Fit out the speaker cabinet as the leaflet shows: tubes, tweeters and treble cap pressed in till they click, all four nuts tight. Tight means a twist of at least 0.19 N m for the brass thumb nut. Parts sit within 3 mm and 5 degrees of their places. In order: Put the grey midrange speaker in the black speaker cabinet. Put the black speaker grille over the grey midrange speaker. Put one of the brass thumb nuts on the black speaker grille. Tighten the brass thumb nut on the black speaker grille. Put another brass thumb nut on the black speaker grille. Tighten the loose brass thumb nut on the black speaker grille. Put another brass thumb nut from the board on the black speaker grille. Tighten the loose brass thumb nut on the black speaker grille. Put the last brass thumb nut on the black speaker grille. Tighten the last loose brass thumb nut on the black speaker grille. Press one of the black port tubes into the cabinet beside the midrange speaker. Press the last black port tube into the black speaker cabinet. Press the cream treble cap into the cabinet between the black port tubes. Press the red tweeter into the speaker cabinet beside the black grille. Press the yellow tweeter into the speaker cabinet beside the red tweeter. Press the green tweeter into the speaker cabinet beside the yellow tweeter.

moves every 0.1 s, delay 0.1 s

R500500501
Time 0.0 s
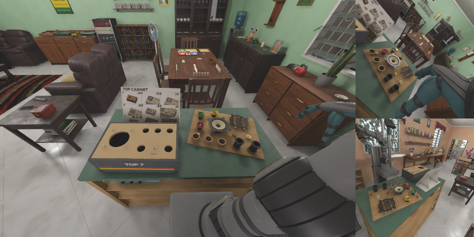C545 R608574317500600500498500600081t513490603i518589604m503589605e542551264

R500501501
Re498494499
Re497488498
Re496482498
Re495480498
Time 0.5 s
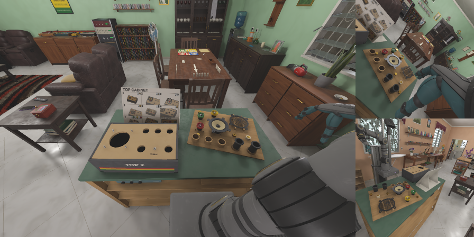C545 R607576317500600500498500600081t513490603i518589604m503589605e541552264

R500499501e496481498
Re497485499
hold
hold
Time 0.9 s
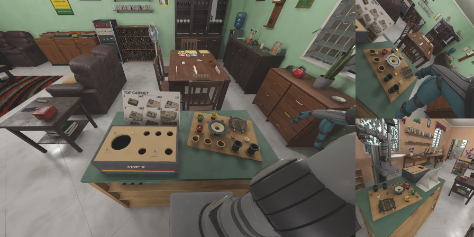C545 R607581317500600500498500600081t513490603i518589604m503589605e540551263

hold
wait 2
B500495500
B501485500
B501474500
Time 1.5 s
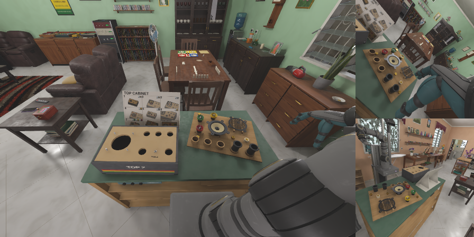C545 R608582317500600500498500600081t513490603i518589604m503589605e540551263

B501463500
B501454500
B502445500
B503439500
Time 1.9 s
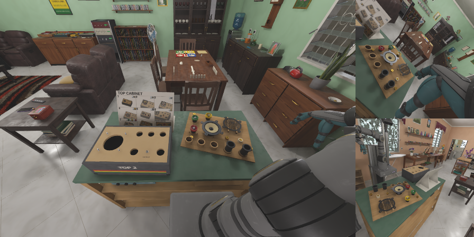C545 R608582317500600500498500600081t513490603i518589604m503589605e540551263

B503433499
B502429499
B502427500
B502427500
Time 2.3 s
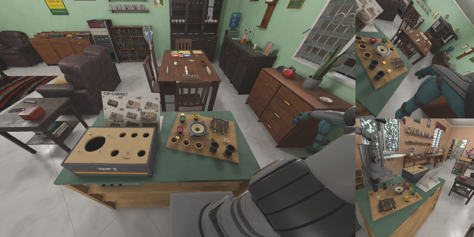C545 R608582317500600500498500600081t513490603i518589604m503589605e540551263

B503429500
R500500501 B503433500
B502438500
B502444500
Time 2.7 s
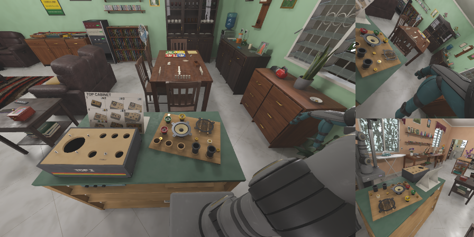C545 R607582317500600500498500600081t513490603i518589604m503589605e539551263

B502453500
B501462500
B501473500
B501484500
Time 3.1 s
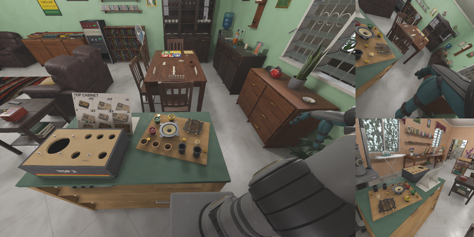C545 R607582317500600500498500600081t513490603i518589604m503589605e539551263

hold
hold
hold
hold
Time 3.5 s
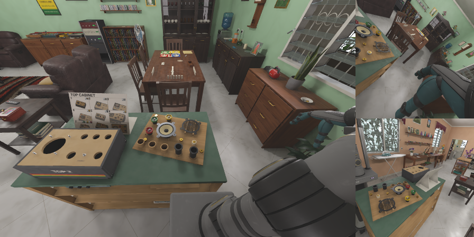C545 R607582317500600500498500600081t513490603i518589604m503589605e540551263

hold
hold
R498501505499497499500
R495504512498491497500
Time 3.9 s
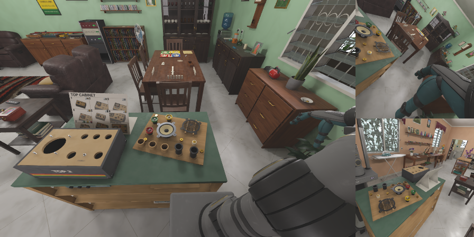C545 R608582317500600500498500600081t513490603i518589604m503589605e540551263

R490509524495482495500
R484514536493472492500
R476519548491461489500
R467522558491451486500
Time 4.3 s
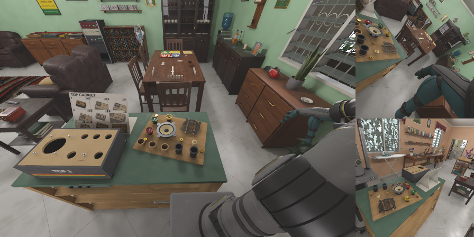C545 R604585324506600496479506598081t513490603i518589604m503589605e542551265

R455526567491442484500
R442529574492434482500e515506533
R428532577493428481500e509508540
R413534577494422481500e501511546
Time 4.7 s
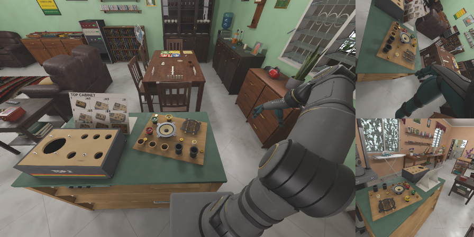C545 R591593344526596496429522566081t513490603i518589604m503589605e548552272

R399535573496418482500e493513549
R386536566497416483500e484515549
R377536556498416485500e475517547
R371536543499418487500e467518543
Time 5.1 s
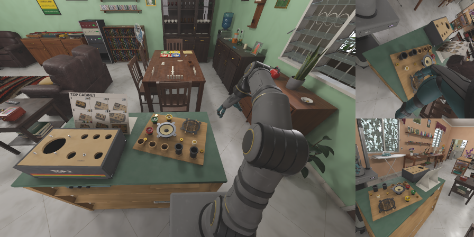C545 R561603367538590521410541489081t513490603i518589604m503589605e547556286

R370535529499421489500e462519537
R373533515499426491500e458519530
R383531503499433492500e458519522
R396527494499442494500e460517515
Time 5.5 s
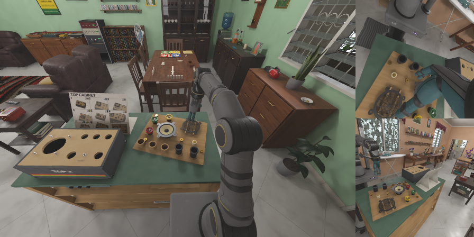C545 R521614377520587546454549426081t513490603i518589604m503589605e537562299

R413523489499452495500e465515509
R432518487500463497500
R453512489500474498500
R474507493500485499500
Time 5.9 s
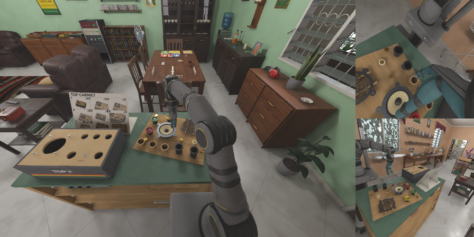C545 R493622375500587550500550413081t513490603i518589604m503589605e525567304

hold
R497500499500497500500
hold
hold
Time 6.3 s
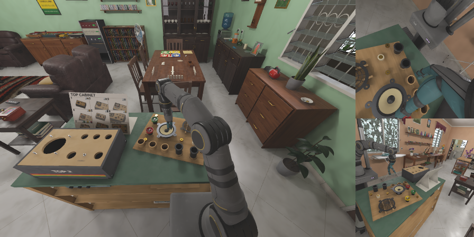C545 R488623373495587550508550414081t513490603i518589604m503589605e522568304

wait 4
R502500500
hold
R502499501
R502499501
hold
hold
hold
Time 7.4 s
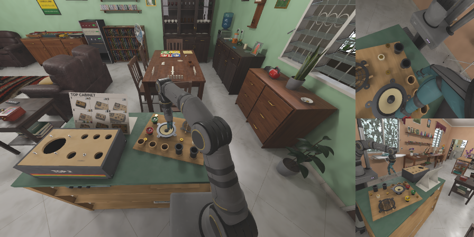C545 R488623374495587550509550414081t513490603i518589604m503589605e522568304

R492522504t500503501i500497501m500497500
R484544508t500508501i500491501m500491500
R477563511t500512501i500489501m500488500
R476568511t500512500i500488500m500488500
R482563508t500511500i500490500m500488500
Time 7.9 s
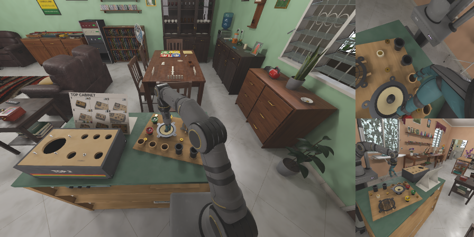C545 R485633375495587550509550414072t513497605i518580606m503582605e520572307

R488555505t500502500i500499500m500499500
R494538503500500501500t501516499i500490499m500493499
R498522501t500505500i500496500m500496500
hold
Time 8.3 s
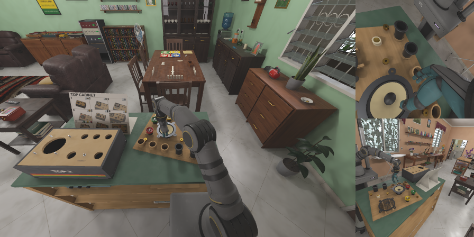C545 R480651378496587550509550414054t513507605i518572606m503574605e517579312

hold
hold
hold
R504508499t500499500
R507516499
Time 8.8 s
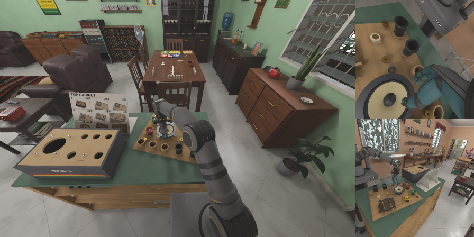C545 R479653378495587550508550414046t513511605i518569606m503569605e517580313

R508523499
R507524499
R504522499
R502520499
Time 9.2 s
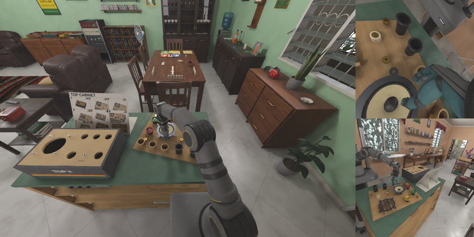C545 R481659377495587550508550414046t513510605i518569606m503569605e517581313

R501515500
R501509500
hold
hold
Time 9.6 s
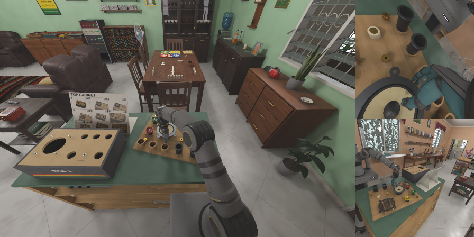C545 R481664377495587550508550414046t513510605i518569606m503569605e517582314

hold
R501500500t500505500i500495500m500495500
hold
Ri500495500m500495500
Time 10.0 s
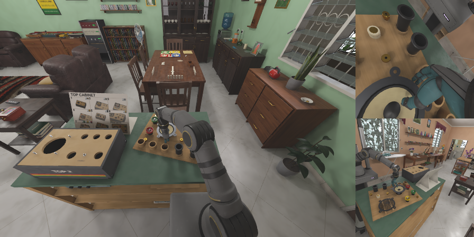C545 R481665377495587550508550414042t513512605i518567606m504567605e517582314

Rt500504500i500494500m500495500
Rt500504500i500494500m500495500
Rt500504500i500494500m500495500
Rt499505500i500494500m500495500
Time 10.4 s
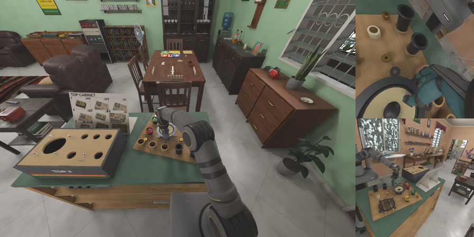C545 R481665377495587550508550414031t513517605i518560606m504560605e517583314

Rt499505500i500494500m500495500
Rt500505500i500494500m500495500
Rt500505500i500493500m500495500
Rt500505500i500493500m500495500
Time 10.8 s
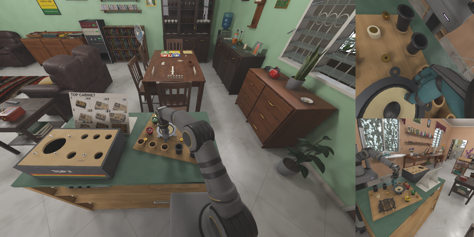C545 R481665377495587550508550414019t513522605i518553606m504555605e517583314

Rt500505500i500493500m500495500
Rt500505500i500498499m500495500
Rt500506500m500495500
Rt500501500m500495500
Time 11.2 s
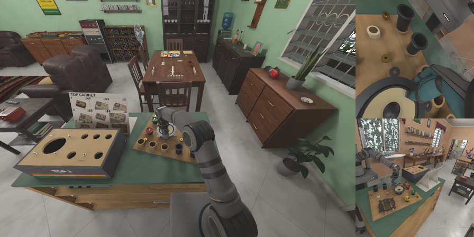C545 R481665377495587550508550414010t513527605i518550606m504549605e517582314

Rm500495499
Rt501509497i500494498m500498498
Rt502523491i499485495m500495497
Rt504534483i498478490m500491495
Rt505536480i498476488m501489494
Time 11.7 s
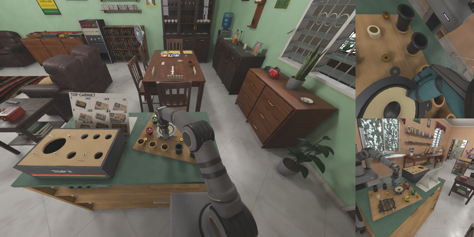C545 R481665377495587550508550414005t513529604i518549605m503545605e517583314

R501499499500500499500i498476487
Rt505529484i497475487m501488493
Rt505528484i498475486
hold
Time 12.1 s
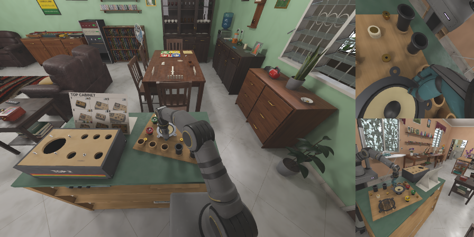C545 R481665377495586551508551414000t513535603i518548605m506545605e517582314

hold
R501495501500500500500
R501489502501500500500
R501484504502500500500
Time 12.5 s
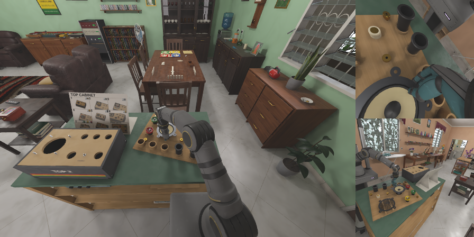C545 R481664378495586552508552415000t512535603i518548605m504545605e517582314

R500482505502500500500
R500482507503500501500i499479489
R500482508503500501500
R500482509503500501500t507530482i499483491m501488493
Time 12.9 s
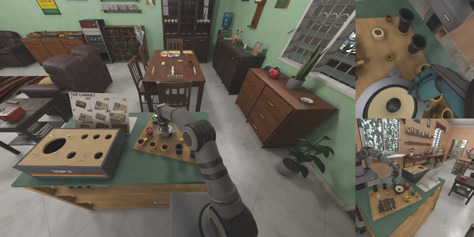C545 R481660379495584554508554416000t512534603i517543603m504545605e517580313

R500482510504500500500
R500480511504500500500
R500481510505500500500
R500480509505500501500
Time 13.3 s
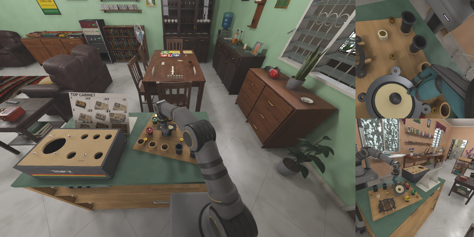C545 R481655383495582556508557418000t514533604i517545604m501545605e517580313

R500481507505500501500t503529483i499479488
R500480506505500501500
R501479504505500501500t502528484i499477487
R501477502505500501500t501528484
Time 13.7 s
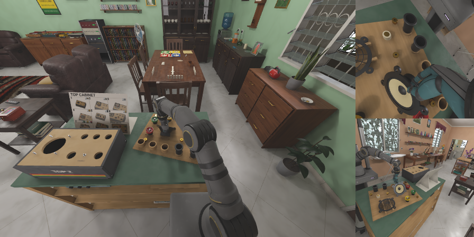C545 R481649385494580560508561421000t515535603i517547605m501543604e517579312

R501476500505500501500
R501473497504503500500e498488490
R500472494503506500500
R500472490503512500500
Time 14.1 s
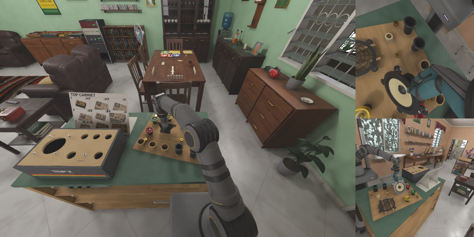C545 R481643386495577564507564423000t515535603i517546605m501543604e518576310

R500475487503516501500
R499477484503521501500t500528483m503489492
R499478482503523500500
R499479481503524500500
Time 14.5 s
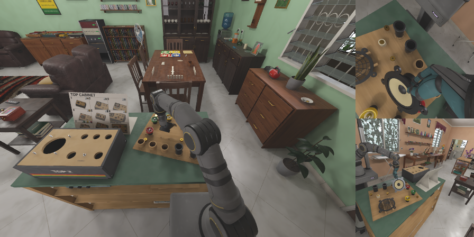C545 R481636382506575566493566425000t515535603i517546605m503543604e517572306

R499479481503525500500
R499480481503525500500t499528484i499478488m500489494
R499481481502526499500
R498481481502525499500
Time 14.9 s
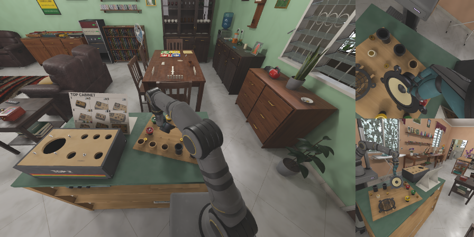C545 R480630376523573564474568431000t514535603i517546605m503544604e516569301

R498481482503526499500m503488493
R498480482503525499500
R499480482503526498500
R499480482502526498500
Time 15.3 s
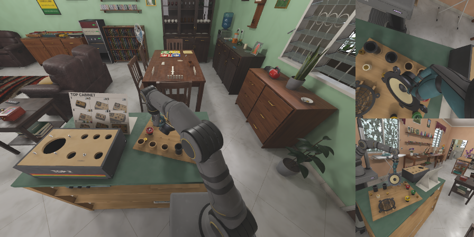C545 R480625371541572557457570442000t513534604i517545604m502543604e515567298

R499480482502526498500
R499480483502525498500
R499481483502525498500t499529483
R499481483502525498500
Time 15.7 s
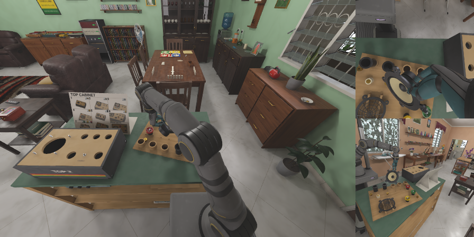C545 R480619365557570544445572457000t513534604i517545604m502543604e514566296

R500481483502526497500
R500481483501526497500
R500480483501526497500
R500481483501526497500
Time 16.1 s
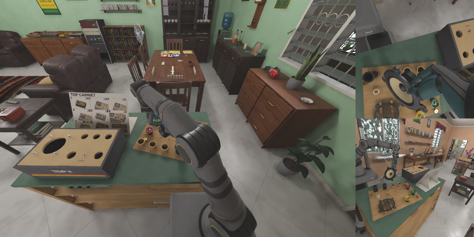C545 R480614359568568528437574475000t513534604i517545604m502544604e512566294

R500481483501525497500
R500481484501525497500
R500482485500523497500
R501486489500517498500
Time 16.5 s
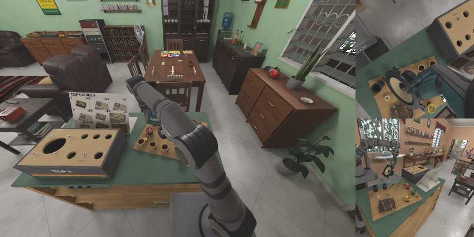C545 R480609354575565508435576493000t513534604i517545604m502544604e511566294

R500491493500510499500
R501495496500505499500
hold
Rt498529483m503488492
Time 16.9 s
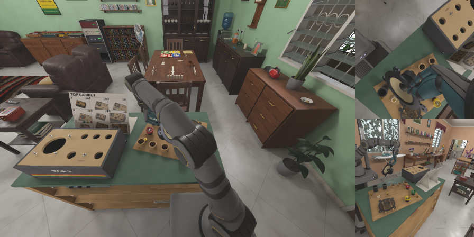C545 R480606351576565499435576501000t513534604i517545604m502544604e510567294

hold
hold
hold
hold
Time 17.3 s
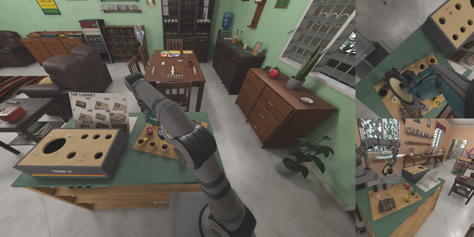C545 R480606351576565499435576501000t513534604i517545604m503544604e510567294

B500503500
B500510500
B500518500
B500525500
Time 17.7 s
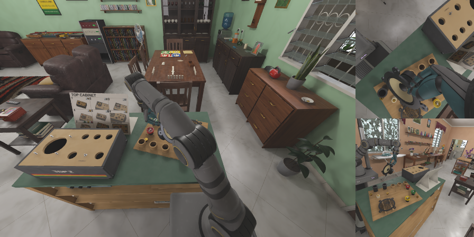C545 R480606351576565499435576501000t512534604i517545604m503544604e510567294

B499532500
B499539500
B499546501
R499498500500500499500 B499552501
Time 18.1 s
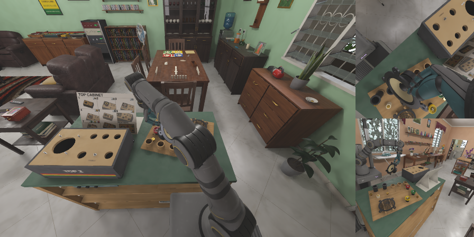C545 R480606351576565499435576501000t512534604i517545604m503544604e512567294

B499558500
B499563500
B499567500
B499570501
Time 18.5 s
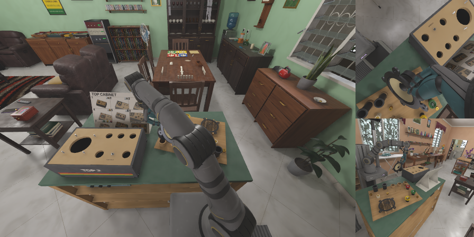C545 R480606351577564499436577501000t512534604i517545604m503544604e513567294

B499573501
B499576501
B499578500
B499578500
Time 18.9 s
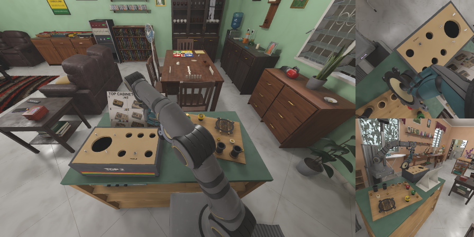C545 R480606351577564499436577501000t512534604i517545604m503544604e514567295

B499578500
B499577501
B499576501
B498573500
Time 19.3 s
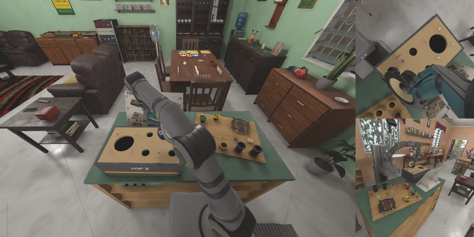C545 R480606351577564499436577501000t512534604i517545604m503544604e514567294

B499570500
B499566500
B499562501
B499557501
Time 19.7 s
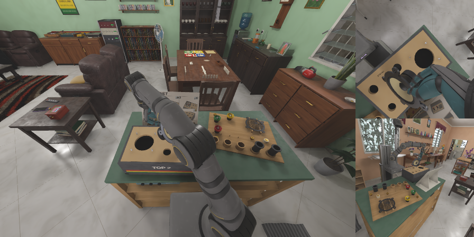C545 R480606351577564499436577501000t512534604i517545604m503544604e513567294

Rt497529482i499480488m502488493 B499552500
B499545500
B499539500
B500532500
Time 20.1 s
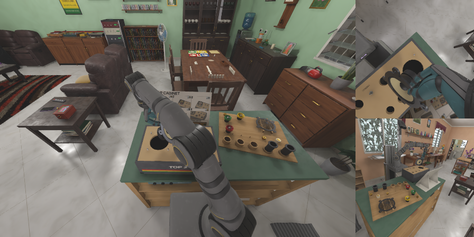C545 R480606351577564499436577501000t511533604i517544604m502544604e513567294

B500525500
B500517500
B500509500
hold
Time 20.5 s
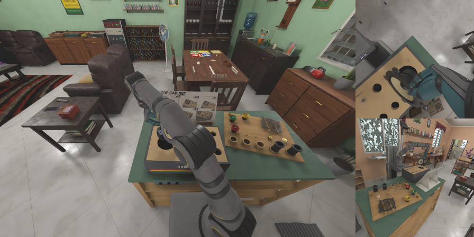C545 R480606351577564499436577501000t511533604i517544604m502544604e511567294

hold
hold
hold
Rt499530482i499481489m503487492
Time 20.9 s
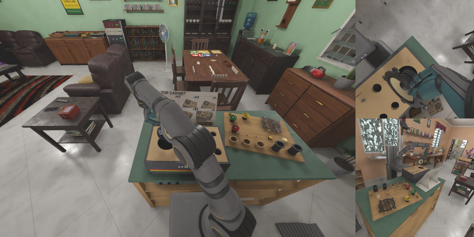C545 R480606351577564499436577501000t511533604i517544604m502544604e510567294

hold
hold
R503500499499498500500
R505503499498495500500i499481490m502488493
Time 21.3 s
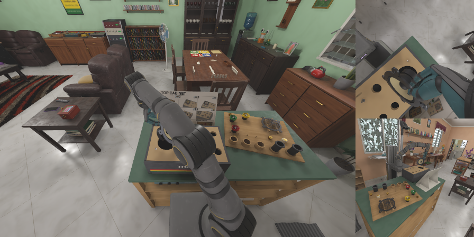C545 R480606351577564499436577501000t511533604i518544604m502544604e510567294

R507506499498493500500
R508507499498492499500
R508507499498492499500
R508506498498493499500
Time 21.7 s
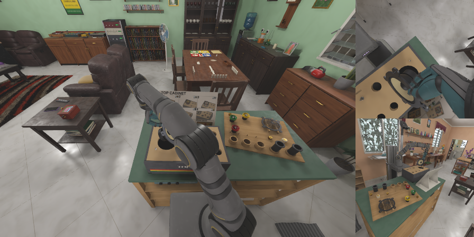C545 R482609351577564503436577495000t511533604i517545604m502544604e511566293

R506504499498494500500
hold
hold
hold
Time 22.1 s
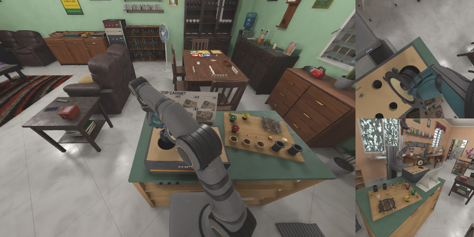C545 R483611351576564506436577490000t511533604i517544604m503544604e512565293

hold
R500499501501501499500
R499500502502502499500
R498500503502503500500
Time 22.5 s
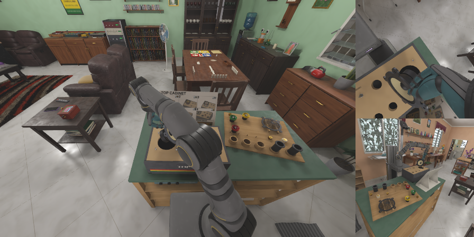C545 R483611351576564506437577490000t511533604i517544604m503544604e512565293

R498500503502503500500
R498499502502503500500
hold
hold
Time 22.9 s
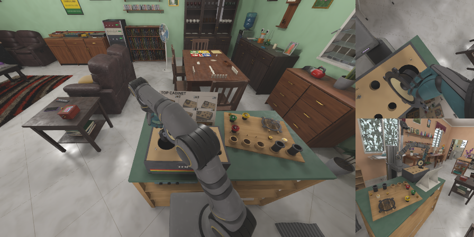C545 R482611352577564505436577494000t511533604i517544604m503544604e512565293

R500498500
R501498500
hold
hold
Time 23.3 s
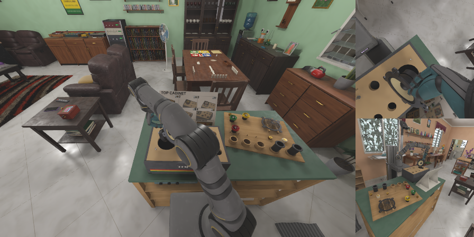C545 R482612352577564505436577494000t511533604i517544604m503544604e511566293

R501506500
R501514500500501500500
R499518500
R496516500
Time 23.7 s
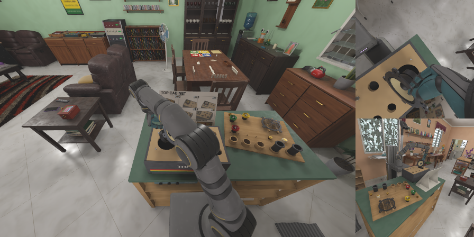C545 R482614353577564505436577494000t511533604i517544604m503544604e511566293

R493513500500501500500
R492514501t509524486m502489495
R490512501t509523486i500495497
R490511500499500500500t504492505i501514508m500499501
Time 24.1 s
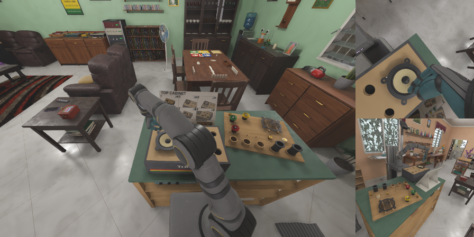C545 R480619353577564504436577495000t509543600i517531598m504546605e510567294

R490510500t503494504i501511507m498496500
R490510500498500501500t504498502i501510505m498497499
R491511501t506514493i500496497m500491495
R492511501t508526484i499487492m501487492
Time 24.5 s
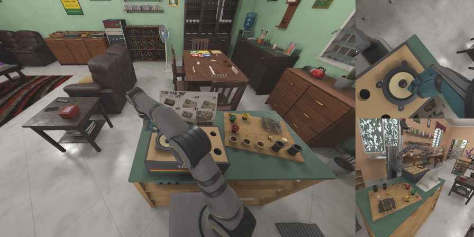C545 R476622353577564503436577494000t509541602i517537602m504547606e508569296

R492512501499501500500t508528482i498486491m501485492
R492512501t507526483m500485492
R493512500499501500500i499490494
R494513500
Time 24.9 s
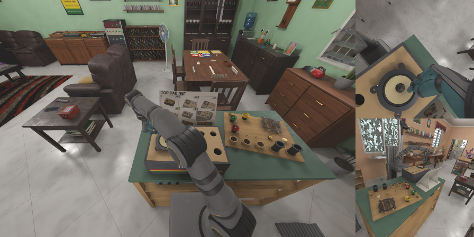C545 R473626353577564502436577494000t510545601i517532600m503547606e506572298

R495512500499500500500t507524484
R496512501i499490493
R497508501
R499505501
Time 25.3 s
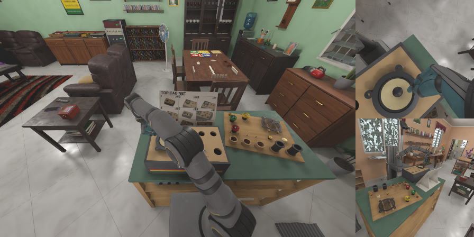C545 R471630353577564501436577493000t510545601i517533600m502546606e504574299

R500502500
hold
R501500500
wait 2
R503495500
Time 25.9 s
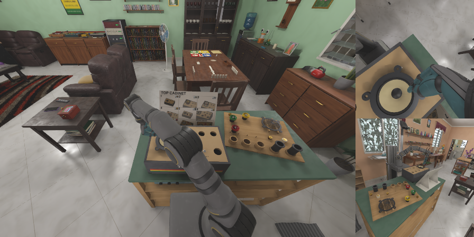C545 R471631353577564501436577493000t510545601i517532600m502546606e504575299

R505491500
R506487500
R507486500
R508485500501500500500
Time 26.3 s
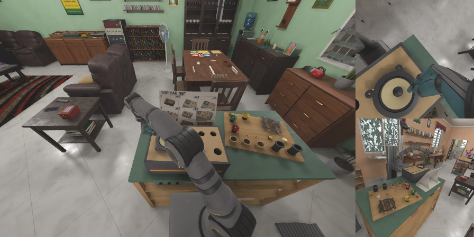C545 R472629353577564501436577493000t510545601i517532600m502546606e504574299

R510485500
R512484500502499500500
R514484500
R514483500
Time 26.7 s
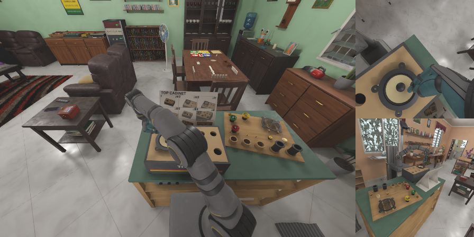C545 R475624353577564502436577494000t510545601i517532600m502546606e506572298

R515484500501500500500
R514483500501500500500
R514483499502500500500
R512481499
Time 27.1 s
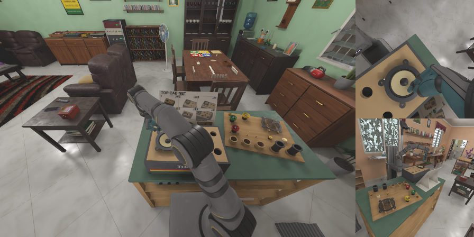C545 R479619353577564503436577495000t510545601i517532600m502546606e509568296

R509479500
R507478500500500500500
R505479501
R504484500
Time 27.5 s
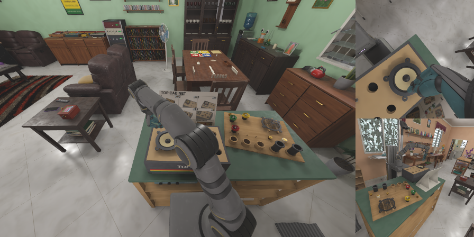C545 R481613353577564504436577496000t510545601i517532600m502546606e511566294

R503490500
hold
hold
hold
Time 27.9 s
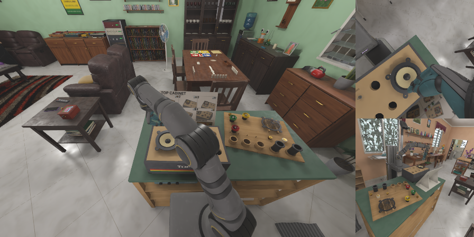C545 R482610353577564504436577495000t510545601i517532600m502546606e511566294

hold
R495507500t506520487i499493496m502488494
R488515500t504503497i500506502m501498497
R482522500t502483503i501519505m500509500
R479525500500501500500t502476504i501520505m499511500
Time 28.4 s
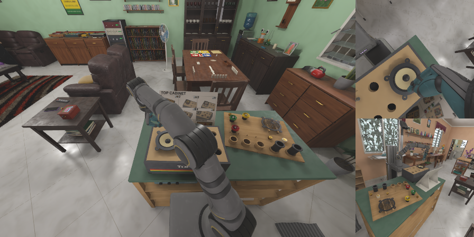C545 R480612353577564504436577495000t510544600i517535600m504548606e511566294

R479525500m500509500
R479525500i500517503
R479525500501501501500
R479525500i500505500m500501500
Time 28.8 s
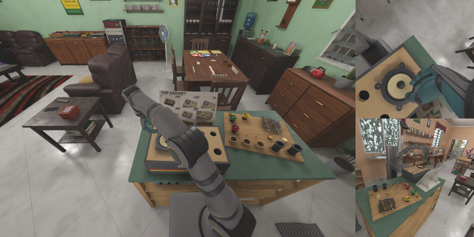C545 R473620352577564503436577496022t512522605i518555605m503558605e506571297

R481525499
R482525499500501500500t500503500i500497500m500497500
R486523500t501507499i500497500m500498500
R490521500t500503500i500498500m500498500
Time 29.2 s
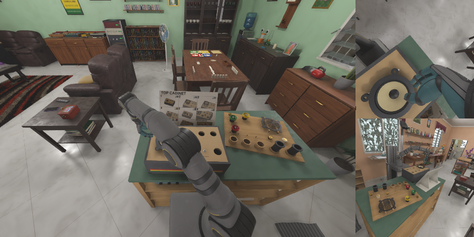C545 R467628352577564503436577497023t512522605i518557605m503557605e503575298

R495519500i500499500m500499500
R498518500m500499500
R500516500t500499500
R500514500
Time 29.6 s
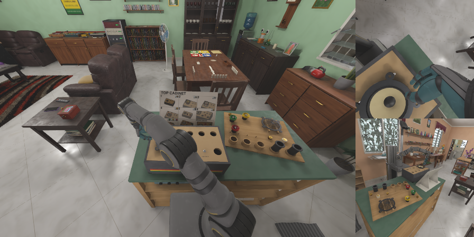C545 R464634352577564502436577497019t513524605i518556605m503556605e500578299

R500510500
R501507500
hold
hold
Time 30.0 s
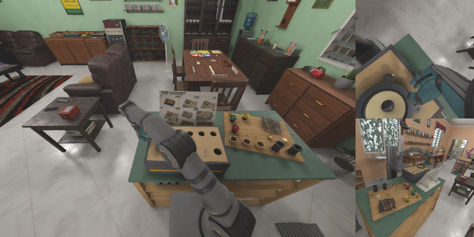C545 R464638352577564502436577497019t513524605i518555605m503555605e500579300

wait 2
R502504500
R504507500501500501500
R506509500
R507508501
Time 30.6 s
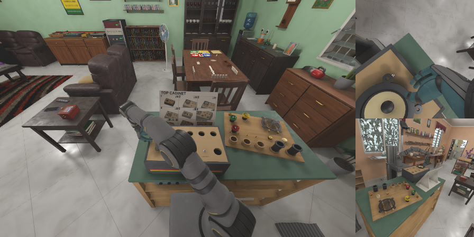C545 R465639352577564503436577497019t513524605i518555605m503555605e500578300

R509506501
R510503501
R511501501
R511501501
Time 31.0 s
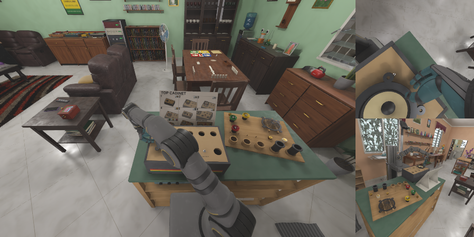C545 R467641352576565503435576498019t513524605i518555605m504554605e502577299

R509501501
Rm500502501
R504500500m500503501
R503500500
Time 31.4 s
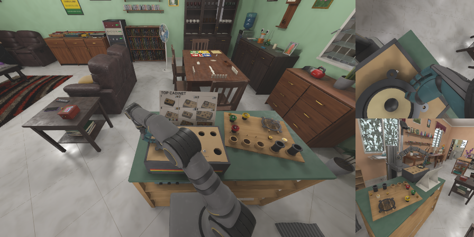C545 R469641352576565503435576498018t513524605i518555605m504553605e503575299

Rm500504501
Rt500503500i500497500m500499501
Rt500505500i500495500m500496500
Rt500505500i500495500m500495500
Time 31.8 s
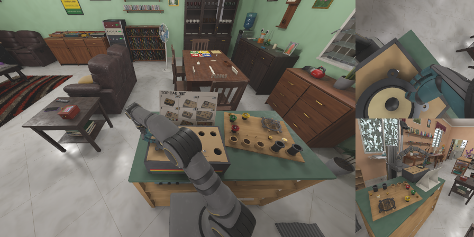C545 R469641352576565503435576498016t513525605i518554605m504553605e503575299

Rt500505500i500495500m500495500
Rt500505500i500495500m500495500
Rt500505500i500495500m500500499
Rt500505500i500499500
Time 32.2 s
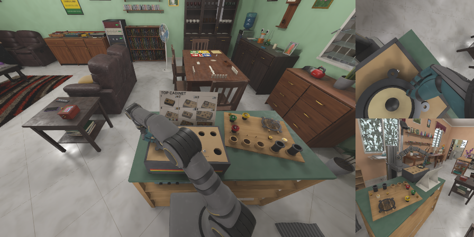C545 R469642352576564503436576498006t513530605i518549606m503549606e503575299

Rt500503499i500496499m500497499
Rt501508497i500493497m500494499
Rt501512495i499489496m500492498
Rt501512495
hold
hold
Ri500490496
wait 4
R500498500
hold
hold
hold
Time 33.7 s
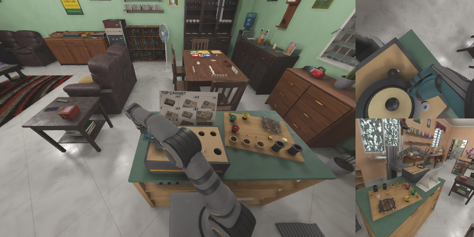C545 R469641352577564503436577498002t513533604i518548605m503548606e503575299

R500498501500501501500t502515494i499488495m501493496
R499497501t502516493
R499497502500503500500i498487494m501492496
R498497503500503500500
R498499503500504500500
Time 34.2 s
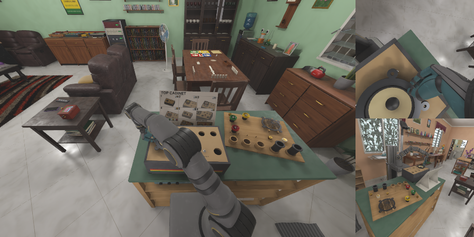C545 R469641352576564502436576499001t513534604i518547605m504548605e503575299

R497500503i500489496
R498500502500503501500
hold
hold
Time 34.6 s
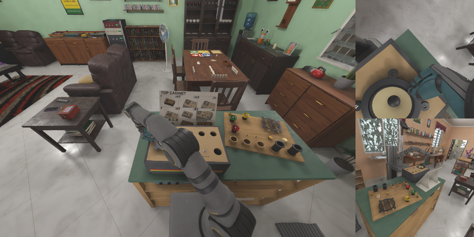C545 R468641353577564499436577501000t512535603i517547605m504547605e502577300

Rt503514494i499488494
R500498500500500500500
hold
R500498500
hold
R500499500500500501500t502513495i500488495
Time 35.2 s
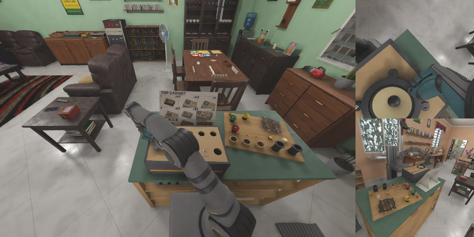C545 R468641353577564499436577502000t513535603i517547605m504547605e502577300

R501500500500500504500
R501501500500500508500
R501502500500500511500t502512495i500489495
R502502500500500513500t502509497i500491497m500495497
R501501500500500514500t501503499i500497499m500498499
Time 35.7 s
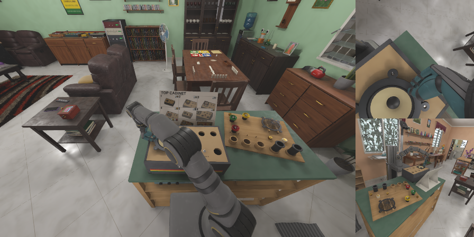C545 R468642353573569499431573502000t513535603i517547605m504547606e504575300

R501500500500500515500t500499500i499500500m500500499
R501500500500500515500t500499500i499500499m500501500
R501500500500500515500i499498499m500499499
R500499500501500512500i500498499m500500499
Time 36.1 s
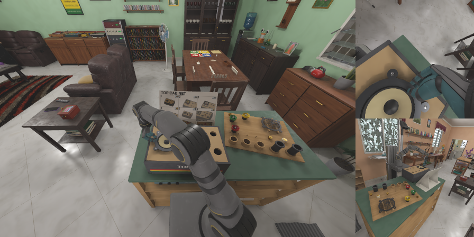C545 R468643353562579499421562502004t513533604i517550606m504549606e509571299

R499499500500500510500t500497500i500501499m500503499
R498499500500500508500t500496500i500502499m500503499
R500499501500500506500t500497500m500503499
R500499500500500504500t500497500i500501500m500502500
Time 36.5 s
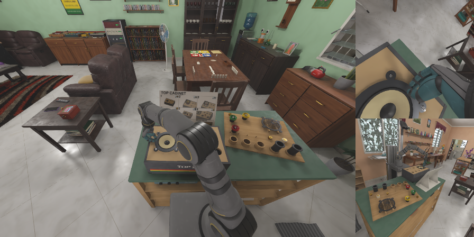C545 R467643353552586499414552502008t512531604i517551605m504551605e513568298

R500499500500500503500m500501500e500498497
hold
Rt500498501
Rm499500500
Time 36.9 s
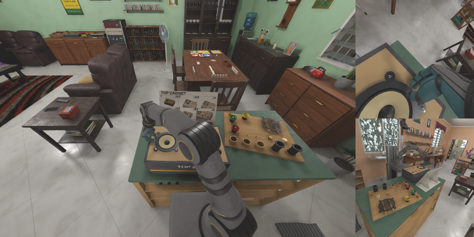C545 R466643353548588499412548502012t512528604i517552605m504553605e513567297

Ri501501501
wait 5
R502500501
hold
Ri499500500
hold
R501500500
Ri500501500
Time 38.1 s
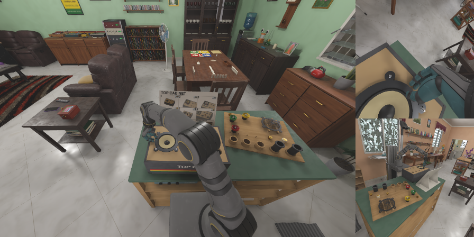C545 R467643354548588499412548502014t512526605i517552605m503553605e513567297

hold
R501495500
R501487500
R501478500
R501472500
R501475500
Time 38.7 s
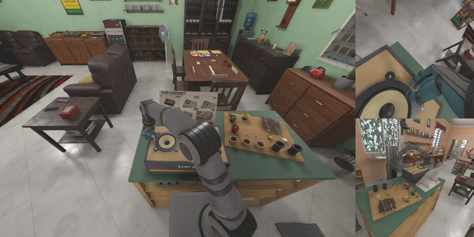C545 R467639353548588499412548502014t512526605i517553605m503553605e513566296

R501483500
hold
hold
hold
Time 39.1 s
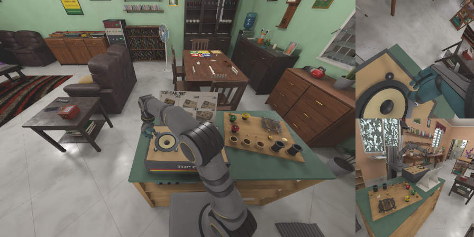C545 R467634353548588499412548502014t512526605i517553605m503553605e514565295

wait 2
B500497500
B500491500
B500484500
B501476500
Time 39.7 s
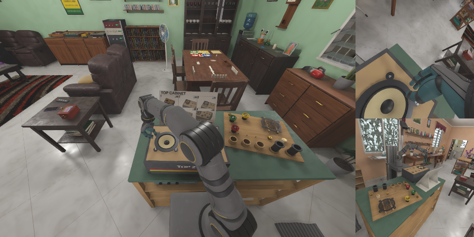C545 R467634353548588499412548502014t512526605i517553605m503553605e515565295

B501470500
B501463500
B501457500
B501451500
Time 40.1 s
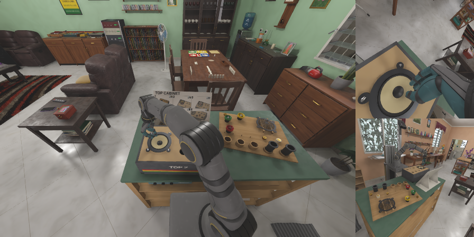C545 R467634353548588499412548502014t512526605i517553605m503553605e515565295

B501446500
B501441500
B501436500
B501432499
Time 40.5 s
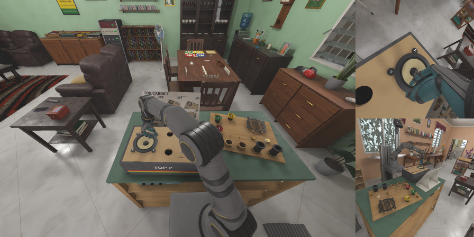C545 R467634353548588499412548502014t512526605i517553605m503553605e515565295

B502428499
B502426500
B502424500
B501422500
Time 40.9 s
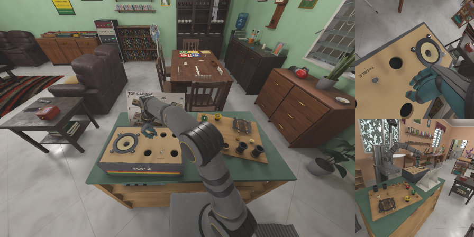C545 R467634353548588499412548502014t512526605i517553605m503553605e514565295

B501421500
B502421500
B502422500
R501500501 B502422500
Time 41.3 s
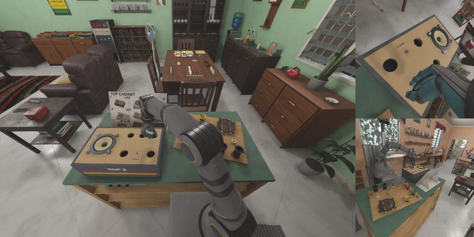C545 R467634353548588499412548502014t512526605i517553605m503553605e514565296

B501424499
B501426499
B501430500
B502433500
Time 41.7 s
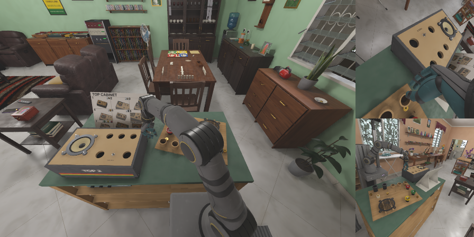C545 R467634353548588499412548502014t512526605i517553605m503553605e514565295

B502437500
B501441500
B501447500
B501453500
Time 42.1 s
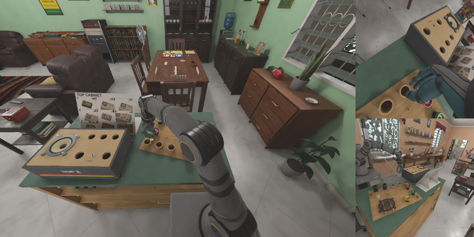C545 R467634353548588499412548502014t512526605i517553605m503553605e514565295

B501459500
B501464500
B501471500
B500478500
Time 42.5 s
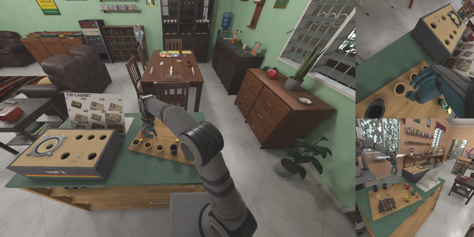C545 R467634353548588499412548502014t512526605i517553605m503553605e514565296

B500485500
B500492500
hold
hold
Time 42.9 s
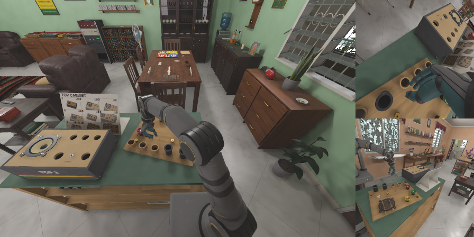C545 R466634353548588499412548502014t512526605i517553605m503553605e514565296

hold
hold
R503500502500498500500t501499500
R512506512500488497500t501494500i500506500m500506500
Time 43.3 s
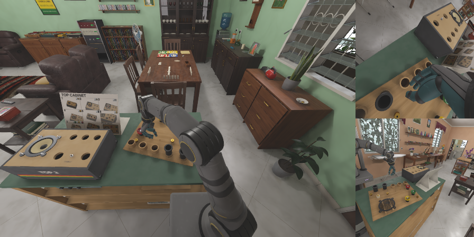C545 R467634353548588499412548502014t512526605i517553605m503553605e514565296

R524513524501476494500
R533519534501466492500t500495500
R538522538502461491500
R540522539503460491500
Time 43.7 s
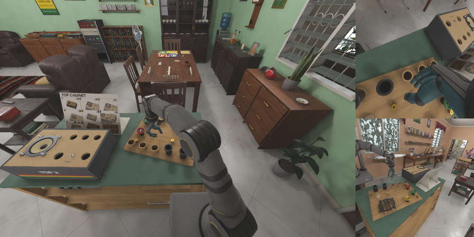C545 R473638361552585512417553481025t513521605i517558605m503559605e514568299

R540523539504459491500
R540522539505459492500
R541523539506459492500
R542522539507459493500
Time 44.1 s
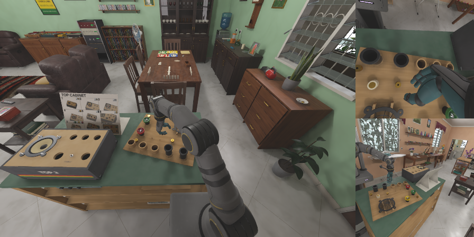C545 R485645374548579538438561451026t513520605i517559605m503559605e516572305

R542523539508460494500
R540523537508461495500
R537525534508464496500
R529530526506472497500
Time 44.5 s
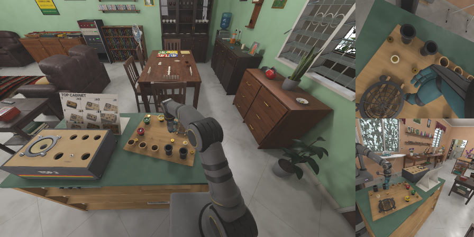C545 R497652386532572561466569436026t513520605i517559605m503559605e520574309

R519532518505481498500
R511526510
hold
R503507502501498500500
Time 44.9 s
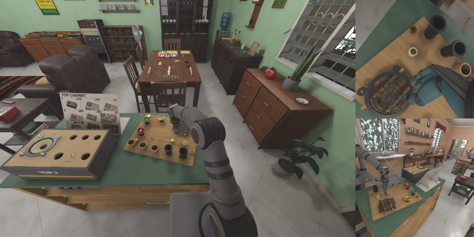C545 R503661393520569570482573434026t513520605i517559605m503559605e523576312

R502502500500499500500
hold
hold
R504507496
R508514492500501500500
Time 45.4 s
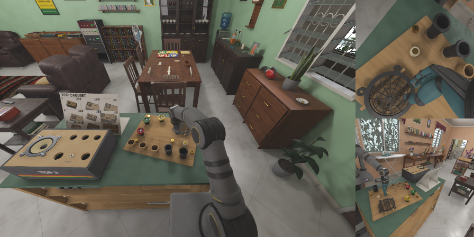C545 R503662393519568570483573434026t513520605i517559605m503559605e524577313

R509520491
R508522492
R504522495
R502522498
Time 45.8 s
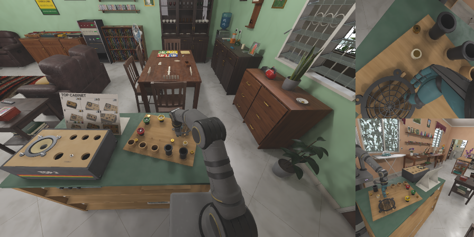C545 R505667391519568570482573434026t513520605i517559605m503559605e524577313

R501517500
R501511502
R502505505
R503502507
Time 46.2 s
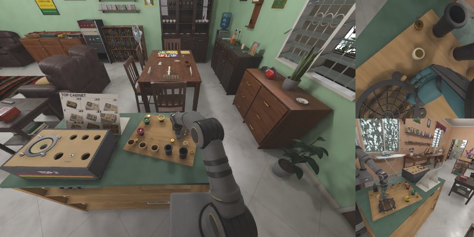C545 R506673390520568570482573434026t513520605i517559605m503559605e524579315

R504500510
R504500511t500502500i500498500m500499501
R503498508t500506499i500497499m500499500
R502495504t501511498i500494499m500498500
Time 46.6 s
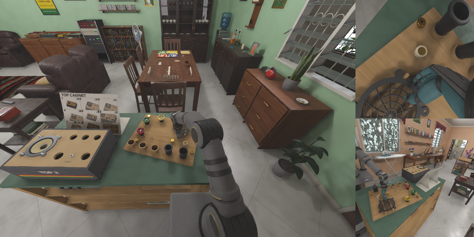C545 R507674393519569570482573434025t513520605i517558605m503558605e524581316

R501491501t501516495i500490497m500496498
R500487499t501514496i500491498m500495499
R500484499t501512496i500491498m500496499
R501482500i500492498m500497499
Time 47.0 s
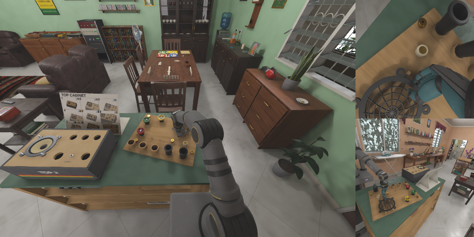C545 R507672394519568570482573434008t513533602i517552604m503554604e524581316

R502480502t501510497i500490497m500495499
R502480503t501509497
R502480504t501509497i499490497m500495499
R502480505
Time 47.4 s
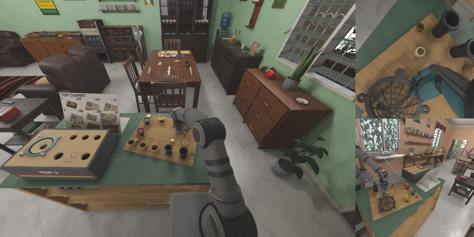C545 R507666394519568570482573434000t514537601i518549604m503551604e525578314

R502482506t501510496i499490496m501496499
R502485505m501496499
R502489505t501511496i500490496
R501492504
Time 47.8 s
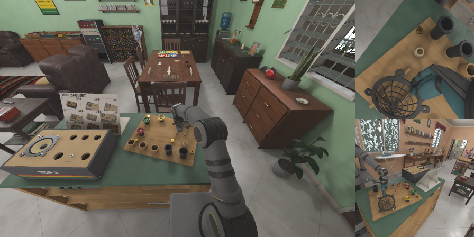C545 R507660395519568570482573434000t514538601i517548604m504549604e526577314

R501495502t501511495m500496499
Rt501512494i499489496
hold
R501499500
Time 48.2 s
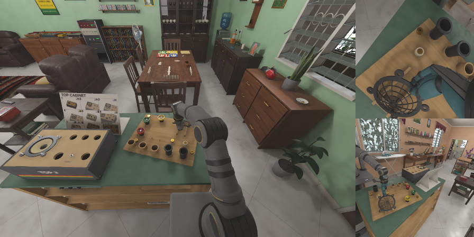C545 R508658396519569570482573434000t514538602i518548604m504549604e526577314

hold
hold
R502494505
R503487509
R504479511
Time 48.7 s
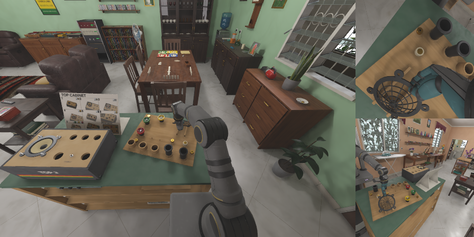C545 R508658396519568570482573434000t514538602i518548604m504549605e526577314

R503473509500501500500
R499466501501504500500
R494462492501509501500e494486487
R487461479502515501500t502514494m500495498
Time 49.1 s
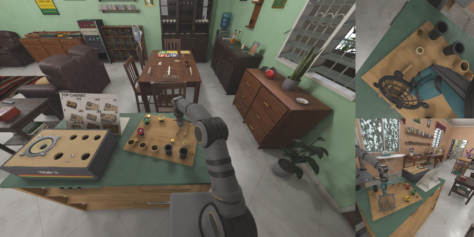C545 R508651399520569570482573434000t513537602i518547604m504549604e526577314

R481463470502521502500
R476465462502526502500
R474466458502529502500
R472467457502530501500
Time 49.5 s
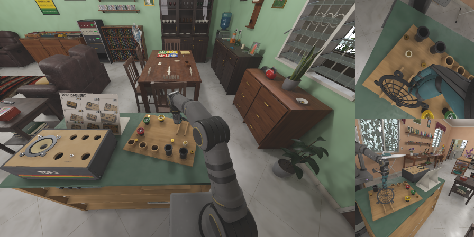C545 R504639392532567567468574440000t513537602i518547604m504548604e523571307

R472468456503531501500
R472468457503531501500
R473468457503531501500
R473467457503531501500
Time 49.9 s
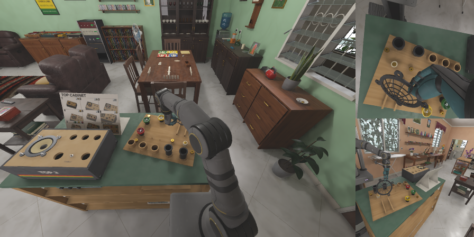C545 R495629378551566555450575456000t513537602i518547604m504548604e520565299

R473468457503531500500
R473468457503531500500
R473468457503531500500
R474468458503531499500t503515493
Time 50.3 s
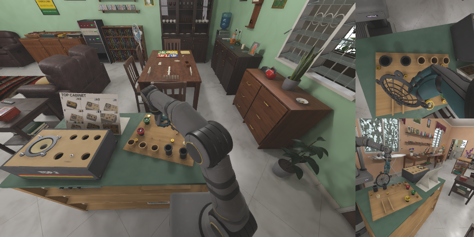C545 R487619364566565538439576477000t513537602i518547604m504548604e517562292

R476470460502529499500
R482477471501522499500
R490486483
R497494493500506500500
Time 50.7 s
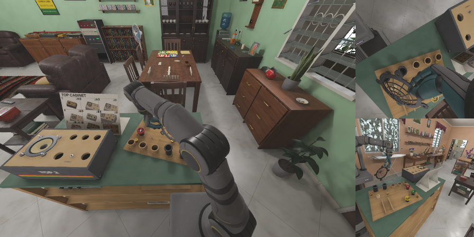C545 R479610351575564517436576499000t514537603i518547604m504548604e514562289

R500498498
hold
hold
hold
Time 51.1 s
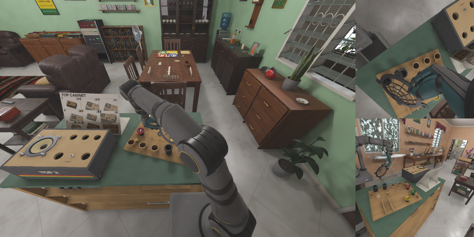C545 R478609349576564513436576502000t514537603i518547604m504548604e514562289

B500501500
B500506500
B500512500
B499520500
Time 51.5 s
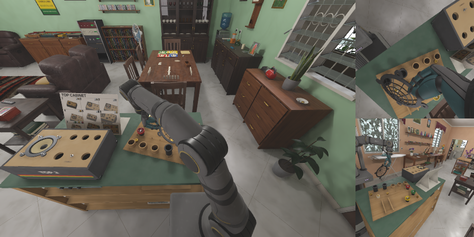C545 R478609349576564513435576502000t514537603i518547604m504548604e513562289

B499526500
B499533500
B499539500
B499545500
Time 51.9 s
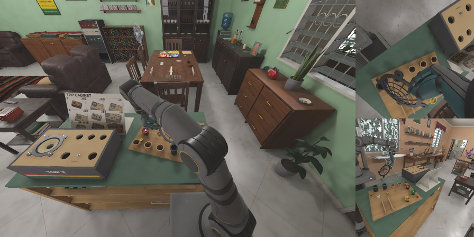C545 R478609349576564514435576502000t514537603i518547604m504548604e513562289

B499551500
B499556501
B499561501
B498565500
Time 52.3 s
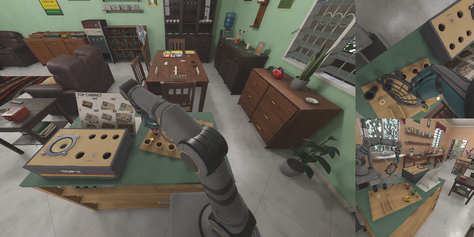C545 R478609349576564514435576502000t514537603i518547604m504548604e513562289

B498569500
B498572500
B499574500
B498576500
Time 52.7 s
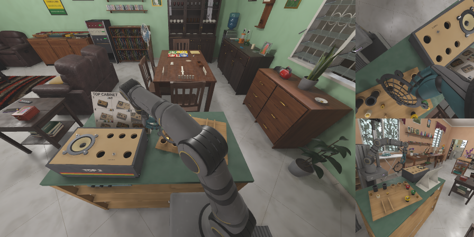C545 R478609349576564514436576502000t514537603i518547604m504548604e513562289

Rt503516492m500496499 B498578501
B498579501
B498580500
B498579500
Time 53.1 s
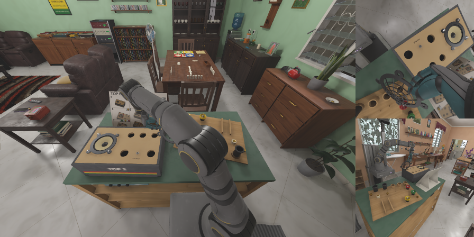C545 R478609349576564514436576502000t514537602i518547604m504548605e514562289

B498578500
B499576501
B499573500
B498570500
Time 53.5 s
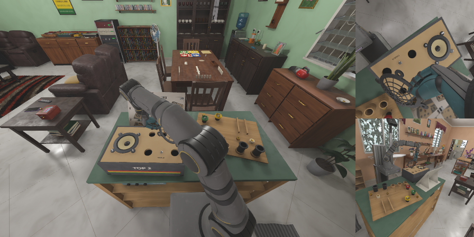C545 R478609349576564514436576502000t514537602i518547604m504548605e514562289

B498567500
B498564501
B499559501
B499554500
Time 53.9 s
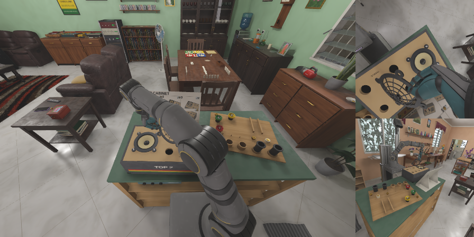C545 R478609349576564514436576502000t514537602i518547604m504548605e514562289

B499548500
B499543500
B499537500
B499530500
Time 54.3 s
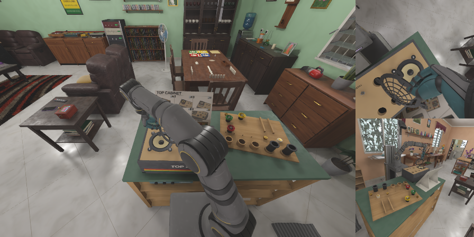C545 R478609349576564514436576502000t514537602i518547604m504548605e514562289

B499523500
Ri499491497m500496498 B500517500
B500510500
hold
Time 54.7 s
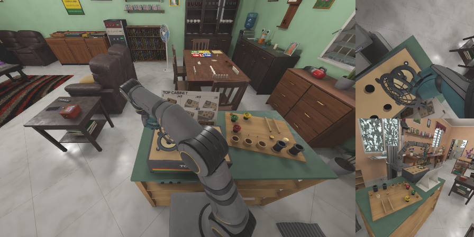C545 R478608349576564514436576502000t514537602i518547604m504548605e514562289

hold
hold
hold
R504503500501500500500
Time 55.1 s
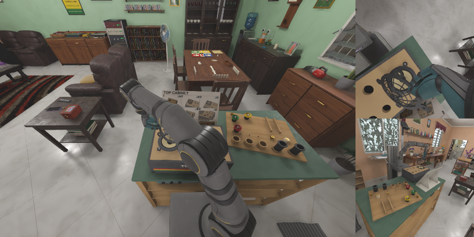C545 R478609349576564514435576502000t515537602i518548605m504548605e514562289

R509507500502500500500
R513509500
R514511500503500500500
R513511500
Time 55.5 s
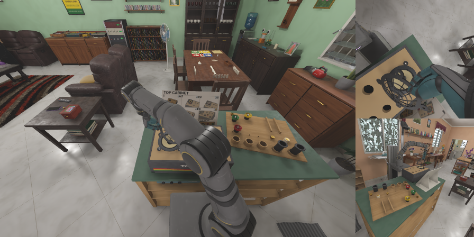C545 R480610349576563514436576503000t515537602i518548605m504548605e515561287

R512510499503500500500
R509507500
R506504500
hold
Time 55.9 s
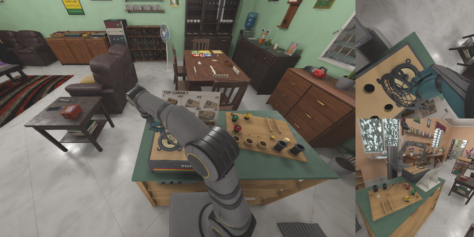C545 R483614349576563516436576506000t515537602i518548605m504548605e518559285

hold
Rt501516492i498489495
hold
hold
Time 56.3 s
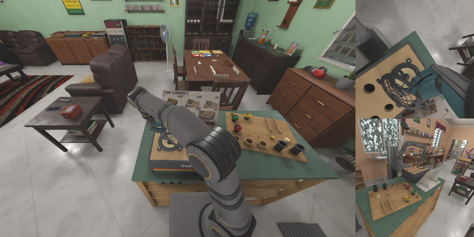C545 R484614349576563516436576506000t514537602i518548605m504548605e518558285

R499506504498499500500i500490496
R497514507497497500500
R495520509495496500500
R493521509495496499500
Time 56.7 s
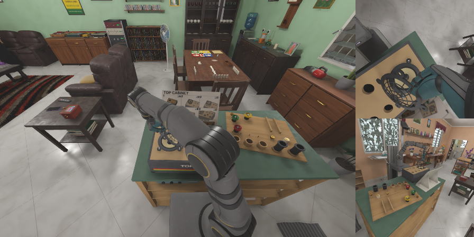C545 R483615349576563516436576504000t514537602i517548605m503548605e517559286

R492518507496497500500
R492515504
R492513502498498500500
R492512501
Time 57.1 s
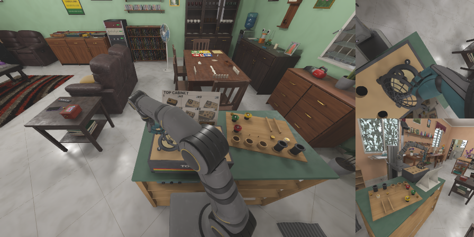C545 R481622352576563516436577498000t514537602i517548605m503548605e514562290

R492512501498498500500
R492512500498499500500
R493512500498499500500
R494512500498499500500
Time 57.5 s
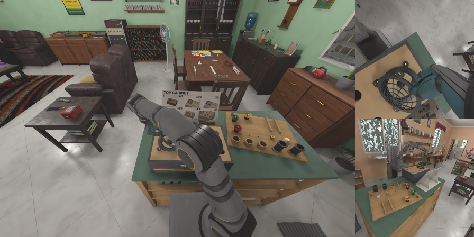C545 R478626352576564516436577496000t514537602i517548605m503548605e512564292

R495512501498499500500
R496512501
R497509501
R498506500499500500500
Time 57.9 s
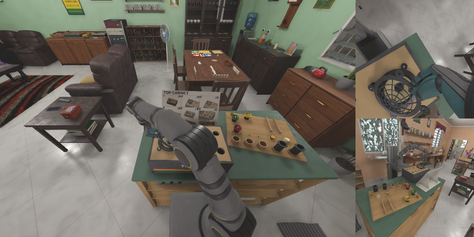C545 R476630352576564515436577494000t514538602i517548605m503548605e510566293

hold
hold
hold
hold
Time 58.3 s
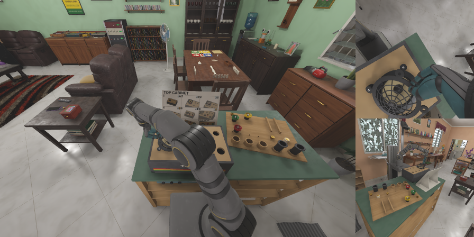C545 R475631352576564515437577493000t514538602i517548605m503548605e509567294

R500503500499500500500t502512495i500491497m500497499
R498508500t502511495i500492497
R497512501498500500500t501509496i500493497
R497513501498500500500t501508496i499493497
R497513501498499500500t501507497m500497499
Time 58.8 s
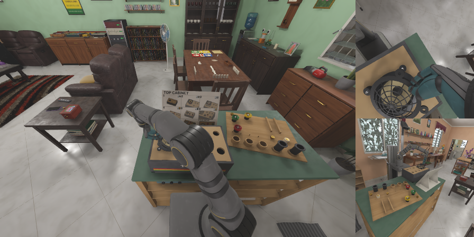C545 R475634352576564514437577492000t514538602i518549605m503549605e509568295

R498514500498499500500i499493498m500498499
R498513500498500501500i500494498
R499512500498500502500t501506498
R499510501498500504500
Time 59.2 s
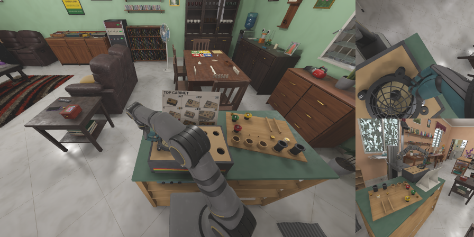C545 R473638352576564513437577490000t514538602i518549605m503549605e507570296

R500509501499500505500
R500509501499500505500
R500508500499501506500t500504498i499494498
R499506500499500507500t500501499i500497499m500499499
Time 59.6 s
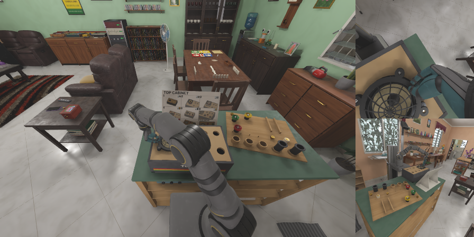C545 R473641352573567512434574489000t514538602i518550606m503551606e508570297

R499503500499500508500t500499500i500499500m500500499
R499502500499500509500m500501500
R499502500498500510500i500501500
R499501500498500510500t500501500i500502500m500502501
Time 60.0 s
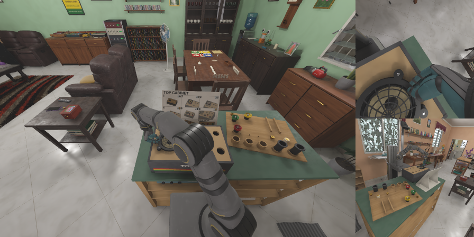C545 R472642352568573511428568489003t514534603i518549606m503550605e509569297

R499501500498500510500t500500499i500505500m500505500
R499500500499500509500
R498500500499500508500i500502500m500507501
hold
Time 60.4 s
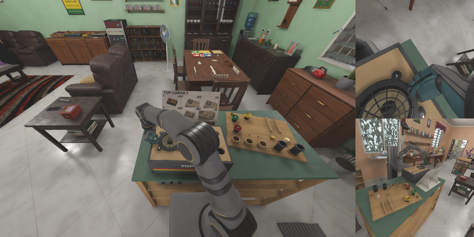C545 R471643352560580510421561488006t514534602i518553605m503551604e513567297

R499500500499500503500m500506501
hold
Rm499506502
hold
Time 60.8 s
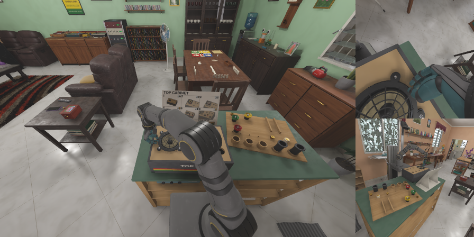C545 R470643351557582509419557487007t514534602i518553605m503553605e514566297

Rm499506502
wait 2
R503486502500500500500
R509473503500501501500t500495501i500503500m500509502
R526465508500505503500t500487502i500508500m501512501
R547468512499509506500t499485502i500509500m501506499
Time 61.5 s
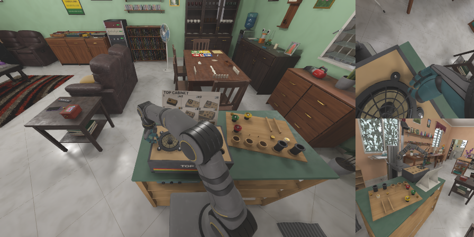C545 R471640352556582509419557487011t514533602i518554606m502559606e515566296

R567479517499513508500t499487502m501501499
R578489520499515509500m500498499
R583497522499516510500t500496500
R585500522500516510500
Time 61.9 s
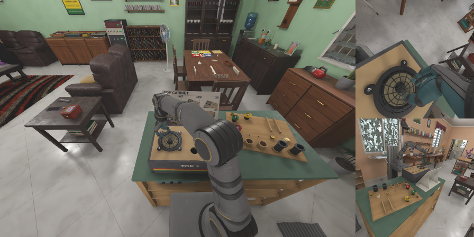C545 R487632356551586502414551496033t513518605i518562606m504564606e524560293

R586503522501516510500
R586505522501516510500
R586506521502516510500
R586507521502516510500
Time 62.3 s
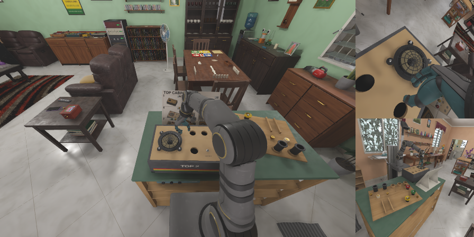C545 R513633362541591495410541512034t513516604i518563606m503563606e533558291

R586507521503516510500
R586507521503517510500
R586507522503517510500e526514521
R586507521504517510500e528518524
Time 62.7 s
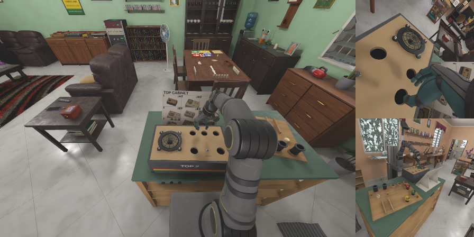C545 R539635369529595491409530529034t513516604i518563606m503563606e541559294

R586508521505516509500
R586508520505516509500
R585512520505516509500
R583517520506516508500
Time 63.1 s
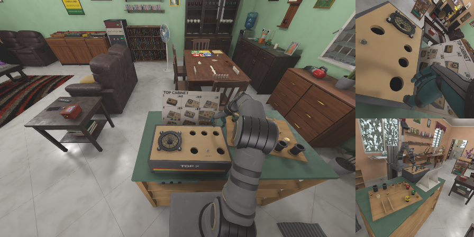C545 R565637375517598491413519546034t513516604i518563606m503563606e550565302

R579527519506515508500
R575536518506514507500
R570544516506513507500
R563548515506512506500
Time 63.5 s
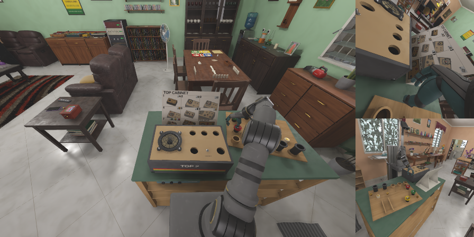C545 R590644382506600494421509560034t513516604i518563606m503563606e565578309

R548548511505510504500
R533546508
R517534505502504501500
R508520503
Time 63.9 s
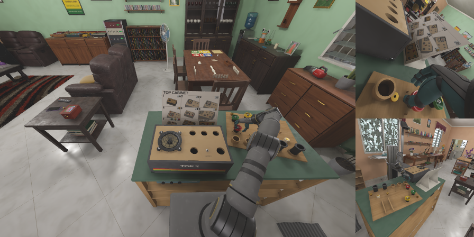C545 R606659385500600499427501569034t513516604i518563606m503563606e577597313

hold
R501503500
R500501500
hold
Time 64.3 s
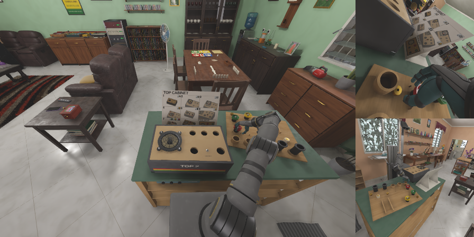C545 R609664386500600500429500570034t513516604i518563606m503563606e578602313

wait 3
R499500500
R498500500
hold
hold
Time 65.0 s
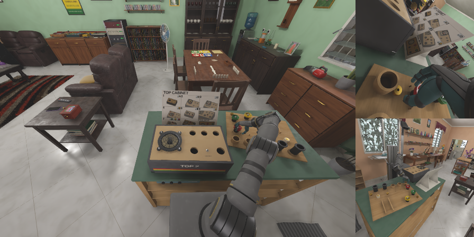C545 R608664386500600500429500570034t513516604i518563606m503563606e578602313

hold
R500499500
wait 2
R497507495
R495514491
R494520490
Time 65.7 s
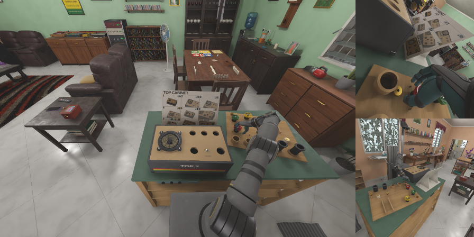C545 R608664386500600500429500570034t513516604i518563606m503563606e578601313

R495522493
R497521496
R499520498
R499514499
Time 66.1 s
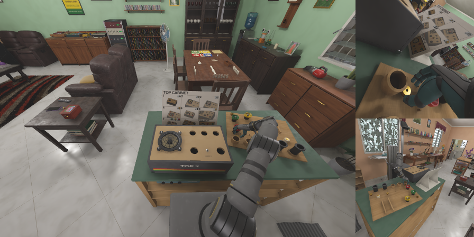C545 R607671383500600500429500570034t513516604i518563606m503563606e578599313

R500510500
hold
hold
hold
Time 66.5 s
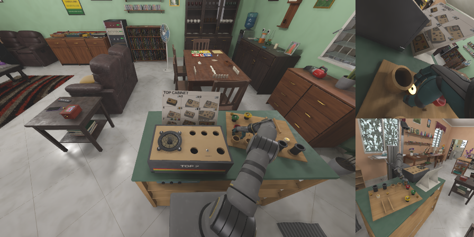C545 R606675383500600500429500570034t513516604i518563606m503563606e578601313

Rt500502501i500497500m500497500
Rt500505500i500494500m500494500
hold
Rt500505500i500494500m500494500
Rt500504500i500494500m500494500
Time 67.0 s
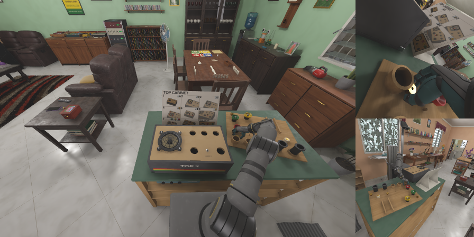C545 R607675383500600500429500570026t513520605i518558606m503558606e578601313

Rt500504500i500494500m500494500
Rt500499500i500499500m500494500
Rt500501499i500497499m500499499
Rt501509498i499493498m500498499
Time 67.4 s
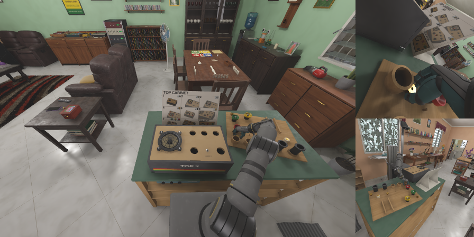C545 R606675383500600500429500570020t513521605i518554606m503553606e578601313

Rt501517496i499489497m500497498
Rt502519495i499488496m500495498
Ri499487496m500494498
Rt502518494
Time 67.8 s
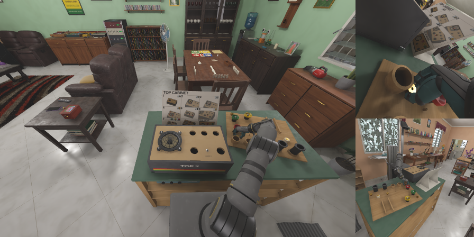C545 R607675383500600500429500570018t512523604i518554606m503552605e578601313

R500497500t502519494
R499484500i500486495
R498469500m501494497
R492455499t502519494i500485495
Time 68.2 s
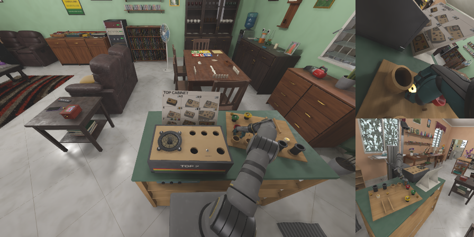C545 R606674383500600500429500570017t512523604i517554606m503552606e578600313

R484449498500499500500
R469446496500498500500e475451492
R455444495500496500500
R444444493500496500500
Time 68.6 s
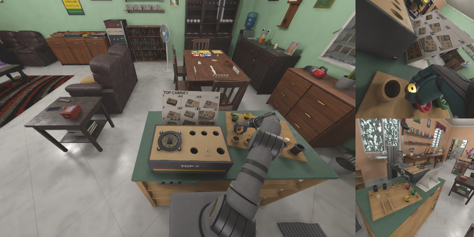C545 R603660383500600500428500570017t512523604i519553606m503551605e574589311

R436445492500495500500
R430451491500494500500
R425459491500494500500
R420470490499493501500
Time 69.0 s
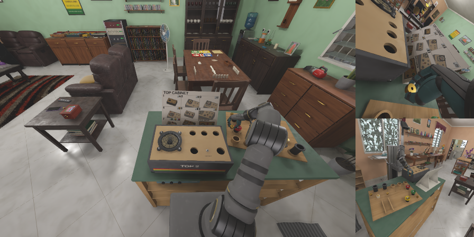C545 R584643381501600501425500566017t512523604i519553606m503551605e562572305

R416478490499493501500
R414484490499493501500
R413487490500493500500
R412488490500493500500t503520494
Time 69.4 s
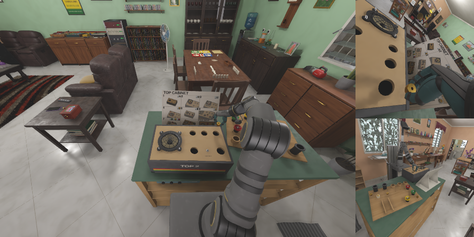C545 R559635378500600500421500561017t512523604i519553606m503551605e551562297

R412488489500493500500
R412488489500493500500
R413488489500493501500
R413488490500493501500
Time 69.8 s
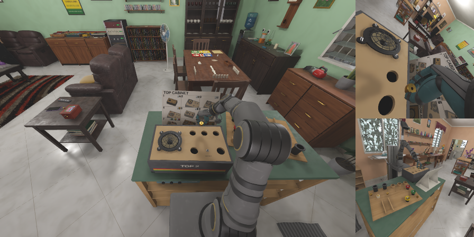C545 R532631375501600501416500555017t512523605i519553606m503551605e543557290

R413488490500493501500
R413488490500493500500
R413488490500493500500
R417490490500494500500
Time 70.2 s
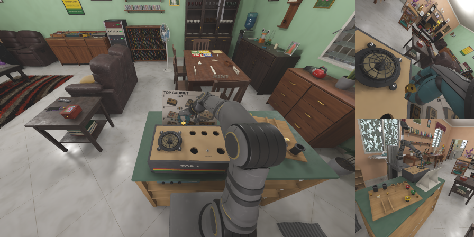C545 R505628372501600500412500548017t512523605i519553606m503551605e538556288

R423495491500494501500
R441507493
R461517495500497501500
R480519498
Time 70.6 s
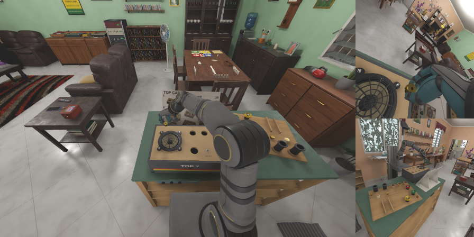C545 R480626369501600500410501543017t512523605i519553606m503551605e532557290

R492513499
R498506500t504520493m500495498
R500502500
hold
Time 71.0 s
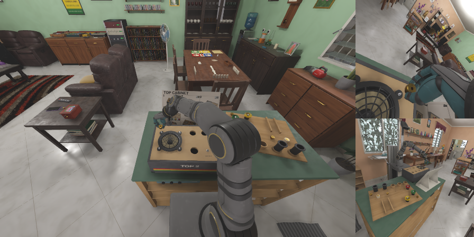C545 R475631368500600500409500541017t513523605i519553606m503551605e531559293

hold
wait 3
R502499500
hold
hold
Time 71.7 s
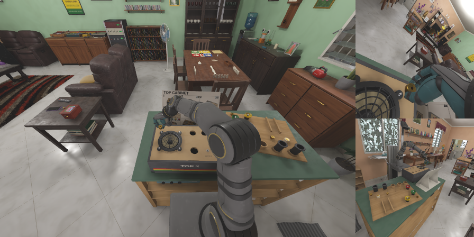C545 R475631368500600500409500541017t514523604i519553606m503551605e531559293

hold
hold
R502508501
R502515502499499501500
R502519502
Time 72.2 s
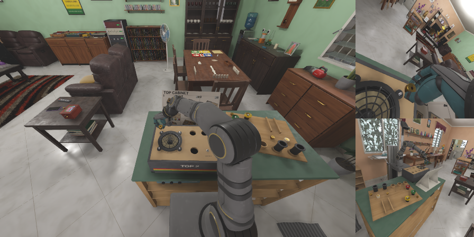C545 R475631368500600500409500541017t514523604i519553606m503551605e531559293

R501517502t501519493i498484494
R501513501
R501511500
R501509500
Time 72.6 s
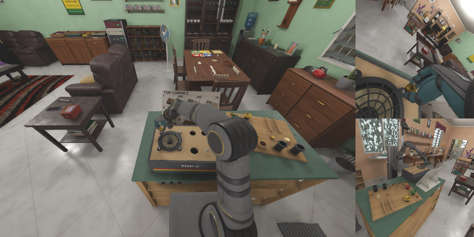C545 R475637369499600499409500541017t513523604i518553606m503551605e531560295

R501507500
R501506500
hold
hold
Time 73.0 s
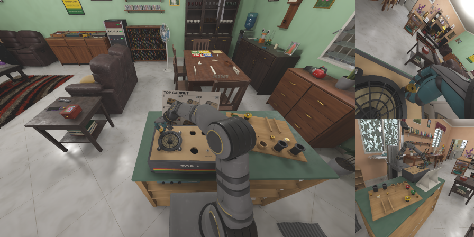C545 R475639369499600500409499541017t513523604i518553606m503552605e531561296

hold
R502500500500521499500
R502501500500542498500
R502501499500557498500
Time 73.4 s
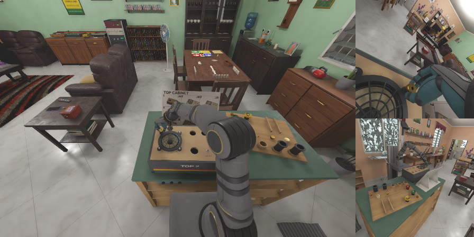C545 R475640369499600499410500543017t513523604i518553606m503552605e531560296

R502501499501559499500
R502501499501558500500e458498464
R502501499501559501500
R501501499501561500500
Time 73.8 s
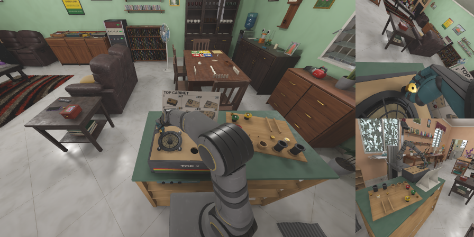C545 R475640369501600499450502587017t512524604i518554606m503552605e522557286

R501500500501565500500
R501499500502570499500
R501499500502573498500
R500499499502575498500
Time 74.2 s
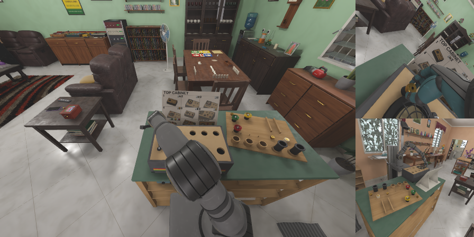C545 R475640369499600498514502599017t512524604i518554606m503552605e505562277

R500499499501575499500
R500499499501575499500
R499500500500573499500
R499500500500571499500t504518495i499485495
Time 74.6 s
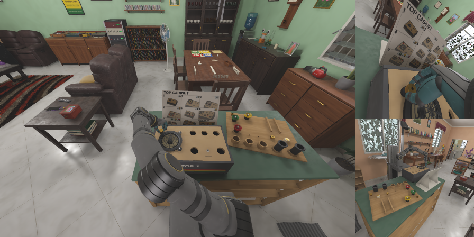C545 R475640369499600500581501558017t512523604i518553606m503552605e490578282

R500500500500556500500t502509498i499493498m500497499
R500499499499533500500t501500500i500499500m500499500
R500499500499501500500t501499500i500501500m500500499
R500499500499470500500t501498500i500501500m500501500
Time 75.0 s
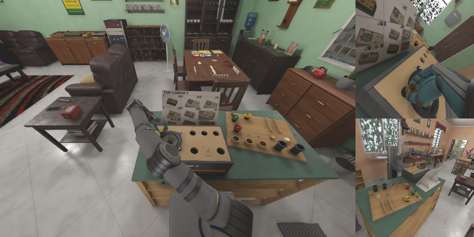C545 R475640369500600500600500498018t510523604i518554606m503553606e489594299

R501499500500446500500t501498500i500502500m500502500
R501499499500431500500t501496500i500502500m500503500e501443434
R502499499500422500500t500497500i500503499m500503499
R502500498500418500500t500499500
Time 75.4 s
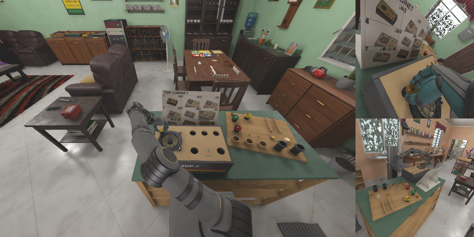C545 R475640369500600500593500537024t511520604i518557606m503556606e488584288

R502501498500417500500t501500500i500502499m501503499
R501502497500416500500i500501500m501502500
R500502498500419500500t501501500
R500500499501427501500
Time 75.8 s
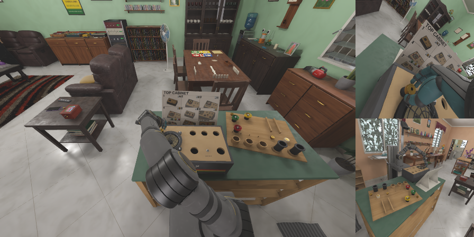C545 R476640369500600498532502595028t512519604i518559605m503559605e500566277

R500497500502435501500
R500494500502441501500
R501494501502442501500
R500494502502441502500
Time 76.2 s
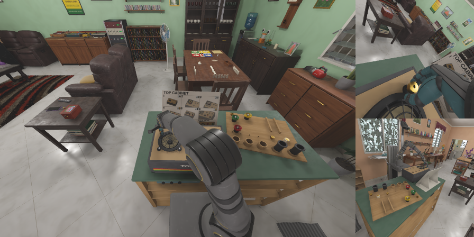C545 R475641368502600498460503592027t512520604i518559605m504559605e519558284

R500495502501437502500
R499495502501430503500e521520543
R499496502500423503500
R499497502500419503500
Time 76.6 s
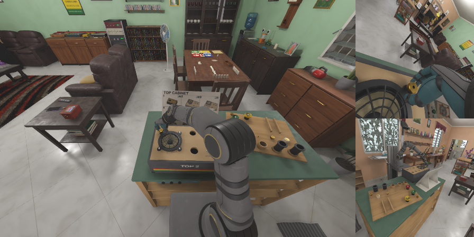C545 R475641369503600499413503549027t512520604i518560606m504559605e529560295

R501498501500417503500t500504501i500494500m500495501
R502498501500417502500m500495501
R503499501499430501500t500504500m500495500
R502500500499452500500t500504499i500498499m500500499
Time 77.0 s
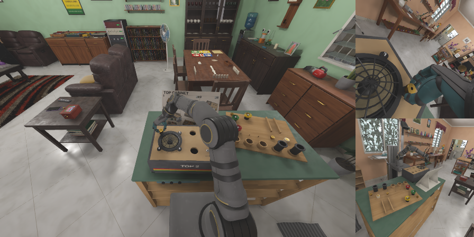C545 R475640369501600501406501465023t513521605i518556606m504556606e529574311

R502500500499488500500t501510497i499494498m500499498
R502500499500526500500t501511496i499491497m500499498
R502499499500556500500m500498499
R502499499501573500500t501508498m500498500
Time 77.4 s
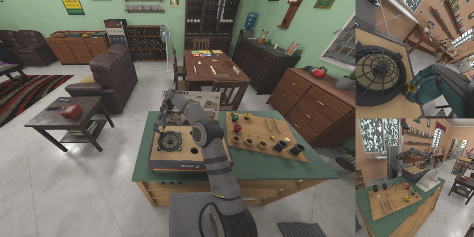C545 R475640369500600500421500438018t513524604i518556605m504554604e526582317

R502499499500581500500i500492498
R502499499501583500500t502510498i500492498m500498500
R502499499501579501500t503513497i500491498
R502500499501572501500t504515496i499490497m500498499
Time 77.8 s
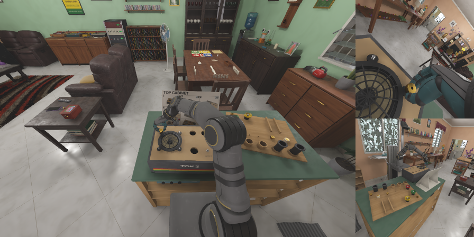C545 R475640369501600500401501514018t511523604i518554605m504553604e531565302

R502500499501564501500i499489497m500497499
R501500499501559500500i499488496
R500500499501557500500i499489497e459497465
R499500499501556500500t504511497i499490497
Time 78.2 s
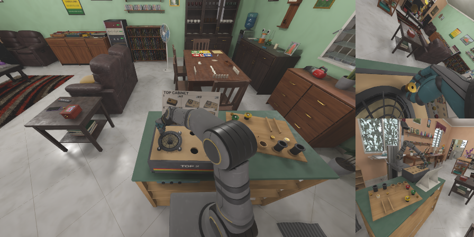C545 R476640369501600499437502577017t511525604i518555606m503553604e526558288

R499500500501560500500
R499499501501568499500t504510497
R499498501502576498500
R499497501502581498500i499489497m500498499
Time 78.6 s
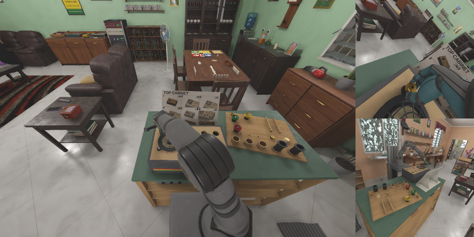C545 R475640369499600497495503600017t512525604i518555605m503553604e510560280

R499498501503583497500
R498498501502583498500
R498499500501580498500t504513497i499492498
R498499500500575498500
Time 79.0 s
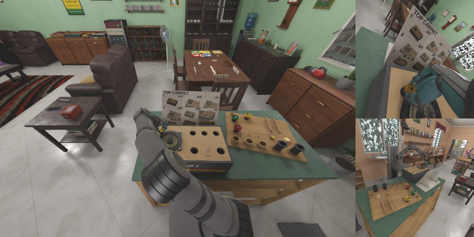C545 R476640369499600499573502568018t511522604i518553605m503552604e492574281

R499500500500566499500t504509498i500495498m500499500
R500500500499544499500t501502500i500498500m500499500
Rt501498500i500499500m500499500
Rt501497500i500500499m500500499
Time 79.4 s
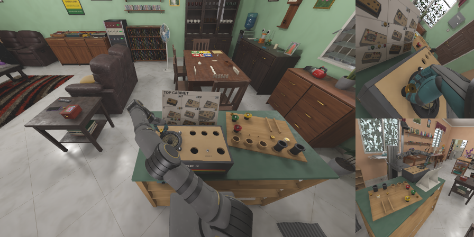C545 R475640369499600501600501501019t510523604i518555606m503554604e489592298

Rt501497500i500501499m500501499
Rt501497500i500502500m500502500
Ri500502500m500502500
Rt501500500
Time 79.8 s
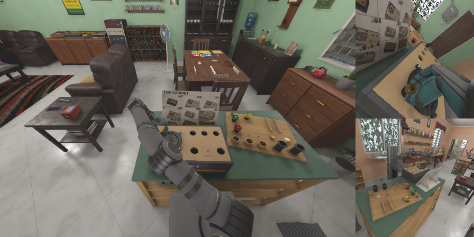C545 R475640369500600500600500494023t510520604i518556605m503555604e490594301

hold
R500499500500495500500i500502500m500502500
R500499500500477500500t501500500m501502501
R501499500500456500500
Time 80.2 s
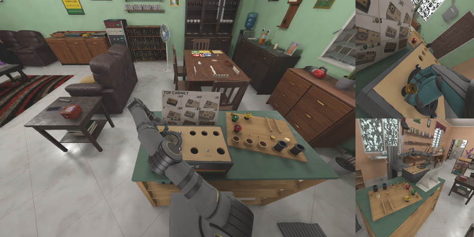C545 R475640369500600500600500496026t511519604i518558605m503557604e490594301

R502499499500437500500t501500500m500501501e495448436
R502499499500426499500m500501500
R502500499500420499500m500501500
R502500499500418499500
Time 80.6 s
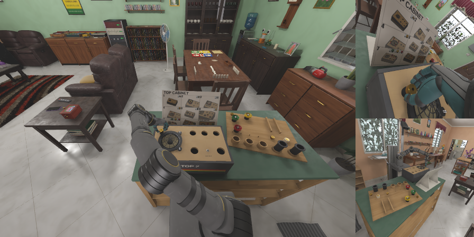C545 R475640369499600499583501556027t512519604i518559605m503559605e489581285

R502501498500417500500
R501502498500417501500
R501501498501423501500
R500499499502432501500
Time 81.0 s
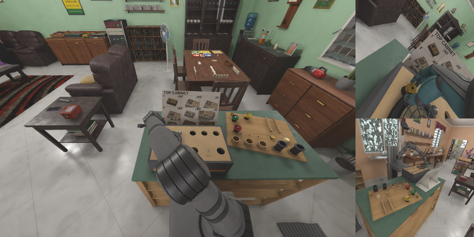C545 R475641369501600497510503599027t512519604i518559605m503559605e503564277

R501496500502439501500
R501495501502442501500
R502494502501442502500
R501494503501441502500
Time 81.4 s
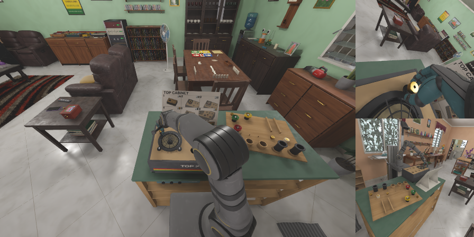C545 R475641368502600499446503584028t512519604i518559605m503559605e521558285

R500495503500434503500
R499496503500427503500
R500497502499421503500
R501497502499418503500t500502500i500498500m500498500
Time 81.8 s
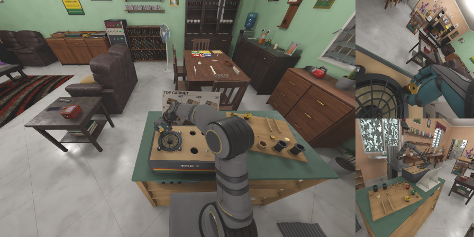C545 R475640369503600500404502529027t512519604i518559605m503559605e530561297

R502498502499418502500t500505500i500495500m500496500e488558556
R503499502499422502500t501500500m500496500
R503500501499441501500t501502500i500499500m500501500
R503501500499468500500t501508498i500497498m500500499
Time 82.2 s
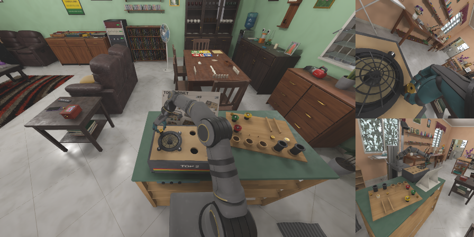C545 R474640369500600501416501446023t513520604i518556605m503556605e529576314

R503500499500508500500t501515496i500492497m500498499
R502499499500543500500t501514496
R502499499500567500500
R502499499500578500500t502514496i499490497m500497499
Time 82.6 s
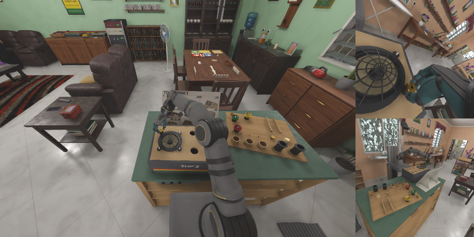C545 R475640369500600501412501452018t512524603i518556605m503554604e527580316

R502499499500582500500t503516495i499489497m500497499
R502499499500582501500t504517495i499489497m500496499
R502499499501576501500t505517495i499489497
R501499499501569501500t506517495m500498500
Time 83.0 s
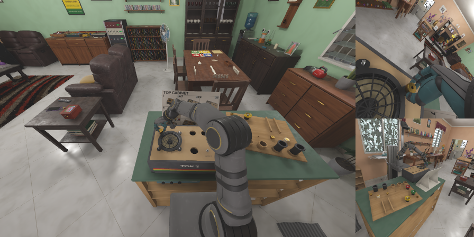C545 R475640369502600500406502535017t510525604i518555605m503553604e531563300

R501500499501562501500
R500500499501558501500i499487496m500497499
R499500499501556501500
R499500500501557500500t505514495i499487496e448508468
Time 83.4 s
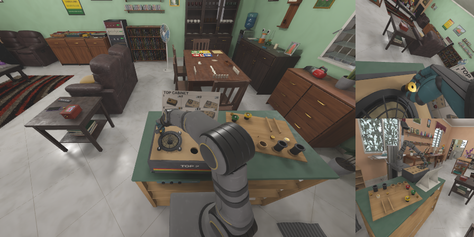C545 R476640369501600499449502586016t512526604i518556605m503553604e524557287

R499500500501565500500
R499499501501573499500
R499498501502580498500
R498497502503583498500
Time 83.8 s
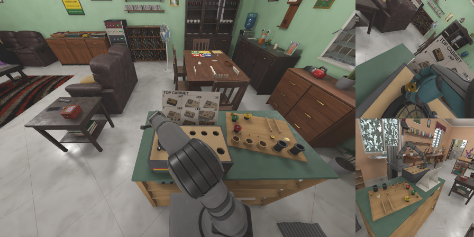C545 R475640369499600497515503599016t513525604i518556605m503552604e508561279

R498498501503583498500t504517495m501499500
R498498501502582498500
R499499501501578498500t505517495i499490497
R499499502500573499500t506515495i499491497m500499499
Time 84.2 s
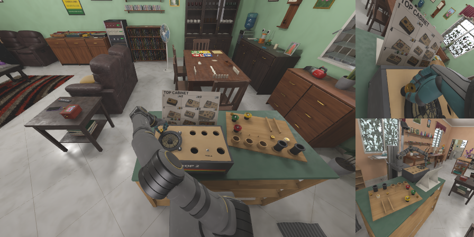C545 R475640369499600500586501551017t511524604i518554605m504552604e491577282

R500500501500556499500t503507499i500495499
Rt501499500i500499500m500499500
R501499501499501499500t501498500i501500500m500499500
R501499501499470500500t502498500i500501500m500501500
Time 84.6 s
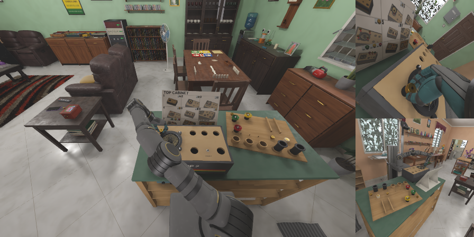C545 R475640369500600501600500496019t510523604i518556605m503554605e490593299

R500499500499446500500t502498500i500502500m500502500
R501499499500431500500t501498500
R501500499500423499500
R502500498500419499500
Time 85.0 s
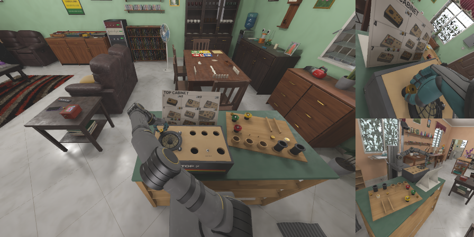C545 R475640369499600500588501547024t511520604i518557605m503556605e489583288

R501501498500417499500i500499500
R501502498500416500500
R500502498500419500500t500501500
R500499499501427501500i500501500m500502500
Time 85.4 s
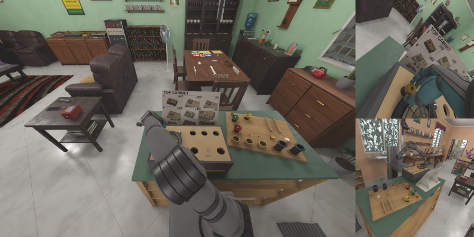C545 R476641369500600498521502598025t511519604i518557605m503556605e501565278

R500497500502436501500
R500495501502441501500
R501495502502442501500
R501495502501442501500i500499499
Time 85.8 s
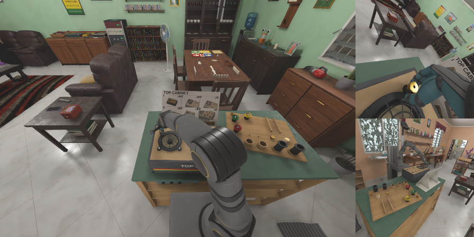C545 R475641368502600498453502588026t512520604i518559605m503557605e520558284

R500495502501437502500
R499495502500430503500
R499496502500423503500e515531552
R500496502499419503500i500499500
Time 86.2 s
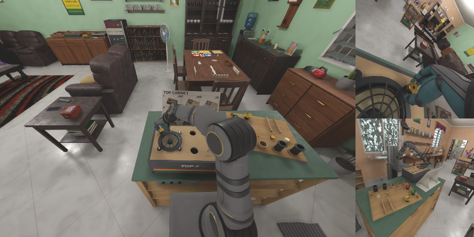C545 R475641368503600500408503539025t512520604i518558605m503558605e530560295

R501497502499418503500t501504501i500497501m500497501
R502498502499417502500
R503500501499430501500t501499500i500497500m500497500
R503501501499452500500t501504498i500499499m500500499
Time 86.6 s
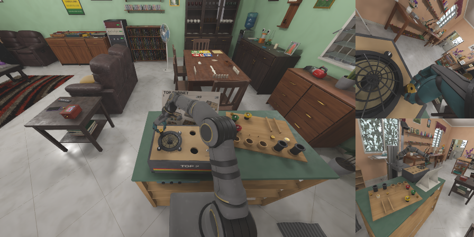C545 R474639369500600501411501455022t513521605i518556606m503555606e530574312

R503501500499475500500t500504499i500498500m500499500
Ri500498500m500499500
Rt500508498i500493498m500497499
Rt501515496i499488496m500495498
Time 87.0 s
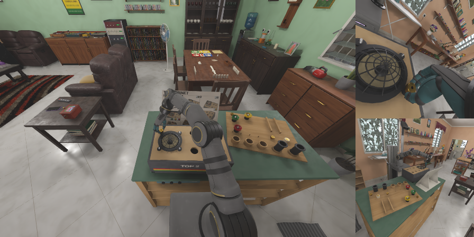C545 R475640369500600501429500430020t513523604i518557606m503554605e525586319

Rt501514496
Rt501511497i499491498m501497499
hold
R501499500500513500500t502510497i500492498
R501499500500537500500t502509497
R501499500500560500500t501508498
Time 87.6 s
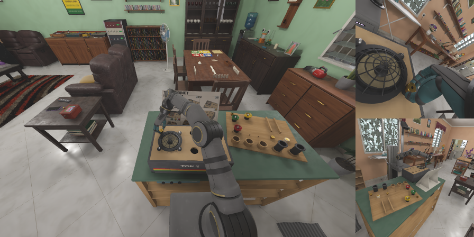C545 R475640369500600500426500433018t513524604i518555605m504553605e526585319

R502499499500575500500i500493498m500498499
R502499499500581500500t501510498
R502500499500582500500t502512497i499493498
R502500499501579501500t503514496i499492497m500498499
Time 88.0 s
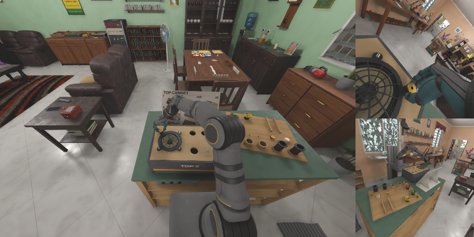C545 R475640369501600500400501503018t512523604i518554605m504553605e532568307

R502500499501571500500m500497499
R502500499501564501500
R501500499501559501500t504514496i500489497m500496499
R500500499501557501500t503515495i499487496m500495498
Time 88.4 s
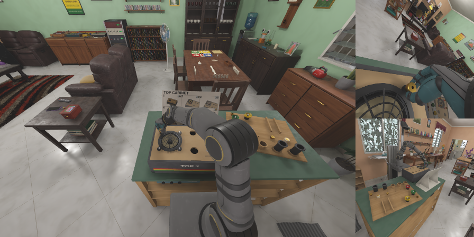C545 R476640369501600499431502572017t512525604i518556605m504554605e529558291

R499500500501556500500t503516495e452503468
R499500500501560500500t503515495
R499499501501568499500m500495499
R499498501502576498500
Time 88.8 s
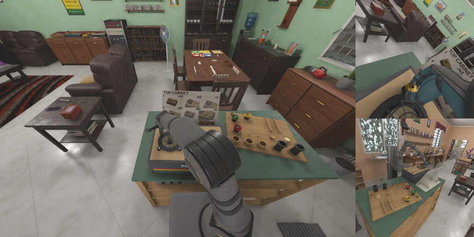C545 R475641369499600498486502599017t513525604i517556605m503553604e516558282

R499497502502581497500
R499497501502583497500
R499498501502583497500i500489497m501498499
R499498501501580498500t503516495i500491497m501499499
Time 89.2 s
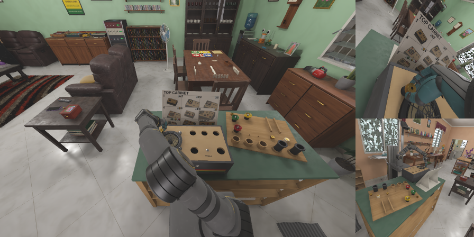C545 R476640369499600499565502576017t512523604i517554605m503552605e497569279

R499499501500575498500t504514496i500492498
R499499501500565499500t503509498i500495499m500499500
R500499500499544499500t502503500i500498500
R500499500499518499500t501499500i500500499m500499500
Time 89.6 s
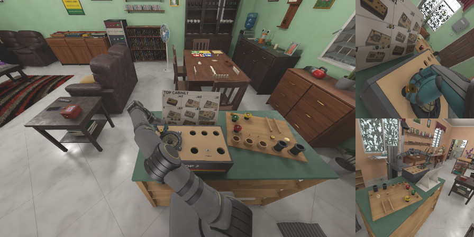C545 R475640369499600501600501507019t510523604i518555605m503554605e489588294

R501500500499485499500t502498500i500501499m500499499
R500500499499458499500t502498500i500502500m500500499
R501499498500437499500t501498500i500503500m500501499e497448439
R501499498500426499500t500498500i500501501
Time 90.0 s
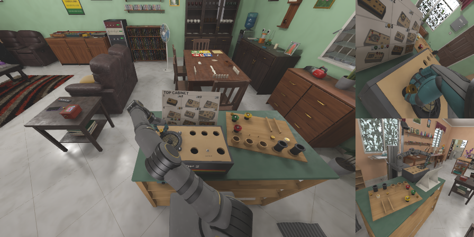C545 R475640369499600500598501519023t512521604i518556605m503555605e489589295

R502500498500420499500i500501500m500501500
R501501498500417499500m500501500
R501502498500416499500m500501500
R500502497500417500500t500501500
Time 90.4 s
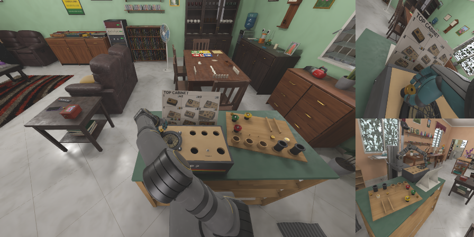C545 R476640369499600499552501586026t512519604i518557605m503556605e495571279

R500500498500423500500
R500498499501431500500m500502500
R500496501502438500500t501500500
R500495501502442501500
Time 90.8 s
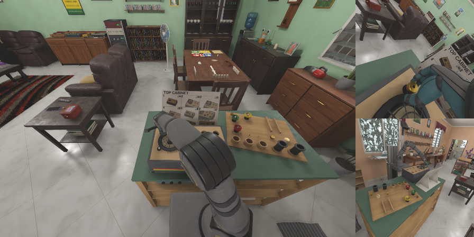C545 R475641368501600497474503596026t512519604i518559605m503558605e514559281

R500495502502442501500
R500495502501440502500
R500496502501433502500
R499496502500426503500i499499500
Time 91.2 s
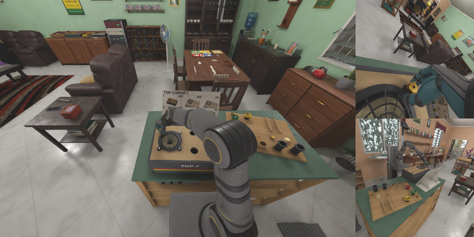C545 R475641368503600499423503564027t512519604i518559605m503559605e527558290

R499496502500420503500
R500497502499418503500t500503500i500498500m500498500
R502498502499417502500t500505500i500496500m500496500
R503499502499421501500t501500500i501498500m500498500
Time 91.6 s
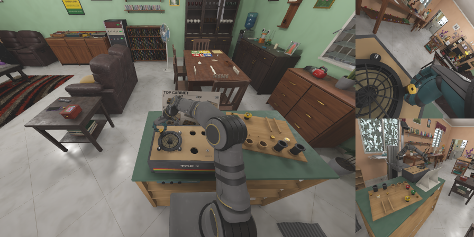C545 R474640369501600501401501486025t513520604i517557605m503558605e532567306

R503500501499441501500t500504499i500499500m500501500
R503501500499468500500t501510497i500495498m500499499
R503501500499508500500t501517495i499490497m501497499e502492495
R502500499500542500500i500489497m501496499
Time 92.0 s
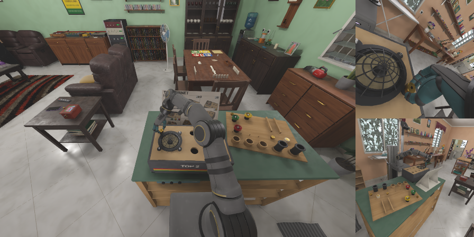C545 R475640369500600501426500433020t513523604i518556605m503556604e527584318

R502499499500566500500t502516496i500488497m500496499
R502499499500578500500m500497499
R502500499500582500500t503516495i499488496m500497499
R502500499500582501500t505517495
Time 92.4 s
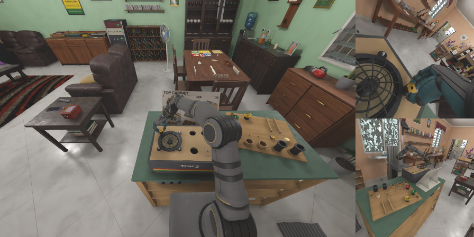C545 R474640369501600500400501491017t511524604i519554605m504552604e532571309

R502500499500576501500
R502500499501569501500
R501500499501562501500
R500500499501558501500
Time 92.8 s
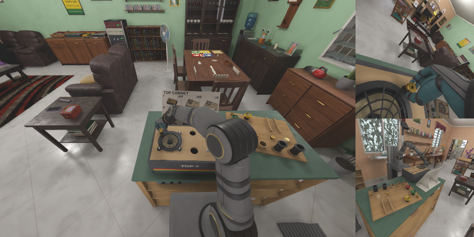C545 R475640369502600499425502567017t511525604i518556605m504553604e529559293

R499500499501556501500
R499500500500557500500
R499500500501564499500t505515495i498486495
R499499501501573499500e432529477
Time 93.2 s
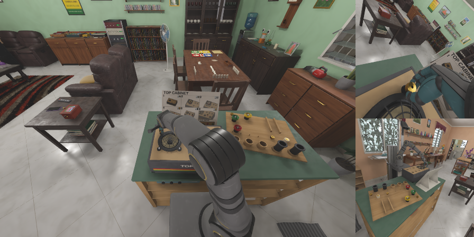C545 R475641369500600498477502597016t512525604i518556605m504553604e518558283

R499498501502580498500
R498498501503583498500
R498498501502583497500
R498499501502582498500t503517494i500488496
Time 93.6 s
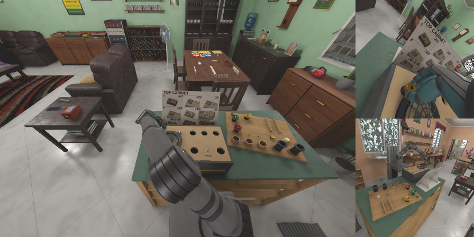C545 R476640369499600498557502582017t513524604i517555604m504552603e499567279

R498499501501577498500
R499499502500572499500t504517495i500489497m500499500
R500500501500556499500t503508498i500495499m500499500
Rt501499501i500499500m500499500
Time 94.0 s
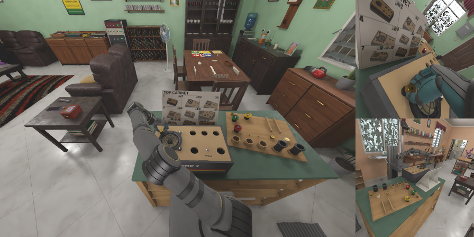C545 R475640369499600500599501514018t510524604i517555605m503553604e489586292

R501500500499515499500t502498500i500500499m500500499
Rt502498500i500501499m500501499
Rt502498500i499502500
Rt501499500
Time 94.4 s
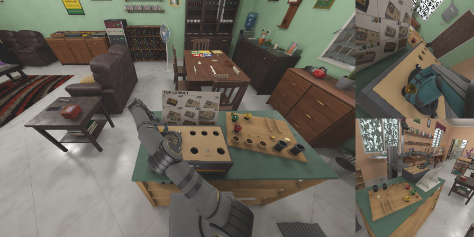C545 R475640369500600500600500494022t511521604i517557604m503554604e491594301

Rm501501500
hold
R501499500500499500500
R501499501500486500500
R501499501500466500500
R501499500500445500500i500498500m500499500
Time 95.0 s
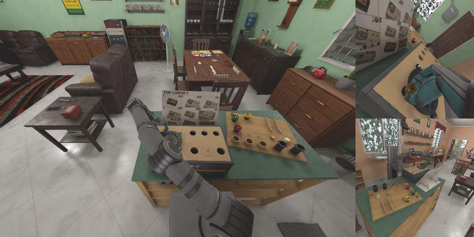C545 R475640369500600500600500496024t512521604i516558605m504556604e490594300

R501499499500431500500
R502500498500423500500
R502500498500419499500
R501501498500417499500
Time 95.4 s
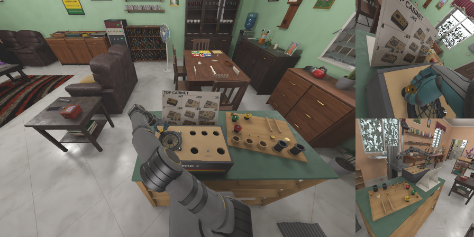C545 R475640369499600499583501556023t512520604i516556605m504555604e491578284

R501502498500417500500
R500502498500420501500
R500500499501428501500
R500497500502436501500i501499499
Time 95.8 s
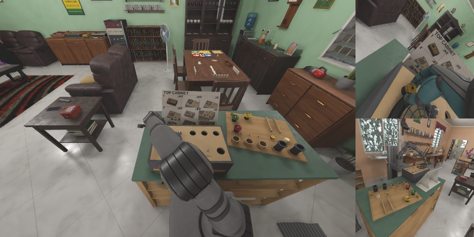C545 R475641369501600497510503599023t512520604i516557605m504555604e507562279

R501496501502441501500
R501496501502442501500
R501495501501442502500
R500495501501437502500i500497500m499499500
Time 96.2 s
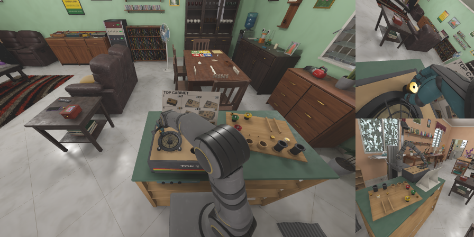C545 R475641368502600499446502584024t512520604i517557604m504555604e523558287

R500496501500430502500
R500496501499424503500t501504500i501502500m500502501
R501497501499420503500i501500500m500501501
R502498502499431502500t501511498i500496499m501498500e498543549
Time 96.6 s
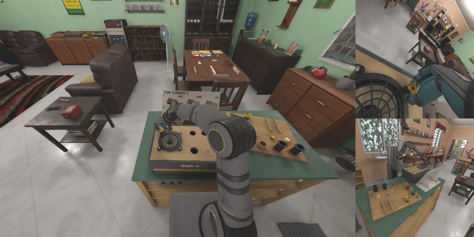C545 R475640369503600500404502529023t512521604i517556605m503555604e532562299

R503500502499453502500t501517495i500490498m500495499
R502501501499488501500t501518494i499490497m500495498
R501501500499526500500t500518494i499489497m500495498
R500500500500556500500
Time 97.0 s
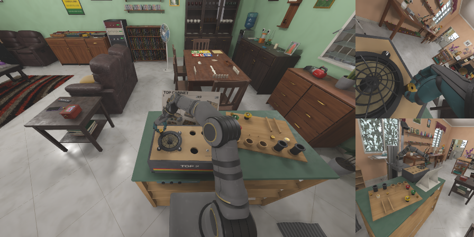C545 R475640369500600501404500471018t515524604i518555605m503554604e532573311

R501500500500574499500
R501500500500577500500i500490497m500496499
R502501500500572500500
R502501500500566501500
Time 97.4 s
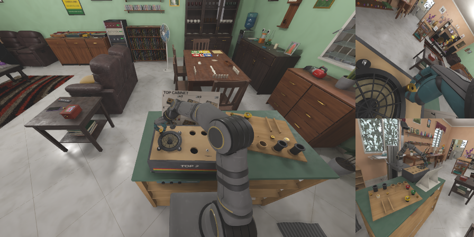C545 R475640369501600500406501534017t513524604i518555604m503553604e532562299

R501501501500561501500
R501501501501558501500
R501501501501557501500
R501501501501562500500e444511470
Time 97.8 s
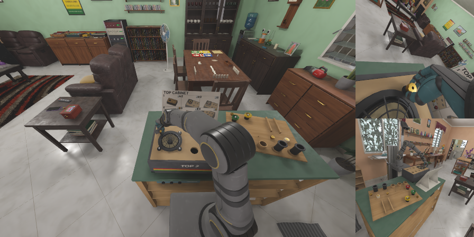C545 R475640369501600499448502586017t512525604i518555604m503554604e523557287

R501500501501570500500
R501499502502578499500t504516495i499489497
R501498502502582498500
R501498502503584498500
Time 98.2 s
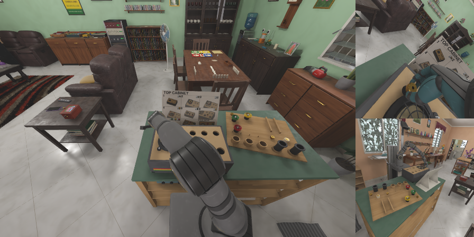C545 R475641369499600497515503599017t512525604i519555604m503554604e507562279

R501499501502584498500
R501499501502581498500
R501500500501576498500t503516495i499492498m501497499
R501500500500567499500t502511497i499494498m501498499
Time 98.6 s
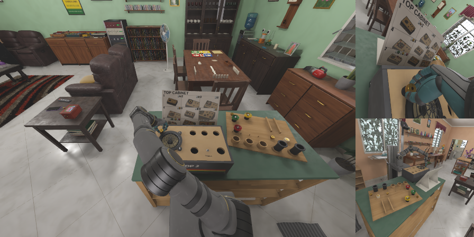C545 R475640369499600499586501551017t513524604i518554605m503553604e491578285

R501500500500545499500t501503499i500498499m500499499
R501500500500520499500t501499500i500500499m499500500
R501500500500487499500t501498500i500501500m500501500
R501499499500461499500t501498500i500502500
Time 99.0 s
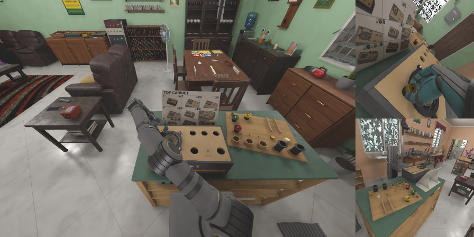C545 R475640369499600500600501497019t512523604i519555604m503554605e490593300

R501499499500440500500t501498500i500502500m500502500
R502498499500428500500i500502500
R502499499500421500500i500500501
R502500498501418500500i500499500
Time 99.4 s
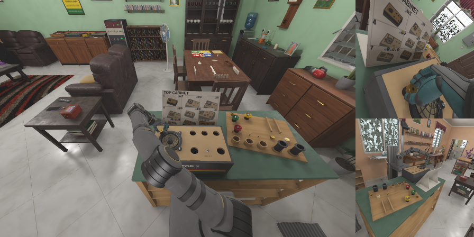C545 R475640369499600499589501545024t513521604i518557604m503556605e490580287

R501501498501417500500
R501501498501418500500
R501500499501423500500m500501500
R500498500501432501500i500501500
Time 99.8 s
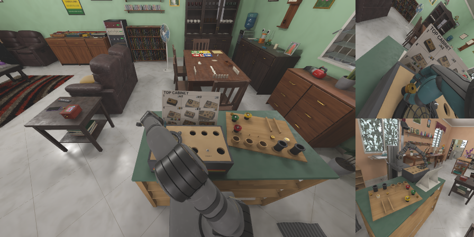C545 R475641369500600498522502597024t513520604i518556604m503557605e504563279

R501496501502439501500
R501495501502443501500
R502495502502443501500i500499500
R501495502501441502500
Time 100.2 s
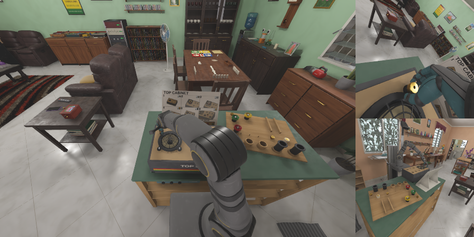C545 R475642368502600499454502589025t513520604i518558605m503558605e522557286

R500496503500435502500
R500496502499427503500t500501500i499501500m501498500
R500496503499422503500t500504500m501497500e513536554
R501497502499421503500
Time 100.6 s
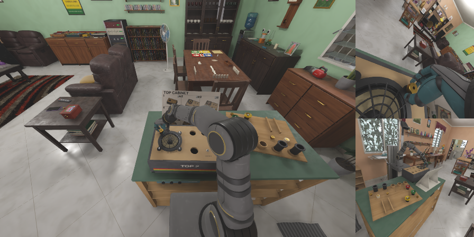C545 R475641368503600500409503541025t513520604i518558605m503557605e532561297

R503498502499439502500t500503500i500498500m500501500
R503500501499462501500t500509498i500494499m500499499
Rt500516496i500490498m500497499
Rt500517494i500490497m500495498
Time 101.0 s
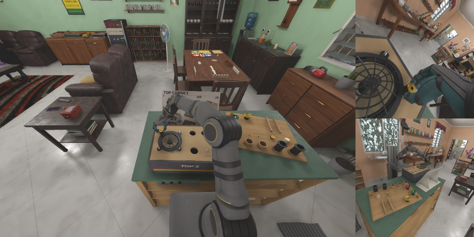C545 R475640369500600501404501472021t514523604i518557605m503556605e532572311

R501499500499498500500t500517494i499489497m500494498
hold
Rt500516495i499489497
hold
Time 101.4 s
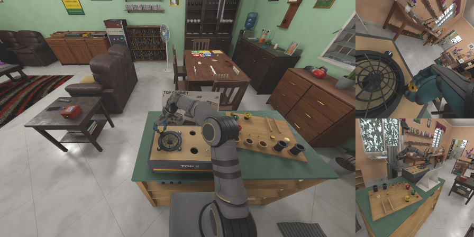C545 R475640369500600500406500467018t515525604i517556605m503554604e532574312

R500500501500503500500t500518493i500488496m501494498
R500500500500522500500t500521492i500486496m501493498
R500500500500546500500
R500499500500567500500m500493498
R501500500501577500500i499488496
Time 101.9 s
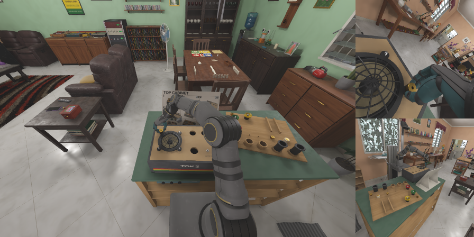C545 R475640369501600500401501483017t514524604i518554605m504554604e533570309

R501500500501576500500t502519494i499490497m500495499
R502500500501569500500t503516495i499492498m500496499
R502500501501563501500t503514496i499493498
R501500501501559501500t503512497i499494499m500496499
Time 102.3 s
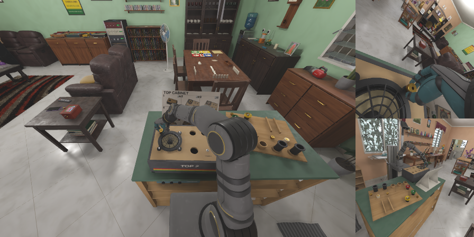C545 R475641369502600499419502558017t512524604i519554605m503554605e530559294

R501500500501557501500t503510498m500497499
R501500500501557501500t502509498i499494498
R501500501501564500500t502508498i499494498e442515471
R501500501502572499500t502507498i499495498m501497499
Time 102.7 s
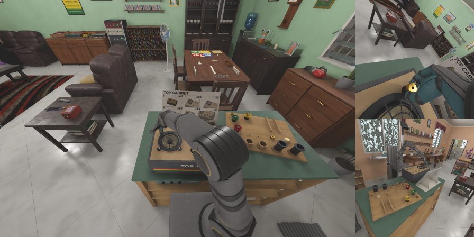C545 R475641368500600498467502595018t513525604i519555605m503554605e519558284

R501499502502579498500
R501498502503583498500t502511497i499492498m501497499
R500498501502584498500t502516495i499490497m500496498
R500499501502583498500t503519494i499490497m500495498
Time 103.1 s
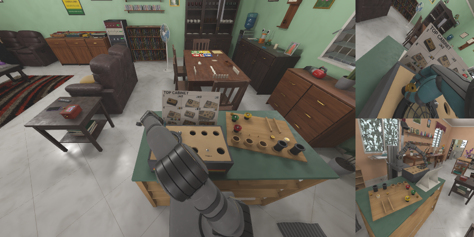C545 R475640369499600498544502590018t514523604i518555604m504553605e500567279

R500499500501579498500
R500499500500574499500t504517494i499492497
R501500500500558499500t502509498i499496499m500498499
Rt500499500i500499500m500499500
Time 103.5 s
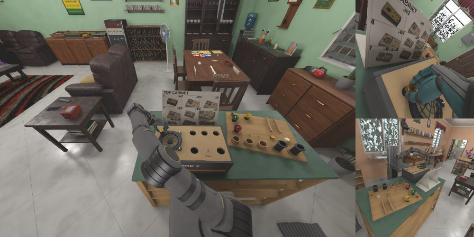C545 R475640369499600500597501525017t512525604i518554605m503554605e489585292

R502499500499505499500t500498501i500499500m500500499
R502499499499474500500t501497500i500501500m500501500
R501499499499449500500t501498500i500502500m500502500
R501499499500433500500t501498500
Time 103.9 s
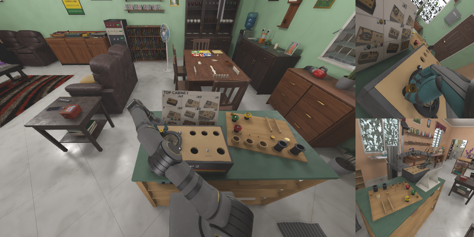C545 R475640369500600500600500504021t512522605i518556605m503556605e490591298

R502500499500424500500
R502500498500420500500t500499500i500499500m500501500
R502501498500418500500
R501501498500418500500
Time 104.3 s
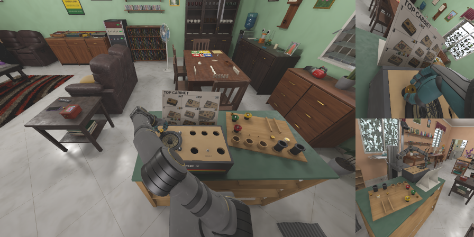C545 R475640369499600499571501571025t513520605i518557605m503557605e494573281

R501502498500420500500
R501500499501427500500i500501500m501501500
R501498500502435501500
R501496501502441501500i500501500
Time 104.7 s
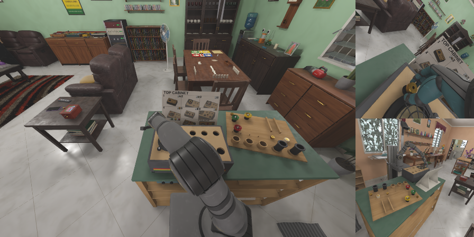C545 R475642368501600497493503600025t513520605i518557605m503558605e511560281

R501495501502444501500
R501495502501444501500
R501495502501441502500
R500496502500433502500i500499500
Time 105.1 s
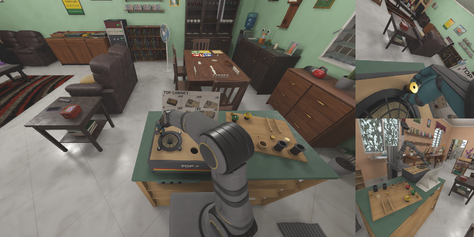C545 R475641368503600499437502578026t513520604i518558605m504558605e526558289

R500496502499426503500t500505500i500501500m500495500
R500497502499421503500t500507498i500497499m500498499
R502498502499428503500t502519495i499488497m500494498
R503498502499448503500t503530487i499480493m500491496
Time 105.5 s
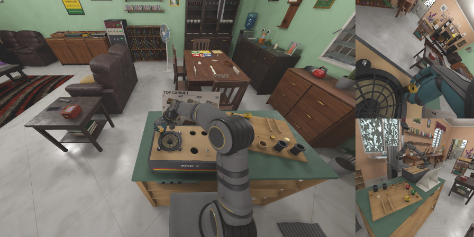C545 R475641368503600500401502515022t513522604i518558605m504556605e533565303

R502499502499480502500t503534484i499480492m500490496
R501499501500519501500t502533484i499479492m500490496
R500499501500551500500t501531485i499480492e500467464
R500499501500571500500t500529486i499481493m501491497
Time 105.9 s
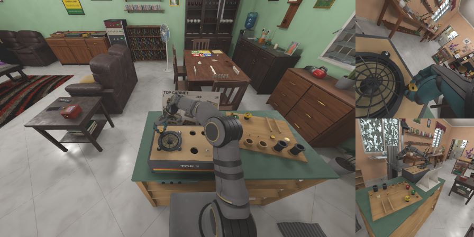C545 R475641368500600500402500478016t516526604i518554604m503553604e534572310

R501499501500577500500t499527488i499484494m501493497
R502499501500573501500t499523491i499487495m501495498
R502499501501566501500t499519493i500490496m501496498
R502499501501560501500t499516495i500491498m501496499
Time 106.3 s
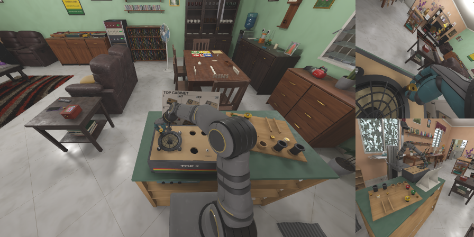C545 R475641369502600499414502551016t514525604i517554604m503554604e531560296

R502499501501557501500t500514496i500491498
R501499502501556501500t500515495i499490497m500494498
R501500502501559500500
R502499502501567499500t501514495e439520474
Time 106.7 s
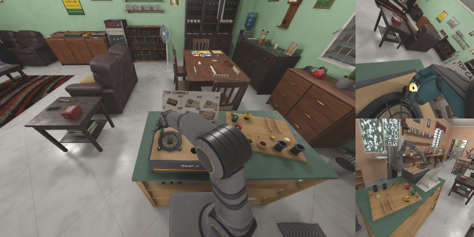C545 R475641368500600498460502592017t513526604i519555605m504555605e521557285

R502499502501575499500t502516495i499489497
R502498502502580498500t502519493i499488496m500493498
R502498501502583498500t502522492i499486496
R502498501502583498500i499487496
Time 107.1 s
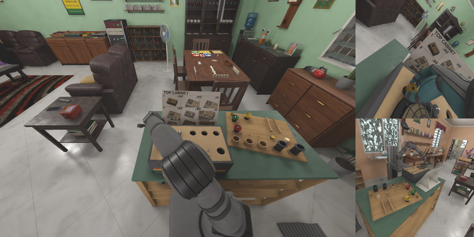C545 R475641369499600498533502594017t513525604i518554605m503554604e503564279

R502499500501581498500t502521492i499488496
R502499499500576499500t502519493i499491496m501495498
R502499499499569499500t503516495i499493497m501496498
R502499498499550500500t504513496i499494498
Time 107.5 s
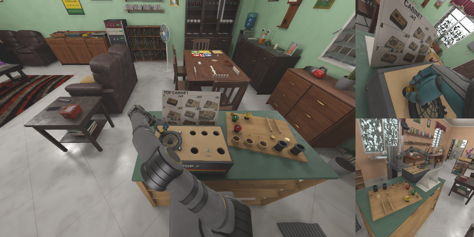C545 R475640369499600501593500536017t511525604i518553605m503554605e490582288

R502499498498529500500i499494498
R502499498498513500500t506513496i499493498
Rt506514496i499492498m500494498
Rt505517495i499490497
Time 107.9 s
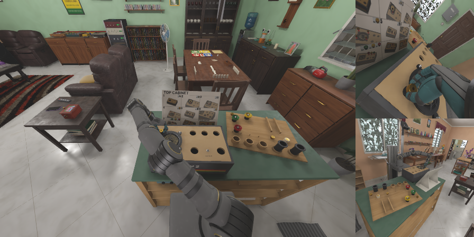C545 R475641369500600501600500494018t511525604i518554605m504555605e491594301

Rt505518494i499489497m500493498
Rm500494498
Rt504514495i499492497m500495498
R501499499500501500500t501505499i499497499m500498499
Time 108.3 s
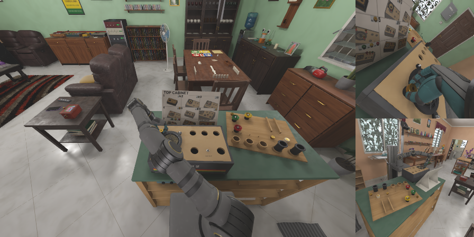C545 R475641369500600500600500492017t512525604i519554605m503555605e491595302

R501499500500500500500t500499500i500501500m500501500
R501499501500485500500t500499500i500501500m500502500
R501499500500465500500t500498500i500502500m500502500
R501499499500448500500t500498500i500502500m500502500
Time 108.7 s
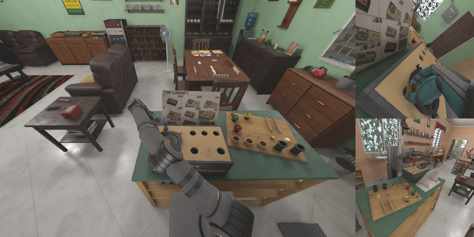C545 R475641369500600500600500498021t512523604i519555605m503557605e491595302

R501499498500439500500t500497500i500504500m500503500
R501500498500436500500t500497500i500502500
R501500498500434500500
R501500498500434499500i500501500
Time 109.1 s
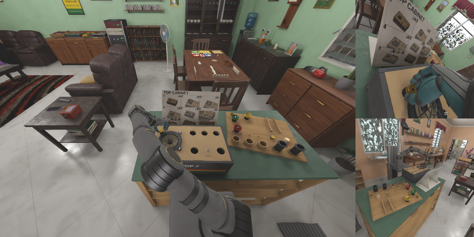C545 R475640369500600500582500557027t512520604i519558605m503560605e491579286

R501500498500436499500t501503500i499499500m500498500
R500500498500453500500t501505500i499496500m500495500
hold
R500500500500490500500t500499500i500496500m500495500
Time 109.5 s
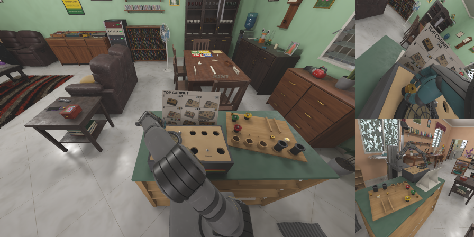C545 R475640369500600500533500594022t513522604i518557605m503557605e501565278

R501500501500499500500t500504499m501499499
R501500500500503500500t501515495i500491497m501497498
R501500500500506500500t503524491i499486495m501494497
R501499501500525500500t503525490i499485494m500493497
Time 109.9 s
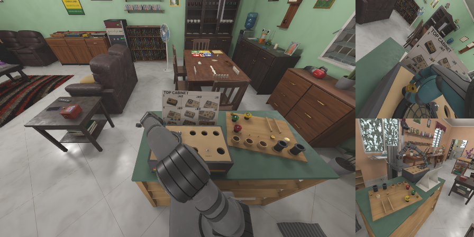C545 R475641369500600500530500595018t513524604i518555605m504555604e503564278

R502499502500547500500t503525491i499484494m500491497
R502498502500567500500t503525490i499483494
R502499501501576500500t506528488i498482493m500490496
R502499500501577500500i498484493
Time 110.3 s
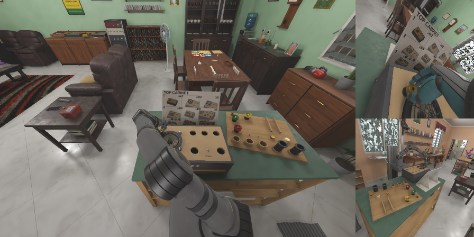C545 R475640369500600499570501571016t508525604i519552604m503554605e496571280

R502499500500574500500t510526489i498486494m500491496
R503499498500560500500t512523491i498488496m501492497
R502499498499539500500t515521493i498491497
Rt517519494i498492497m500492497
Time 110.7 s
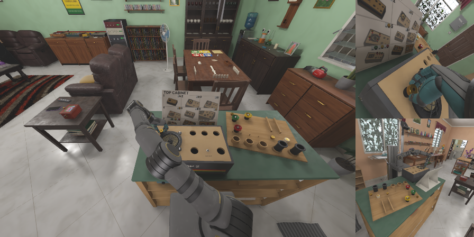C545 R475641369500600501600500505016t503526603i518552604m503556605e490589296

Rt517517495
R502499498499503500500t511516495i499492497m500493497
Rt509515495i499493498m501493498
Rt509517494i499492497
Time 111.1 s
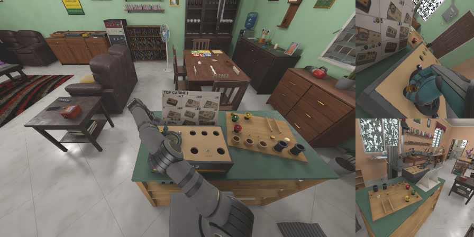C545 R475641369500600500600500494017t511525604i519553605m503555605e491594302

hold
R501499499t504509498i499495499m500496499
R501499500500502500500t499500500i500499500m499500500
R501499500500504500500t500499500i500501500m500501500
R501500500500504500500t501498500i500502500m500502500
R501500500500495500500t501498500i500502500
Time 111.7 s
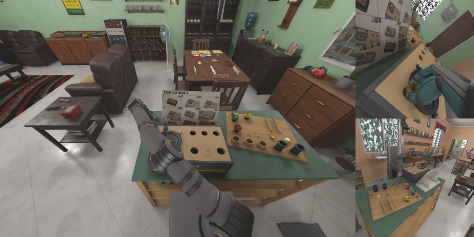C545 R475640369500600500600500492020t510523604i519554605m503557605e492595303

R501499499500477500500t501498500i500503500m500503500
R501499498500459500500t500497500i500503500
R501499497500446500500t500497500
R502499497500439500500t501497500i499502500e503447443
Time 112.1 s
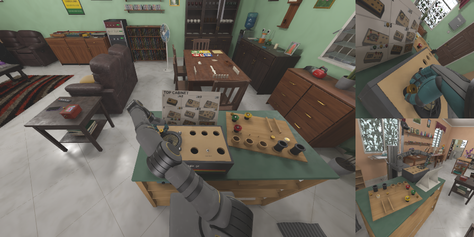C545 R475640369500600500599500516026t511521604i519557605m503560605e490590297

R502500498500436500500i499502500
R502500498500434500500
R501500499500434500500
R501500498500440500500t501504501i499497501m500495500
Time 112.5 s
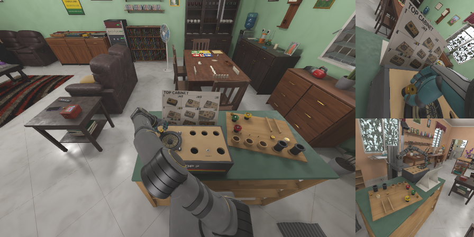C545 R475640369500600499567501574029t512518604i518559605m503560606e492574282

R500500499501458500500m500494500
R500500499501478500500t501505500i500495500
R500500500501494500500t500504500
R501499500500501500500t501513496i500491497m500496498
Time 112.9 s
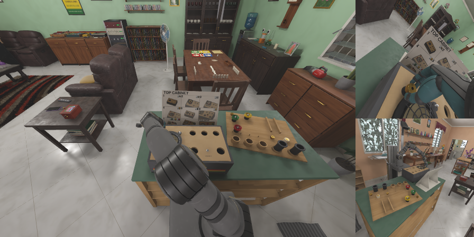C545 R475641369500600500529500596021t513522605i518556606m503555606e502564277

R501499500500503500500t502524491i499483494m500492496
R501499501500510500500t504530487i499479492m501490496
R501499501500531500500t504527488i499480492
R502498502500554500500t504526489i498481493
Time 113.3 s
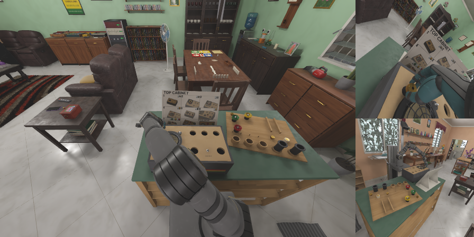C545 R475641369500600500534500594016t512525604i519554605m503553605e501565277

R501499502500571500500t505525490i497483494m500492497
R501499501500577500500t507522492i497486495m500492497
R502499500500576500500t511519494i499490497m499494498
R501499499500571500500t516514496i499495498m500496498
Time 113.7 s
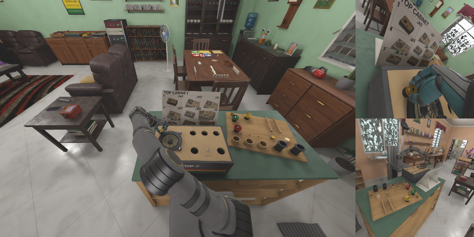C545 R475641369500600500587500549015t503525603i518551605m504554605e491577283

R502500497499554500500t513509498i499498499m500496498
Rt512507499i498499499m500496498
R503499495499515500500t505507498i498499499m500491497
Rt500510497i499495498m500490496
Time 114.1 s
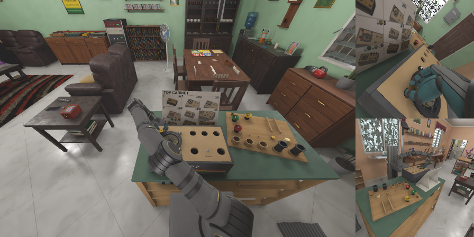C545 R475641369500600500600500496014t517527604i518551604m504556605e490593299

Rt499519493i499488496m500489496
Rt498522491i499486495m500489496
R500499497t498519493i499489496m500491496
R500499497t499507498i500496499m501496499
R500499498t500499500i500501500m501501500
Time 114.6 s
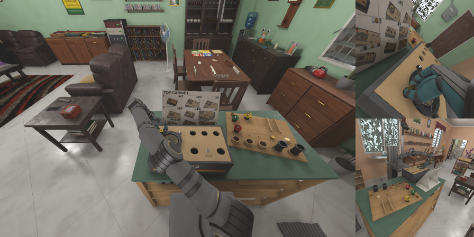C545 R475641369500600500600500493013t518527604i518551604m503554605e491595301

Rt500498500i500502500m501502500
Rt500498500i500502500m500502500
Rt500498500i500502500m500502500
Rt499495500i500504500m500504500
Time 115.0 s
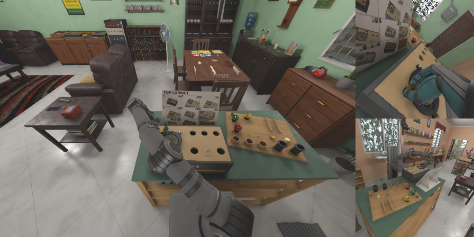C545 R475641369500600500600500493019t519525604i518554605m503557605e491595302

Rt497491501i499509500m500506500
Rt495492501i499510500
Ri499506500
Rt497498500i500502500
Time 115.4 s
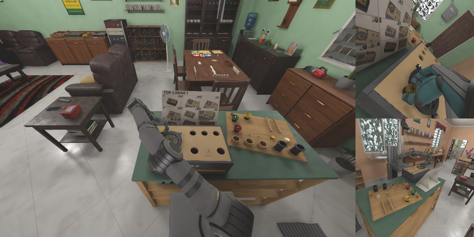C545 R475641369500600500600500493034t516517605i518563605m503563605e491595302

R502499501t498499500m500501500
R502487500
R502472500
R501470500
R501478500
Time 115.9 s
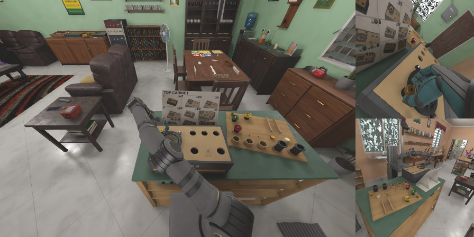C545 R475638369500600500600500493036t513515605i518564605m503564605e492594302

hold
R501497500
hold
hold
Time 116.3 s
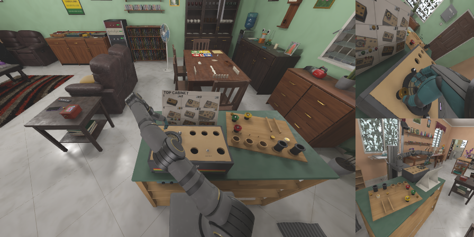C545 R475632369500600500600500493036t513515605i518564605m503564605e493594304

hold
B500494500
B500483500
B501467500
B501454499
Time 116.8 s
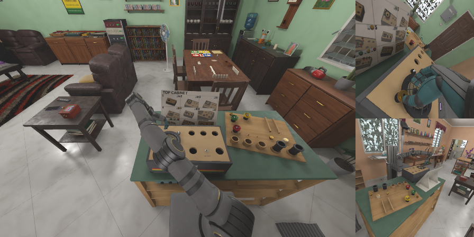C545 R476632369500600500600500493036t513515605i518564605m503564605e493594304

B501443499
B501437499
B501435500
B501438499
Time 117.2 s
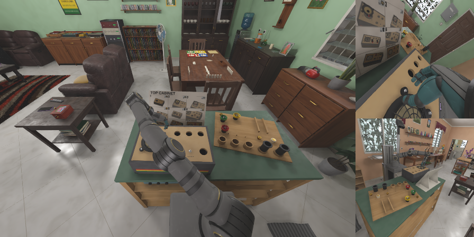C545 R475632369500600500600500493036t513515605i518564605m503564605e490594304

B501444499
B501453499
B501466500
B500481500
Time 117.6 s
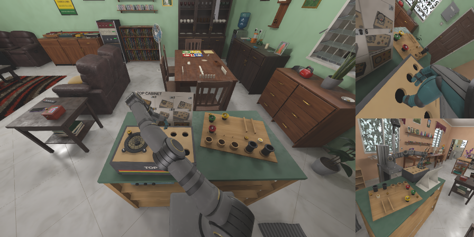C545 R475632369500600500600500494036t513515605i518564605m503564605e490594304

hold
hold
hold
hold
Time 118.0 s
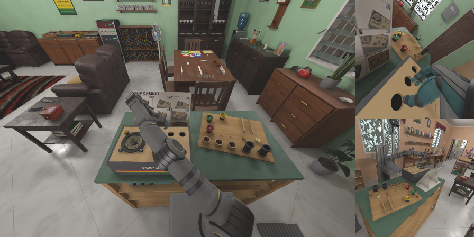C545 R475633369500600500600500493036t513515605i518564605m503564605e493594304

R504499500t500501500m500499500
R516501500500496500500i500498501
R530503499500492500500
R543504497500489500500i500499500
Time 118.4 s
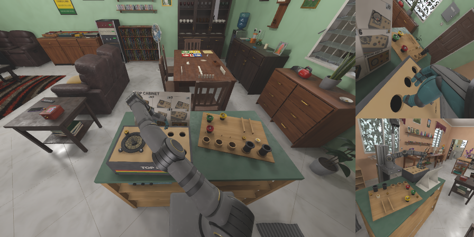C545 R477633369500600500600500495035t513516605i518563606m503563605e493593303

R554506495500486500500
R567507495500483500500
R578509494500479500500
R586511493500477500500
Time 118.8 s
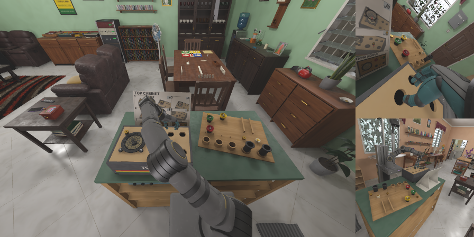C545 R493634368499600500600501510034t513516605i518563605m503563605e493579291

R588512493500476500500
R589512493500476499500
R589512493500476499500
R590511493500477499500
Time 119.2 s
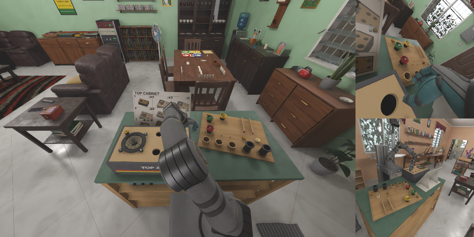C545 R520638367499600500594501534034t513516605i518563605m503563605e503565282

R589512493500477500500
R589512494500477500500
R588512494500476500500
R588511494500476500500
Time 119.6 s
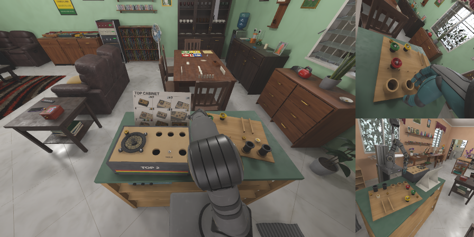C545 R547641365499600500582501557034t513516605i518563605m503563605e517557279

R584510494500477500500
R576508495501480500500
R568507496501482499500e535499510
R563506496501484499500e534501511
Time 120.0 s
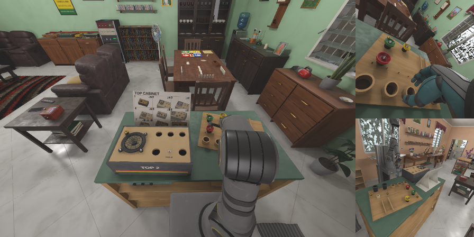C545 R572645363499600499566502575034t513516605i518563605m503563605e531554281

R561506496501485499500e536503511
R561506496501485499500e539505510
R562506496501484499500
R566506496501483499500
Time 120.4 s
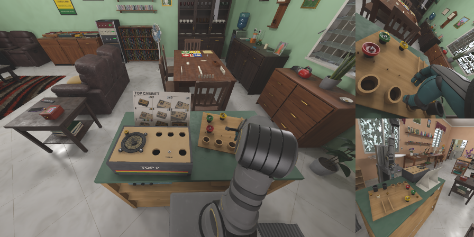C545 R591647362500600499553501585034t513516605i518563605m503563605e542555285

R570507496501482500500
R577508495501480500500
R582509495501478500500
R587509494501477500500
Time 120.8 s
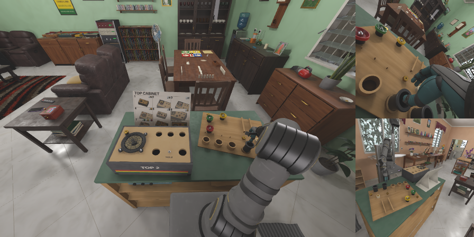C545 R612650360500600499536501593034t513516605i518563605m503563605e557559288

R588510494501477500500
R586513493501477500500
R582518493501479499500
R564526494501483499500
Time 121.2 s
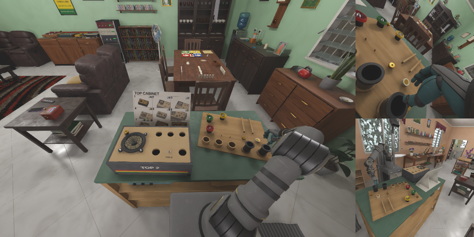C545 R639653359499600499512501599034t513516605i518563605m503563605e577572293

R542534496500489499500
R521530498
R508521500
hold
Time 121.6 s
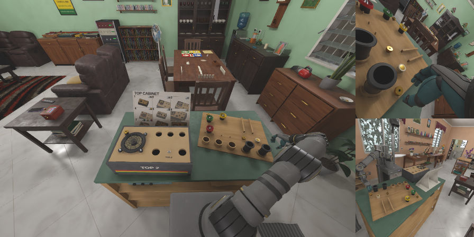C545 R652662357499600499499501600034t513516605i518563605m503563605e590592295

hold
R500501500
hold
hold
hold
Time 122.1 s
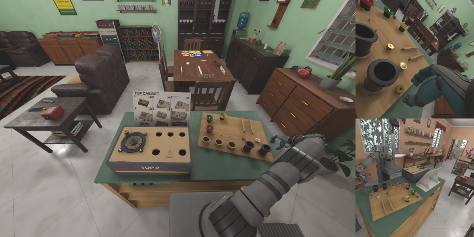C545 R653664357500600500499500600034t513516605i518563605m503563605e591594295

hold
hold
R499499501
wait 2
R495508503
R491516504501500499500
R490522505
R493523503
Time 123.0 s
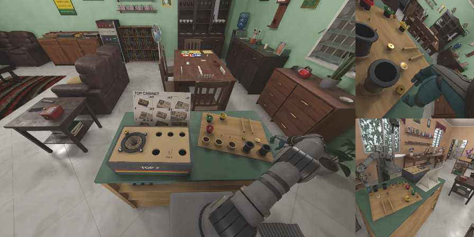C545 R652666358500600500499500600034t513516605i518563605m503563605e591594295

R496522502
R498520501
R499515501
R500509500
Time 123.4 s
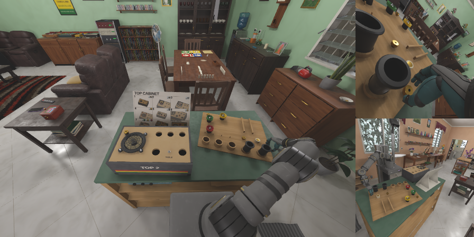C545 R650673359501600500499500600034t513516605i518563605m503563605e591595295

hold
R500502500
hold
Rt500503500i500497500m500497500
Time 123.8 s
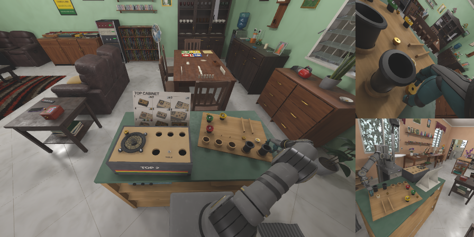C545 R650675359501600500499500600034t513516605i518563605m503563605e592597295

Rt500505500i500495500m500495500
Rt500505500m500495500
Rt499505500i500495500m500495500
Rt499505500i500495500m500495500
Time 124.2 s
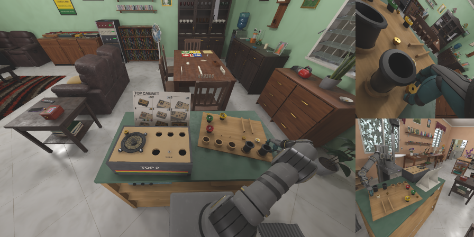C545 R650675359501600500499500600026t513520605i518559605m503559605e592597295

Rt500505500i500495500m500494500
Rt500500499i500499500m500494500
Rt500505498i500497499m500498499
Rt501513496i500493498m500497498
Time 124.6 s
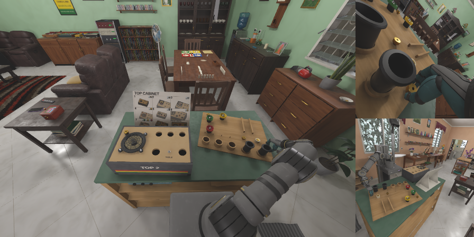C545 R650675359501600500499500600020t513522605i518555606m503554606e592597295

Rt502519495i500490497m500496498
Rt501515496i499492498m500496498
hold
Ri499491497
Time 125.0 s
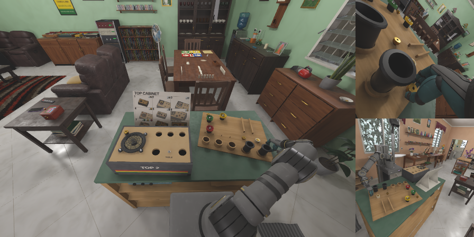C545 R650675359501600500499500600018t513524604i518555605m503555606e592597295

Rt501512497m501495498
hold
hold
R499484500
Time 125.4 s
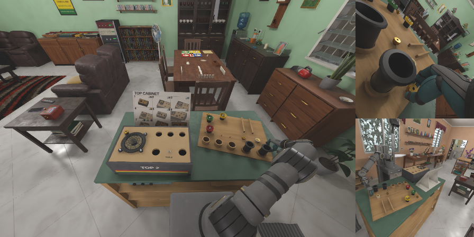C545 R650675359501600500499500600018t513524604i518554605m504554605e592597295

R499468500t501514496i500493498
R497451501500499500500
R491443500
R476444501500496501500
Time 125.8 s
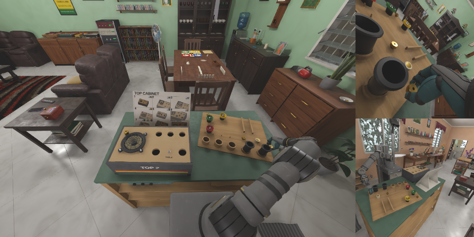C545 R650668359501600500499500600018t512524604i518554605m504554605e591593295

R458450501500493500500
R439462501500490501500t502515496i499492498m500494498
R425473501500488500500t502517494i499490497
R416482500499486500500t502519494i499489497
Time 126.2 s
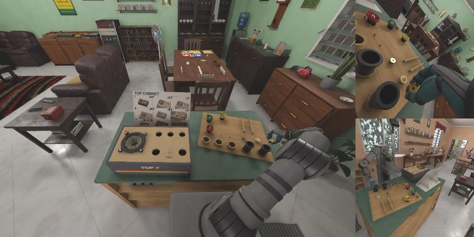C545 R640652359501600501493499600018t512524604i518554605m504554605e583579292

R412486500499485500500i499489496m500493497
R411487500499485501500t502518494
R411488499499485501500
R411488498500485501500
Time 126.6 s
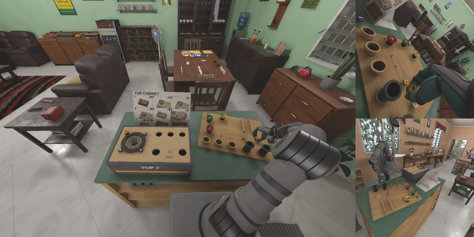C545 R614647359501600501479499598017t513524604i518554605m503554605e570565287

R411488496500485501500
R411488495500486501500
R411488495499486501500
R411489494499485500500
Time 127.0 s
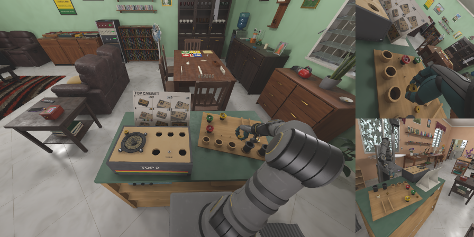C545 R587643358501600501464499593017t513524604i518554605m503554605e558557281

R412489494499485500500
R413488493500485500500
R413488492500486501500
R413488491500486501500
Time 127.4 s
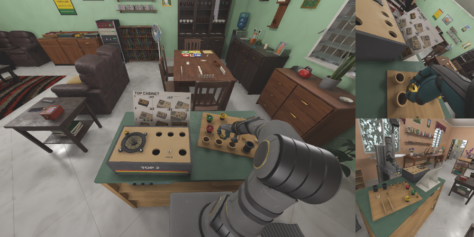C545 R560639357501600501450500587017t513524604i518554605m503554605e546552274

R413488489499486501500
R413488488499485501500
R414487488499485500500
R414488487500485500500
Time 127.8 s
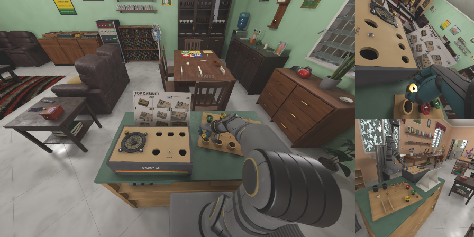C545 R532635354501600501438500578017t513524604i518554605m503554605e538551267

R414487487500486501500
R414488486500486501500
R414487486500486501500
R415488484500486501500
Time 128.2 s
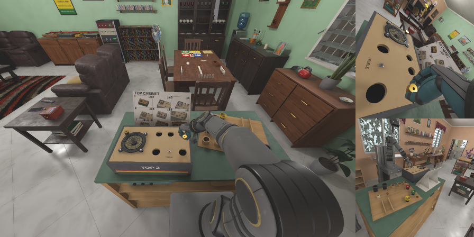C545 R506632350501600500426500567017t513524604i518554605m503554605e534551264

R415487483500486501500
R415487482500485501500
R415487482500485501500
R418489483500486501500
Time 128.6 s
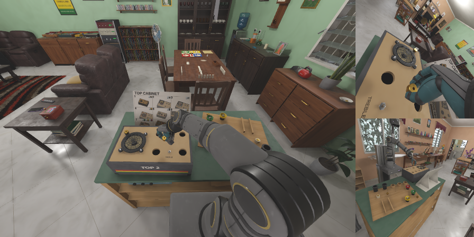C545 R479628344501600500417501556017t513524604i518554605m503554605e534551267

R424494485500488501500
R442506488500491501500
R462518492501494501500
R480519496
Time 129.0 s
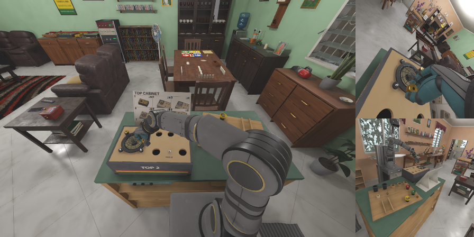C545 R455626339501600500410501543017t513524604i518554605m503554605e534553280

R492514499
R498506501500499501500
Rt501512497i500493498m500495498
hold
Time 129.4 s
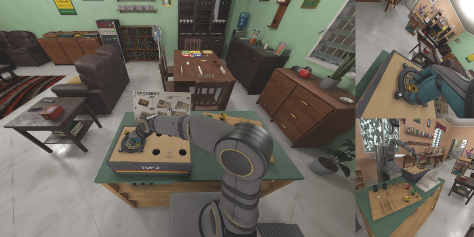C545 R450631338500600501409500541017t513524604i518554605m503554605e532555285

R501500500
Rt501513496
hold
hold
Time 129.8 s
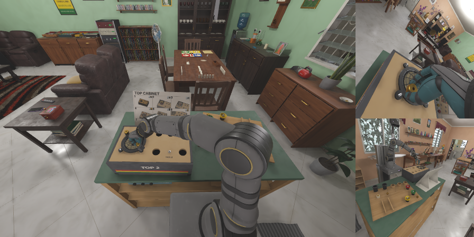C545 R450631338500600500409500540018t512524604i518554605m503554605e532555285

hold
hold
R502499501
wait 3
R503507499
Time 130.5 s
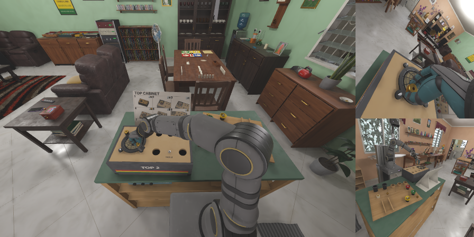C545 R450631338500600500409500540018t512524604i518554605m503554605e532555285

R504515498
R504518498
R503516499
R502513500
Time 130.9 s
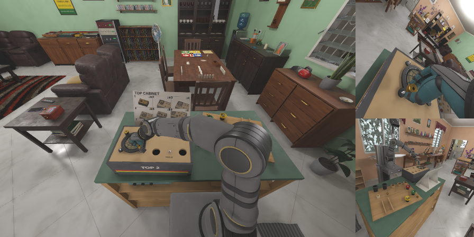C545 R451635337500600500409500540018t512524604i518554605m503554605e532555286

R501510500
R501509500
R501507500
R501505501
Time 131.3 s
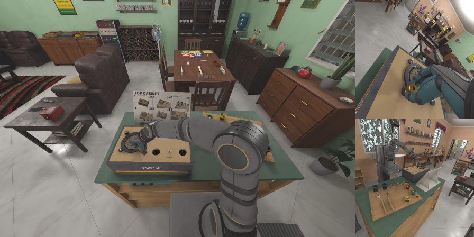C545 R451639337500600501409499540018t512524604i518554605m503554605e532556287

Rt502514496i499492498
Rt502515495i499490497m501493497
R502500500t502516495i499488496m501492497
Rt502517495
hold
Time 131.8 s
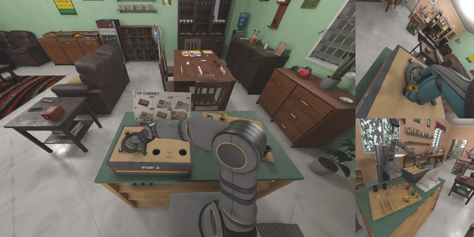C545 R451640337500600501409499540017t513525604i518554605m503555605e532556288

R502500500500503499500m500491497
R502501500500515499500
R502501500500529499500
R501500500499540500500
R501500500499546500500
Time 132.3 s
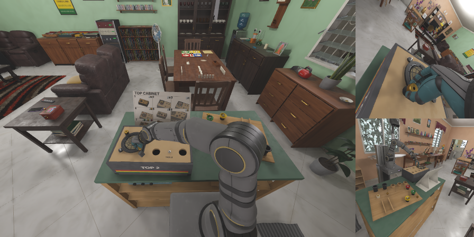C545 R450640337501600500414500551017t513526604i518555605m503555605e529555285

R501499501500549501500
R501499501501552500500
R501499502502558500500
R501499502502565500500
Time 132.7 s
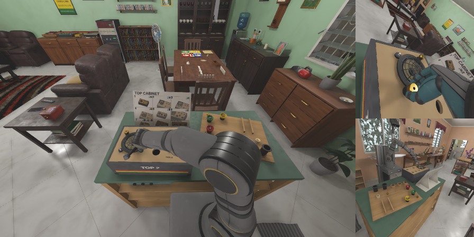C545 R450640337501600498448502585017t513526604i518555605m503555605e523555278

R501499502502570500500
R501499502502572500500
R502499502502573500500
R502499502501573500500t500517494
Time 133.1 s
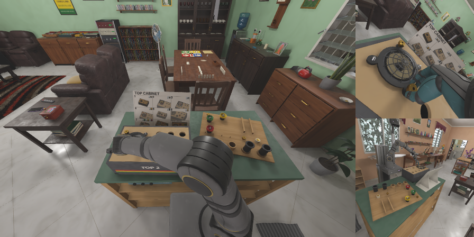C545 R450640338500600499516501599017t513525604i518554605m503555605e512559279

R502499502501572499500
R502499501500572499500
R502499501500572499500
R503499500500566500500t501513496i500493498m501495498
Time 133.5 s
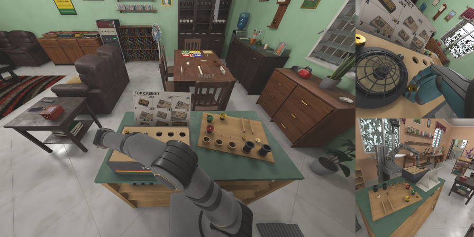C545 R450640339500600500581500559017t512524605i518553605m503554605e497571285

R503498498500546500500t501504499i500498499m500498499
R503497497500519500500t501499500i500501500m500500499
R502497497499482500500t501499500i500501500m500501500
R502498498499452500500t500498500i500502500m500502500
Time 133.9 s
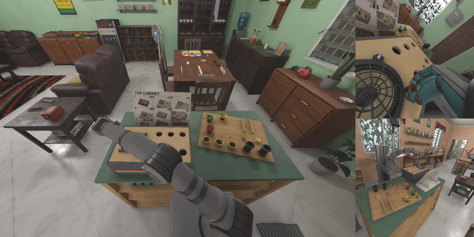C545 R451640338500600500600500505019t512523605i518554605m503555605e490584291

R502498499500431500500t500498500i500502500m500503500
R502499499500421500500t499498500i499503500m500503500e544444472
R502499499500417500500t499498500
R501499499500416499500i499500500
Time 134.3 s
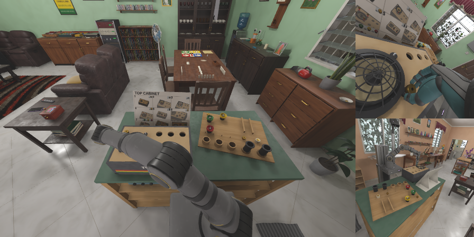C545 R451640339499600499581501558025t513520605i518557605m503558605e497570284

R501499499501415500500i500499500
R501499498501417500500
R502499498501424500500i501500500
R502499498500432500500t501500500
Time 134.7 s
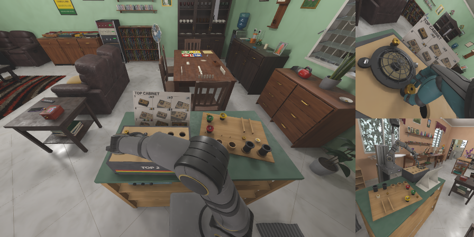C545 R451640339500600499506501600027t512519605i517557605m503559605e514558279

R501499499500439500500i500501500
R501499500500445501500i500501500
R501499501501448501500
R501499502501451502500i500499500
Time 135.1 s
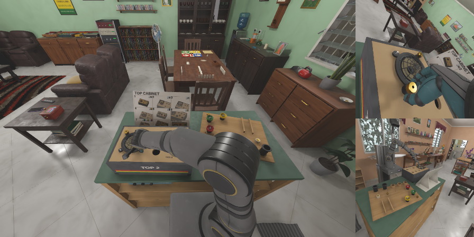C545 R451640338502600498441503581028t513519605i518559605m503559605e524555278

R501500502501446501500
R500498502500438502500
R500497502500429502500i500498500
R500495502499423503500
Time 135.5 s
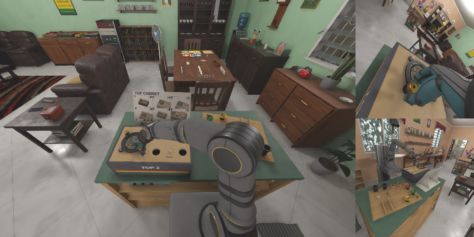C545 R451641338503600500407503537028t513519605i518559605m503559605e530557289

R500495502499419503500
R501497503499418503500t500501500i500501500
R502499503499417502500t500506500i500496500m500495500
R502500502499417501500t500506499i500497500m500498500
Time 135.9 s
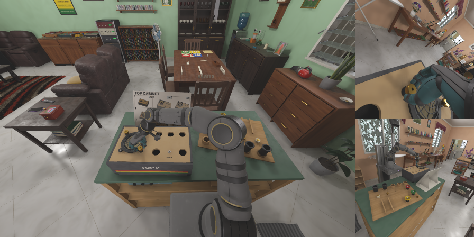C545 R450639338501600501410501456027t513519605i518558605m503559605e534570309

R502501501499430500500t500503500i500498500m500498500
R502502500500452499500t500503499i500497499m500499499
R502502500500488499500t500510498i500492498m500497499
R502500500500526499500t501517495i499487496m501494498
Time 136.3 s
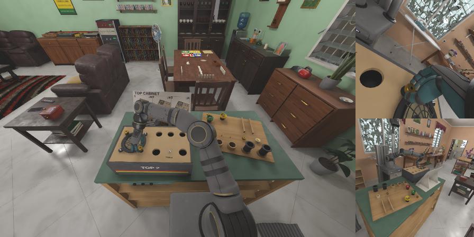C545 R450639338499600500466500406021t513523605i518557606m503556605e520587318

R502500500500556500500t501515496i499489497
R502500500500574500500t501511496i499491497m500497499
R502500500500581501500t502512496
R502500500500583501500t502513496i499490497
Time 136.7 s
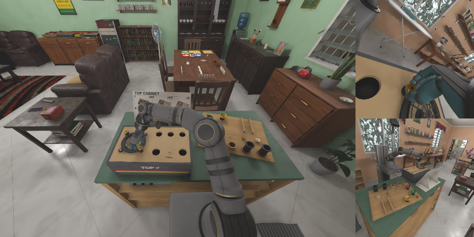C545 R450639338500600501433501426018t512525604i518555605m504554604e529579315

R502500500500582501500t502516495i499490497m500497499
R502501500500580500500t502517495i500489497
R502501501501575500500m501496499
R502500501501566501500t503516495
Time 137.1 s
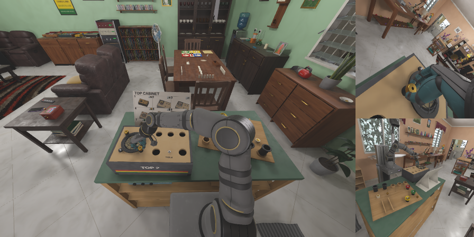C545 R450640338501600500400501505017t512525604i518555605m503554604e534561298

R502499501501557502500
R502499500501551502500t504514496
R501499500501550501500
R501499501501551500500t503512496i498490497m500496498
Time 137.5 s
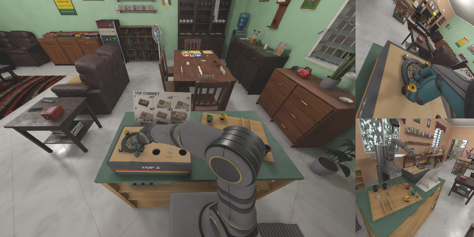C545 R451640338501600499425501566017t512526604i519555605m504555605e526555281

R501499501501554500500t503511497i498491497
R501499502502562499500t503510497
R501499502502571499500i499489497m500496499
R501499502502578498500t502513496i499487496
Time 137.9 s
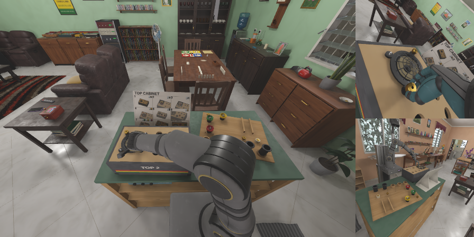C545 R451640338499600498472502596017t514526604i518556605m504554604e519555276

R501499501502581499500t501515495i499487496m500496499
R501499501501582499500m500497499
R501499500501583499500i499490497m500498499
R501499500500583499500t502515495i499491497
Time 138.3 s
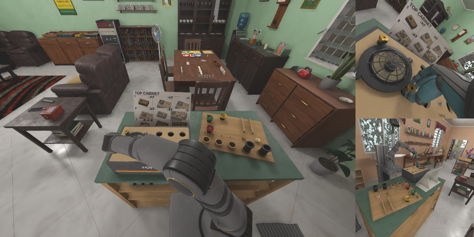C545 R451640338499600499553501585017t513524604i518554605m503553604e504564280

R501499500500581499500t502512497i499493498
R502499500500561499500t501505499i500497499m500499500
Rt500499500i501500500m500499500
Rt501499500i500501500m500501500
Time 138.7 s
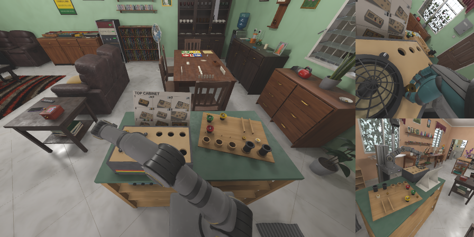C545 R451640338499600500599501516018t512524604i518555605m503554605e491580289

Rt501499500i500502500m500502500
R501500500t501499500i499503500m500503500
Rt501499500i500502500
Rt501499500i500501500
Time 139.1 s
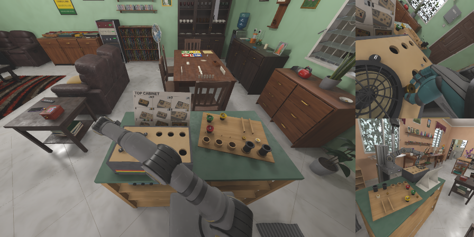C545 R451640338500600500600500503023t512521605i518557605m503555605e490584291

hold
R501499500499498500500
R501499500500480500500m500501500
R501499501500457500500i500501500m500502500
R501499500500435500500t499500500
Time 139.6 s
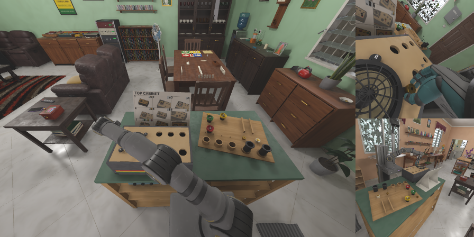C545 R451640338500600500600500507025t513520604i518558605m503557605e490583290

R501499500500424500500
R501499499500419500500
R501499499500417500500
R502499499500417500500
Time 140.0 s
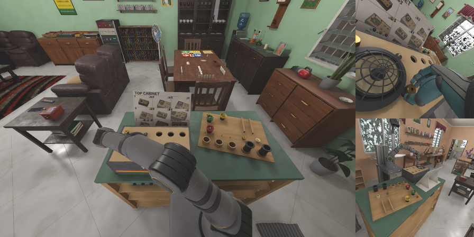C545 R451640339500600499571501571026t513520605i518559605m503558605e499568281

R502499499500417500500
R502500499501424500500
R501500499501432500500
R502499499500439501500
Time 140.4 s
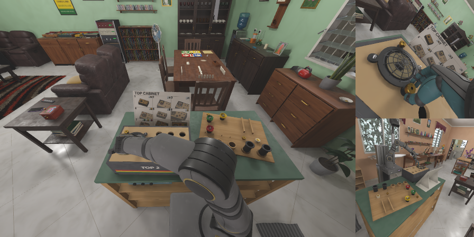C545 R451640338501600499490501600026t512520605i518559605m503558605e516557277

R501499500500445501500
R502498502500450501500i499500500
R501498503501453501500
R501499503500452501500
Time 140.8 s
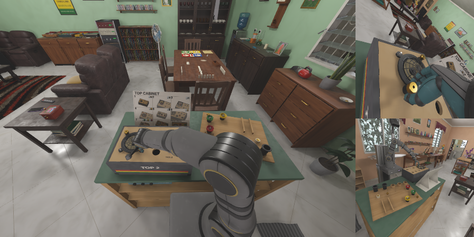C545 R451640337502600499434502575027t512520605i518560605m503559605e524555278

R500499503500445501500i500499500e528513548
R500498502499437502500
R500496502499429503500i500498500
R500494502498423503500i500499500
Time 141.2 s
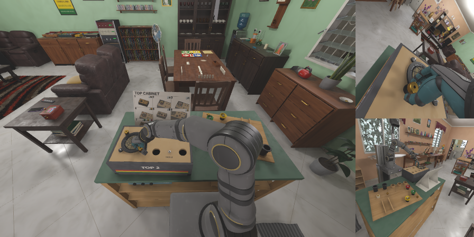C545 R451641338504600501404503529027t512520604i518559605m503559605e531557290

R501495503498420503500
R501497503498418501500t500502500i500498500m500499500
R502500503499418501500t500505500i500496500m500496500
R502501502499420500500i500496500
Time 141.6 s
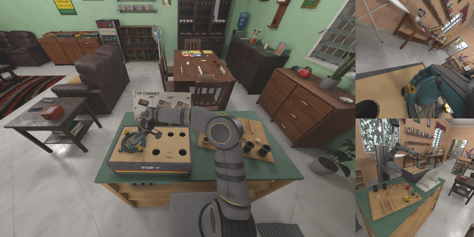C545 R450639338500600501414501448026t512520604i517558605m503559605e533572310

R503502501499439499500t500502499i500499499m500501500
R503502501499465498500t500508498i500496499m500500499
R503501500499505498500t501514496i500491497m501498499
R503500500500540499500t501517495i500488497m501496499
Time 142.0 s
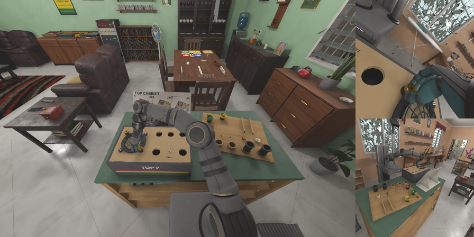C545 R450639338499600501469500405021t513523604i518556605m503557605e519587318

R502500500500565500500t501513496i500490497
R502500499500578500500t503515495i499488496m500496499
R502500499499583500500t504516495i499488496
R502500499499584500500
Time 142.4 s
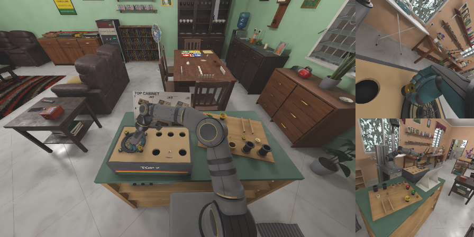C545 R450640338500600501427501431018t511525604i518555605m504554604e530576314

R502501500500581501500t505517495
R503502500500578500500
R503501500501571501500
R503500500501562501500
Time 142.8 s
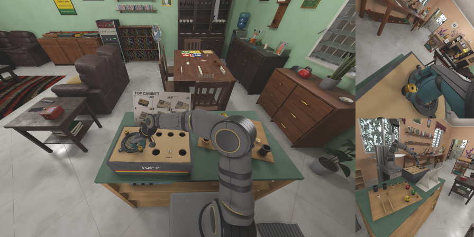C545 R450640338502600500401502512017t511525604i518555605m504554604e533560296

R502499500501554502500
R501499500500550502500
R501499500500551502500
R501499500501553501500
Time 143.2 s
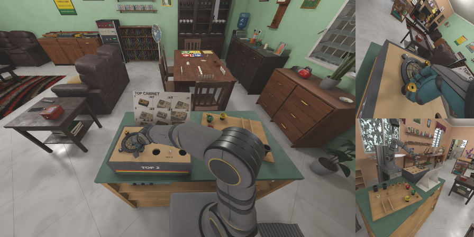C545 R451640338501600499426502568017t512526604i518556605m504555604e526555280

R501499501502557500500
R500499501502565500500t505515495i499486496
R500499502502574500500
R500499502502580499500
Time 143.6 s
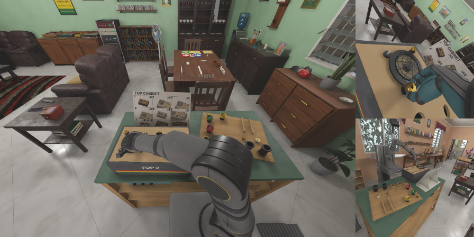C545 R451640338500600498476502597017t512526604i519556605m504555604e518556276

R500499501502583499500
R501500501502584499500t505516495i498489497
R501500501501584499500
R501500501501584499500t505515495i499491497m500499499
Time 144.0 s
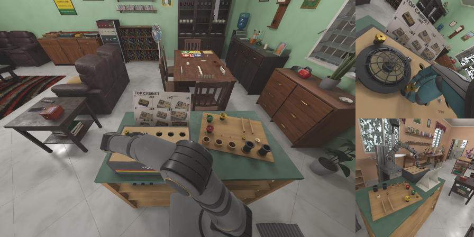C545 R451640338499600499558501581017t512524604i518555605m504553604e503565280

R501500501500577499500t503510497i500493498
R501500501500555499500t501503499i500498499m500499500
R502500501500530499500t500499500i501500500m500501500
Rt500499500i500501500
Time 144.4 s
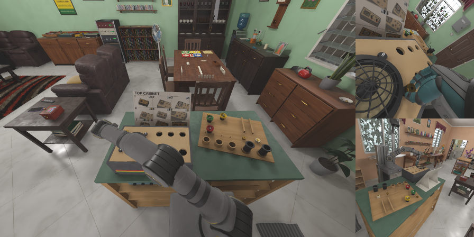C545 R451640338499600500599501513018t512524604i518555605m504554604e490581289

Rt501498500i500502500m500502500
Rt501498500i500503500m500503500
Ri500502500m500502500
R501499500
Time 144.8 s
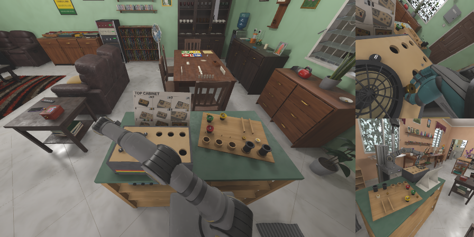C545 R451640338500600500600500503023t512521604i518557605m504556604e489584291

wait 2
R501499500500496500500
R501500500500475500500m500501501
R501500500500451500500m500502501
R501499500500432500500i500501500
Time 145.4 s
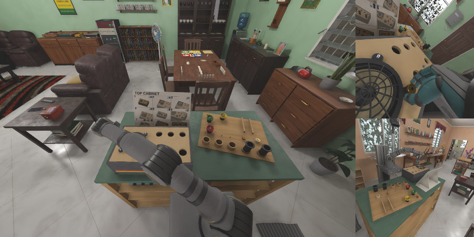C545 R451640338500600500599500514025t512520604i518558605m504557604e490583290

R501498500500422500500
R501498500500419500500
R502499500500417500500
R501500498500417500500
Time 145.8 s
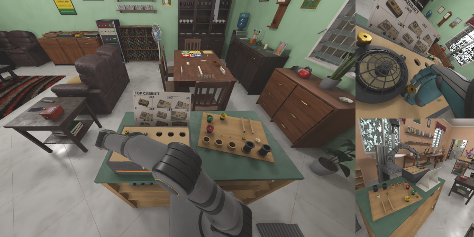C545 R451640339500600499559501581027t513520604i518559605m504558605e500567281

R502500498500418500500
R502499498501425500500
R502499499500433500500
R501499500500440501500
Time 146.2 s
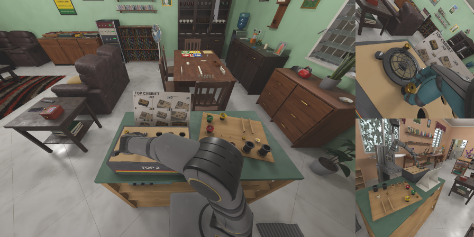C545 R451640338501600499478501597027t513520604i518559605m504558605e516557276

R501499501500446501500
R501498502501451501500
R502498503501453501500
R501499503500451501500
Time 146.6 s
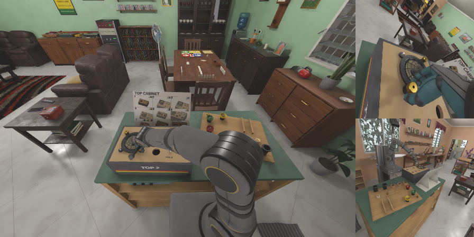C545 R451640337502600499428502569027t513520604i518560605m503559605e524555278

R500499503500443502500
R499498502499435502500i500499500
R499496502499427503500
R500495502498422503500
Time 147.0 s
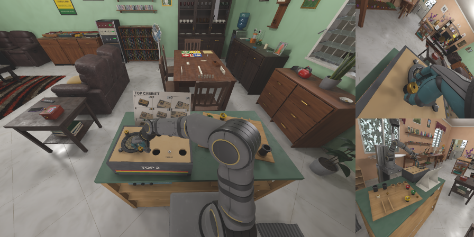C545 R451641338503600501401503516027t513520604i518559605m503559605e530558290

R501496502498420502500
R502498503499418501500t500503500i500497500m500497500
R502500502499418500500t500505500i500496500m500496500
R503501502499423500500i500496500m500496500
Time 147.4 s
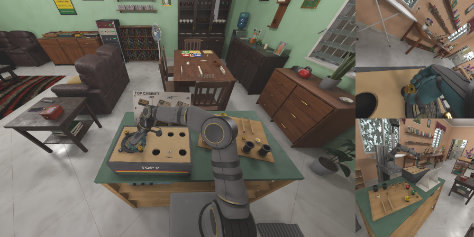C545 R450639338500600501424501436024t513521604i518558605m504557605e531571310

R503502501499444499500t500502500i500499500m500501500
R503502501499472499500t500509497i499495498m500500499
R502501500500512498500t501515495i499491497m500497498
R502501500500546499500t501513496m500497499
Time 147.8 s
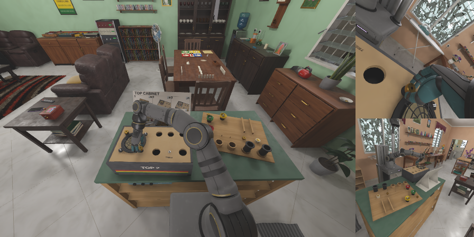C545 R451640338499600500470500405020t513524604i517556605m503556604e518586317

R502500499500569499500t501506498i500495499m500499500
R502500499500579500500t501508498i500494498
R502500499499582500500t501510497i500493498
R502500500500583501500t502513496i500492498m500498499
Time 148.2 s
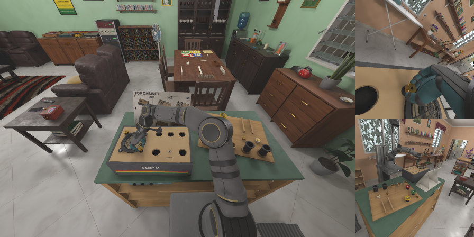C545 R450640338501600501417501444019t512523604i518555604m503555604e529574312

R502501500500580501500t503515496m500497499
R503501500501577500500t504516495i499491498
R502500500500568501500t504517495i499489497m500495499
R502499500501559501500
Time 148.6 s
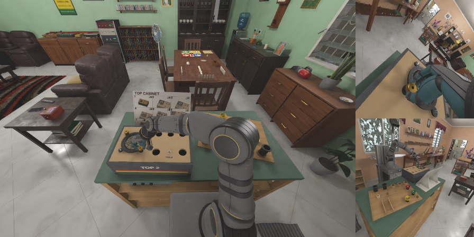C545 R451640338502600500403502526018t512525603i518556605m503555604e532559294

R501499500501552502500i499487496
R501499500501549501500
R501499500501550501500
R501499501501552501500
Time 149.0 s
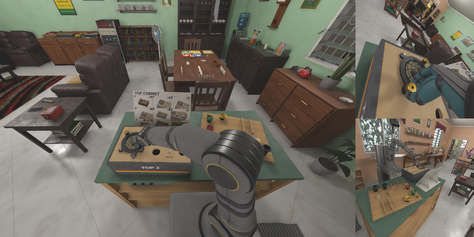C545 R451640338501600499432502574017t512526604i518556605m503555605e525555279

R501499501502557500500
R500499501502566500500
R500499502502574499500
R500499502502580499500
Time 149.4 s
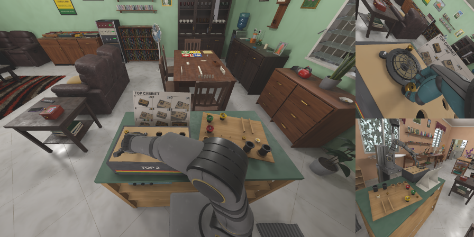C545 R451640338500600498488502599017t513525604i518556605m503554604e518556276

R501499501502583499500
R501499501501584499500
R501499500501584499500t502516495i500490497m501497499
R501499501500583499500
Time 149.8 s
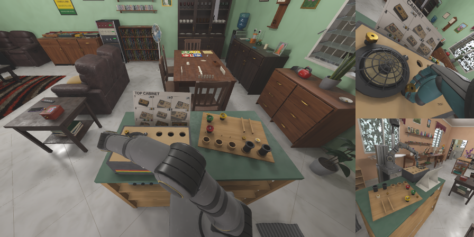C545 R451640338499600499569502573018t512524604i517554605m503553604e502565279

R501499500500575499500t502510497i500494498m500498499
R501500500500552498500t501502500i499499500m500499500
Rt501499500i499501500m499500500
R502499500500510499500t501499500i499501500m500501500
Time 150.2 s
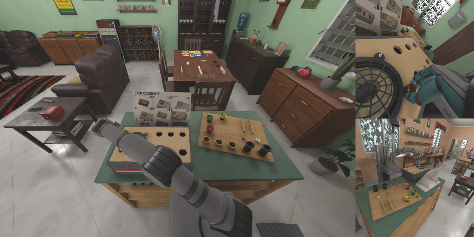C545 R451640338499600500600501507020t511523604i518555605m503554605e490582288

Rt501499500i500502500m500502500
Rt501499500i500502500
Rt502499500m500502500
hold
hold
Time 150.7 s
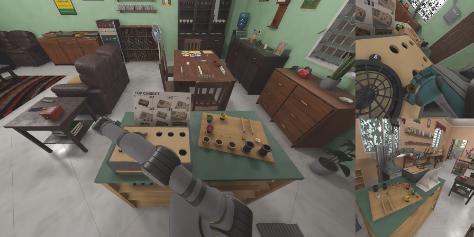C545 R451640338500600500600500503025t512520604i517558605m503556605e489584290

R501500500500475500500i500499500
R501500500500451500500
R501499500500430500500
R501498499500421500500i500501500m500501500
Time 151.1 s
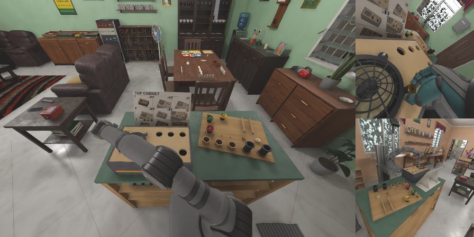C545 R451640338499600500596501530024t513520604i517557605m503557605e490580287

R501499500500418499500m500502500
R501499499500417499500
R502499499500417500500t499500500
R502499499500418500500
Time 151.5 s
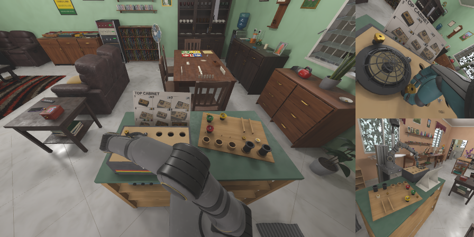C545 R451640339500600499540501592026t513520604i517558605m503558605e503564278

R502499499501425500500
R501500498500433501500i500501500
R501499499500440501500
R502499500500446501500
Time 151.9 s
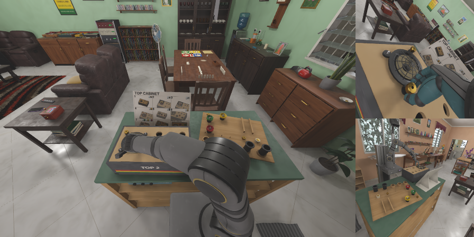C545 R451641338501600499462502593027t512520604i517559605m503559605e518556276

R502498502501450501500i501500500
R502498503501453501500i501499500
R501499503501451501500
R500498503500444502500i500498500
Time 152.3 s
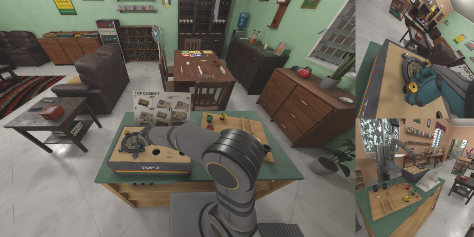C545 R451641338502600500420502560027t512520604i518560605m503559605e525555280

R500497502499437502500
R499496502499429503500
R500496502498423503500
R500497502499420502500
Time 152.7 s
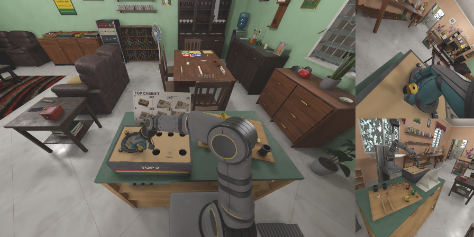C545 R451640338502600501400502498027t512520604i518559605m503559605e531559294

R502498503499418501500t500503500i500497500m500498500
R502500502499418500500t500505500i500496500m500496500
R503501502499422499500i500496500
R503502501499442499500t500502499i500499499m500501500
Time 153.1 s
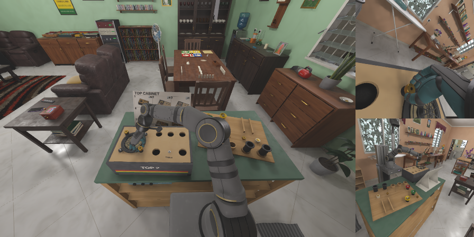C545 R450639338499600501438501422022t513522605i518556605m503556605e527575312

R503501501499469499500t501508497i499495498m500500499
R503501500499508499500t501515496i499490497m500498499
R502500500500542499500t501516495i499488496m501496498
R502499500500567500500t500510498i500491498m500498500
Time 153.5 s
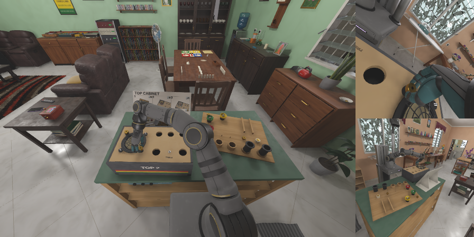C545 R451640338499600500464500407019t513525604i518556605m503555604e518585316

R501499500500578500500t501507498i500492498
R501500500500582500500t501510498i500491498m500498500
R502500500500582500500t502513496
R502501500500580501500t502515495i499490497m500498499
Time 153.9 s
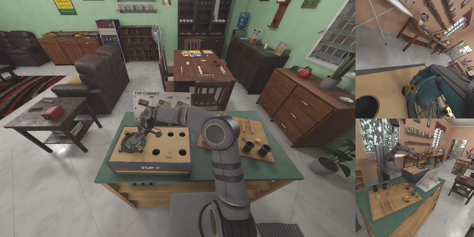C545 R450640338501600501408501462018t512523604i518554605m503554604e531569308

R503501501501577501500t503517495i499490497m500497499
R502501501501569501500t504516495
R502500501501560501500
R502499501501552502500i498488496
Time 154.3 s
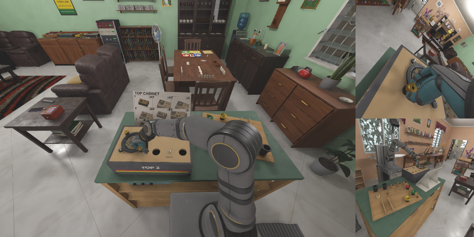C545 R451640338502600500409502541017t511526603i519555605m503555604e530557289

R501499501500548501500
R501499501501548501500
R501499501501550500500
R501499502502554499500
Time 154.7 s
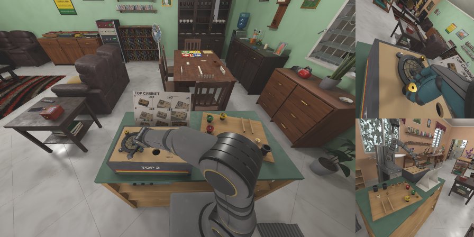C545 R451640338500600498442502581017t512526603i518556605m503555604e523554277

R501499502502562499500t503513496i499486496m501496498
R501499502502572499500
R501499502502579499500
R501499502502582499500
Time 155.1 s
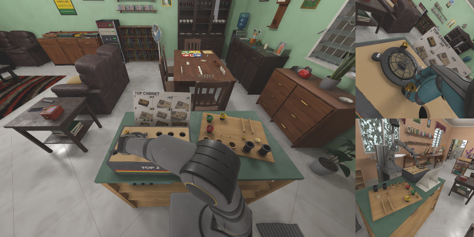C545 R451640338499600498505502600018t514525604i517555605m504554604e515557275

R502499501501582499500
R502499500501582499500t501516495i500489497
R501500500500583499500
R501500500500578499500t501513496i500492497m500499499
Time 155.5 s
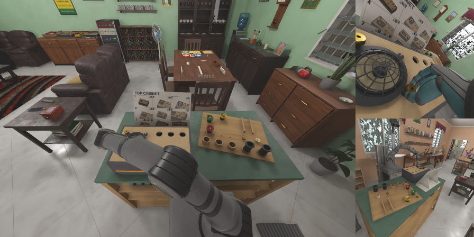C545 R451640338499600500581501559018t513524604i518554605m504553604e498568280

R501500500499556499500t501504499i499497499m500499500
Rt501499500i499501500m500501500
Rt501498500i499501500
Rt501498500i499502500m500502500
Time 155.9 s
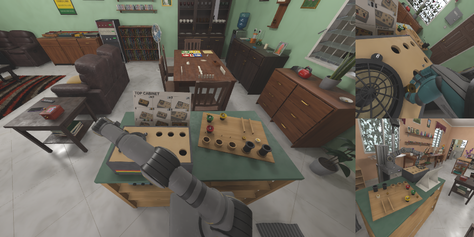C545 R451640338500600500600500504020t512522604i518555605m504554604e489584289

Rm500502500
Rt501499500i500501500m500501500
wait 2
R501499500500476500500
R501499501500451500500
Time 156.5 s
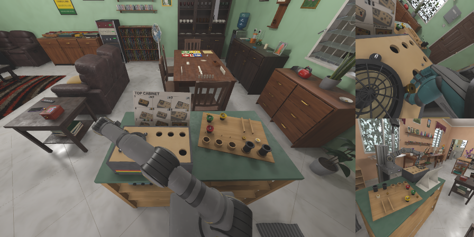C545 R451640338500600500600500503024t513520604i517557605m504556604e488585290

R502499500500430500500i500501500m500501500
R502499499500421500500m500502501
R502499499500418500500t499500500
R501499499500417500500t499500500i500501500
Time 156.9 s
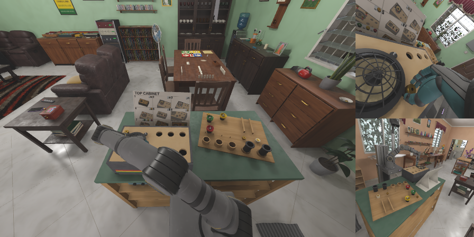C545 R451640339500600499582500557025t514520604i517558605m504557604e495572281

R501499499500416500500
R501500498500418500500
R501500498501425500500
R501500498501434501500
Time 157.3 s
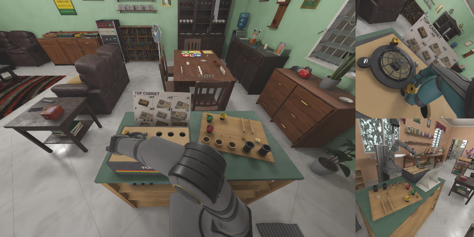C545 R451640339501600499508501600026t513519604i517559605m504558605e511558276

R501499499500441501500
R502499501500447501500m500501500
R502498502500451501500
R502498503501454501500
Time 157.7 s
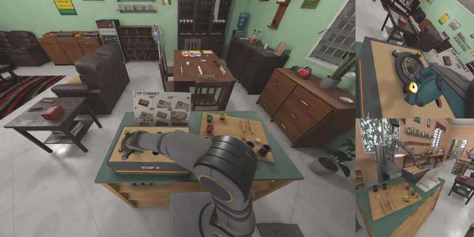C545 R451641337502600499443502582027t513520604i517559605m504558605e522555276

R501498502501453501500i501499500
R500499502500447501500
R500498501499440502500
R499497502499431502500
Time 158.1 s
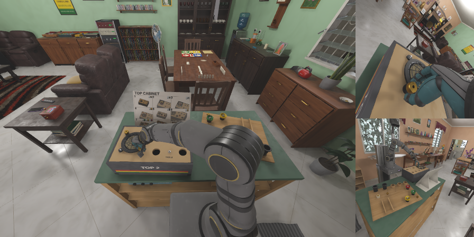C545 R451641338503600500411502545027t513520604i518560606m504559605e527556284

R499496502498424503500
R500496502498420502500
R501498502498418502500i499498500m500499501
R502500502499418501500t500504501i499495500m500496501
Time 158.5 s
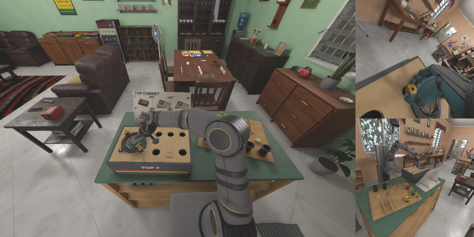C545 R450640338501600501405501470027t513520604i518559605m504559605e531565303

R503501502499420500500t500504500
R503502502499437499500t500501500i500499500m500498500
Rt500505499i500496499m500499499
R503501500500501499500t501511497i500491497m500497498
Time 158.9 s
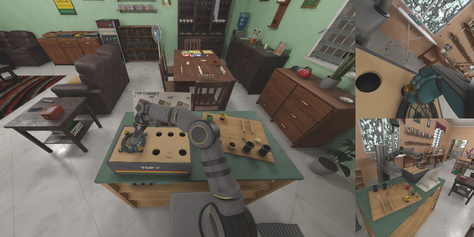C545 R450640338499600501459500409021t513522605i517556606m504556606e520582315

R503500500500537499500t501517495i500487496m500495498
R503500500500563499500
R503500500500577500500t502517495i499486496m500495499
R502500500500582500500t504517495
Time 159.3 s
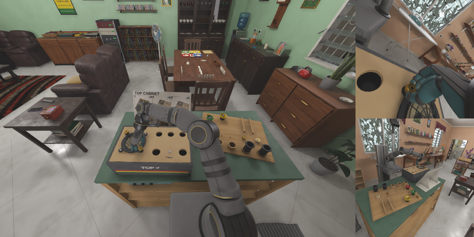C545 R450640338500600501445500417017t511525604i518555605m504554604e524579314

R502500500500584500500t505516495i499488496m500496499
R503500500500581500500t505514496i500490497m500498499
R503501500500577500500t505511497i500492498m500499499
R503501500500570501500t505509498i499494499m500499500
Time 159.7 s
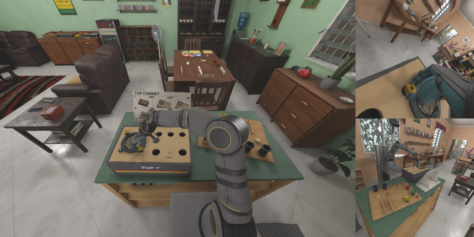C545 R450640338501600501401501488017t511524604i518554605m503553605e532562299

R503500500501561501500t505507498m500499500
R502499499501554502500i499493498
R502499499501549502500t504506499
R501499499500548502500t503506499
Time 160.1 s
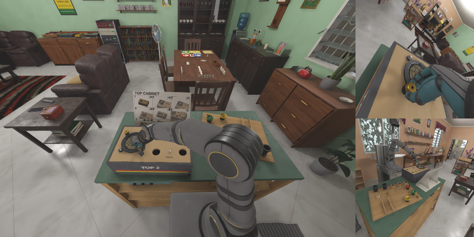C545 R451641338502600500416502554018t513525604i518556606m503554605e526555283

R501499500501550501500t503507498i500490497m500498499
R501499500501553501500t503508498m500497499
R501499501502560500500
R500499501502569500500t503510498i499488497
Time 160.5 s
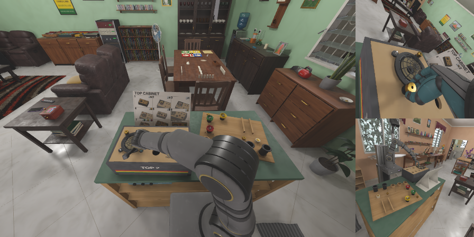C545 R451641338501600498454502589018t513525604i518556606m503554605e520555275

R500499501502577500500t502511497m500497499
R500499501502581500500
R500499500502583500500t503511497i499491497m500499499
R501499500501584499500t503509498i499493498
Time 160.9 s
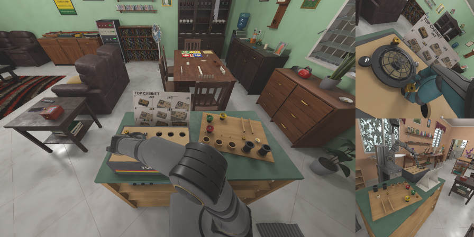C545 R451640338500600498528502596017t512523604i518554606m503552604e508560276

R500499500501584499500t504508498i499495498m501500500
R500500500500583499500t504507499i499495499
R500500500500567499500t502503499i500498499m500500501
R501500500t499500500i500499500m499500500
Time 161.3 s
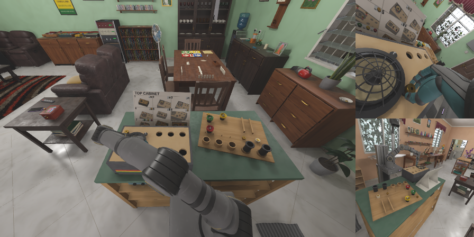C545 R451640338499600500592501538019t512523604i517555605m504553604e492576283

Rt500499500i501500500m499500499
Rt500498500i500501500m500501499
Rt501498500i500502500m500502500
Rt501497500i500503500m500503500
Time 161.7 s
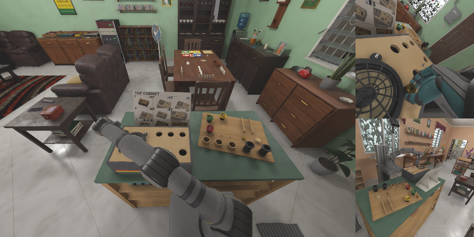C545 R451640338500600499600500503021t511521605i518556606m503554604e488585289

hold
Rt500499500m500503501
hold
R501499501500485500500t500501500
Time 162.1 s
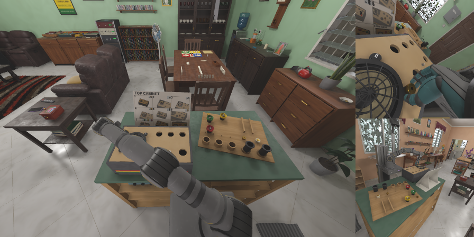C545 R451640338500600499600500503027t512519605i518559606m503557605e488585289

R501499501500462500500m501501500
R501499500500441500500
R502499499500428500500
R502499499500422500500
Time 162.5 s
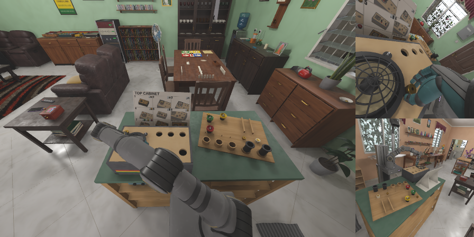C545 R451640338500600499592500540027t512520605i518559606m504559605e490578284

R502499499500420500500
R501499499500420500500
R501500499500420500500
R501500499500423500500t501500500
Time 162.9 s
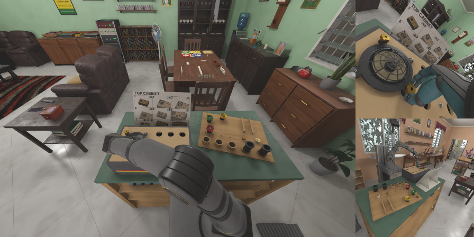C545 R451640339500600499531501595027t512520605i518559606m504559605e504562276

R502500499500428501500
R502499499500434501500
R502499500500442501500
R502498502501448501500
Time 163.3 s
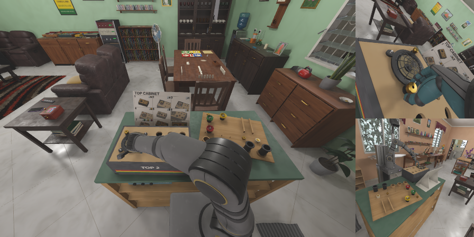C545 R451641338501600498456502590027t513519605i518559606m504559605e518555275

R501498503501453501500
R501499503501454501500
R501499502500451501500i499499499
R500498502499447502500
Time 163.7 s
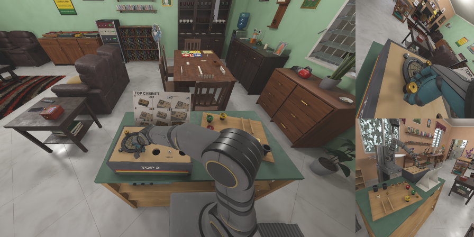C545 R451641338503600500417502556027t513519605i518559606m504559605e525555280

R500497502499440502500
R499496501498432503500i500499500
R500496502498426502500
R501497502498422502500t500501500i501501500
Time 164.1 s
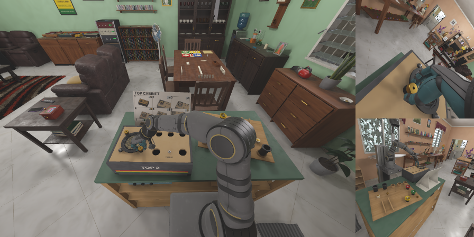C545 R450641338502600501400502495027t513520605i517559605m504559605e530559294

R502498503499421501500t500505500i500496500m500495500
R502500502499421501500
R503501502499435500500t499500500i500496500
R502502501499457499500t500504499i500499500m499500500
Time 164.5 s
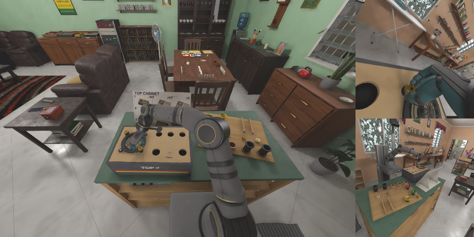C545 R450640338499600501437501422021t513522605i517556605m504555605e527574311

R503501501499493499500t501516495i500491497m500497498
R503500500499529499500t502527490i499484494m500493497
R502499500500557500500t502528488i499482493m501491496
R502499499500572500500t503528488i499481493m500491496e535447460
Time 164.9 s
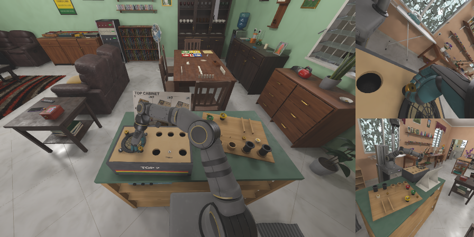C545 R451640338500600501443500418017t513525604i517555605m503554604e522580315

R501499499500578500500
R502500500500580500500t503526489i500483494m500491497
R502500500500577501500t504525490i500485495m501493498
R502500501500570501500t504522492i499487496m501494498
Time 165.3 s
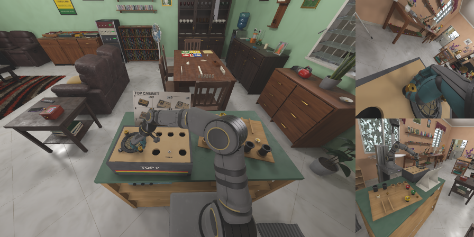C545 R450640338501600500401501485016t511525604i518554605m503553604e531564301

R502500501501563501500t504517494i498490497m501495498
R502500501500556501500t504514495i499491497m501495498
R501499500501551501500t503512496i499491497
R501499500500547501500i499490497
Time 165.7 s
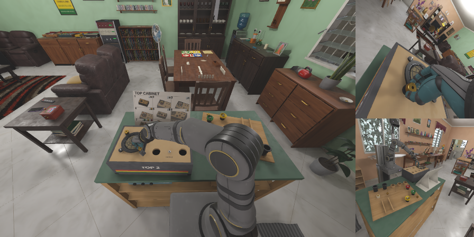C545 R451641338501600500414501551017t513526604i518556605m503554605e528556285

R500499500500546500500t502516495i499487496m500494498
R501499500501551500500t502520493i499484495m500492497
R501499501501556500500t503522492i499483494
R501499502502564499500m501491497
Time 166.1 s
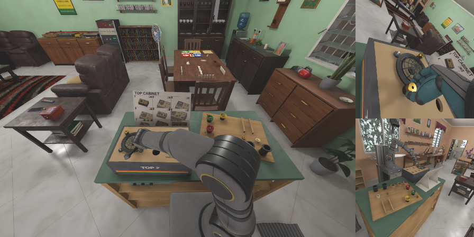C545 R451641338500600498450502587017t513526604i518556605m503555605e522555276

R501499502502570499500t503520492
R501499502502576498500t503520493i499484495m501492497
R501499502502579498500t503519493i499486495m500493497
R501499501502580498500t503519494i499488496m500494498
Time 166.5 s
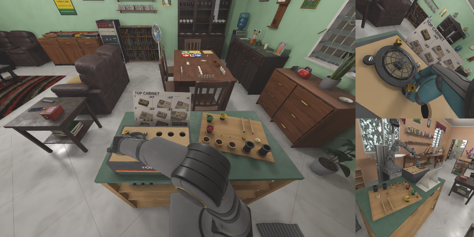C545 R451640338499600498522502598017t512525604i519555605m504553605e511559275

R502499500501580499500t504518494i498490497m500495498
R502499500501580499500t506516495i498492498m500496499
R502499500500580499500t507515496i498493498
R501500500500565499500t509514496m500497499
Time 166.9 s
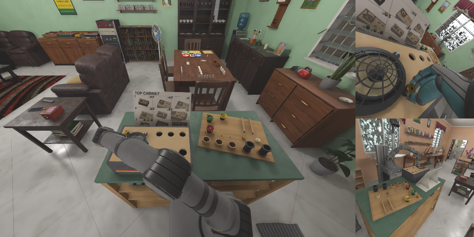C545 R451640338499600500588501547016t508525604i518554605m504553604e495572280

R501500500499542499500t511512497i499494498m500498499
Rt512510497i499495498m500499499
Rt512509498i499496499
Rt511509498i499494498
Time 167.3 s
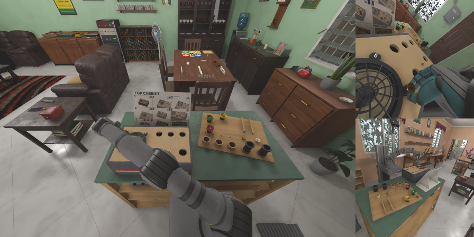C545 R451640338500600500600500502016t508525604i518555605m503552604e488585288

Rt512514496i499491497m500499500
Rt511516495i499489497m500498500
R501499503500501500500t506507499i500495499m500499500
R501499502500502500500t500499500i500501500m500501500
R501499502500503500500t500498500i500501500m500502500
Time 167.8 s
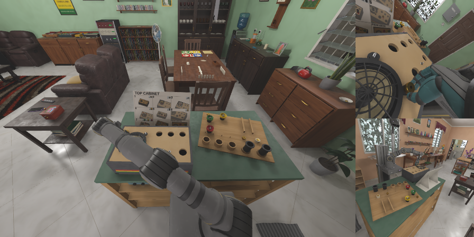C545 R451640338500600500600500500015t509525604i517555605m503551604e488585289

R501499501500503500500t501498500i500502500m500503500
R501500502500488500500t501498500i500502500m500503500
R501500503500465500500t501497500i500504500m500504500
R501499503500443500500t502497500i500502500
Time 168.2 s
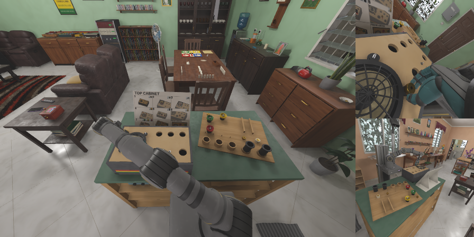C545 R451641338500600500600500503021t508522604i517558605m503554604e487585289

R501498502500430500500i501500500
R501498500500425500500t501499500i500499500
R500499499500423500500t501499500m500501500
R500499498500422500500
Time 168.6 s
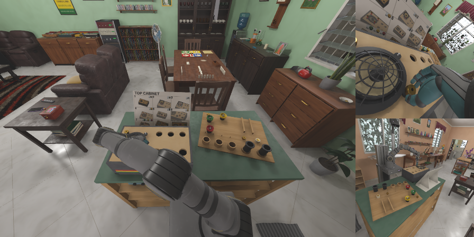C545 R451640339500600499574501567026t509520604i517559605m503557604e495571280

R501500498500422500500t503500500i500501500m500502501
R501499498501437500500t503505500i501496500m500497501
Rm500497501
R500499499m500496500
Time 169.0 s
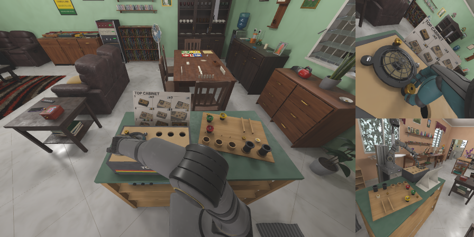C545 R451640338500600499507500600024t512521604i518557605m503557605e510559274

R500499500500496500500t500499500i500501500m500501500
R501500500500501500500t501513496i499491497m500497498
R501500500500503500500t503526490i499483494m500492497
R501500501500518500500t504533485i499478491m500489496
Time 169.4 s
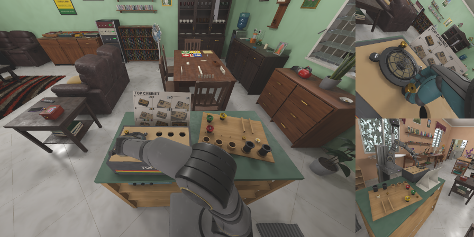C545 R450640338501600500499500600019t513524604i518556605m503555604e513558274

R501499502500541500500i499478491
R501499502500562501500t504532485i498477491m501489496
R502499502500575500500i498479491
R502499501500579500500t508530487i496483493
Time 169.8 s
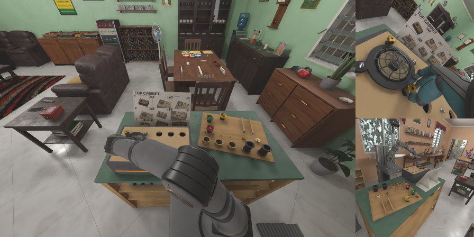C545 R451640338500600500540500592014t508525603i523550604m503553604e506561275

R501499501500581500500t510525490i493490496m501492497
R502499500500566500500t514519494i494493497m500494498
R503499499500543499500t517514496i496496498m500495498
Rt516509498i497497499m500496499
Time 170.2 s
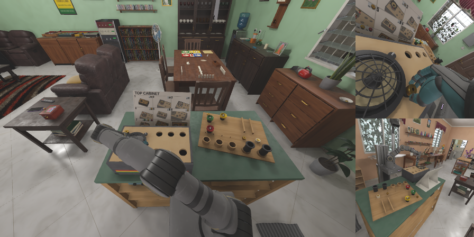C545 R451640338500600500593500536014t503526603i519552604m504554605e492576282

Rt514506499i498496499m500498499
hold
Rt513509498i499491497m500498499
Rt511512497i499490497m500497499
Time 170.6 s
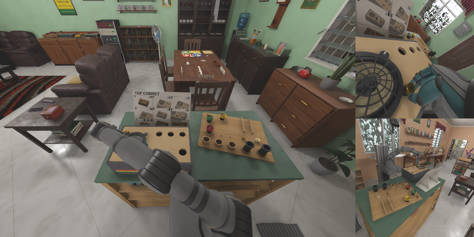C545 R451640338501600500597499525015t506526603i517555605m504552604e489580285

R501499503500501501500t507506499i500495499m500499500
R501499502500502501500t500499500i500501500m500501500
R501499501500503501500i500501500m500502500
R501499501500504501500t501498500i500502500m500502500
R501500502500491500500t501498500i500502500m500503500
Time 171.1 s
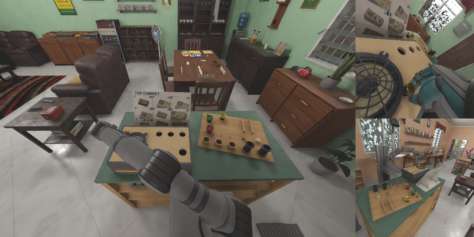C545 R451640338500600500597500523018t505525603i517556605m503553604e489580285

R500500503500472500500t501497500i500504500m500504500
R500499503500452500500t502496500i500503500
R500499502500441500500
R500499500500436500500
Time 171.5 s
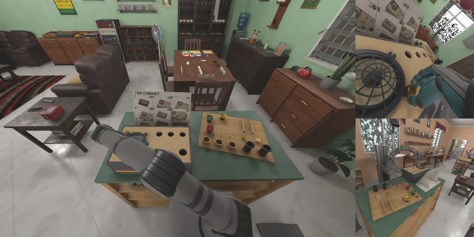C545 R451640339500600500586500550025t506521603i517560605m503557604e492575282

R500499499500435500500m500501500
R501499498500435500500t502499501m500502501
R501499498500435500500t506498502
R501499498500447500500t505503501i500495500m500497501
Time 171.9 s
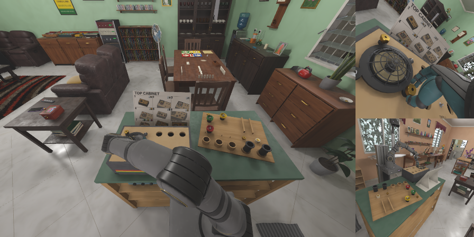C545 R450640339500600499534500594028t508519603i517560605m503559605e503563276

Rt504504501m500495500
R500500499500486501500t501505500m500495500
R500500501500498501500t501505500i501500500m500496500
R501500500500502501500t501504499i500497499m500499499
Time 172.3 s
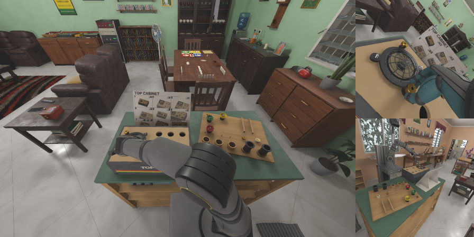C545 R450640338501600500498500600021t512522605i517557605m503555605e512558274

R501499500500504500500t502517494i500487496m500495497
R501500501500518500500t504529487i499479492m500490495
R501499502500541500500t504531485i499478491m501489495
R501499503500562500500t503524491i499482494m501491497
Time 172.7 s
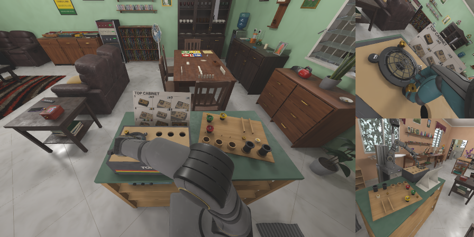C545 R450641338500600500507500600017t512525604i518555605m503554604e512558274

R502499503500575500500t505525490m501491497
R502499502500579500500t509527489m500490497
R503499501500581500500t513526490i498487495m500489496
R502499500500566499500t517520493i498492496m500493497
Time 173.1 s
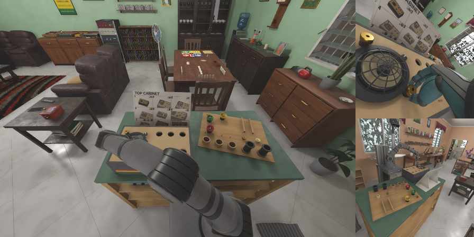C545 R450640339499600500574501567014t501526603i520550604m504553605e498567278

R503499499500543499500t519515496i498496498m500495498
Rt517511498i498500500m499495498
Rt515509498i498500500
R503499497499503500500m499493497
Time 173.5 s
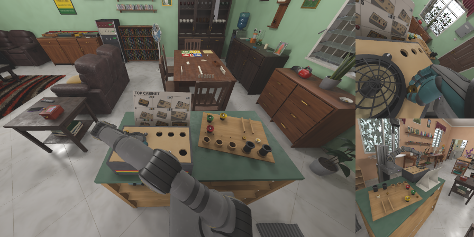C545 R450640339500600500596500527016t511524604i519550604m504556605e490579284

R502499498t506513496i498496498m500493497
Rt505519494i499491497m501492497
Rt504524491i499486495m501491497
Rt502512497i500494498m500496499
Rt500499500i500501500m499500500
Rt500498500i500502500m500501500
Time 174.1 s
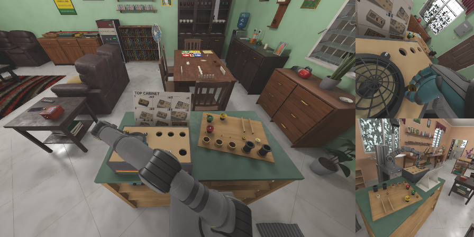C545 R450640339500600500597500525017t514524604i518553605m503554605e489580285

Rt500498500i500502500m500502500
Rt500498500i500502500m500503500
Rt501497500i500504500m500504500
Rt500494500i499507501m500507500
Rt499495500i499507501
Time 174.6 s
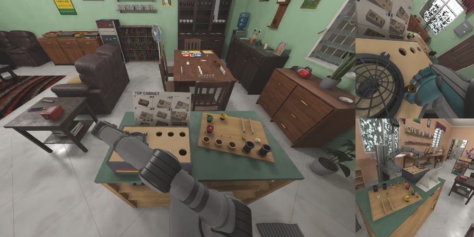C545 R450640339500600500597500525024t514521604i519556605m502557605e489580285

Rm501504500
Rt499498500i500502500
Rt499499500
hold
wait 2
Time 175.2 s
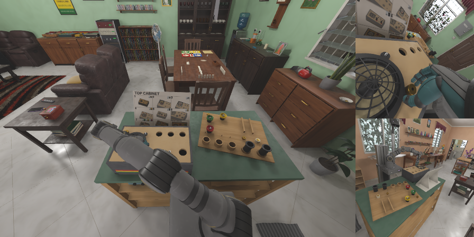C545 R450640339500600500597500525035t513515604i518563605m504563605e489580285

hold
R501500501500501500500t500503500i500497500m500497500
R501500501500499500500t500508499i500494499
R501500500500483500500t500502500i500498500m500498500
R501499500500464500500t500507499i500495499m500498499
R501499499500447500500t500498500i500501500m500499500
R501499499500439500500
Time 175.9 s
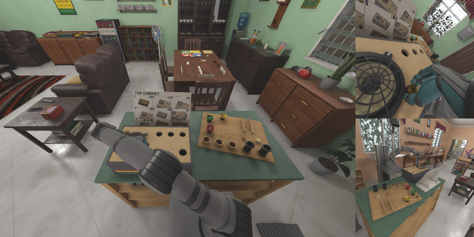C545 R450641339500600500593500537027t513520604i518559605m504560605e491577283

R501499498500436500500m500500501
R501499498500435500500
R501499498500436500500
R501499498500439500500t500501501i500498501m500497500
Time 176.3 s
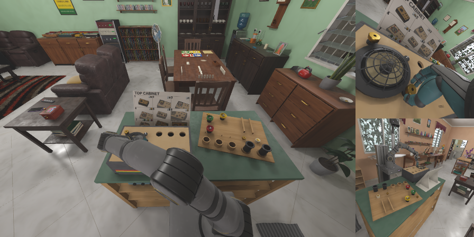C545 R450640339500600499550500586029t513518604i518560605m504560605e502564276

R501499499500456500500t500504501i500496501m500494500
Ri500495500
R501500500500492501500t500505500i500494500m500495500
R501500501500500501500t500502499i500497499m500499499
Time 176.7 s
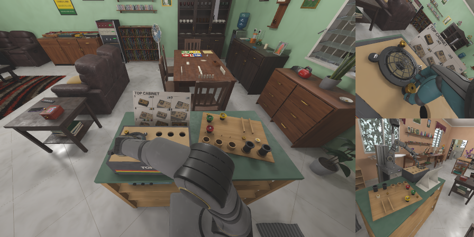C545 R450640338501600500499500600023t513521605i518557606m504556606e512558274

R501499501500503501500t500510497i500492497m500497498
R501499500500507500500t502520493i499486495m500493497
R501499501500527500500t503529488i499480492m500490496
R501499502500550500500t502523491i499484494m500492497
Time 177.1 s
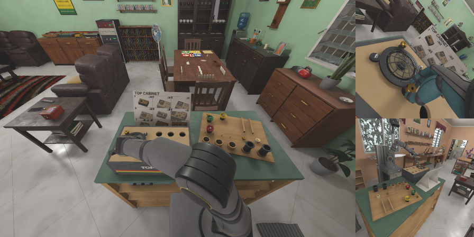C545 R450640338500600500500500600018t513524604i518555605m503554605e512558274

R501499502500569500500t503522492i499484495
R502499502500577500500t505521493i498486496
R503499501500580500500t509522492
R502499500500577500500t513521493i498489496
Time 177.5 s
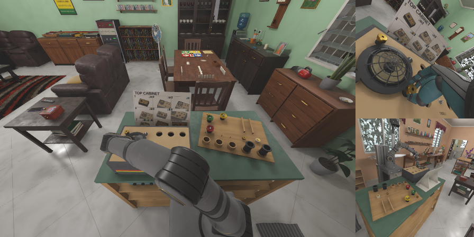C545 R450640339500600499556501583016t505524603i519552605m503553605e501565277

R501499500500557499500t516518494i498491496m501496498
Rt519513497i498493497m501498499
R499499501500514500500t511506499i499495498m501500500
Rt511504500i499495498
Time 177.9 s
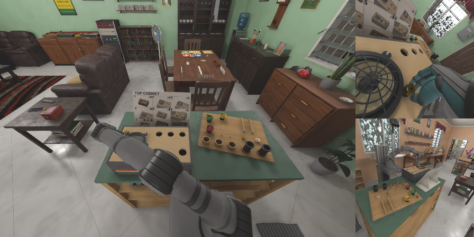C545 R451641338500600500596500529011t502528602i518553605m504551604e490579284

Rt508504500i499495499
Rt508508498i499493498m500497499
Rt506509498m500498499
R501499502500501500500t502503500i500498500m500499500
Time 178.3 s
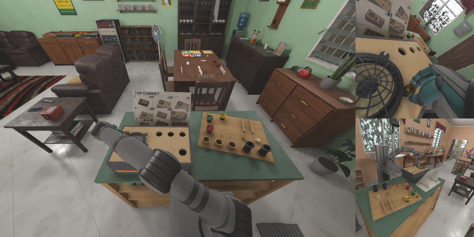C545 R451640338500600500597500525015t504526603i519554605m504552604e489580285

R501499501500502500500t500499500i500501500m500501500
R501499501500503500500i500502500m500502500
R501500501500500501500t501498500i500502500m500502500
R500500502500483501500t501497500i500502500m500503500
R500500502500463500500t502495500i500504499m500505500
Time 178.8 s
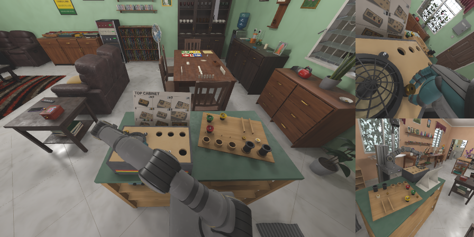C545 R451640338500600500597500523019t503524603i519556605m504554604e489580285

R499499501500446500500t506494501i499503500
R500499500500438500500t507496501
R500499499500435500500t506499501i499501500
R500499498500435500500m500501501
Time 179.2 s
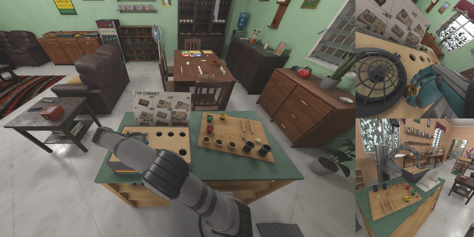C545 R450641339500600500578500563028t508518604i518559605m504559604e495571279

R500499498500435500500t502500501
R500499498500438500500t502502500i500498500m500498500
R501499498500455500500t501505500i500496500m500495500
Rm500495500
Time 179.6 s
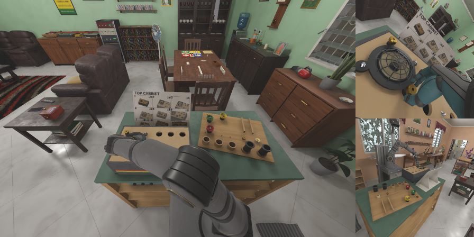C545 R450640338500600500519500598029t512519604i518559605m504560605e508560275

R501499500500492500500t500504500i500496500m500495500
R501500501500500500500t500504500i500496500m499500500
R501500501500503500500t500505499i500497499m500498499
R501500500500507500500t502519493i499489496m500493497
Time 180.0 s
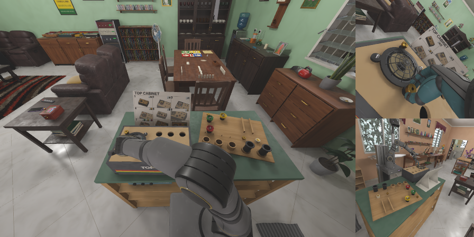C545 R450640338501600500498500600020t513523604i518555605m503556606e512558274

R501500501500527501500t503524490i499486494m501491496
R501499503500550501500t502522491i499486495
R502499503500568500500t503522492i499485495m501490497e451533508
R503499503500577500500t506527489i499484494m500489496
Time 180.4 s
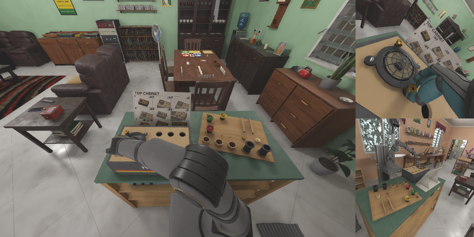C545 R450641338500600500519501598017t511525604i518553604m504555605e508560275

R504499502500580500500t510530487i499484494m500488496
R505499500500578500500t515530486i499486494
R503499500500557499500t517527489i499489495m500490496
R502499499499534499500t521522492i499491497m500493497
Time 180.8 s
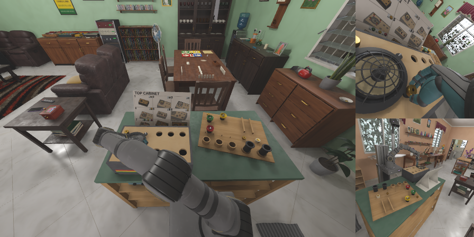C545 R450640339499600500585501552014t500526602i518550604m504553605e493573280

Rt520519494i499495498m500493497
R503499498t520517495i498497499m500493497
Rt517514496i498497499
Rt515513496i498497499
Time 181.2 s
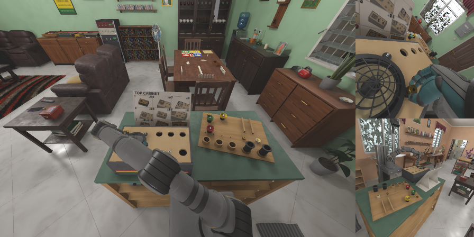C545 R450640339500600500596500526016t505525603i519551604m503556605e489580284

R503499498500501500500t505509497i499498499m500495498
R502499497t493500500i500501500m500499500
R501499498t492495502i501502501m500502501
Rt492495501i501503500m500502500
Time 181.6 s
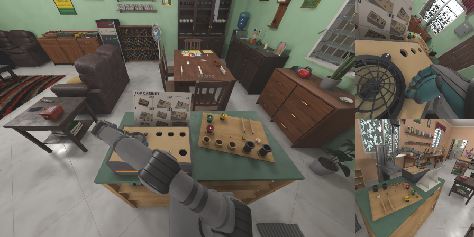C545 R450640339500600500597500525011t518528603i518549603m503555605e489580284

Rt492495500i501503500m500503500
Rt493496499i500503500m500503500
Rt496493500i500507501m500506500
Rt500492500i500512501m500506500
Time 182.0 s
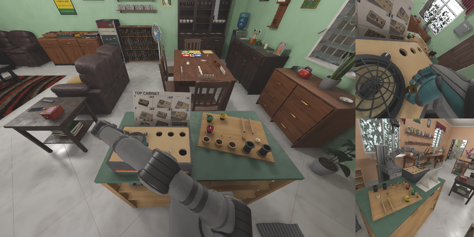C545 R450640339500600500597500525022t510522604i520553604m503558605e489581285

Rt502494501i499510501
Rt503497501i499505501
hold
R501497500i499499500
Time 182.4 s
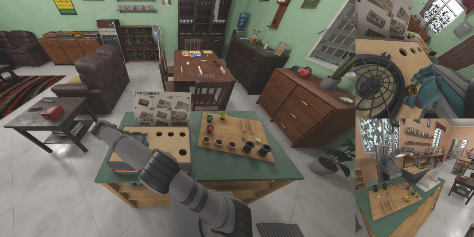C545 R450640339500600500597500525037t511514605i519564605m503564605e489581285

R501484500t501501500
R501471500m501499500
R501472500
R502481501
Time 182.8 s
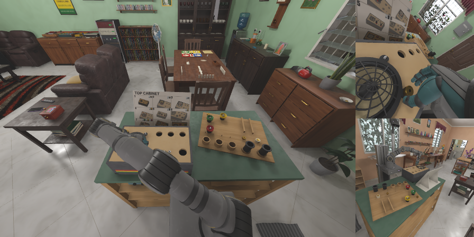C545 R450635339500600500597500525036t512515605i518563605m503564605e489580284

hold
hold
hold
hold
B501495500
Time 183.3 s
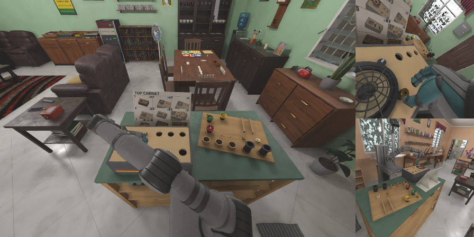C545 R450632339500600500597500525036t512515605i518563605m504563605e490579285

B503483500
B506467500
B508455500
B508451500
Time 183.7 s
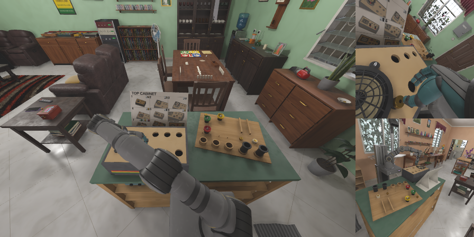C545 R451632339500600500597500525036t512515605i518563605m504563605e488579284

B507457500
B505470500
hold
hold
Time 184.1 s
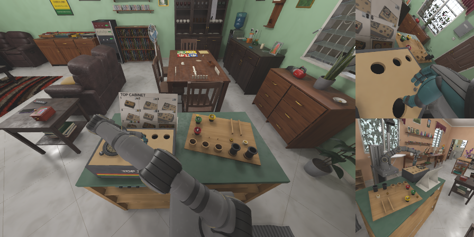C545 R450632339500600500597500525036t512515605i518563605m504563605e488580284

hold
hold
hold
R522499516502498500500t501502500i500499500m500499500
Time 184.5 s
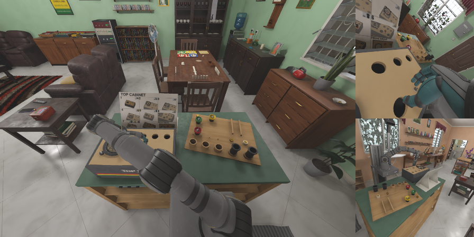C545 R450632339500600500597500525036t512515605i518563605m504563605e489579285

R541500531504496501500t501507499i500496499m500498499
R559499544506494501500t500502500i500499500m500499500
R566499549507493501500
R567499550507493501500
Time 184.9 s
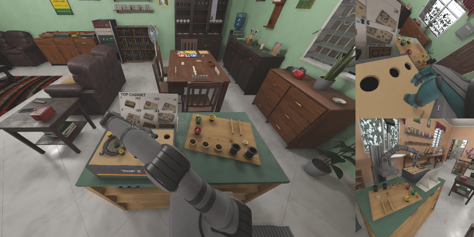C545 R462632348499600504596500529030t513519604i518561605m504562605e494574284

R567500551507493501500
R568500551507494501500
R568500551507494501500
R568499551508493501500
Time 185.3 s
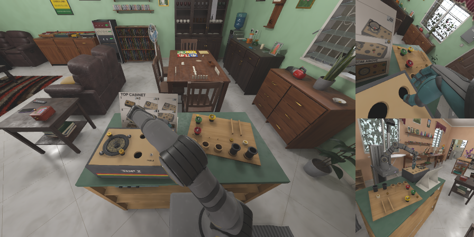C545 R482633364497599511593499536032t513518605i518562605m504562605e503566285

R568499551508493502500
R568499551508493502500
R568500551507493502500
R566501551507493502500
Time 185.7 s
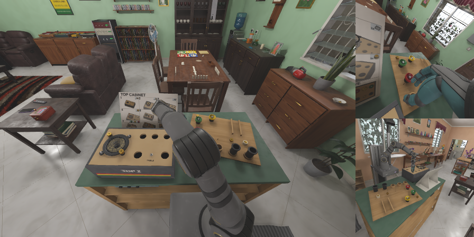C545 R503633380495598518591497542032t513518605i518562605m504562605e510563288

R565502552508493502500
R561506554508493502500
R556511557508493503500
R549517560508492503500
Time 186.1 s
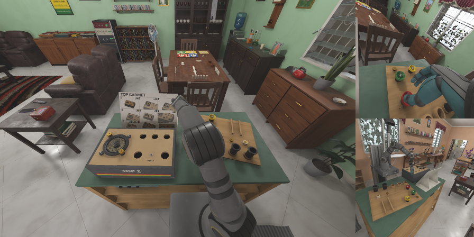C545 R522634397491596525587496549032t513518605i518562605m504562605e515564295

R544523563509492503500
R538529566509492503500
R533534567510492503500
R528538565509492504500
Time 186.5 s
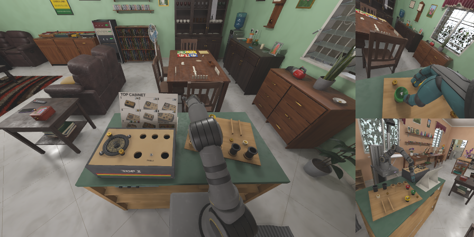C545 R535640416486594532583494556032t513518605i518562605m504562605e520573308

R524540561508492504500
R518540549507494503500
R512541537505496503500
R506540525
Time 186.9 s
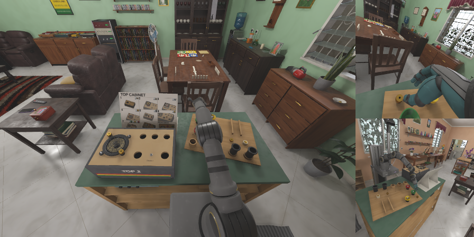C545 R542652434481591537579492561032t513518605i518562605m504562605e528590322

R501538516
R499528509
R499517505
R500507502501500500500
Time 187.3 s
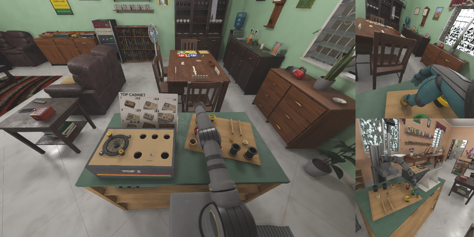C545 R543663439479590538578492562032t513518605i518562605m504562605e532604327

R500503501
hold
hold
hold
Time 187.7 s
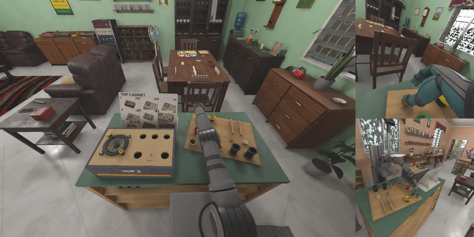C545 R543665440479590539578491562032t513518605i518562605m504562605e532606327

hold
hold
R500499499
hold
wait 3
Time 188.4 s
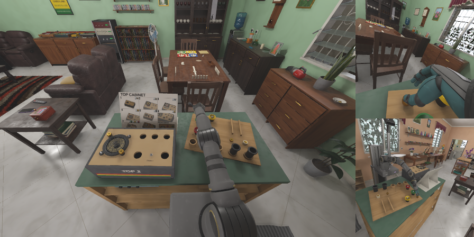C545 R543664440479590539578491562032t513518605i518562605m504562605e532606327

R500506498
R499512496
R499517494
R499517494
R499513495
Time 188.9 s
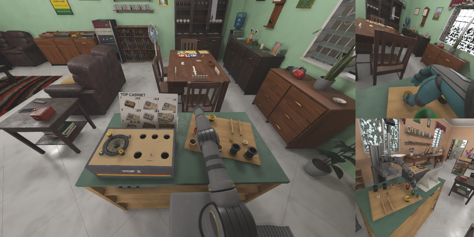C545 R543668438479590539578491562032t513518605i518562605m504562605e531606327

R499508497
hold
hold
R501500500
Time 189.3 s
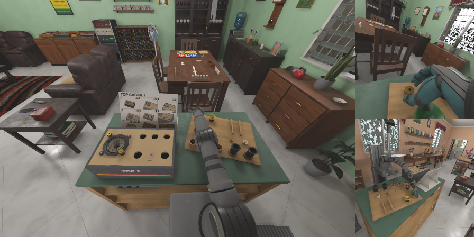C545 R542671437479590539578491562032t513518605i518562605m504562605e530606327

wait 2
R502501502499503499500
R502503504499505498500
R501506504499506498500
R500508503499505499500
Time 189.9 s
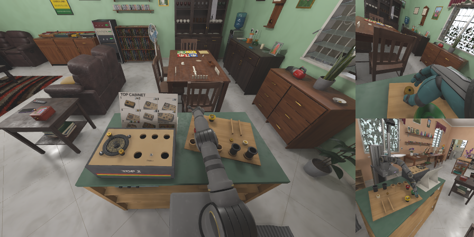C545 R543671438480590539579491560032t513518605i518562605m504562605e530608327

R500509501
R501509500
R501507500
hold
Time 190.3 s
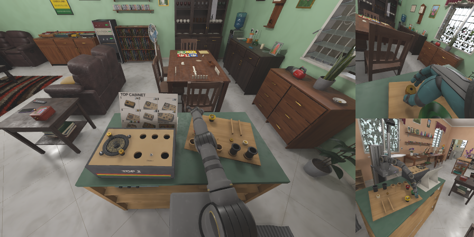C545 R543674439483591539582491557032t513518605i518562605m504562605e530614328

R500502500
hold
hold
Rt500503500i500498500m500497500
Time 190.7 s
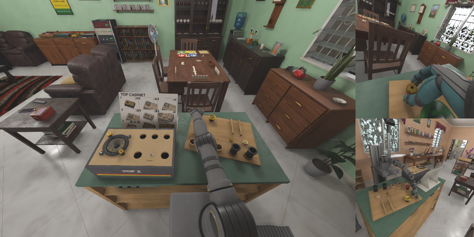C545 R543675439483591539582491557032t513518605i518562605m504562605e531615328

Rt500505500i500495500m500495500
Rt500505500m500495500
Rt500505500i500495500m500495500
Rt500505500i500495500m500495500
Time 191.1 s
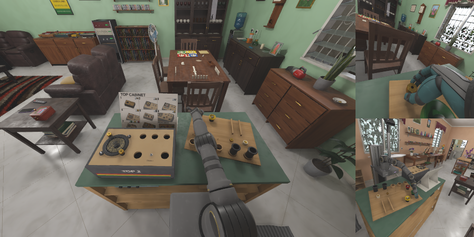C545 R543675439483591539582491557023t513522605i518558605m504557605e531615328

Rt500502500i500499500m500495500
Rt500503499i500498499m500499499
Rt501511497i500494498m500497498
Rt502518494i499489497m500495498
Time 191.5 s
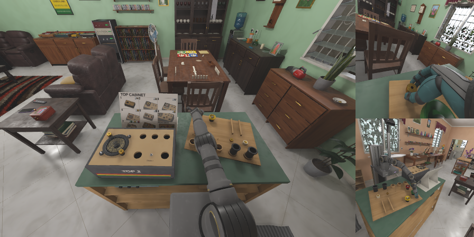C545 R543675439483591539582491557021t513523605i518556605m504555606e531615328

Rt502519494i499488497m500494498
Rt502519494m500493498
Ri500488496
Rt501515495i500489497m500494498
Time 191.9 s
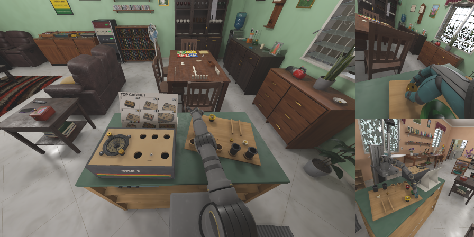C545 R543675439483591539582491557018t513525604i518555605m503555605e531615328

R501497500t500512496i500491497m500495498
R501487500
R500475500
R499464499i499493498
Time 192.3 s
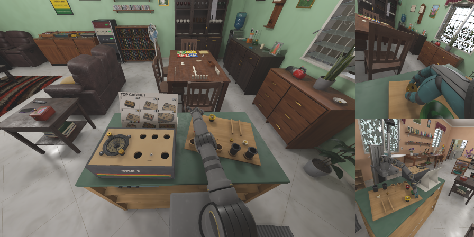C545 R543674439483591539582491557018t512524604i519554605m503554605e531614328

R499459498
R499457495
R497456489
R493454478500499500500
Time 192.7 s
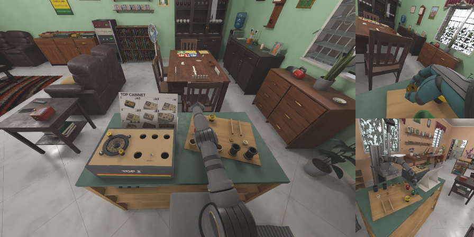C545 R542662438483590539582491557018t512524604i518555605m503554605e529606327

R489452465500498500500
R487451454500497500500t502515496i499492498
R485451446499497500500t502516495i499491497
R482453443499497500500t502518494i499489497m501494498
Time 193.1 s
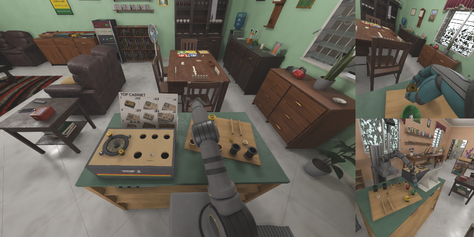C545 R539647428482590539580490559018t512524604i518555605m503554605e524587319

R479456443499497500500t502519494
R474462444499496500500
R468468445499496500500i499488496
R462476447499496500500e496468450
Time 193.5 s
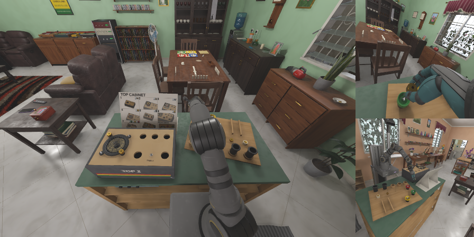C545 R532633411481590539578490562018t513525604i518555605m504555605e520569303

R455482448499497500500e497475453
R450489450499497500500
R445494451499497500500
R442497451499497500500
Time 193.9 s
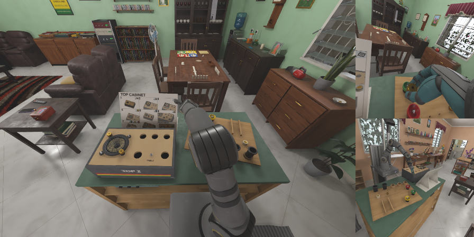C545 R518628395479590537576491565018t513525604i517555605m504555605e518560288

R441498452499496500500
R440498452
R440498452500496499500
R440498452
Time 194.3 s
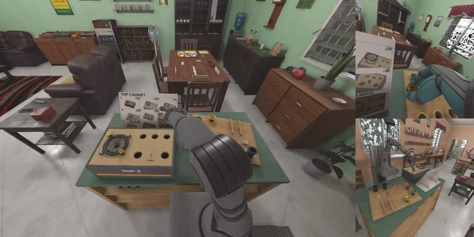C545 R499627380478591536573491567018t513525604i517555605m504555605e518556278

R443498454500496500500
R458498466
hold
Rt501516495i500489497
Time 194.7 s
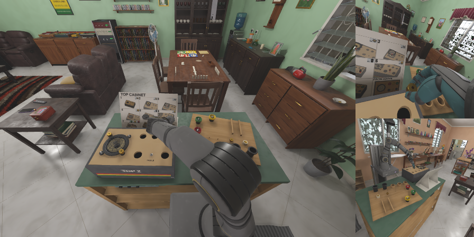C545 R483627367477591536571491570018t513525604i517555605m504555605e519555272

Rt500512496i500492497m500495498
hold
hold
Rt501513496i499492498
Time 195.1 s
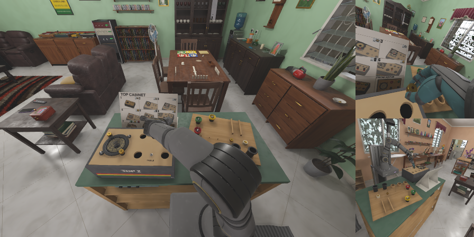C545 R481627365477591535571491570018t512524604i518555605m503554605e519555272

hold
R501500501
hold
hold
hold
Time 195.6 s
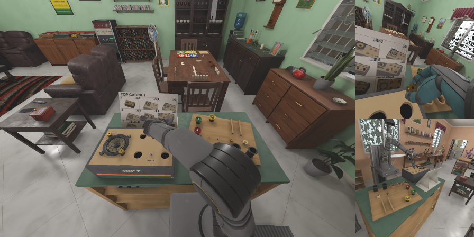C545 R481627366477591535571491570018t512524604i518555605m503554605e519555272

B500503500
B499513500
B498527500
R498500501 B497541500
B497552501
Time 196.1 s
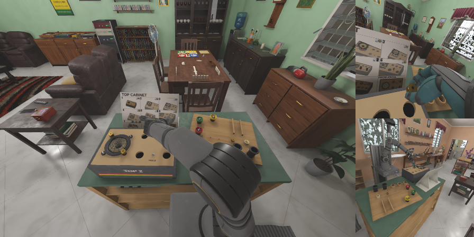C545 R481627366476591535571491570018t512524604i518555605m503554605e517555272

R499500501 B496560501
B495564500
B495565500
B496563500
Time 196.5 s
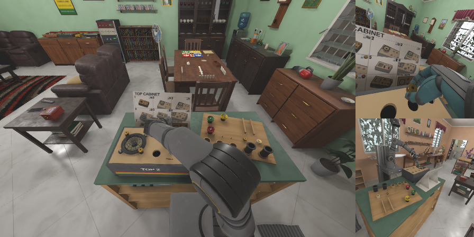C545 R482627366476591535571491570018t512524604i518555605m503554605e518555272

B496557501
B496547501
B497534500
B499520500
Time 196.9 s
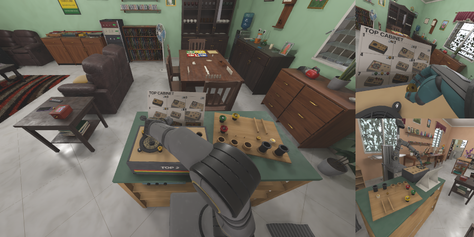C545 R482627366477591535571491570018t512524604i518555605m503554605e520555272

hold
hold
hold
hold
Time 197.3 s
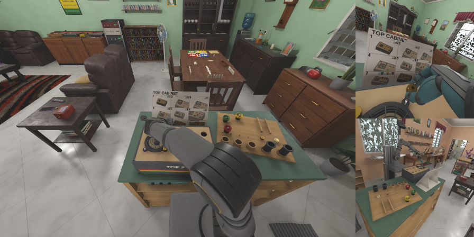C545 R482627366476591535571491570018t512524604i518555605m503554605e519555272

hold
hold
hold
R504504501
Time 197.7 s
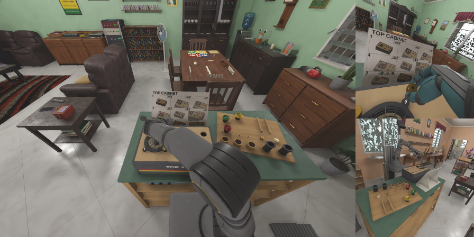C545 R482627366477591535571491570018t512524604i518555605m503554605e519555272

R506508502
R508511502500501500500
R508511502
R507509502500501501500
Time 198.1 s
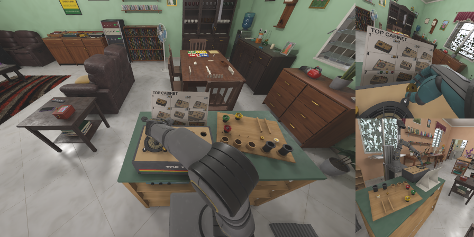C545 R483629366477591535571491570018t512524604i518555605m503554605e518555272

hold
hold
hold
hold
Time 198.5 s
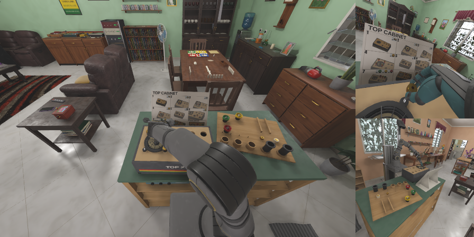C545 R484631366476590536571491570018t512524604i518555605m503554605e517555272

R499508501496500498500
R497516501493500496500
R497520501493500495500
R498517501
R500513500
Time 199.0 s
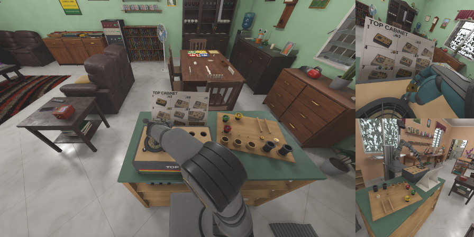C545 R483635366479593531571493570018t512524604i518555605m503554605e514557274

R501510500
R501509500
R501508501
hold
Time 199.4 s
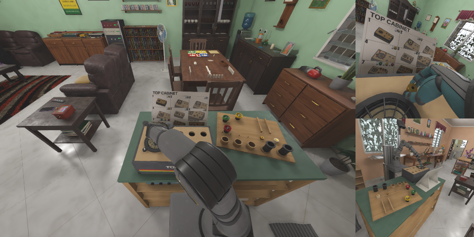C545 R483639366481594529571493570018t512524604i518555605m503554605e512558275

hold
Rt500515496i499490497
Rt501517495i499489497m501494498
Rt501518494i499488496
Ri500488496
R501501500500503500500
R501501500500520500500
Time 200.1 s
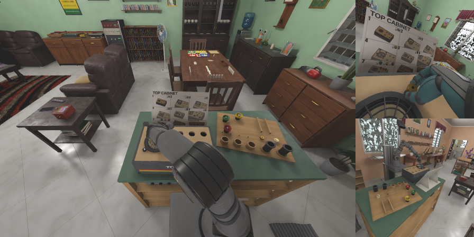C545 R483640367480594530571493570018t512525604i518555605m504554605e511559275

R500500501500539500500
R499500501500558500500
R498501500500566500500
R498502499500558500500
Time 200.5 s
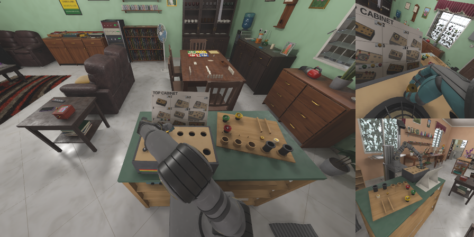C545 R484640367494593535593493537018t511524604i518553605m504554605e504563278

R498502499499542500500t502514496i499492498m500496499
Rt501505499i500497499m500498499
R500501500499505500500t500499500i500500499m500501500
R502500500495480501500t500498500i500501500
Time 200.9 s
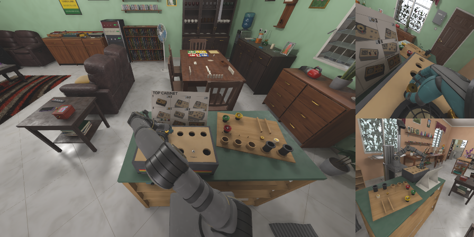C545 R483640367509594534599493493019t511524604i518555605m504555605e493576286

R503500501490457501500t500498500i500501500m500502500
R503498501486440499500t500497500i500502500m500502500
R503498501484432497500t500497500m500503500
R502498501484428493500t500497500
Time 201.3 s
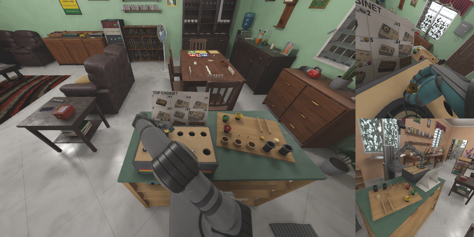C545 R483640367496597525593494535024t511521604i519557605m504557605e499569283

R501498501486427491500
R500498501488427488500t501499500i499501500
R500498501491428487500t501500500
R501498501495434490500i499502500
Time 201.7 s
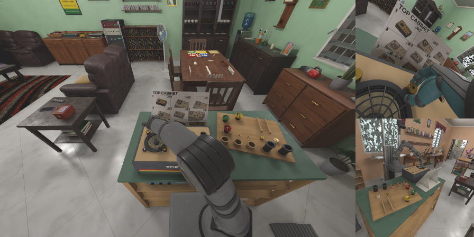C545 R483640366494600505541498591028t512519604i518558605m504559605e513559280

R501499501497440494500
R502499501499446498500
R502499502500450500500
R502498502501453501500t501500500
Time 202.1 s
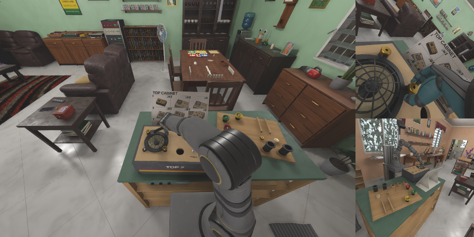C545 R483640366501600499477501597028t512519604i517560605m504559605e523555281

R502498502501453501500
R501498502500449501500
R500498502500442502500
R499497502499435502500
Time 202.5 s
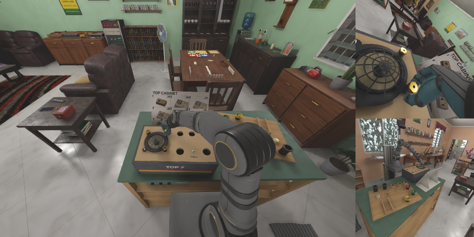C545 R484640366503600500432502573028t513519604i517560605m504559605e532555286

R499497502499430503500
R499497502499428503500
R501498502498427503500
R501499501498427502500
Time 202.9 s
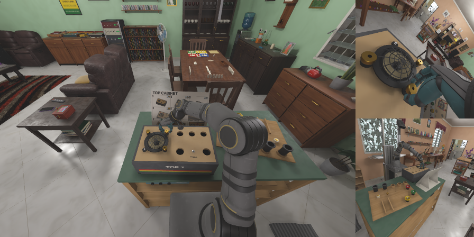C545 R483640366501600501400501508028t513519604i517560605m504559605e539562299

R502499501498427501500i500501500m500499500
R502500501499427500500t500504500i500497500m500495500
R502500500499427500500
R502501500499442499500t500504501m500495500
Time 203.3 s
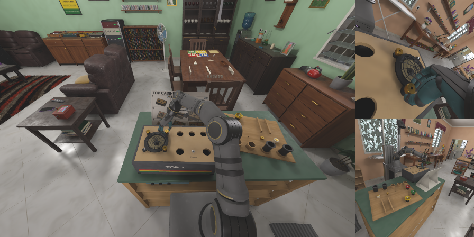C545 R483639367499600501424500435025t513520604i517559605m504557605e537577315

R502501499498462499500t500504501i500496501
Rt500503499i500499500m500499499
Rt501509497i500495499m500497499
Rt501512496i500493498m500496498
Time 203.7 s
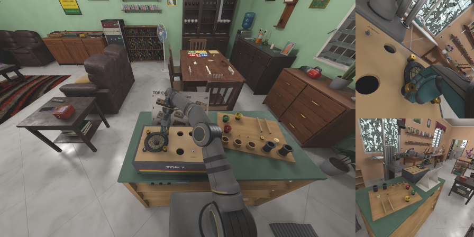C545 R483640367499600500457500410020t513523605i517557605m504554605e527590322

Rt501510497i500494498
R501499499500500500500t501512496i500493498m500495498
Rt502514495i500492497
Rt502516495i500491497m500495498
R501499500500517500500
R501499500500539500500t502517495i499490497m500493498
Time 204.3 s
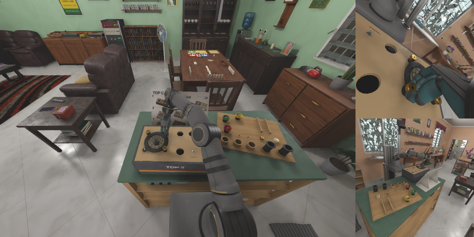C545 R483640367500600500458500409017t513525604i518555605m503553605e526591322

R502499499500561500500t502516495m500494498
R502499499500573501500
R502499499500578501500t502517495
R501499498500579501500e515442444
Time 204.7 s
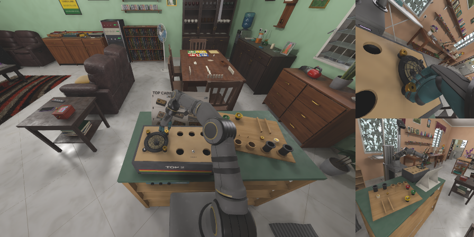C545 R483640367500600500420500440017t513525604i517555604m503552605e537579316

R501499498500579500500
R501499499500579500500
R501499499500575501500
R502499499501568501500
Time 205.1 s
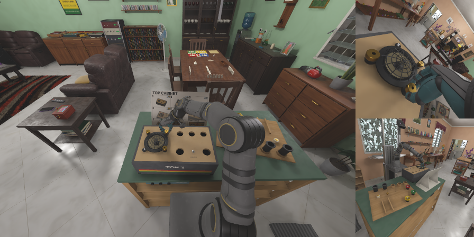C545 R483640367501600500402501519017t511524604i517554604m503552605e539562299

R501500499501561501500
R501499499501554501500
R500499499501550501500t504515495
R499499499501548501500
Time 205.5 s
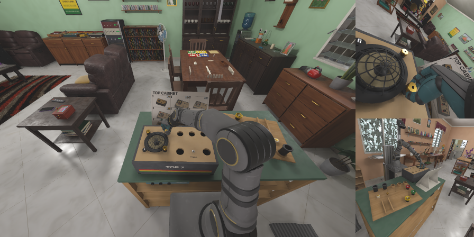C545 R484640367501600500437501577017t512525604i517556605m503553605e533556287

R499499499501550501500
R499499500501555500500
R499498501501561500500
R499498501502568499500
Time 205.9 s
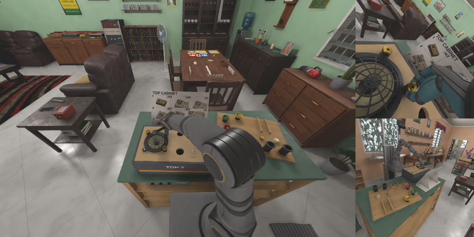C545 R483640366500600498484502599017t513526604i517556605m503553605e524555281

R499498501502573499500
R499498501502577499500t502516495i500488497m501494498
R499498501502579499500
R500498501501579499500
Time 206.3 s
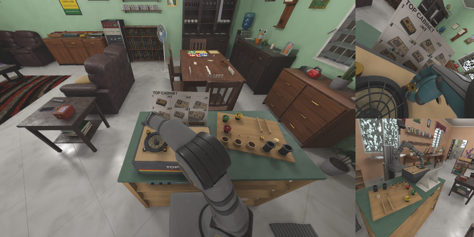C545 R484640367500600499555501584017t513525604i517555605m503552605e510561283

R499499501501579499500i499491497
R500499501500579499500t503515495i499493497
R500499501500574499500t503511497i499495499m500496499
R500499500499554499500t501504499i500498499m500499499
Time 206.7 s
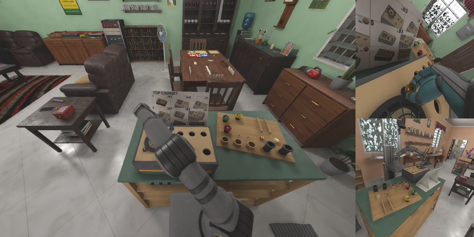C545 R484640367500600500599500514017t511524604i517555605m503553605e498576294

R500500500499526500500t500499500i501500500m500500499
R501500500500487500500t501498500i501500500m500500499
R501499500500455500500t501498500i500501500m500501500
R501499500500433500500t501498500i500502500m500502500
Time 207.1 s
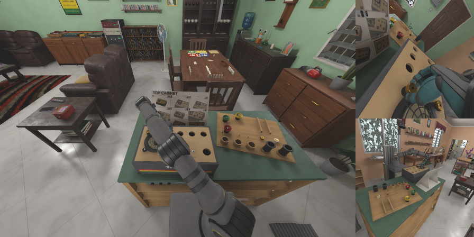C545 R483640367500600500596500474020t510523604i518556605m503554605e497587303

R501499499500422500500t501497500i500503500m501503500
R501499499500418500500t500498500i500502500
R501500498500417500500i500499500m500501500
R500500498500417499500
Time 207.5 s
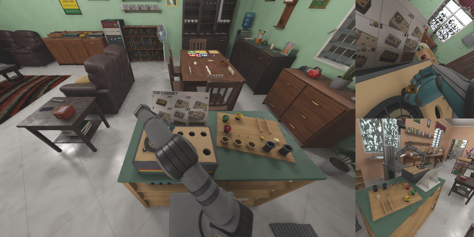C545 R484640367500600500589500546026t512519604i518559605m504557605e501570288

R500500498500418500500
R500500498500425500500
R500500498500434501500i500501500m500501500
R500499499501442501500t501500500
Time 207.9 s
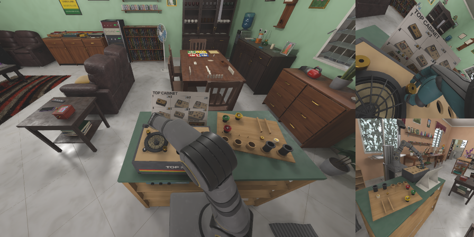C545 R483640367501600499522501597026t511519604i518557605m503557605e516558281

R501498500501447501500
R502498502502451501500m500501500
R502498502501453501500
R502498503501451501500
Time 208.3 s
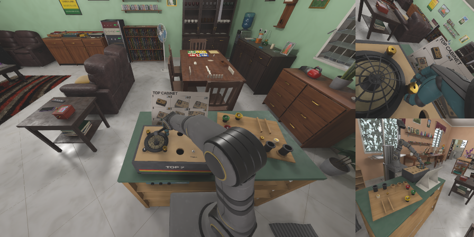C545 R483641366501600499463502593027t512519604i518559605m503559605e527555282

R501497503500444501500
R500497502500436502500
R499496502500428503500
R499496502499422503500t501503500i500501500m500498500
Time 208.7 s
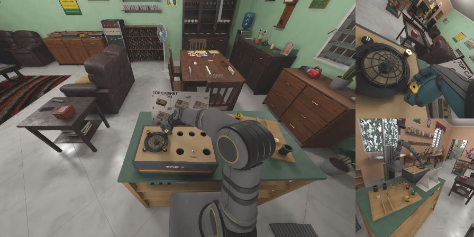C545 R484641366503600500419503559027t512519604i518559605m503559605e536557291

R500497502499419503500t501505500m500495500
R502498502499422502500
R503500502499441502500i500497500m501500500
R502500501499464501500t500510497i499493499m500500499
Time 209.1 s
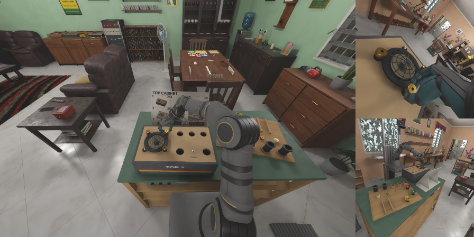C545 R483640366501600501402501480024t514521605i518560605m503555605e540568307

Rt500516495i499489497m500498498
Rt501517494i499490497m500496498
Rt501517495i500489497m500495499
hold
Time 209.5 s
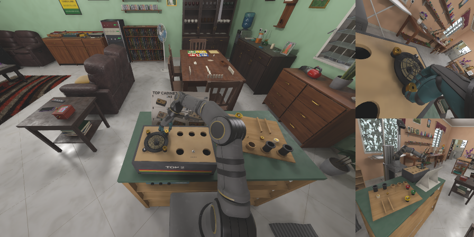C545 R483640367500600501413500451018t514525604i517556605m503555604e538575314

hold
hold
R500499500500525500500
R500499499500549500500
R500499499500571500500
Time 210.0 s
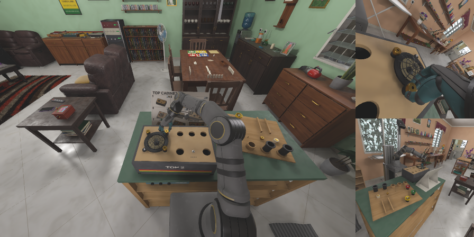C545 R483640367500600500412500453017t514524604i518555605m503553604e539575313

R501499499500579500500
R501500499500580501500t501516495i499491498m501498499
R501500499501577500500t502515495i499493498
R501500499501569501500t503514495m500498499
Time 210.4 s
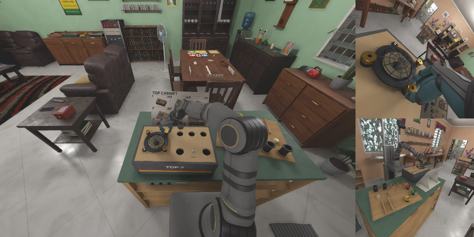C545 R483640367501600500404501528018t512524604i518555605m503554604e539561298

R501500500501560501500t504513496
R500499500501553502500t504514496i500491498m500496499
R500499500501549501500t503515495i500489496
R500499500501549501500
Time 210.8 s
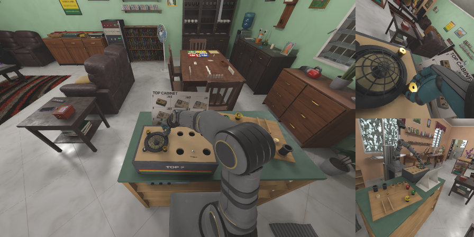C545 R484640366501600499444501583018t513525604i518556605m503555604e531555285

R500499501501550500500i499488496m500495498
R500499501502553500500t503515495
R500499502502561499500
R500498502502570499500e450521504
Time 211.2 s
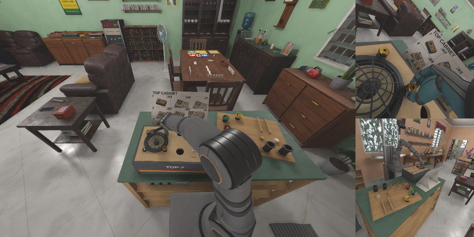C545 R483640366500600498493502600017t513526604i518556605m503555604e522556281

R501498502501578498500
R500498501501582498500
R500498501501584499500
R500499501501584499500
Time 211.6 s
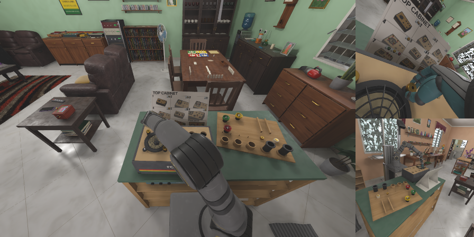C545 R484640367500600499565501576018t513524604i517555604m503554604e507563284

R500499500501584499500
R500499500500580499500t503514496i500492498m501497499
R501499500499559499500t501505499i500497500m500499500
R501499500499531499500t500499500i500500499m500500499
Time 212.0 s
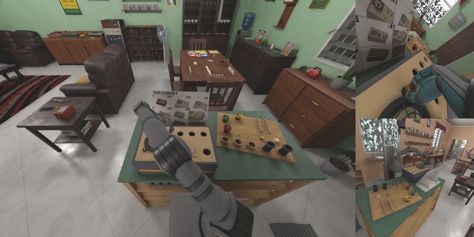C545 R483640367500600501600500497018t512525604i517555605m503554604e496581297

R501499500499492500500t500498500i500501499m500500499
R501499499500458500500t501498500i500501500m500501500
R501499499500434500500i500501500m500501500
R502499499500423499500m500501500
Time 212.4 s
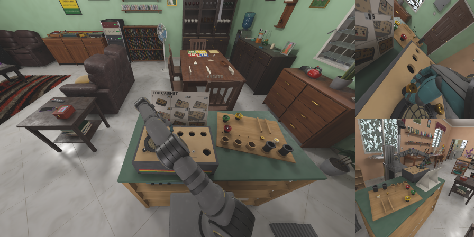C545 R483640367500600500599500485022t512522604i518558604m503556604e496584300

R502499499500418499500
R501500499500417499500i500499500
R501500498500417499500
R500500498500418500500
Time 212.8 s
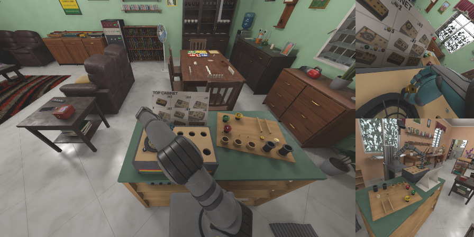C545 R484640367500600500578500563024t513520604i518558604m503557604e503566285

R501500498500425500500
R501500498500433500500
R501499499500441500500
R501499500501446501500
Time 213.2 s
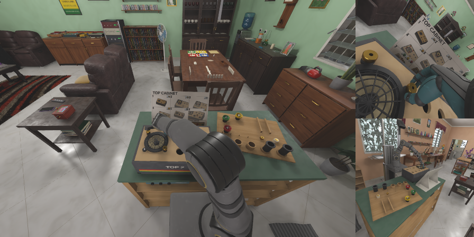C545 R483640366501600499507501600023t513521604i518557605m503557604e518557280

R502498501501450501500i500498500
R502498502501453501500
R502498502501452501500i499497500
R500498502500445501500i499496499
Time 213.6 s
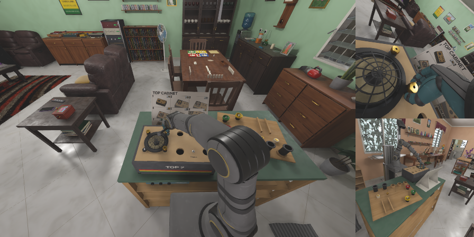C545 R484641366501600499453501588024t513521604i518558605m503557604e529555283

R500498501500437502500
R499497502500429503500
R500497501499423503500t500501500i501500500m500500501
R501497502499419503500m500501501
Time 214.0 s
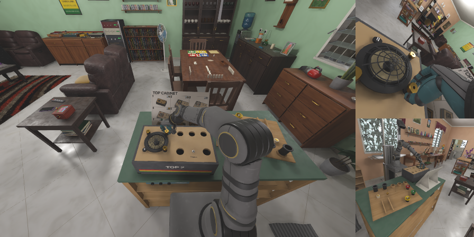C545 R483641366502600500410502544023t513521604i517557605m503557604e537559294

R502498502499420502500t500508499i501498500m501499500
R503499502499439501500t501515496i500492498m501497499
R503500501499465500500t501519494i500490497m500495498
R501500500499505500500
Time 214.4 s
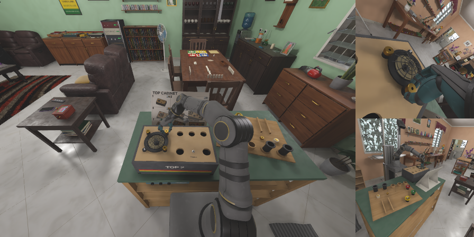C545 R483640367500600501407500464020t514523604i518555605m504556605e539572310

R500500499499540500500t500517495i499489497m500496499
R500500499499565500500
R500500499500577500500
R501500500500580500500
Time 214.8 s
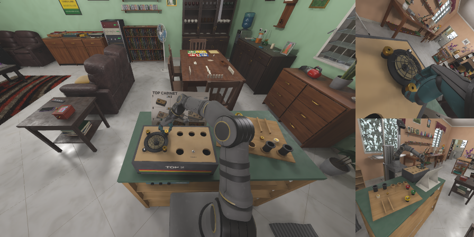C545 R483640367500600501401500484017t514524604i518555605m503554604e540568307

R502501500500578500500
R502501500500571501500
R502500500501561501500
R501500501501554501500
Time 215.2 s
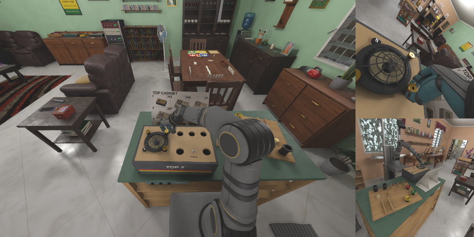C545 R483640367502600500421502561017t512525604i518555605m503554604e535557290

R501500501501549501500t503515495
R500500501500549501500
R501500501501550501500
R501500501501553500500
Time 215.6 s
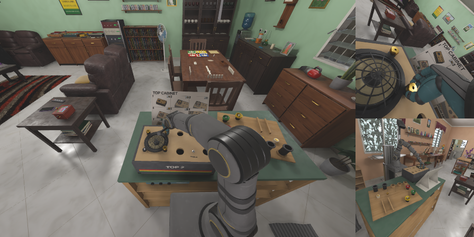C545 R483640366501600499465501594017t513526604i518556605m503555604e527555282

R501500502502561499500
R501499502502570499500
R501499502502578499500
R502499501502583499500e443540521
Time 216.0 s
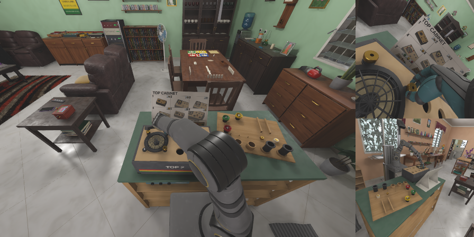C545 R483640366500600499524501597017t513526604i518556605m503555604e516558281

R501499501501584499500
R501500500500584499500
R501500500500584499500
R501500500500582499500t503514496i500491497m500498499
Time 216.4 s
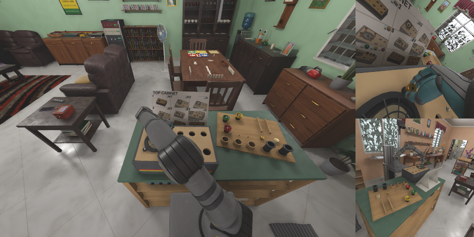C545 R483640367499600500590501543017t513525604i518555605m503554604e500570288

R501500499499562499500t501506499i500496499m500499500
R501500499499537499500t500499500i500501500m501500500
Rt500498500m500501500
Rt501498500i499502500m500502500
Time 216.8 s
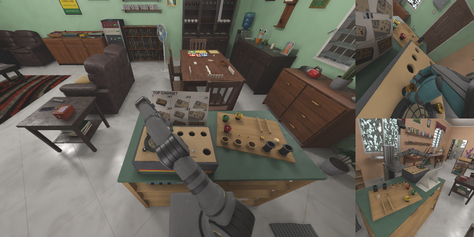C545 R483640367499600500596500473019t513524604i518556605m503555605e496587303

Rt501498500m500502500
Ri500501500
hold
hold
R501499500500476500500
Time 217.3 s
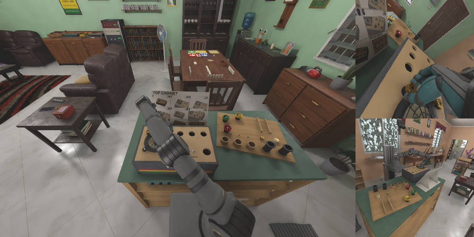C545 R483640367500600499595500468024t513521604i518558605m504557605e496589305

R501499500500451500500
R501499499500430500500
R502499499500421500500t500499500
R502499499500417499500m500501500
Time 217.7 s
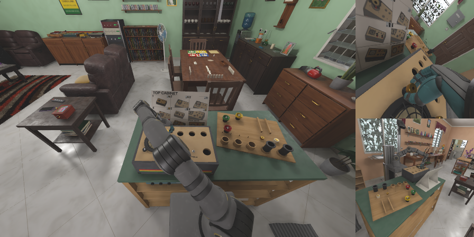C545 R483640367500600500599500515024t513521604i518558605m504557605e496580296

R501500499500416499500
R500500498500416500500t499499500
R500500498500418500500
R500500498501425501500
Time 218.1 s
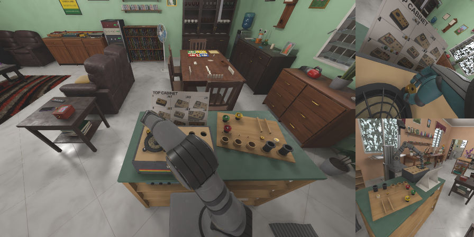C545 R484640367501600499551501586026t513520604i518558605m504558605e507563283

R500499498501434501500
R501499499501442501500i500501500
R501498500501447501500
R502498502501451500500
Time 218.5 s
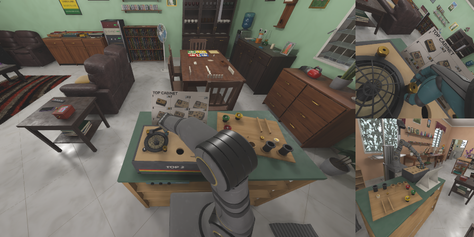C545 R483641366501600499483502598027t513520604i518559605m504558605e522556280

R502498502501453501500
R501497502501451501500
R500497502501444502500
R500497502500436502500
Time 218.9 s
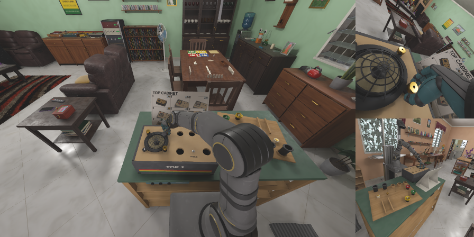C545 R484641366502600499437502577027t513520604i518560605m504558605e531555285

R499497502500427503500
R500497502500422503500t500503500i500498500m500498500
R500497502500419503500t500505500i500496500m500496500
R502498502499422502500i500496500m500496501
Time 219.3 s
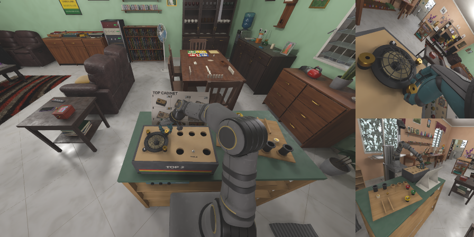C545 R483640366501600500401501512025t513521604i518558605m504558605e538561298

R503499502499441501500t500502500i499500500m500501501
R502500501499468500500t500508498i500497499m500501500
R502500500500508500500t500514496i500493498m500498498
R501500499500542500500t500515495i500491497
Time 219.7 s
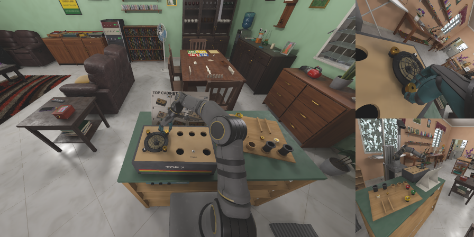C545 R483640367500600500411500455021t514523604i518556605m504556605e538574312

R501499499500567500500t500511497i500494498m500498499
R500499499500578501500t501512497i499492498m500498500
R501499500500579501500t503514496i499491498m500497500
R501500500501577500500t504518494i499490497m500496499
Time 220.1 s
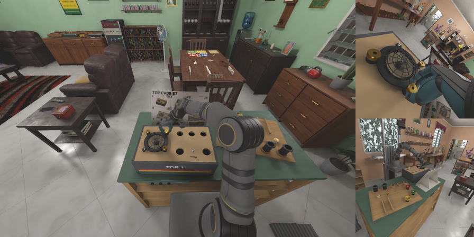C545 R483640367501600500402501518018t511524604i518555604m504554604e539564302

R502500500501569500500
R501499500501560501500t504518494i499489496m500496498
R501499500501552501500i499488497
R500499500501548501500i499487496
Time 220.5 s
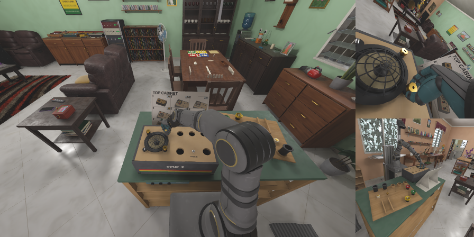C545 R484640366501600499439501580017t513525604i518556605m503554604e533556287

R500499500501548500500
R500499501501550500500
R500498501502552499500
R501499502502561499500
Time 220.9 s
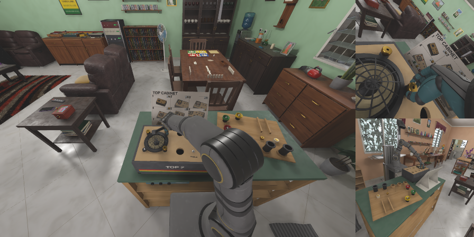C545 R483640366499600498486502599017t512526604i518556605m503555604e524555281

R501498502502570498500e449521503
R501498502501578498500
R501498501501582498500
R501498501501583498500
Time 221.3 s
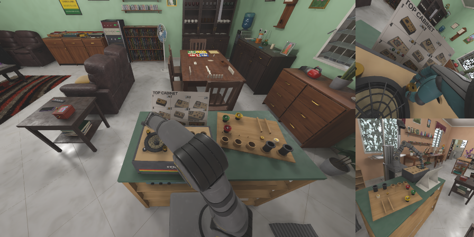C545 R483640367499600499556501583017t513525604i518555605m503554604e511560282

R501498500501583499500
R500499500500583499500t504517495i499489497
R500499500500580499500t503513496i499491497m500497499
R501499500499559499500t501505499i500497499m500499500
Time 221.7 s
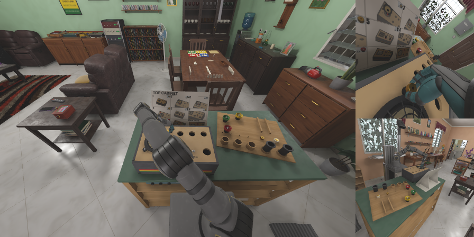C545 R483640367499600501600501508017t512525604i518555605m503554604e497576292

R501499499499531499500t500499500i500500499m500500499
R501499499499491499500t501498500i500501500m500501500
R501499499499458499500t501498500i500501500m500501500
R501498499499434500500t501498500i500502500m500502500
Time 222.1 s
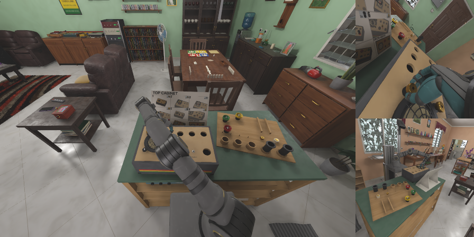C545 R483640367500600500598500478021t512523604i518557605m503555604e496587303

R501499499499423500500
R501499499500419499500i500501500
R501500498500417499500i500499500
R500500498500417499500i500499500
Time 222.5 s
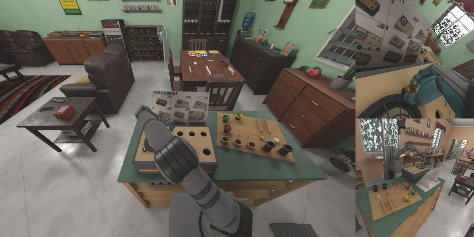C545 R484640367500600500585500553025t513520604i518558605m503557604e499571288

R500500498500417500500
R500500498500425500500
R500500498501433501500t500499500
R501499499501441501500i500501501m500501501
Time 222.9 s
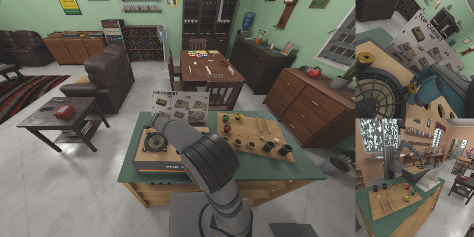C545 R483640366500600499515501599024t513520604i518557605m503557604e515558280

R502499501501446501500i500501500
R502498502501450500500
R502498502501453500500m501500500
R501497502501452501500i500499500
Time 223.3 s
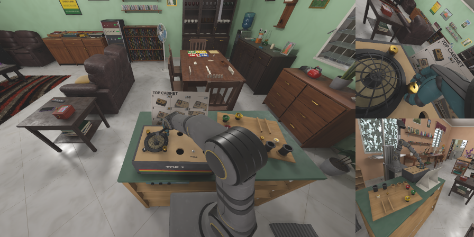C545 R483641366501600499458501591027t513520604i518559605m503558605e526555282

R501497502500445501500
R500497502500437502500
R499497502500429503500
R499497502499423503500t500502500i499498500m500498500
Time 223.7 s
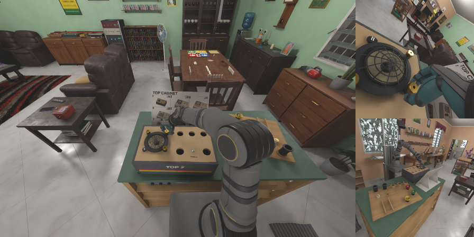C545 R484641366503600500415502553026t513520604i518558605m504558605e535557290

R500498502499419503500t500505500i499496500m500496500
R502499502499420502500i500496500
R503500502499439501500t500502500i500499500m500501500
R503500501499462500500t499507498i500497499m500500499
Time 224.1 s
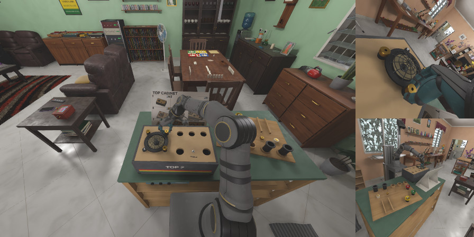C545 R483640367500600501404500472021t514521605i518555605m504555605e539568307

Rt500514496i500493498m500498499
R502500500499493500500t501515496i500491497m500496499
Rt500507498i500494498m500499500
Ri499493498m500498500
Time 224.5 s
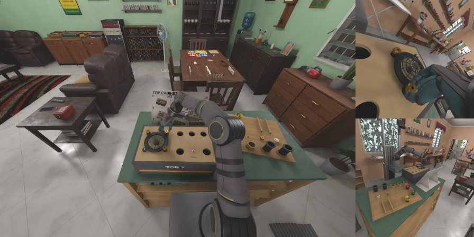C545 R483640367500600500413500451018t514524604i518555605m504554604e538575313

Rt501509498i499492498
Rt501511497i499491497m500497499
hold
Rt501512497i500490497m500497499
R501500500500511500500
R501499499500535500500
R501499499500558500500
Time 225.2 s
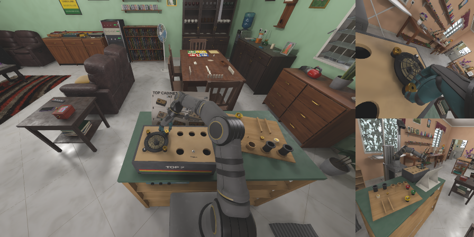C545 R483640367500600500413500451018t514524604i517555605m504553604e538575314

R501499499500574500500
R501500499500579500500t502514496m500497499
R502500499500578500500t503517495i499489497
R502500499501574500500t504518495m500496499
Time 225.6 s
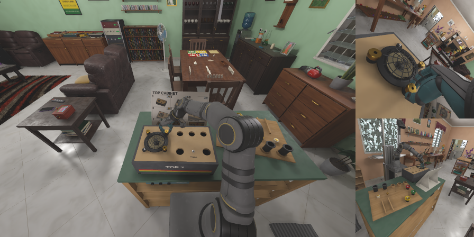C545 R483640367500600500401500516018t512523604i518554605m504553604e539563300

R501500499501565500500
R501500499501556501500t504515495
R500500499501550501500t503513496i500489497
R500500499501548501500t502510497i500491497m500496498
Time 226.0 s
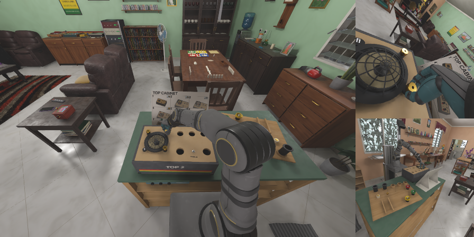C545 R484640367501600499438501579017t514525604i517556605m503554605e532556286

R499500500501549500500t502509498i500491498m500497499
R499499500501550500500t501508498i500492498
R500499501501555499500t502509498i500488497
R500499501502564499500e453516498
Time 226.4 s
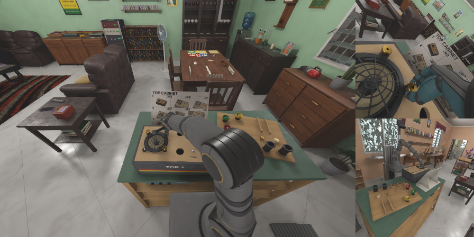C545 R483640366499600498485501599018t514525604i518556605m503554605e523555281

R500499501502574498500i499489497
R499499501502580498500t502509497i499492498
R499499500501583498500t502509497i499494498m500499499
R499499500501583498500t502508498i500495499
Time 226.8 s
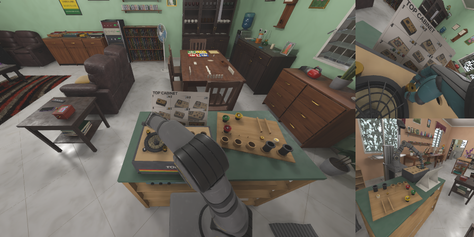C545 R484640367499600499555501584018t514523605i518554605m503553604e509561282

R499500500500583499500t503509498
R499500500500583499500t503513497i500493498m500498500
R499500500499573499500t502508498i499495498m500499499
R500500500499549499500t501501500i500499500m500499500
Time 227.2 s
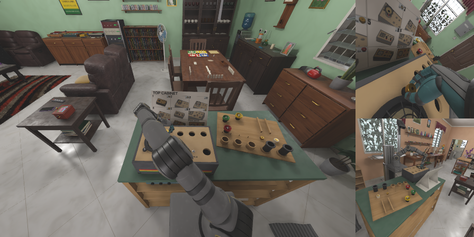C545 R484640367499600501600500510019t513523604i518555605m503554604e496578294

R500500499499515500500t501498500i500500499m500500499
R500500499499477500500t501497500i500501500m500501500
R500500499499447500500t501497500i500502500m500502500
R501499499499428499500
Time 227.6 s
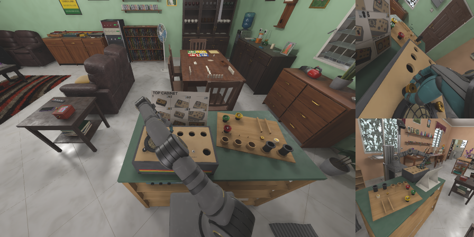C545 R483640367500600500597500477022t513521604i518556605m503555604e495587302

R501499499500420499500i500501500
R501499498500417499500
R500500498500417499500i500501500m500501500
R500500498500416499500
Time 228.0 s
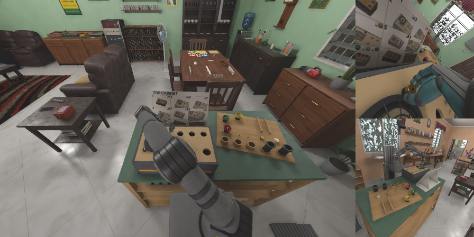C545 R484640367500600500586500551025t513519604i518558605m503556604e500569286

R500500498500420500500
R500500498500428500500
R500499499500436500500m500501500
R500499500501443500500
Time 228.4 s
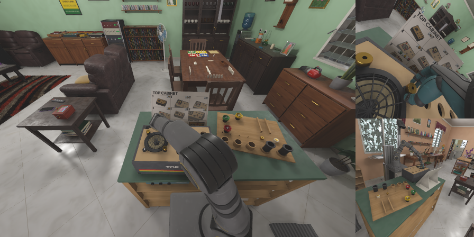C545 R483641367500600499517501598026t513519605i518559605m503557604e516558280

R501498501501448500500m501501501
R502498502501451501500
R502498502501453501500
R501498502501449501500
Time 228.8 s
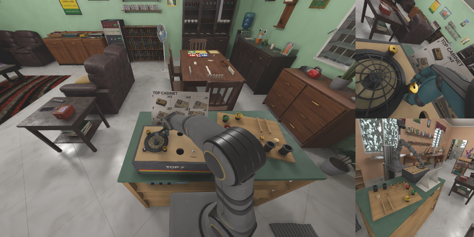C545 R483641366501600499460502592027t513519604i518559605m504559605e527555283

R500497502501441501500
R499497502500433502500
R499496502499425503500
R499496502499421503500t500505500m500496500
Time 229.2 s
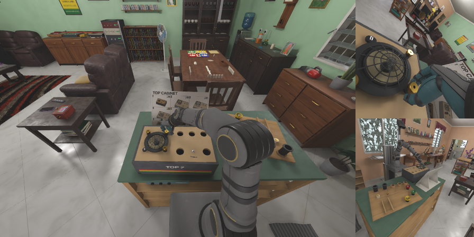C545 R484641366503600500416502555027t513519604i518559606m504558605e536558291

R500497502499418503500t500504499i500497499m500498499
R502499502499426502500t500501500i500498500m500499500
R503500501499447501500t499502500m500499500
R502500501499479501500t500510498i500495499m500497499
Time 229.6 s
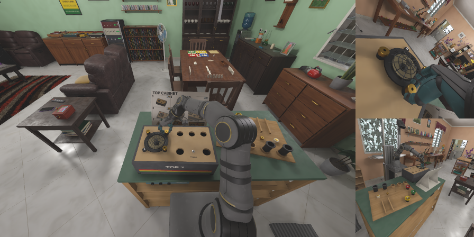C545 R483640367500600501403500474023t514521604i518557605m504556605e539570309

R502500500500519500500t501517495i500491497m500494498
R501499499500551500500t501519494i499488496m500494498
R501499498500571500500
R501499498500579500500
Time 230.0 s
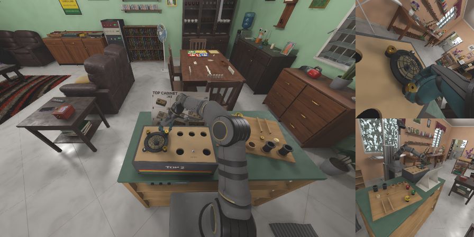C545 R483641367500600500404500473017t512524604i518555605m504553604e539570309

R501499499500578501500t503518494i500490497
R502500499501575500500t504518494
R501500499501566501500t505517494m500495498
R501499499501557501500
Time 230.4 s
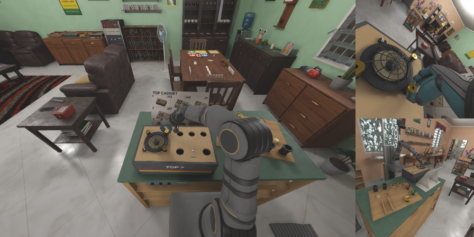C545 R483641367501600499415501553017t511525604i518555605m504554605e537558293

R500499499501550501500
R499499500501548501500
R499499500501549500500
R499499500501551500500
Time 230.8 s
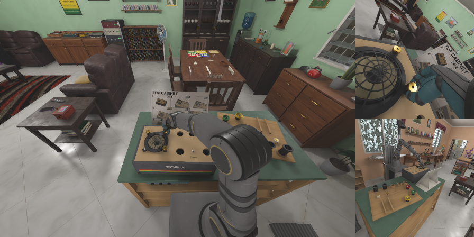C545 R484641366500600499459501591017t512526603i518556605m503554604e528555283

R499498501501554499500
R500498501501563499500e454516497
R500498502502572498500
R500498501502579498500
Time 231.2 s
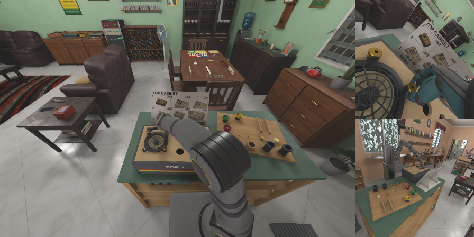C545 R483641366499600498514502599017t512525603i518556605m503554604e517557280

R499498501501583498500
R499498501501584498500
R499499501500583499500
R500499501500583499500t505517495
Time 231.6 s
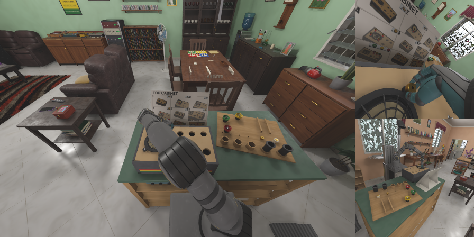C545 R484641367499600500584501554017t512524604i518555605m503553604e501568286

R500499500499575499500t504511497i499494498m500497499
R500499500499552499500t501502500i500498500m500499500
R500499500499527499500t500499500i500501500m500500499
Rt500498500m500501500
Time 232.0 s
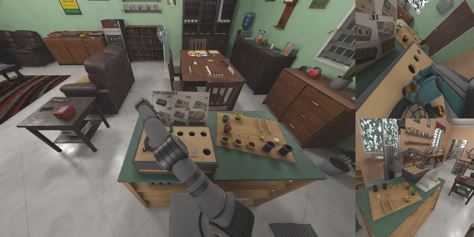C545 R483641367500600500597500476018t511524604i518556605m503554605e495587302

Rt501498500i500502500m500501500
Rt501498500m500501500
hold
Rm500501499
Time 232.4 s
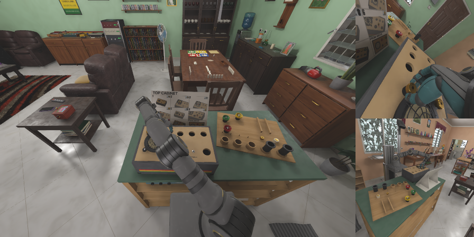C545 R483641367500600500595500468023t512521604i518558605m503556605e496590304

hold
hold
hold
R501499499
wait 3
R502499500500475500500
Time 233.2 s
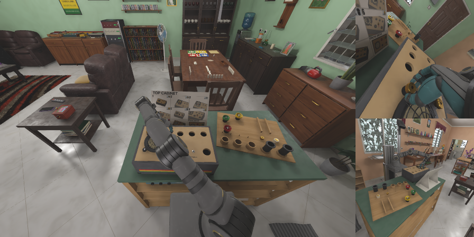C545 R483640366500600500595500468024t512521604i518558605m503557604e496589304

R502499500500451500500
R502499499500430500500
R502499498500421500500
R502500499500418499500
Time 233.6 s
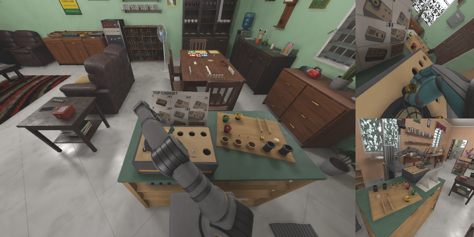C545 R483640367500600500599500515024t512521604i518558605m503557604e495580295

R501500499500416499500m500501501
R500501499500416499500
R500501498500418500500
R500500498500425500500
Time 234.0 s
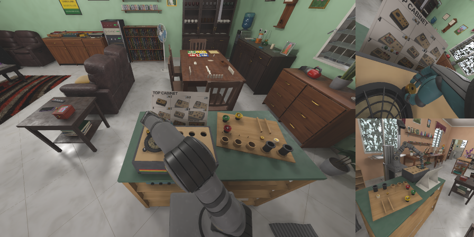C545 R484640367500600500551500586025t512520604i518558605m503558605e506563282

R500500498500434500500t501500500m500501500
R501499499501441501500i500501500
R501498500501447501500
R502497502501451501500
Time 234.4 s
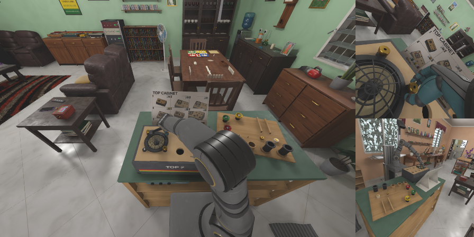C545 R483641366501600498482502598026t512520604i518559605m503559605e521556280

R502497502501453501500i499499500
R502498503501451501500
R501498502501445501500i500499500
R500497502501438502500
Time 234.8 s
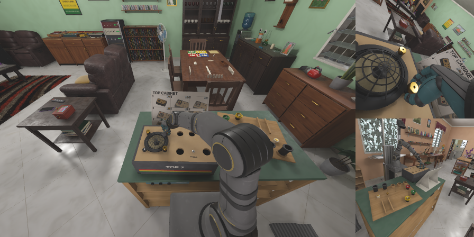C545 R484641366502600499436502577027t513520604i517559605m503559605e531555285

R499496502500430503500
R500497502500424503500t500501500i500497500m500498500
R501498502499420502500t500504500i500495500m500495500
R502499502499421502500i500495500
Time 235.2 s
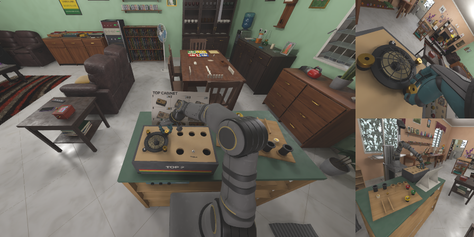C545 R483641366501600501401501514025t513520604i518558605m503558605e538561298

R503500502499439501500t500502500i500499500m501500500
Rt500512497i499493498m501498499
R502500501499504500500t501524491i499486494m501495497
R501500500500540500500t502531486i499480491m500491496
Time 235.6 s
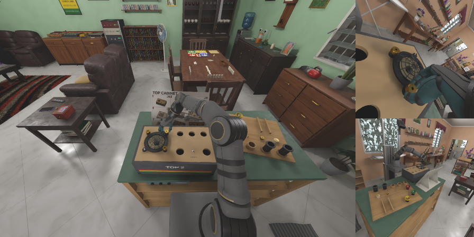C545 R483640366499600500411500454020t514523604i518554605m504555605e538573312

R500500499500566500500t502529487
R500500499500578500500t502531486i499479491m500491497
R501500500500579500500t502529487i499480492
R502500500500577500500t503528488i499482493m500492497
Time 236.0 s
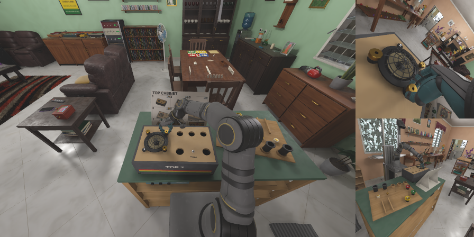C545 R483641366500600500401500516016t513524604i518552604m503553604e539564302

R502500500500570500500t504525491i498486495m500493498
R502500500501561501500t506520493i497488496m500494498
R502500500501553501500t506516495i498490497m501495499
R501500500501549501500t506511497i498491497m501496499
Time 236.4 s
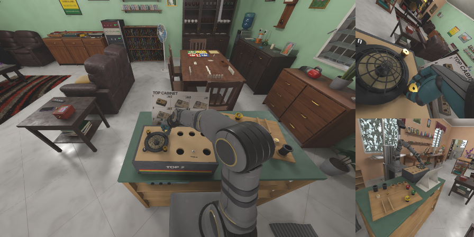C545 R483641366501600499438501578016t511525604i519554605m503555605e533556287

R501500500501549501500t504509497i498492497
R501500500501550500500t503508498
R501499500501553500500t503511497i499488496m500494498
R501499501501560499500t503517494i499483494m501492497
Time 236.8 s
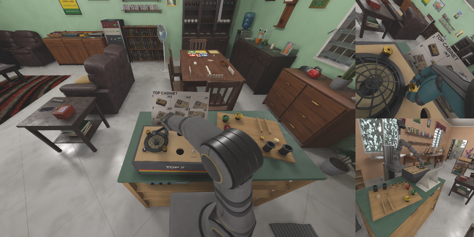C545 R483641366499600499484501599018t513525604i518555605m503555605e524555281

R502499501501570499500t503521492i499481493m501491496e449521501
R502499500501578498500
R501499500501582498500m500492497
R501499499501583498500i500483494
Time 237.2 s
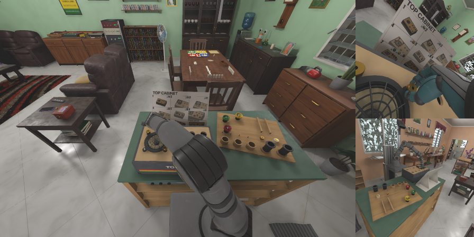C545 R483641367499600499554502584017t515525604i517554605m504554604e511560281

R501499499501583499500t501521492i500484494m500494498
R500499498500583499500t501520493i499485495
R500499499500581499500t501518494i499488496m501495498
R500500498499562499500t502516495i499489496
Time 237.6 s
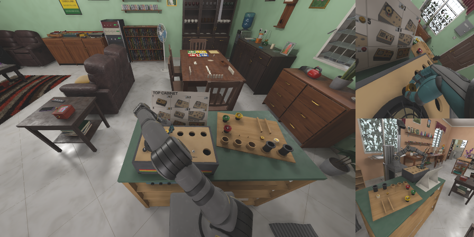C545 R483641367499600501600500509017t514525604i518554605m503554605e496576291

R501500498499537499500t502513496i499489497m501495498
Rt503512496i498490497m500495498
Rt503512497i498491497
R500499498i499490496
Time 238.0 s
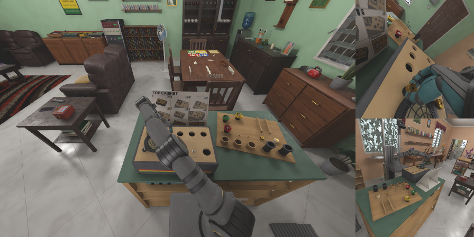C545 R483641366501600500594499467018t513524604i518554605m504554605e495590304

Rt503515495i499488496
R500499498t504516495
Rt503514496i499490497
R501499498500501501500t501506499i499495499m500498500
R501499499500500501500t500499500i500500499m500501500
R501499499500484501500t500498500i500501500
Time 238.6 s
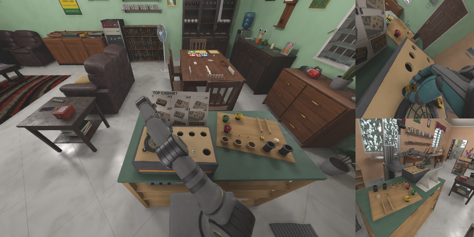C545 R483641366501600500594499466018t513524604i519554605m503554604e496590304

R500499500500461500500t500498500i500502500m500502500
R500499500500441500500t500498500i500502500m500503500
R501499500500430499500t500497500i500503500m500504500
R501499499500425499500
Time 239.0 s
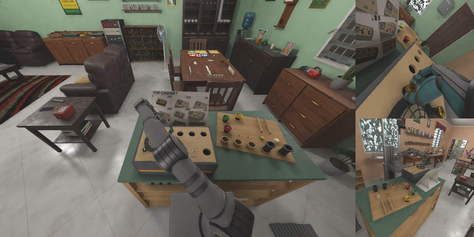C545 R483641367500600500600500493023t513522604i519557605m503556605e495583298

R501499499500423499500m500501500
R500500498500422499500i499501500m500501500
R500500498500424500500t500502500i499498500m500500501
R499500497500441500500t500505500i499495500m500496501
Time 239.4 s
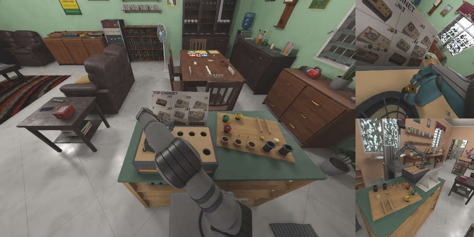C545 R484640367500600500576500566027t513519604i519559605m503559605e502566284

R500500497
R500500498500485500500t500504500i500495500m500495500
R500500499500497500500t500508498i499494498m500498499
R500500500500502500500t501519493i499486495m501494497
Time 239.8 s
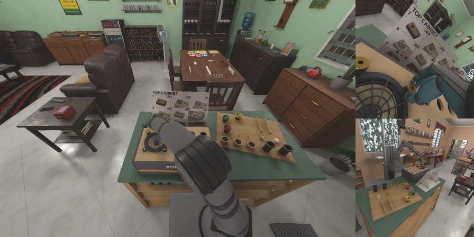C545 R483640366500600500535500594021t513523604i518556606m503555606e512559279

R500500500500504500500t502527489i499481492m501492496
R501500500500522500500
R501499501500545500500t502527489i499479492m500490496
R502499501500565500500t502528488i499479492
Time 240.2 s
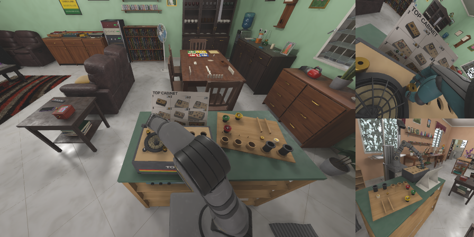C545 R483641366500600500540500592017t514525604i518555605m504555605e510560280

R502499500500576500500t504527488i499480492
R502499499500580500500t506525490i499484494m500490496
R502499499500579500500t509522492i497488495m501492497
R502499498499561499500t511518494i497491497m501493498
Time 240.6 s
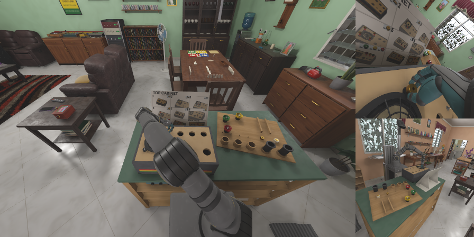C545 R483641367500600500591500541015t507526603i520551605m503555605e498572287

R502499497499537499500t513515496i497493498m500495499
Rt514513496i498494498m500495498
Rt514511497i498495498
Rt512510498
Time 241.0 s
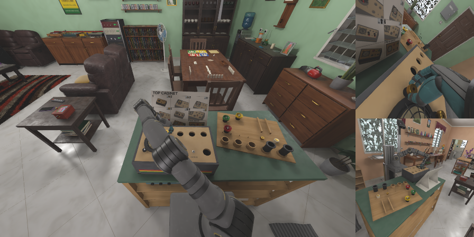C545 R483641367501600500600499490016t506525603i519552605m503556606e495584298

Rt511511497i498492497
Rt510517495i498487496m500496499
Rt511520493i498485495m500495499
Rt511522492i498484494m500495498
R501499502t511521492
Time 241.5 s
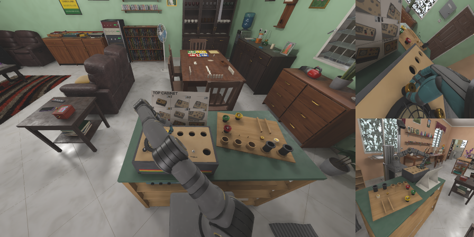C545 R483641366501600500599499489016t511525604i518555605m503553605e495584299

Rt511520492m500496498
Rt512519493i499486495
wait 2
R501499501500502500500t507511497i499492498m500498500
R501499501500504500500t501502500i499499500m500499500
Rt500499500i500501500m500501500
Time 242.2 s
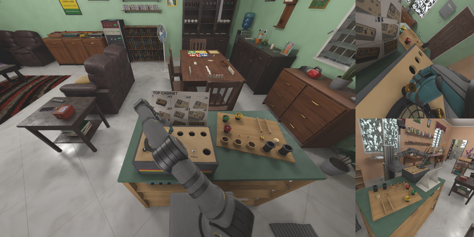C545 R483640367501600499599499489017t511525604i519555605m503554605e494585299

R501500501500501501500t500498500i500501500m500501500
R501500501500484501500t501498500i500502500m500502500
R501500501500464501500t501498500i500502500m500502500
R501499501500447500500t501496500i499504500m500504500
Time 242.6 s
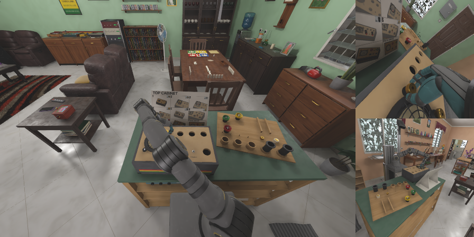C545 R483641367500600499600500493022t510522604i519558606m503556605e495584299

R501499500500438500500t501497500i500502500m500504499
R501499499500435500500m500502500
R500500498500434500500t501499500i500500499
R500500498501434500500t502499500m501500500
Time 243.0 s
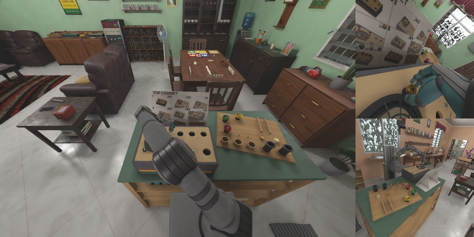C545 R483640367500600499584500554028t511519604i519560606m503560605e498571287

R500500498501438500500t502502500i499496500m501498500
R500500498501455500500t501504500m500495500
hold
R500500500500492500500t500503500i500495500m500496500
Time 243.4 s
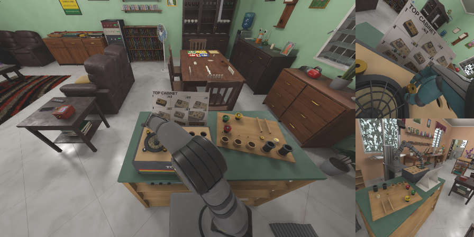C545 R483640367501600500538500593023t513521604i518557605m503557605e510560280

R500500501500500500500t500503500m500499500
R501500501500503500500t501511497i500491497m501496498
R501500500500507501500t503524491i499484494m501492497
R501499501500527501500t503528488i499481492m500490496
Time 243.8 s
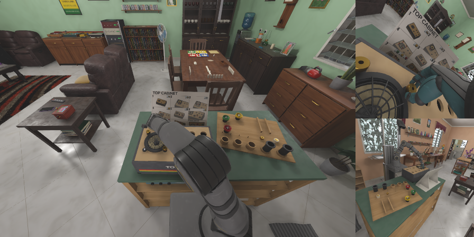C545 R483641367501600500536499593018t513524604i518554605m504555605e511559280

R501499501500549501500t502522492i499486495m500492498
R502499501500568500500t502522492i499485494m500491497
R502499501500577500500t505521492i498486495
R502499500500580500500i498488496
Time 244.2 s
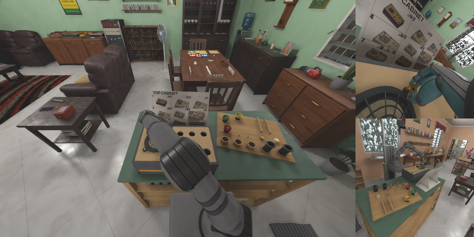C545 R483641367500600500576500565016t507525603i519552605m503554605e504565282

R503499498499577500500t512521493i498490496
R502499496499557499500t516520493i499492497
R502499495499534499500t519519494i499493497
Rt517517495i498493498m500492497
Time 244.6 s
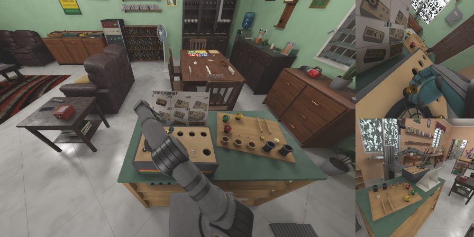C545 R483640367500600500600500496016t506525603i519551604m503555605e495581296

Rt513515496
Ri498493498
Rt512514496m500493497
R501500498t509511497i499495498m500495498
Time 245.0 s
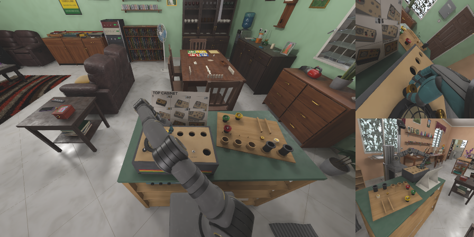C545 R483640367501600500599499489017t510524604i519552605m503555605e494585299

R500500498499502501500t498503499i499499499m500498499
R500499499499503501500t492498500i500501500m500501500
R501499499499503501500t493497500i500502500m500501500
R501499498500500501500t495497500i500503501m500502500
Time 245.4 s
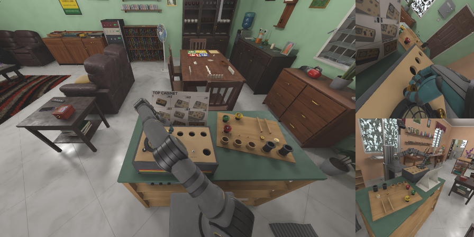C545 R483641367501600500599499486018t513524604i519553605m503556605e494585299

R500499498500483500500t497497500i500503501m500502500
R500499498500463500500t499495500i500505500m500504500
R501499499500446500500t501496500i499505500
R501499498500438500500t502498501i498505500m501502500
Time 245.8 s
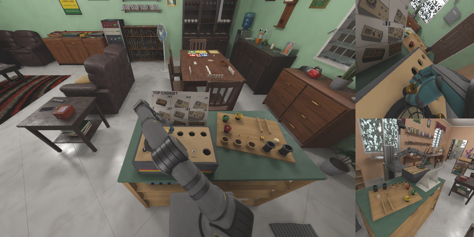C545 R483640367500600500600500506026t509520604i519557605m503559605e495582297

R501500498500435500500t503499500i499502500
R500500499500434500500t502500500
R500500499500434500500
R500500499500437500500t501503500i500497500m500497500
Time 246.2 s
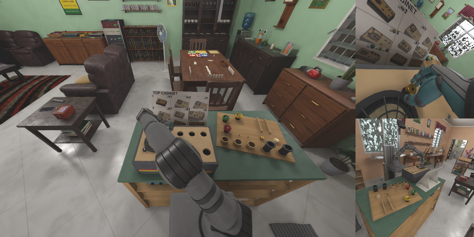C545 R483640367500600500574500567030t512518604i518560605m504561605e501568284

R500500498500454500500t501505500i500495500m500495500
Ri500495500m500495500
R500499499500492500500t500504500i500494500m500494500
R501499500500500501500t500504500
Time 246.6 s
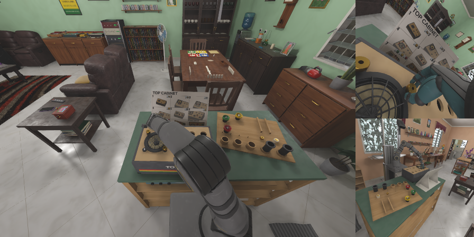C545 R483641367501600500534500594022t513522604i518556606m504556606e511560280

R501500500500503501500t501511497i499491497m500496498
R501500500500507501500t502524491i499483494m500492496
R501500501500527500500t503529487i499480491m500490495
R501499501500550500500t503526489i499482493m500491496
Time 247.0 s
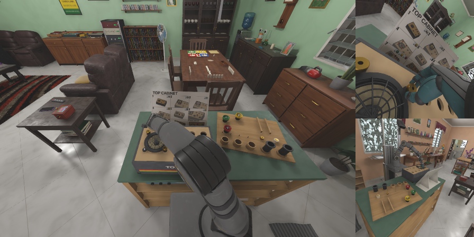C545 R483641367500600500538500593017t513525604i518554605m503554605e511559280

R502499502500568500500t502523491
R502499501500577500500t503517494i498488496m500492497
R502499500500580500500t507516495i498491497
R502499498500577499500t510516495
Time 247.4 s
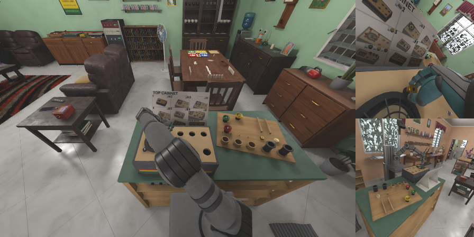C545 R483640367500600500588500548016t505525603i519551604m503555605e501568285

R502499497499557499500t513517495i498494498
R502500495499534499500
Rt505514496m501488496
hold
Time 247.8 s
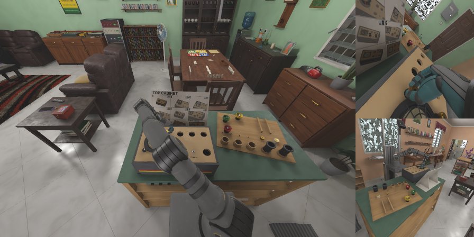C545 R483641367501600500600499491012t516528603i518548604m503556606e494584297

Rt497511497i499495499
Rt496509497i500496499m500491497
R499499494499500501500t496506498i500498499m500494498
R500499495t499502499i500499499m500498499
R500499496t500500499i499501500m500501500
R500499497t500499500i499501500m500501500
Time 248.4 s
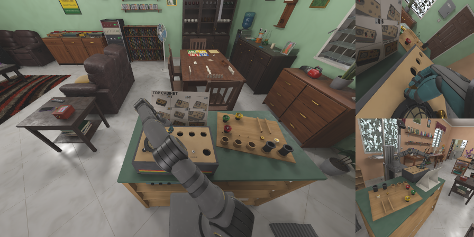C545 R483641367501600500599499488011t518529603i518548604m504556606e494585299

Rt499499500i499502500m500502500
Rt499498500i499502500m500502500
Rt498494500i499507500m500505499
Rt495487501i499512500m500506499
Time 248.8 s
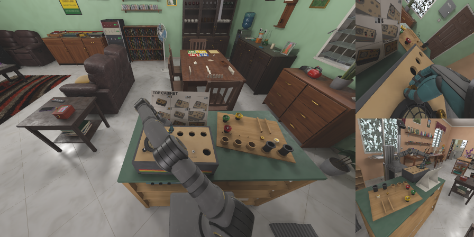C545 R483641368501600500599499488015t519527603i518552604m504558606e495585299

Rt493486501i499513500
Rt495491501
Rt497497500i500502500
R502497501t499501500
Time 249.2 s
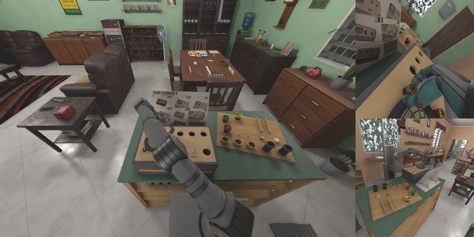C545 R483640367500600500599500488037t514514604i517565605m504564605e495585300

R502486500i501498501
R507474501500499500500t500502500m500499500
R525473502500497500500t500504500
R547481503500494500500t501510499i500495499m500497500
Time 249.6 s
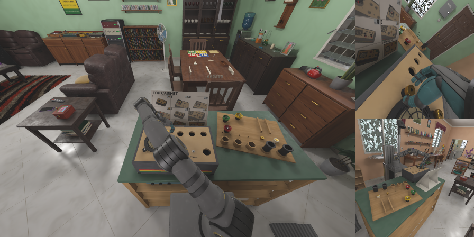C545 R484637367500600500599500488036t513515604i518564605m504564605e495584299

R566493504500491500500t500500501i500499500m500499500
R578501505500489500500t500498500
R582505505500488500500
R584507505500488500500
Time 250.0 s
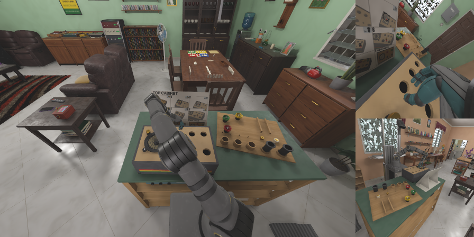C545 R500633369500600500600500496031t513518605i518562605m504562605e501574295

R585508505500488500500t500499500
R586509505500488500500
R586509506500488499500
R585509506500488499500
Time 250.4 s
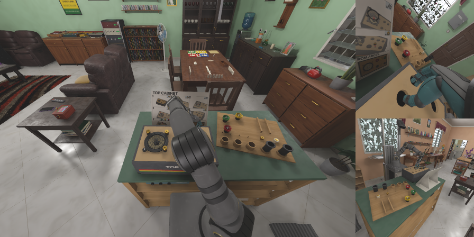C545 R526636371500600500600500509033t513516604i518562605m504562605e510565291

R584509506500488499500
R584509505500488500500
R584510505500488500500
R585511505500488500500
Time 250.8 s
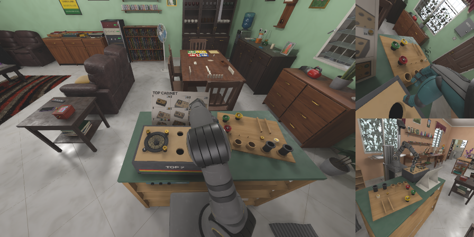C545 R552639372500600499598500521034t513516604i518562605m504562605e518562292

R585513506501488500500
R584514506501489500500
R584515506501489500500
R584515506501489499500
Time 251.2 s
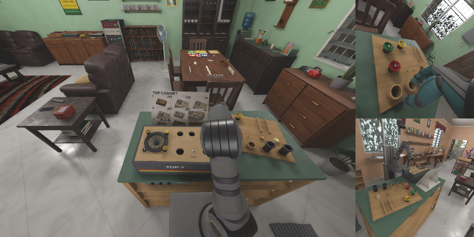C545 R578642374500600499594500534034t513516604i518562605m504562605e527562297

R584516507501488499500
R584516506501488499500
R584516506501488500500
R585516506501488500500
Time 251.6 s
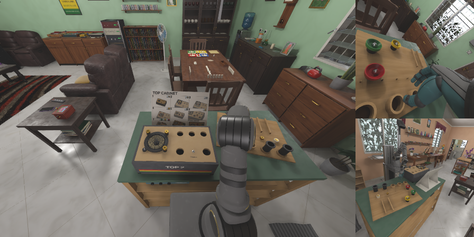C545 R603647376500600499589500545034t513516604i518562605m504562605e540566304

R585516506501488500500
R584516506501488500500
R581517506501489500500
R575519506501490500500
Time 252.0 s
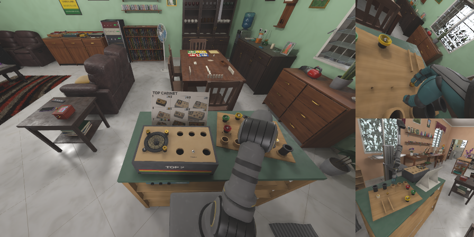C545 R629652378501600499583500556034t513516604i518562605m504562605e560574308

R558525504501492500500
R539529502
R520525501
R509516501
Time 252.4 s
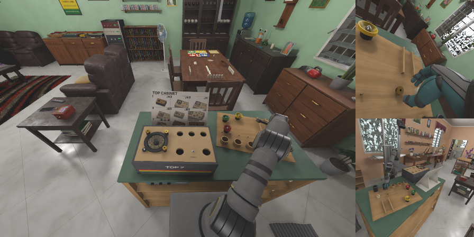C545 R649659379501600499577500564034t513516604i518562605m504562605e577588308

hold
R501503501
hold
hold
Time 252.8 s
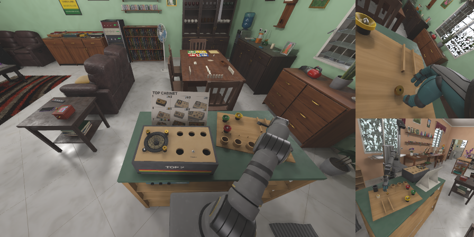C545 R651664379501600499576500564034t513516604i518562605m504562605e579592308

hold
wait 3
R499500499
R498500499
hold
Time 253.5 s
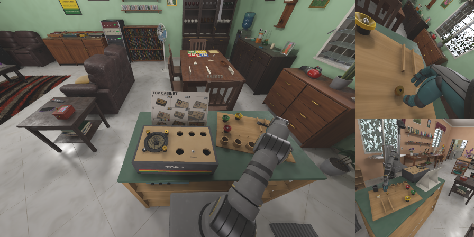C545 R651664379501600500577500564034t513516604i518562605m504562605e579592308

hold
hold
hold
R499508503500499501500
R497516506
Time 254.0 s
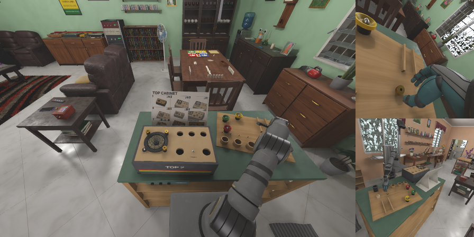C545 R651664379501600500577500564034t513516604i518562605m504562605e579592308

R497522507
R498523506
R499522503501500500500
R499520501
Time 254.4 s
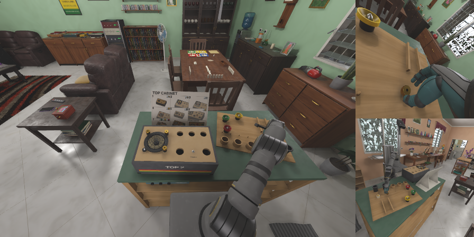C545 R650670381500600499576501565034t513516604i518562605m504562605e580596309

R500514500
R500509500
R500504500
hold
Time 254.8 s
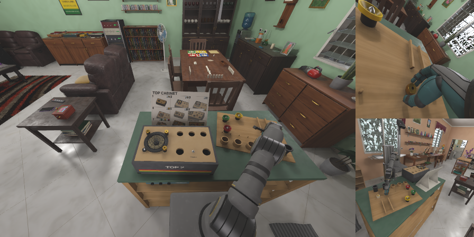C545 R650675381500600500576500565034t513516604i518562605m504562605e581599310

hold
Rt500502500i500497500m500498500
Rt500505500i500495500m500496500
Ri500494500m500496500
Rt500504500i500494500m500496500
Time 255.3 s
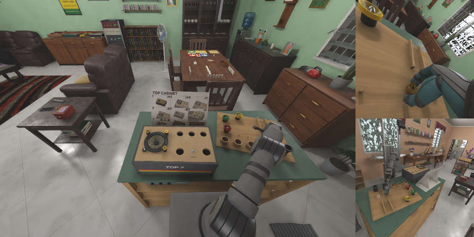C545 R650675381500600500576500565030t513518604i518560605m504561605e581599310

Rt500504500i500494500m500496500
Ri500494500m500496500
Rt500501500i500499499m500496500
Rt500499500i500500499m500495500
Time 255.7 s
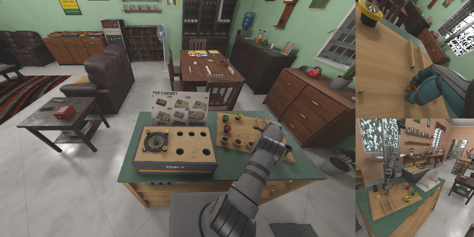C545 R650675381500600500576500565021t513522604i518554606m504556605e581599310

Rt500501500i500497499m500501500
Rt501509498i499492499m500499499
Rt501515496i499489497m500498498
Rt501515496i499490497m500496498
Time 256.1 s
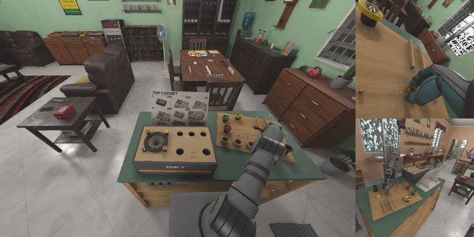C545 R650675381500600500576500565020t513521605i518553605m504554605e581599310

Rm500496499
hold
Rt502514496i500490497
R499497500t502515496
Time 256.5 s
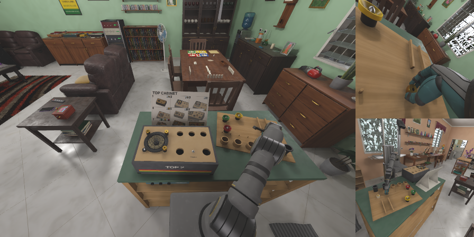C545 R650675381500600500576500565018t512523604i518552605m503554605e581599310

R497485500500499500500
R491472499500497500500
R475464497500493500500i499489496
R457463493500488500500t502516495m500495498
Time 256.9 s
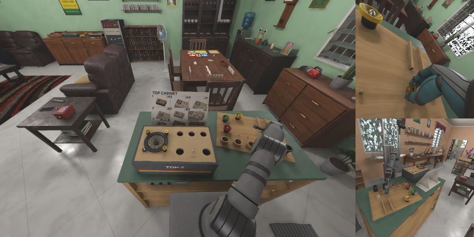C545 R649672381500600500575500566017t512523604i519552606m503554605e580596309

R438467490500482500500t502517495i498488496
R426469488499478500500t503519494i498487495m500494498
R419472487499476500500
R416473487499475500500
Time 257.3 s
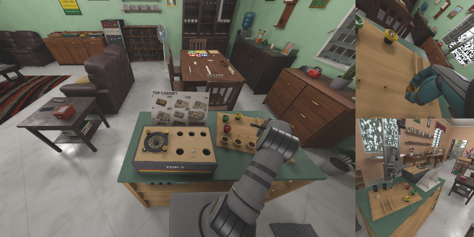C545 R634661378500600501564499576017t512523604i517552605m503554605e574579303

R415473487499475501500
R415473486499475501500
R415473485499475501500
R415474485499475501500
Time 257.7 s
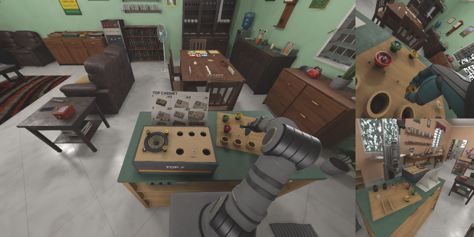C545 R608653374500600500543499590017t513523604i517552605m503553605e566565292

R416474485500475501500
R416474484500475501500
R416474484500475501500
R416476483499475500500
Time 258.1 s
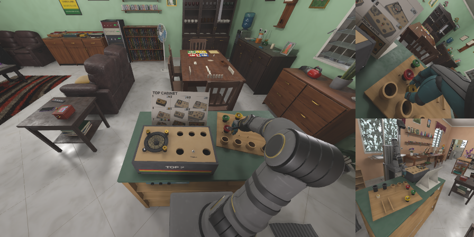C545 R582644370500600501517499598017t513523604i517552605m503553605e558556281

R416478483499475500500
R415482482499474501500t501519494m501496498
R415485482499474501500
R414487481499474501500
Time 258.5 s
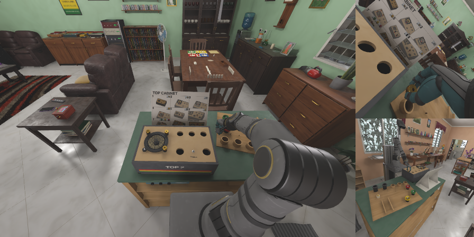C545 R557637364501600500491500600017t513523604i517552605m503553605e544552273

R414488481500474501500
R413488480500474501500e463503479
R413488480500474501500e470504480
R413488480500474501500e478504483
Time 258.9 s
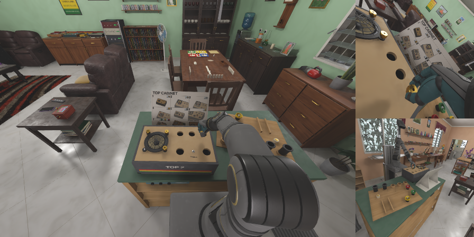C545 R530633359501600500464500593017t512523604i517552605m504554605e530552266

R414488480499474501500e485503486
R414488479499474501500e492502491
R414488479499474501500e497501496
R414488478500474501500e502500503
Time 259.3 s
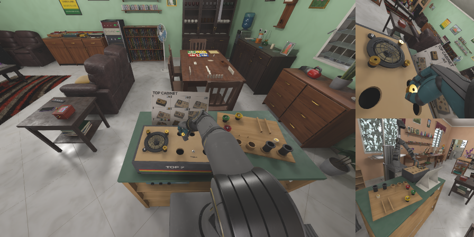C545 R504630352501600500440501580017t511523604i517552605m504554605e524553261

R415488477500474501500e507498511
R416488477500474502500e506498518
R419489478500475502500e493502517
R425493480500477502500e477507512
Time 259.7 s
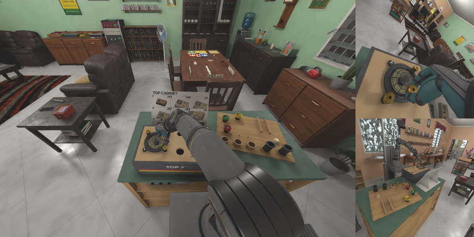C545 R477627345502600500421501561017t511523604i517552605m504554605e524553263

R442505485500482501500e470510508
R461518490499488501500
R479519495t504518494m500495498
R491513498
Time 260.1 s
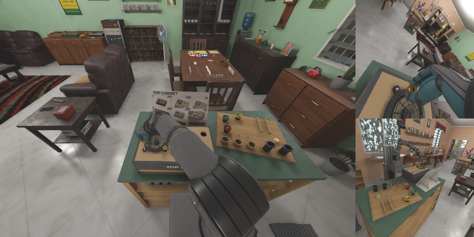C545 R457627340501600500410501543017t511523604i517552605m504554605e517555266

R497506499500499501500
hold
R501500501
R501499501500500501500
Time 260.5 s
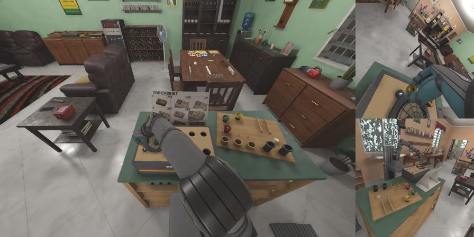C545 R455631339501600500409501541017t513523604i517552605m504554605e514556266

hold
hold
hold
hold
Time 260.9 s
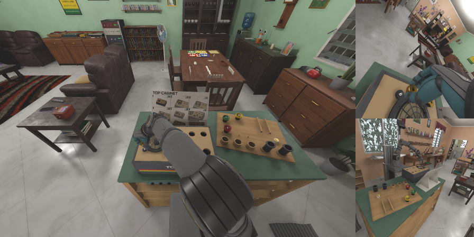C545 R455631339500600500409500540017t513523604i517552605m504554605e514556267

hold
R502499501
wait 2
R502508501
R501515500
R500519500
R500517500t501518495i500486495
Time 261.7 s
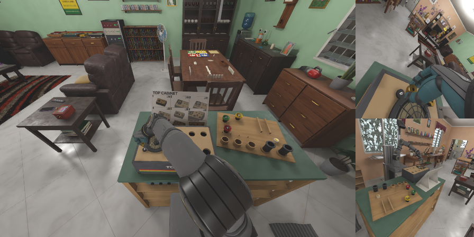C545 R455633339500600500409500541017t513523604i517552605m504554605e513556267

R501513500
R501510501
R501508501
R501507501
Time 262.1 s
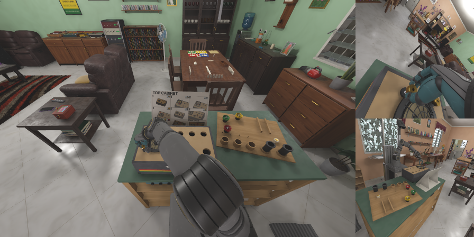C545 R455638339500600500409500541017t511523604i518551605m504554605e511557268

R501506500
hold
Rt503519494i499487495m500496499
hold
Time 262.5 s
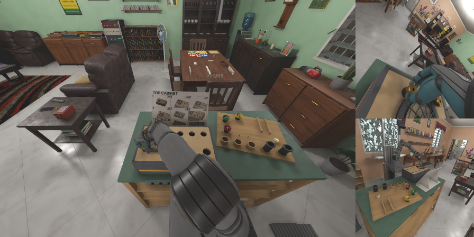C545 R454639339500600500409500541017t511523605i518551605m504554605e510558268

hold
Re505498503
Re511496508
Re516494512
Re518494514
Re518495513
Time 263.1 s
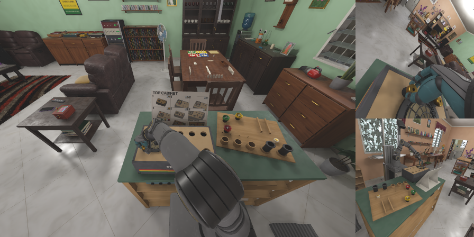C545 R454639339500600500409500541017t511523604i518551605m503554605e513557270

Rt504518494e516496513
R502501501500506500500e515496508
R502502502500521499500
R502502502500536499500
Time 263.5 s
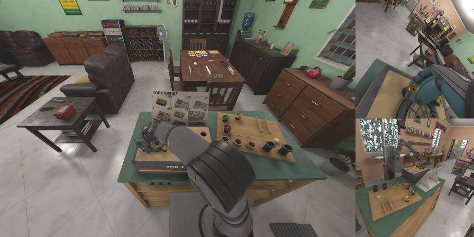C545 R454639339500600500409500541017t512523604i518552605m503554605e518555274

R501502502500547499500
R501502502501553500500
R501501503501554500500
R501499502502543500500e457523453
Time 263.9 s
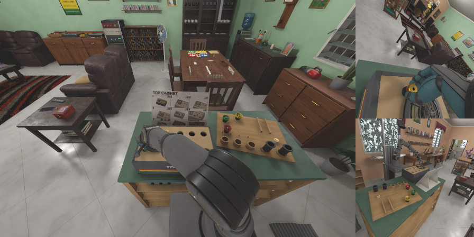C545 R454640339501600499434502575017t513524604i518552605m503554605e515556267

R501499502502527500500
hold
hold
hold
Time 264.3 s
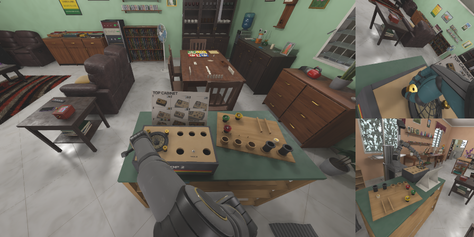C545 R454639340500600500465500594017t513523604i518552605m503554605e505561256

hold
hold
R502501501500499500500t501510497i500492497m500497499
R502500501500498500500t500501500i500499500m500499500
R502495501500499500500t500499500i500501500m500501500
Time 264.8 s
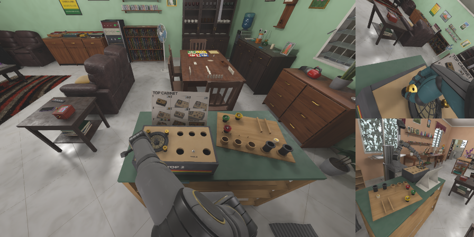C545 R454639340500600500466500594018t513523604i518552605m503554605e505561255

R502488501500501500500t500499500i499502500m500502500
R503479499t500499500i500502500m500503500e510495497
R505470497t500498500i500502500m500503500
R509461493t500495500i500507500m500506500
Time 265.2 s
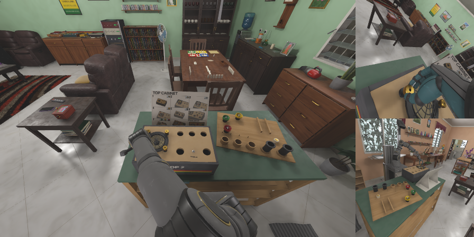C545 R455636339500600500466500594022t513521604i518555605m503556605e506561255

R512458490t500496500
R511467491
hold
hold
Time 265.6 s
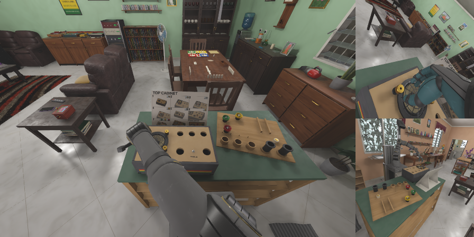C545 R457624337500600500466500594032t513517604i518561606m503561605e513557252

hold
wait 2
R501499501
R501496500500498501500
R499490499500495502500
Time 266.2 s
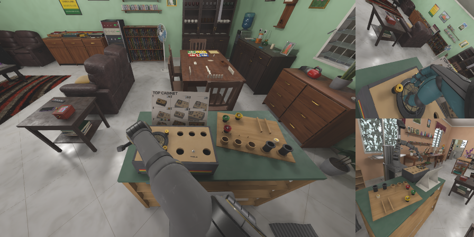C545 R458623336500600500466500594032t513517604i518562606m503562605e515557251

R498482498501492503500e513495500
R497475497501488504500e518493501
R497470497501484505500e523492503
R498469497501481506500
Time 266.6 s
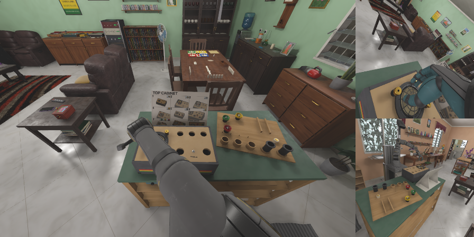C545 R457618335497600501458498591032t513517604i518562606m503562605e518556252

R499472499501478507500
R500479501501476506500
R501488504500475505500e528493527
R501499507500475503500e524495533
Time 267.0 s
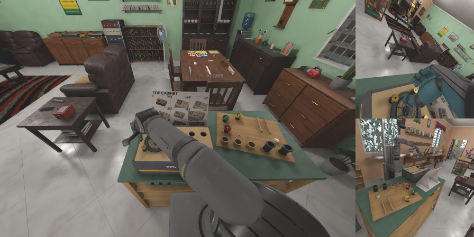C545 R456609335490600501438493578032t513517604i518562606m503562605e527553255

R500510509499475501500e518497537
R499521510500476499500e509499538
R499530509500477497500e502501536
R499535508501479495500e496503533
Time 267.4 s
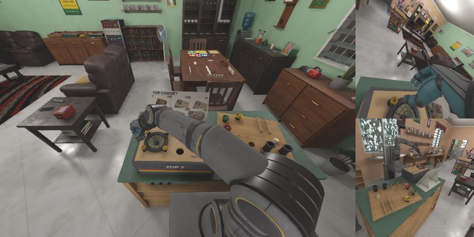C545 R455612337490599498420493559032t513517604i518562606m503562605e533551265

R499538507502481494500e491505528
R499536505502483494500e488505523
R499532504502486494500e487505518
R500525503502489495500e489504513
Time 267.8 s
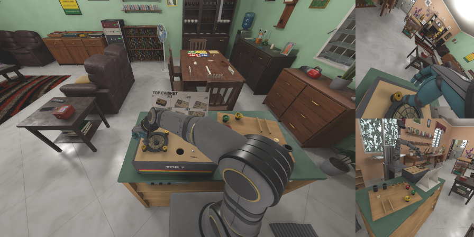C545 R455624339496600498409497542032t513517604i518562606m503562605e531552275

R500517502502493496500e492503508
R501510501
R501504501
R501501501500499500500
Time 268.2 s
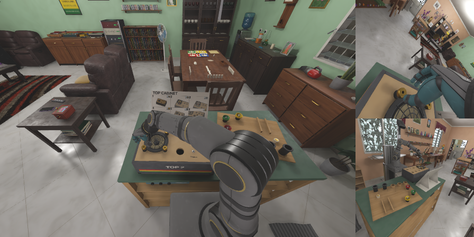C545 R455629339500600500406500534032t513517604i518562606m503562605e529554278

hold
hold
hold
R501504500500480500500t500501500
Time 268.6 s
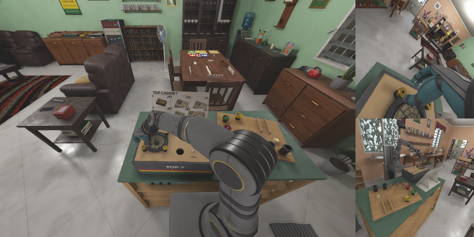C545 R455630339500600500406500533032t513517604i518562606m503562605e528554278

R501509500500460500500
R501513501500442500500
R500514501500435501500
R501514501500432502500
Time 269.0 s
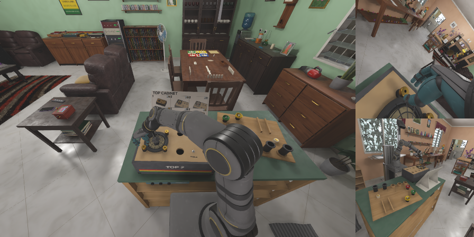C545 R455632339501600500400501494032t513518604i518562606m503562605e527556285

R501514501499432501500
R501515501499432501500
R501514501499432500500t500502500i500498500m500498500
R501512501499429500500t500505499i500496499
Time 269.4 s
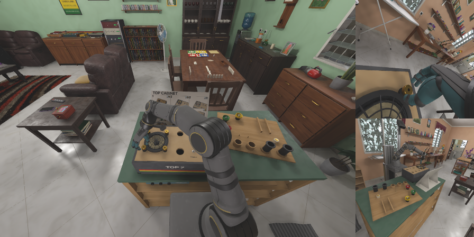C545 R455637339500600500430500429031t513518604i518562606m503562605e521566301

R501508501500429500500t500502500i500497500m500498500
R502504501500445500500t500504500i500495500m500495500
R502501500500466499500m500495500
Rt500504500m500495500
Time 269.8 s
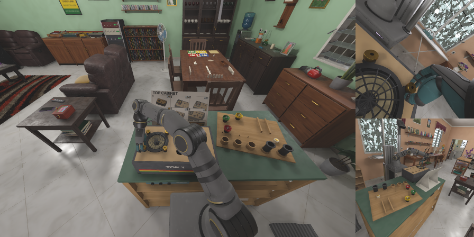C545 R455640339499600500492500400024t513521604i518558605m503558605e510582311

Rt500501500m500500499
Rt500506498i500494498m500499499
Rt501512496i499491497m500497498
Rt501515496i499489497m500496499
Rt501515496i499489497m500496499
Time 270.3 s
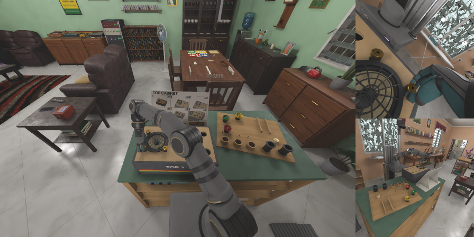C545 R455640339500600500500500400018t513524604i518556605m503554604e507585311

Rt502515495i500488496
Rt502516495i500487496m500495499
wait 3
R501499500500524501500e514480494
R501499499500549501500
R501499499500570501500
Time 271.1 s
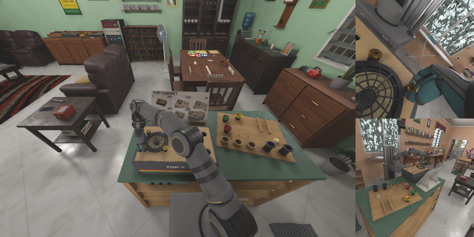C545 R455640339500600500491500400017t513524604i519555605m503553605e508585311

R502499499500579500500
R501499499500582500500t502517494
R501499499500583500500
R502499500500583501500t503517495i499490497m501497499
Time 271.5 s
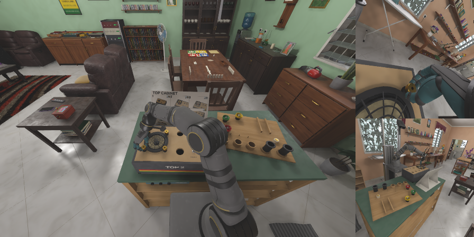C545 R454639339500600501420501439017t512524604i519554605m503552604e519568302

R502499500500581501500
R502499500500573501500
R502499499500562501500
R502500499501553501500t505515495
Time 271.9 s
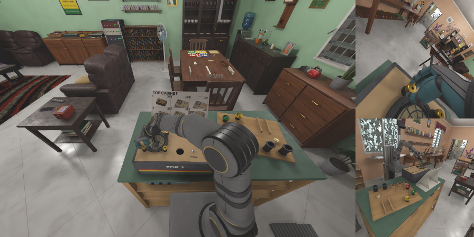C545 R455640339501600500402501520017t511524604i519554605m504554605e526557286

R501499499501548500500t505514496i498490497
R500499499501544500500t504513496
R500499499501542501500t503514496i499487496m500495498
R500499499501540501500e484500480
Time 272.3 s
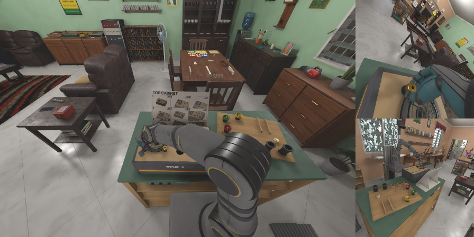C545 R455640339501600499425501566017t513525604i517556606m504554605e526554277

R500499499501544500500t503515495
R499499500501552499500
R499499500501561499500
R499498501502570499500
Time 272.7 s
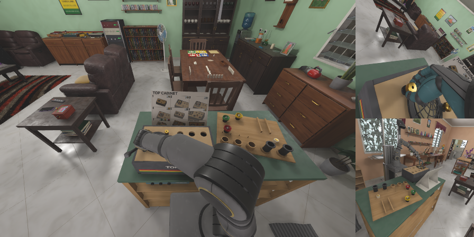C545 R455640339500600498465502594017t513526604i519556606m504554605e520554271

R500498501502576499500i498486496m500494498
R500498501502581498500t503516495
R500498500502582498500
R499498500501583498500t503517495i499488496m500497498
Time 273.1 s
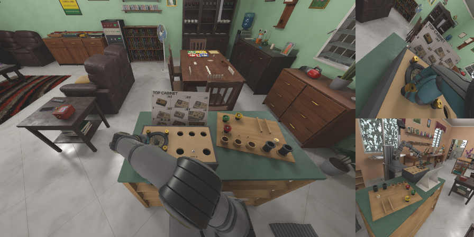C545 R455640340499600499544501590017t513524604i517554605m503552604e506560269

R499499500500583499500t503516496i500490497
R499499500500583499500t503514496i500491497m500498499
R500499499499578499500t502510497i500493498m500498499
R500499499499556498500t501503499i499497499m500499500
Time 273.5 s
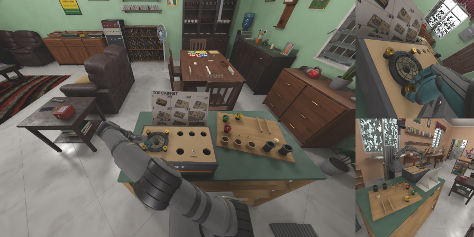C545 R455640340499600501598501522018t512524604i518555606m503553604e489576277

R501500499499527499500t501499500i499500500m500499500
R501499499499487499500t501498500i499500500m500501500
R501499499499454500500t501498500i500501500
R501499499500432499500t501497500i500502500m500502500
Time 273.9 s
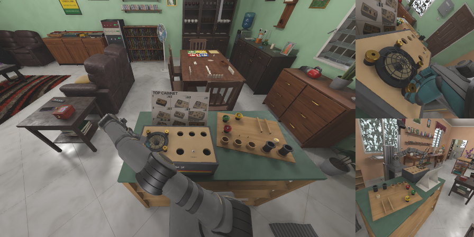C545 R455640339500600500600500496021t513522604i517556606m503554605e486586285

R501499500500422499500t500497500i500502500m500503500
R501499499500418499500t500498500
R501499499500417499500
R500500499500416499500m501501500
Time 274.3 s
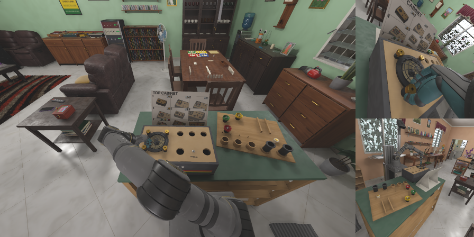C545 R455640340500600500573501568026t513519604i517559606m503557605e493570272

R500500498501417499500i501500499m501501500
R500500498501422500500
R501500498500427500500
R501500499500435500500m500501500
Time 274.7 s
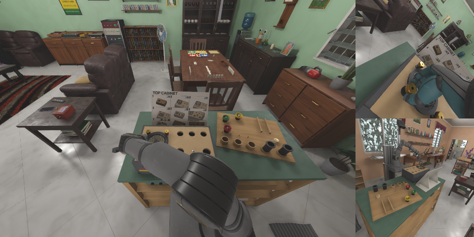C545 R455640339500600499496501600027t513519604i518558605m504558605e511558269

R501499500501444501500
R501498501501451501500
R501497502501456501500
R501497503501457501500
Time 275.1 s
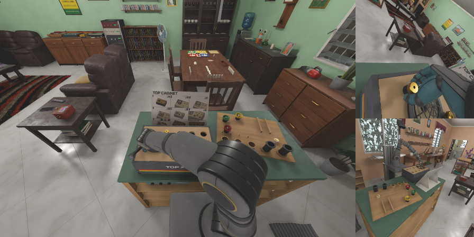C545 R455640338501600499439501579028t513519604i518559605m504559605e522554273

R501498503501456501500
R500498502500454501500
R499498501500452502500
R499498501499443502500
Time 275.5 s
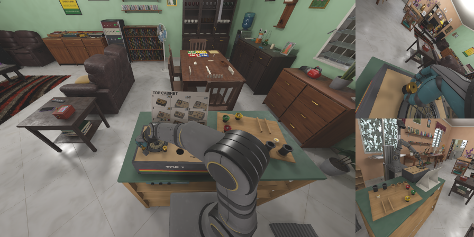C545 R455640339502600500410502544028t513519604i518559605m504559605e526554279

R499498501499433502500e492519543
R499498501499424501500
R500498501499419501500
R501499501499417501500
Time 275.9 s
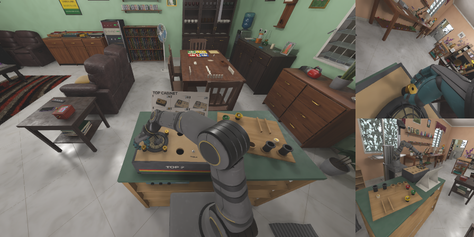C545 R454639339500600501403501476027t513519604i518559605m504559605e524559290

R503500502499417500500m500499500
R503501502499418500500i500497500m500496500
R503501502500421499500
R503501501500439499500i500496500m500496500
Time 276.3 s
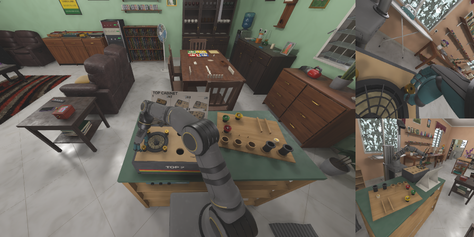C545 R454639339499600500458500409026t513519604i518558605m504557605e516573306

R502500500500462498500t500502500i500501500m500501500
R502500500t500508499i500497500m500499500
Rt501514497i500493498m500498499
Rt501516496i499490498m500495499
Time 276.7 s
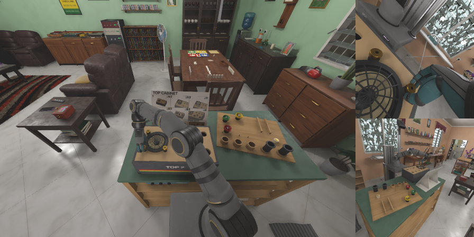C545 R455639339499600500499500400021t513522604i518556605m504555605e507584311

Rt501511497i499493498m500497499
Rt501512497i499492498m500496499
Ri500491498
R501500500500502500500t501514496i500490497m500496499
R501500500500522501500
R501500500500546501500e527464489
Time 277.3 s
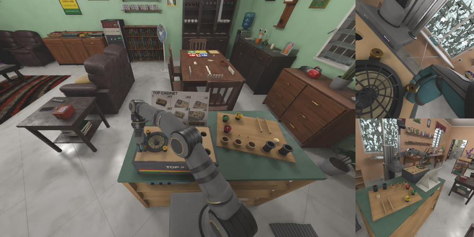C545 R455639339500600500500500400018t513523604i518555605m503553604e507585311

R501499500500567501500
R501499500500578500500
R501499500500582500500
R501500500500583501500t501516495
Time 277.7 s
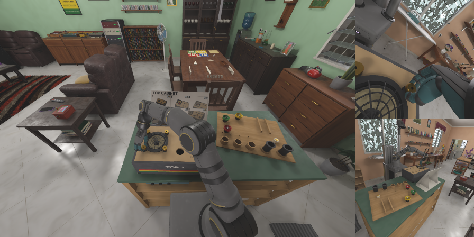C545 R454640339500600500446500416018t513523604i518554605m503553604e516573306

R502500499500583501500
R502500500500582501500t502515496i499492498
R502500500500573501500
R502500500500563500500
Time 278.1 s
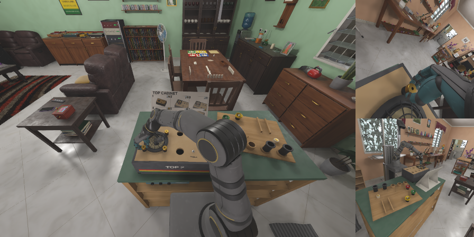C545 R454640339500600500401501489018t511523604i518554605m503553604e524559290

R502500500500554500500t504514496
R501500500501548500500t504512497
R500500500501544501500t503511497i499492498
R500500499501541501500t503510498
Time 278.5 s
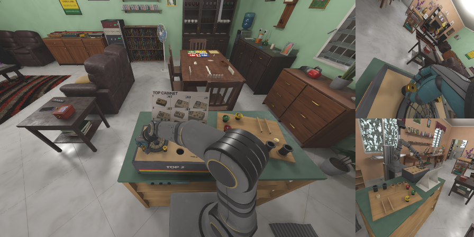C545 R455640339501600499414501552017t512525604i518556605m503554605e526554279

R500500499501540500500t502509498e483500480
R500500500501543499500
R500500500501551499500t502508498i499493498m501497499
R500500501502560499500t502507498
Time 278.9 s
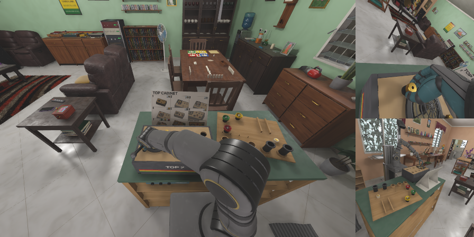C545 R455640339500600499445501583018t512525604i518556606m503554605e522554272

R500499501502569499500t502506498
R500499501502576498500
R500499501502580498500t502510497i500490497m500496499e436537495
R500499500501582498500t503514496i500489497m500496499
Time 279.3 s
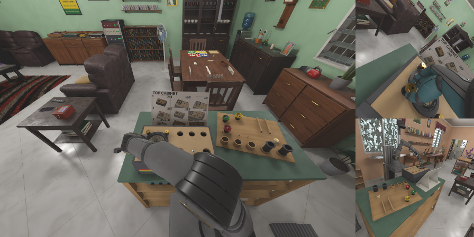C545 R455640339499600498510502599019t513524604i518556605m504554605e510558269

R500499500501582498500t503515496
R500499499500582498500t503516496m500496499
R500500500500582499500t503514496
R500500499499580499500t502511497i499493498m500497499
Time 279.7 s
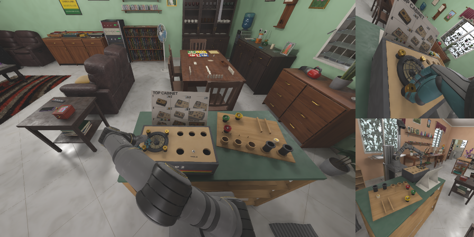C545 R455640340499600500583501555017t513524604i519554605m504553605e492572272

R500500499499559499500t501504499i499497499m500499499
R500500499499531498500t500499500i500500499m501500500
R501500499499491499500t500498500i500501500m500501500
R501500500499457499500t500498500i500501500m500502500
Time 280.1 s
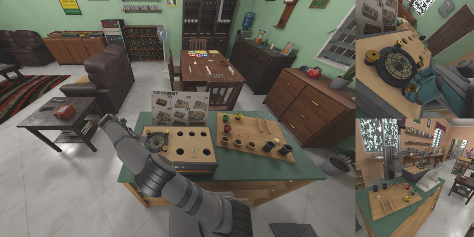C545 R455640339499600500599501488019t512523604i518556605m503554605e485586285

R501499500500434500500t501497500i500502500m500502500
R501499500500422499500m500502500
R501499499500418499500
R501499499500417499500i500501500m500502500
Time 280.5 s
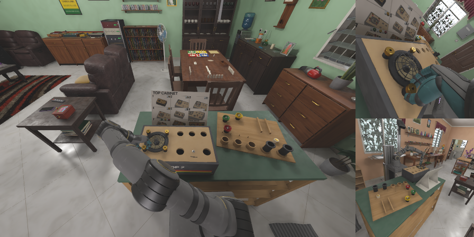C545 R455640340499600500592501539024t513520604i519558605m503556605e489576275

R501500499500416499500m500502500
R501500499501417499500i499501500
R501500498501420500500m500501500
R501500498500424500500
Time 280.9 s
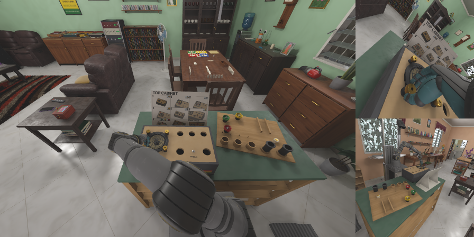C545 R455640340500600499528501596026t513520604i518558605m503558605e505561268

R501500498500432500500
R501499500501442501500
R501497502501451501500
R501497503501456501500
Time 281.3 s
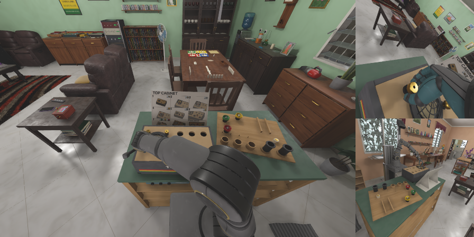C545 R455641338501600498454502589027t513520604i518559605m503559605e520554271

R501497503501457501500
R501498502501456501500
R500498502500454502500
R500498502500451502500
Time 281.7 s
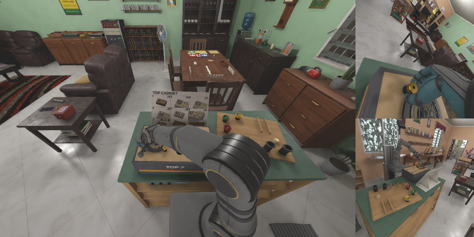C545 R455640339502600500419502559027t513520604i518559605m503559605e525554277

R499498502499442502500
R499498501499432502500
R500498501499423501500
R501498501499419501500e479537554
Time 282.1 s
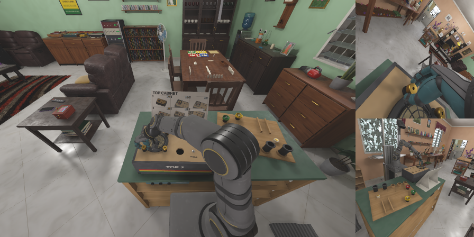C545 R455640339501600501400501505027t513520604i518559605m503559605e525557287

R502499502499418501500
R502500502499418500500i500498500m500497500
R502501502499418499500i500496500m500495500
R503501501499421499500i500496500
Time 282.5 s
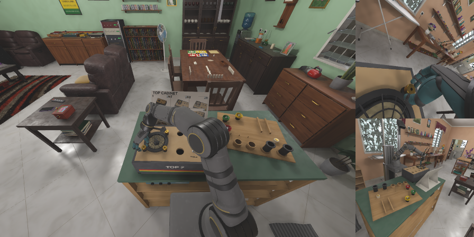C545 R454639339499600501432500427027t513519604i518559605m503558605e518569303

R503501501499441499500t499501500i500501500m500499500
R503501501500464499500t500507499i500498499m500499499
Rt501514497i500493498m500497498
Rt502519495i500489497m500495498
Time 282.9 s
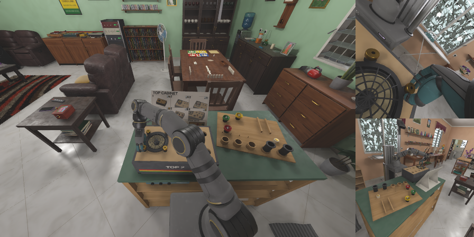C545 R455639339499600499495499400023t513521604i518557605m503555605e508584310

Ri500489497
Rt501516495i499488497m500496499
Rt501516495m500495499
hold
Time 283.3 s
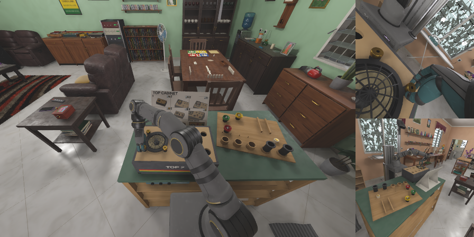C545 R455640339499600500500500400017t512524604i517555605m503552604e507585310

R502499500500504500500t502516495m501496499
R502500500500524500500
R502500500500548500500t502514496i500491497m501497499
R502500500500569500500t502513497i500492498m500498499e537449478
R502500500500579500500t502511497
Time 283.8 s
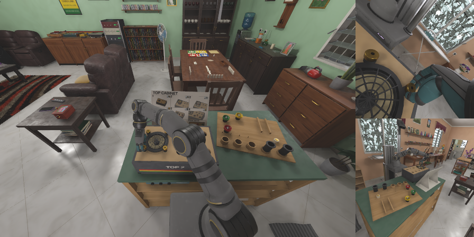C545 R455640339500600500482500402017t512524604i517555605m504552605e510581310

R502500500499583500500t503511497i500493498
R502500500499584501500t503510497i500494498
R502500499500584501500i500495499m500499500
R502500499500582501500
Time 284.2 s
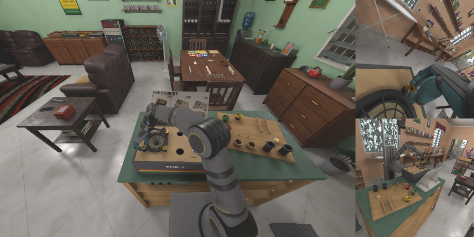C545 R454640339500600500414500448018t511523604i518554605m504552604e521564298

R502500499500573501500t504513497i499494499
R502500499500562501500i499494498m500498499
R502500499500554500500t505511497
R501500499500549500500
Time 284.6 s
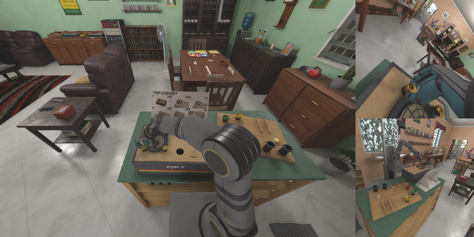C545 R455640339500600500404500527018t511524604i518555605m503553605e526556283

R500500499501545501500
R500500498501542501500t503512497i500489497m500495499
R499500498501541501500t503514496i500487496m500495498e483500478
R499500499500544500500m500494498
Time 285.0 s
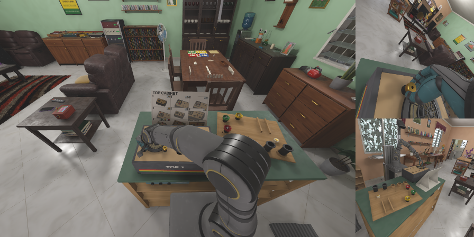C545 R455640339501600500428501570017t513525604i517556605m503554605e524554275

R499500499501553500500
R499499500502561500500t503513496m501495498
R499499500502571499500
R499499500502577499500
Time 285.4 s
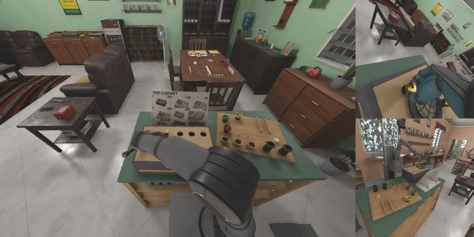C545 R455640339500600498473502596017t513525604i518556605m503553605e517555269

R499499500502581499500t503513496i499489497
R499499500502583499500
R499499500501583499500
R499500500501583500500i499491497m500497499
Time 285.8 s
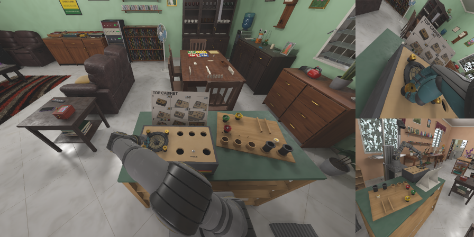C545 R455640339500600499553501585017t512524604i518554605m504553604e499565268

R499500500500583500500t504513496i499492497
R500500500500578500500t504510497i499494498m500498499
R500500500499556499500t501503499i500498499m500499499
R501500500499527499500t500499500i501500500m500500499
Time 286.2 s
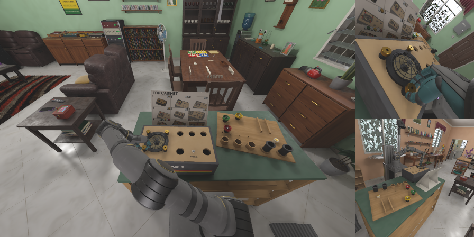C545 R455640339499600501599501512018t512524604i517555605m504553605e486582280

R501499500499488499500t500498500i501500500m500501500
R501499500500455500500t500498500i500501500m500501500
R501499500500433500500t500497500i500502500m500502500
R501499500500422500500t500498500m500502500
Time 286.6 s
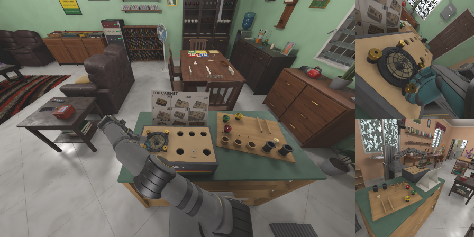C545 R455640339500600500600500503021t512522604i518557605m504555605e485584282

R501499499500418499500e541446457
R501500499500417499500m500502500
R501500499500417499500t501499500
R501501499500417500500m500502500
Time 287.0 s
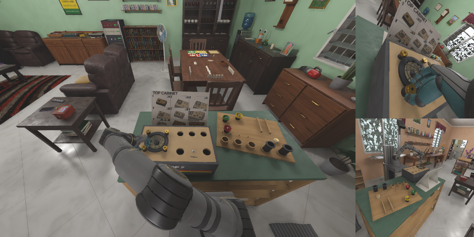C545 R455640340500600500564500576025t512520604i518558605m503557605e496567268

R501501498500421500500
R501501498500425501500
R500499498500433501500i500501500
R501498500501443501500
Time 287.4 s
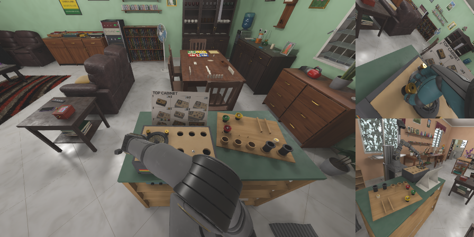C545 R455641339501600499485501599027t512519604i518558605m503559605e514556268

R501497501501451501500
R501497502501456501500
R501497502501457501500
R501498502500456501500
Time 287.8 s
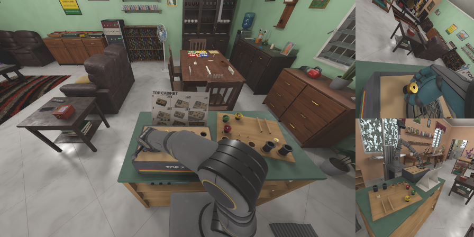C545 R455641339501600499433501574027t512520604i518559605m503559605e523554274

R500498502500455502500
R499498502500451502500
R499497502499441502500
R499498501499431502500
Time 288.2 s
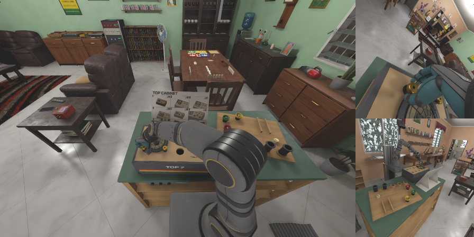C545 R455640339502600500407502536027t512520604i518560605m503559605e526555281

R500498502499423502500
R501499502499419501500
R502499502499418501500e472545552
R502500501499418500500t500499500i500498500m500498500
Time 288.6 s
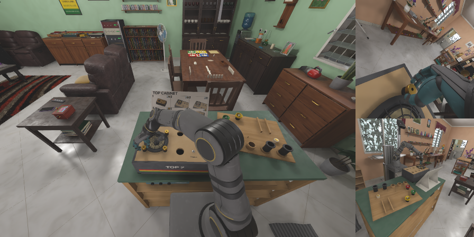C545 R454640339500600501408501461028t513519604i518559605m503559605e523562296

R502500501499418499500i500496500m500496500
R502501501499423499500
R503501501499444499500i499500500m500501500
R502500500499467499500t501506499i499498499m500501500
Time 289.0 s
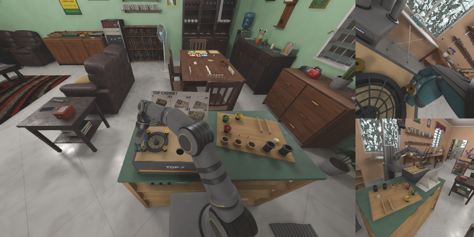C545 R454640339499600501471500404025t513519604i518556605m503556605e512578308

R503500500500485499500t501513498i499493498m500498499
Rt502519496i500489497m500495499
Rt501513497i500491498m500496499
R501499500500500499500t500510498
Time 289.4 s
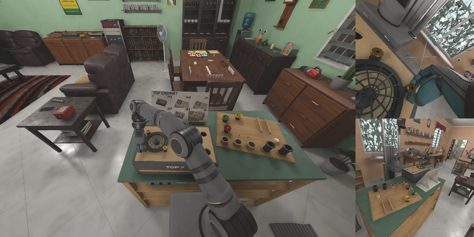C545 R455640339499600500500500400019t513524604i517555605m503555604e507585310

Rt500511497
Rt501513496i500490497m500497499
R501500500
Rt501515496i499489497m500496499
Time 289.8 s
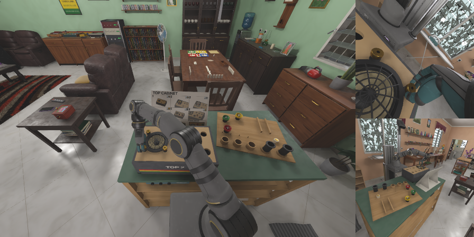C545 R455640339500600500500500400018t513524604i518555605m503554604e506585310

Ri499488497
hold
Rt501517495i499488496m501496499
R501501500
Rt501516495
Rt501515495m500497499
Ri500489497
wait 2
R501500500500515500500t501514496
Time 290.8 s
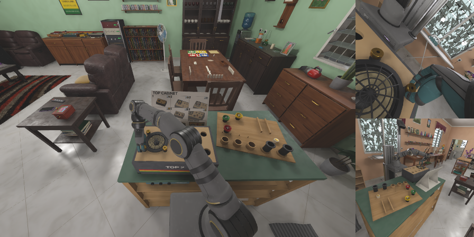C545 R455640339500600500500500400018t513524604i518555605m503553604e506585310

R501501500500539500500
R501500500500562500500
R502500500500576501500e539445470
R501500500500581501500t502513496i499491497m500498499
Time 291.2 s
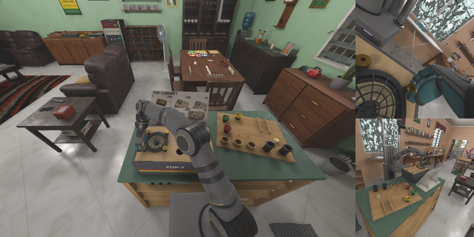C545 R454640339500600500461500408018t512524604i518554605m504553604e511579309

R501500500500583501500
R502501500500583500500m500499500
R502501500500583500500t503515496
R502501500500576500500t503516495i499491497
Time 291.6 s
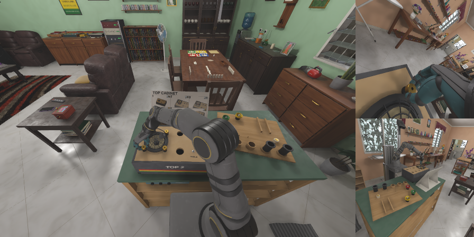C545 R454640339500600500404500472018t512523604i518554605m503553604e522562295

R502501500500566501500
R502501500501557501500t504515496m500497499
R501501500501551500500i499489497
R501501499501546500500t504514496m500496499
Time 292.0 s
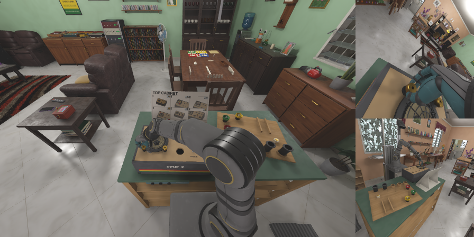C545 R455640339501600500409501542017t512525603i518555605m503554605e526555281

R500501499500543501500i499487496
R500501499500540501500
R500501500500542500500t503513496e478502479
R500501500501549499500
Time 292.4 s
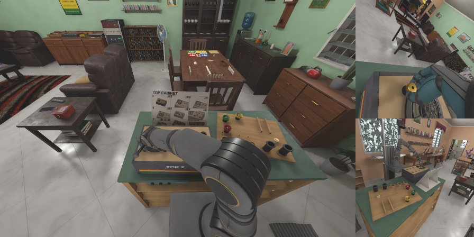C545 R455640339499600499438501579017t512525604i518556605m503554605e524554274

R500500501501558498500
R500500501502568498500t504512496m501495498
R500500501502575498500
R500500501502580498500
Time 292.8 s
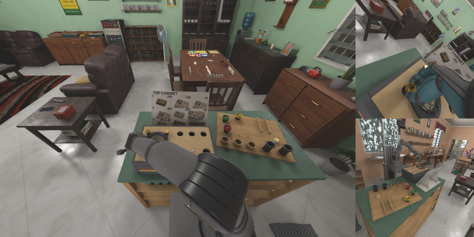C545 R455640339499600498495502600017t513525604i518555605m503553605e514556268

R500500500502582498500
R500500500501583498500t503516495m500497499
R500500499500583498500
R500500499500582499500
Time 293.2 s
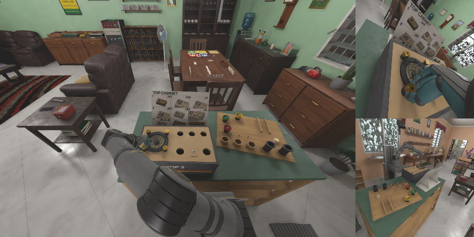C545 R455640340499600500574501567017t513523604i518554605m503553604e495568268

R500500500499581499500t503514496i499491497m500498499
R500500499499563498500t501506499i499496499m500499500
Rt500499500i500499500m501500500
R501500499499499499500t501498500i500501500m500501500
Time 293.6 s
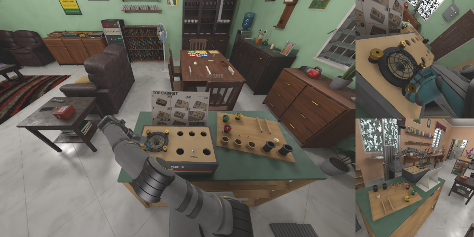C545 R455640339499600501600501493018t512524604i518555605m503554605e485585282

R501500499499463499500t501498500i500501500m500501500
R501500499499437500500t501498500i500502500m500502500
R501499500500424499500
R501499500500419499500
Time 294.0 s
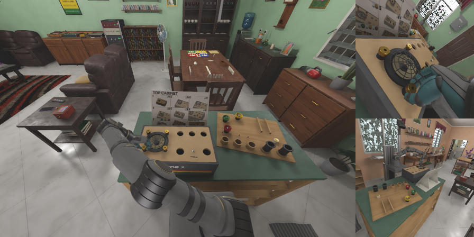C545 R455640339499600500597501526023t513521604i518557605m503555605e486582278

R501499499501417499500m500502500
R501500499500416499500i500501500m500502500
R501500498500416499500m500502500
R501501498500419499500
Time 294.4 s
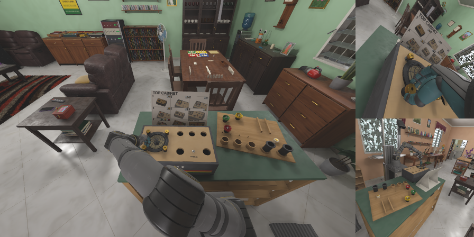C545 R455640340500600500542501591025t513520604i518558605m504557605e499565267

R500501498500423500500
R500500498500430501500
R500498500501440501500
R501497501502449501500
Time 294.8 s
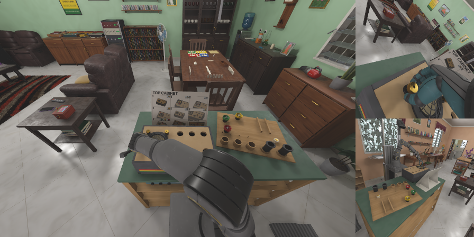C545 R455641338501600498464502593026t513520604i518559605m504558605e516556269

R502497502502455501500
R502497503501457501500
R502498503500457501500
R500498502500455501500
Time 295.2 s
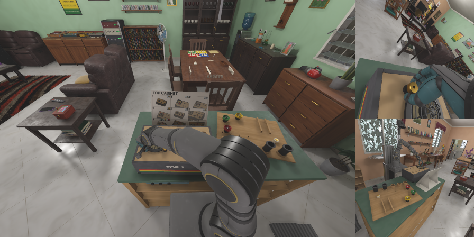C545 R455641339501600500424501565026t513520604i518559605m504558605e524554275

R499498501500453502500i499499500
R499498501500444502500
R499498501500433502500
R499498501499424501500e485526550
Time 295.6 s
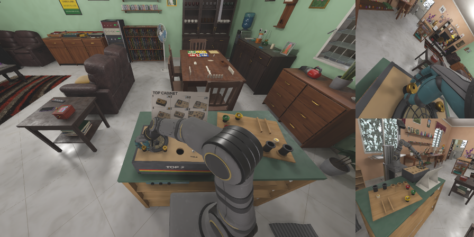C545 R455641339501600500402501518026t513520604i517559605m504558605e526555283

R500499501499419501500
R502499501499418500500i500501500m500501500
R503500502499417500500t499499500i500498500m500499500
R503501502499418499500t499500500i500499500m500500501
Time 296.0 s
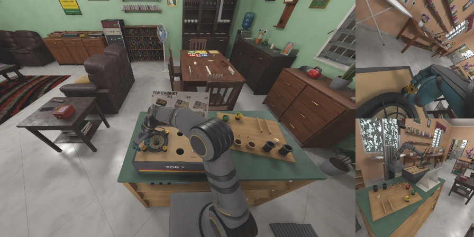C545 R454640339499600501421500438027t514519604i517559605m504559605e521564298

R503501502499419499500t500506499i500495499m500498500
R503501501500437499500t501513498i500492498m500496499
R503501501500460499500t500500501i500499500m500498500
R503500500500481498500t499500500i500499500m500499500
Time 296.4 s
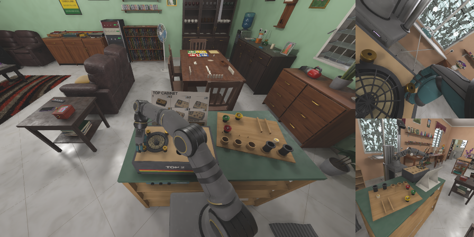C545 R455640339498600500490500401020t513523604i517556605m504556605e510581309

Rt500507498i500494498m500498499
R501500500t501515495i500489497m500495498
Rt502516495i500489496
Rt502516495i500488496m500495498
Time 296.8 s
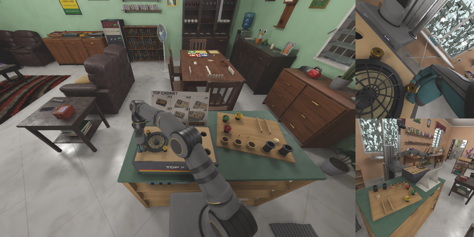C545 R455640339500600500500500400018t513524604i518555605m504554604e507585310

Rm500496499
R501499500500502500500
R501500500500520500500t502516495
R501500500500544501500e525466489
R502500500501565501500
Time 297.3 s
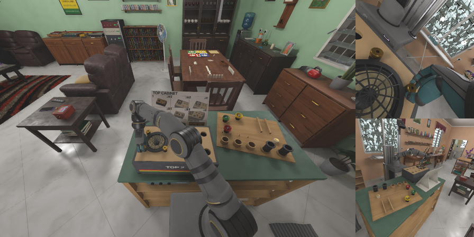C545 R455640339500600500497500400017t513524604i518554605m503553604e507584310

R502499500500577501500
R502499500500581500500
R502499499499583500500
R502500499500583500500
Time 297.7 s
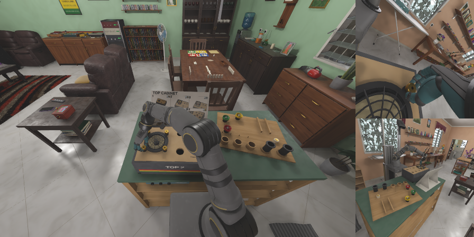C545 R454640339500600501431500428017t512524604i518554604m503553604e518569303

R502500499500583501500
R502500499500574501500
R502500499500564501500
R502500499500554500500
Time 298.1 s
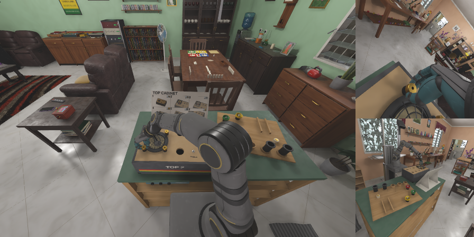C545 R455640339501600500400501508017t511524604i518554604m503553604e525557287

R501500499501549500500t505516495
R501500499501545500500
R500500499501542501500
R500500499501540501500t504514496i498486496m501494498
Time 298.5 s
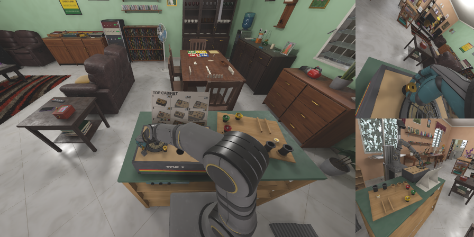C545 R455640339501600500420501560017t512525603i519555605m503554605e525554277

R500500499500542500500
R500500499501550499500e470506478
R500500500501559499500
R500499500502569499500
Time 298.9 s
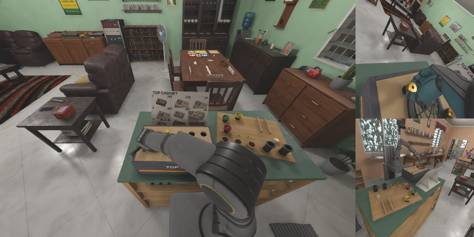C545 R455641339500600498455502589017t513525604i517556605m504554605e520554271

R499499501503576499500
R499499500502580498500
R499499500502582498500i500488496m500497498
R499499500501583498500
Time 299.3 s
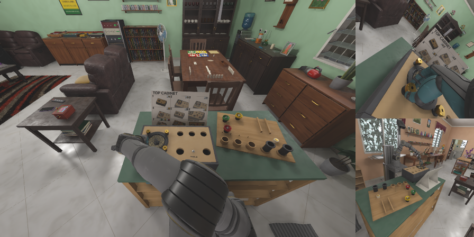C545 R455640340499600499529501596017t514524604i517554605m504552604e504561267

R499500500500583499500t502514496i500490497m500498499
R499500500500583499500
R500500500499580499500t503513496i499492497
R500500499499561499500t502505499i500496499m500499499
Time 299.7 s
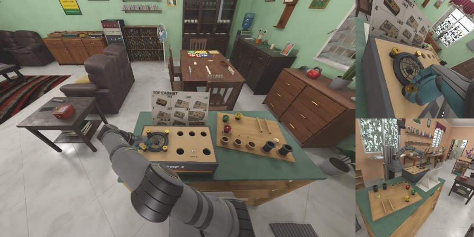C545 R455640340499600501593501537018t512524604i518554605m504553604e488577274

R500500500499534499500t501499500i500499500m500500499
R501500499499495499500t501498500i500501500m500501500
R501500499499462499500t501498500i500501500m500501500
R501499499499438499500t501498500i500502500m500502500
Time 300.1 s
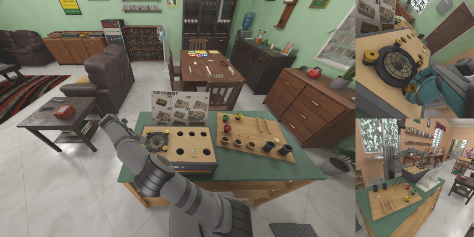C545 R455641339500600500599500489021t512522604i518556605m504555604e485587284

R501499499500426499500
R501499499500422499500
R501499499500420499500t500499500m500501500
R501499499500420499500
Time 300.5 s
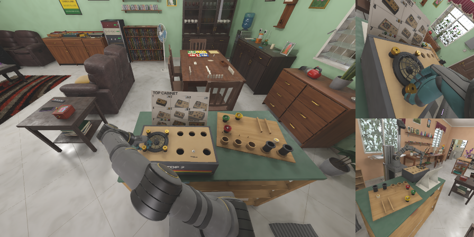C545 R455641340500600500584500554024t513520604i518558605m504556604e491573271

R500500499500419499500
R500500499500419500500
R500501498500420500500
R501500498501429501500i500501500m500501501
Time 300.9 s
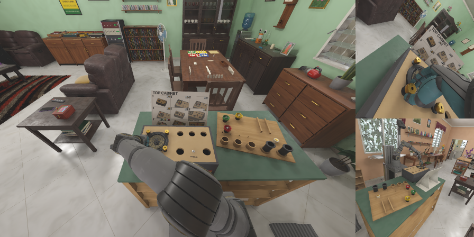C545 R455641340501600499515501599025t513520604i518558605m504557604e507559267

R501499499501441501500
R501497501501451501500m500501501
R501497502501456501500
R501497502501458501500
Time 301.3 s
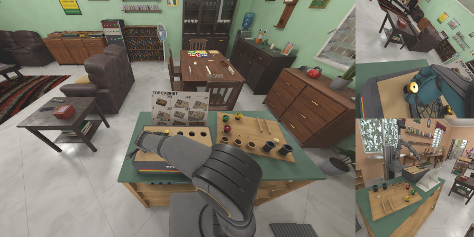C545 R455641338501600499448501585027t513520604i518560605m503558605e520554272

R501498502501459501500
R501498502501459501500
R500498501500456501500
R499498501500445501500
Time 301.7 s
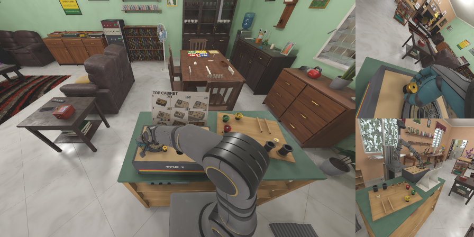C545 R455641339501600500417501555027t513520604i518559605m504558605e525554278

R499498501500434501500
R499498502499426502500e488524549
R500499502499422502500t500503500i500497500m500496500
R501499501499421501500t500504500i500495500m500495500
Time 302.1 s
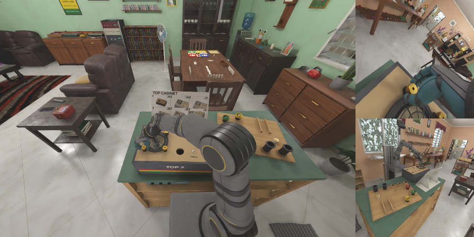C545 R455641339501600501400501495026t513520604i518559605m504558605e525558289

R502500501499425500500t500501500i500495500
R503501501499445500500t500503499i500499499m500500499
R503501501499467499500t500509498i500497499m500500499
R503501500t501516496i500492497m500498498
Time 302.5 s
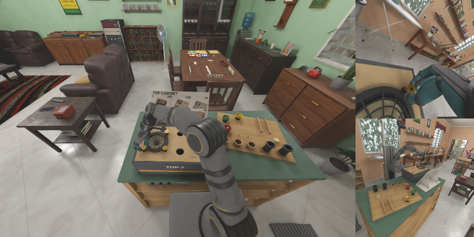C545 R454640339499600500433499426021t513521604i518555605m504554605e518569304

Rt501516495i500489496m500496498
Rt500513497i499489497m500495499
hold
Rt500514496
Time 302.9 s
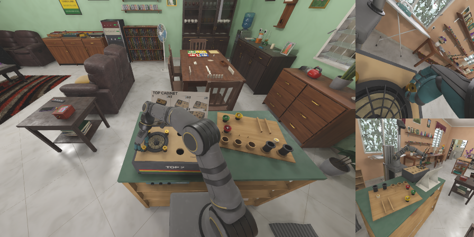C545 R455640339500600500443500418018t513524604i518555605m503553604e517572306

hold
R501500500500505500500t501517494i500488496m501496498
R501500500500526500500t501518494m501495498
R501500500500549500500t502520493i500486495m500493497
R501500500501567500500t502521493i499485495m500493498
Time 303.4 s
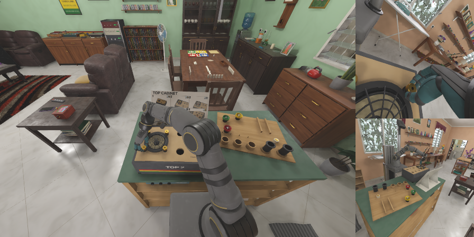C545 R455640339500600500438500421017t513524604i518554605m504553604e517571305

R501500500501576500500
R501500500500579500500i499487496
R502500500500577501500
R502500500500567501500t503519494i499490497m500495498
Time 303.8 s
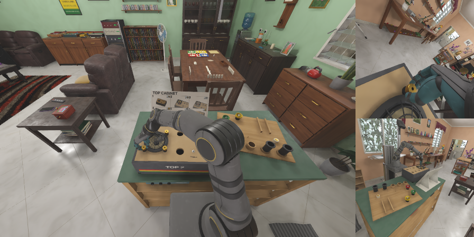C545 R454640339501600500401501485017t512523604i518553605m503552605e524559291

R502500500501556501500t504516495i498491497m500496498
R502500500501546500500t504513496i498492497
R501500500501542500500t504510498i499493498
R501500500500540501500i499490497
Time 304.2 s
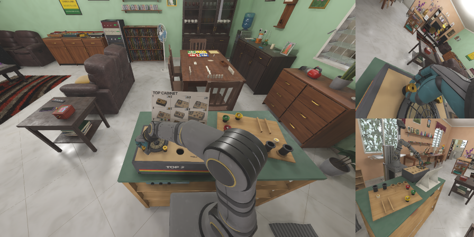C545 R455640339501600500413501550017t512525604i518555605m503553605e526554279

R501501500500540501500t502514496i499487496m501494498
R501501500500540500500
R501501500501543499500t502513496e475505480
R501500500501554499500
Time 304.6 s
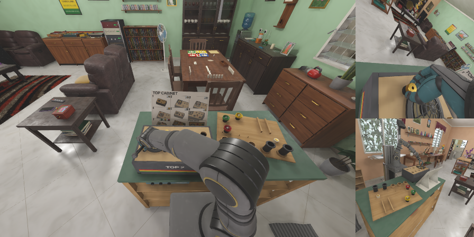C545 R455641339499600499442501581017t513525604i517555605m503554605e522554273

R501500501502566498500
R501499501502575498500
R501499500502579498500
R501499500502580498500t502515495
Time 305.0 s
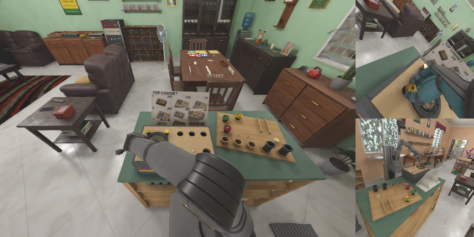C545 R455640339499600498501502600017t513524604i518555605m504553605e511558268

R501500499501580499500
R500500499501579499500
R500500499500579499500t507515496i499490497
R499500499499579499500t510515496i499491497
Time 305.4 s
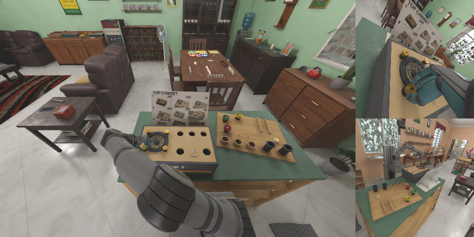C545 R455640340499600500576500565016t508524604i518553605m504553605e493570270

R500500499499572499500t513513496i499492497
R500500499499551499500t514512497m500496498
Rt513509498i499492498
R501500502499511500500m500498499
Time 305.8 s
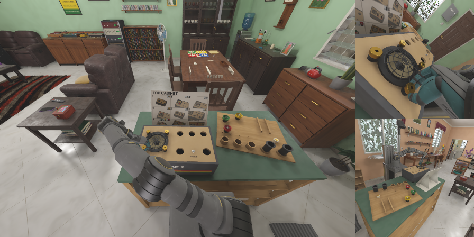C545 R455640339500600501600500493015t508526603i518555605m504551604e485586284

Rt512511497i499489497m500497499
R501500501t512512497
Ri499490497
R501500501500501500500t508508498i499494498m500498499
R501500501500502500500t502502500i499499500m500499500
R501500501500496500500t500499500i500501500m500501500
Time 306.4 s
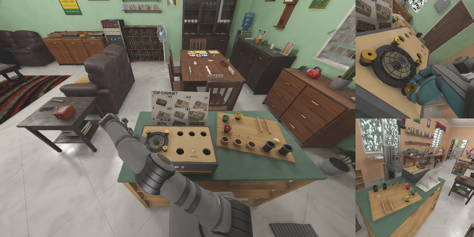C545 R455640339500600500599500484016t509525604i519555605m503552604e485588286

R501500502500473500500t500498500i500501500m500502500
R501499502500449500500t501498500i500502500m500502500
R501499501500430500500t501498500i500502500m500503500
R501498501500421500500t500497500i500504500m500504500
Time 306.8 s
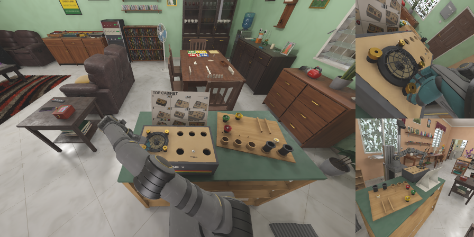C545 R455641339500600500600500503020t508523604i519557606m503554604e485584282

R501499500500417500500t500497500i500503500
R501499499500416499500m500502500e551447468
R501500498500416499500
R500500497500424500500t504504501i499495500m500497501
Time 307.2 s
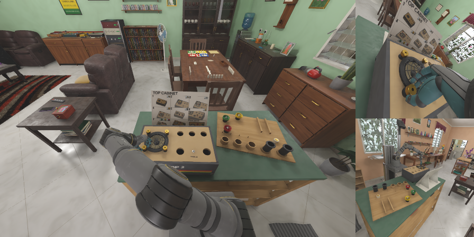C545 R455640340500600500564500577027t508520604i519561606m503558604e496567268

R500501497500447500500i499494500
Rt504505501i499494500m500496501
R500500499501491500500t502503499i500497499m500499499
R500500500500500501500t502516495i500488496m500495498
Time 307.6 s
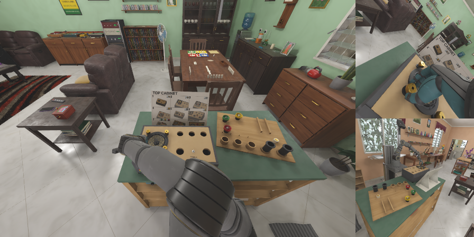C545 R455641339501600500503500600021t512523605i518557606m503555606e509558267

R501500500500503501500t503527489i499481493m501491496
R501499501500510500500t503527488i499480492
R501499501500531500500i499480492m501490496
R501499502500554500500t504525489
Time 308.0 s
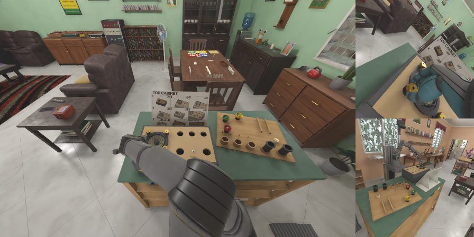C545 R455641339500600500504500600017t511526604i518555605m503554605e509558267

R501499502500571500500t505524490i499482493m500491496
R501498501500578500500t507523491i498485495m500492497
R502498500500580500500t511521492i498489496
R501499499500574500500t514518494i497491497m500494498
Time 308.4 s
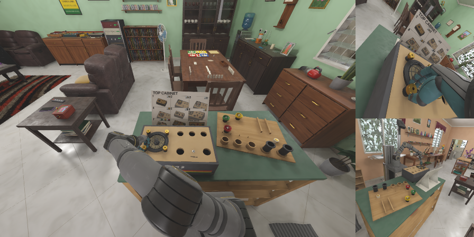C545 R455641340500600500563500578014t504526603i520552604m504554604e496568268

R501499499500552500500t517515496i497493497m500495498
R502500498499529499500t516513497i497494498m500495498
Rt515511497
hold
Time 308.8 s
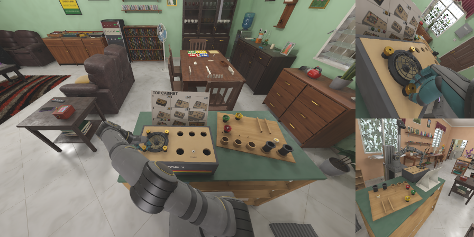C545 R455641339500600500597500525015t505527603i518554605m503554604e486580276

Rt514512497i499489497
Rt514514496i499487496
Rt510510498i499491498
R501499502500501501500t502502500i500498500m500499500
R501499501500503501500t500499500i500501500m500501500
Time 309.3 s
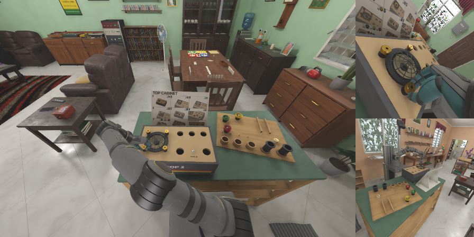C545 R455641339501600500598499522014t507527603i517556605m504552604e486581278

Rt500498500i500501500m500502500
R501500501500498500500t501497500i500502500m500503500
R500500503500479500500t501497500i500502500m500503500
R500500504500460500500t501496500i500503499m500503500
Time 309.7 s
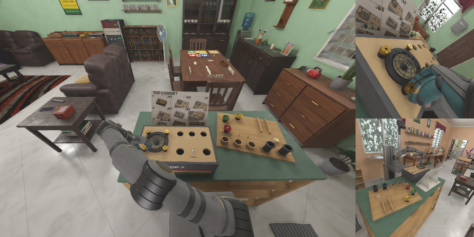C545 R455641339500600500598500520019t506525603i518558606m504554604e486581277

R500499503500444500500
R500499501500437500500i500501500
R500499499500435500500t501499500m500501500
R500500498500434500500t503499500m500502500
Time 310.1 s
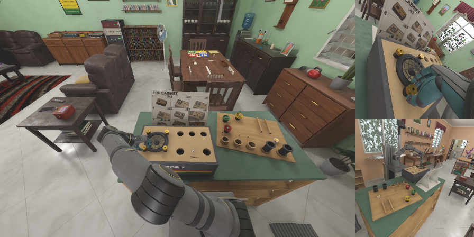C545 R455641340500600500578500563025t507521603i518560605m504557604e492572270

R501500498500434500500t503498501m500502501
R501500498500440500500t505502501i500496500m500498501
R501500498500459500500t503503501i500494500m500497501
Rt502504501i500494500m500495500
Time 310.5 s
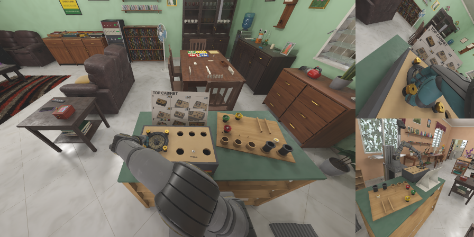C545 R455641339501600500519500598027t510520604i518560606m504559605e506560267

R500500500500494501500t501504500i500495500m500496500
R500499500500501501500t501506498i500494498m500498499
R501499500500503501500t502515495i499489496m500495498
R501499500500510500500t503524491i499483494m500492497
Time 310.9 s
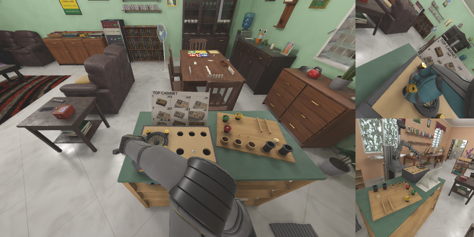C545 R454641339500600500501500600019t512523604i518555606m503555606e510558267

R501499501500531500500t503526490i499482493m500491496e474515495
R501499502500554500500t503520493i499485495m501492497
R502499502500571500500t504521492
R503499501500579500500t507522492
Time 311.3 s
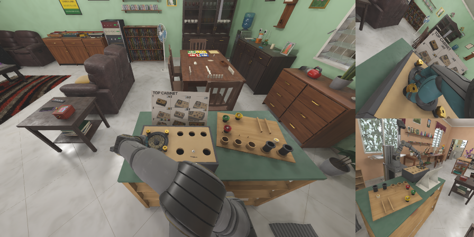C545 R454641339500600500526500597017t509525604i518553605m503555605e504561266

R503499501500581500500t511522492
R502499500500574500500t513520493i499489496m500493497
R502500499499552499500t513517495i499491497
Rt514515495i499494497m499493497
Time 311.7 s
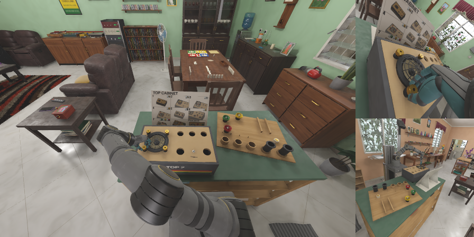C545 R455640340500600501589500545016t505525603i518551605m504556605e489576272

Rt514514496i498495498
Rt507514495
Rt500513495i499495498m500491496
Rt498516494i499492497m501490496
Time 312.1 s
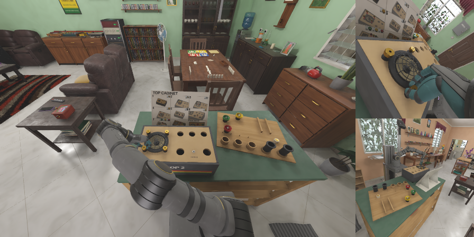C545 R455641340501600500597499522010t518529603i518548604m503556605e486582277

Rt499510497i499495499m500493498
R502498496t500502500i500499500m500499500
Rt500499500i500501500m499501500
R501499497t500498500i500502500m500502500
R501499497i499503500m500502500
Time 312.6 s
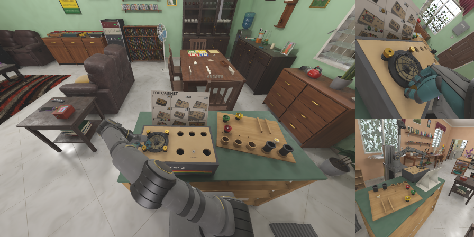C545 R455641340501600500598499522012t519528603i519549604m503557605e486582277

Rt500498500i499503500m500503500
R501499498500500501500t498492500i499509500m500507500
Rt495488501i499511500m500505500
R501499500t494488501i499512500
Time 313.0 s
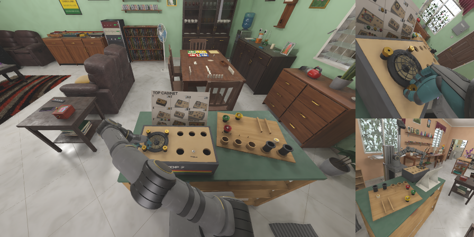C545 R455641340501600500598500522024t518523603i518557604m503562605e485582278

Rt496494501i500506501
Ri500501500
Rt499500500i501499500
Ri500499500
R501499501
hold
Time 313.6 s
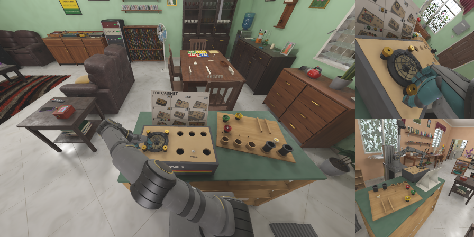C545 R455640340500600500598500522036t513515604i518564605m503563605e486582278

R501499502
hold
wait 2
R501483500
R501470500
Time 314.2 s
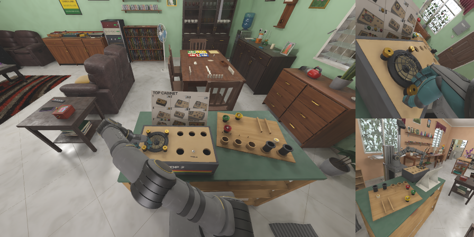C545 R455640341500600500598500522036t513515604i517564605m503563605e486582278

R501469500
hold
R501492500
hold
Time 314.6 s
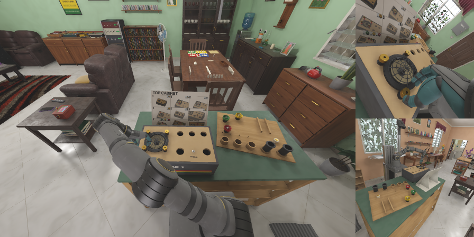C545 R455633340500600500598500522036t513515604i517564605m503563605e487580279

hold
hold
hold
B497494500
B492483500
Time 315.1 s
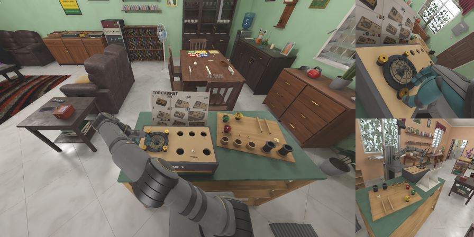C545 R455632340500600500598500522036t513515604i517564605m503563605e487580279

B485470500
B480459500
B476450500
B473444501
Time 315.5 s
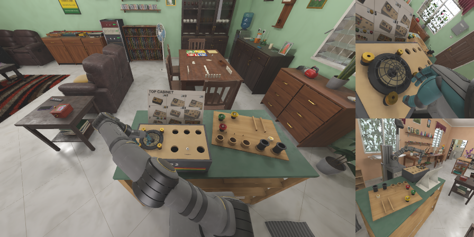C545 R455632340500600500598500522036t513515604i517564605m503563605e488580278

B470440501
B470439501
B471441500
B474447500
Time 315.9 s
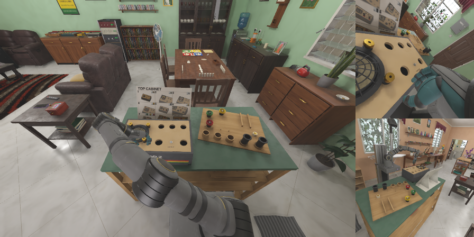C545 R455632340500600500598500522036t513515604i517564605m503563605e487580279

B478455500
B483465501
B488476500
B494488500
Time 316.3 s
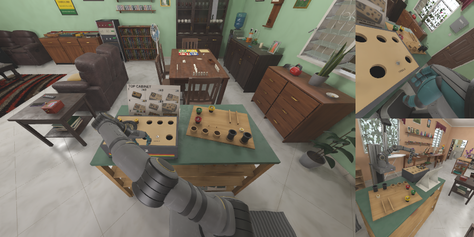C545 R454632340500600500598500522036t513515604i517564605m503563605e486580279

hold
hold
hold
hold
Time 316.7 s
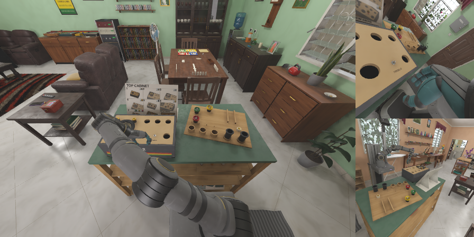C545 R455632340500600500598500522036t513515604i517564605m503563605e487580278

R523501514500497500500t500497500i500502500m500503500
R544503527500493500500t500492500i500508500m500509500
R563504538500491500500t500486500i500513500m500514500
R571505542500489500500i500512500m500512500
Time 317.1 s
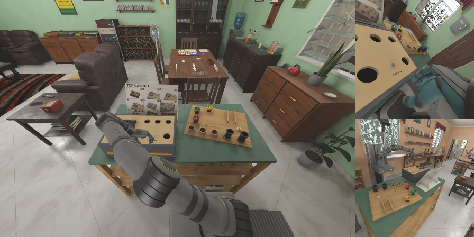C545 R459633343500600500597500524041t513512604i517566605m503566605e489578278

R574505542500489500500t500492500
R575505541500489500500
R576505538500489500500
R577505536501489500500
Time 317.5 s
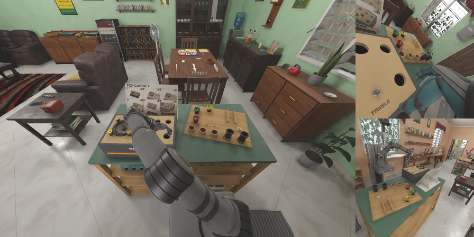C545 R481634356500600499594500535065t513501604i517578605m503578605e497569279

R578506534501489500500
R579506532501489500500
R580505530500489500500
R580505528500489500500
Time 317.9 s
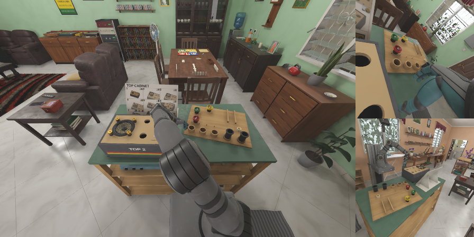C545 R504636367500600500589501546065t513500604i517578605m503578605e505564282

R581505525500489500500
R582505523501489500500
R582505520501489500500
R582505519501489500500
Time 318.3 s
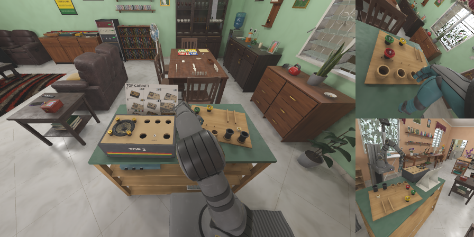C545 R529638375500600499583501556065t513500604i517578605m503578605e513561286

R583505516501489500500
R583505514501489500500
R584505511501489500500
R584505509501489499500
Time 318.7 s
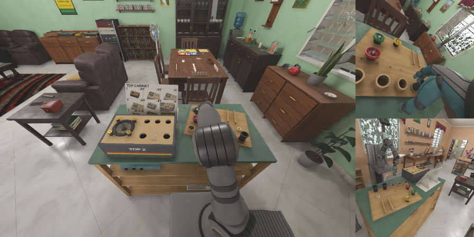C545 R554640381499600499575501566065t513500604i517578605m503578605e522560292

R581507507501490499500
R575510506501490499500
R558518504500493500500
R539524503500495500500
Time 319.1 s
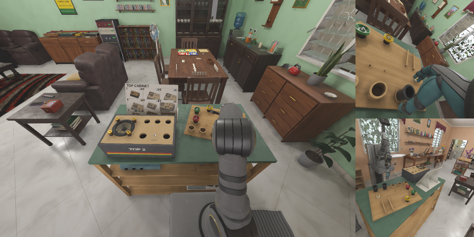C545 R579642383500600500567500574065t513500604i517578605m503578605e534561298

R521522502
hold
R504506500
R501502500
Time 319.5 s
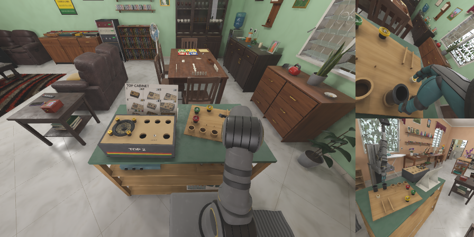C545 R589648384500600499564500577065t513500604i517578605m503578605e541564302

hold
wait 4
R500500499
hold
hold
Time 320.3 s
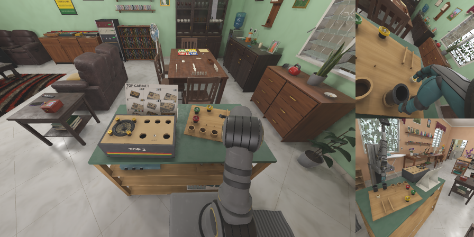C545 R589649384500600500564500577065t513500604i517578605m503578605e541564302

hold
hold
R501509500
R502517500
R502524500
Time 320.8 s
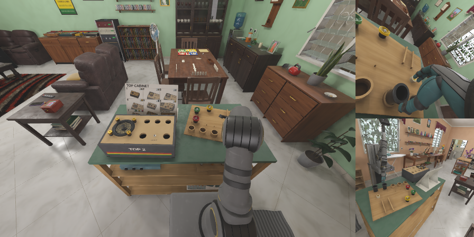C545 R589649384500600500564500577065t513500604i517578605m503578605e541564302

R502524500501499500500
R501522500
R501519500
R500514500500500500500
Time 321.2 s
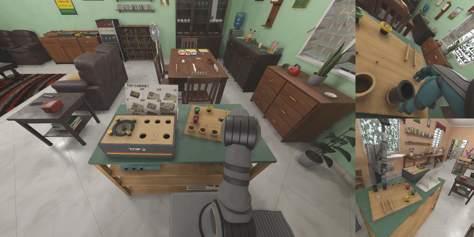C545 R589657384500600500564500577065t513500604i517578605m503578605e542566305

R500510500
hold
hold
hold
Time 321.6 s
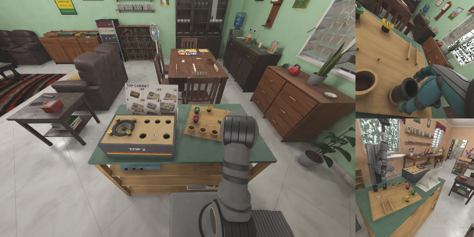C545 R589660384500600500564500577065t513500604i517578605m503578605e542568307

Rt500504500i500496500m501497500
Rt500506500i500494500m501495500
Ri500494500m500495500
Rt500506500i500494500m500495500
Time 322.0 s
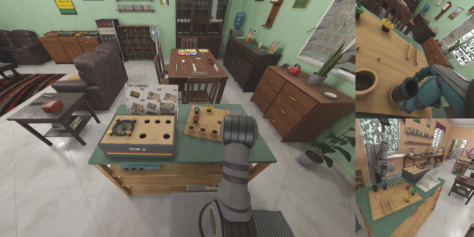C545 R589661384500600500564500577058t513504604i517574605m504575605e542568307

Rt500505500i500494500m500495500
Rt500505500i500495500m500495500
Rt499500500i501500500m500495500
Rm500495500
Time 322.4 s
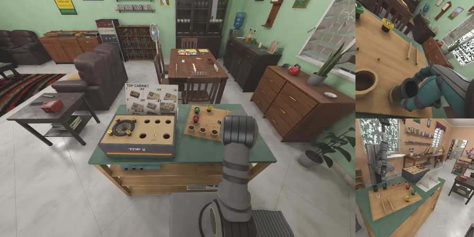C545 R589661384500600500564500577050t513507604i517570605m504570605e542568307

Rt500505500i500497500m500499500
Rt501511500i499494500m500499500
Rt501515499i499491500m500498500
Rm500497499
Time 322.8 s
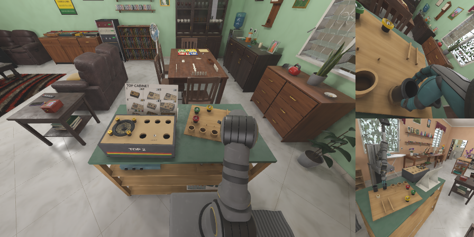C545 R589661384500600500564500577048t513508605i518569605m503569605e542568307

Ri500491499m500495499
hold
hold
R499484501
R494469501
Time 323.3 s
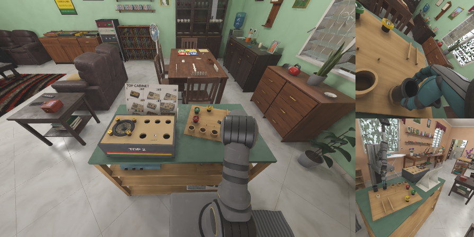C545 R589661384500600500564500577047t513509605i518569605m503569605e542568307

R477458503500498500500
R457457505500497499500
R437462507499496499500
R425466507499495499500
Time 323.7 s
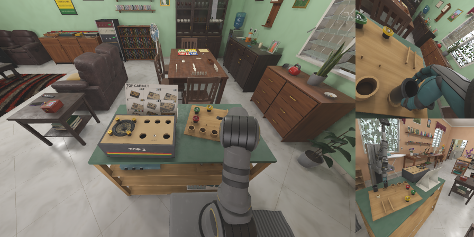C545 R584650384500600500563500578047t513509605i518569605m503569605e538564302

R419470506498494499500
R416472504499494499500
R415473502499494498500
R414473499499494498500
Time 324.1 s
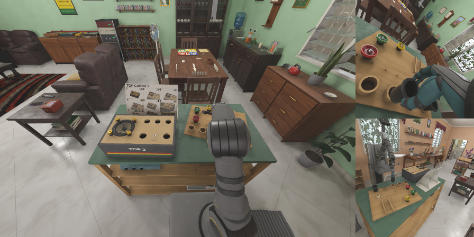C545 R560641386502600499558500581047t513509605i518569605m503569605e528560295

R414473496499494498500
R415473494498494499500
R415473493499494499500
R415474492499494499500
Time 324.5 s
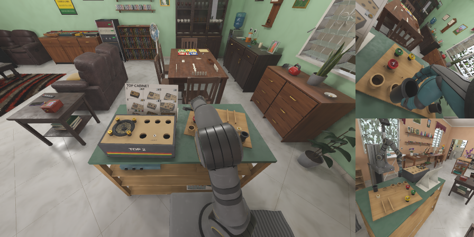C545 R534632386504600498553499585047t513509605i518569605m503569605e521559289

R415475490499494499500
R415477488499494499500
R415479485499493499500
R415481483499493499500
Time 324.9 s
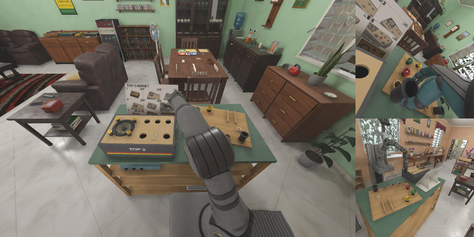C545 R507624383505600498547499588047t513509605i518569605m503569605e515560286

R415483479499493498500
R415485476499494498500
R416486473499494498500
R417486471499494499500
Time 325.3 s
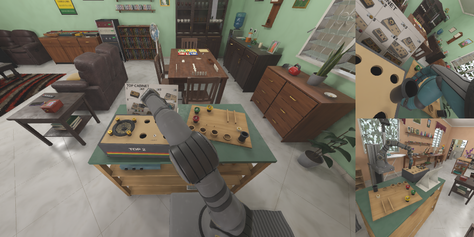C545 R480619377508600497541499591047t513509605i518569605m503569605e507564285

R421488470499494499500
R428493471499494499500
R445506478
R464517485
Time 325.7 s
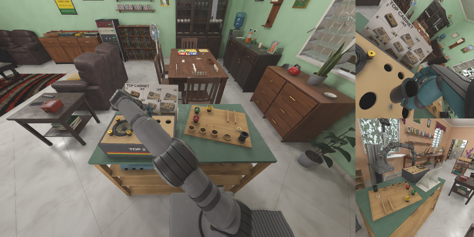C545 R455615368510599497535500594047t513509605i518569605m503569605e498571286

R482519493
R492513497500499501500
R498506499
hold
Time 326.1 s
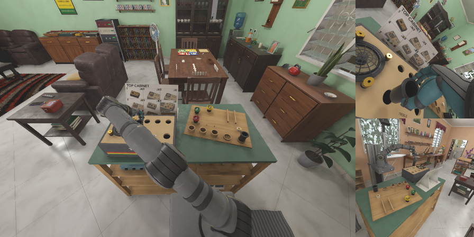C545 R446620364510599497533500594047t513509605i518569605m503569605e493576287

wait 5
R502499501
hold
hold
R501509501499500499500t499513498
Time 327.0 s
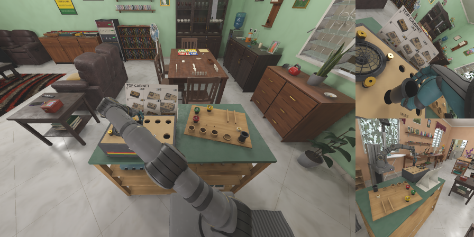C545 R446620364510599497532500595047t513509605i518569605m503569605e493576287

R501517501497501498500
R501522501
R501519501
R501513501500500501500e497502496
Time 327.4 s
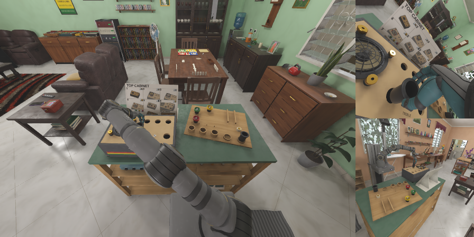C545 R446625364511599495533501594047t512509604i518569605m503569605e492578287

R501509500501500503500t502513499
R503507500502500505500
R505506499502500507500
R507506499502500507500
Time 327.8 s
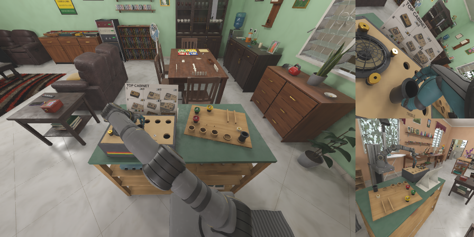C545 R446628365508600495533502594047t512509604i518569605m503569605e492577286

R507506498502500507500
R506505498502500506500
hold
hold
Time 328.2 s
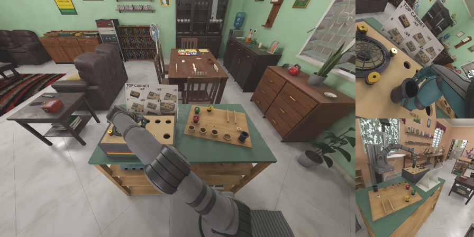C545 R447630364501600498533502594047t513509604i518569605m503569605e494573283

hold
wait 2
R502511501
R502522501
R501531500
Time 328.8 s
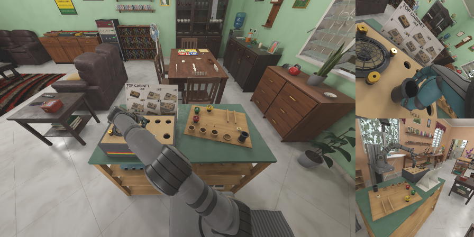C545 R447631364500600498533502594047t513509604i518569605m503569605e495572282

R501532500
R501528500
R501521500
R501513500
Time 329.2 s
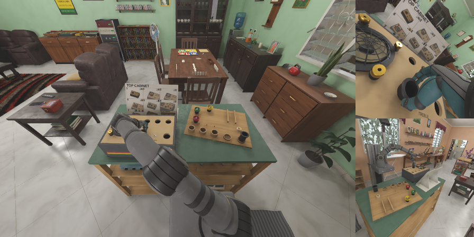C545 R447640364500600498533502594047t513509604i518569605m503569605e493574283

R501506500
hold
hold
hold
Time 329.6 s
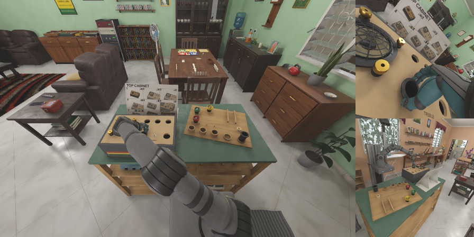C545 R447644364500600498533502594047t513509604i518569605m503569605e492575283

Rt501507500i500496500m500498500
Rt500501500i500500501m500500501
Rt500499500i500501500m500501500
R501499501t500499500i500502500m500502500
Rt500498500m500503500
Rt500497500i500503500m500503500
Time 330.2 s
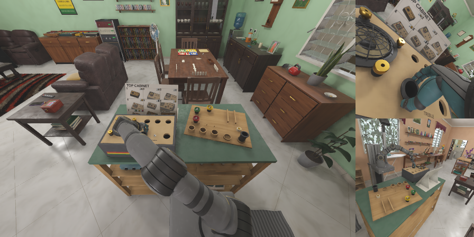C545 R447644364500600498533502594051t513507604i518570606m503570605e492575283

Rt500496500i500504500m500504500
Rt500498500
hold
hold
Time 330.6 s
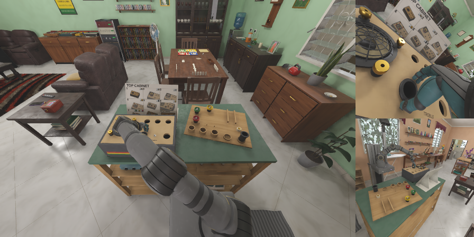C545 R447644364500600498533502594058t513504604i518574606m503574605e492575283

R501498500
R501495500501500500500
R501493500502500500500t500507500i500495500m500494500
Rt500512500i500490500m500489500
Rt500507500i500489500
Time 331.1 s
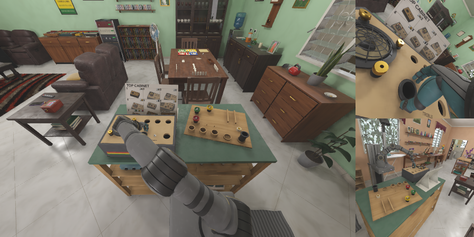C545 R447642364500600499533501594053t513507604i518572606m503572605e492575282

R501498500t501509499i499495499m500497499
Rt500501500i500498500m500498500
Rt500502500i500497500m500498500
Rt501514498i500488498m500493499
Rt500501500i500499500m500499500
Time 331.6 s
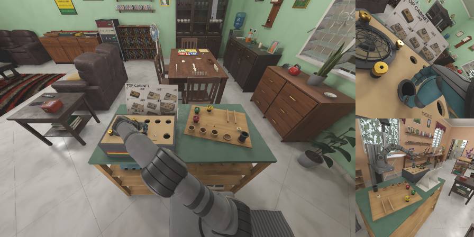C545 R447642364500600500533500594037t513515604i518564605m503564605e493574282

R501501500
R501503500
R501505500
R501507501
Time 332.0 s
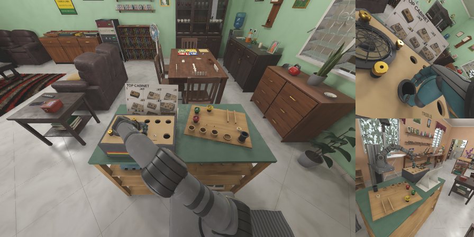C545 R447642364500600500533500594033t513517604i518562605m503563605e492574282

R501507501
hold
hold
Rm501501500
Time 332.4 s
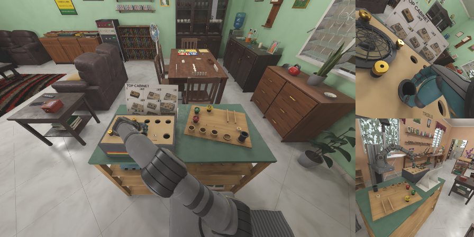C545 R447643364500600500533500594034t513516604i518562605m504563605e492575282

Ri500502500
Rt500499501
hold
R504499501t500492501i500509501m500508501
R509487503t500484500i500516500m500513500
R524478508500500499500t500478499i500518499m499517500
R544473515t500486499i500509499m499511499
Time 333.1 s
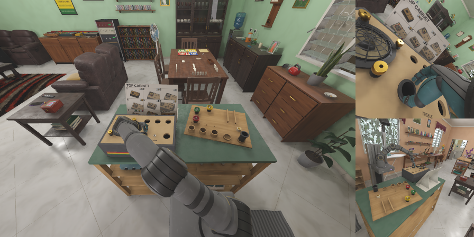C545 R448643364500600500533500594047t513511605i518571606m504569606e493574282

R564479520t500496500i500502500m500504500
R577488523t500502500
R584495522
R586500520
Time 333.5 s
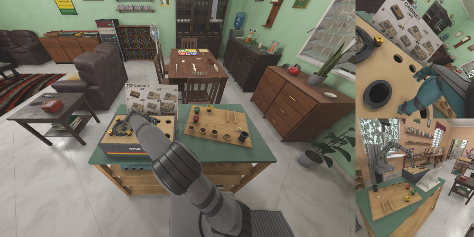C545 R464635369500600500533500594068t512498604i518579605m504579605e501566282

R587502518
R588504516
R588504515
R588504514
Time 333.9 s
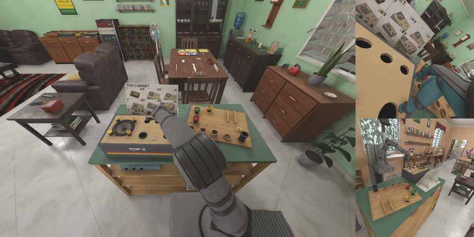C545 R490636375500600500533500595066t512500604i518579605m504579605e512560282

R588504514
R588504513
R589504512
R589504509
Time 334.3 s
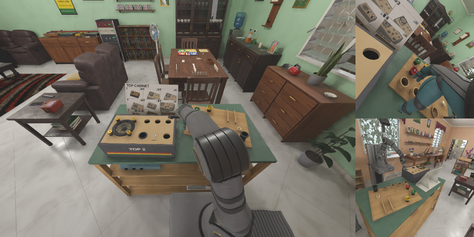C545 R517637380500600500533500595066t512500604i518579605m504579605e522557284

R589504506
R589504503
R589504501
R589504500
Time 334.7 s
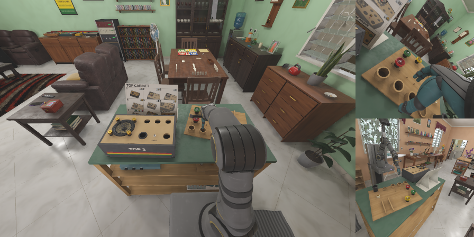C545 R544639382500600500533500594066t512500604i518579605m504579605e531556287

R589504499
R589503496500501499500
R589504493
R590504491
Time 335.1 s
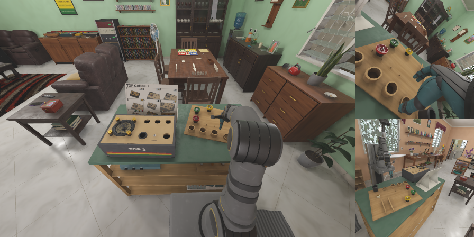C545 R571640382500600500533500594066t512500604i518579605m504579605e541557291

R588505490
R585506490500500500500
R572512491
R552521493
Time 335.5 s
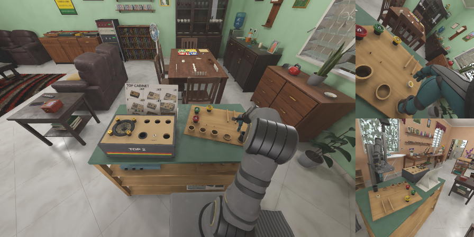C545 R599641379501600499534500594066t512500604i518579605m504579605e554561294

R532524496
R516519498
hold
hold
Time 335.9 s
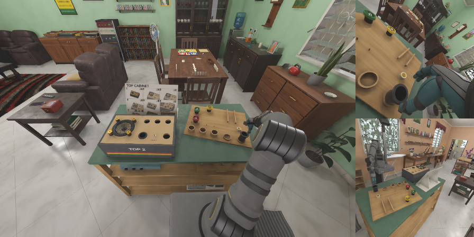C545 R612648377500600499534501594066t512500604i518579605m504579605e562566297

R500502500
R500501500
hold
hold
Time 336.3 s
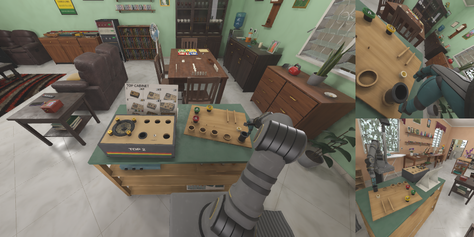C545 R613649377501600499534500594066t512500604i518579605m504579605e563566297

hold
hold
hold
R498500500
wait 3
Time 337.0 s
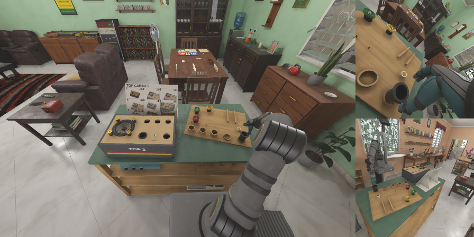C545 R612649377501600500534500594066t512500604i518579605m504579605e563566297

hold
R501508502
R501517503
R501523503
R501524502
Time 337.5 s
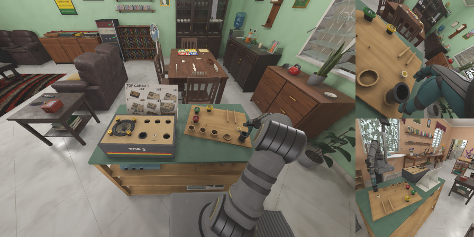C545 R612651377501600499534500594066t512500604i518579605m504579605e564567298

R501522501501500500500
R500519500
R500514500
R500509500
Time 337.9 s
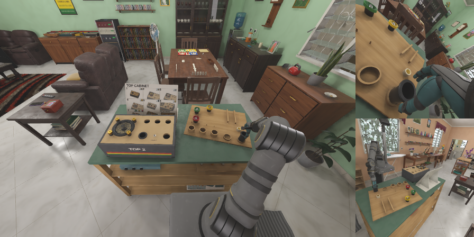C545 R613658378501600500534500594066t512500604i518579605m504579605e566569299

R500505500
hold
hold
Rt500504500i500497500m500497500
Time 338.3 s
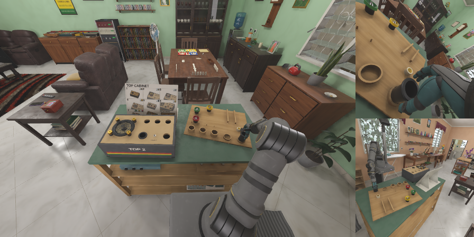C545 R613660378501600500534500594066t512500604i518579605m504579605e568570299

Rt500506500i500495500m500495500
Rt500506500i500495500
Rt500506500i500495500m500495500
Rt500505500i500495500m500495500
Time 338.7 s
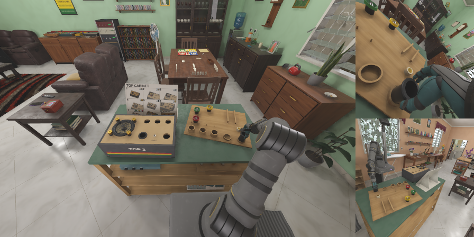C545 R612660378501600500534500594056t513505604i518574605m504574605e568570299

Rt500505500i500495500m500495500
Rt500505500i500495500m500495500
Rt500499500i500501500m500498500
Rt500505500i500498500
Rt501510500i500495500m500498500
Rt501514499i500492499m500497499
Rm500496499
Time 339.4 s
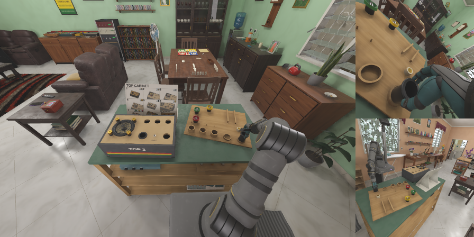C545 R612660378501600500534500594049t513509604i518570605m504570606e568570299

Rt500513498i500491499m500495499
hold
hold
R497486501
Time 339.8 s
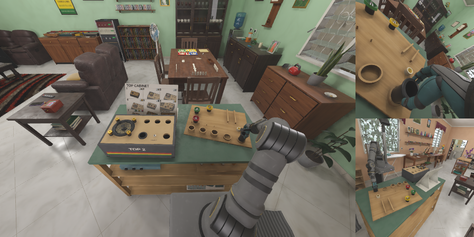C545 R612660378501600500534500594047t513510604i518569605m504570605e568570299

R492473503
R477465507
R461465511
R443470517499500499500
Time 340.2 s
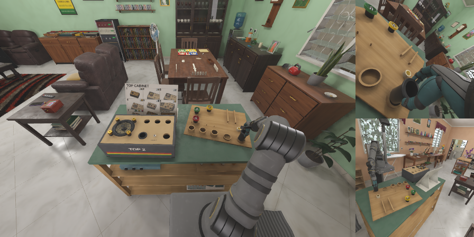C545 R610655379501600500534499594047t512510604i518569605m504570605e564568298

R432473520
R425476522499500498500
R422476520
R420477516499500498500
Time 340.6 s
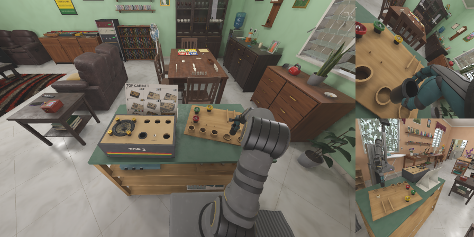C545 R592646384502600500534500594047t512510604i518569605m504570605e551562298

R419476511
R418476507499500498500e454493486
R418476504e457494484
R418475500
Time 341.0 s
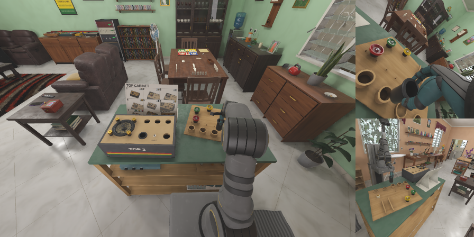C545 R567639388504600499533500594047t512510604i518569605m504570605e536560295

R418475496499500499500
R419476491499500498500t502513499i499492500
R419476486
R420476482
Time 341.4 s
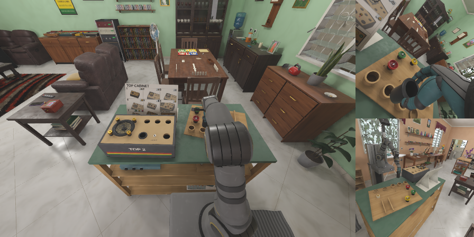C545 R542631388505600498533500594047t513510604i518569605m504570605e525558289

R421476479499500498500
R423476475
R424477471499499498500
R426477467
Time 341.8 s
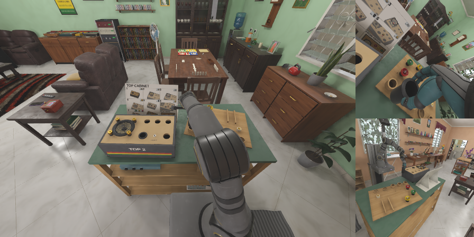C545 R517624382507600497533500594047t514510604i518570606m504570605e520557282

R428478463499499499500
R432480463499500499500
R439486465t499512499i499491499
R454500473
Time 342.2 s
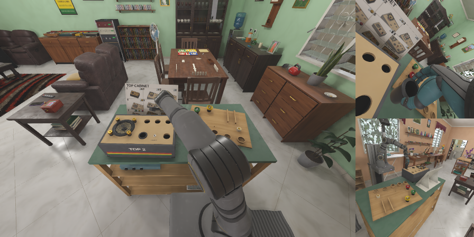C545 R494617371509600497533500595047t514510604i518570606m504570605e517556277

R470514482499500499500
R485517491
R494513497
hold
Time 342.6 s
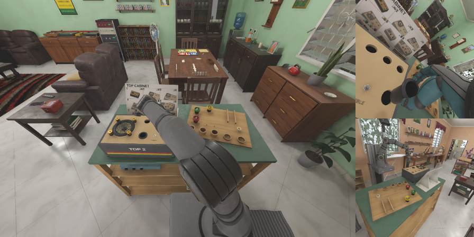C545 R482618364510599496533500594047t512509604i517569605m504569605e513557275

hold
hold
R501500500
hold
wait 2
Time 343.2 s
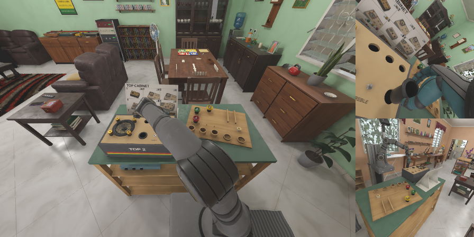C545 R481620364510599496533500594047t512509604i517569605m504569605e513558275

hold
R502499501
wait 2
R501509501
R501517501500500499500
R500521501
R500519501
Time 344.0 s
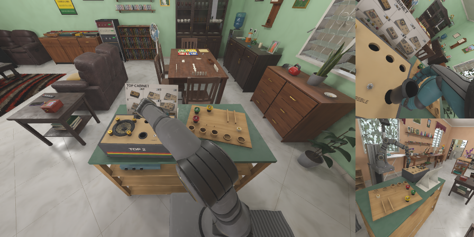C545 R481622364510599496533500594047t512509604i517569605m504569605e512558275

R501513500500500502500
R502509500501500504500
R504506500502500506500t501513498
R505506499503500507500
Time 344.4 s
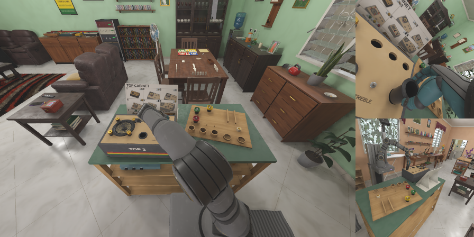C545 R481627364510599496533500594047t512509604i517569605m504569605e511559276

R507506499503500507500
R507506498502500507500
R506505499
R504504499501500504500
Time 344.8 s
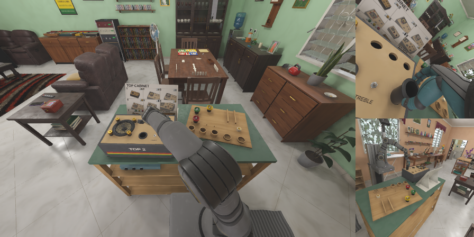C545 R482629363503600499533500594047t512510604i517569605m504569605e514557275

R503502500
hold
hold
hold
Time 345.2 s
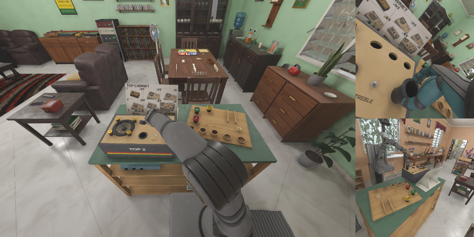C545 R483630363499600500533500594047t512510604i517569605m504569605e515556274

R501511500e492503499
R501522500
R501531500
R501533501
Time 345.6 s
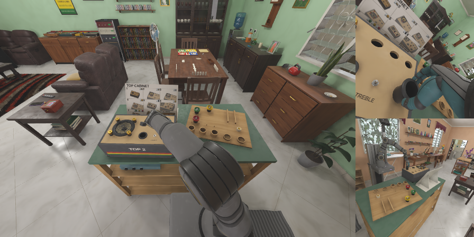C545 R483634363499600500533500594047t512510604i517569605m504569605e514557274

R501528501
R501522500
R501513500
hold
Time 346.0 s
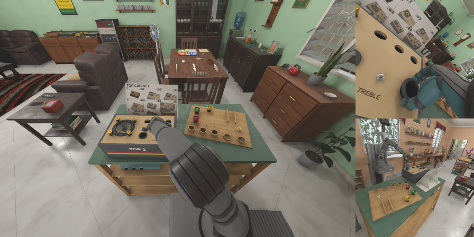C545 R483643363499600500533500594047t512510604i517569605m504569605e509559275

hold
hold
hold
Rt501510500i500494500m500496500
Rt500503500i500498500m500499500
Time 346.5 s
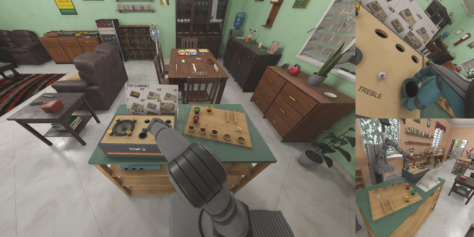C545 R483644363499600500533500594047t512510604i517569605m504569605e509560275

Rt500499500i500501500m500501500
Rt500499500i500501500
Rt500498500i500502500m500502500
Rt500498500i500502500m500503500
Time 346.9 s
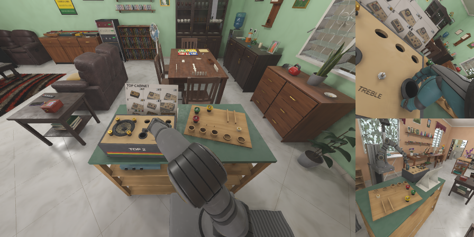C545 R483644363499600500533500594051t512507604i518571605m503571605e509560275

Rt500496500i500504500m500505500
Ri500503500m500503500
hold
hold
R501499501t501500500
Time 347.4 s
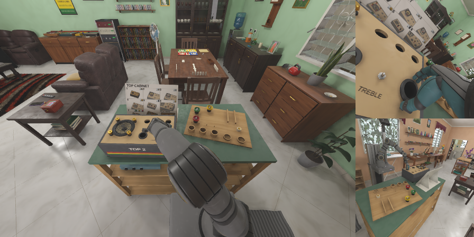C545 R483644363499600500533500594058t512504604i518574605m503575605e509560275

R502496501
R502493500500500499500t500504500i500498500m500497500
R502493500t500509500i500492500m500492500
Rt500502500i500499500m500498500
Rt501511500i500494500m500497500
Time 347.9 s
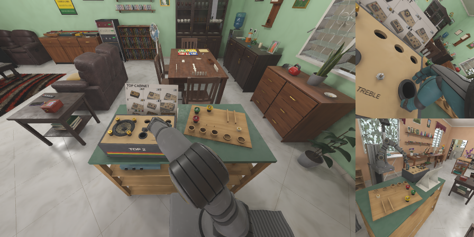C545 R483642363500600500533500594049t513509604i518570605m503570605e509559275

Rt500502500i500498500m500498500
Rt500504500i500495500m500495500
Rt500502500i500495500m500495500
Rt500505499m500498499
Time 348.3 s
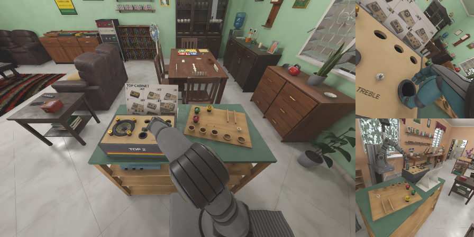C545 R483642363500600500533500594041t513513604i518567606m503567606e509559275

Rt501520496i500488498m500494498
Rt500501500i500498500m500499500
Ri500501500m500499501
R501502500i500505501
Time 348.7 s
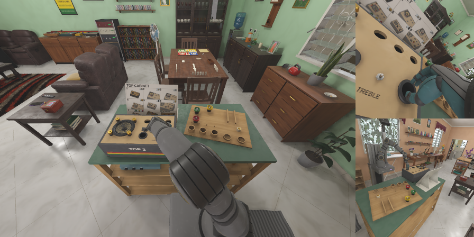C545 R483642363500600500533500594026t513523603i518559605m503563605e509559275

R501504500
R501506500i500501500
R501507501
hold
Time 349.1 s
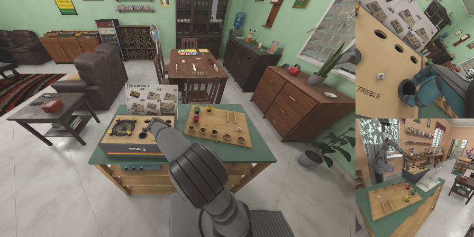C545 R483643363500600501533499594035t513516604i518563605m503563605e509560275

hold
Ri500501500
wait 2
R506493503t500496500i500505500m500504500
R514483506t500495500i500506500m500505500
R535481517i500506500m500505500
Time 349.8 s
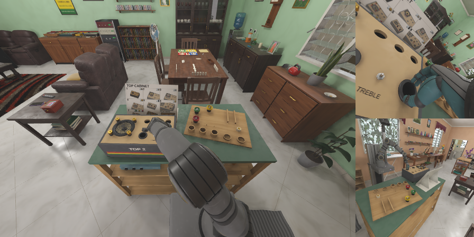C545 R483643363500600500533500595035t513515604i518563605m503563605e509560276

R555487526t500498500i500501500m500501500
R572499533
R579506535t500501500
R582510534i500499500
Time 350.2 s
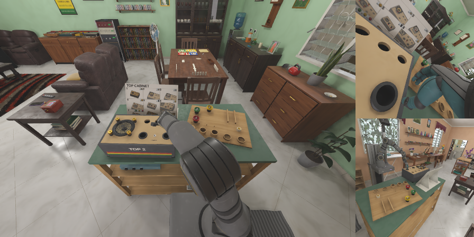C545 R496639370500600500533500594044t513511604i518568605m503567605e515557278

R584512532
R585513531
R585512530500501500500
R585512528
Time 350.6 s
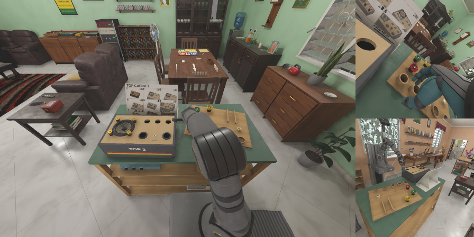C545 R522642380500600500533500595042t513512604i518567605m503567605e521558285

R586512527
R587513525
R588513523
R588513521
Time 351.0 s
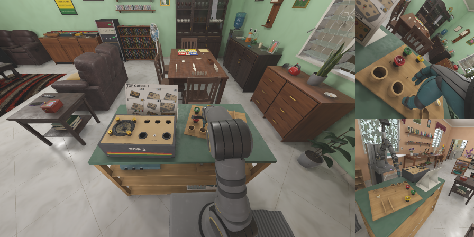C545 R548646388500600499533501594042t513512604i518567605m503567605e530560296

R589513519
R589512517
R589513515
R589513513
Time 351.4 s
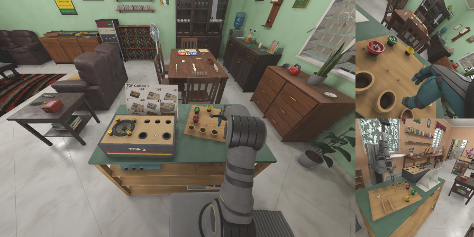C545 R574650395500600499533501594042t513512604i518567605m503567605e546566304

R589513511
R586514510
R581516508
R563523506
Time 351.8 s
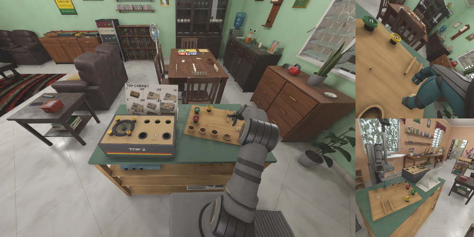C545 R602654399500600499533501594042t513512604i518567605m503567605e562577309

R543529504
R523525502
R510516501
R504507500
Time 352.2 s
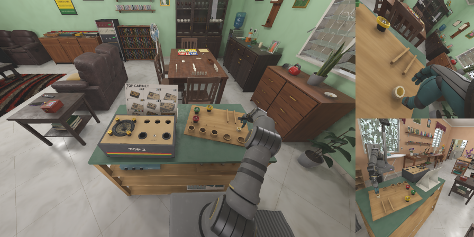C545 R618662400500600499533501594042t513512604i518567605m503567605e572590312

hold
hold
hold
hold
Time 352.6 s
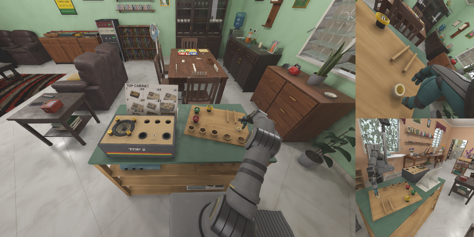C545 R619664400500600500534500594042t513512604i518567605m503567605e573591312

hold
hold
R499500500
hold
hold
R499499500
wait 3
R497508502500501500500
R494516504
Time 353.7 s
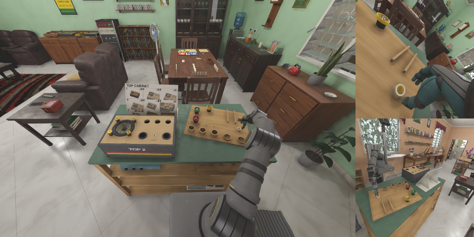C545 R619664400500600500534500594042t513512604i518567605m503567605e573591312

R493523504
R495524503
R497522501
R499520501
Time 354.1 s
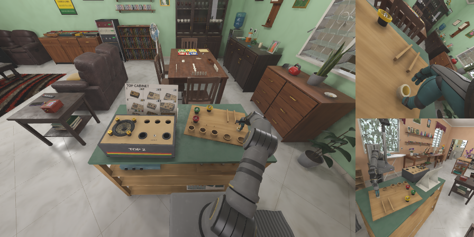C545 R617670401500600500534500594042t513512604i518567605m503567605e573593314

R499515500
R500509500
hold
hold
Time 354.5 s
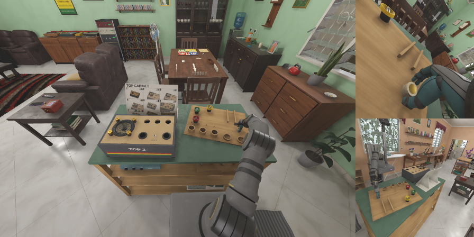C545 R617675401500600500534500594042t513512604i518567605m503567605e573596315

hold
R500500500t500505500i500495500m500495500
hold
Ri500495500m500495500
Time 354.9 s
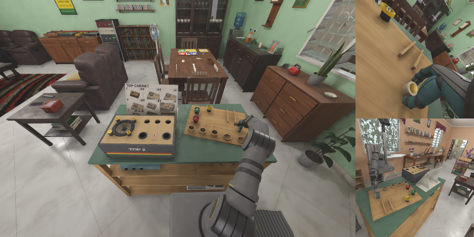C545 R617675401500600500534500594038t513514604i518565605m503565605e573596315

Rt500504500i500495500m500495500
Ri500495500m500495500
Rt500503500i500495500m500495500
Rt500499500i501500500m500495500
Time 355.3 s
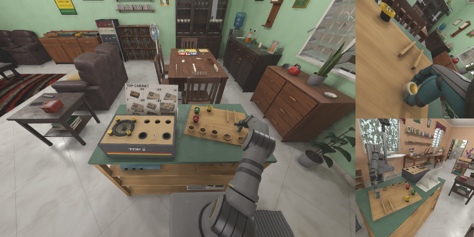C545 R617675401500600500534500594029t513518604i518559605m503559605e573596315

Rt500505499i500498499m500499499
Rt501515497i499492498m500497499
Rt502522494i499487497m500495498
Rt501516496i499490497m500495498
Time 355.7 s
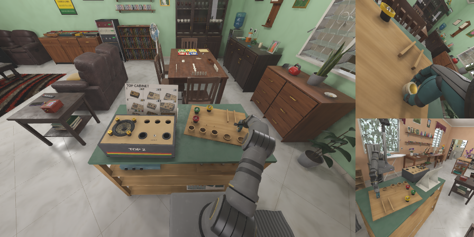C545 R617675401500600500534500594026t513519604i518558605m503558605e573596315

Rt501516496i500488497m500494498
hold
hold
R497485500
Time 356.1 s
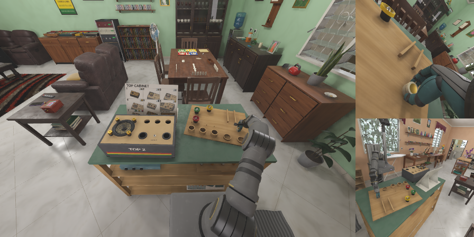C545 R617675401500600500534500594025t513520604i518558605m503557605e573596315

R492472499
R475464497
R456465495t501517495m501494498
R437470494
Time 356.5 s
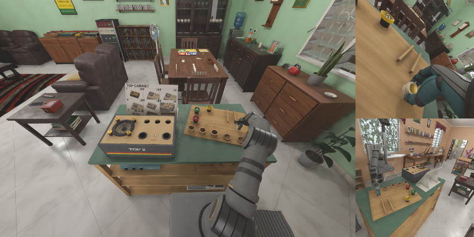C545 R613668401500600500534500594025t513520604i518558605m503557605e571591314

R425473492t501519495i499486496m501493498
R419475490t501521494i499485496
R416476489t502523493i499484495m500492498
R416477488m500492497
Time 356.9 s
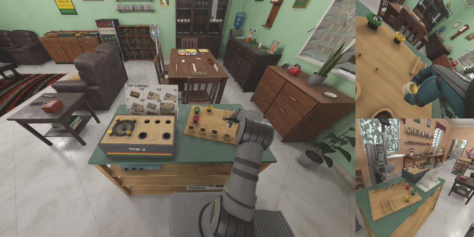C545 R591660399500600500534500594025t512520604i518557605m504557605e559576311

R416477487
R416477485
R416476484
R416477482
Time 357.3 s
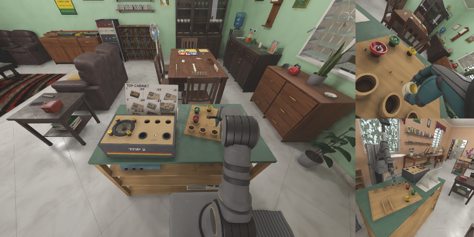C545 R565652395500600500534500594025t512520604i518557605m503557605e541567305

R417477481
R418477480499499500500
R418477479
R418477477
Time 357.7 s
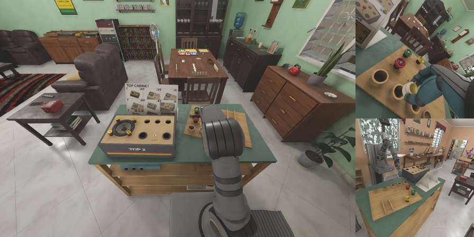C545 R539645389500600500534500594025t512520604i518557605m503557605e526561296

R418476476
R419477475
R419476474
R420477473e479500475
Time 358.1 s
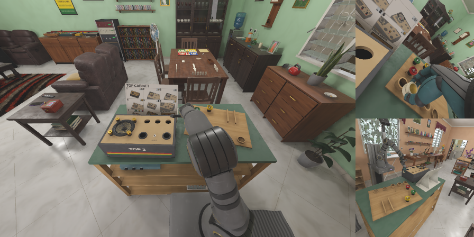C545 R513638382500600500533500594025t512520604i518557605m503557605e517559286

R420477471
R421477470
R422477469
R426480469
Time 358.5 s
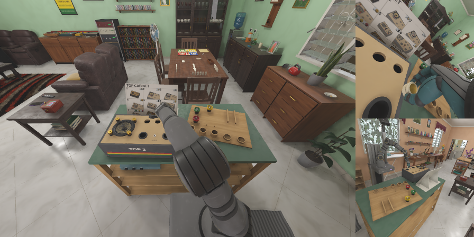C545 R488631373500600500533500594025t512520604i518557605m503557605e511559279

R432486471
R448500477
R466513485
R483517492
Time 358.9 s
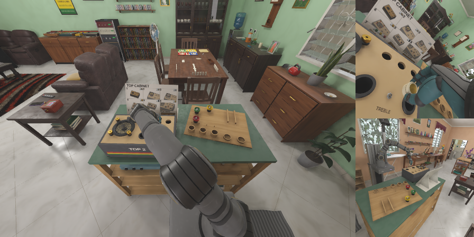C545 R468628364500600500534500594025t512520604i518557605m503557605e505562275

R493512497
hold
hold
hold
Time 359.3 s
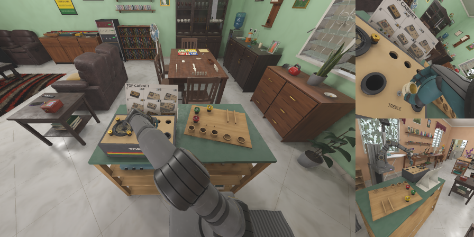C545 R465631363500600499533500594025t512520604i518557605m503557605e502564275

R501500501
hold
Rt504524492
hold
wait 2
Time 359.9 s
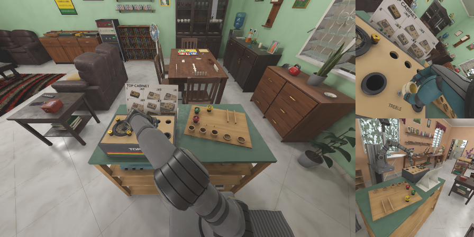C545 R465632363500600499533500594025t514520604i518557605m503557605e502564275

hold
R502499501
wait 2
R503509501501499499500
R503518502
R503522502501499498500t501523493m500493498
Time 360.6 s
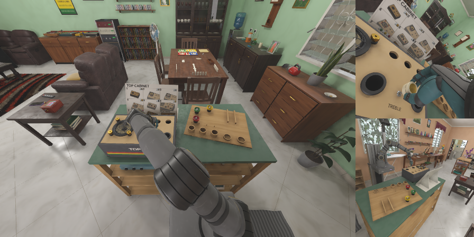C545 R465632363500600500533500594024t514520604i518557605m503557605e502564275

R502520502
R501515501
R501513501
R501512500
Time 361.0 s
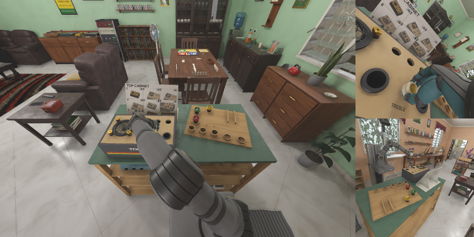C545 R465638364502600500532499595025t513520604i518557605m503557605e500566276

R502512500
R502512500
R502511501
R502509501
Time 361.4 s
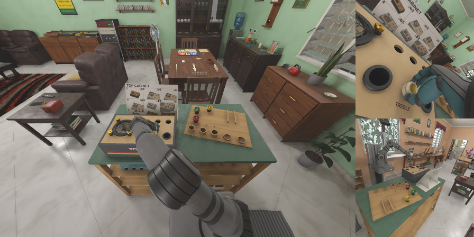C545 R465642364502600501532499595024t513520604i518557605m503556605e498567276

hold
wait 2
R502503501
R502500501
R502498501500500500500
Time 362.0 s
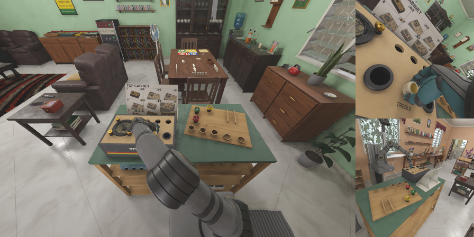C545 R465643364502600501532498595024t513520604i518557605m503556605e498567277

R502496501
hold
R502497501
hold
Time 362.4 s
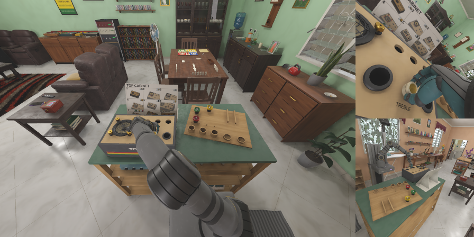C545 R465642364502600501532499595024t513520604i518557605m503556605e498567276

hold
Rt501513497i499492498m501497499
Rt499500500i500499500m500499500
Rt500499500i500501500m500501500
Rt500499500i500502500m500502500
Rt500499500i500502500m500503500
R501499500t500498500i500503500m500503500
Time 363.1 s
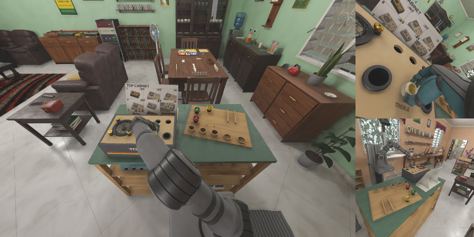C545 R466642364502600501532498595029t513517605i518559605m503558605e499567276

Rt500493500i500508500m500508500
Rt500494500i499507500
Rt500497500
hold
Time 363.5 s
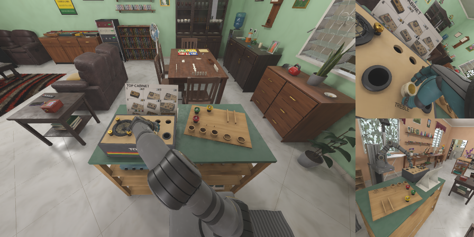C545 R466641364502600501532498595042t513511605i518566605m503565605e499567276

hold
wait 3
R501484500
R501471500
R501470500
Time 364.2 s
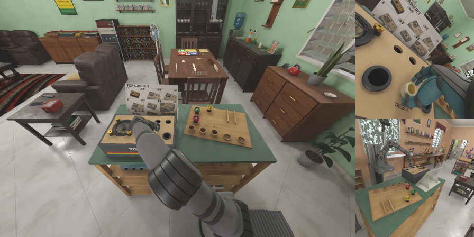C545 R466640364502600501532498595042t513511605i518567605m503566605e499566276

hold
R501492501
hold
hold
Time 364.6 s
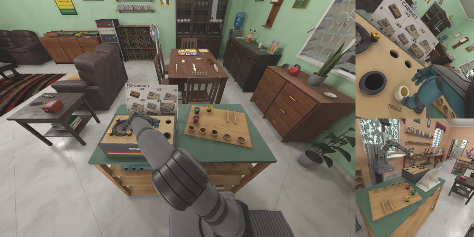C545 R465634364502600501532498595042t513511605i518567605m503566605e501564275

hold
B501499500
B506494500
B516485500
B528474500
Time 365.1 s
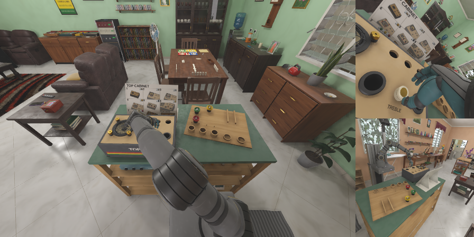C545 R466633364502600501532498595042t513511605i518567605m503566605e502564276

B538465501
B543460501
B544459500
B541462500
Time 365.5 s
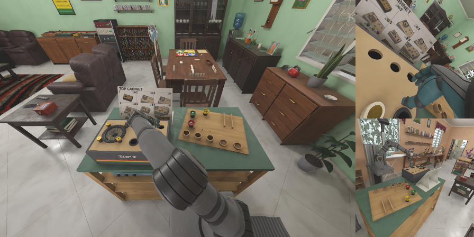C545 R466634364502600501532498595042t513511605i518567605m503566605e501564275

B534469500
B524478500
B511489500
hold
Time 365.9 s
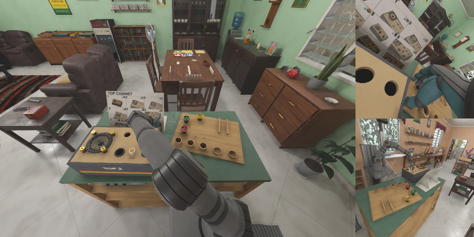C545 R465634363502600501532499595042t513511605i518567605m503566605e500564274

hold
hold
hold
R519506513500499500500t500499500i500501500m501502500
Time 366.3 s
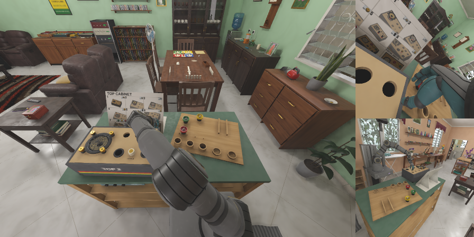C545 R465634364502600501532498595042t513511605i518567605m503566605e501564275

R536512525500498501500t500494500i500507500m501507500
R553518536t500489500i500512500m500512500
R559520541499498501500
R560521542500498501500
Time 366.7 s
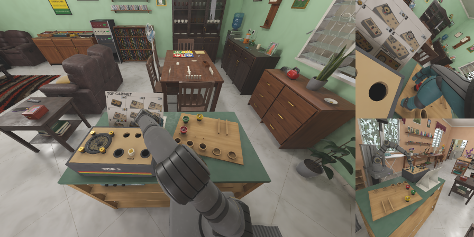C545 R473636369502600501531499595053t513507605i518573606m504572606e503564278

R560520542500497501500
R561521541500497501500
R560521541500497501500
R557522539
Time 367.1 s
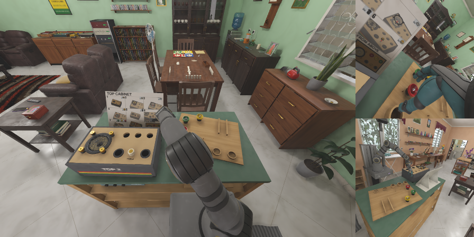C545 R491643382501600500529500596065t513501605i518578605m503578605e507565287

R551523535500498501500
R539527526
R526529517
R514524509
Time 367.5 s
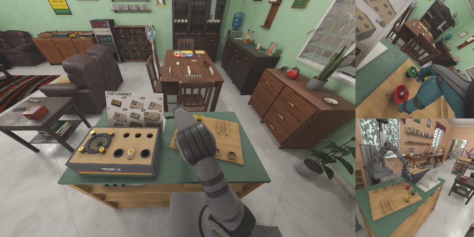C545 R507650393500600500526500596066t513500605i518578605m503578605e512568298

R506515504
hold
R501503500
hold
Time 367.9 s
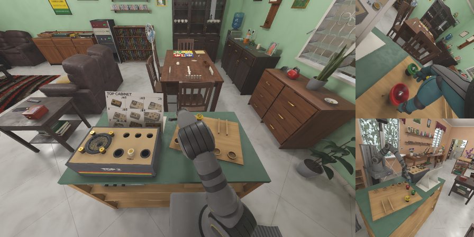C545 R511657395500600500526500597066t513500605i518578605m503578605e512571301

hold
hold
hold
R500511500
R499523500
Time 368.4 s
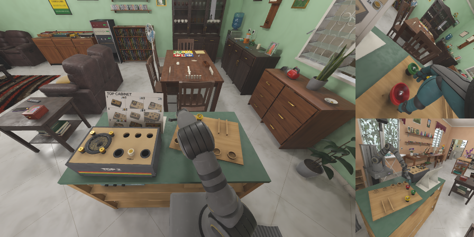C545 R511657395500600500526500597066t513500605i518578605m503578605e512571302

R499531500500499500500
R500530500
R501522500
R501513499500500500500
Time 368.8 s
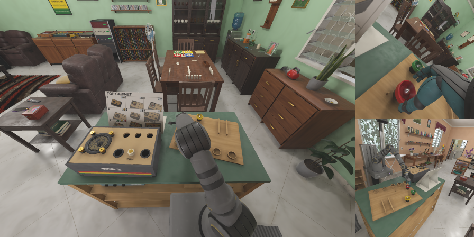C545 R510665395500600500525500597066t513500605i518578605m503578605e510574304

R501506499
hold
hold
Rt500502500i500498500m500497500
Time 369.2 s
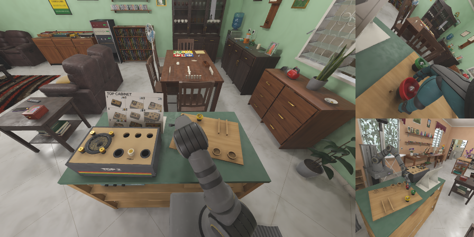C545 R510668395500600500525500597066t513500605i518578605m503578605e509576305

Rt500504500i500495500m500495500
hold
Rt500504500i500495500m500495500
Rt500504500i500495500m500495500
Ri500495500m500495500
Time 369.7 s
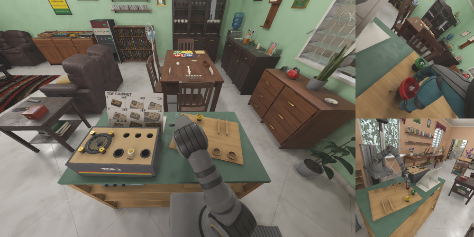C545 R510668395500600500525500597057t513504605i518574605m503573605e509576305

Rt500504500i500495500m500495500
Ri500495500m500495500
Rt499500500i500499500m500499500
Rt500507500i500497500m500498500
Rt500514499i500493499m500497499
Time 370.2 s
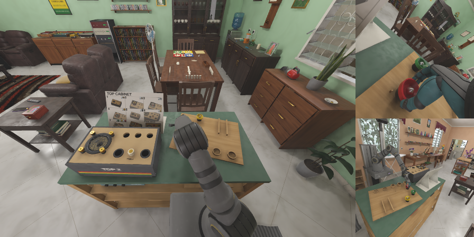C545 R510668395500600500525500597050t513506605i518568605m503568606e509576305

Rt501518498i500490499m500495499
hold
Rt501517498i500489499m500492499
hold
R501497500
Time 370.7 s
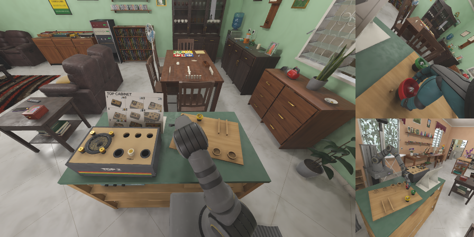C545 R510668395500600500525500597047t513508605i518568605m503568606e509576305

R499485500m501493498
R495470498500499500500
R483456494500498500500
R470448489500496500500
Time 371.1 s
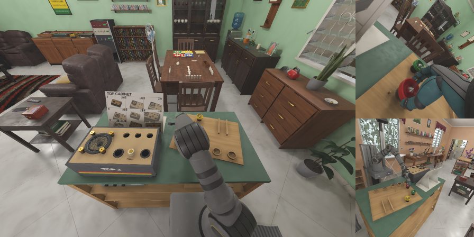C545 R510663395500600500525500597047t513508605i518568605m503568605e510574304

R456445484500494500500
R447444481500493500500
R441444479500492500500
R438446478500492500500
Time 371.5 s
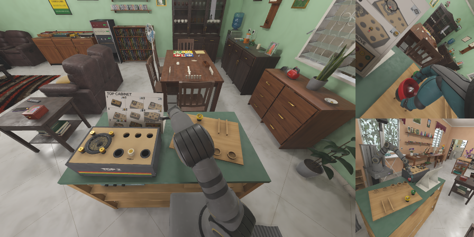C545 R496647390500600500519500598047t513508605i518568605m504568605e510568295

R436451477500491500500
R433457476500491500500
R429467475499490500500
R425474474499490500500
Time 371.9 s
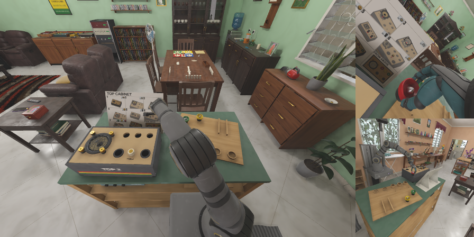C545 R476632383500600500510499600047t513508605i518568605m504568605e508564288

R423481472499489500500
R421484472500489500500
R421484471500489501500t502517498
R421485472500489501500
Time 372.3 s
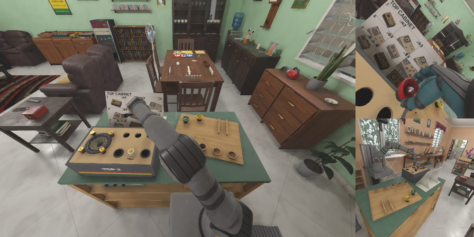C545 R452625375501600500498500600047t513508605i518568605m504568605e503567287

R425488473500490501500
R432493475500490500500
R448506481
R466517488500495501500
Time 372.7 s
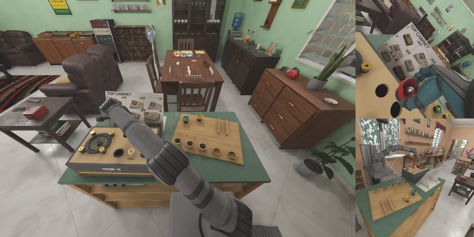C545 R428622367501600500488500599047t514508605i518568605m504568605e494576288

R483518494
R493513498
hold
hold
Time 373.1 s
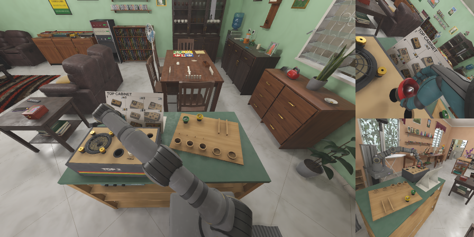C545 R422627364500600500485500599047t514508605i518568605m504568605e490582289

R501500500
hold
hold
R501508502
R501517503500500501500
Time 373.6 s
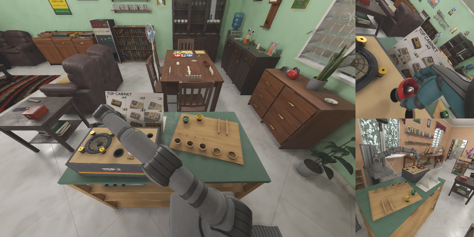C545 R422628364500600500484500599047t514508605i518568605m504568605e490582289

R501521503
R501519502
R501514501
R501512501
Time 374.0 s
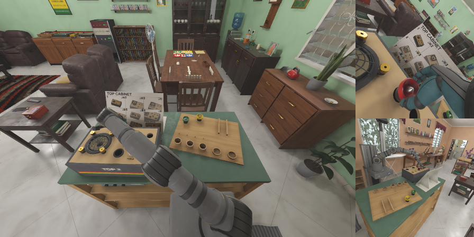C545 R422634365499600500484500599047t514508605i518568605m504568605e489583289

R502514501
R502518500
R501520500
R501520500
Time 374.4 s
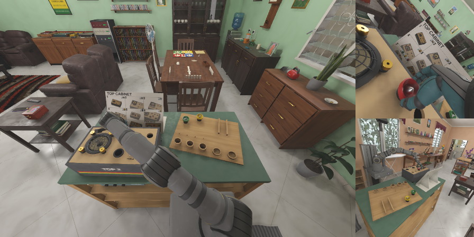C545 R422639365499600500484500599047t514508605i518568605m504568605e489584289

R501517500
R502513500
R501507500
R501505500
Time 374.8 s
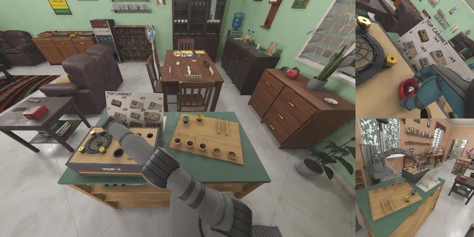C545 R422643365499600500484500599047t514508605i518568605m504568605e488585289

R501504500499500500500
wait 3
R501502500
R501499500
R501497500
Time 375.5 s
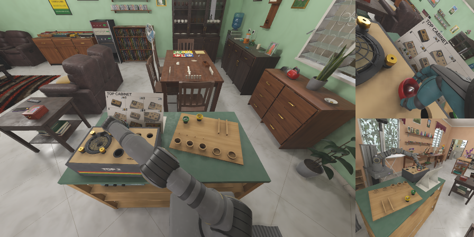C545 R421644366499600500484500599047t514508605i518568605m504568605e488585289

R501495500
Rt500517498i499488498
hold
hold
Rt500513499i499492499m500495500
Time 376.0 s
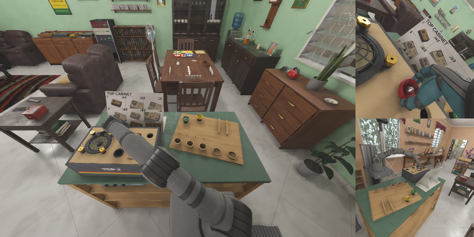C545 R422643365499600499484501599048t514508605i518568605m503568606e488585289

Rt500504500i500497500m500498500
Rt500499500i500501500m500501500
R501496499t500499500i500501500
Rt500498500i500502500m500502500
Rt500498500i500502500m500502500
Rt500495500i500506500m500506500
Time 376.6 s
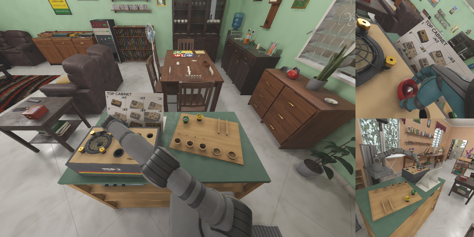C545 R422642365499600499484500599052t514506605i518571605m503570606e488584289

Rt500494500i500508500m500508500
hold
R502500501t499498500
hold
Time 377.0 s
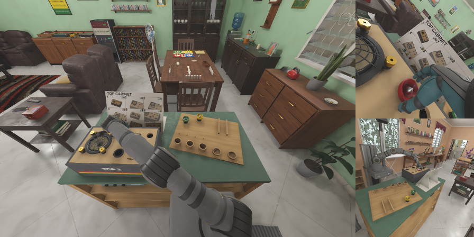C545 R421642365499600499484500599066t513500605i518578606m503578606e488584289

hold
hold
R506487503
R514475507500501500500
R533471517501502500500
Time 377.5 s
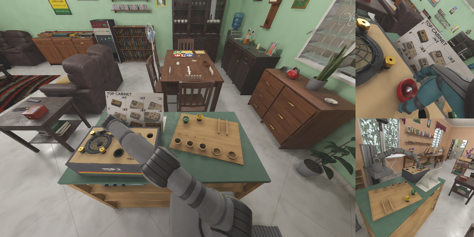C545 R422641366499600499484500599066t513500605i518579606m503578606e489584289

R551475526501504500500
R567483534501505500500
R575486539501506500500
R579489540501506500500
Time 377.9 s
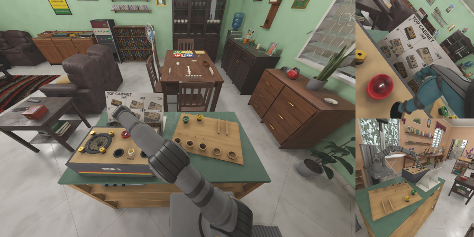C545 R437633373499600501488499599066t513500605i518579606m503578606e495576289

R580489540501506500500
R580490541501506499500
R580490541501506499500
R580494541501506499500
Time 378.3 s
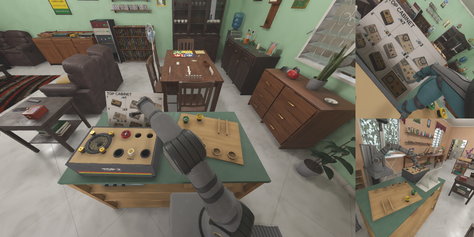C545 R461630386499600502495498600066t513500605i518579606m503578606e504569292

R580498541501506500500
R579507541501506500500
R579515540501506500500
R578521540501506500500
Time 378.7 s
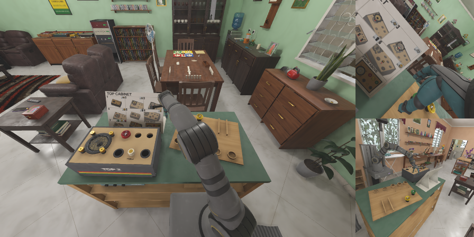C545 R486630399499600503501497600066t513500605i518579606m503578606e512568298

R578524540501506499500
R578525540501506499500
R577526540501506500500
R577526539501506500500
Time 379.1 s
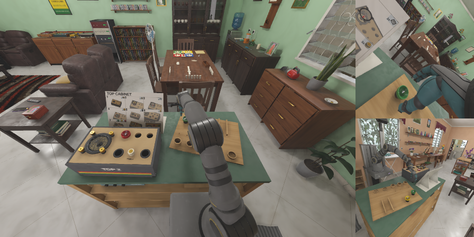C545 R509638411501600503507497600066t513500605i518579605m503578606e520572307

R577525539502506500500
R575526538502506500500
R570528536502505499500
R555532528501504499500
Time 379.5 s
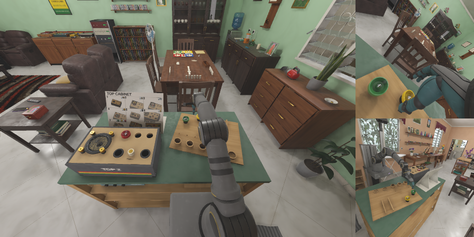C545 R533646423501600504514496599066t513500605i518579605m503578606e529581317

R538535519501503500500
R521528510
R510517504
hold
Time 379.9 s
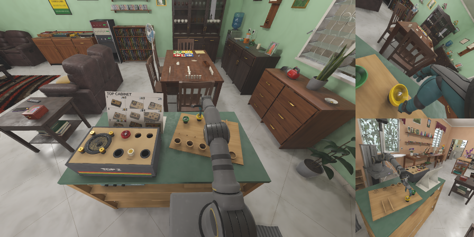C545 R545656429501600505517495598066t513500605i518579605m503578606e537593324

R501503500
hold
hold
hold
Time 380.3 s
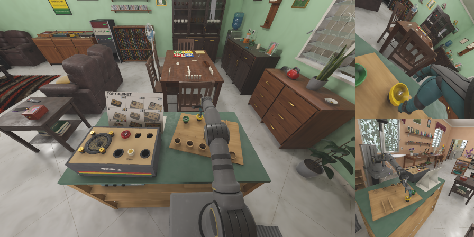C545 R545657430501600505517495598066t513500605i518579605m503578606e537594324

hold
hold
hold
R500499499
hold
hold
R500499500
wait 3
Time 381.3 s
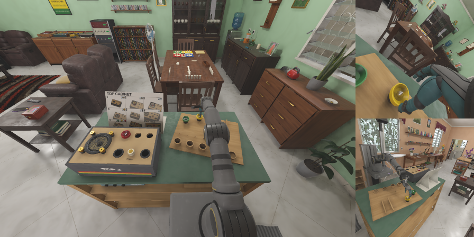C545 R545657430501600505517495598066t513500605i518579605m503578606e537594324

R500508500
R500517500
R500523501
R500523501
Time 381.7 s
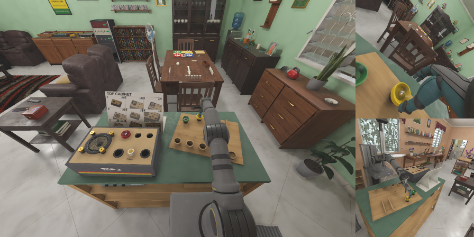C545 R545659430501600505517495598066t513500605i518579605m503578606e537595325

R500521500
R500518500
R500514499
R500509500
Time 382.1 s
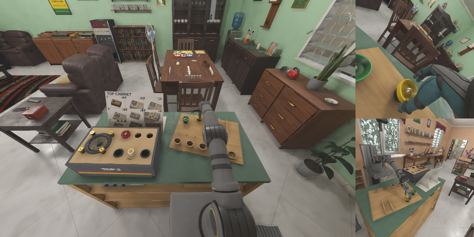C545 R545666430501600505517495598066t513500605i518579605m503578606e537598326

hold
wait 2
Rt500501500i500498500m500498500
Rt500504500i500496500m500495500
Ri500496500
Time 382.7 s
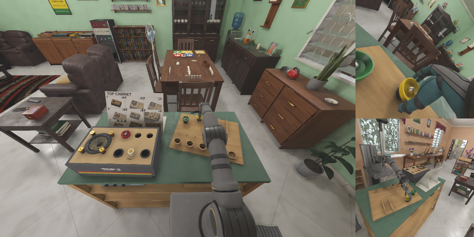C545 R545668430501600505517495598065t513500605i518578605m503578606e537600326

Ri500496500m500495500
Rt500503500i500496500m500495500
Rt500503500i500496500m500495500
Rt500503500i500496500m500495500
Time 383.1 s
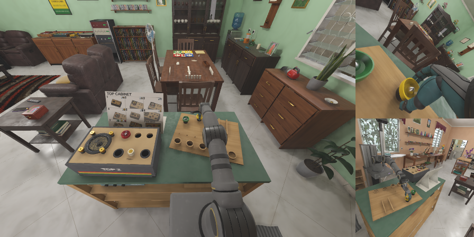C545 R545668430501600505517495598056t513504605i518573605m503572606e537600326

Rt500504500i500495500m500495500
Ri500495500m500494500
Rt500499500i500495500m500500499
Rt500505500i500498500m500498499
Rt500513499i500495499m500496498
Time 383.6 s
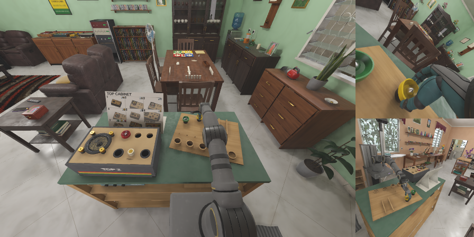C545 R545668430501600505517495598050t513506605i518568606m503567606e537600326

Rt501519498i500492499m500494499
Rt501517498i500491499
Rt501518498i499489499m500492499
hold
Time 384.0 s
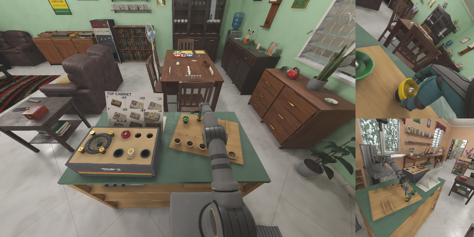C545 R545668430501600505517495598047t513508605i518568605m503568605e537600326

Rt500517498
hold
hold
R499485498
R496471496
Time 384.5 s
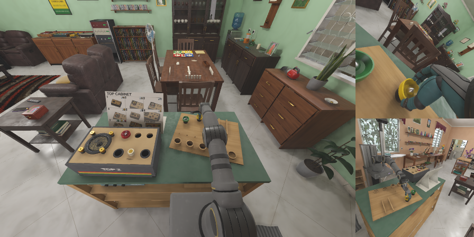C545 R545668430501600505517495598047t513508605i517567605m503567605e537600326

R483460489
R468457480
R452460470499501499500
R442463463e458454467
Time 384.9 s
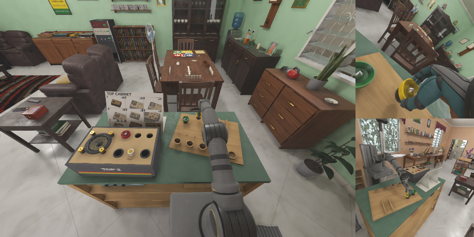C545 R541659427501600506517494598047t513508605i517567605m503567605e534591323

R436467459e455459463
R434470457e457464460
R433471456e460470459
R432472456
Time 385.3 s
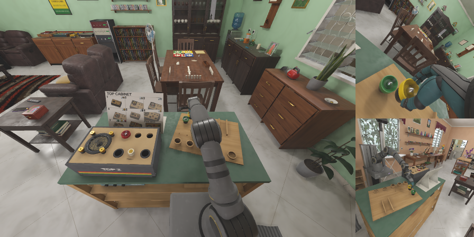C545 R522648416502600505518495598047t513508605i517567605m503567605e521578313

R432473456
R432473456500501500500
R432473456
R431473457
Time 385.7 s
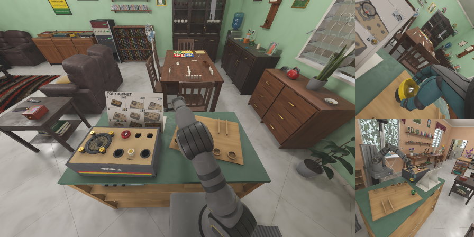C545 R501640402502600505518495598047t513508605i517567605m503567605e510570300

R431474457
R431475457
R431477456
R431478456
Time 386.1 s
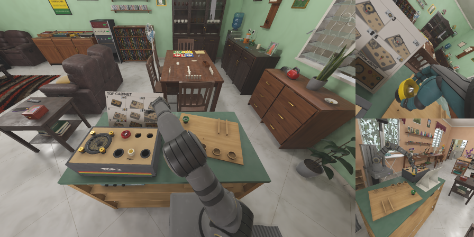C545 R479632389502600505518494598047t513508605i517567605m503567605e504568289

R431479456500501501500
R432480456t499517498m501492499
R435483458
R440489462
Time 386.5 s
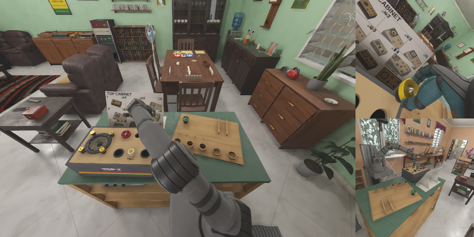C545 R457625376502600505519494598047t513508605i517567605m503567606e498569282

R455503471
R471515481499500500500
R485517490
R494512496
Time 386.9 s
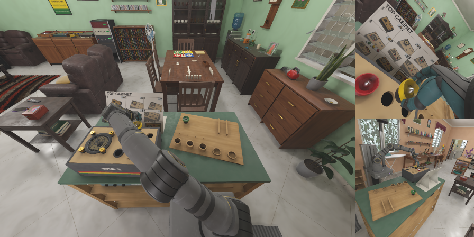C545 R441625365502600505519494598047t512508604i517567605m503567606e492574279

R499506499
hold
hold
hold
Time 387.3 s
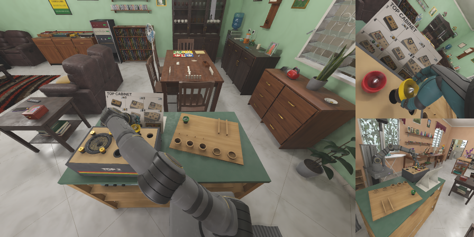C545 R440628364502600505519495598047t512508604i517567605m503567606e491575279

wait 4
R502499501
hold
hold
R500508502501500500500
R499516503502500499500
R499520503
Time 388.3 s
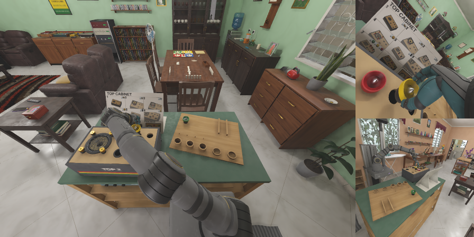C545 R440628365501600505519495598047t512508604i517567605m503567606e491575279

R500518502
R501514501t501517498
R501512501
R501514501
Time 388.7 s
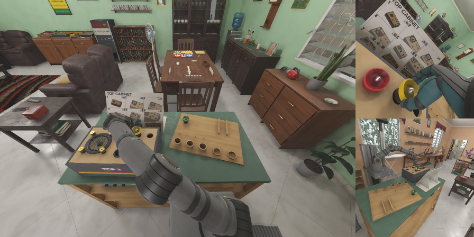C545 R439634365502600506519493598047t512508604i517567605m503567606e489577279

R501518500
R502520500
R501520500
R501516500
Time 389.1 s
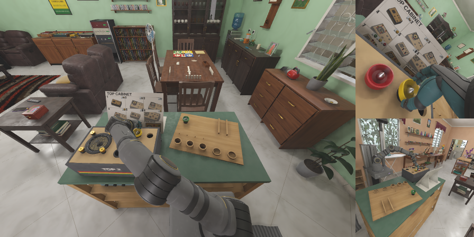C545 R439640365502600506519493598047t512508604i517567605m503567606e488578279

R501513501
R501508501
hold
hold
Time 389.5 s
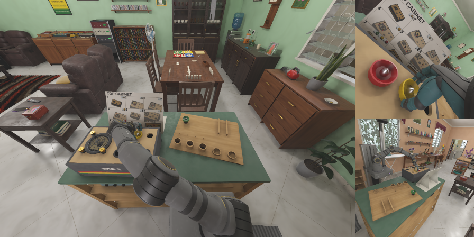C545 R439644365502600507519493598047t512507604i517567605m503567606e487580280

hold
R501502501
R502499501
R502497501
R502495501
hold
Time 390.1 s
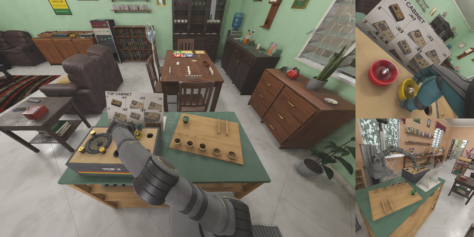C545 R439643365502600506519493598047t512507604i517567605m503567606e487580279

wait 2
Rt501514499i500493499m500495499
R501496500t500505500i500498500m500498500
Rt500499500i500501500m500501500
Rt500499500i500502500m500502500
Rt500499500i500502500m500502500
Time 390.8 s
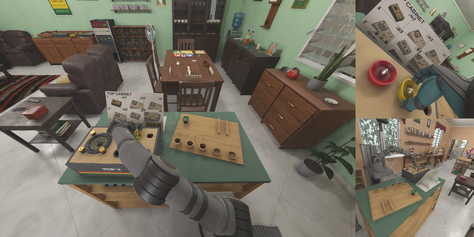C545 R440643365502600506519493598049t513506605i518567606m503567606e488579279

Rt500498500i500503500m500503500
Rt500495500i500507500m500507500
Rt500493500i500510500m500510499
Rt500496500
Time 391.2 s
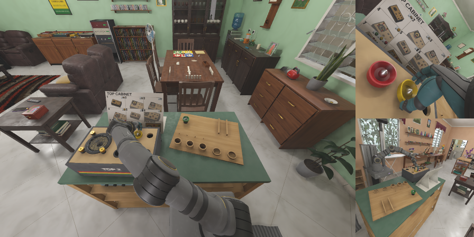C545 R439642365502600507519493598055t513503605i518571606m503571606e488579279

Rt500499500
hold
hold
R505487503
R511476508
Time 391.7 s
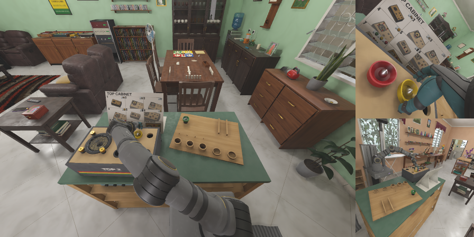C545 R439642365502600507519493598067t513499605i518579606m503579605e488579279

R524471518
R539475529499499501500
R552482539499498501500
R560486545498497501500
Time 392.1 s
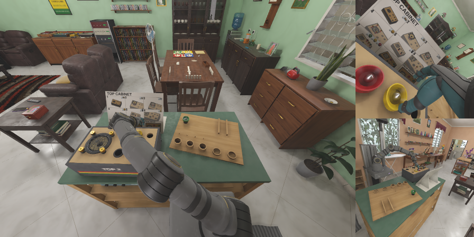C545 R445635369502600506519493598067t513500605i518579606m503579605e491575281

R564488548
R565489549498497500500
R565490549
R566491549499497500500
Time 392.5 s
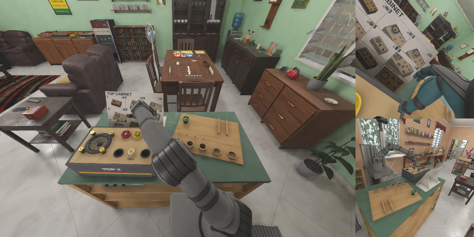C545 R463631383501600504516495599067t513500605i518579606m503579605e499571288

R564501548
R563512547499497500500
R561524546
R561530545498498501500
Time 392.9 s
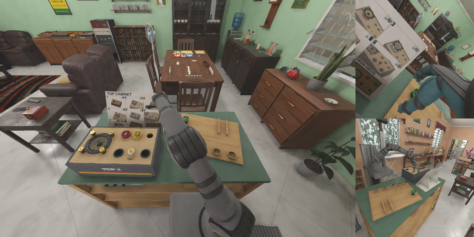C545 R483631398501600503514497599067t513500605i518579606m503579605e507571297

R560534545499498501500
R560535545499498501500
R558536543499497501500
R553536539
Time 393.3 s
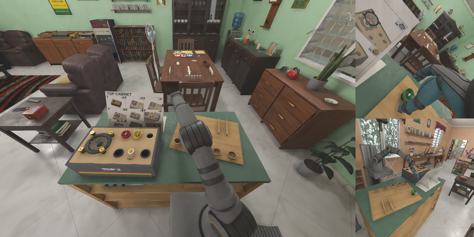C545 R501641412501600501511499599067t513500605i518579606m503579605e514578310

R541538529
R527537519
R514529510
hold
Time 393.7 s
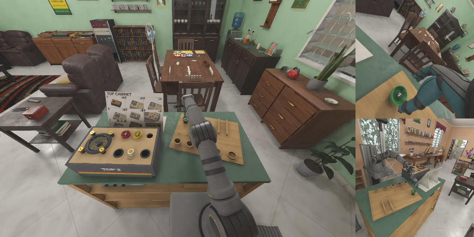C545 R515652422500600500509500600067t513500605i518579606m503579605e522588320

R503508502500500500500
hold
hold
hold
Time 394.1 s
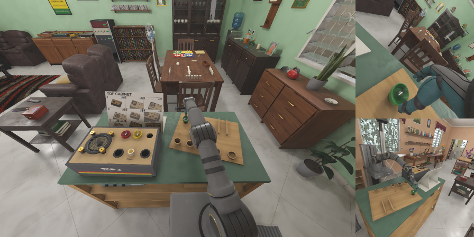C545 R516657424500600500509500600067t513500605i518579606m503579605e523591321

hold
hold
hold
R500500499
hold
R500499499
R500499499
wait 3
R501508500
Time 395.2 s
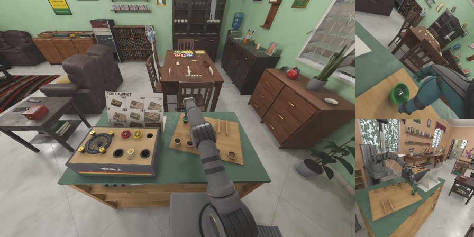C545 R516657424500600500509500600067t513500605i518579606m503579605e523591321

R501516499500499500500
R501523499
R500524499
R500522500
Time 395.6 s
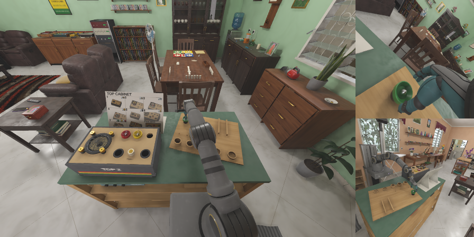C545 R516662423501600500508500600067t513500605i518579606m503579605e523592322

R500519500
R501514500
R501509500
hold
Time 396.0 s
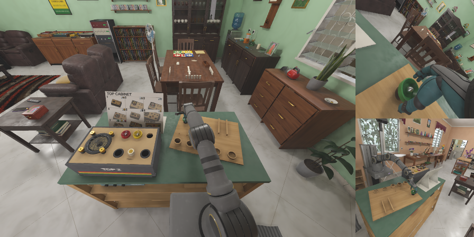C545 R516667423501600500508500600067t513500605i518579606m503579605e523595323

hold
hold
Rt500502500i500499500m500497500
Rt500505500i500497500m500495500
Rm500495500
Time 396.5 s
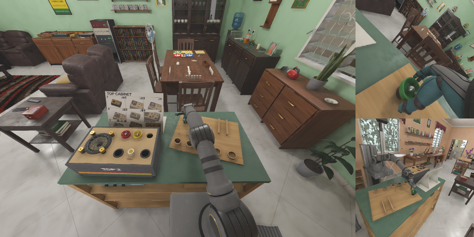C545 R516668423501600500508500600065t513500605i518578606m503577605e523596323

Rt500505500i500497500m500495500
Rt500504500i500497500m500495500
Rt500504500i500497500m500495500
Rt500504500i500497500m500495500
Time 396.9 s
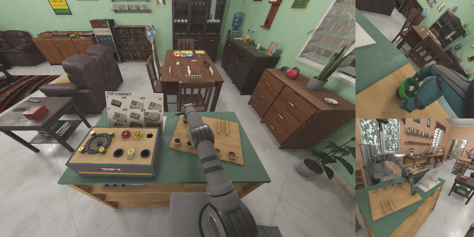C545 R516668423501600500508500600055t513506605i518575606m503571605e523596323

Rt500504500i500497500m500495500
Rt500499500i500496500m501500500
Rm500501500
Ri500496500
Ri500499500
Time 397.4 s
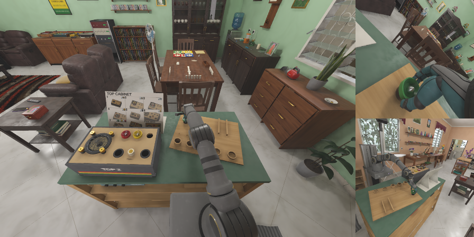C545 R516668423501600500508500600051t513507605i518570606m504570606e523596323

Rt500506500i500497500m500497500
Rt500513499i500493499m500495499
Rt501518498i500490499m500494499
R500497499
R499484498t501518498i499488499m500493499
R495470494
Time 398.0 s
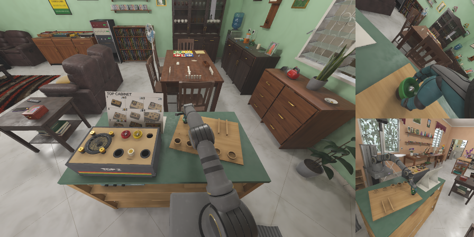C545 R516668423501600500508500600047t513509604i518569605m503568605e523596323

R486459484500501500500
R474455473
R461456461500502500500e471456463
R454457452500503500500
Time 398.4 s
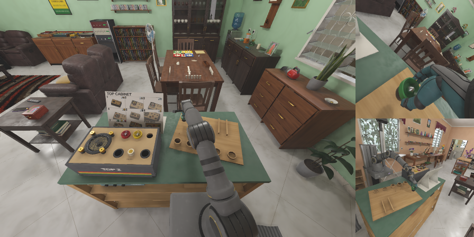C545 R511657418500600500509500600047t513509605i518568606m503568605e520588319

R450458447
R448458445499503500500
R448458445499503500500
R447458445499504500500
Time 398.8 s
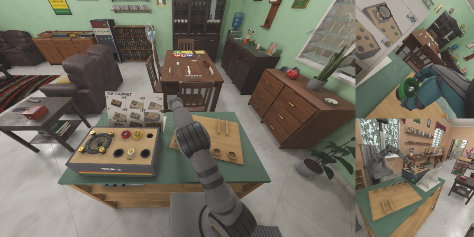C545 R496644403500600501512499599047t513509605i518568606m503568605e511574305

R447460444
R447461444500503500500
R446464443500503500500
R446467443500504500500
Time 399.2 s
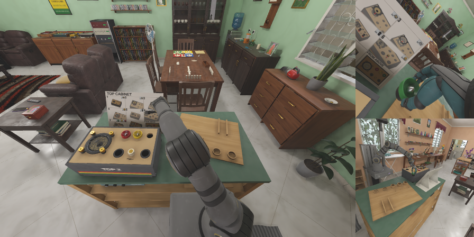C545 R479632386500600501515499599047t513509605i518568606m503568605e506567290

R447472445
R451480449499503500500
R462495461
R476510474
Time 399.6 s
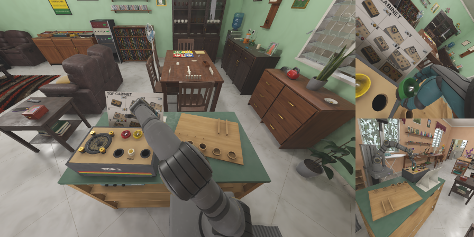C545 R462624369500600501518500598047t513509605i518568606m503568605e504563279

R488515487
R495512494
hold
hold
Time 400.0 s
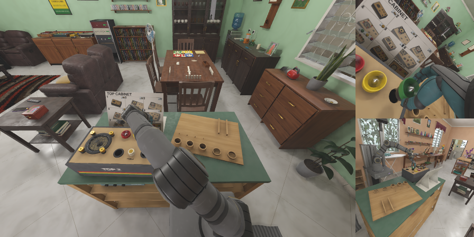C545 R458627364500600500519500598047t513509605i518568606m503568605e502564276

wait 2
R501499501500501500500
hold
R501504501
R501513501
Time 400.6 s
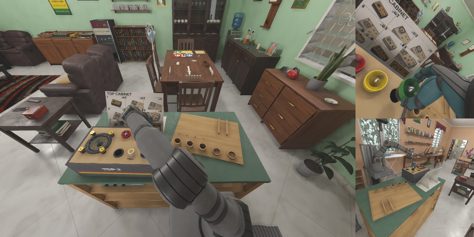C545 R457628364500600500519500598047t513509605i518568606m503568605e501565276

R501520502
R501520502
R501517501
R502513500
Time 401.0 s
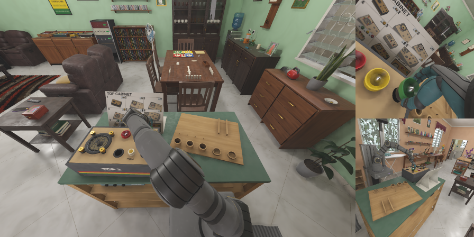C545 R457633364500600500520500598047t513509605i518568606m503568605e500566276

R502514500
R501516500
R501519500
R501520500
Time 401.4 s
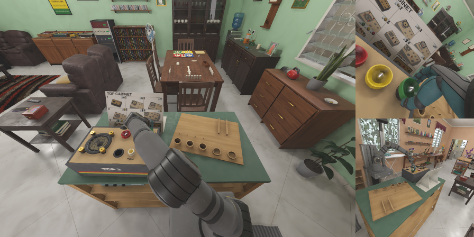C545 R458637364500600500520500598047t513509605i518568606m503568605e498567276

R501518500
R501515501
R501511501t500518498m501493499
hold
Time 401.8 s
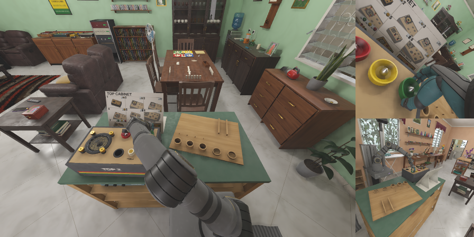C545 R458643364500600500520500598047t513509605i518568606m503568605e496569277

hold
R501504500
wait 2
R501502500
R501499500
R501497500
R501496500
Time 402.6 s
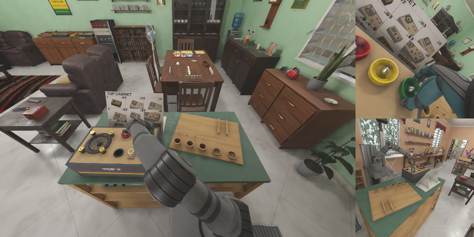C545 R457644364500600500520500598047t513509605i518568606m503568605e496569277

R501496500
R501496500
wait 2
Rt500509499i500494499m500497499
Rt500500499i500499500m500499500
Rt500499500i500501500m500501500
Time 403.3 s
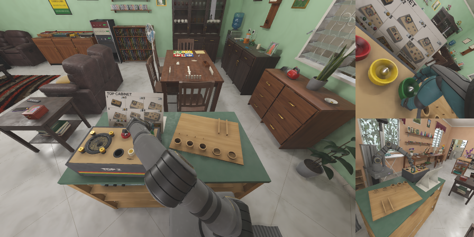C545 R458643364500600500520500598047t513509605i518569606m503568606e497569277

Rt500499500i500502500m500502500
R501498500t500498500i500502500m500502500
Rt500498500i500503500m500503500
Rt500493500i500508500m500509500
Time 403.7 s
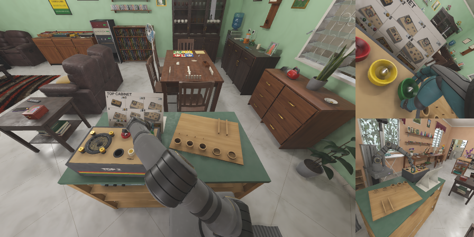C545 R458643364500600500520500598052t513506604i518571606m503570606e497568277

hold
hold
hold
hold
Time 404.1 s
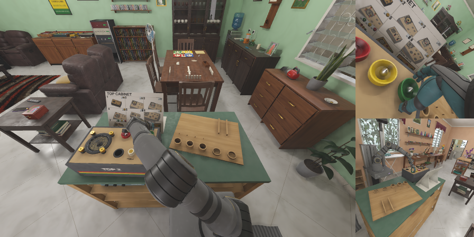C545 R458643364500600500520500598066t513500604i518579606m503579606e497568277

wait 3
R501500501
hold
hold
R501484500
R500469498500498500500t500497500i500503499m501503499
R497454492500492500500t500492500i500507500m501509500
R494448485500485500500t500492500m500509500
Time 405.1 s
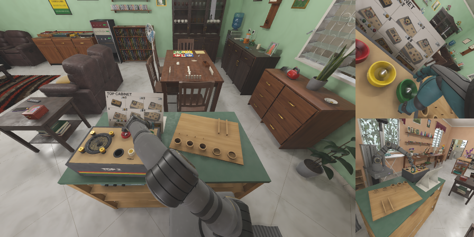C545 R458639364500600500520500598068t512499604i518579606m503580606e498567277

R490446477500477500500i500506499m500506500
R487445471500471500500
R485444468500467499500
R485447468500467500500
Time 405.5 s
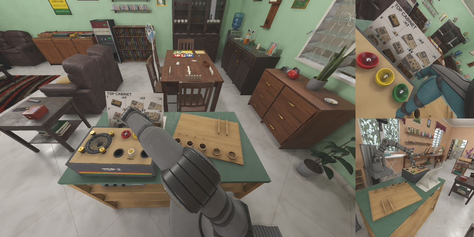C545 R455623358500600500500500600081t512491604i518586605m503588606e507560273

R489460476500475500500
R495477486500485500500
R498490494
hold
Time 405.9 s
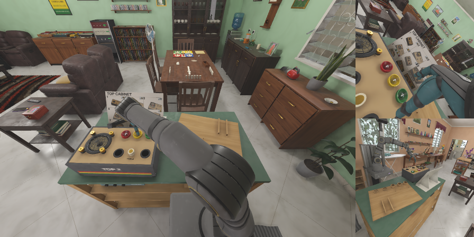C545 R450610350500600501470499595081t512491604i518585605m504588605e517555271

hold
hold
hold
hold
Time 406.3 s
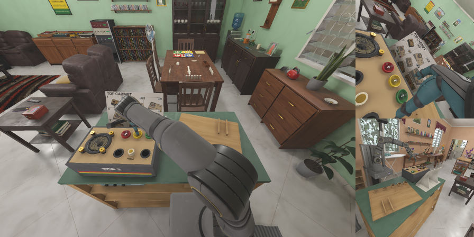C545 R450609349500600501468500595081t512491604i518585605m504588605e518555271

hold
hold
hold
hold
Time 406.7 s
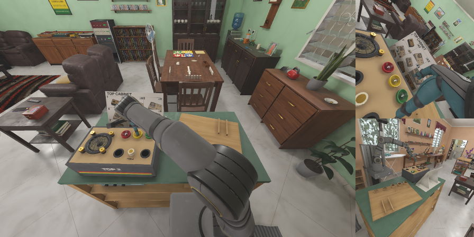C545 R450609349500600501469500595081t512491604i518585605m504588605e518555271

hold
hold
hold
hold
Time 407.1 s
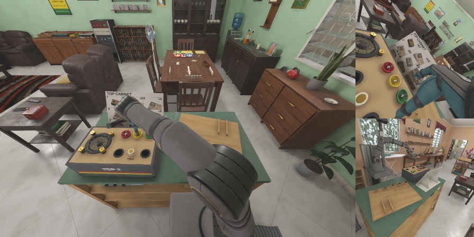C545 R450609349500600501469500595081t512491604i518585605m504588605e518555271

done
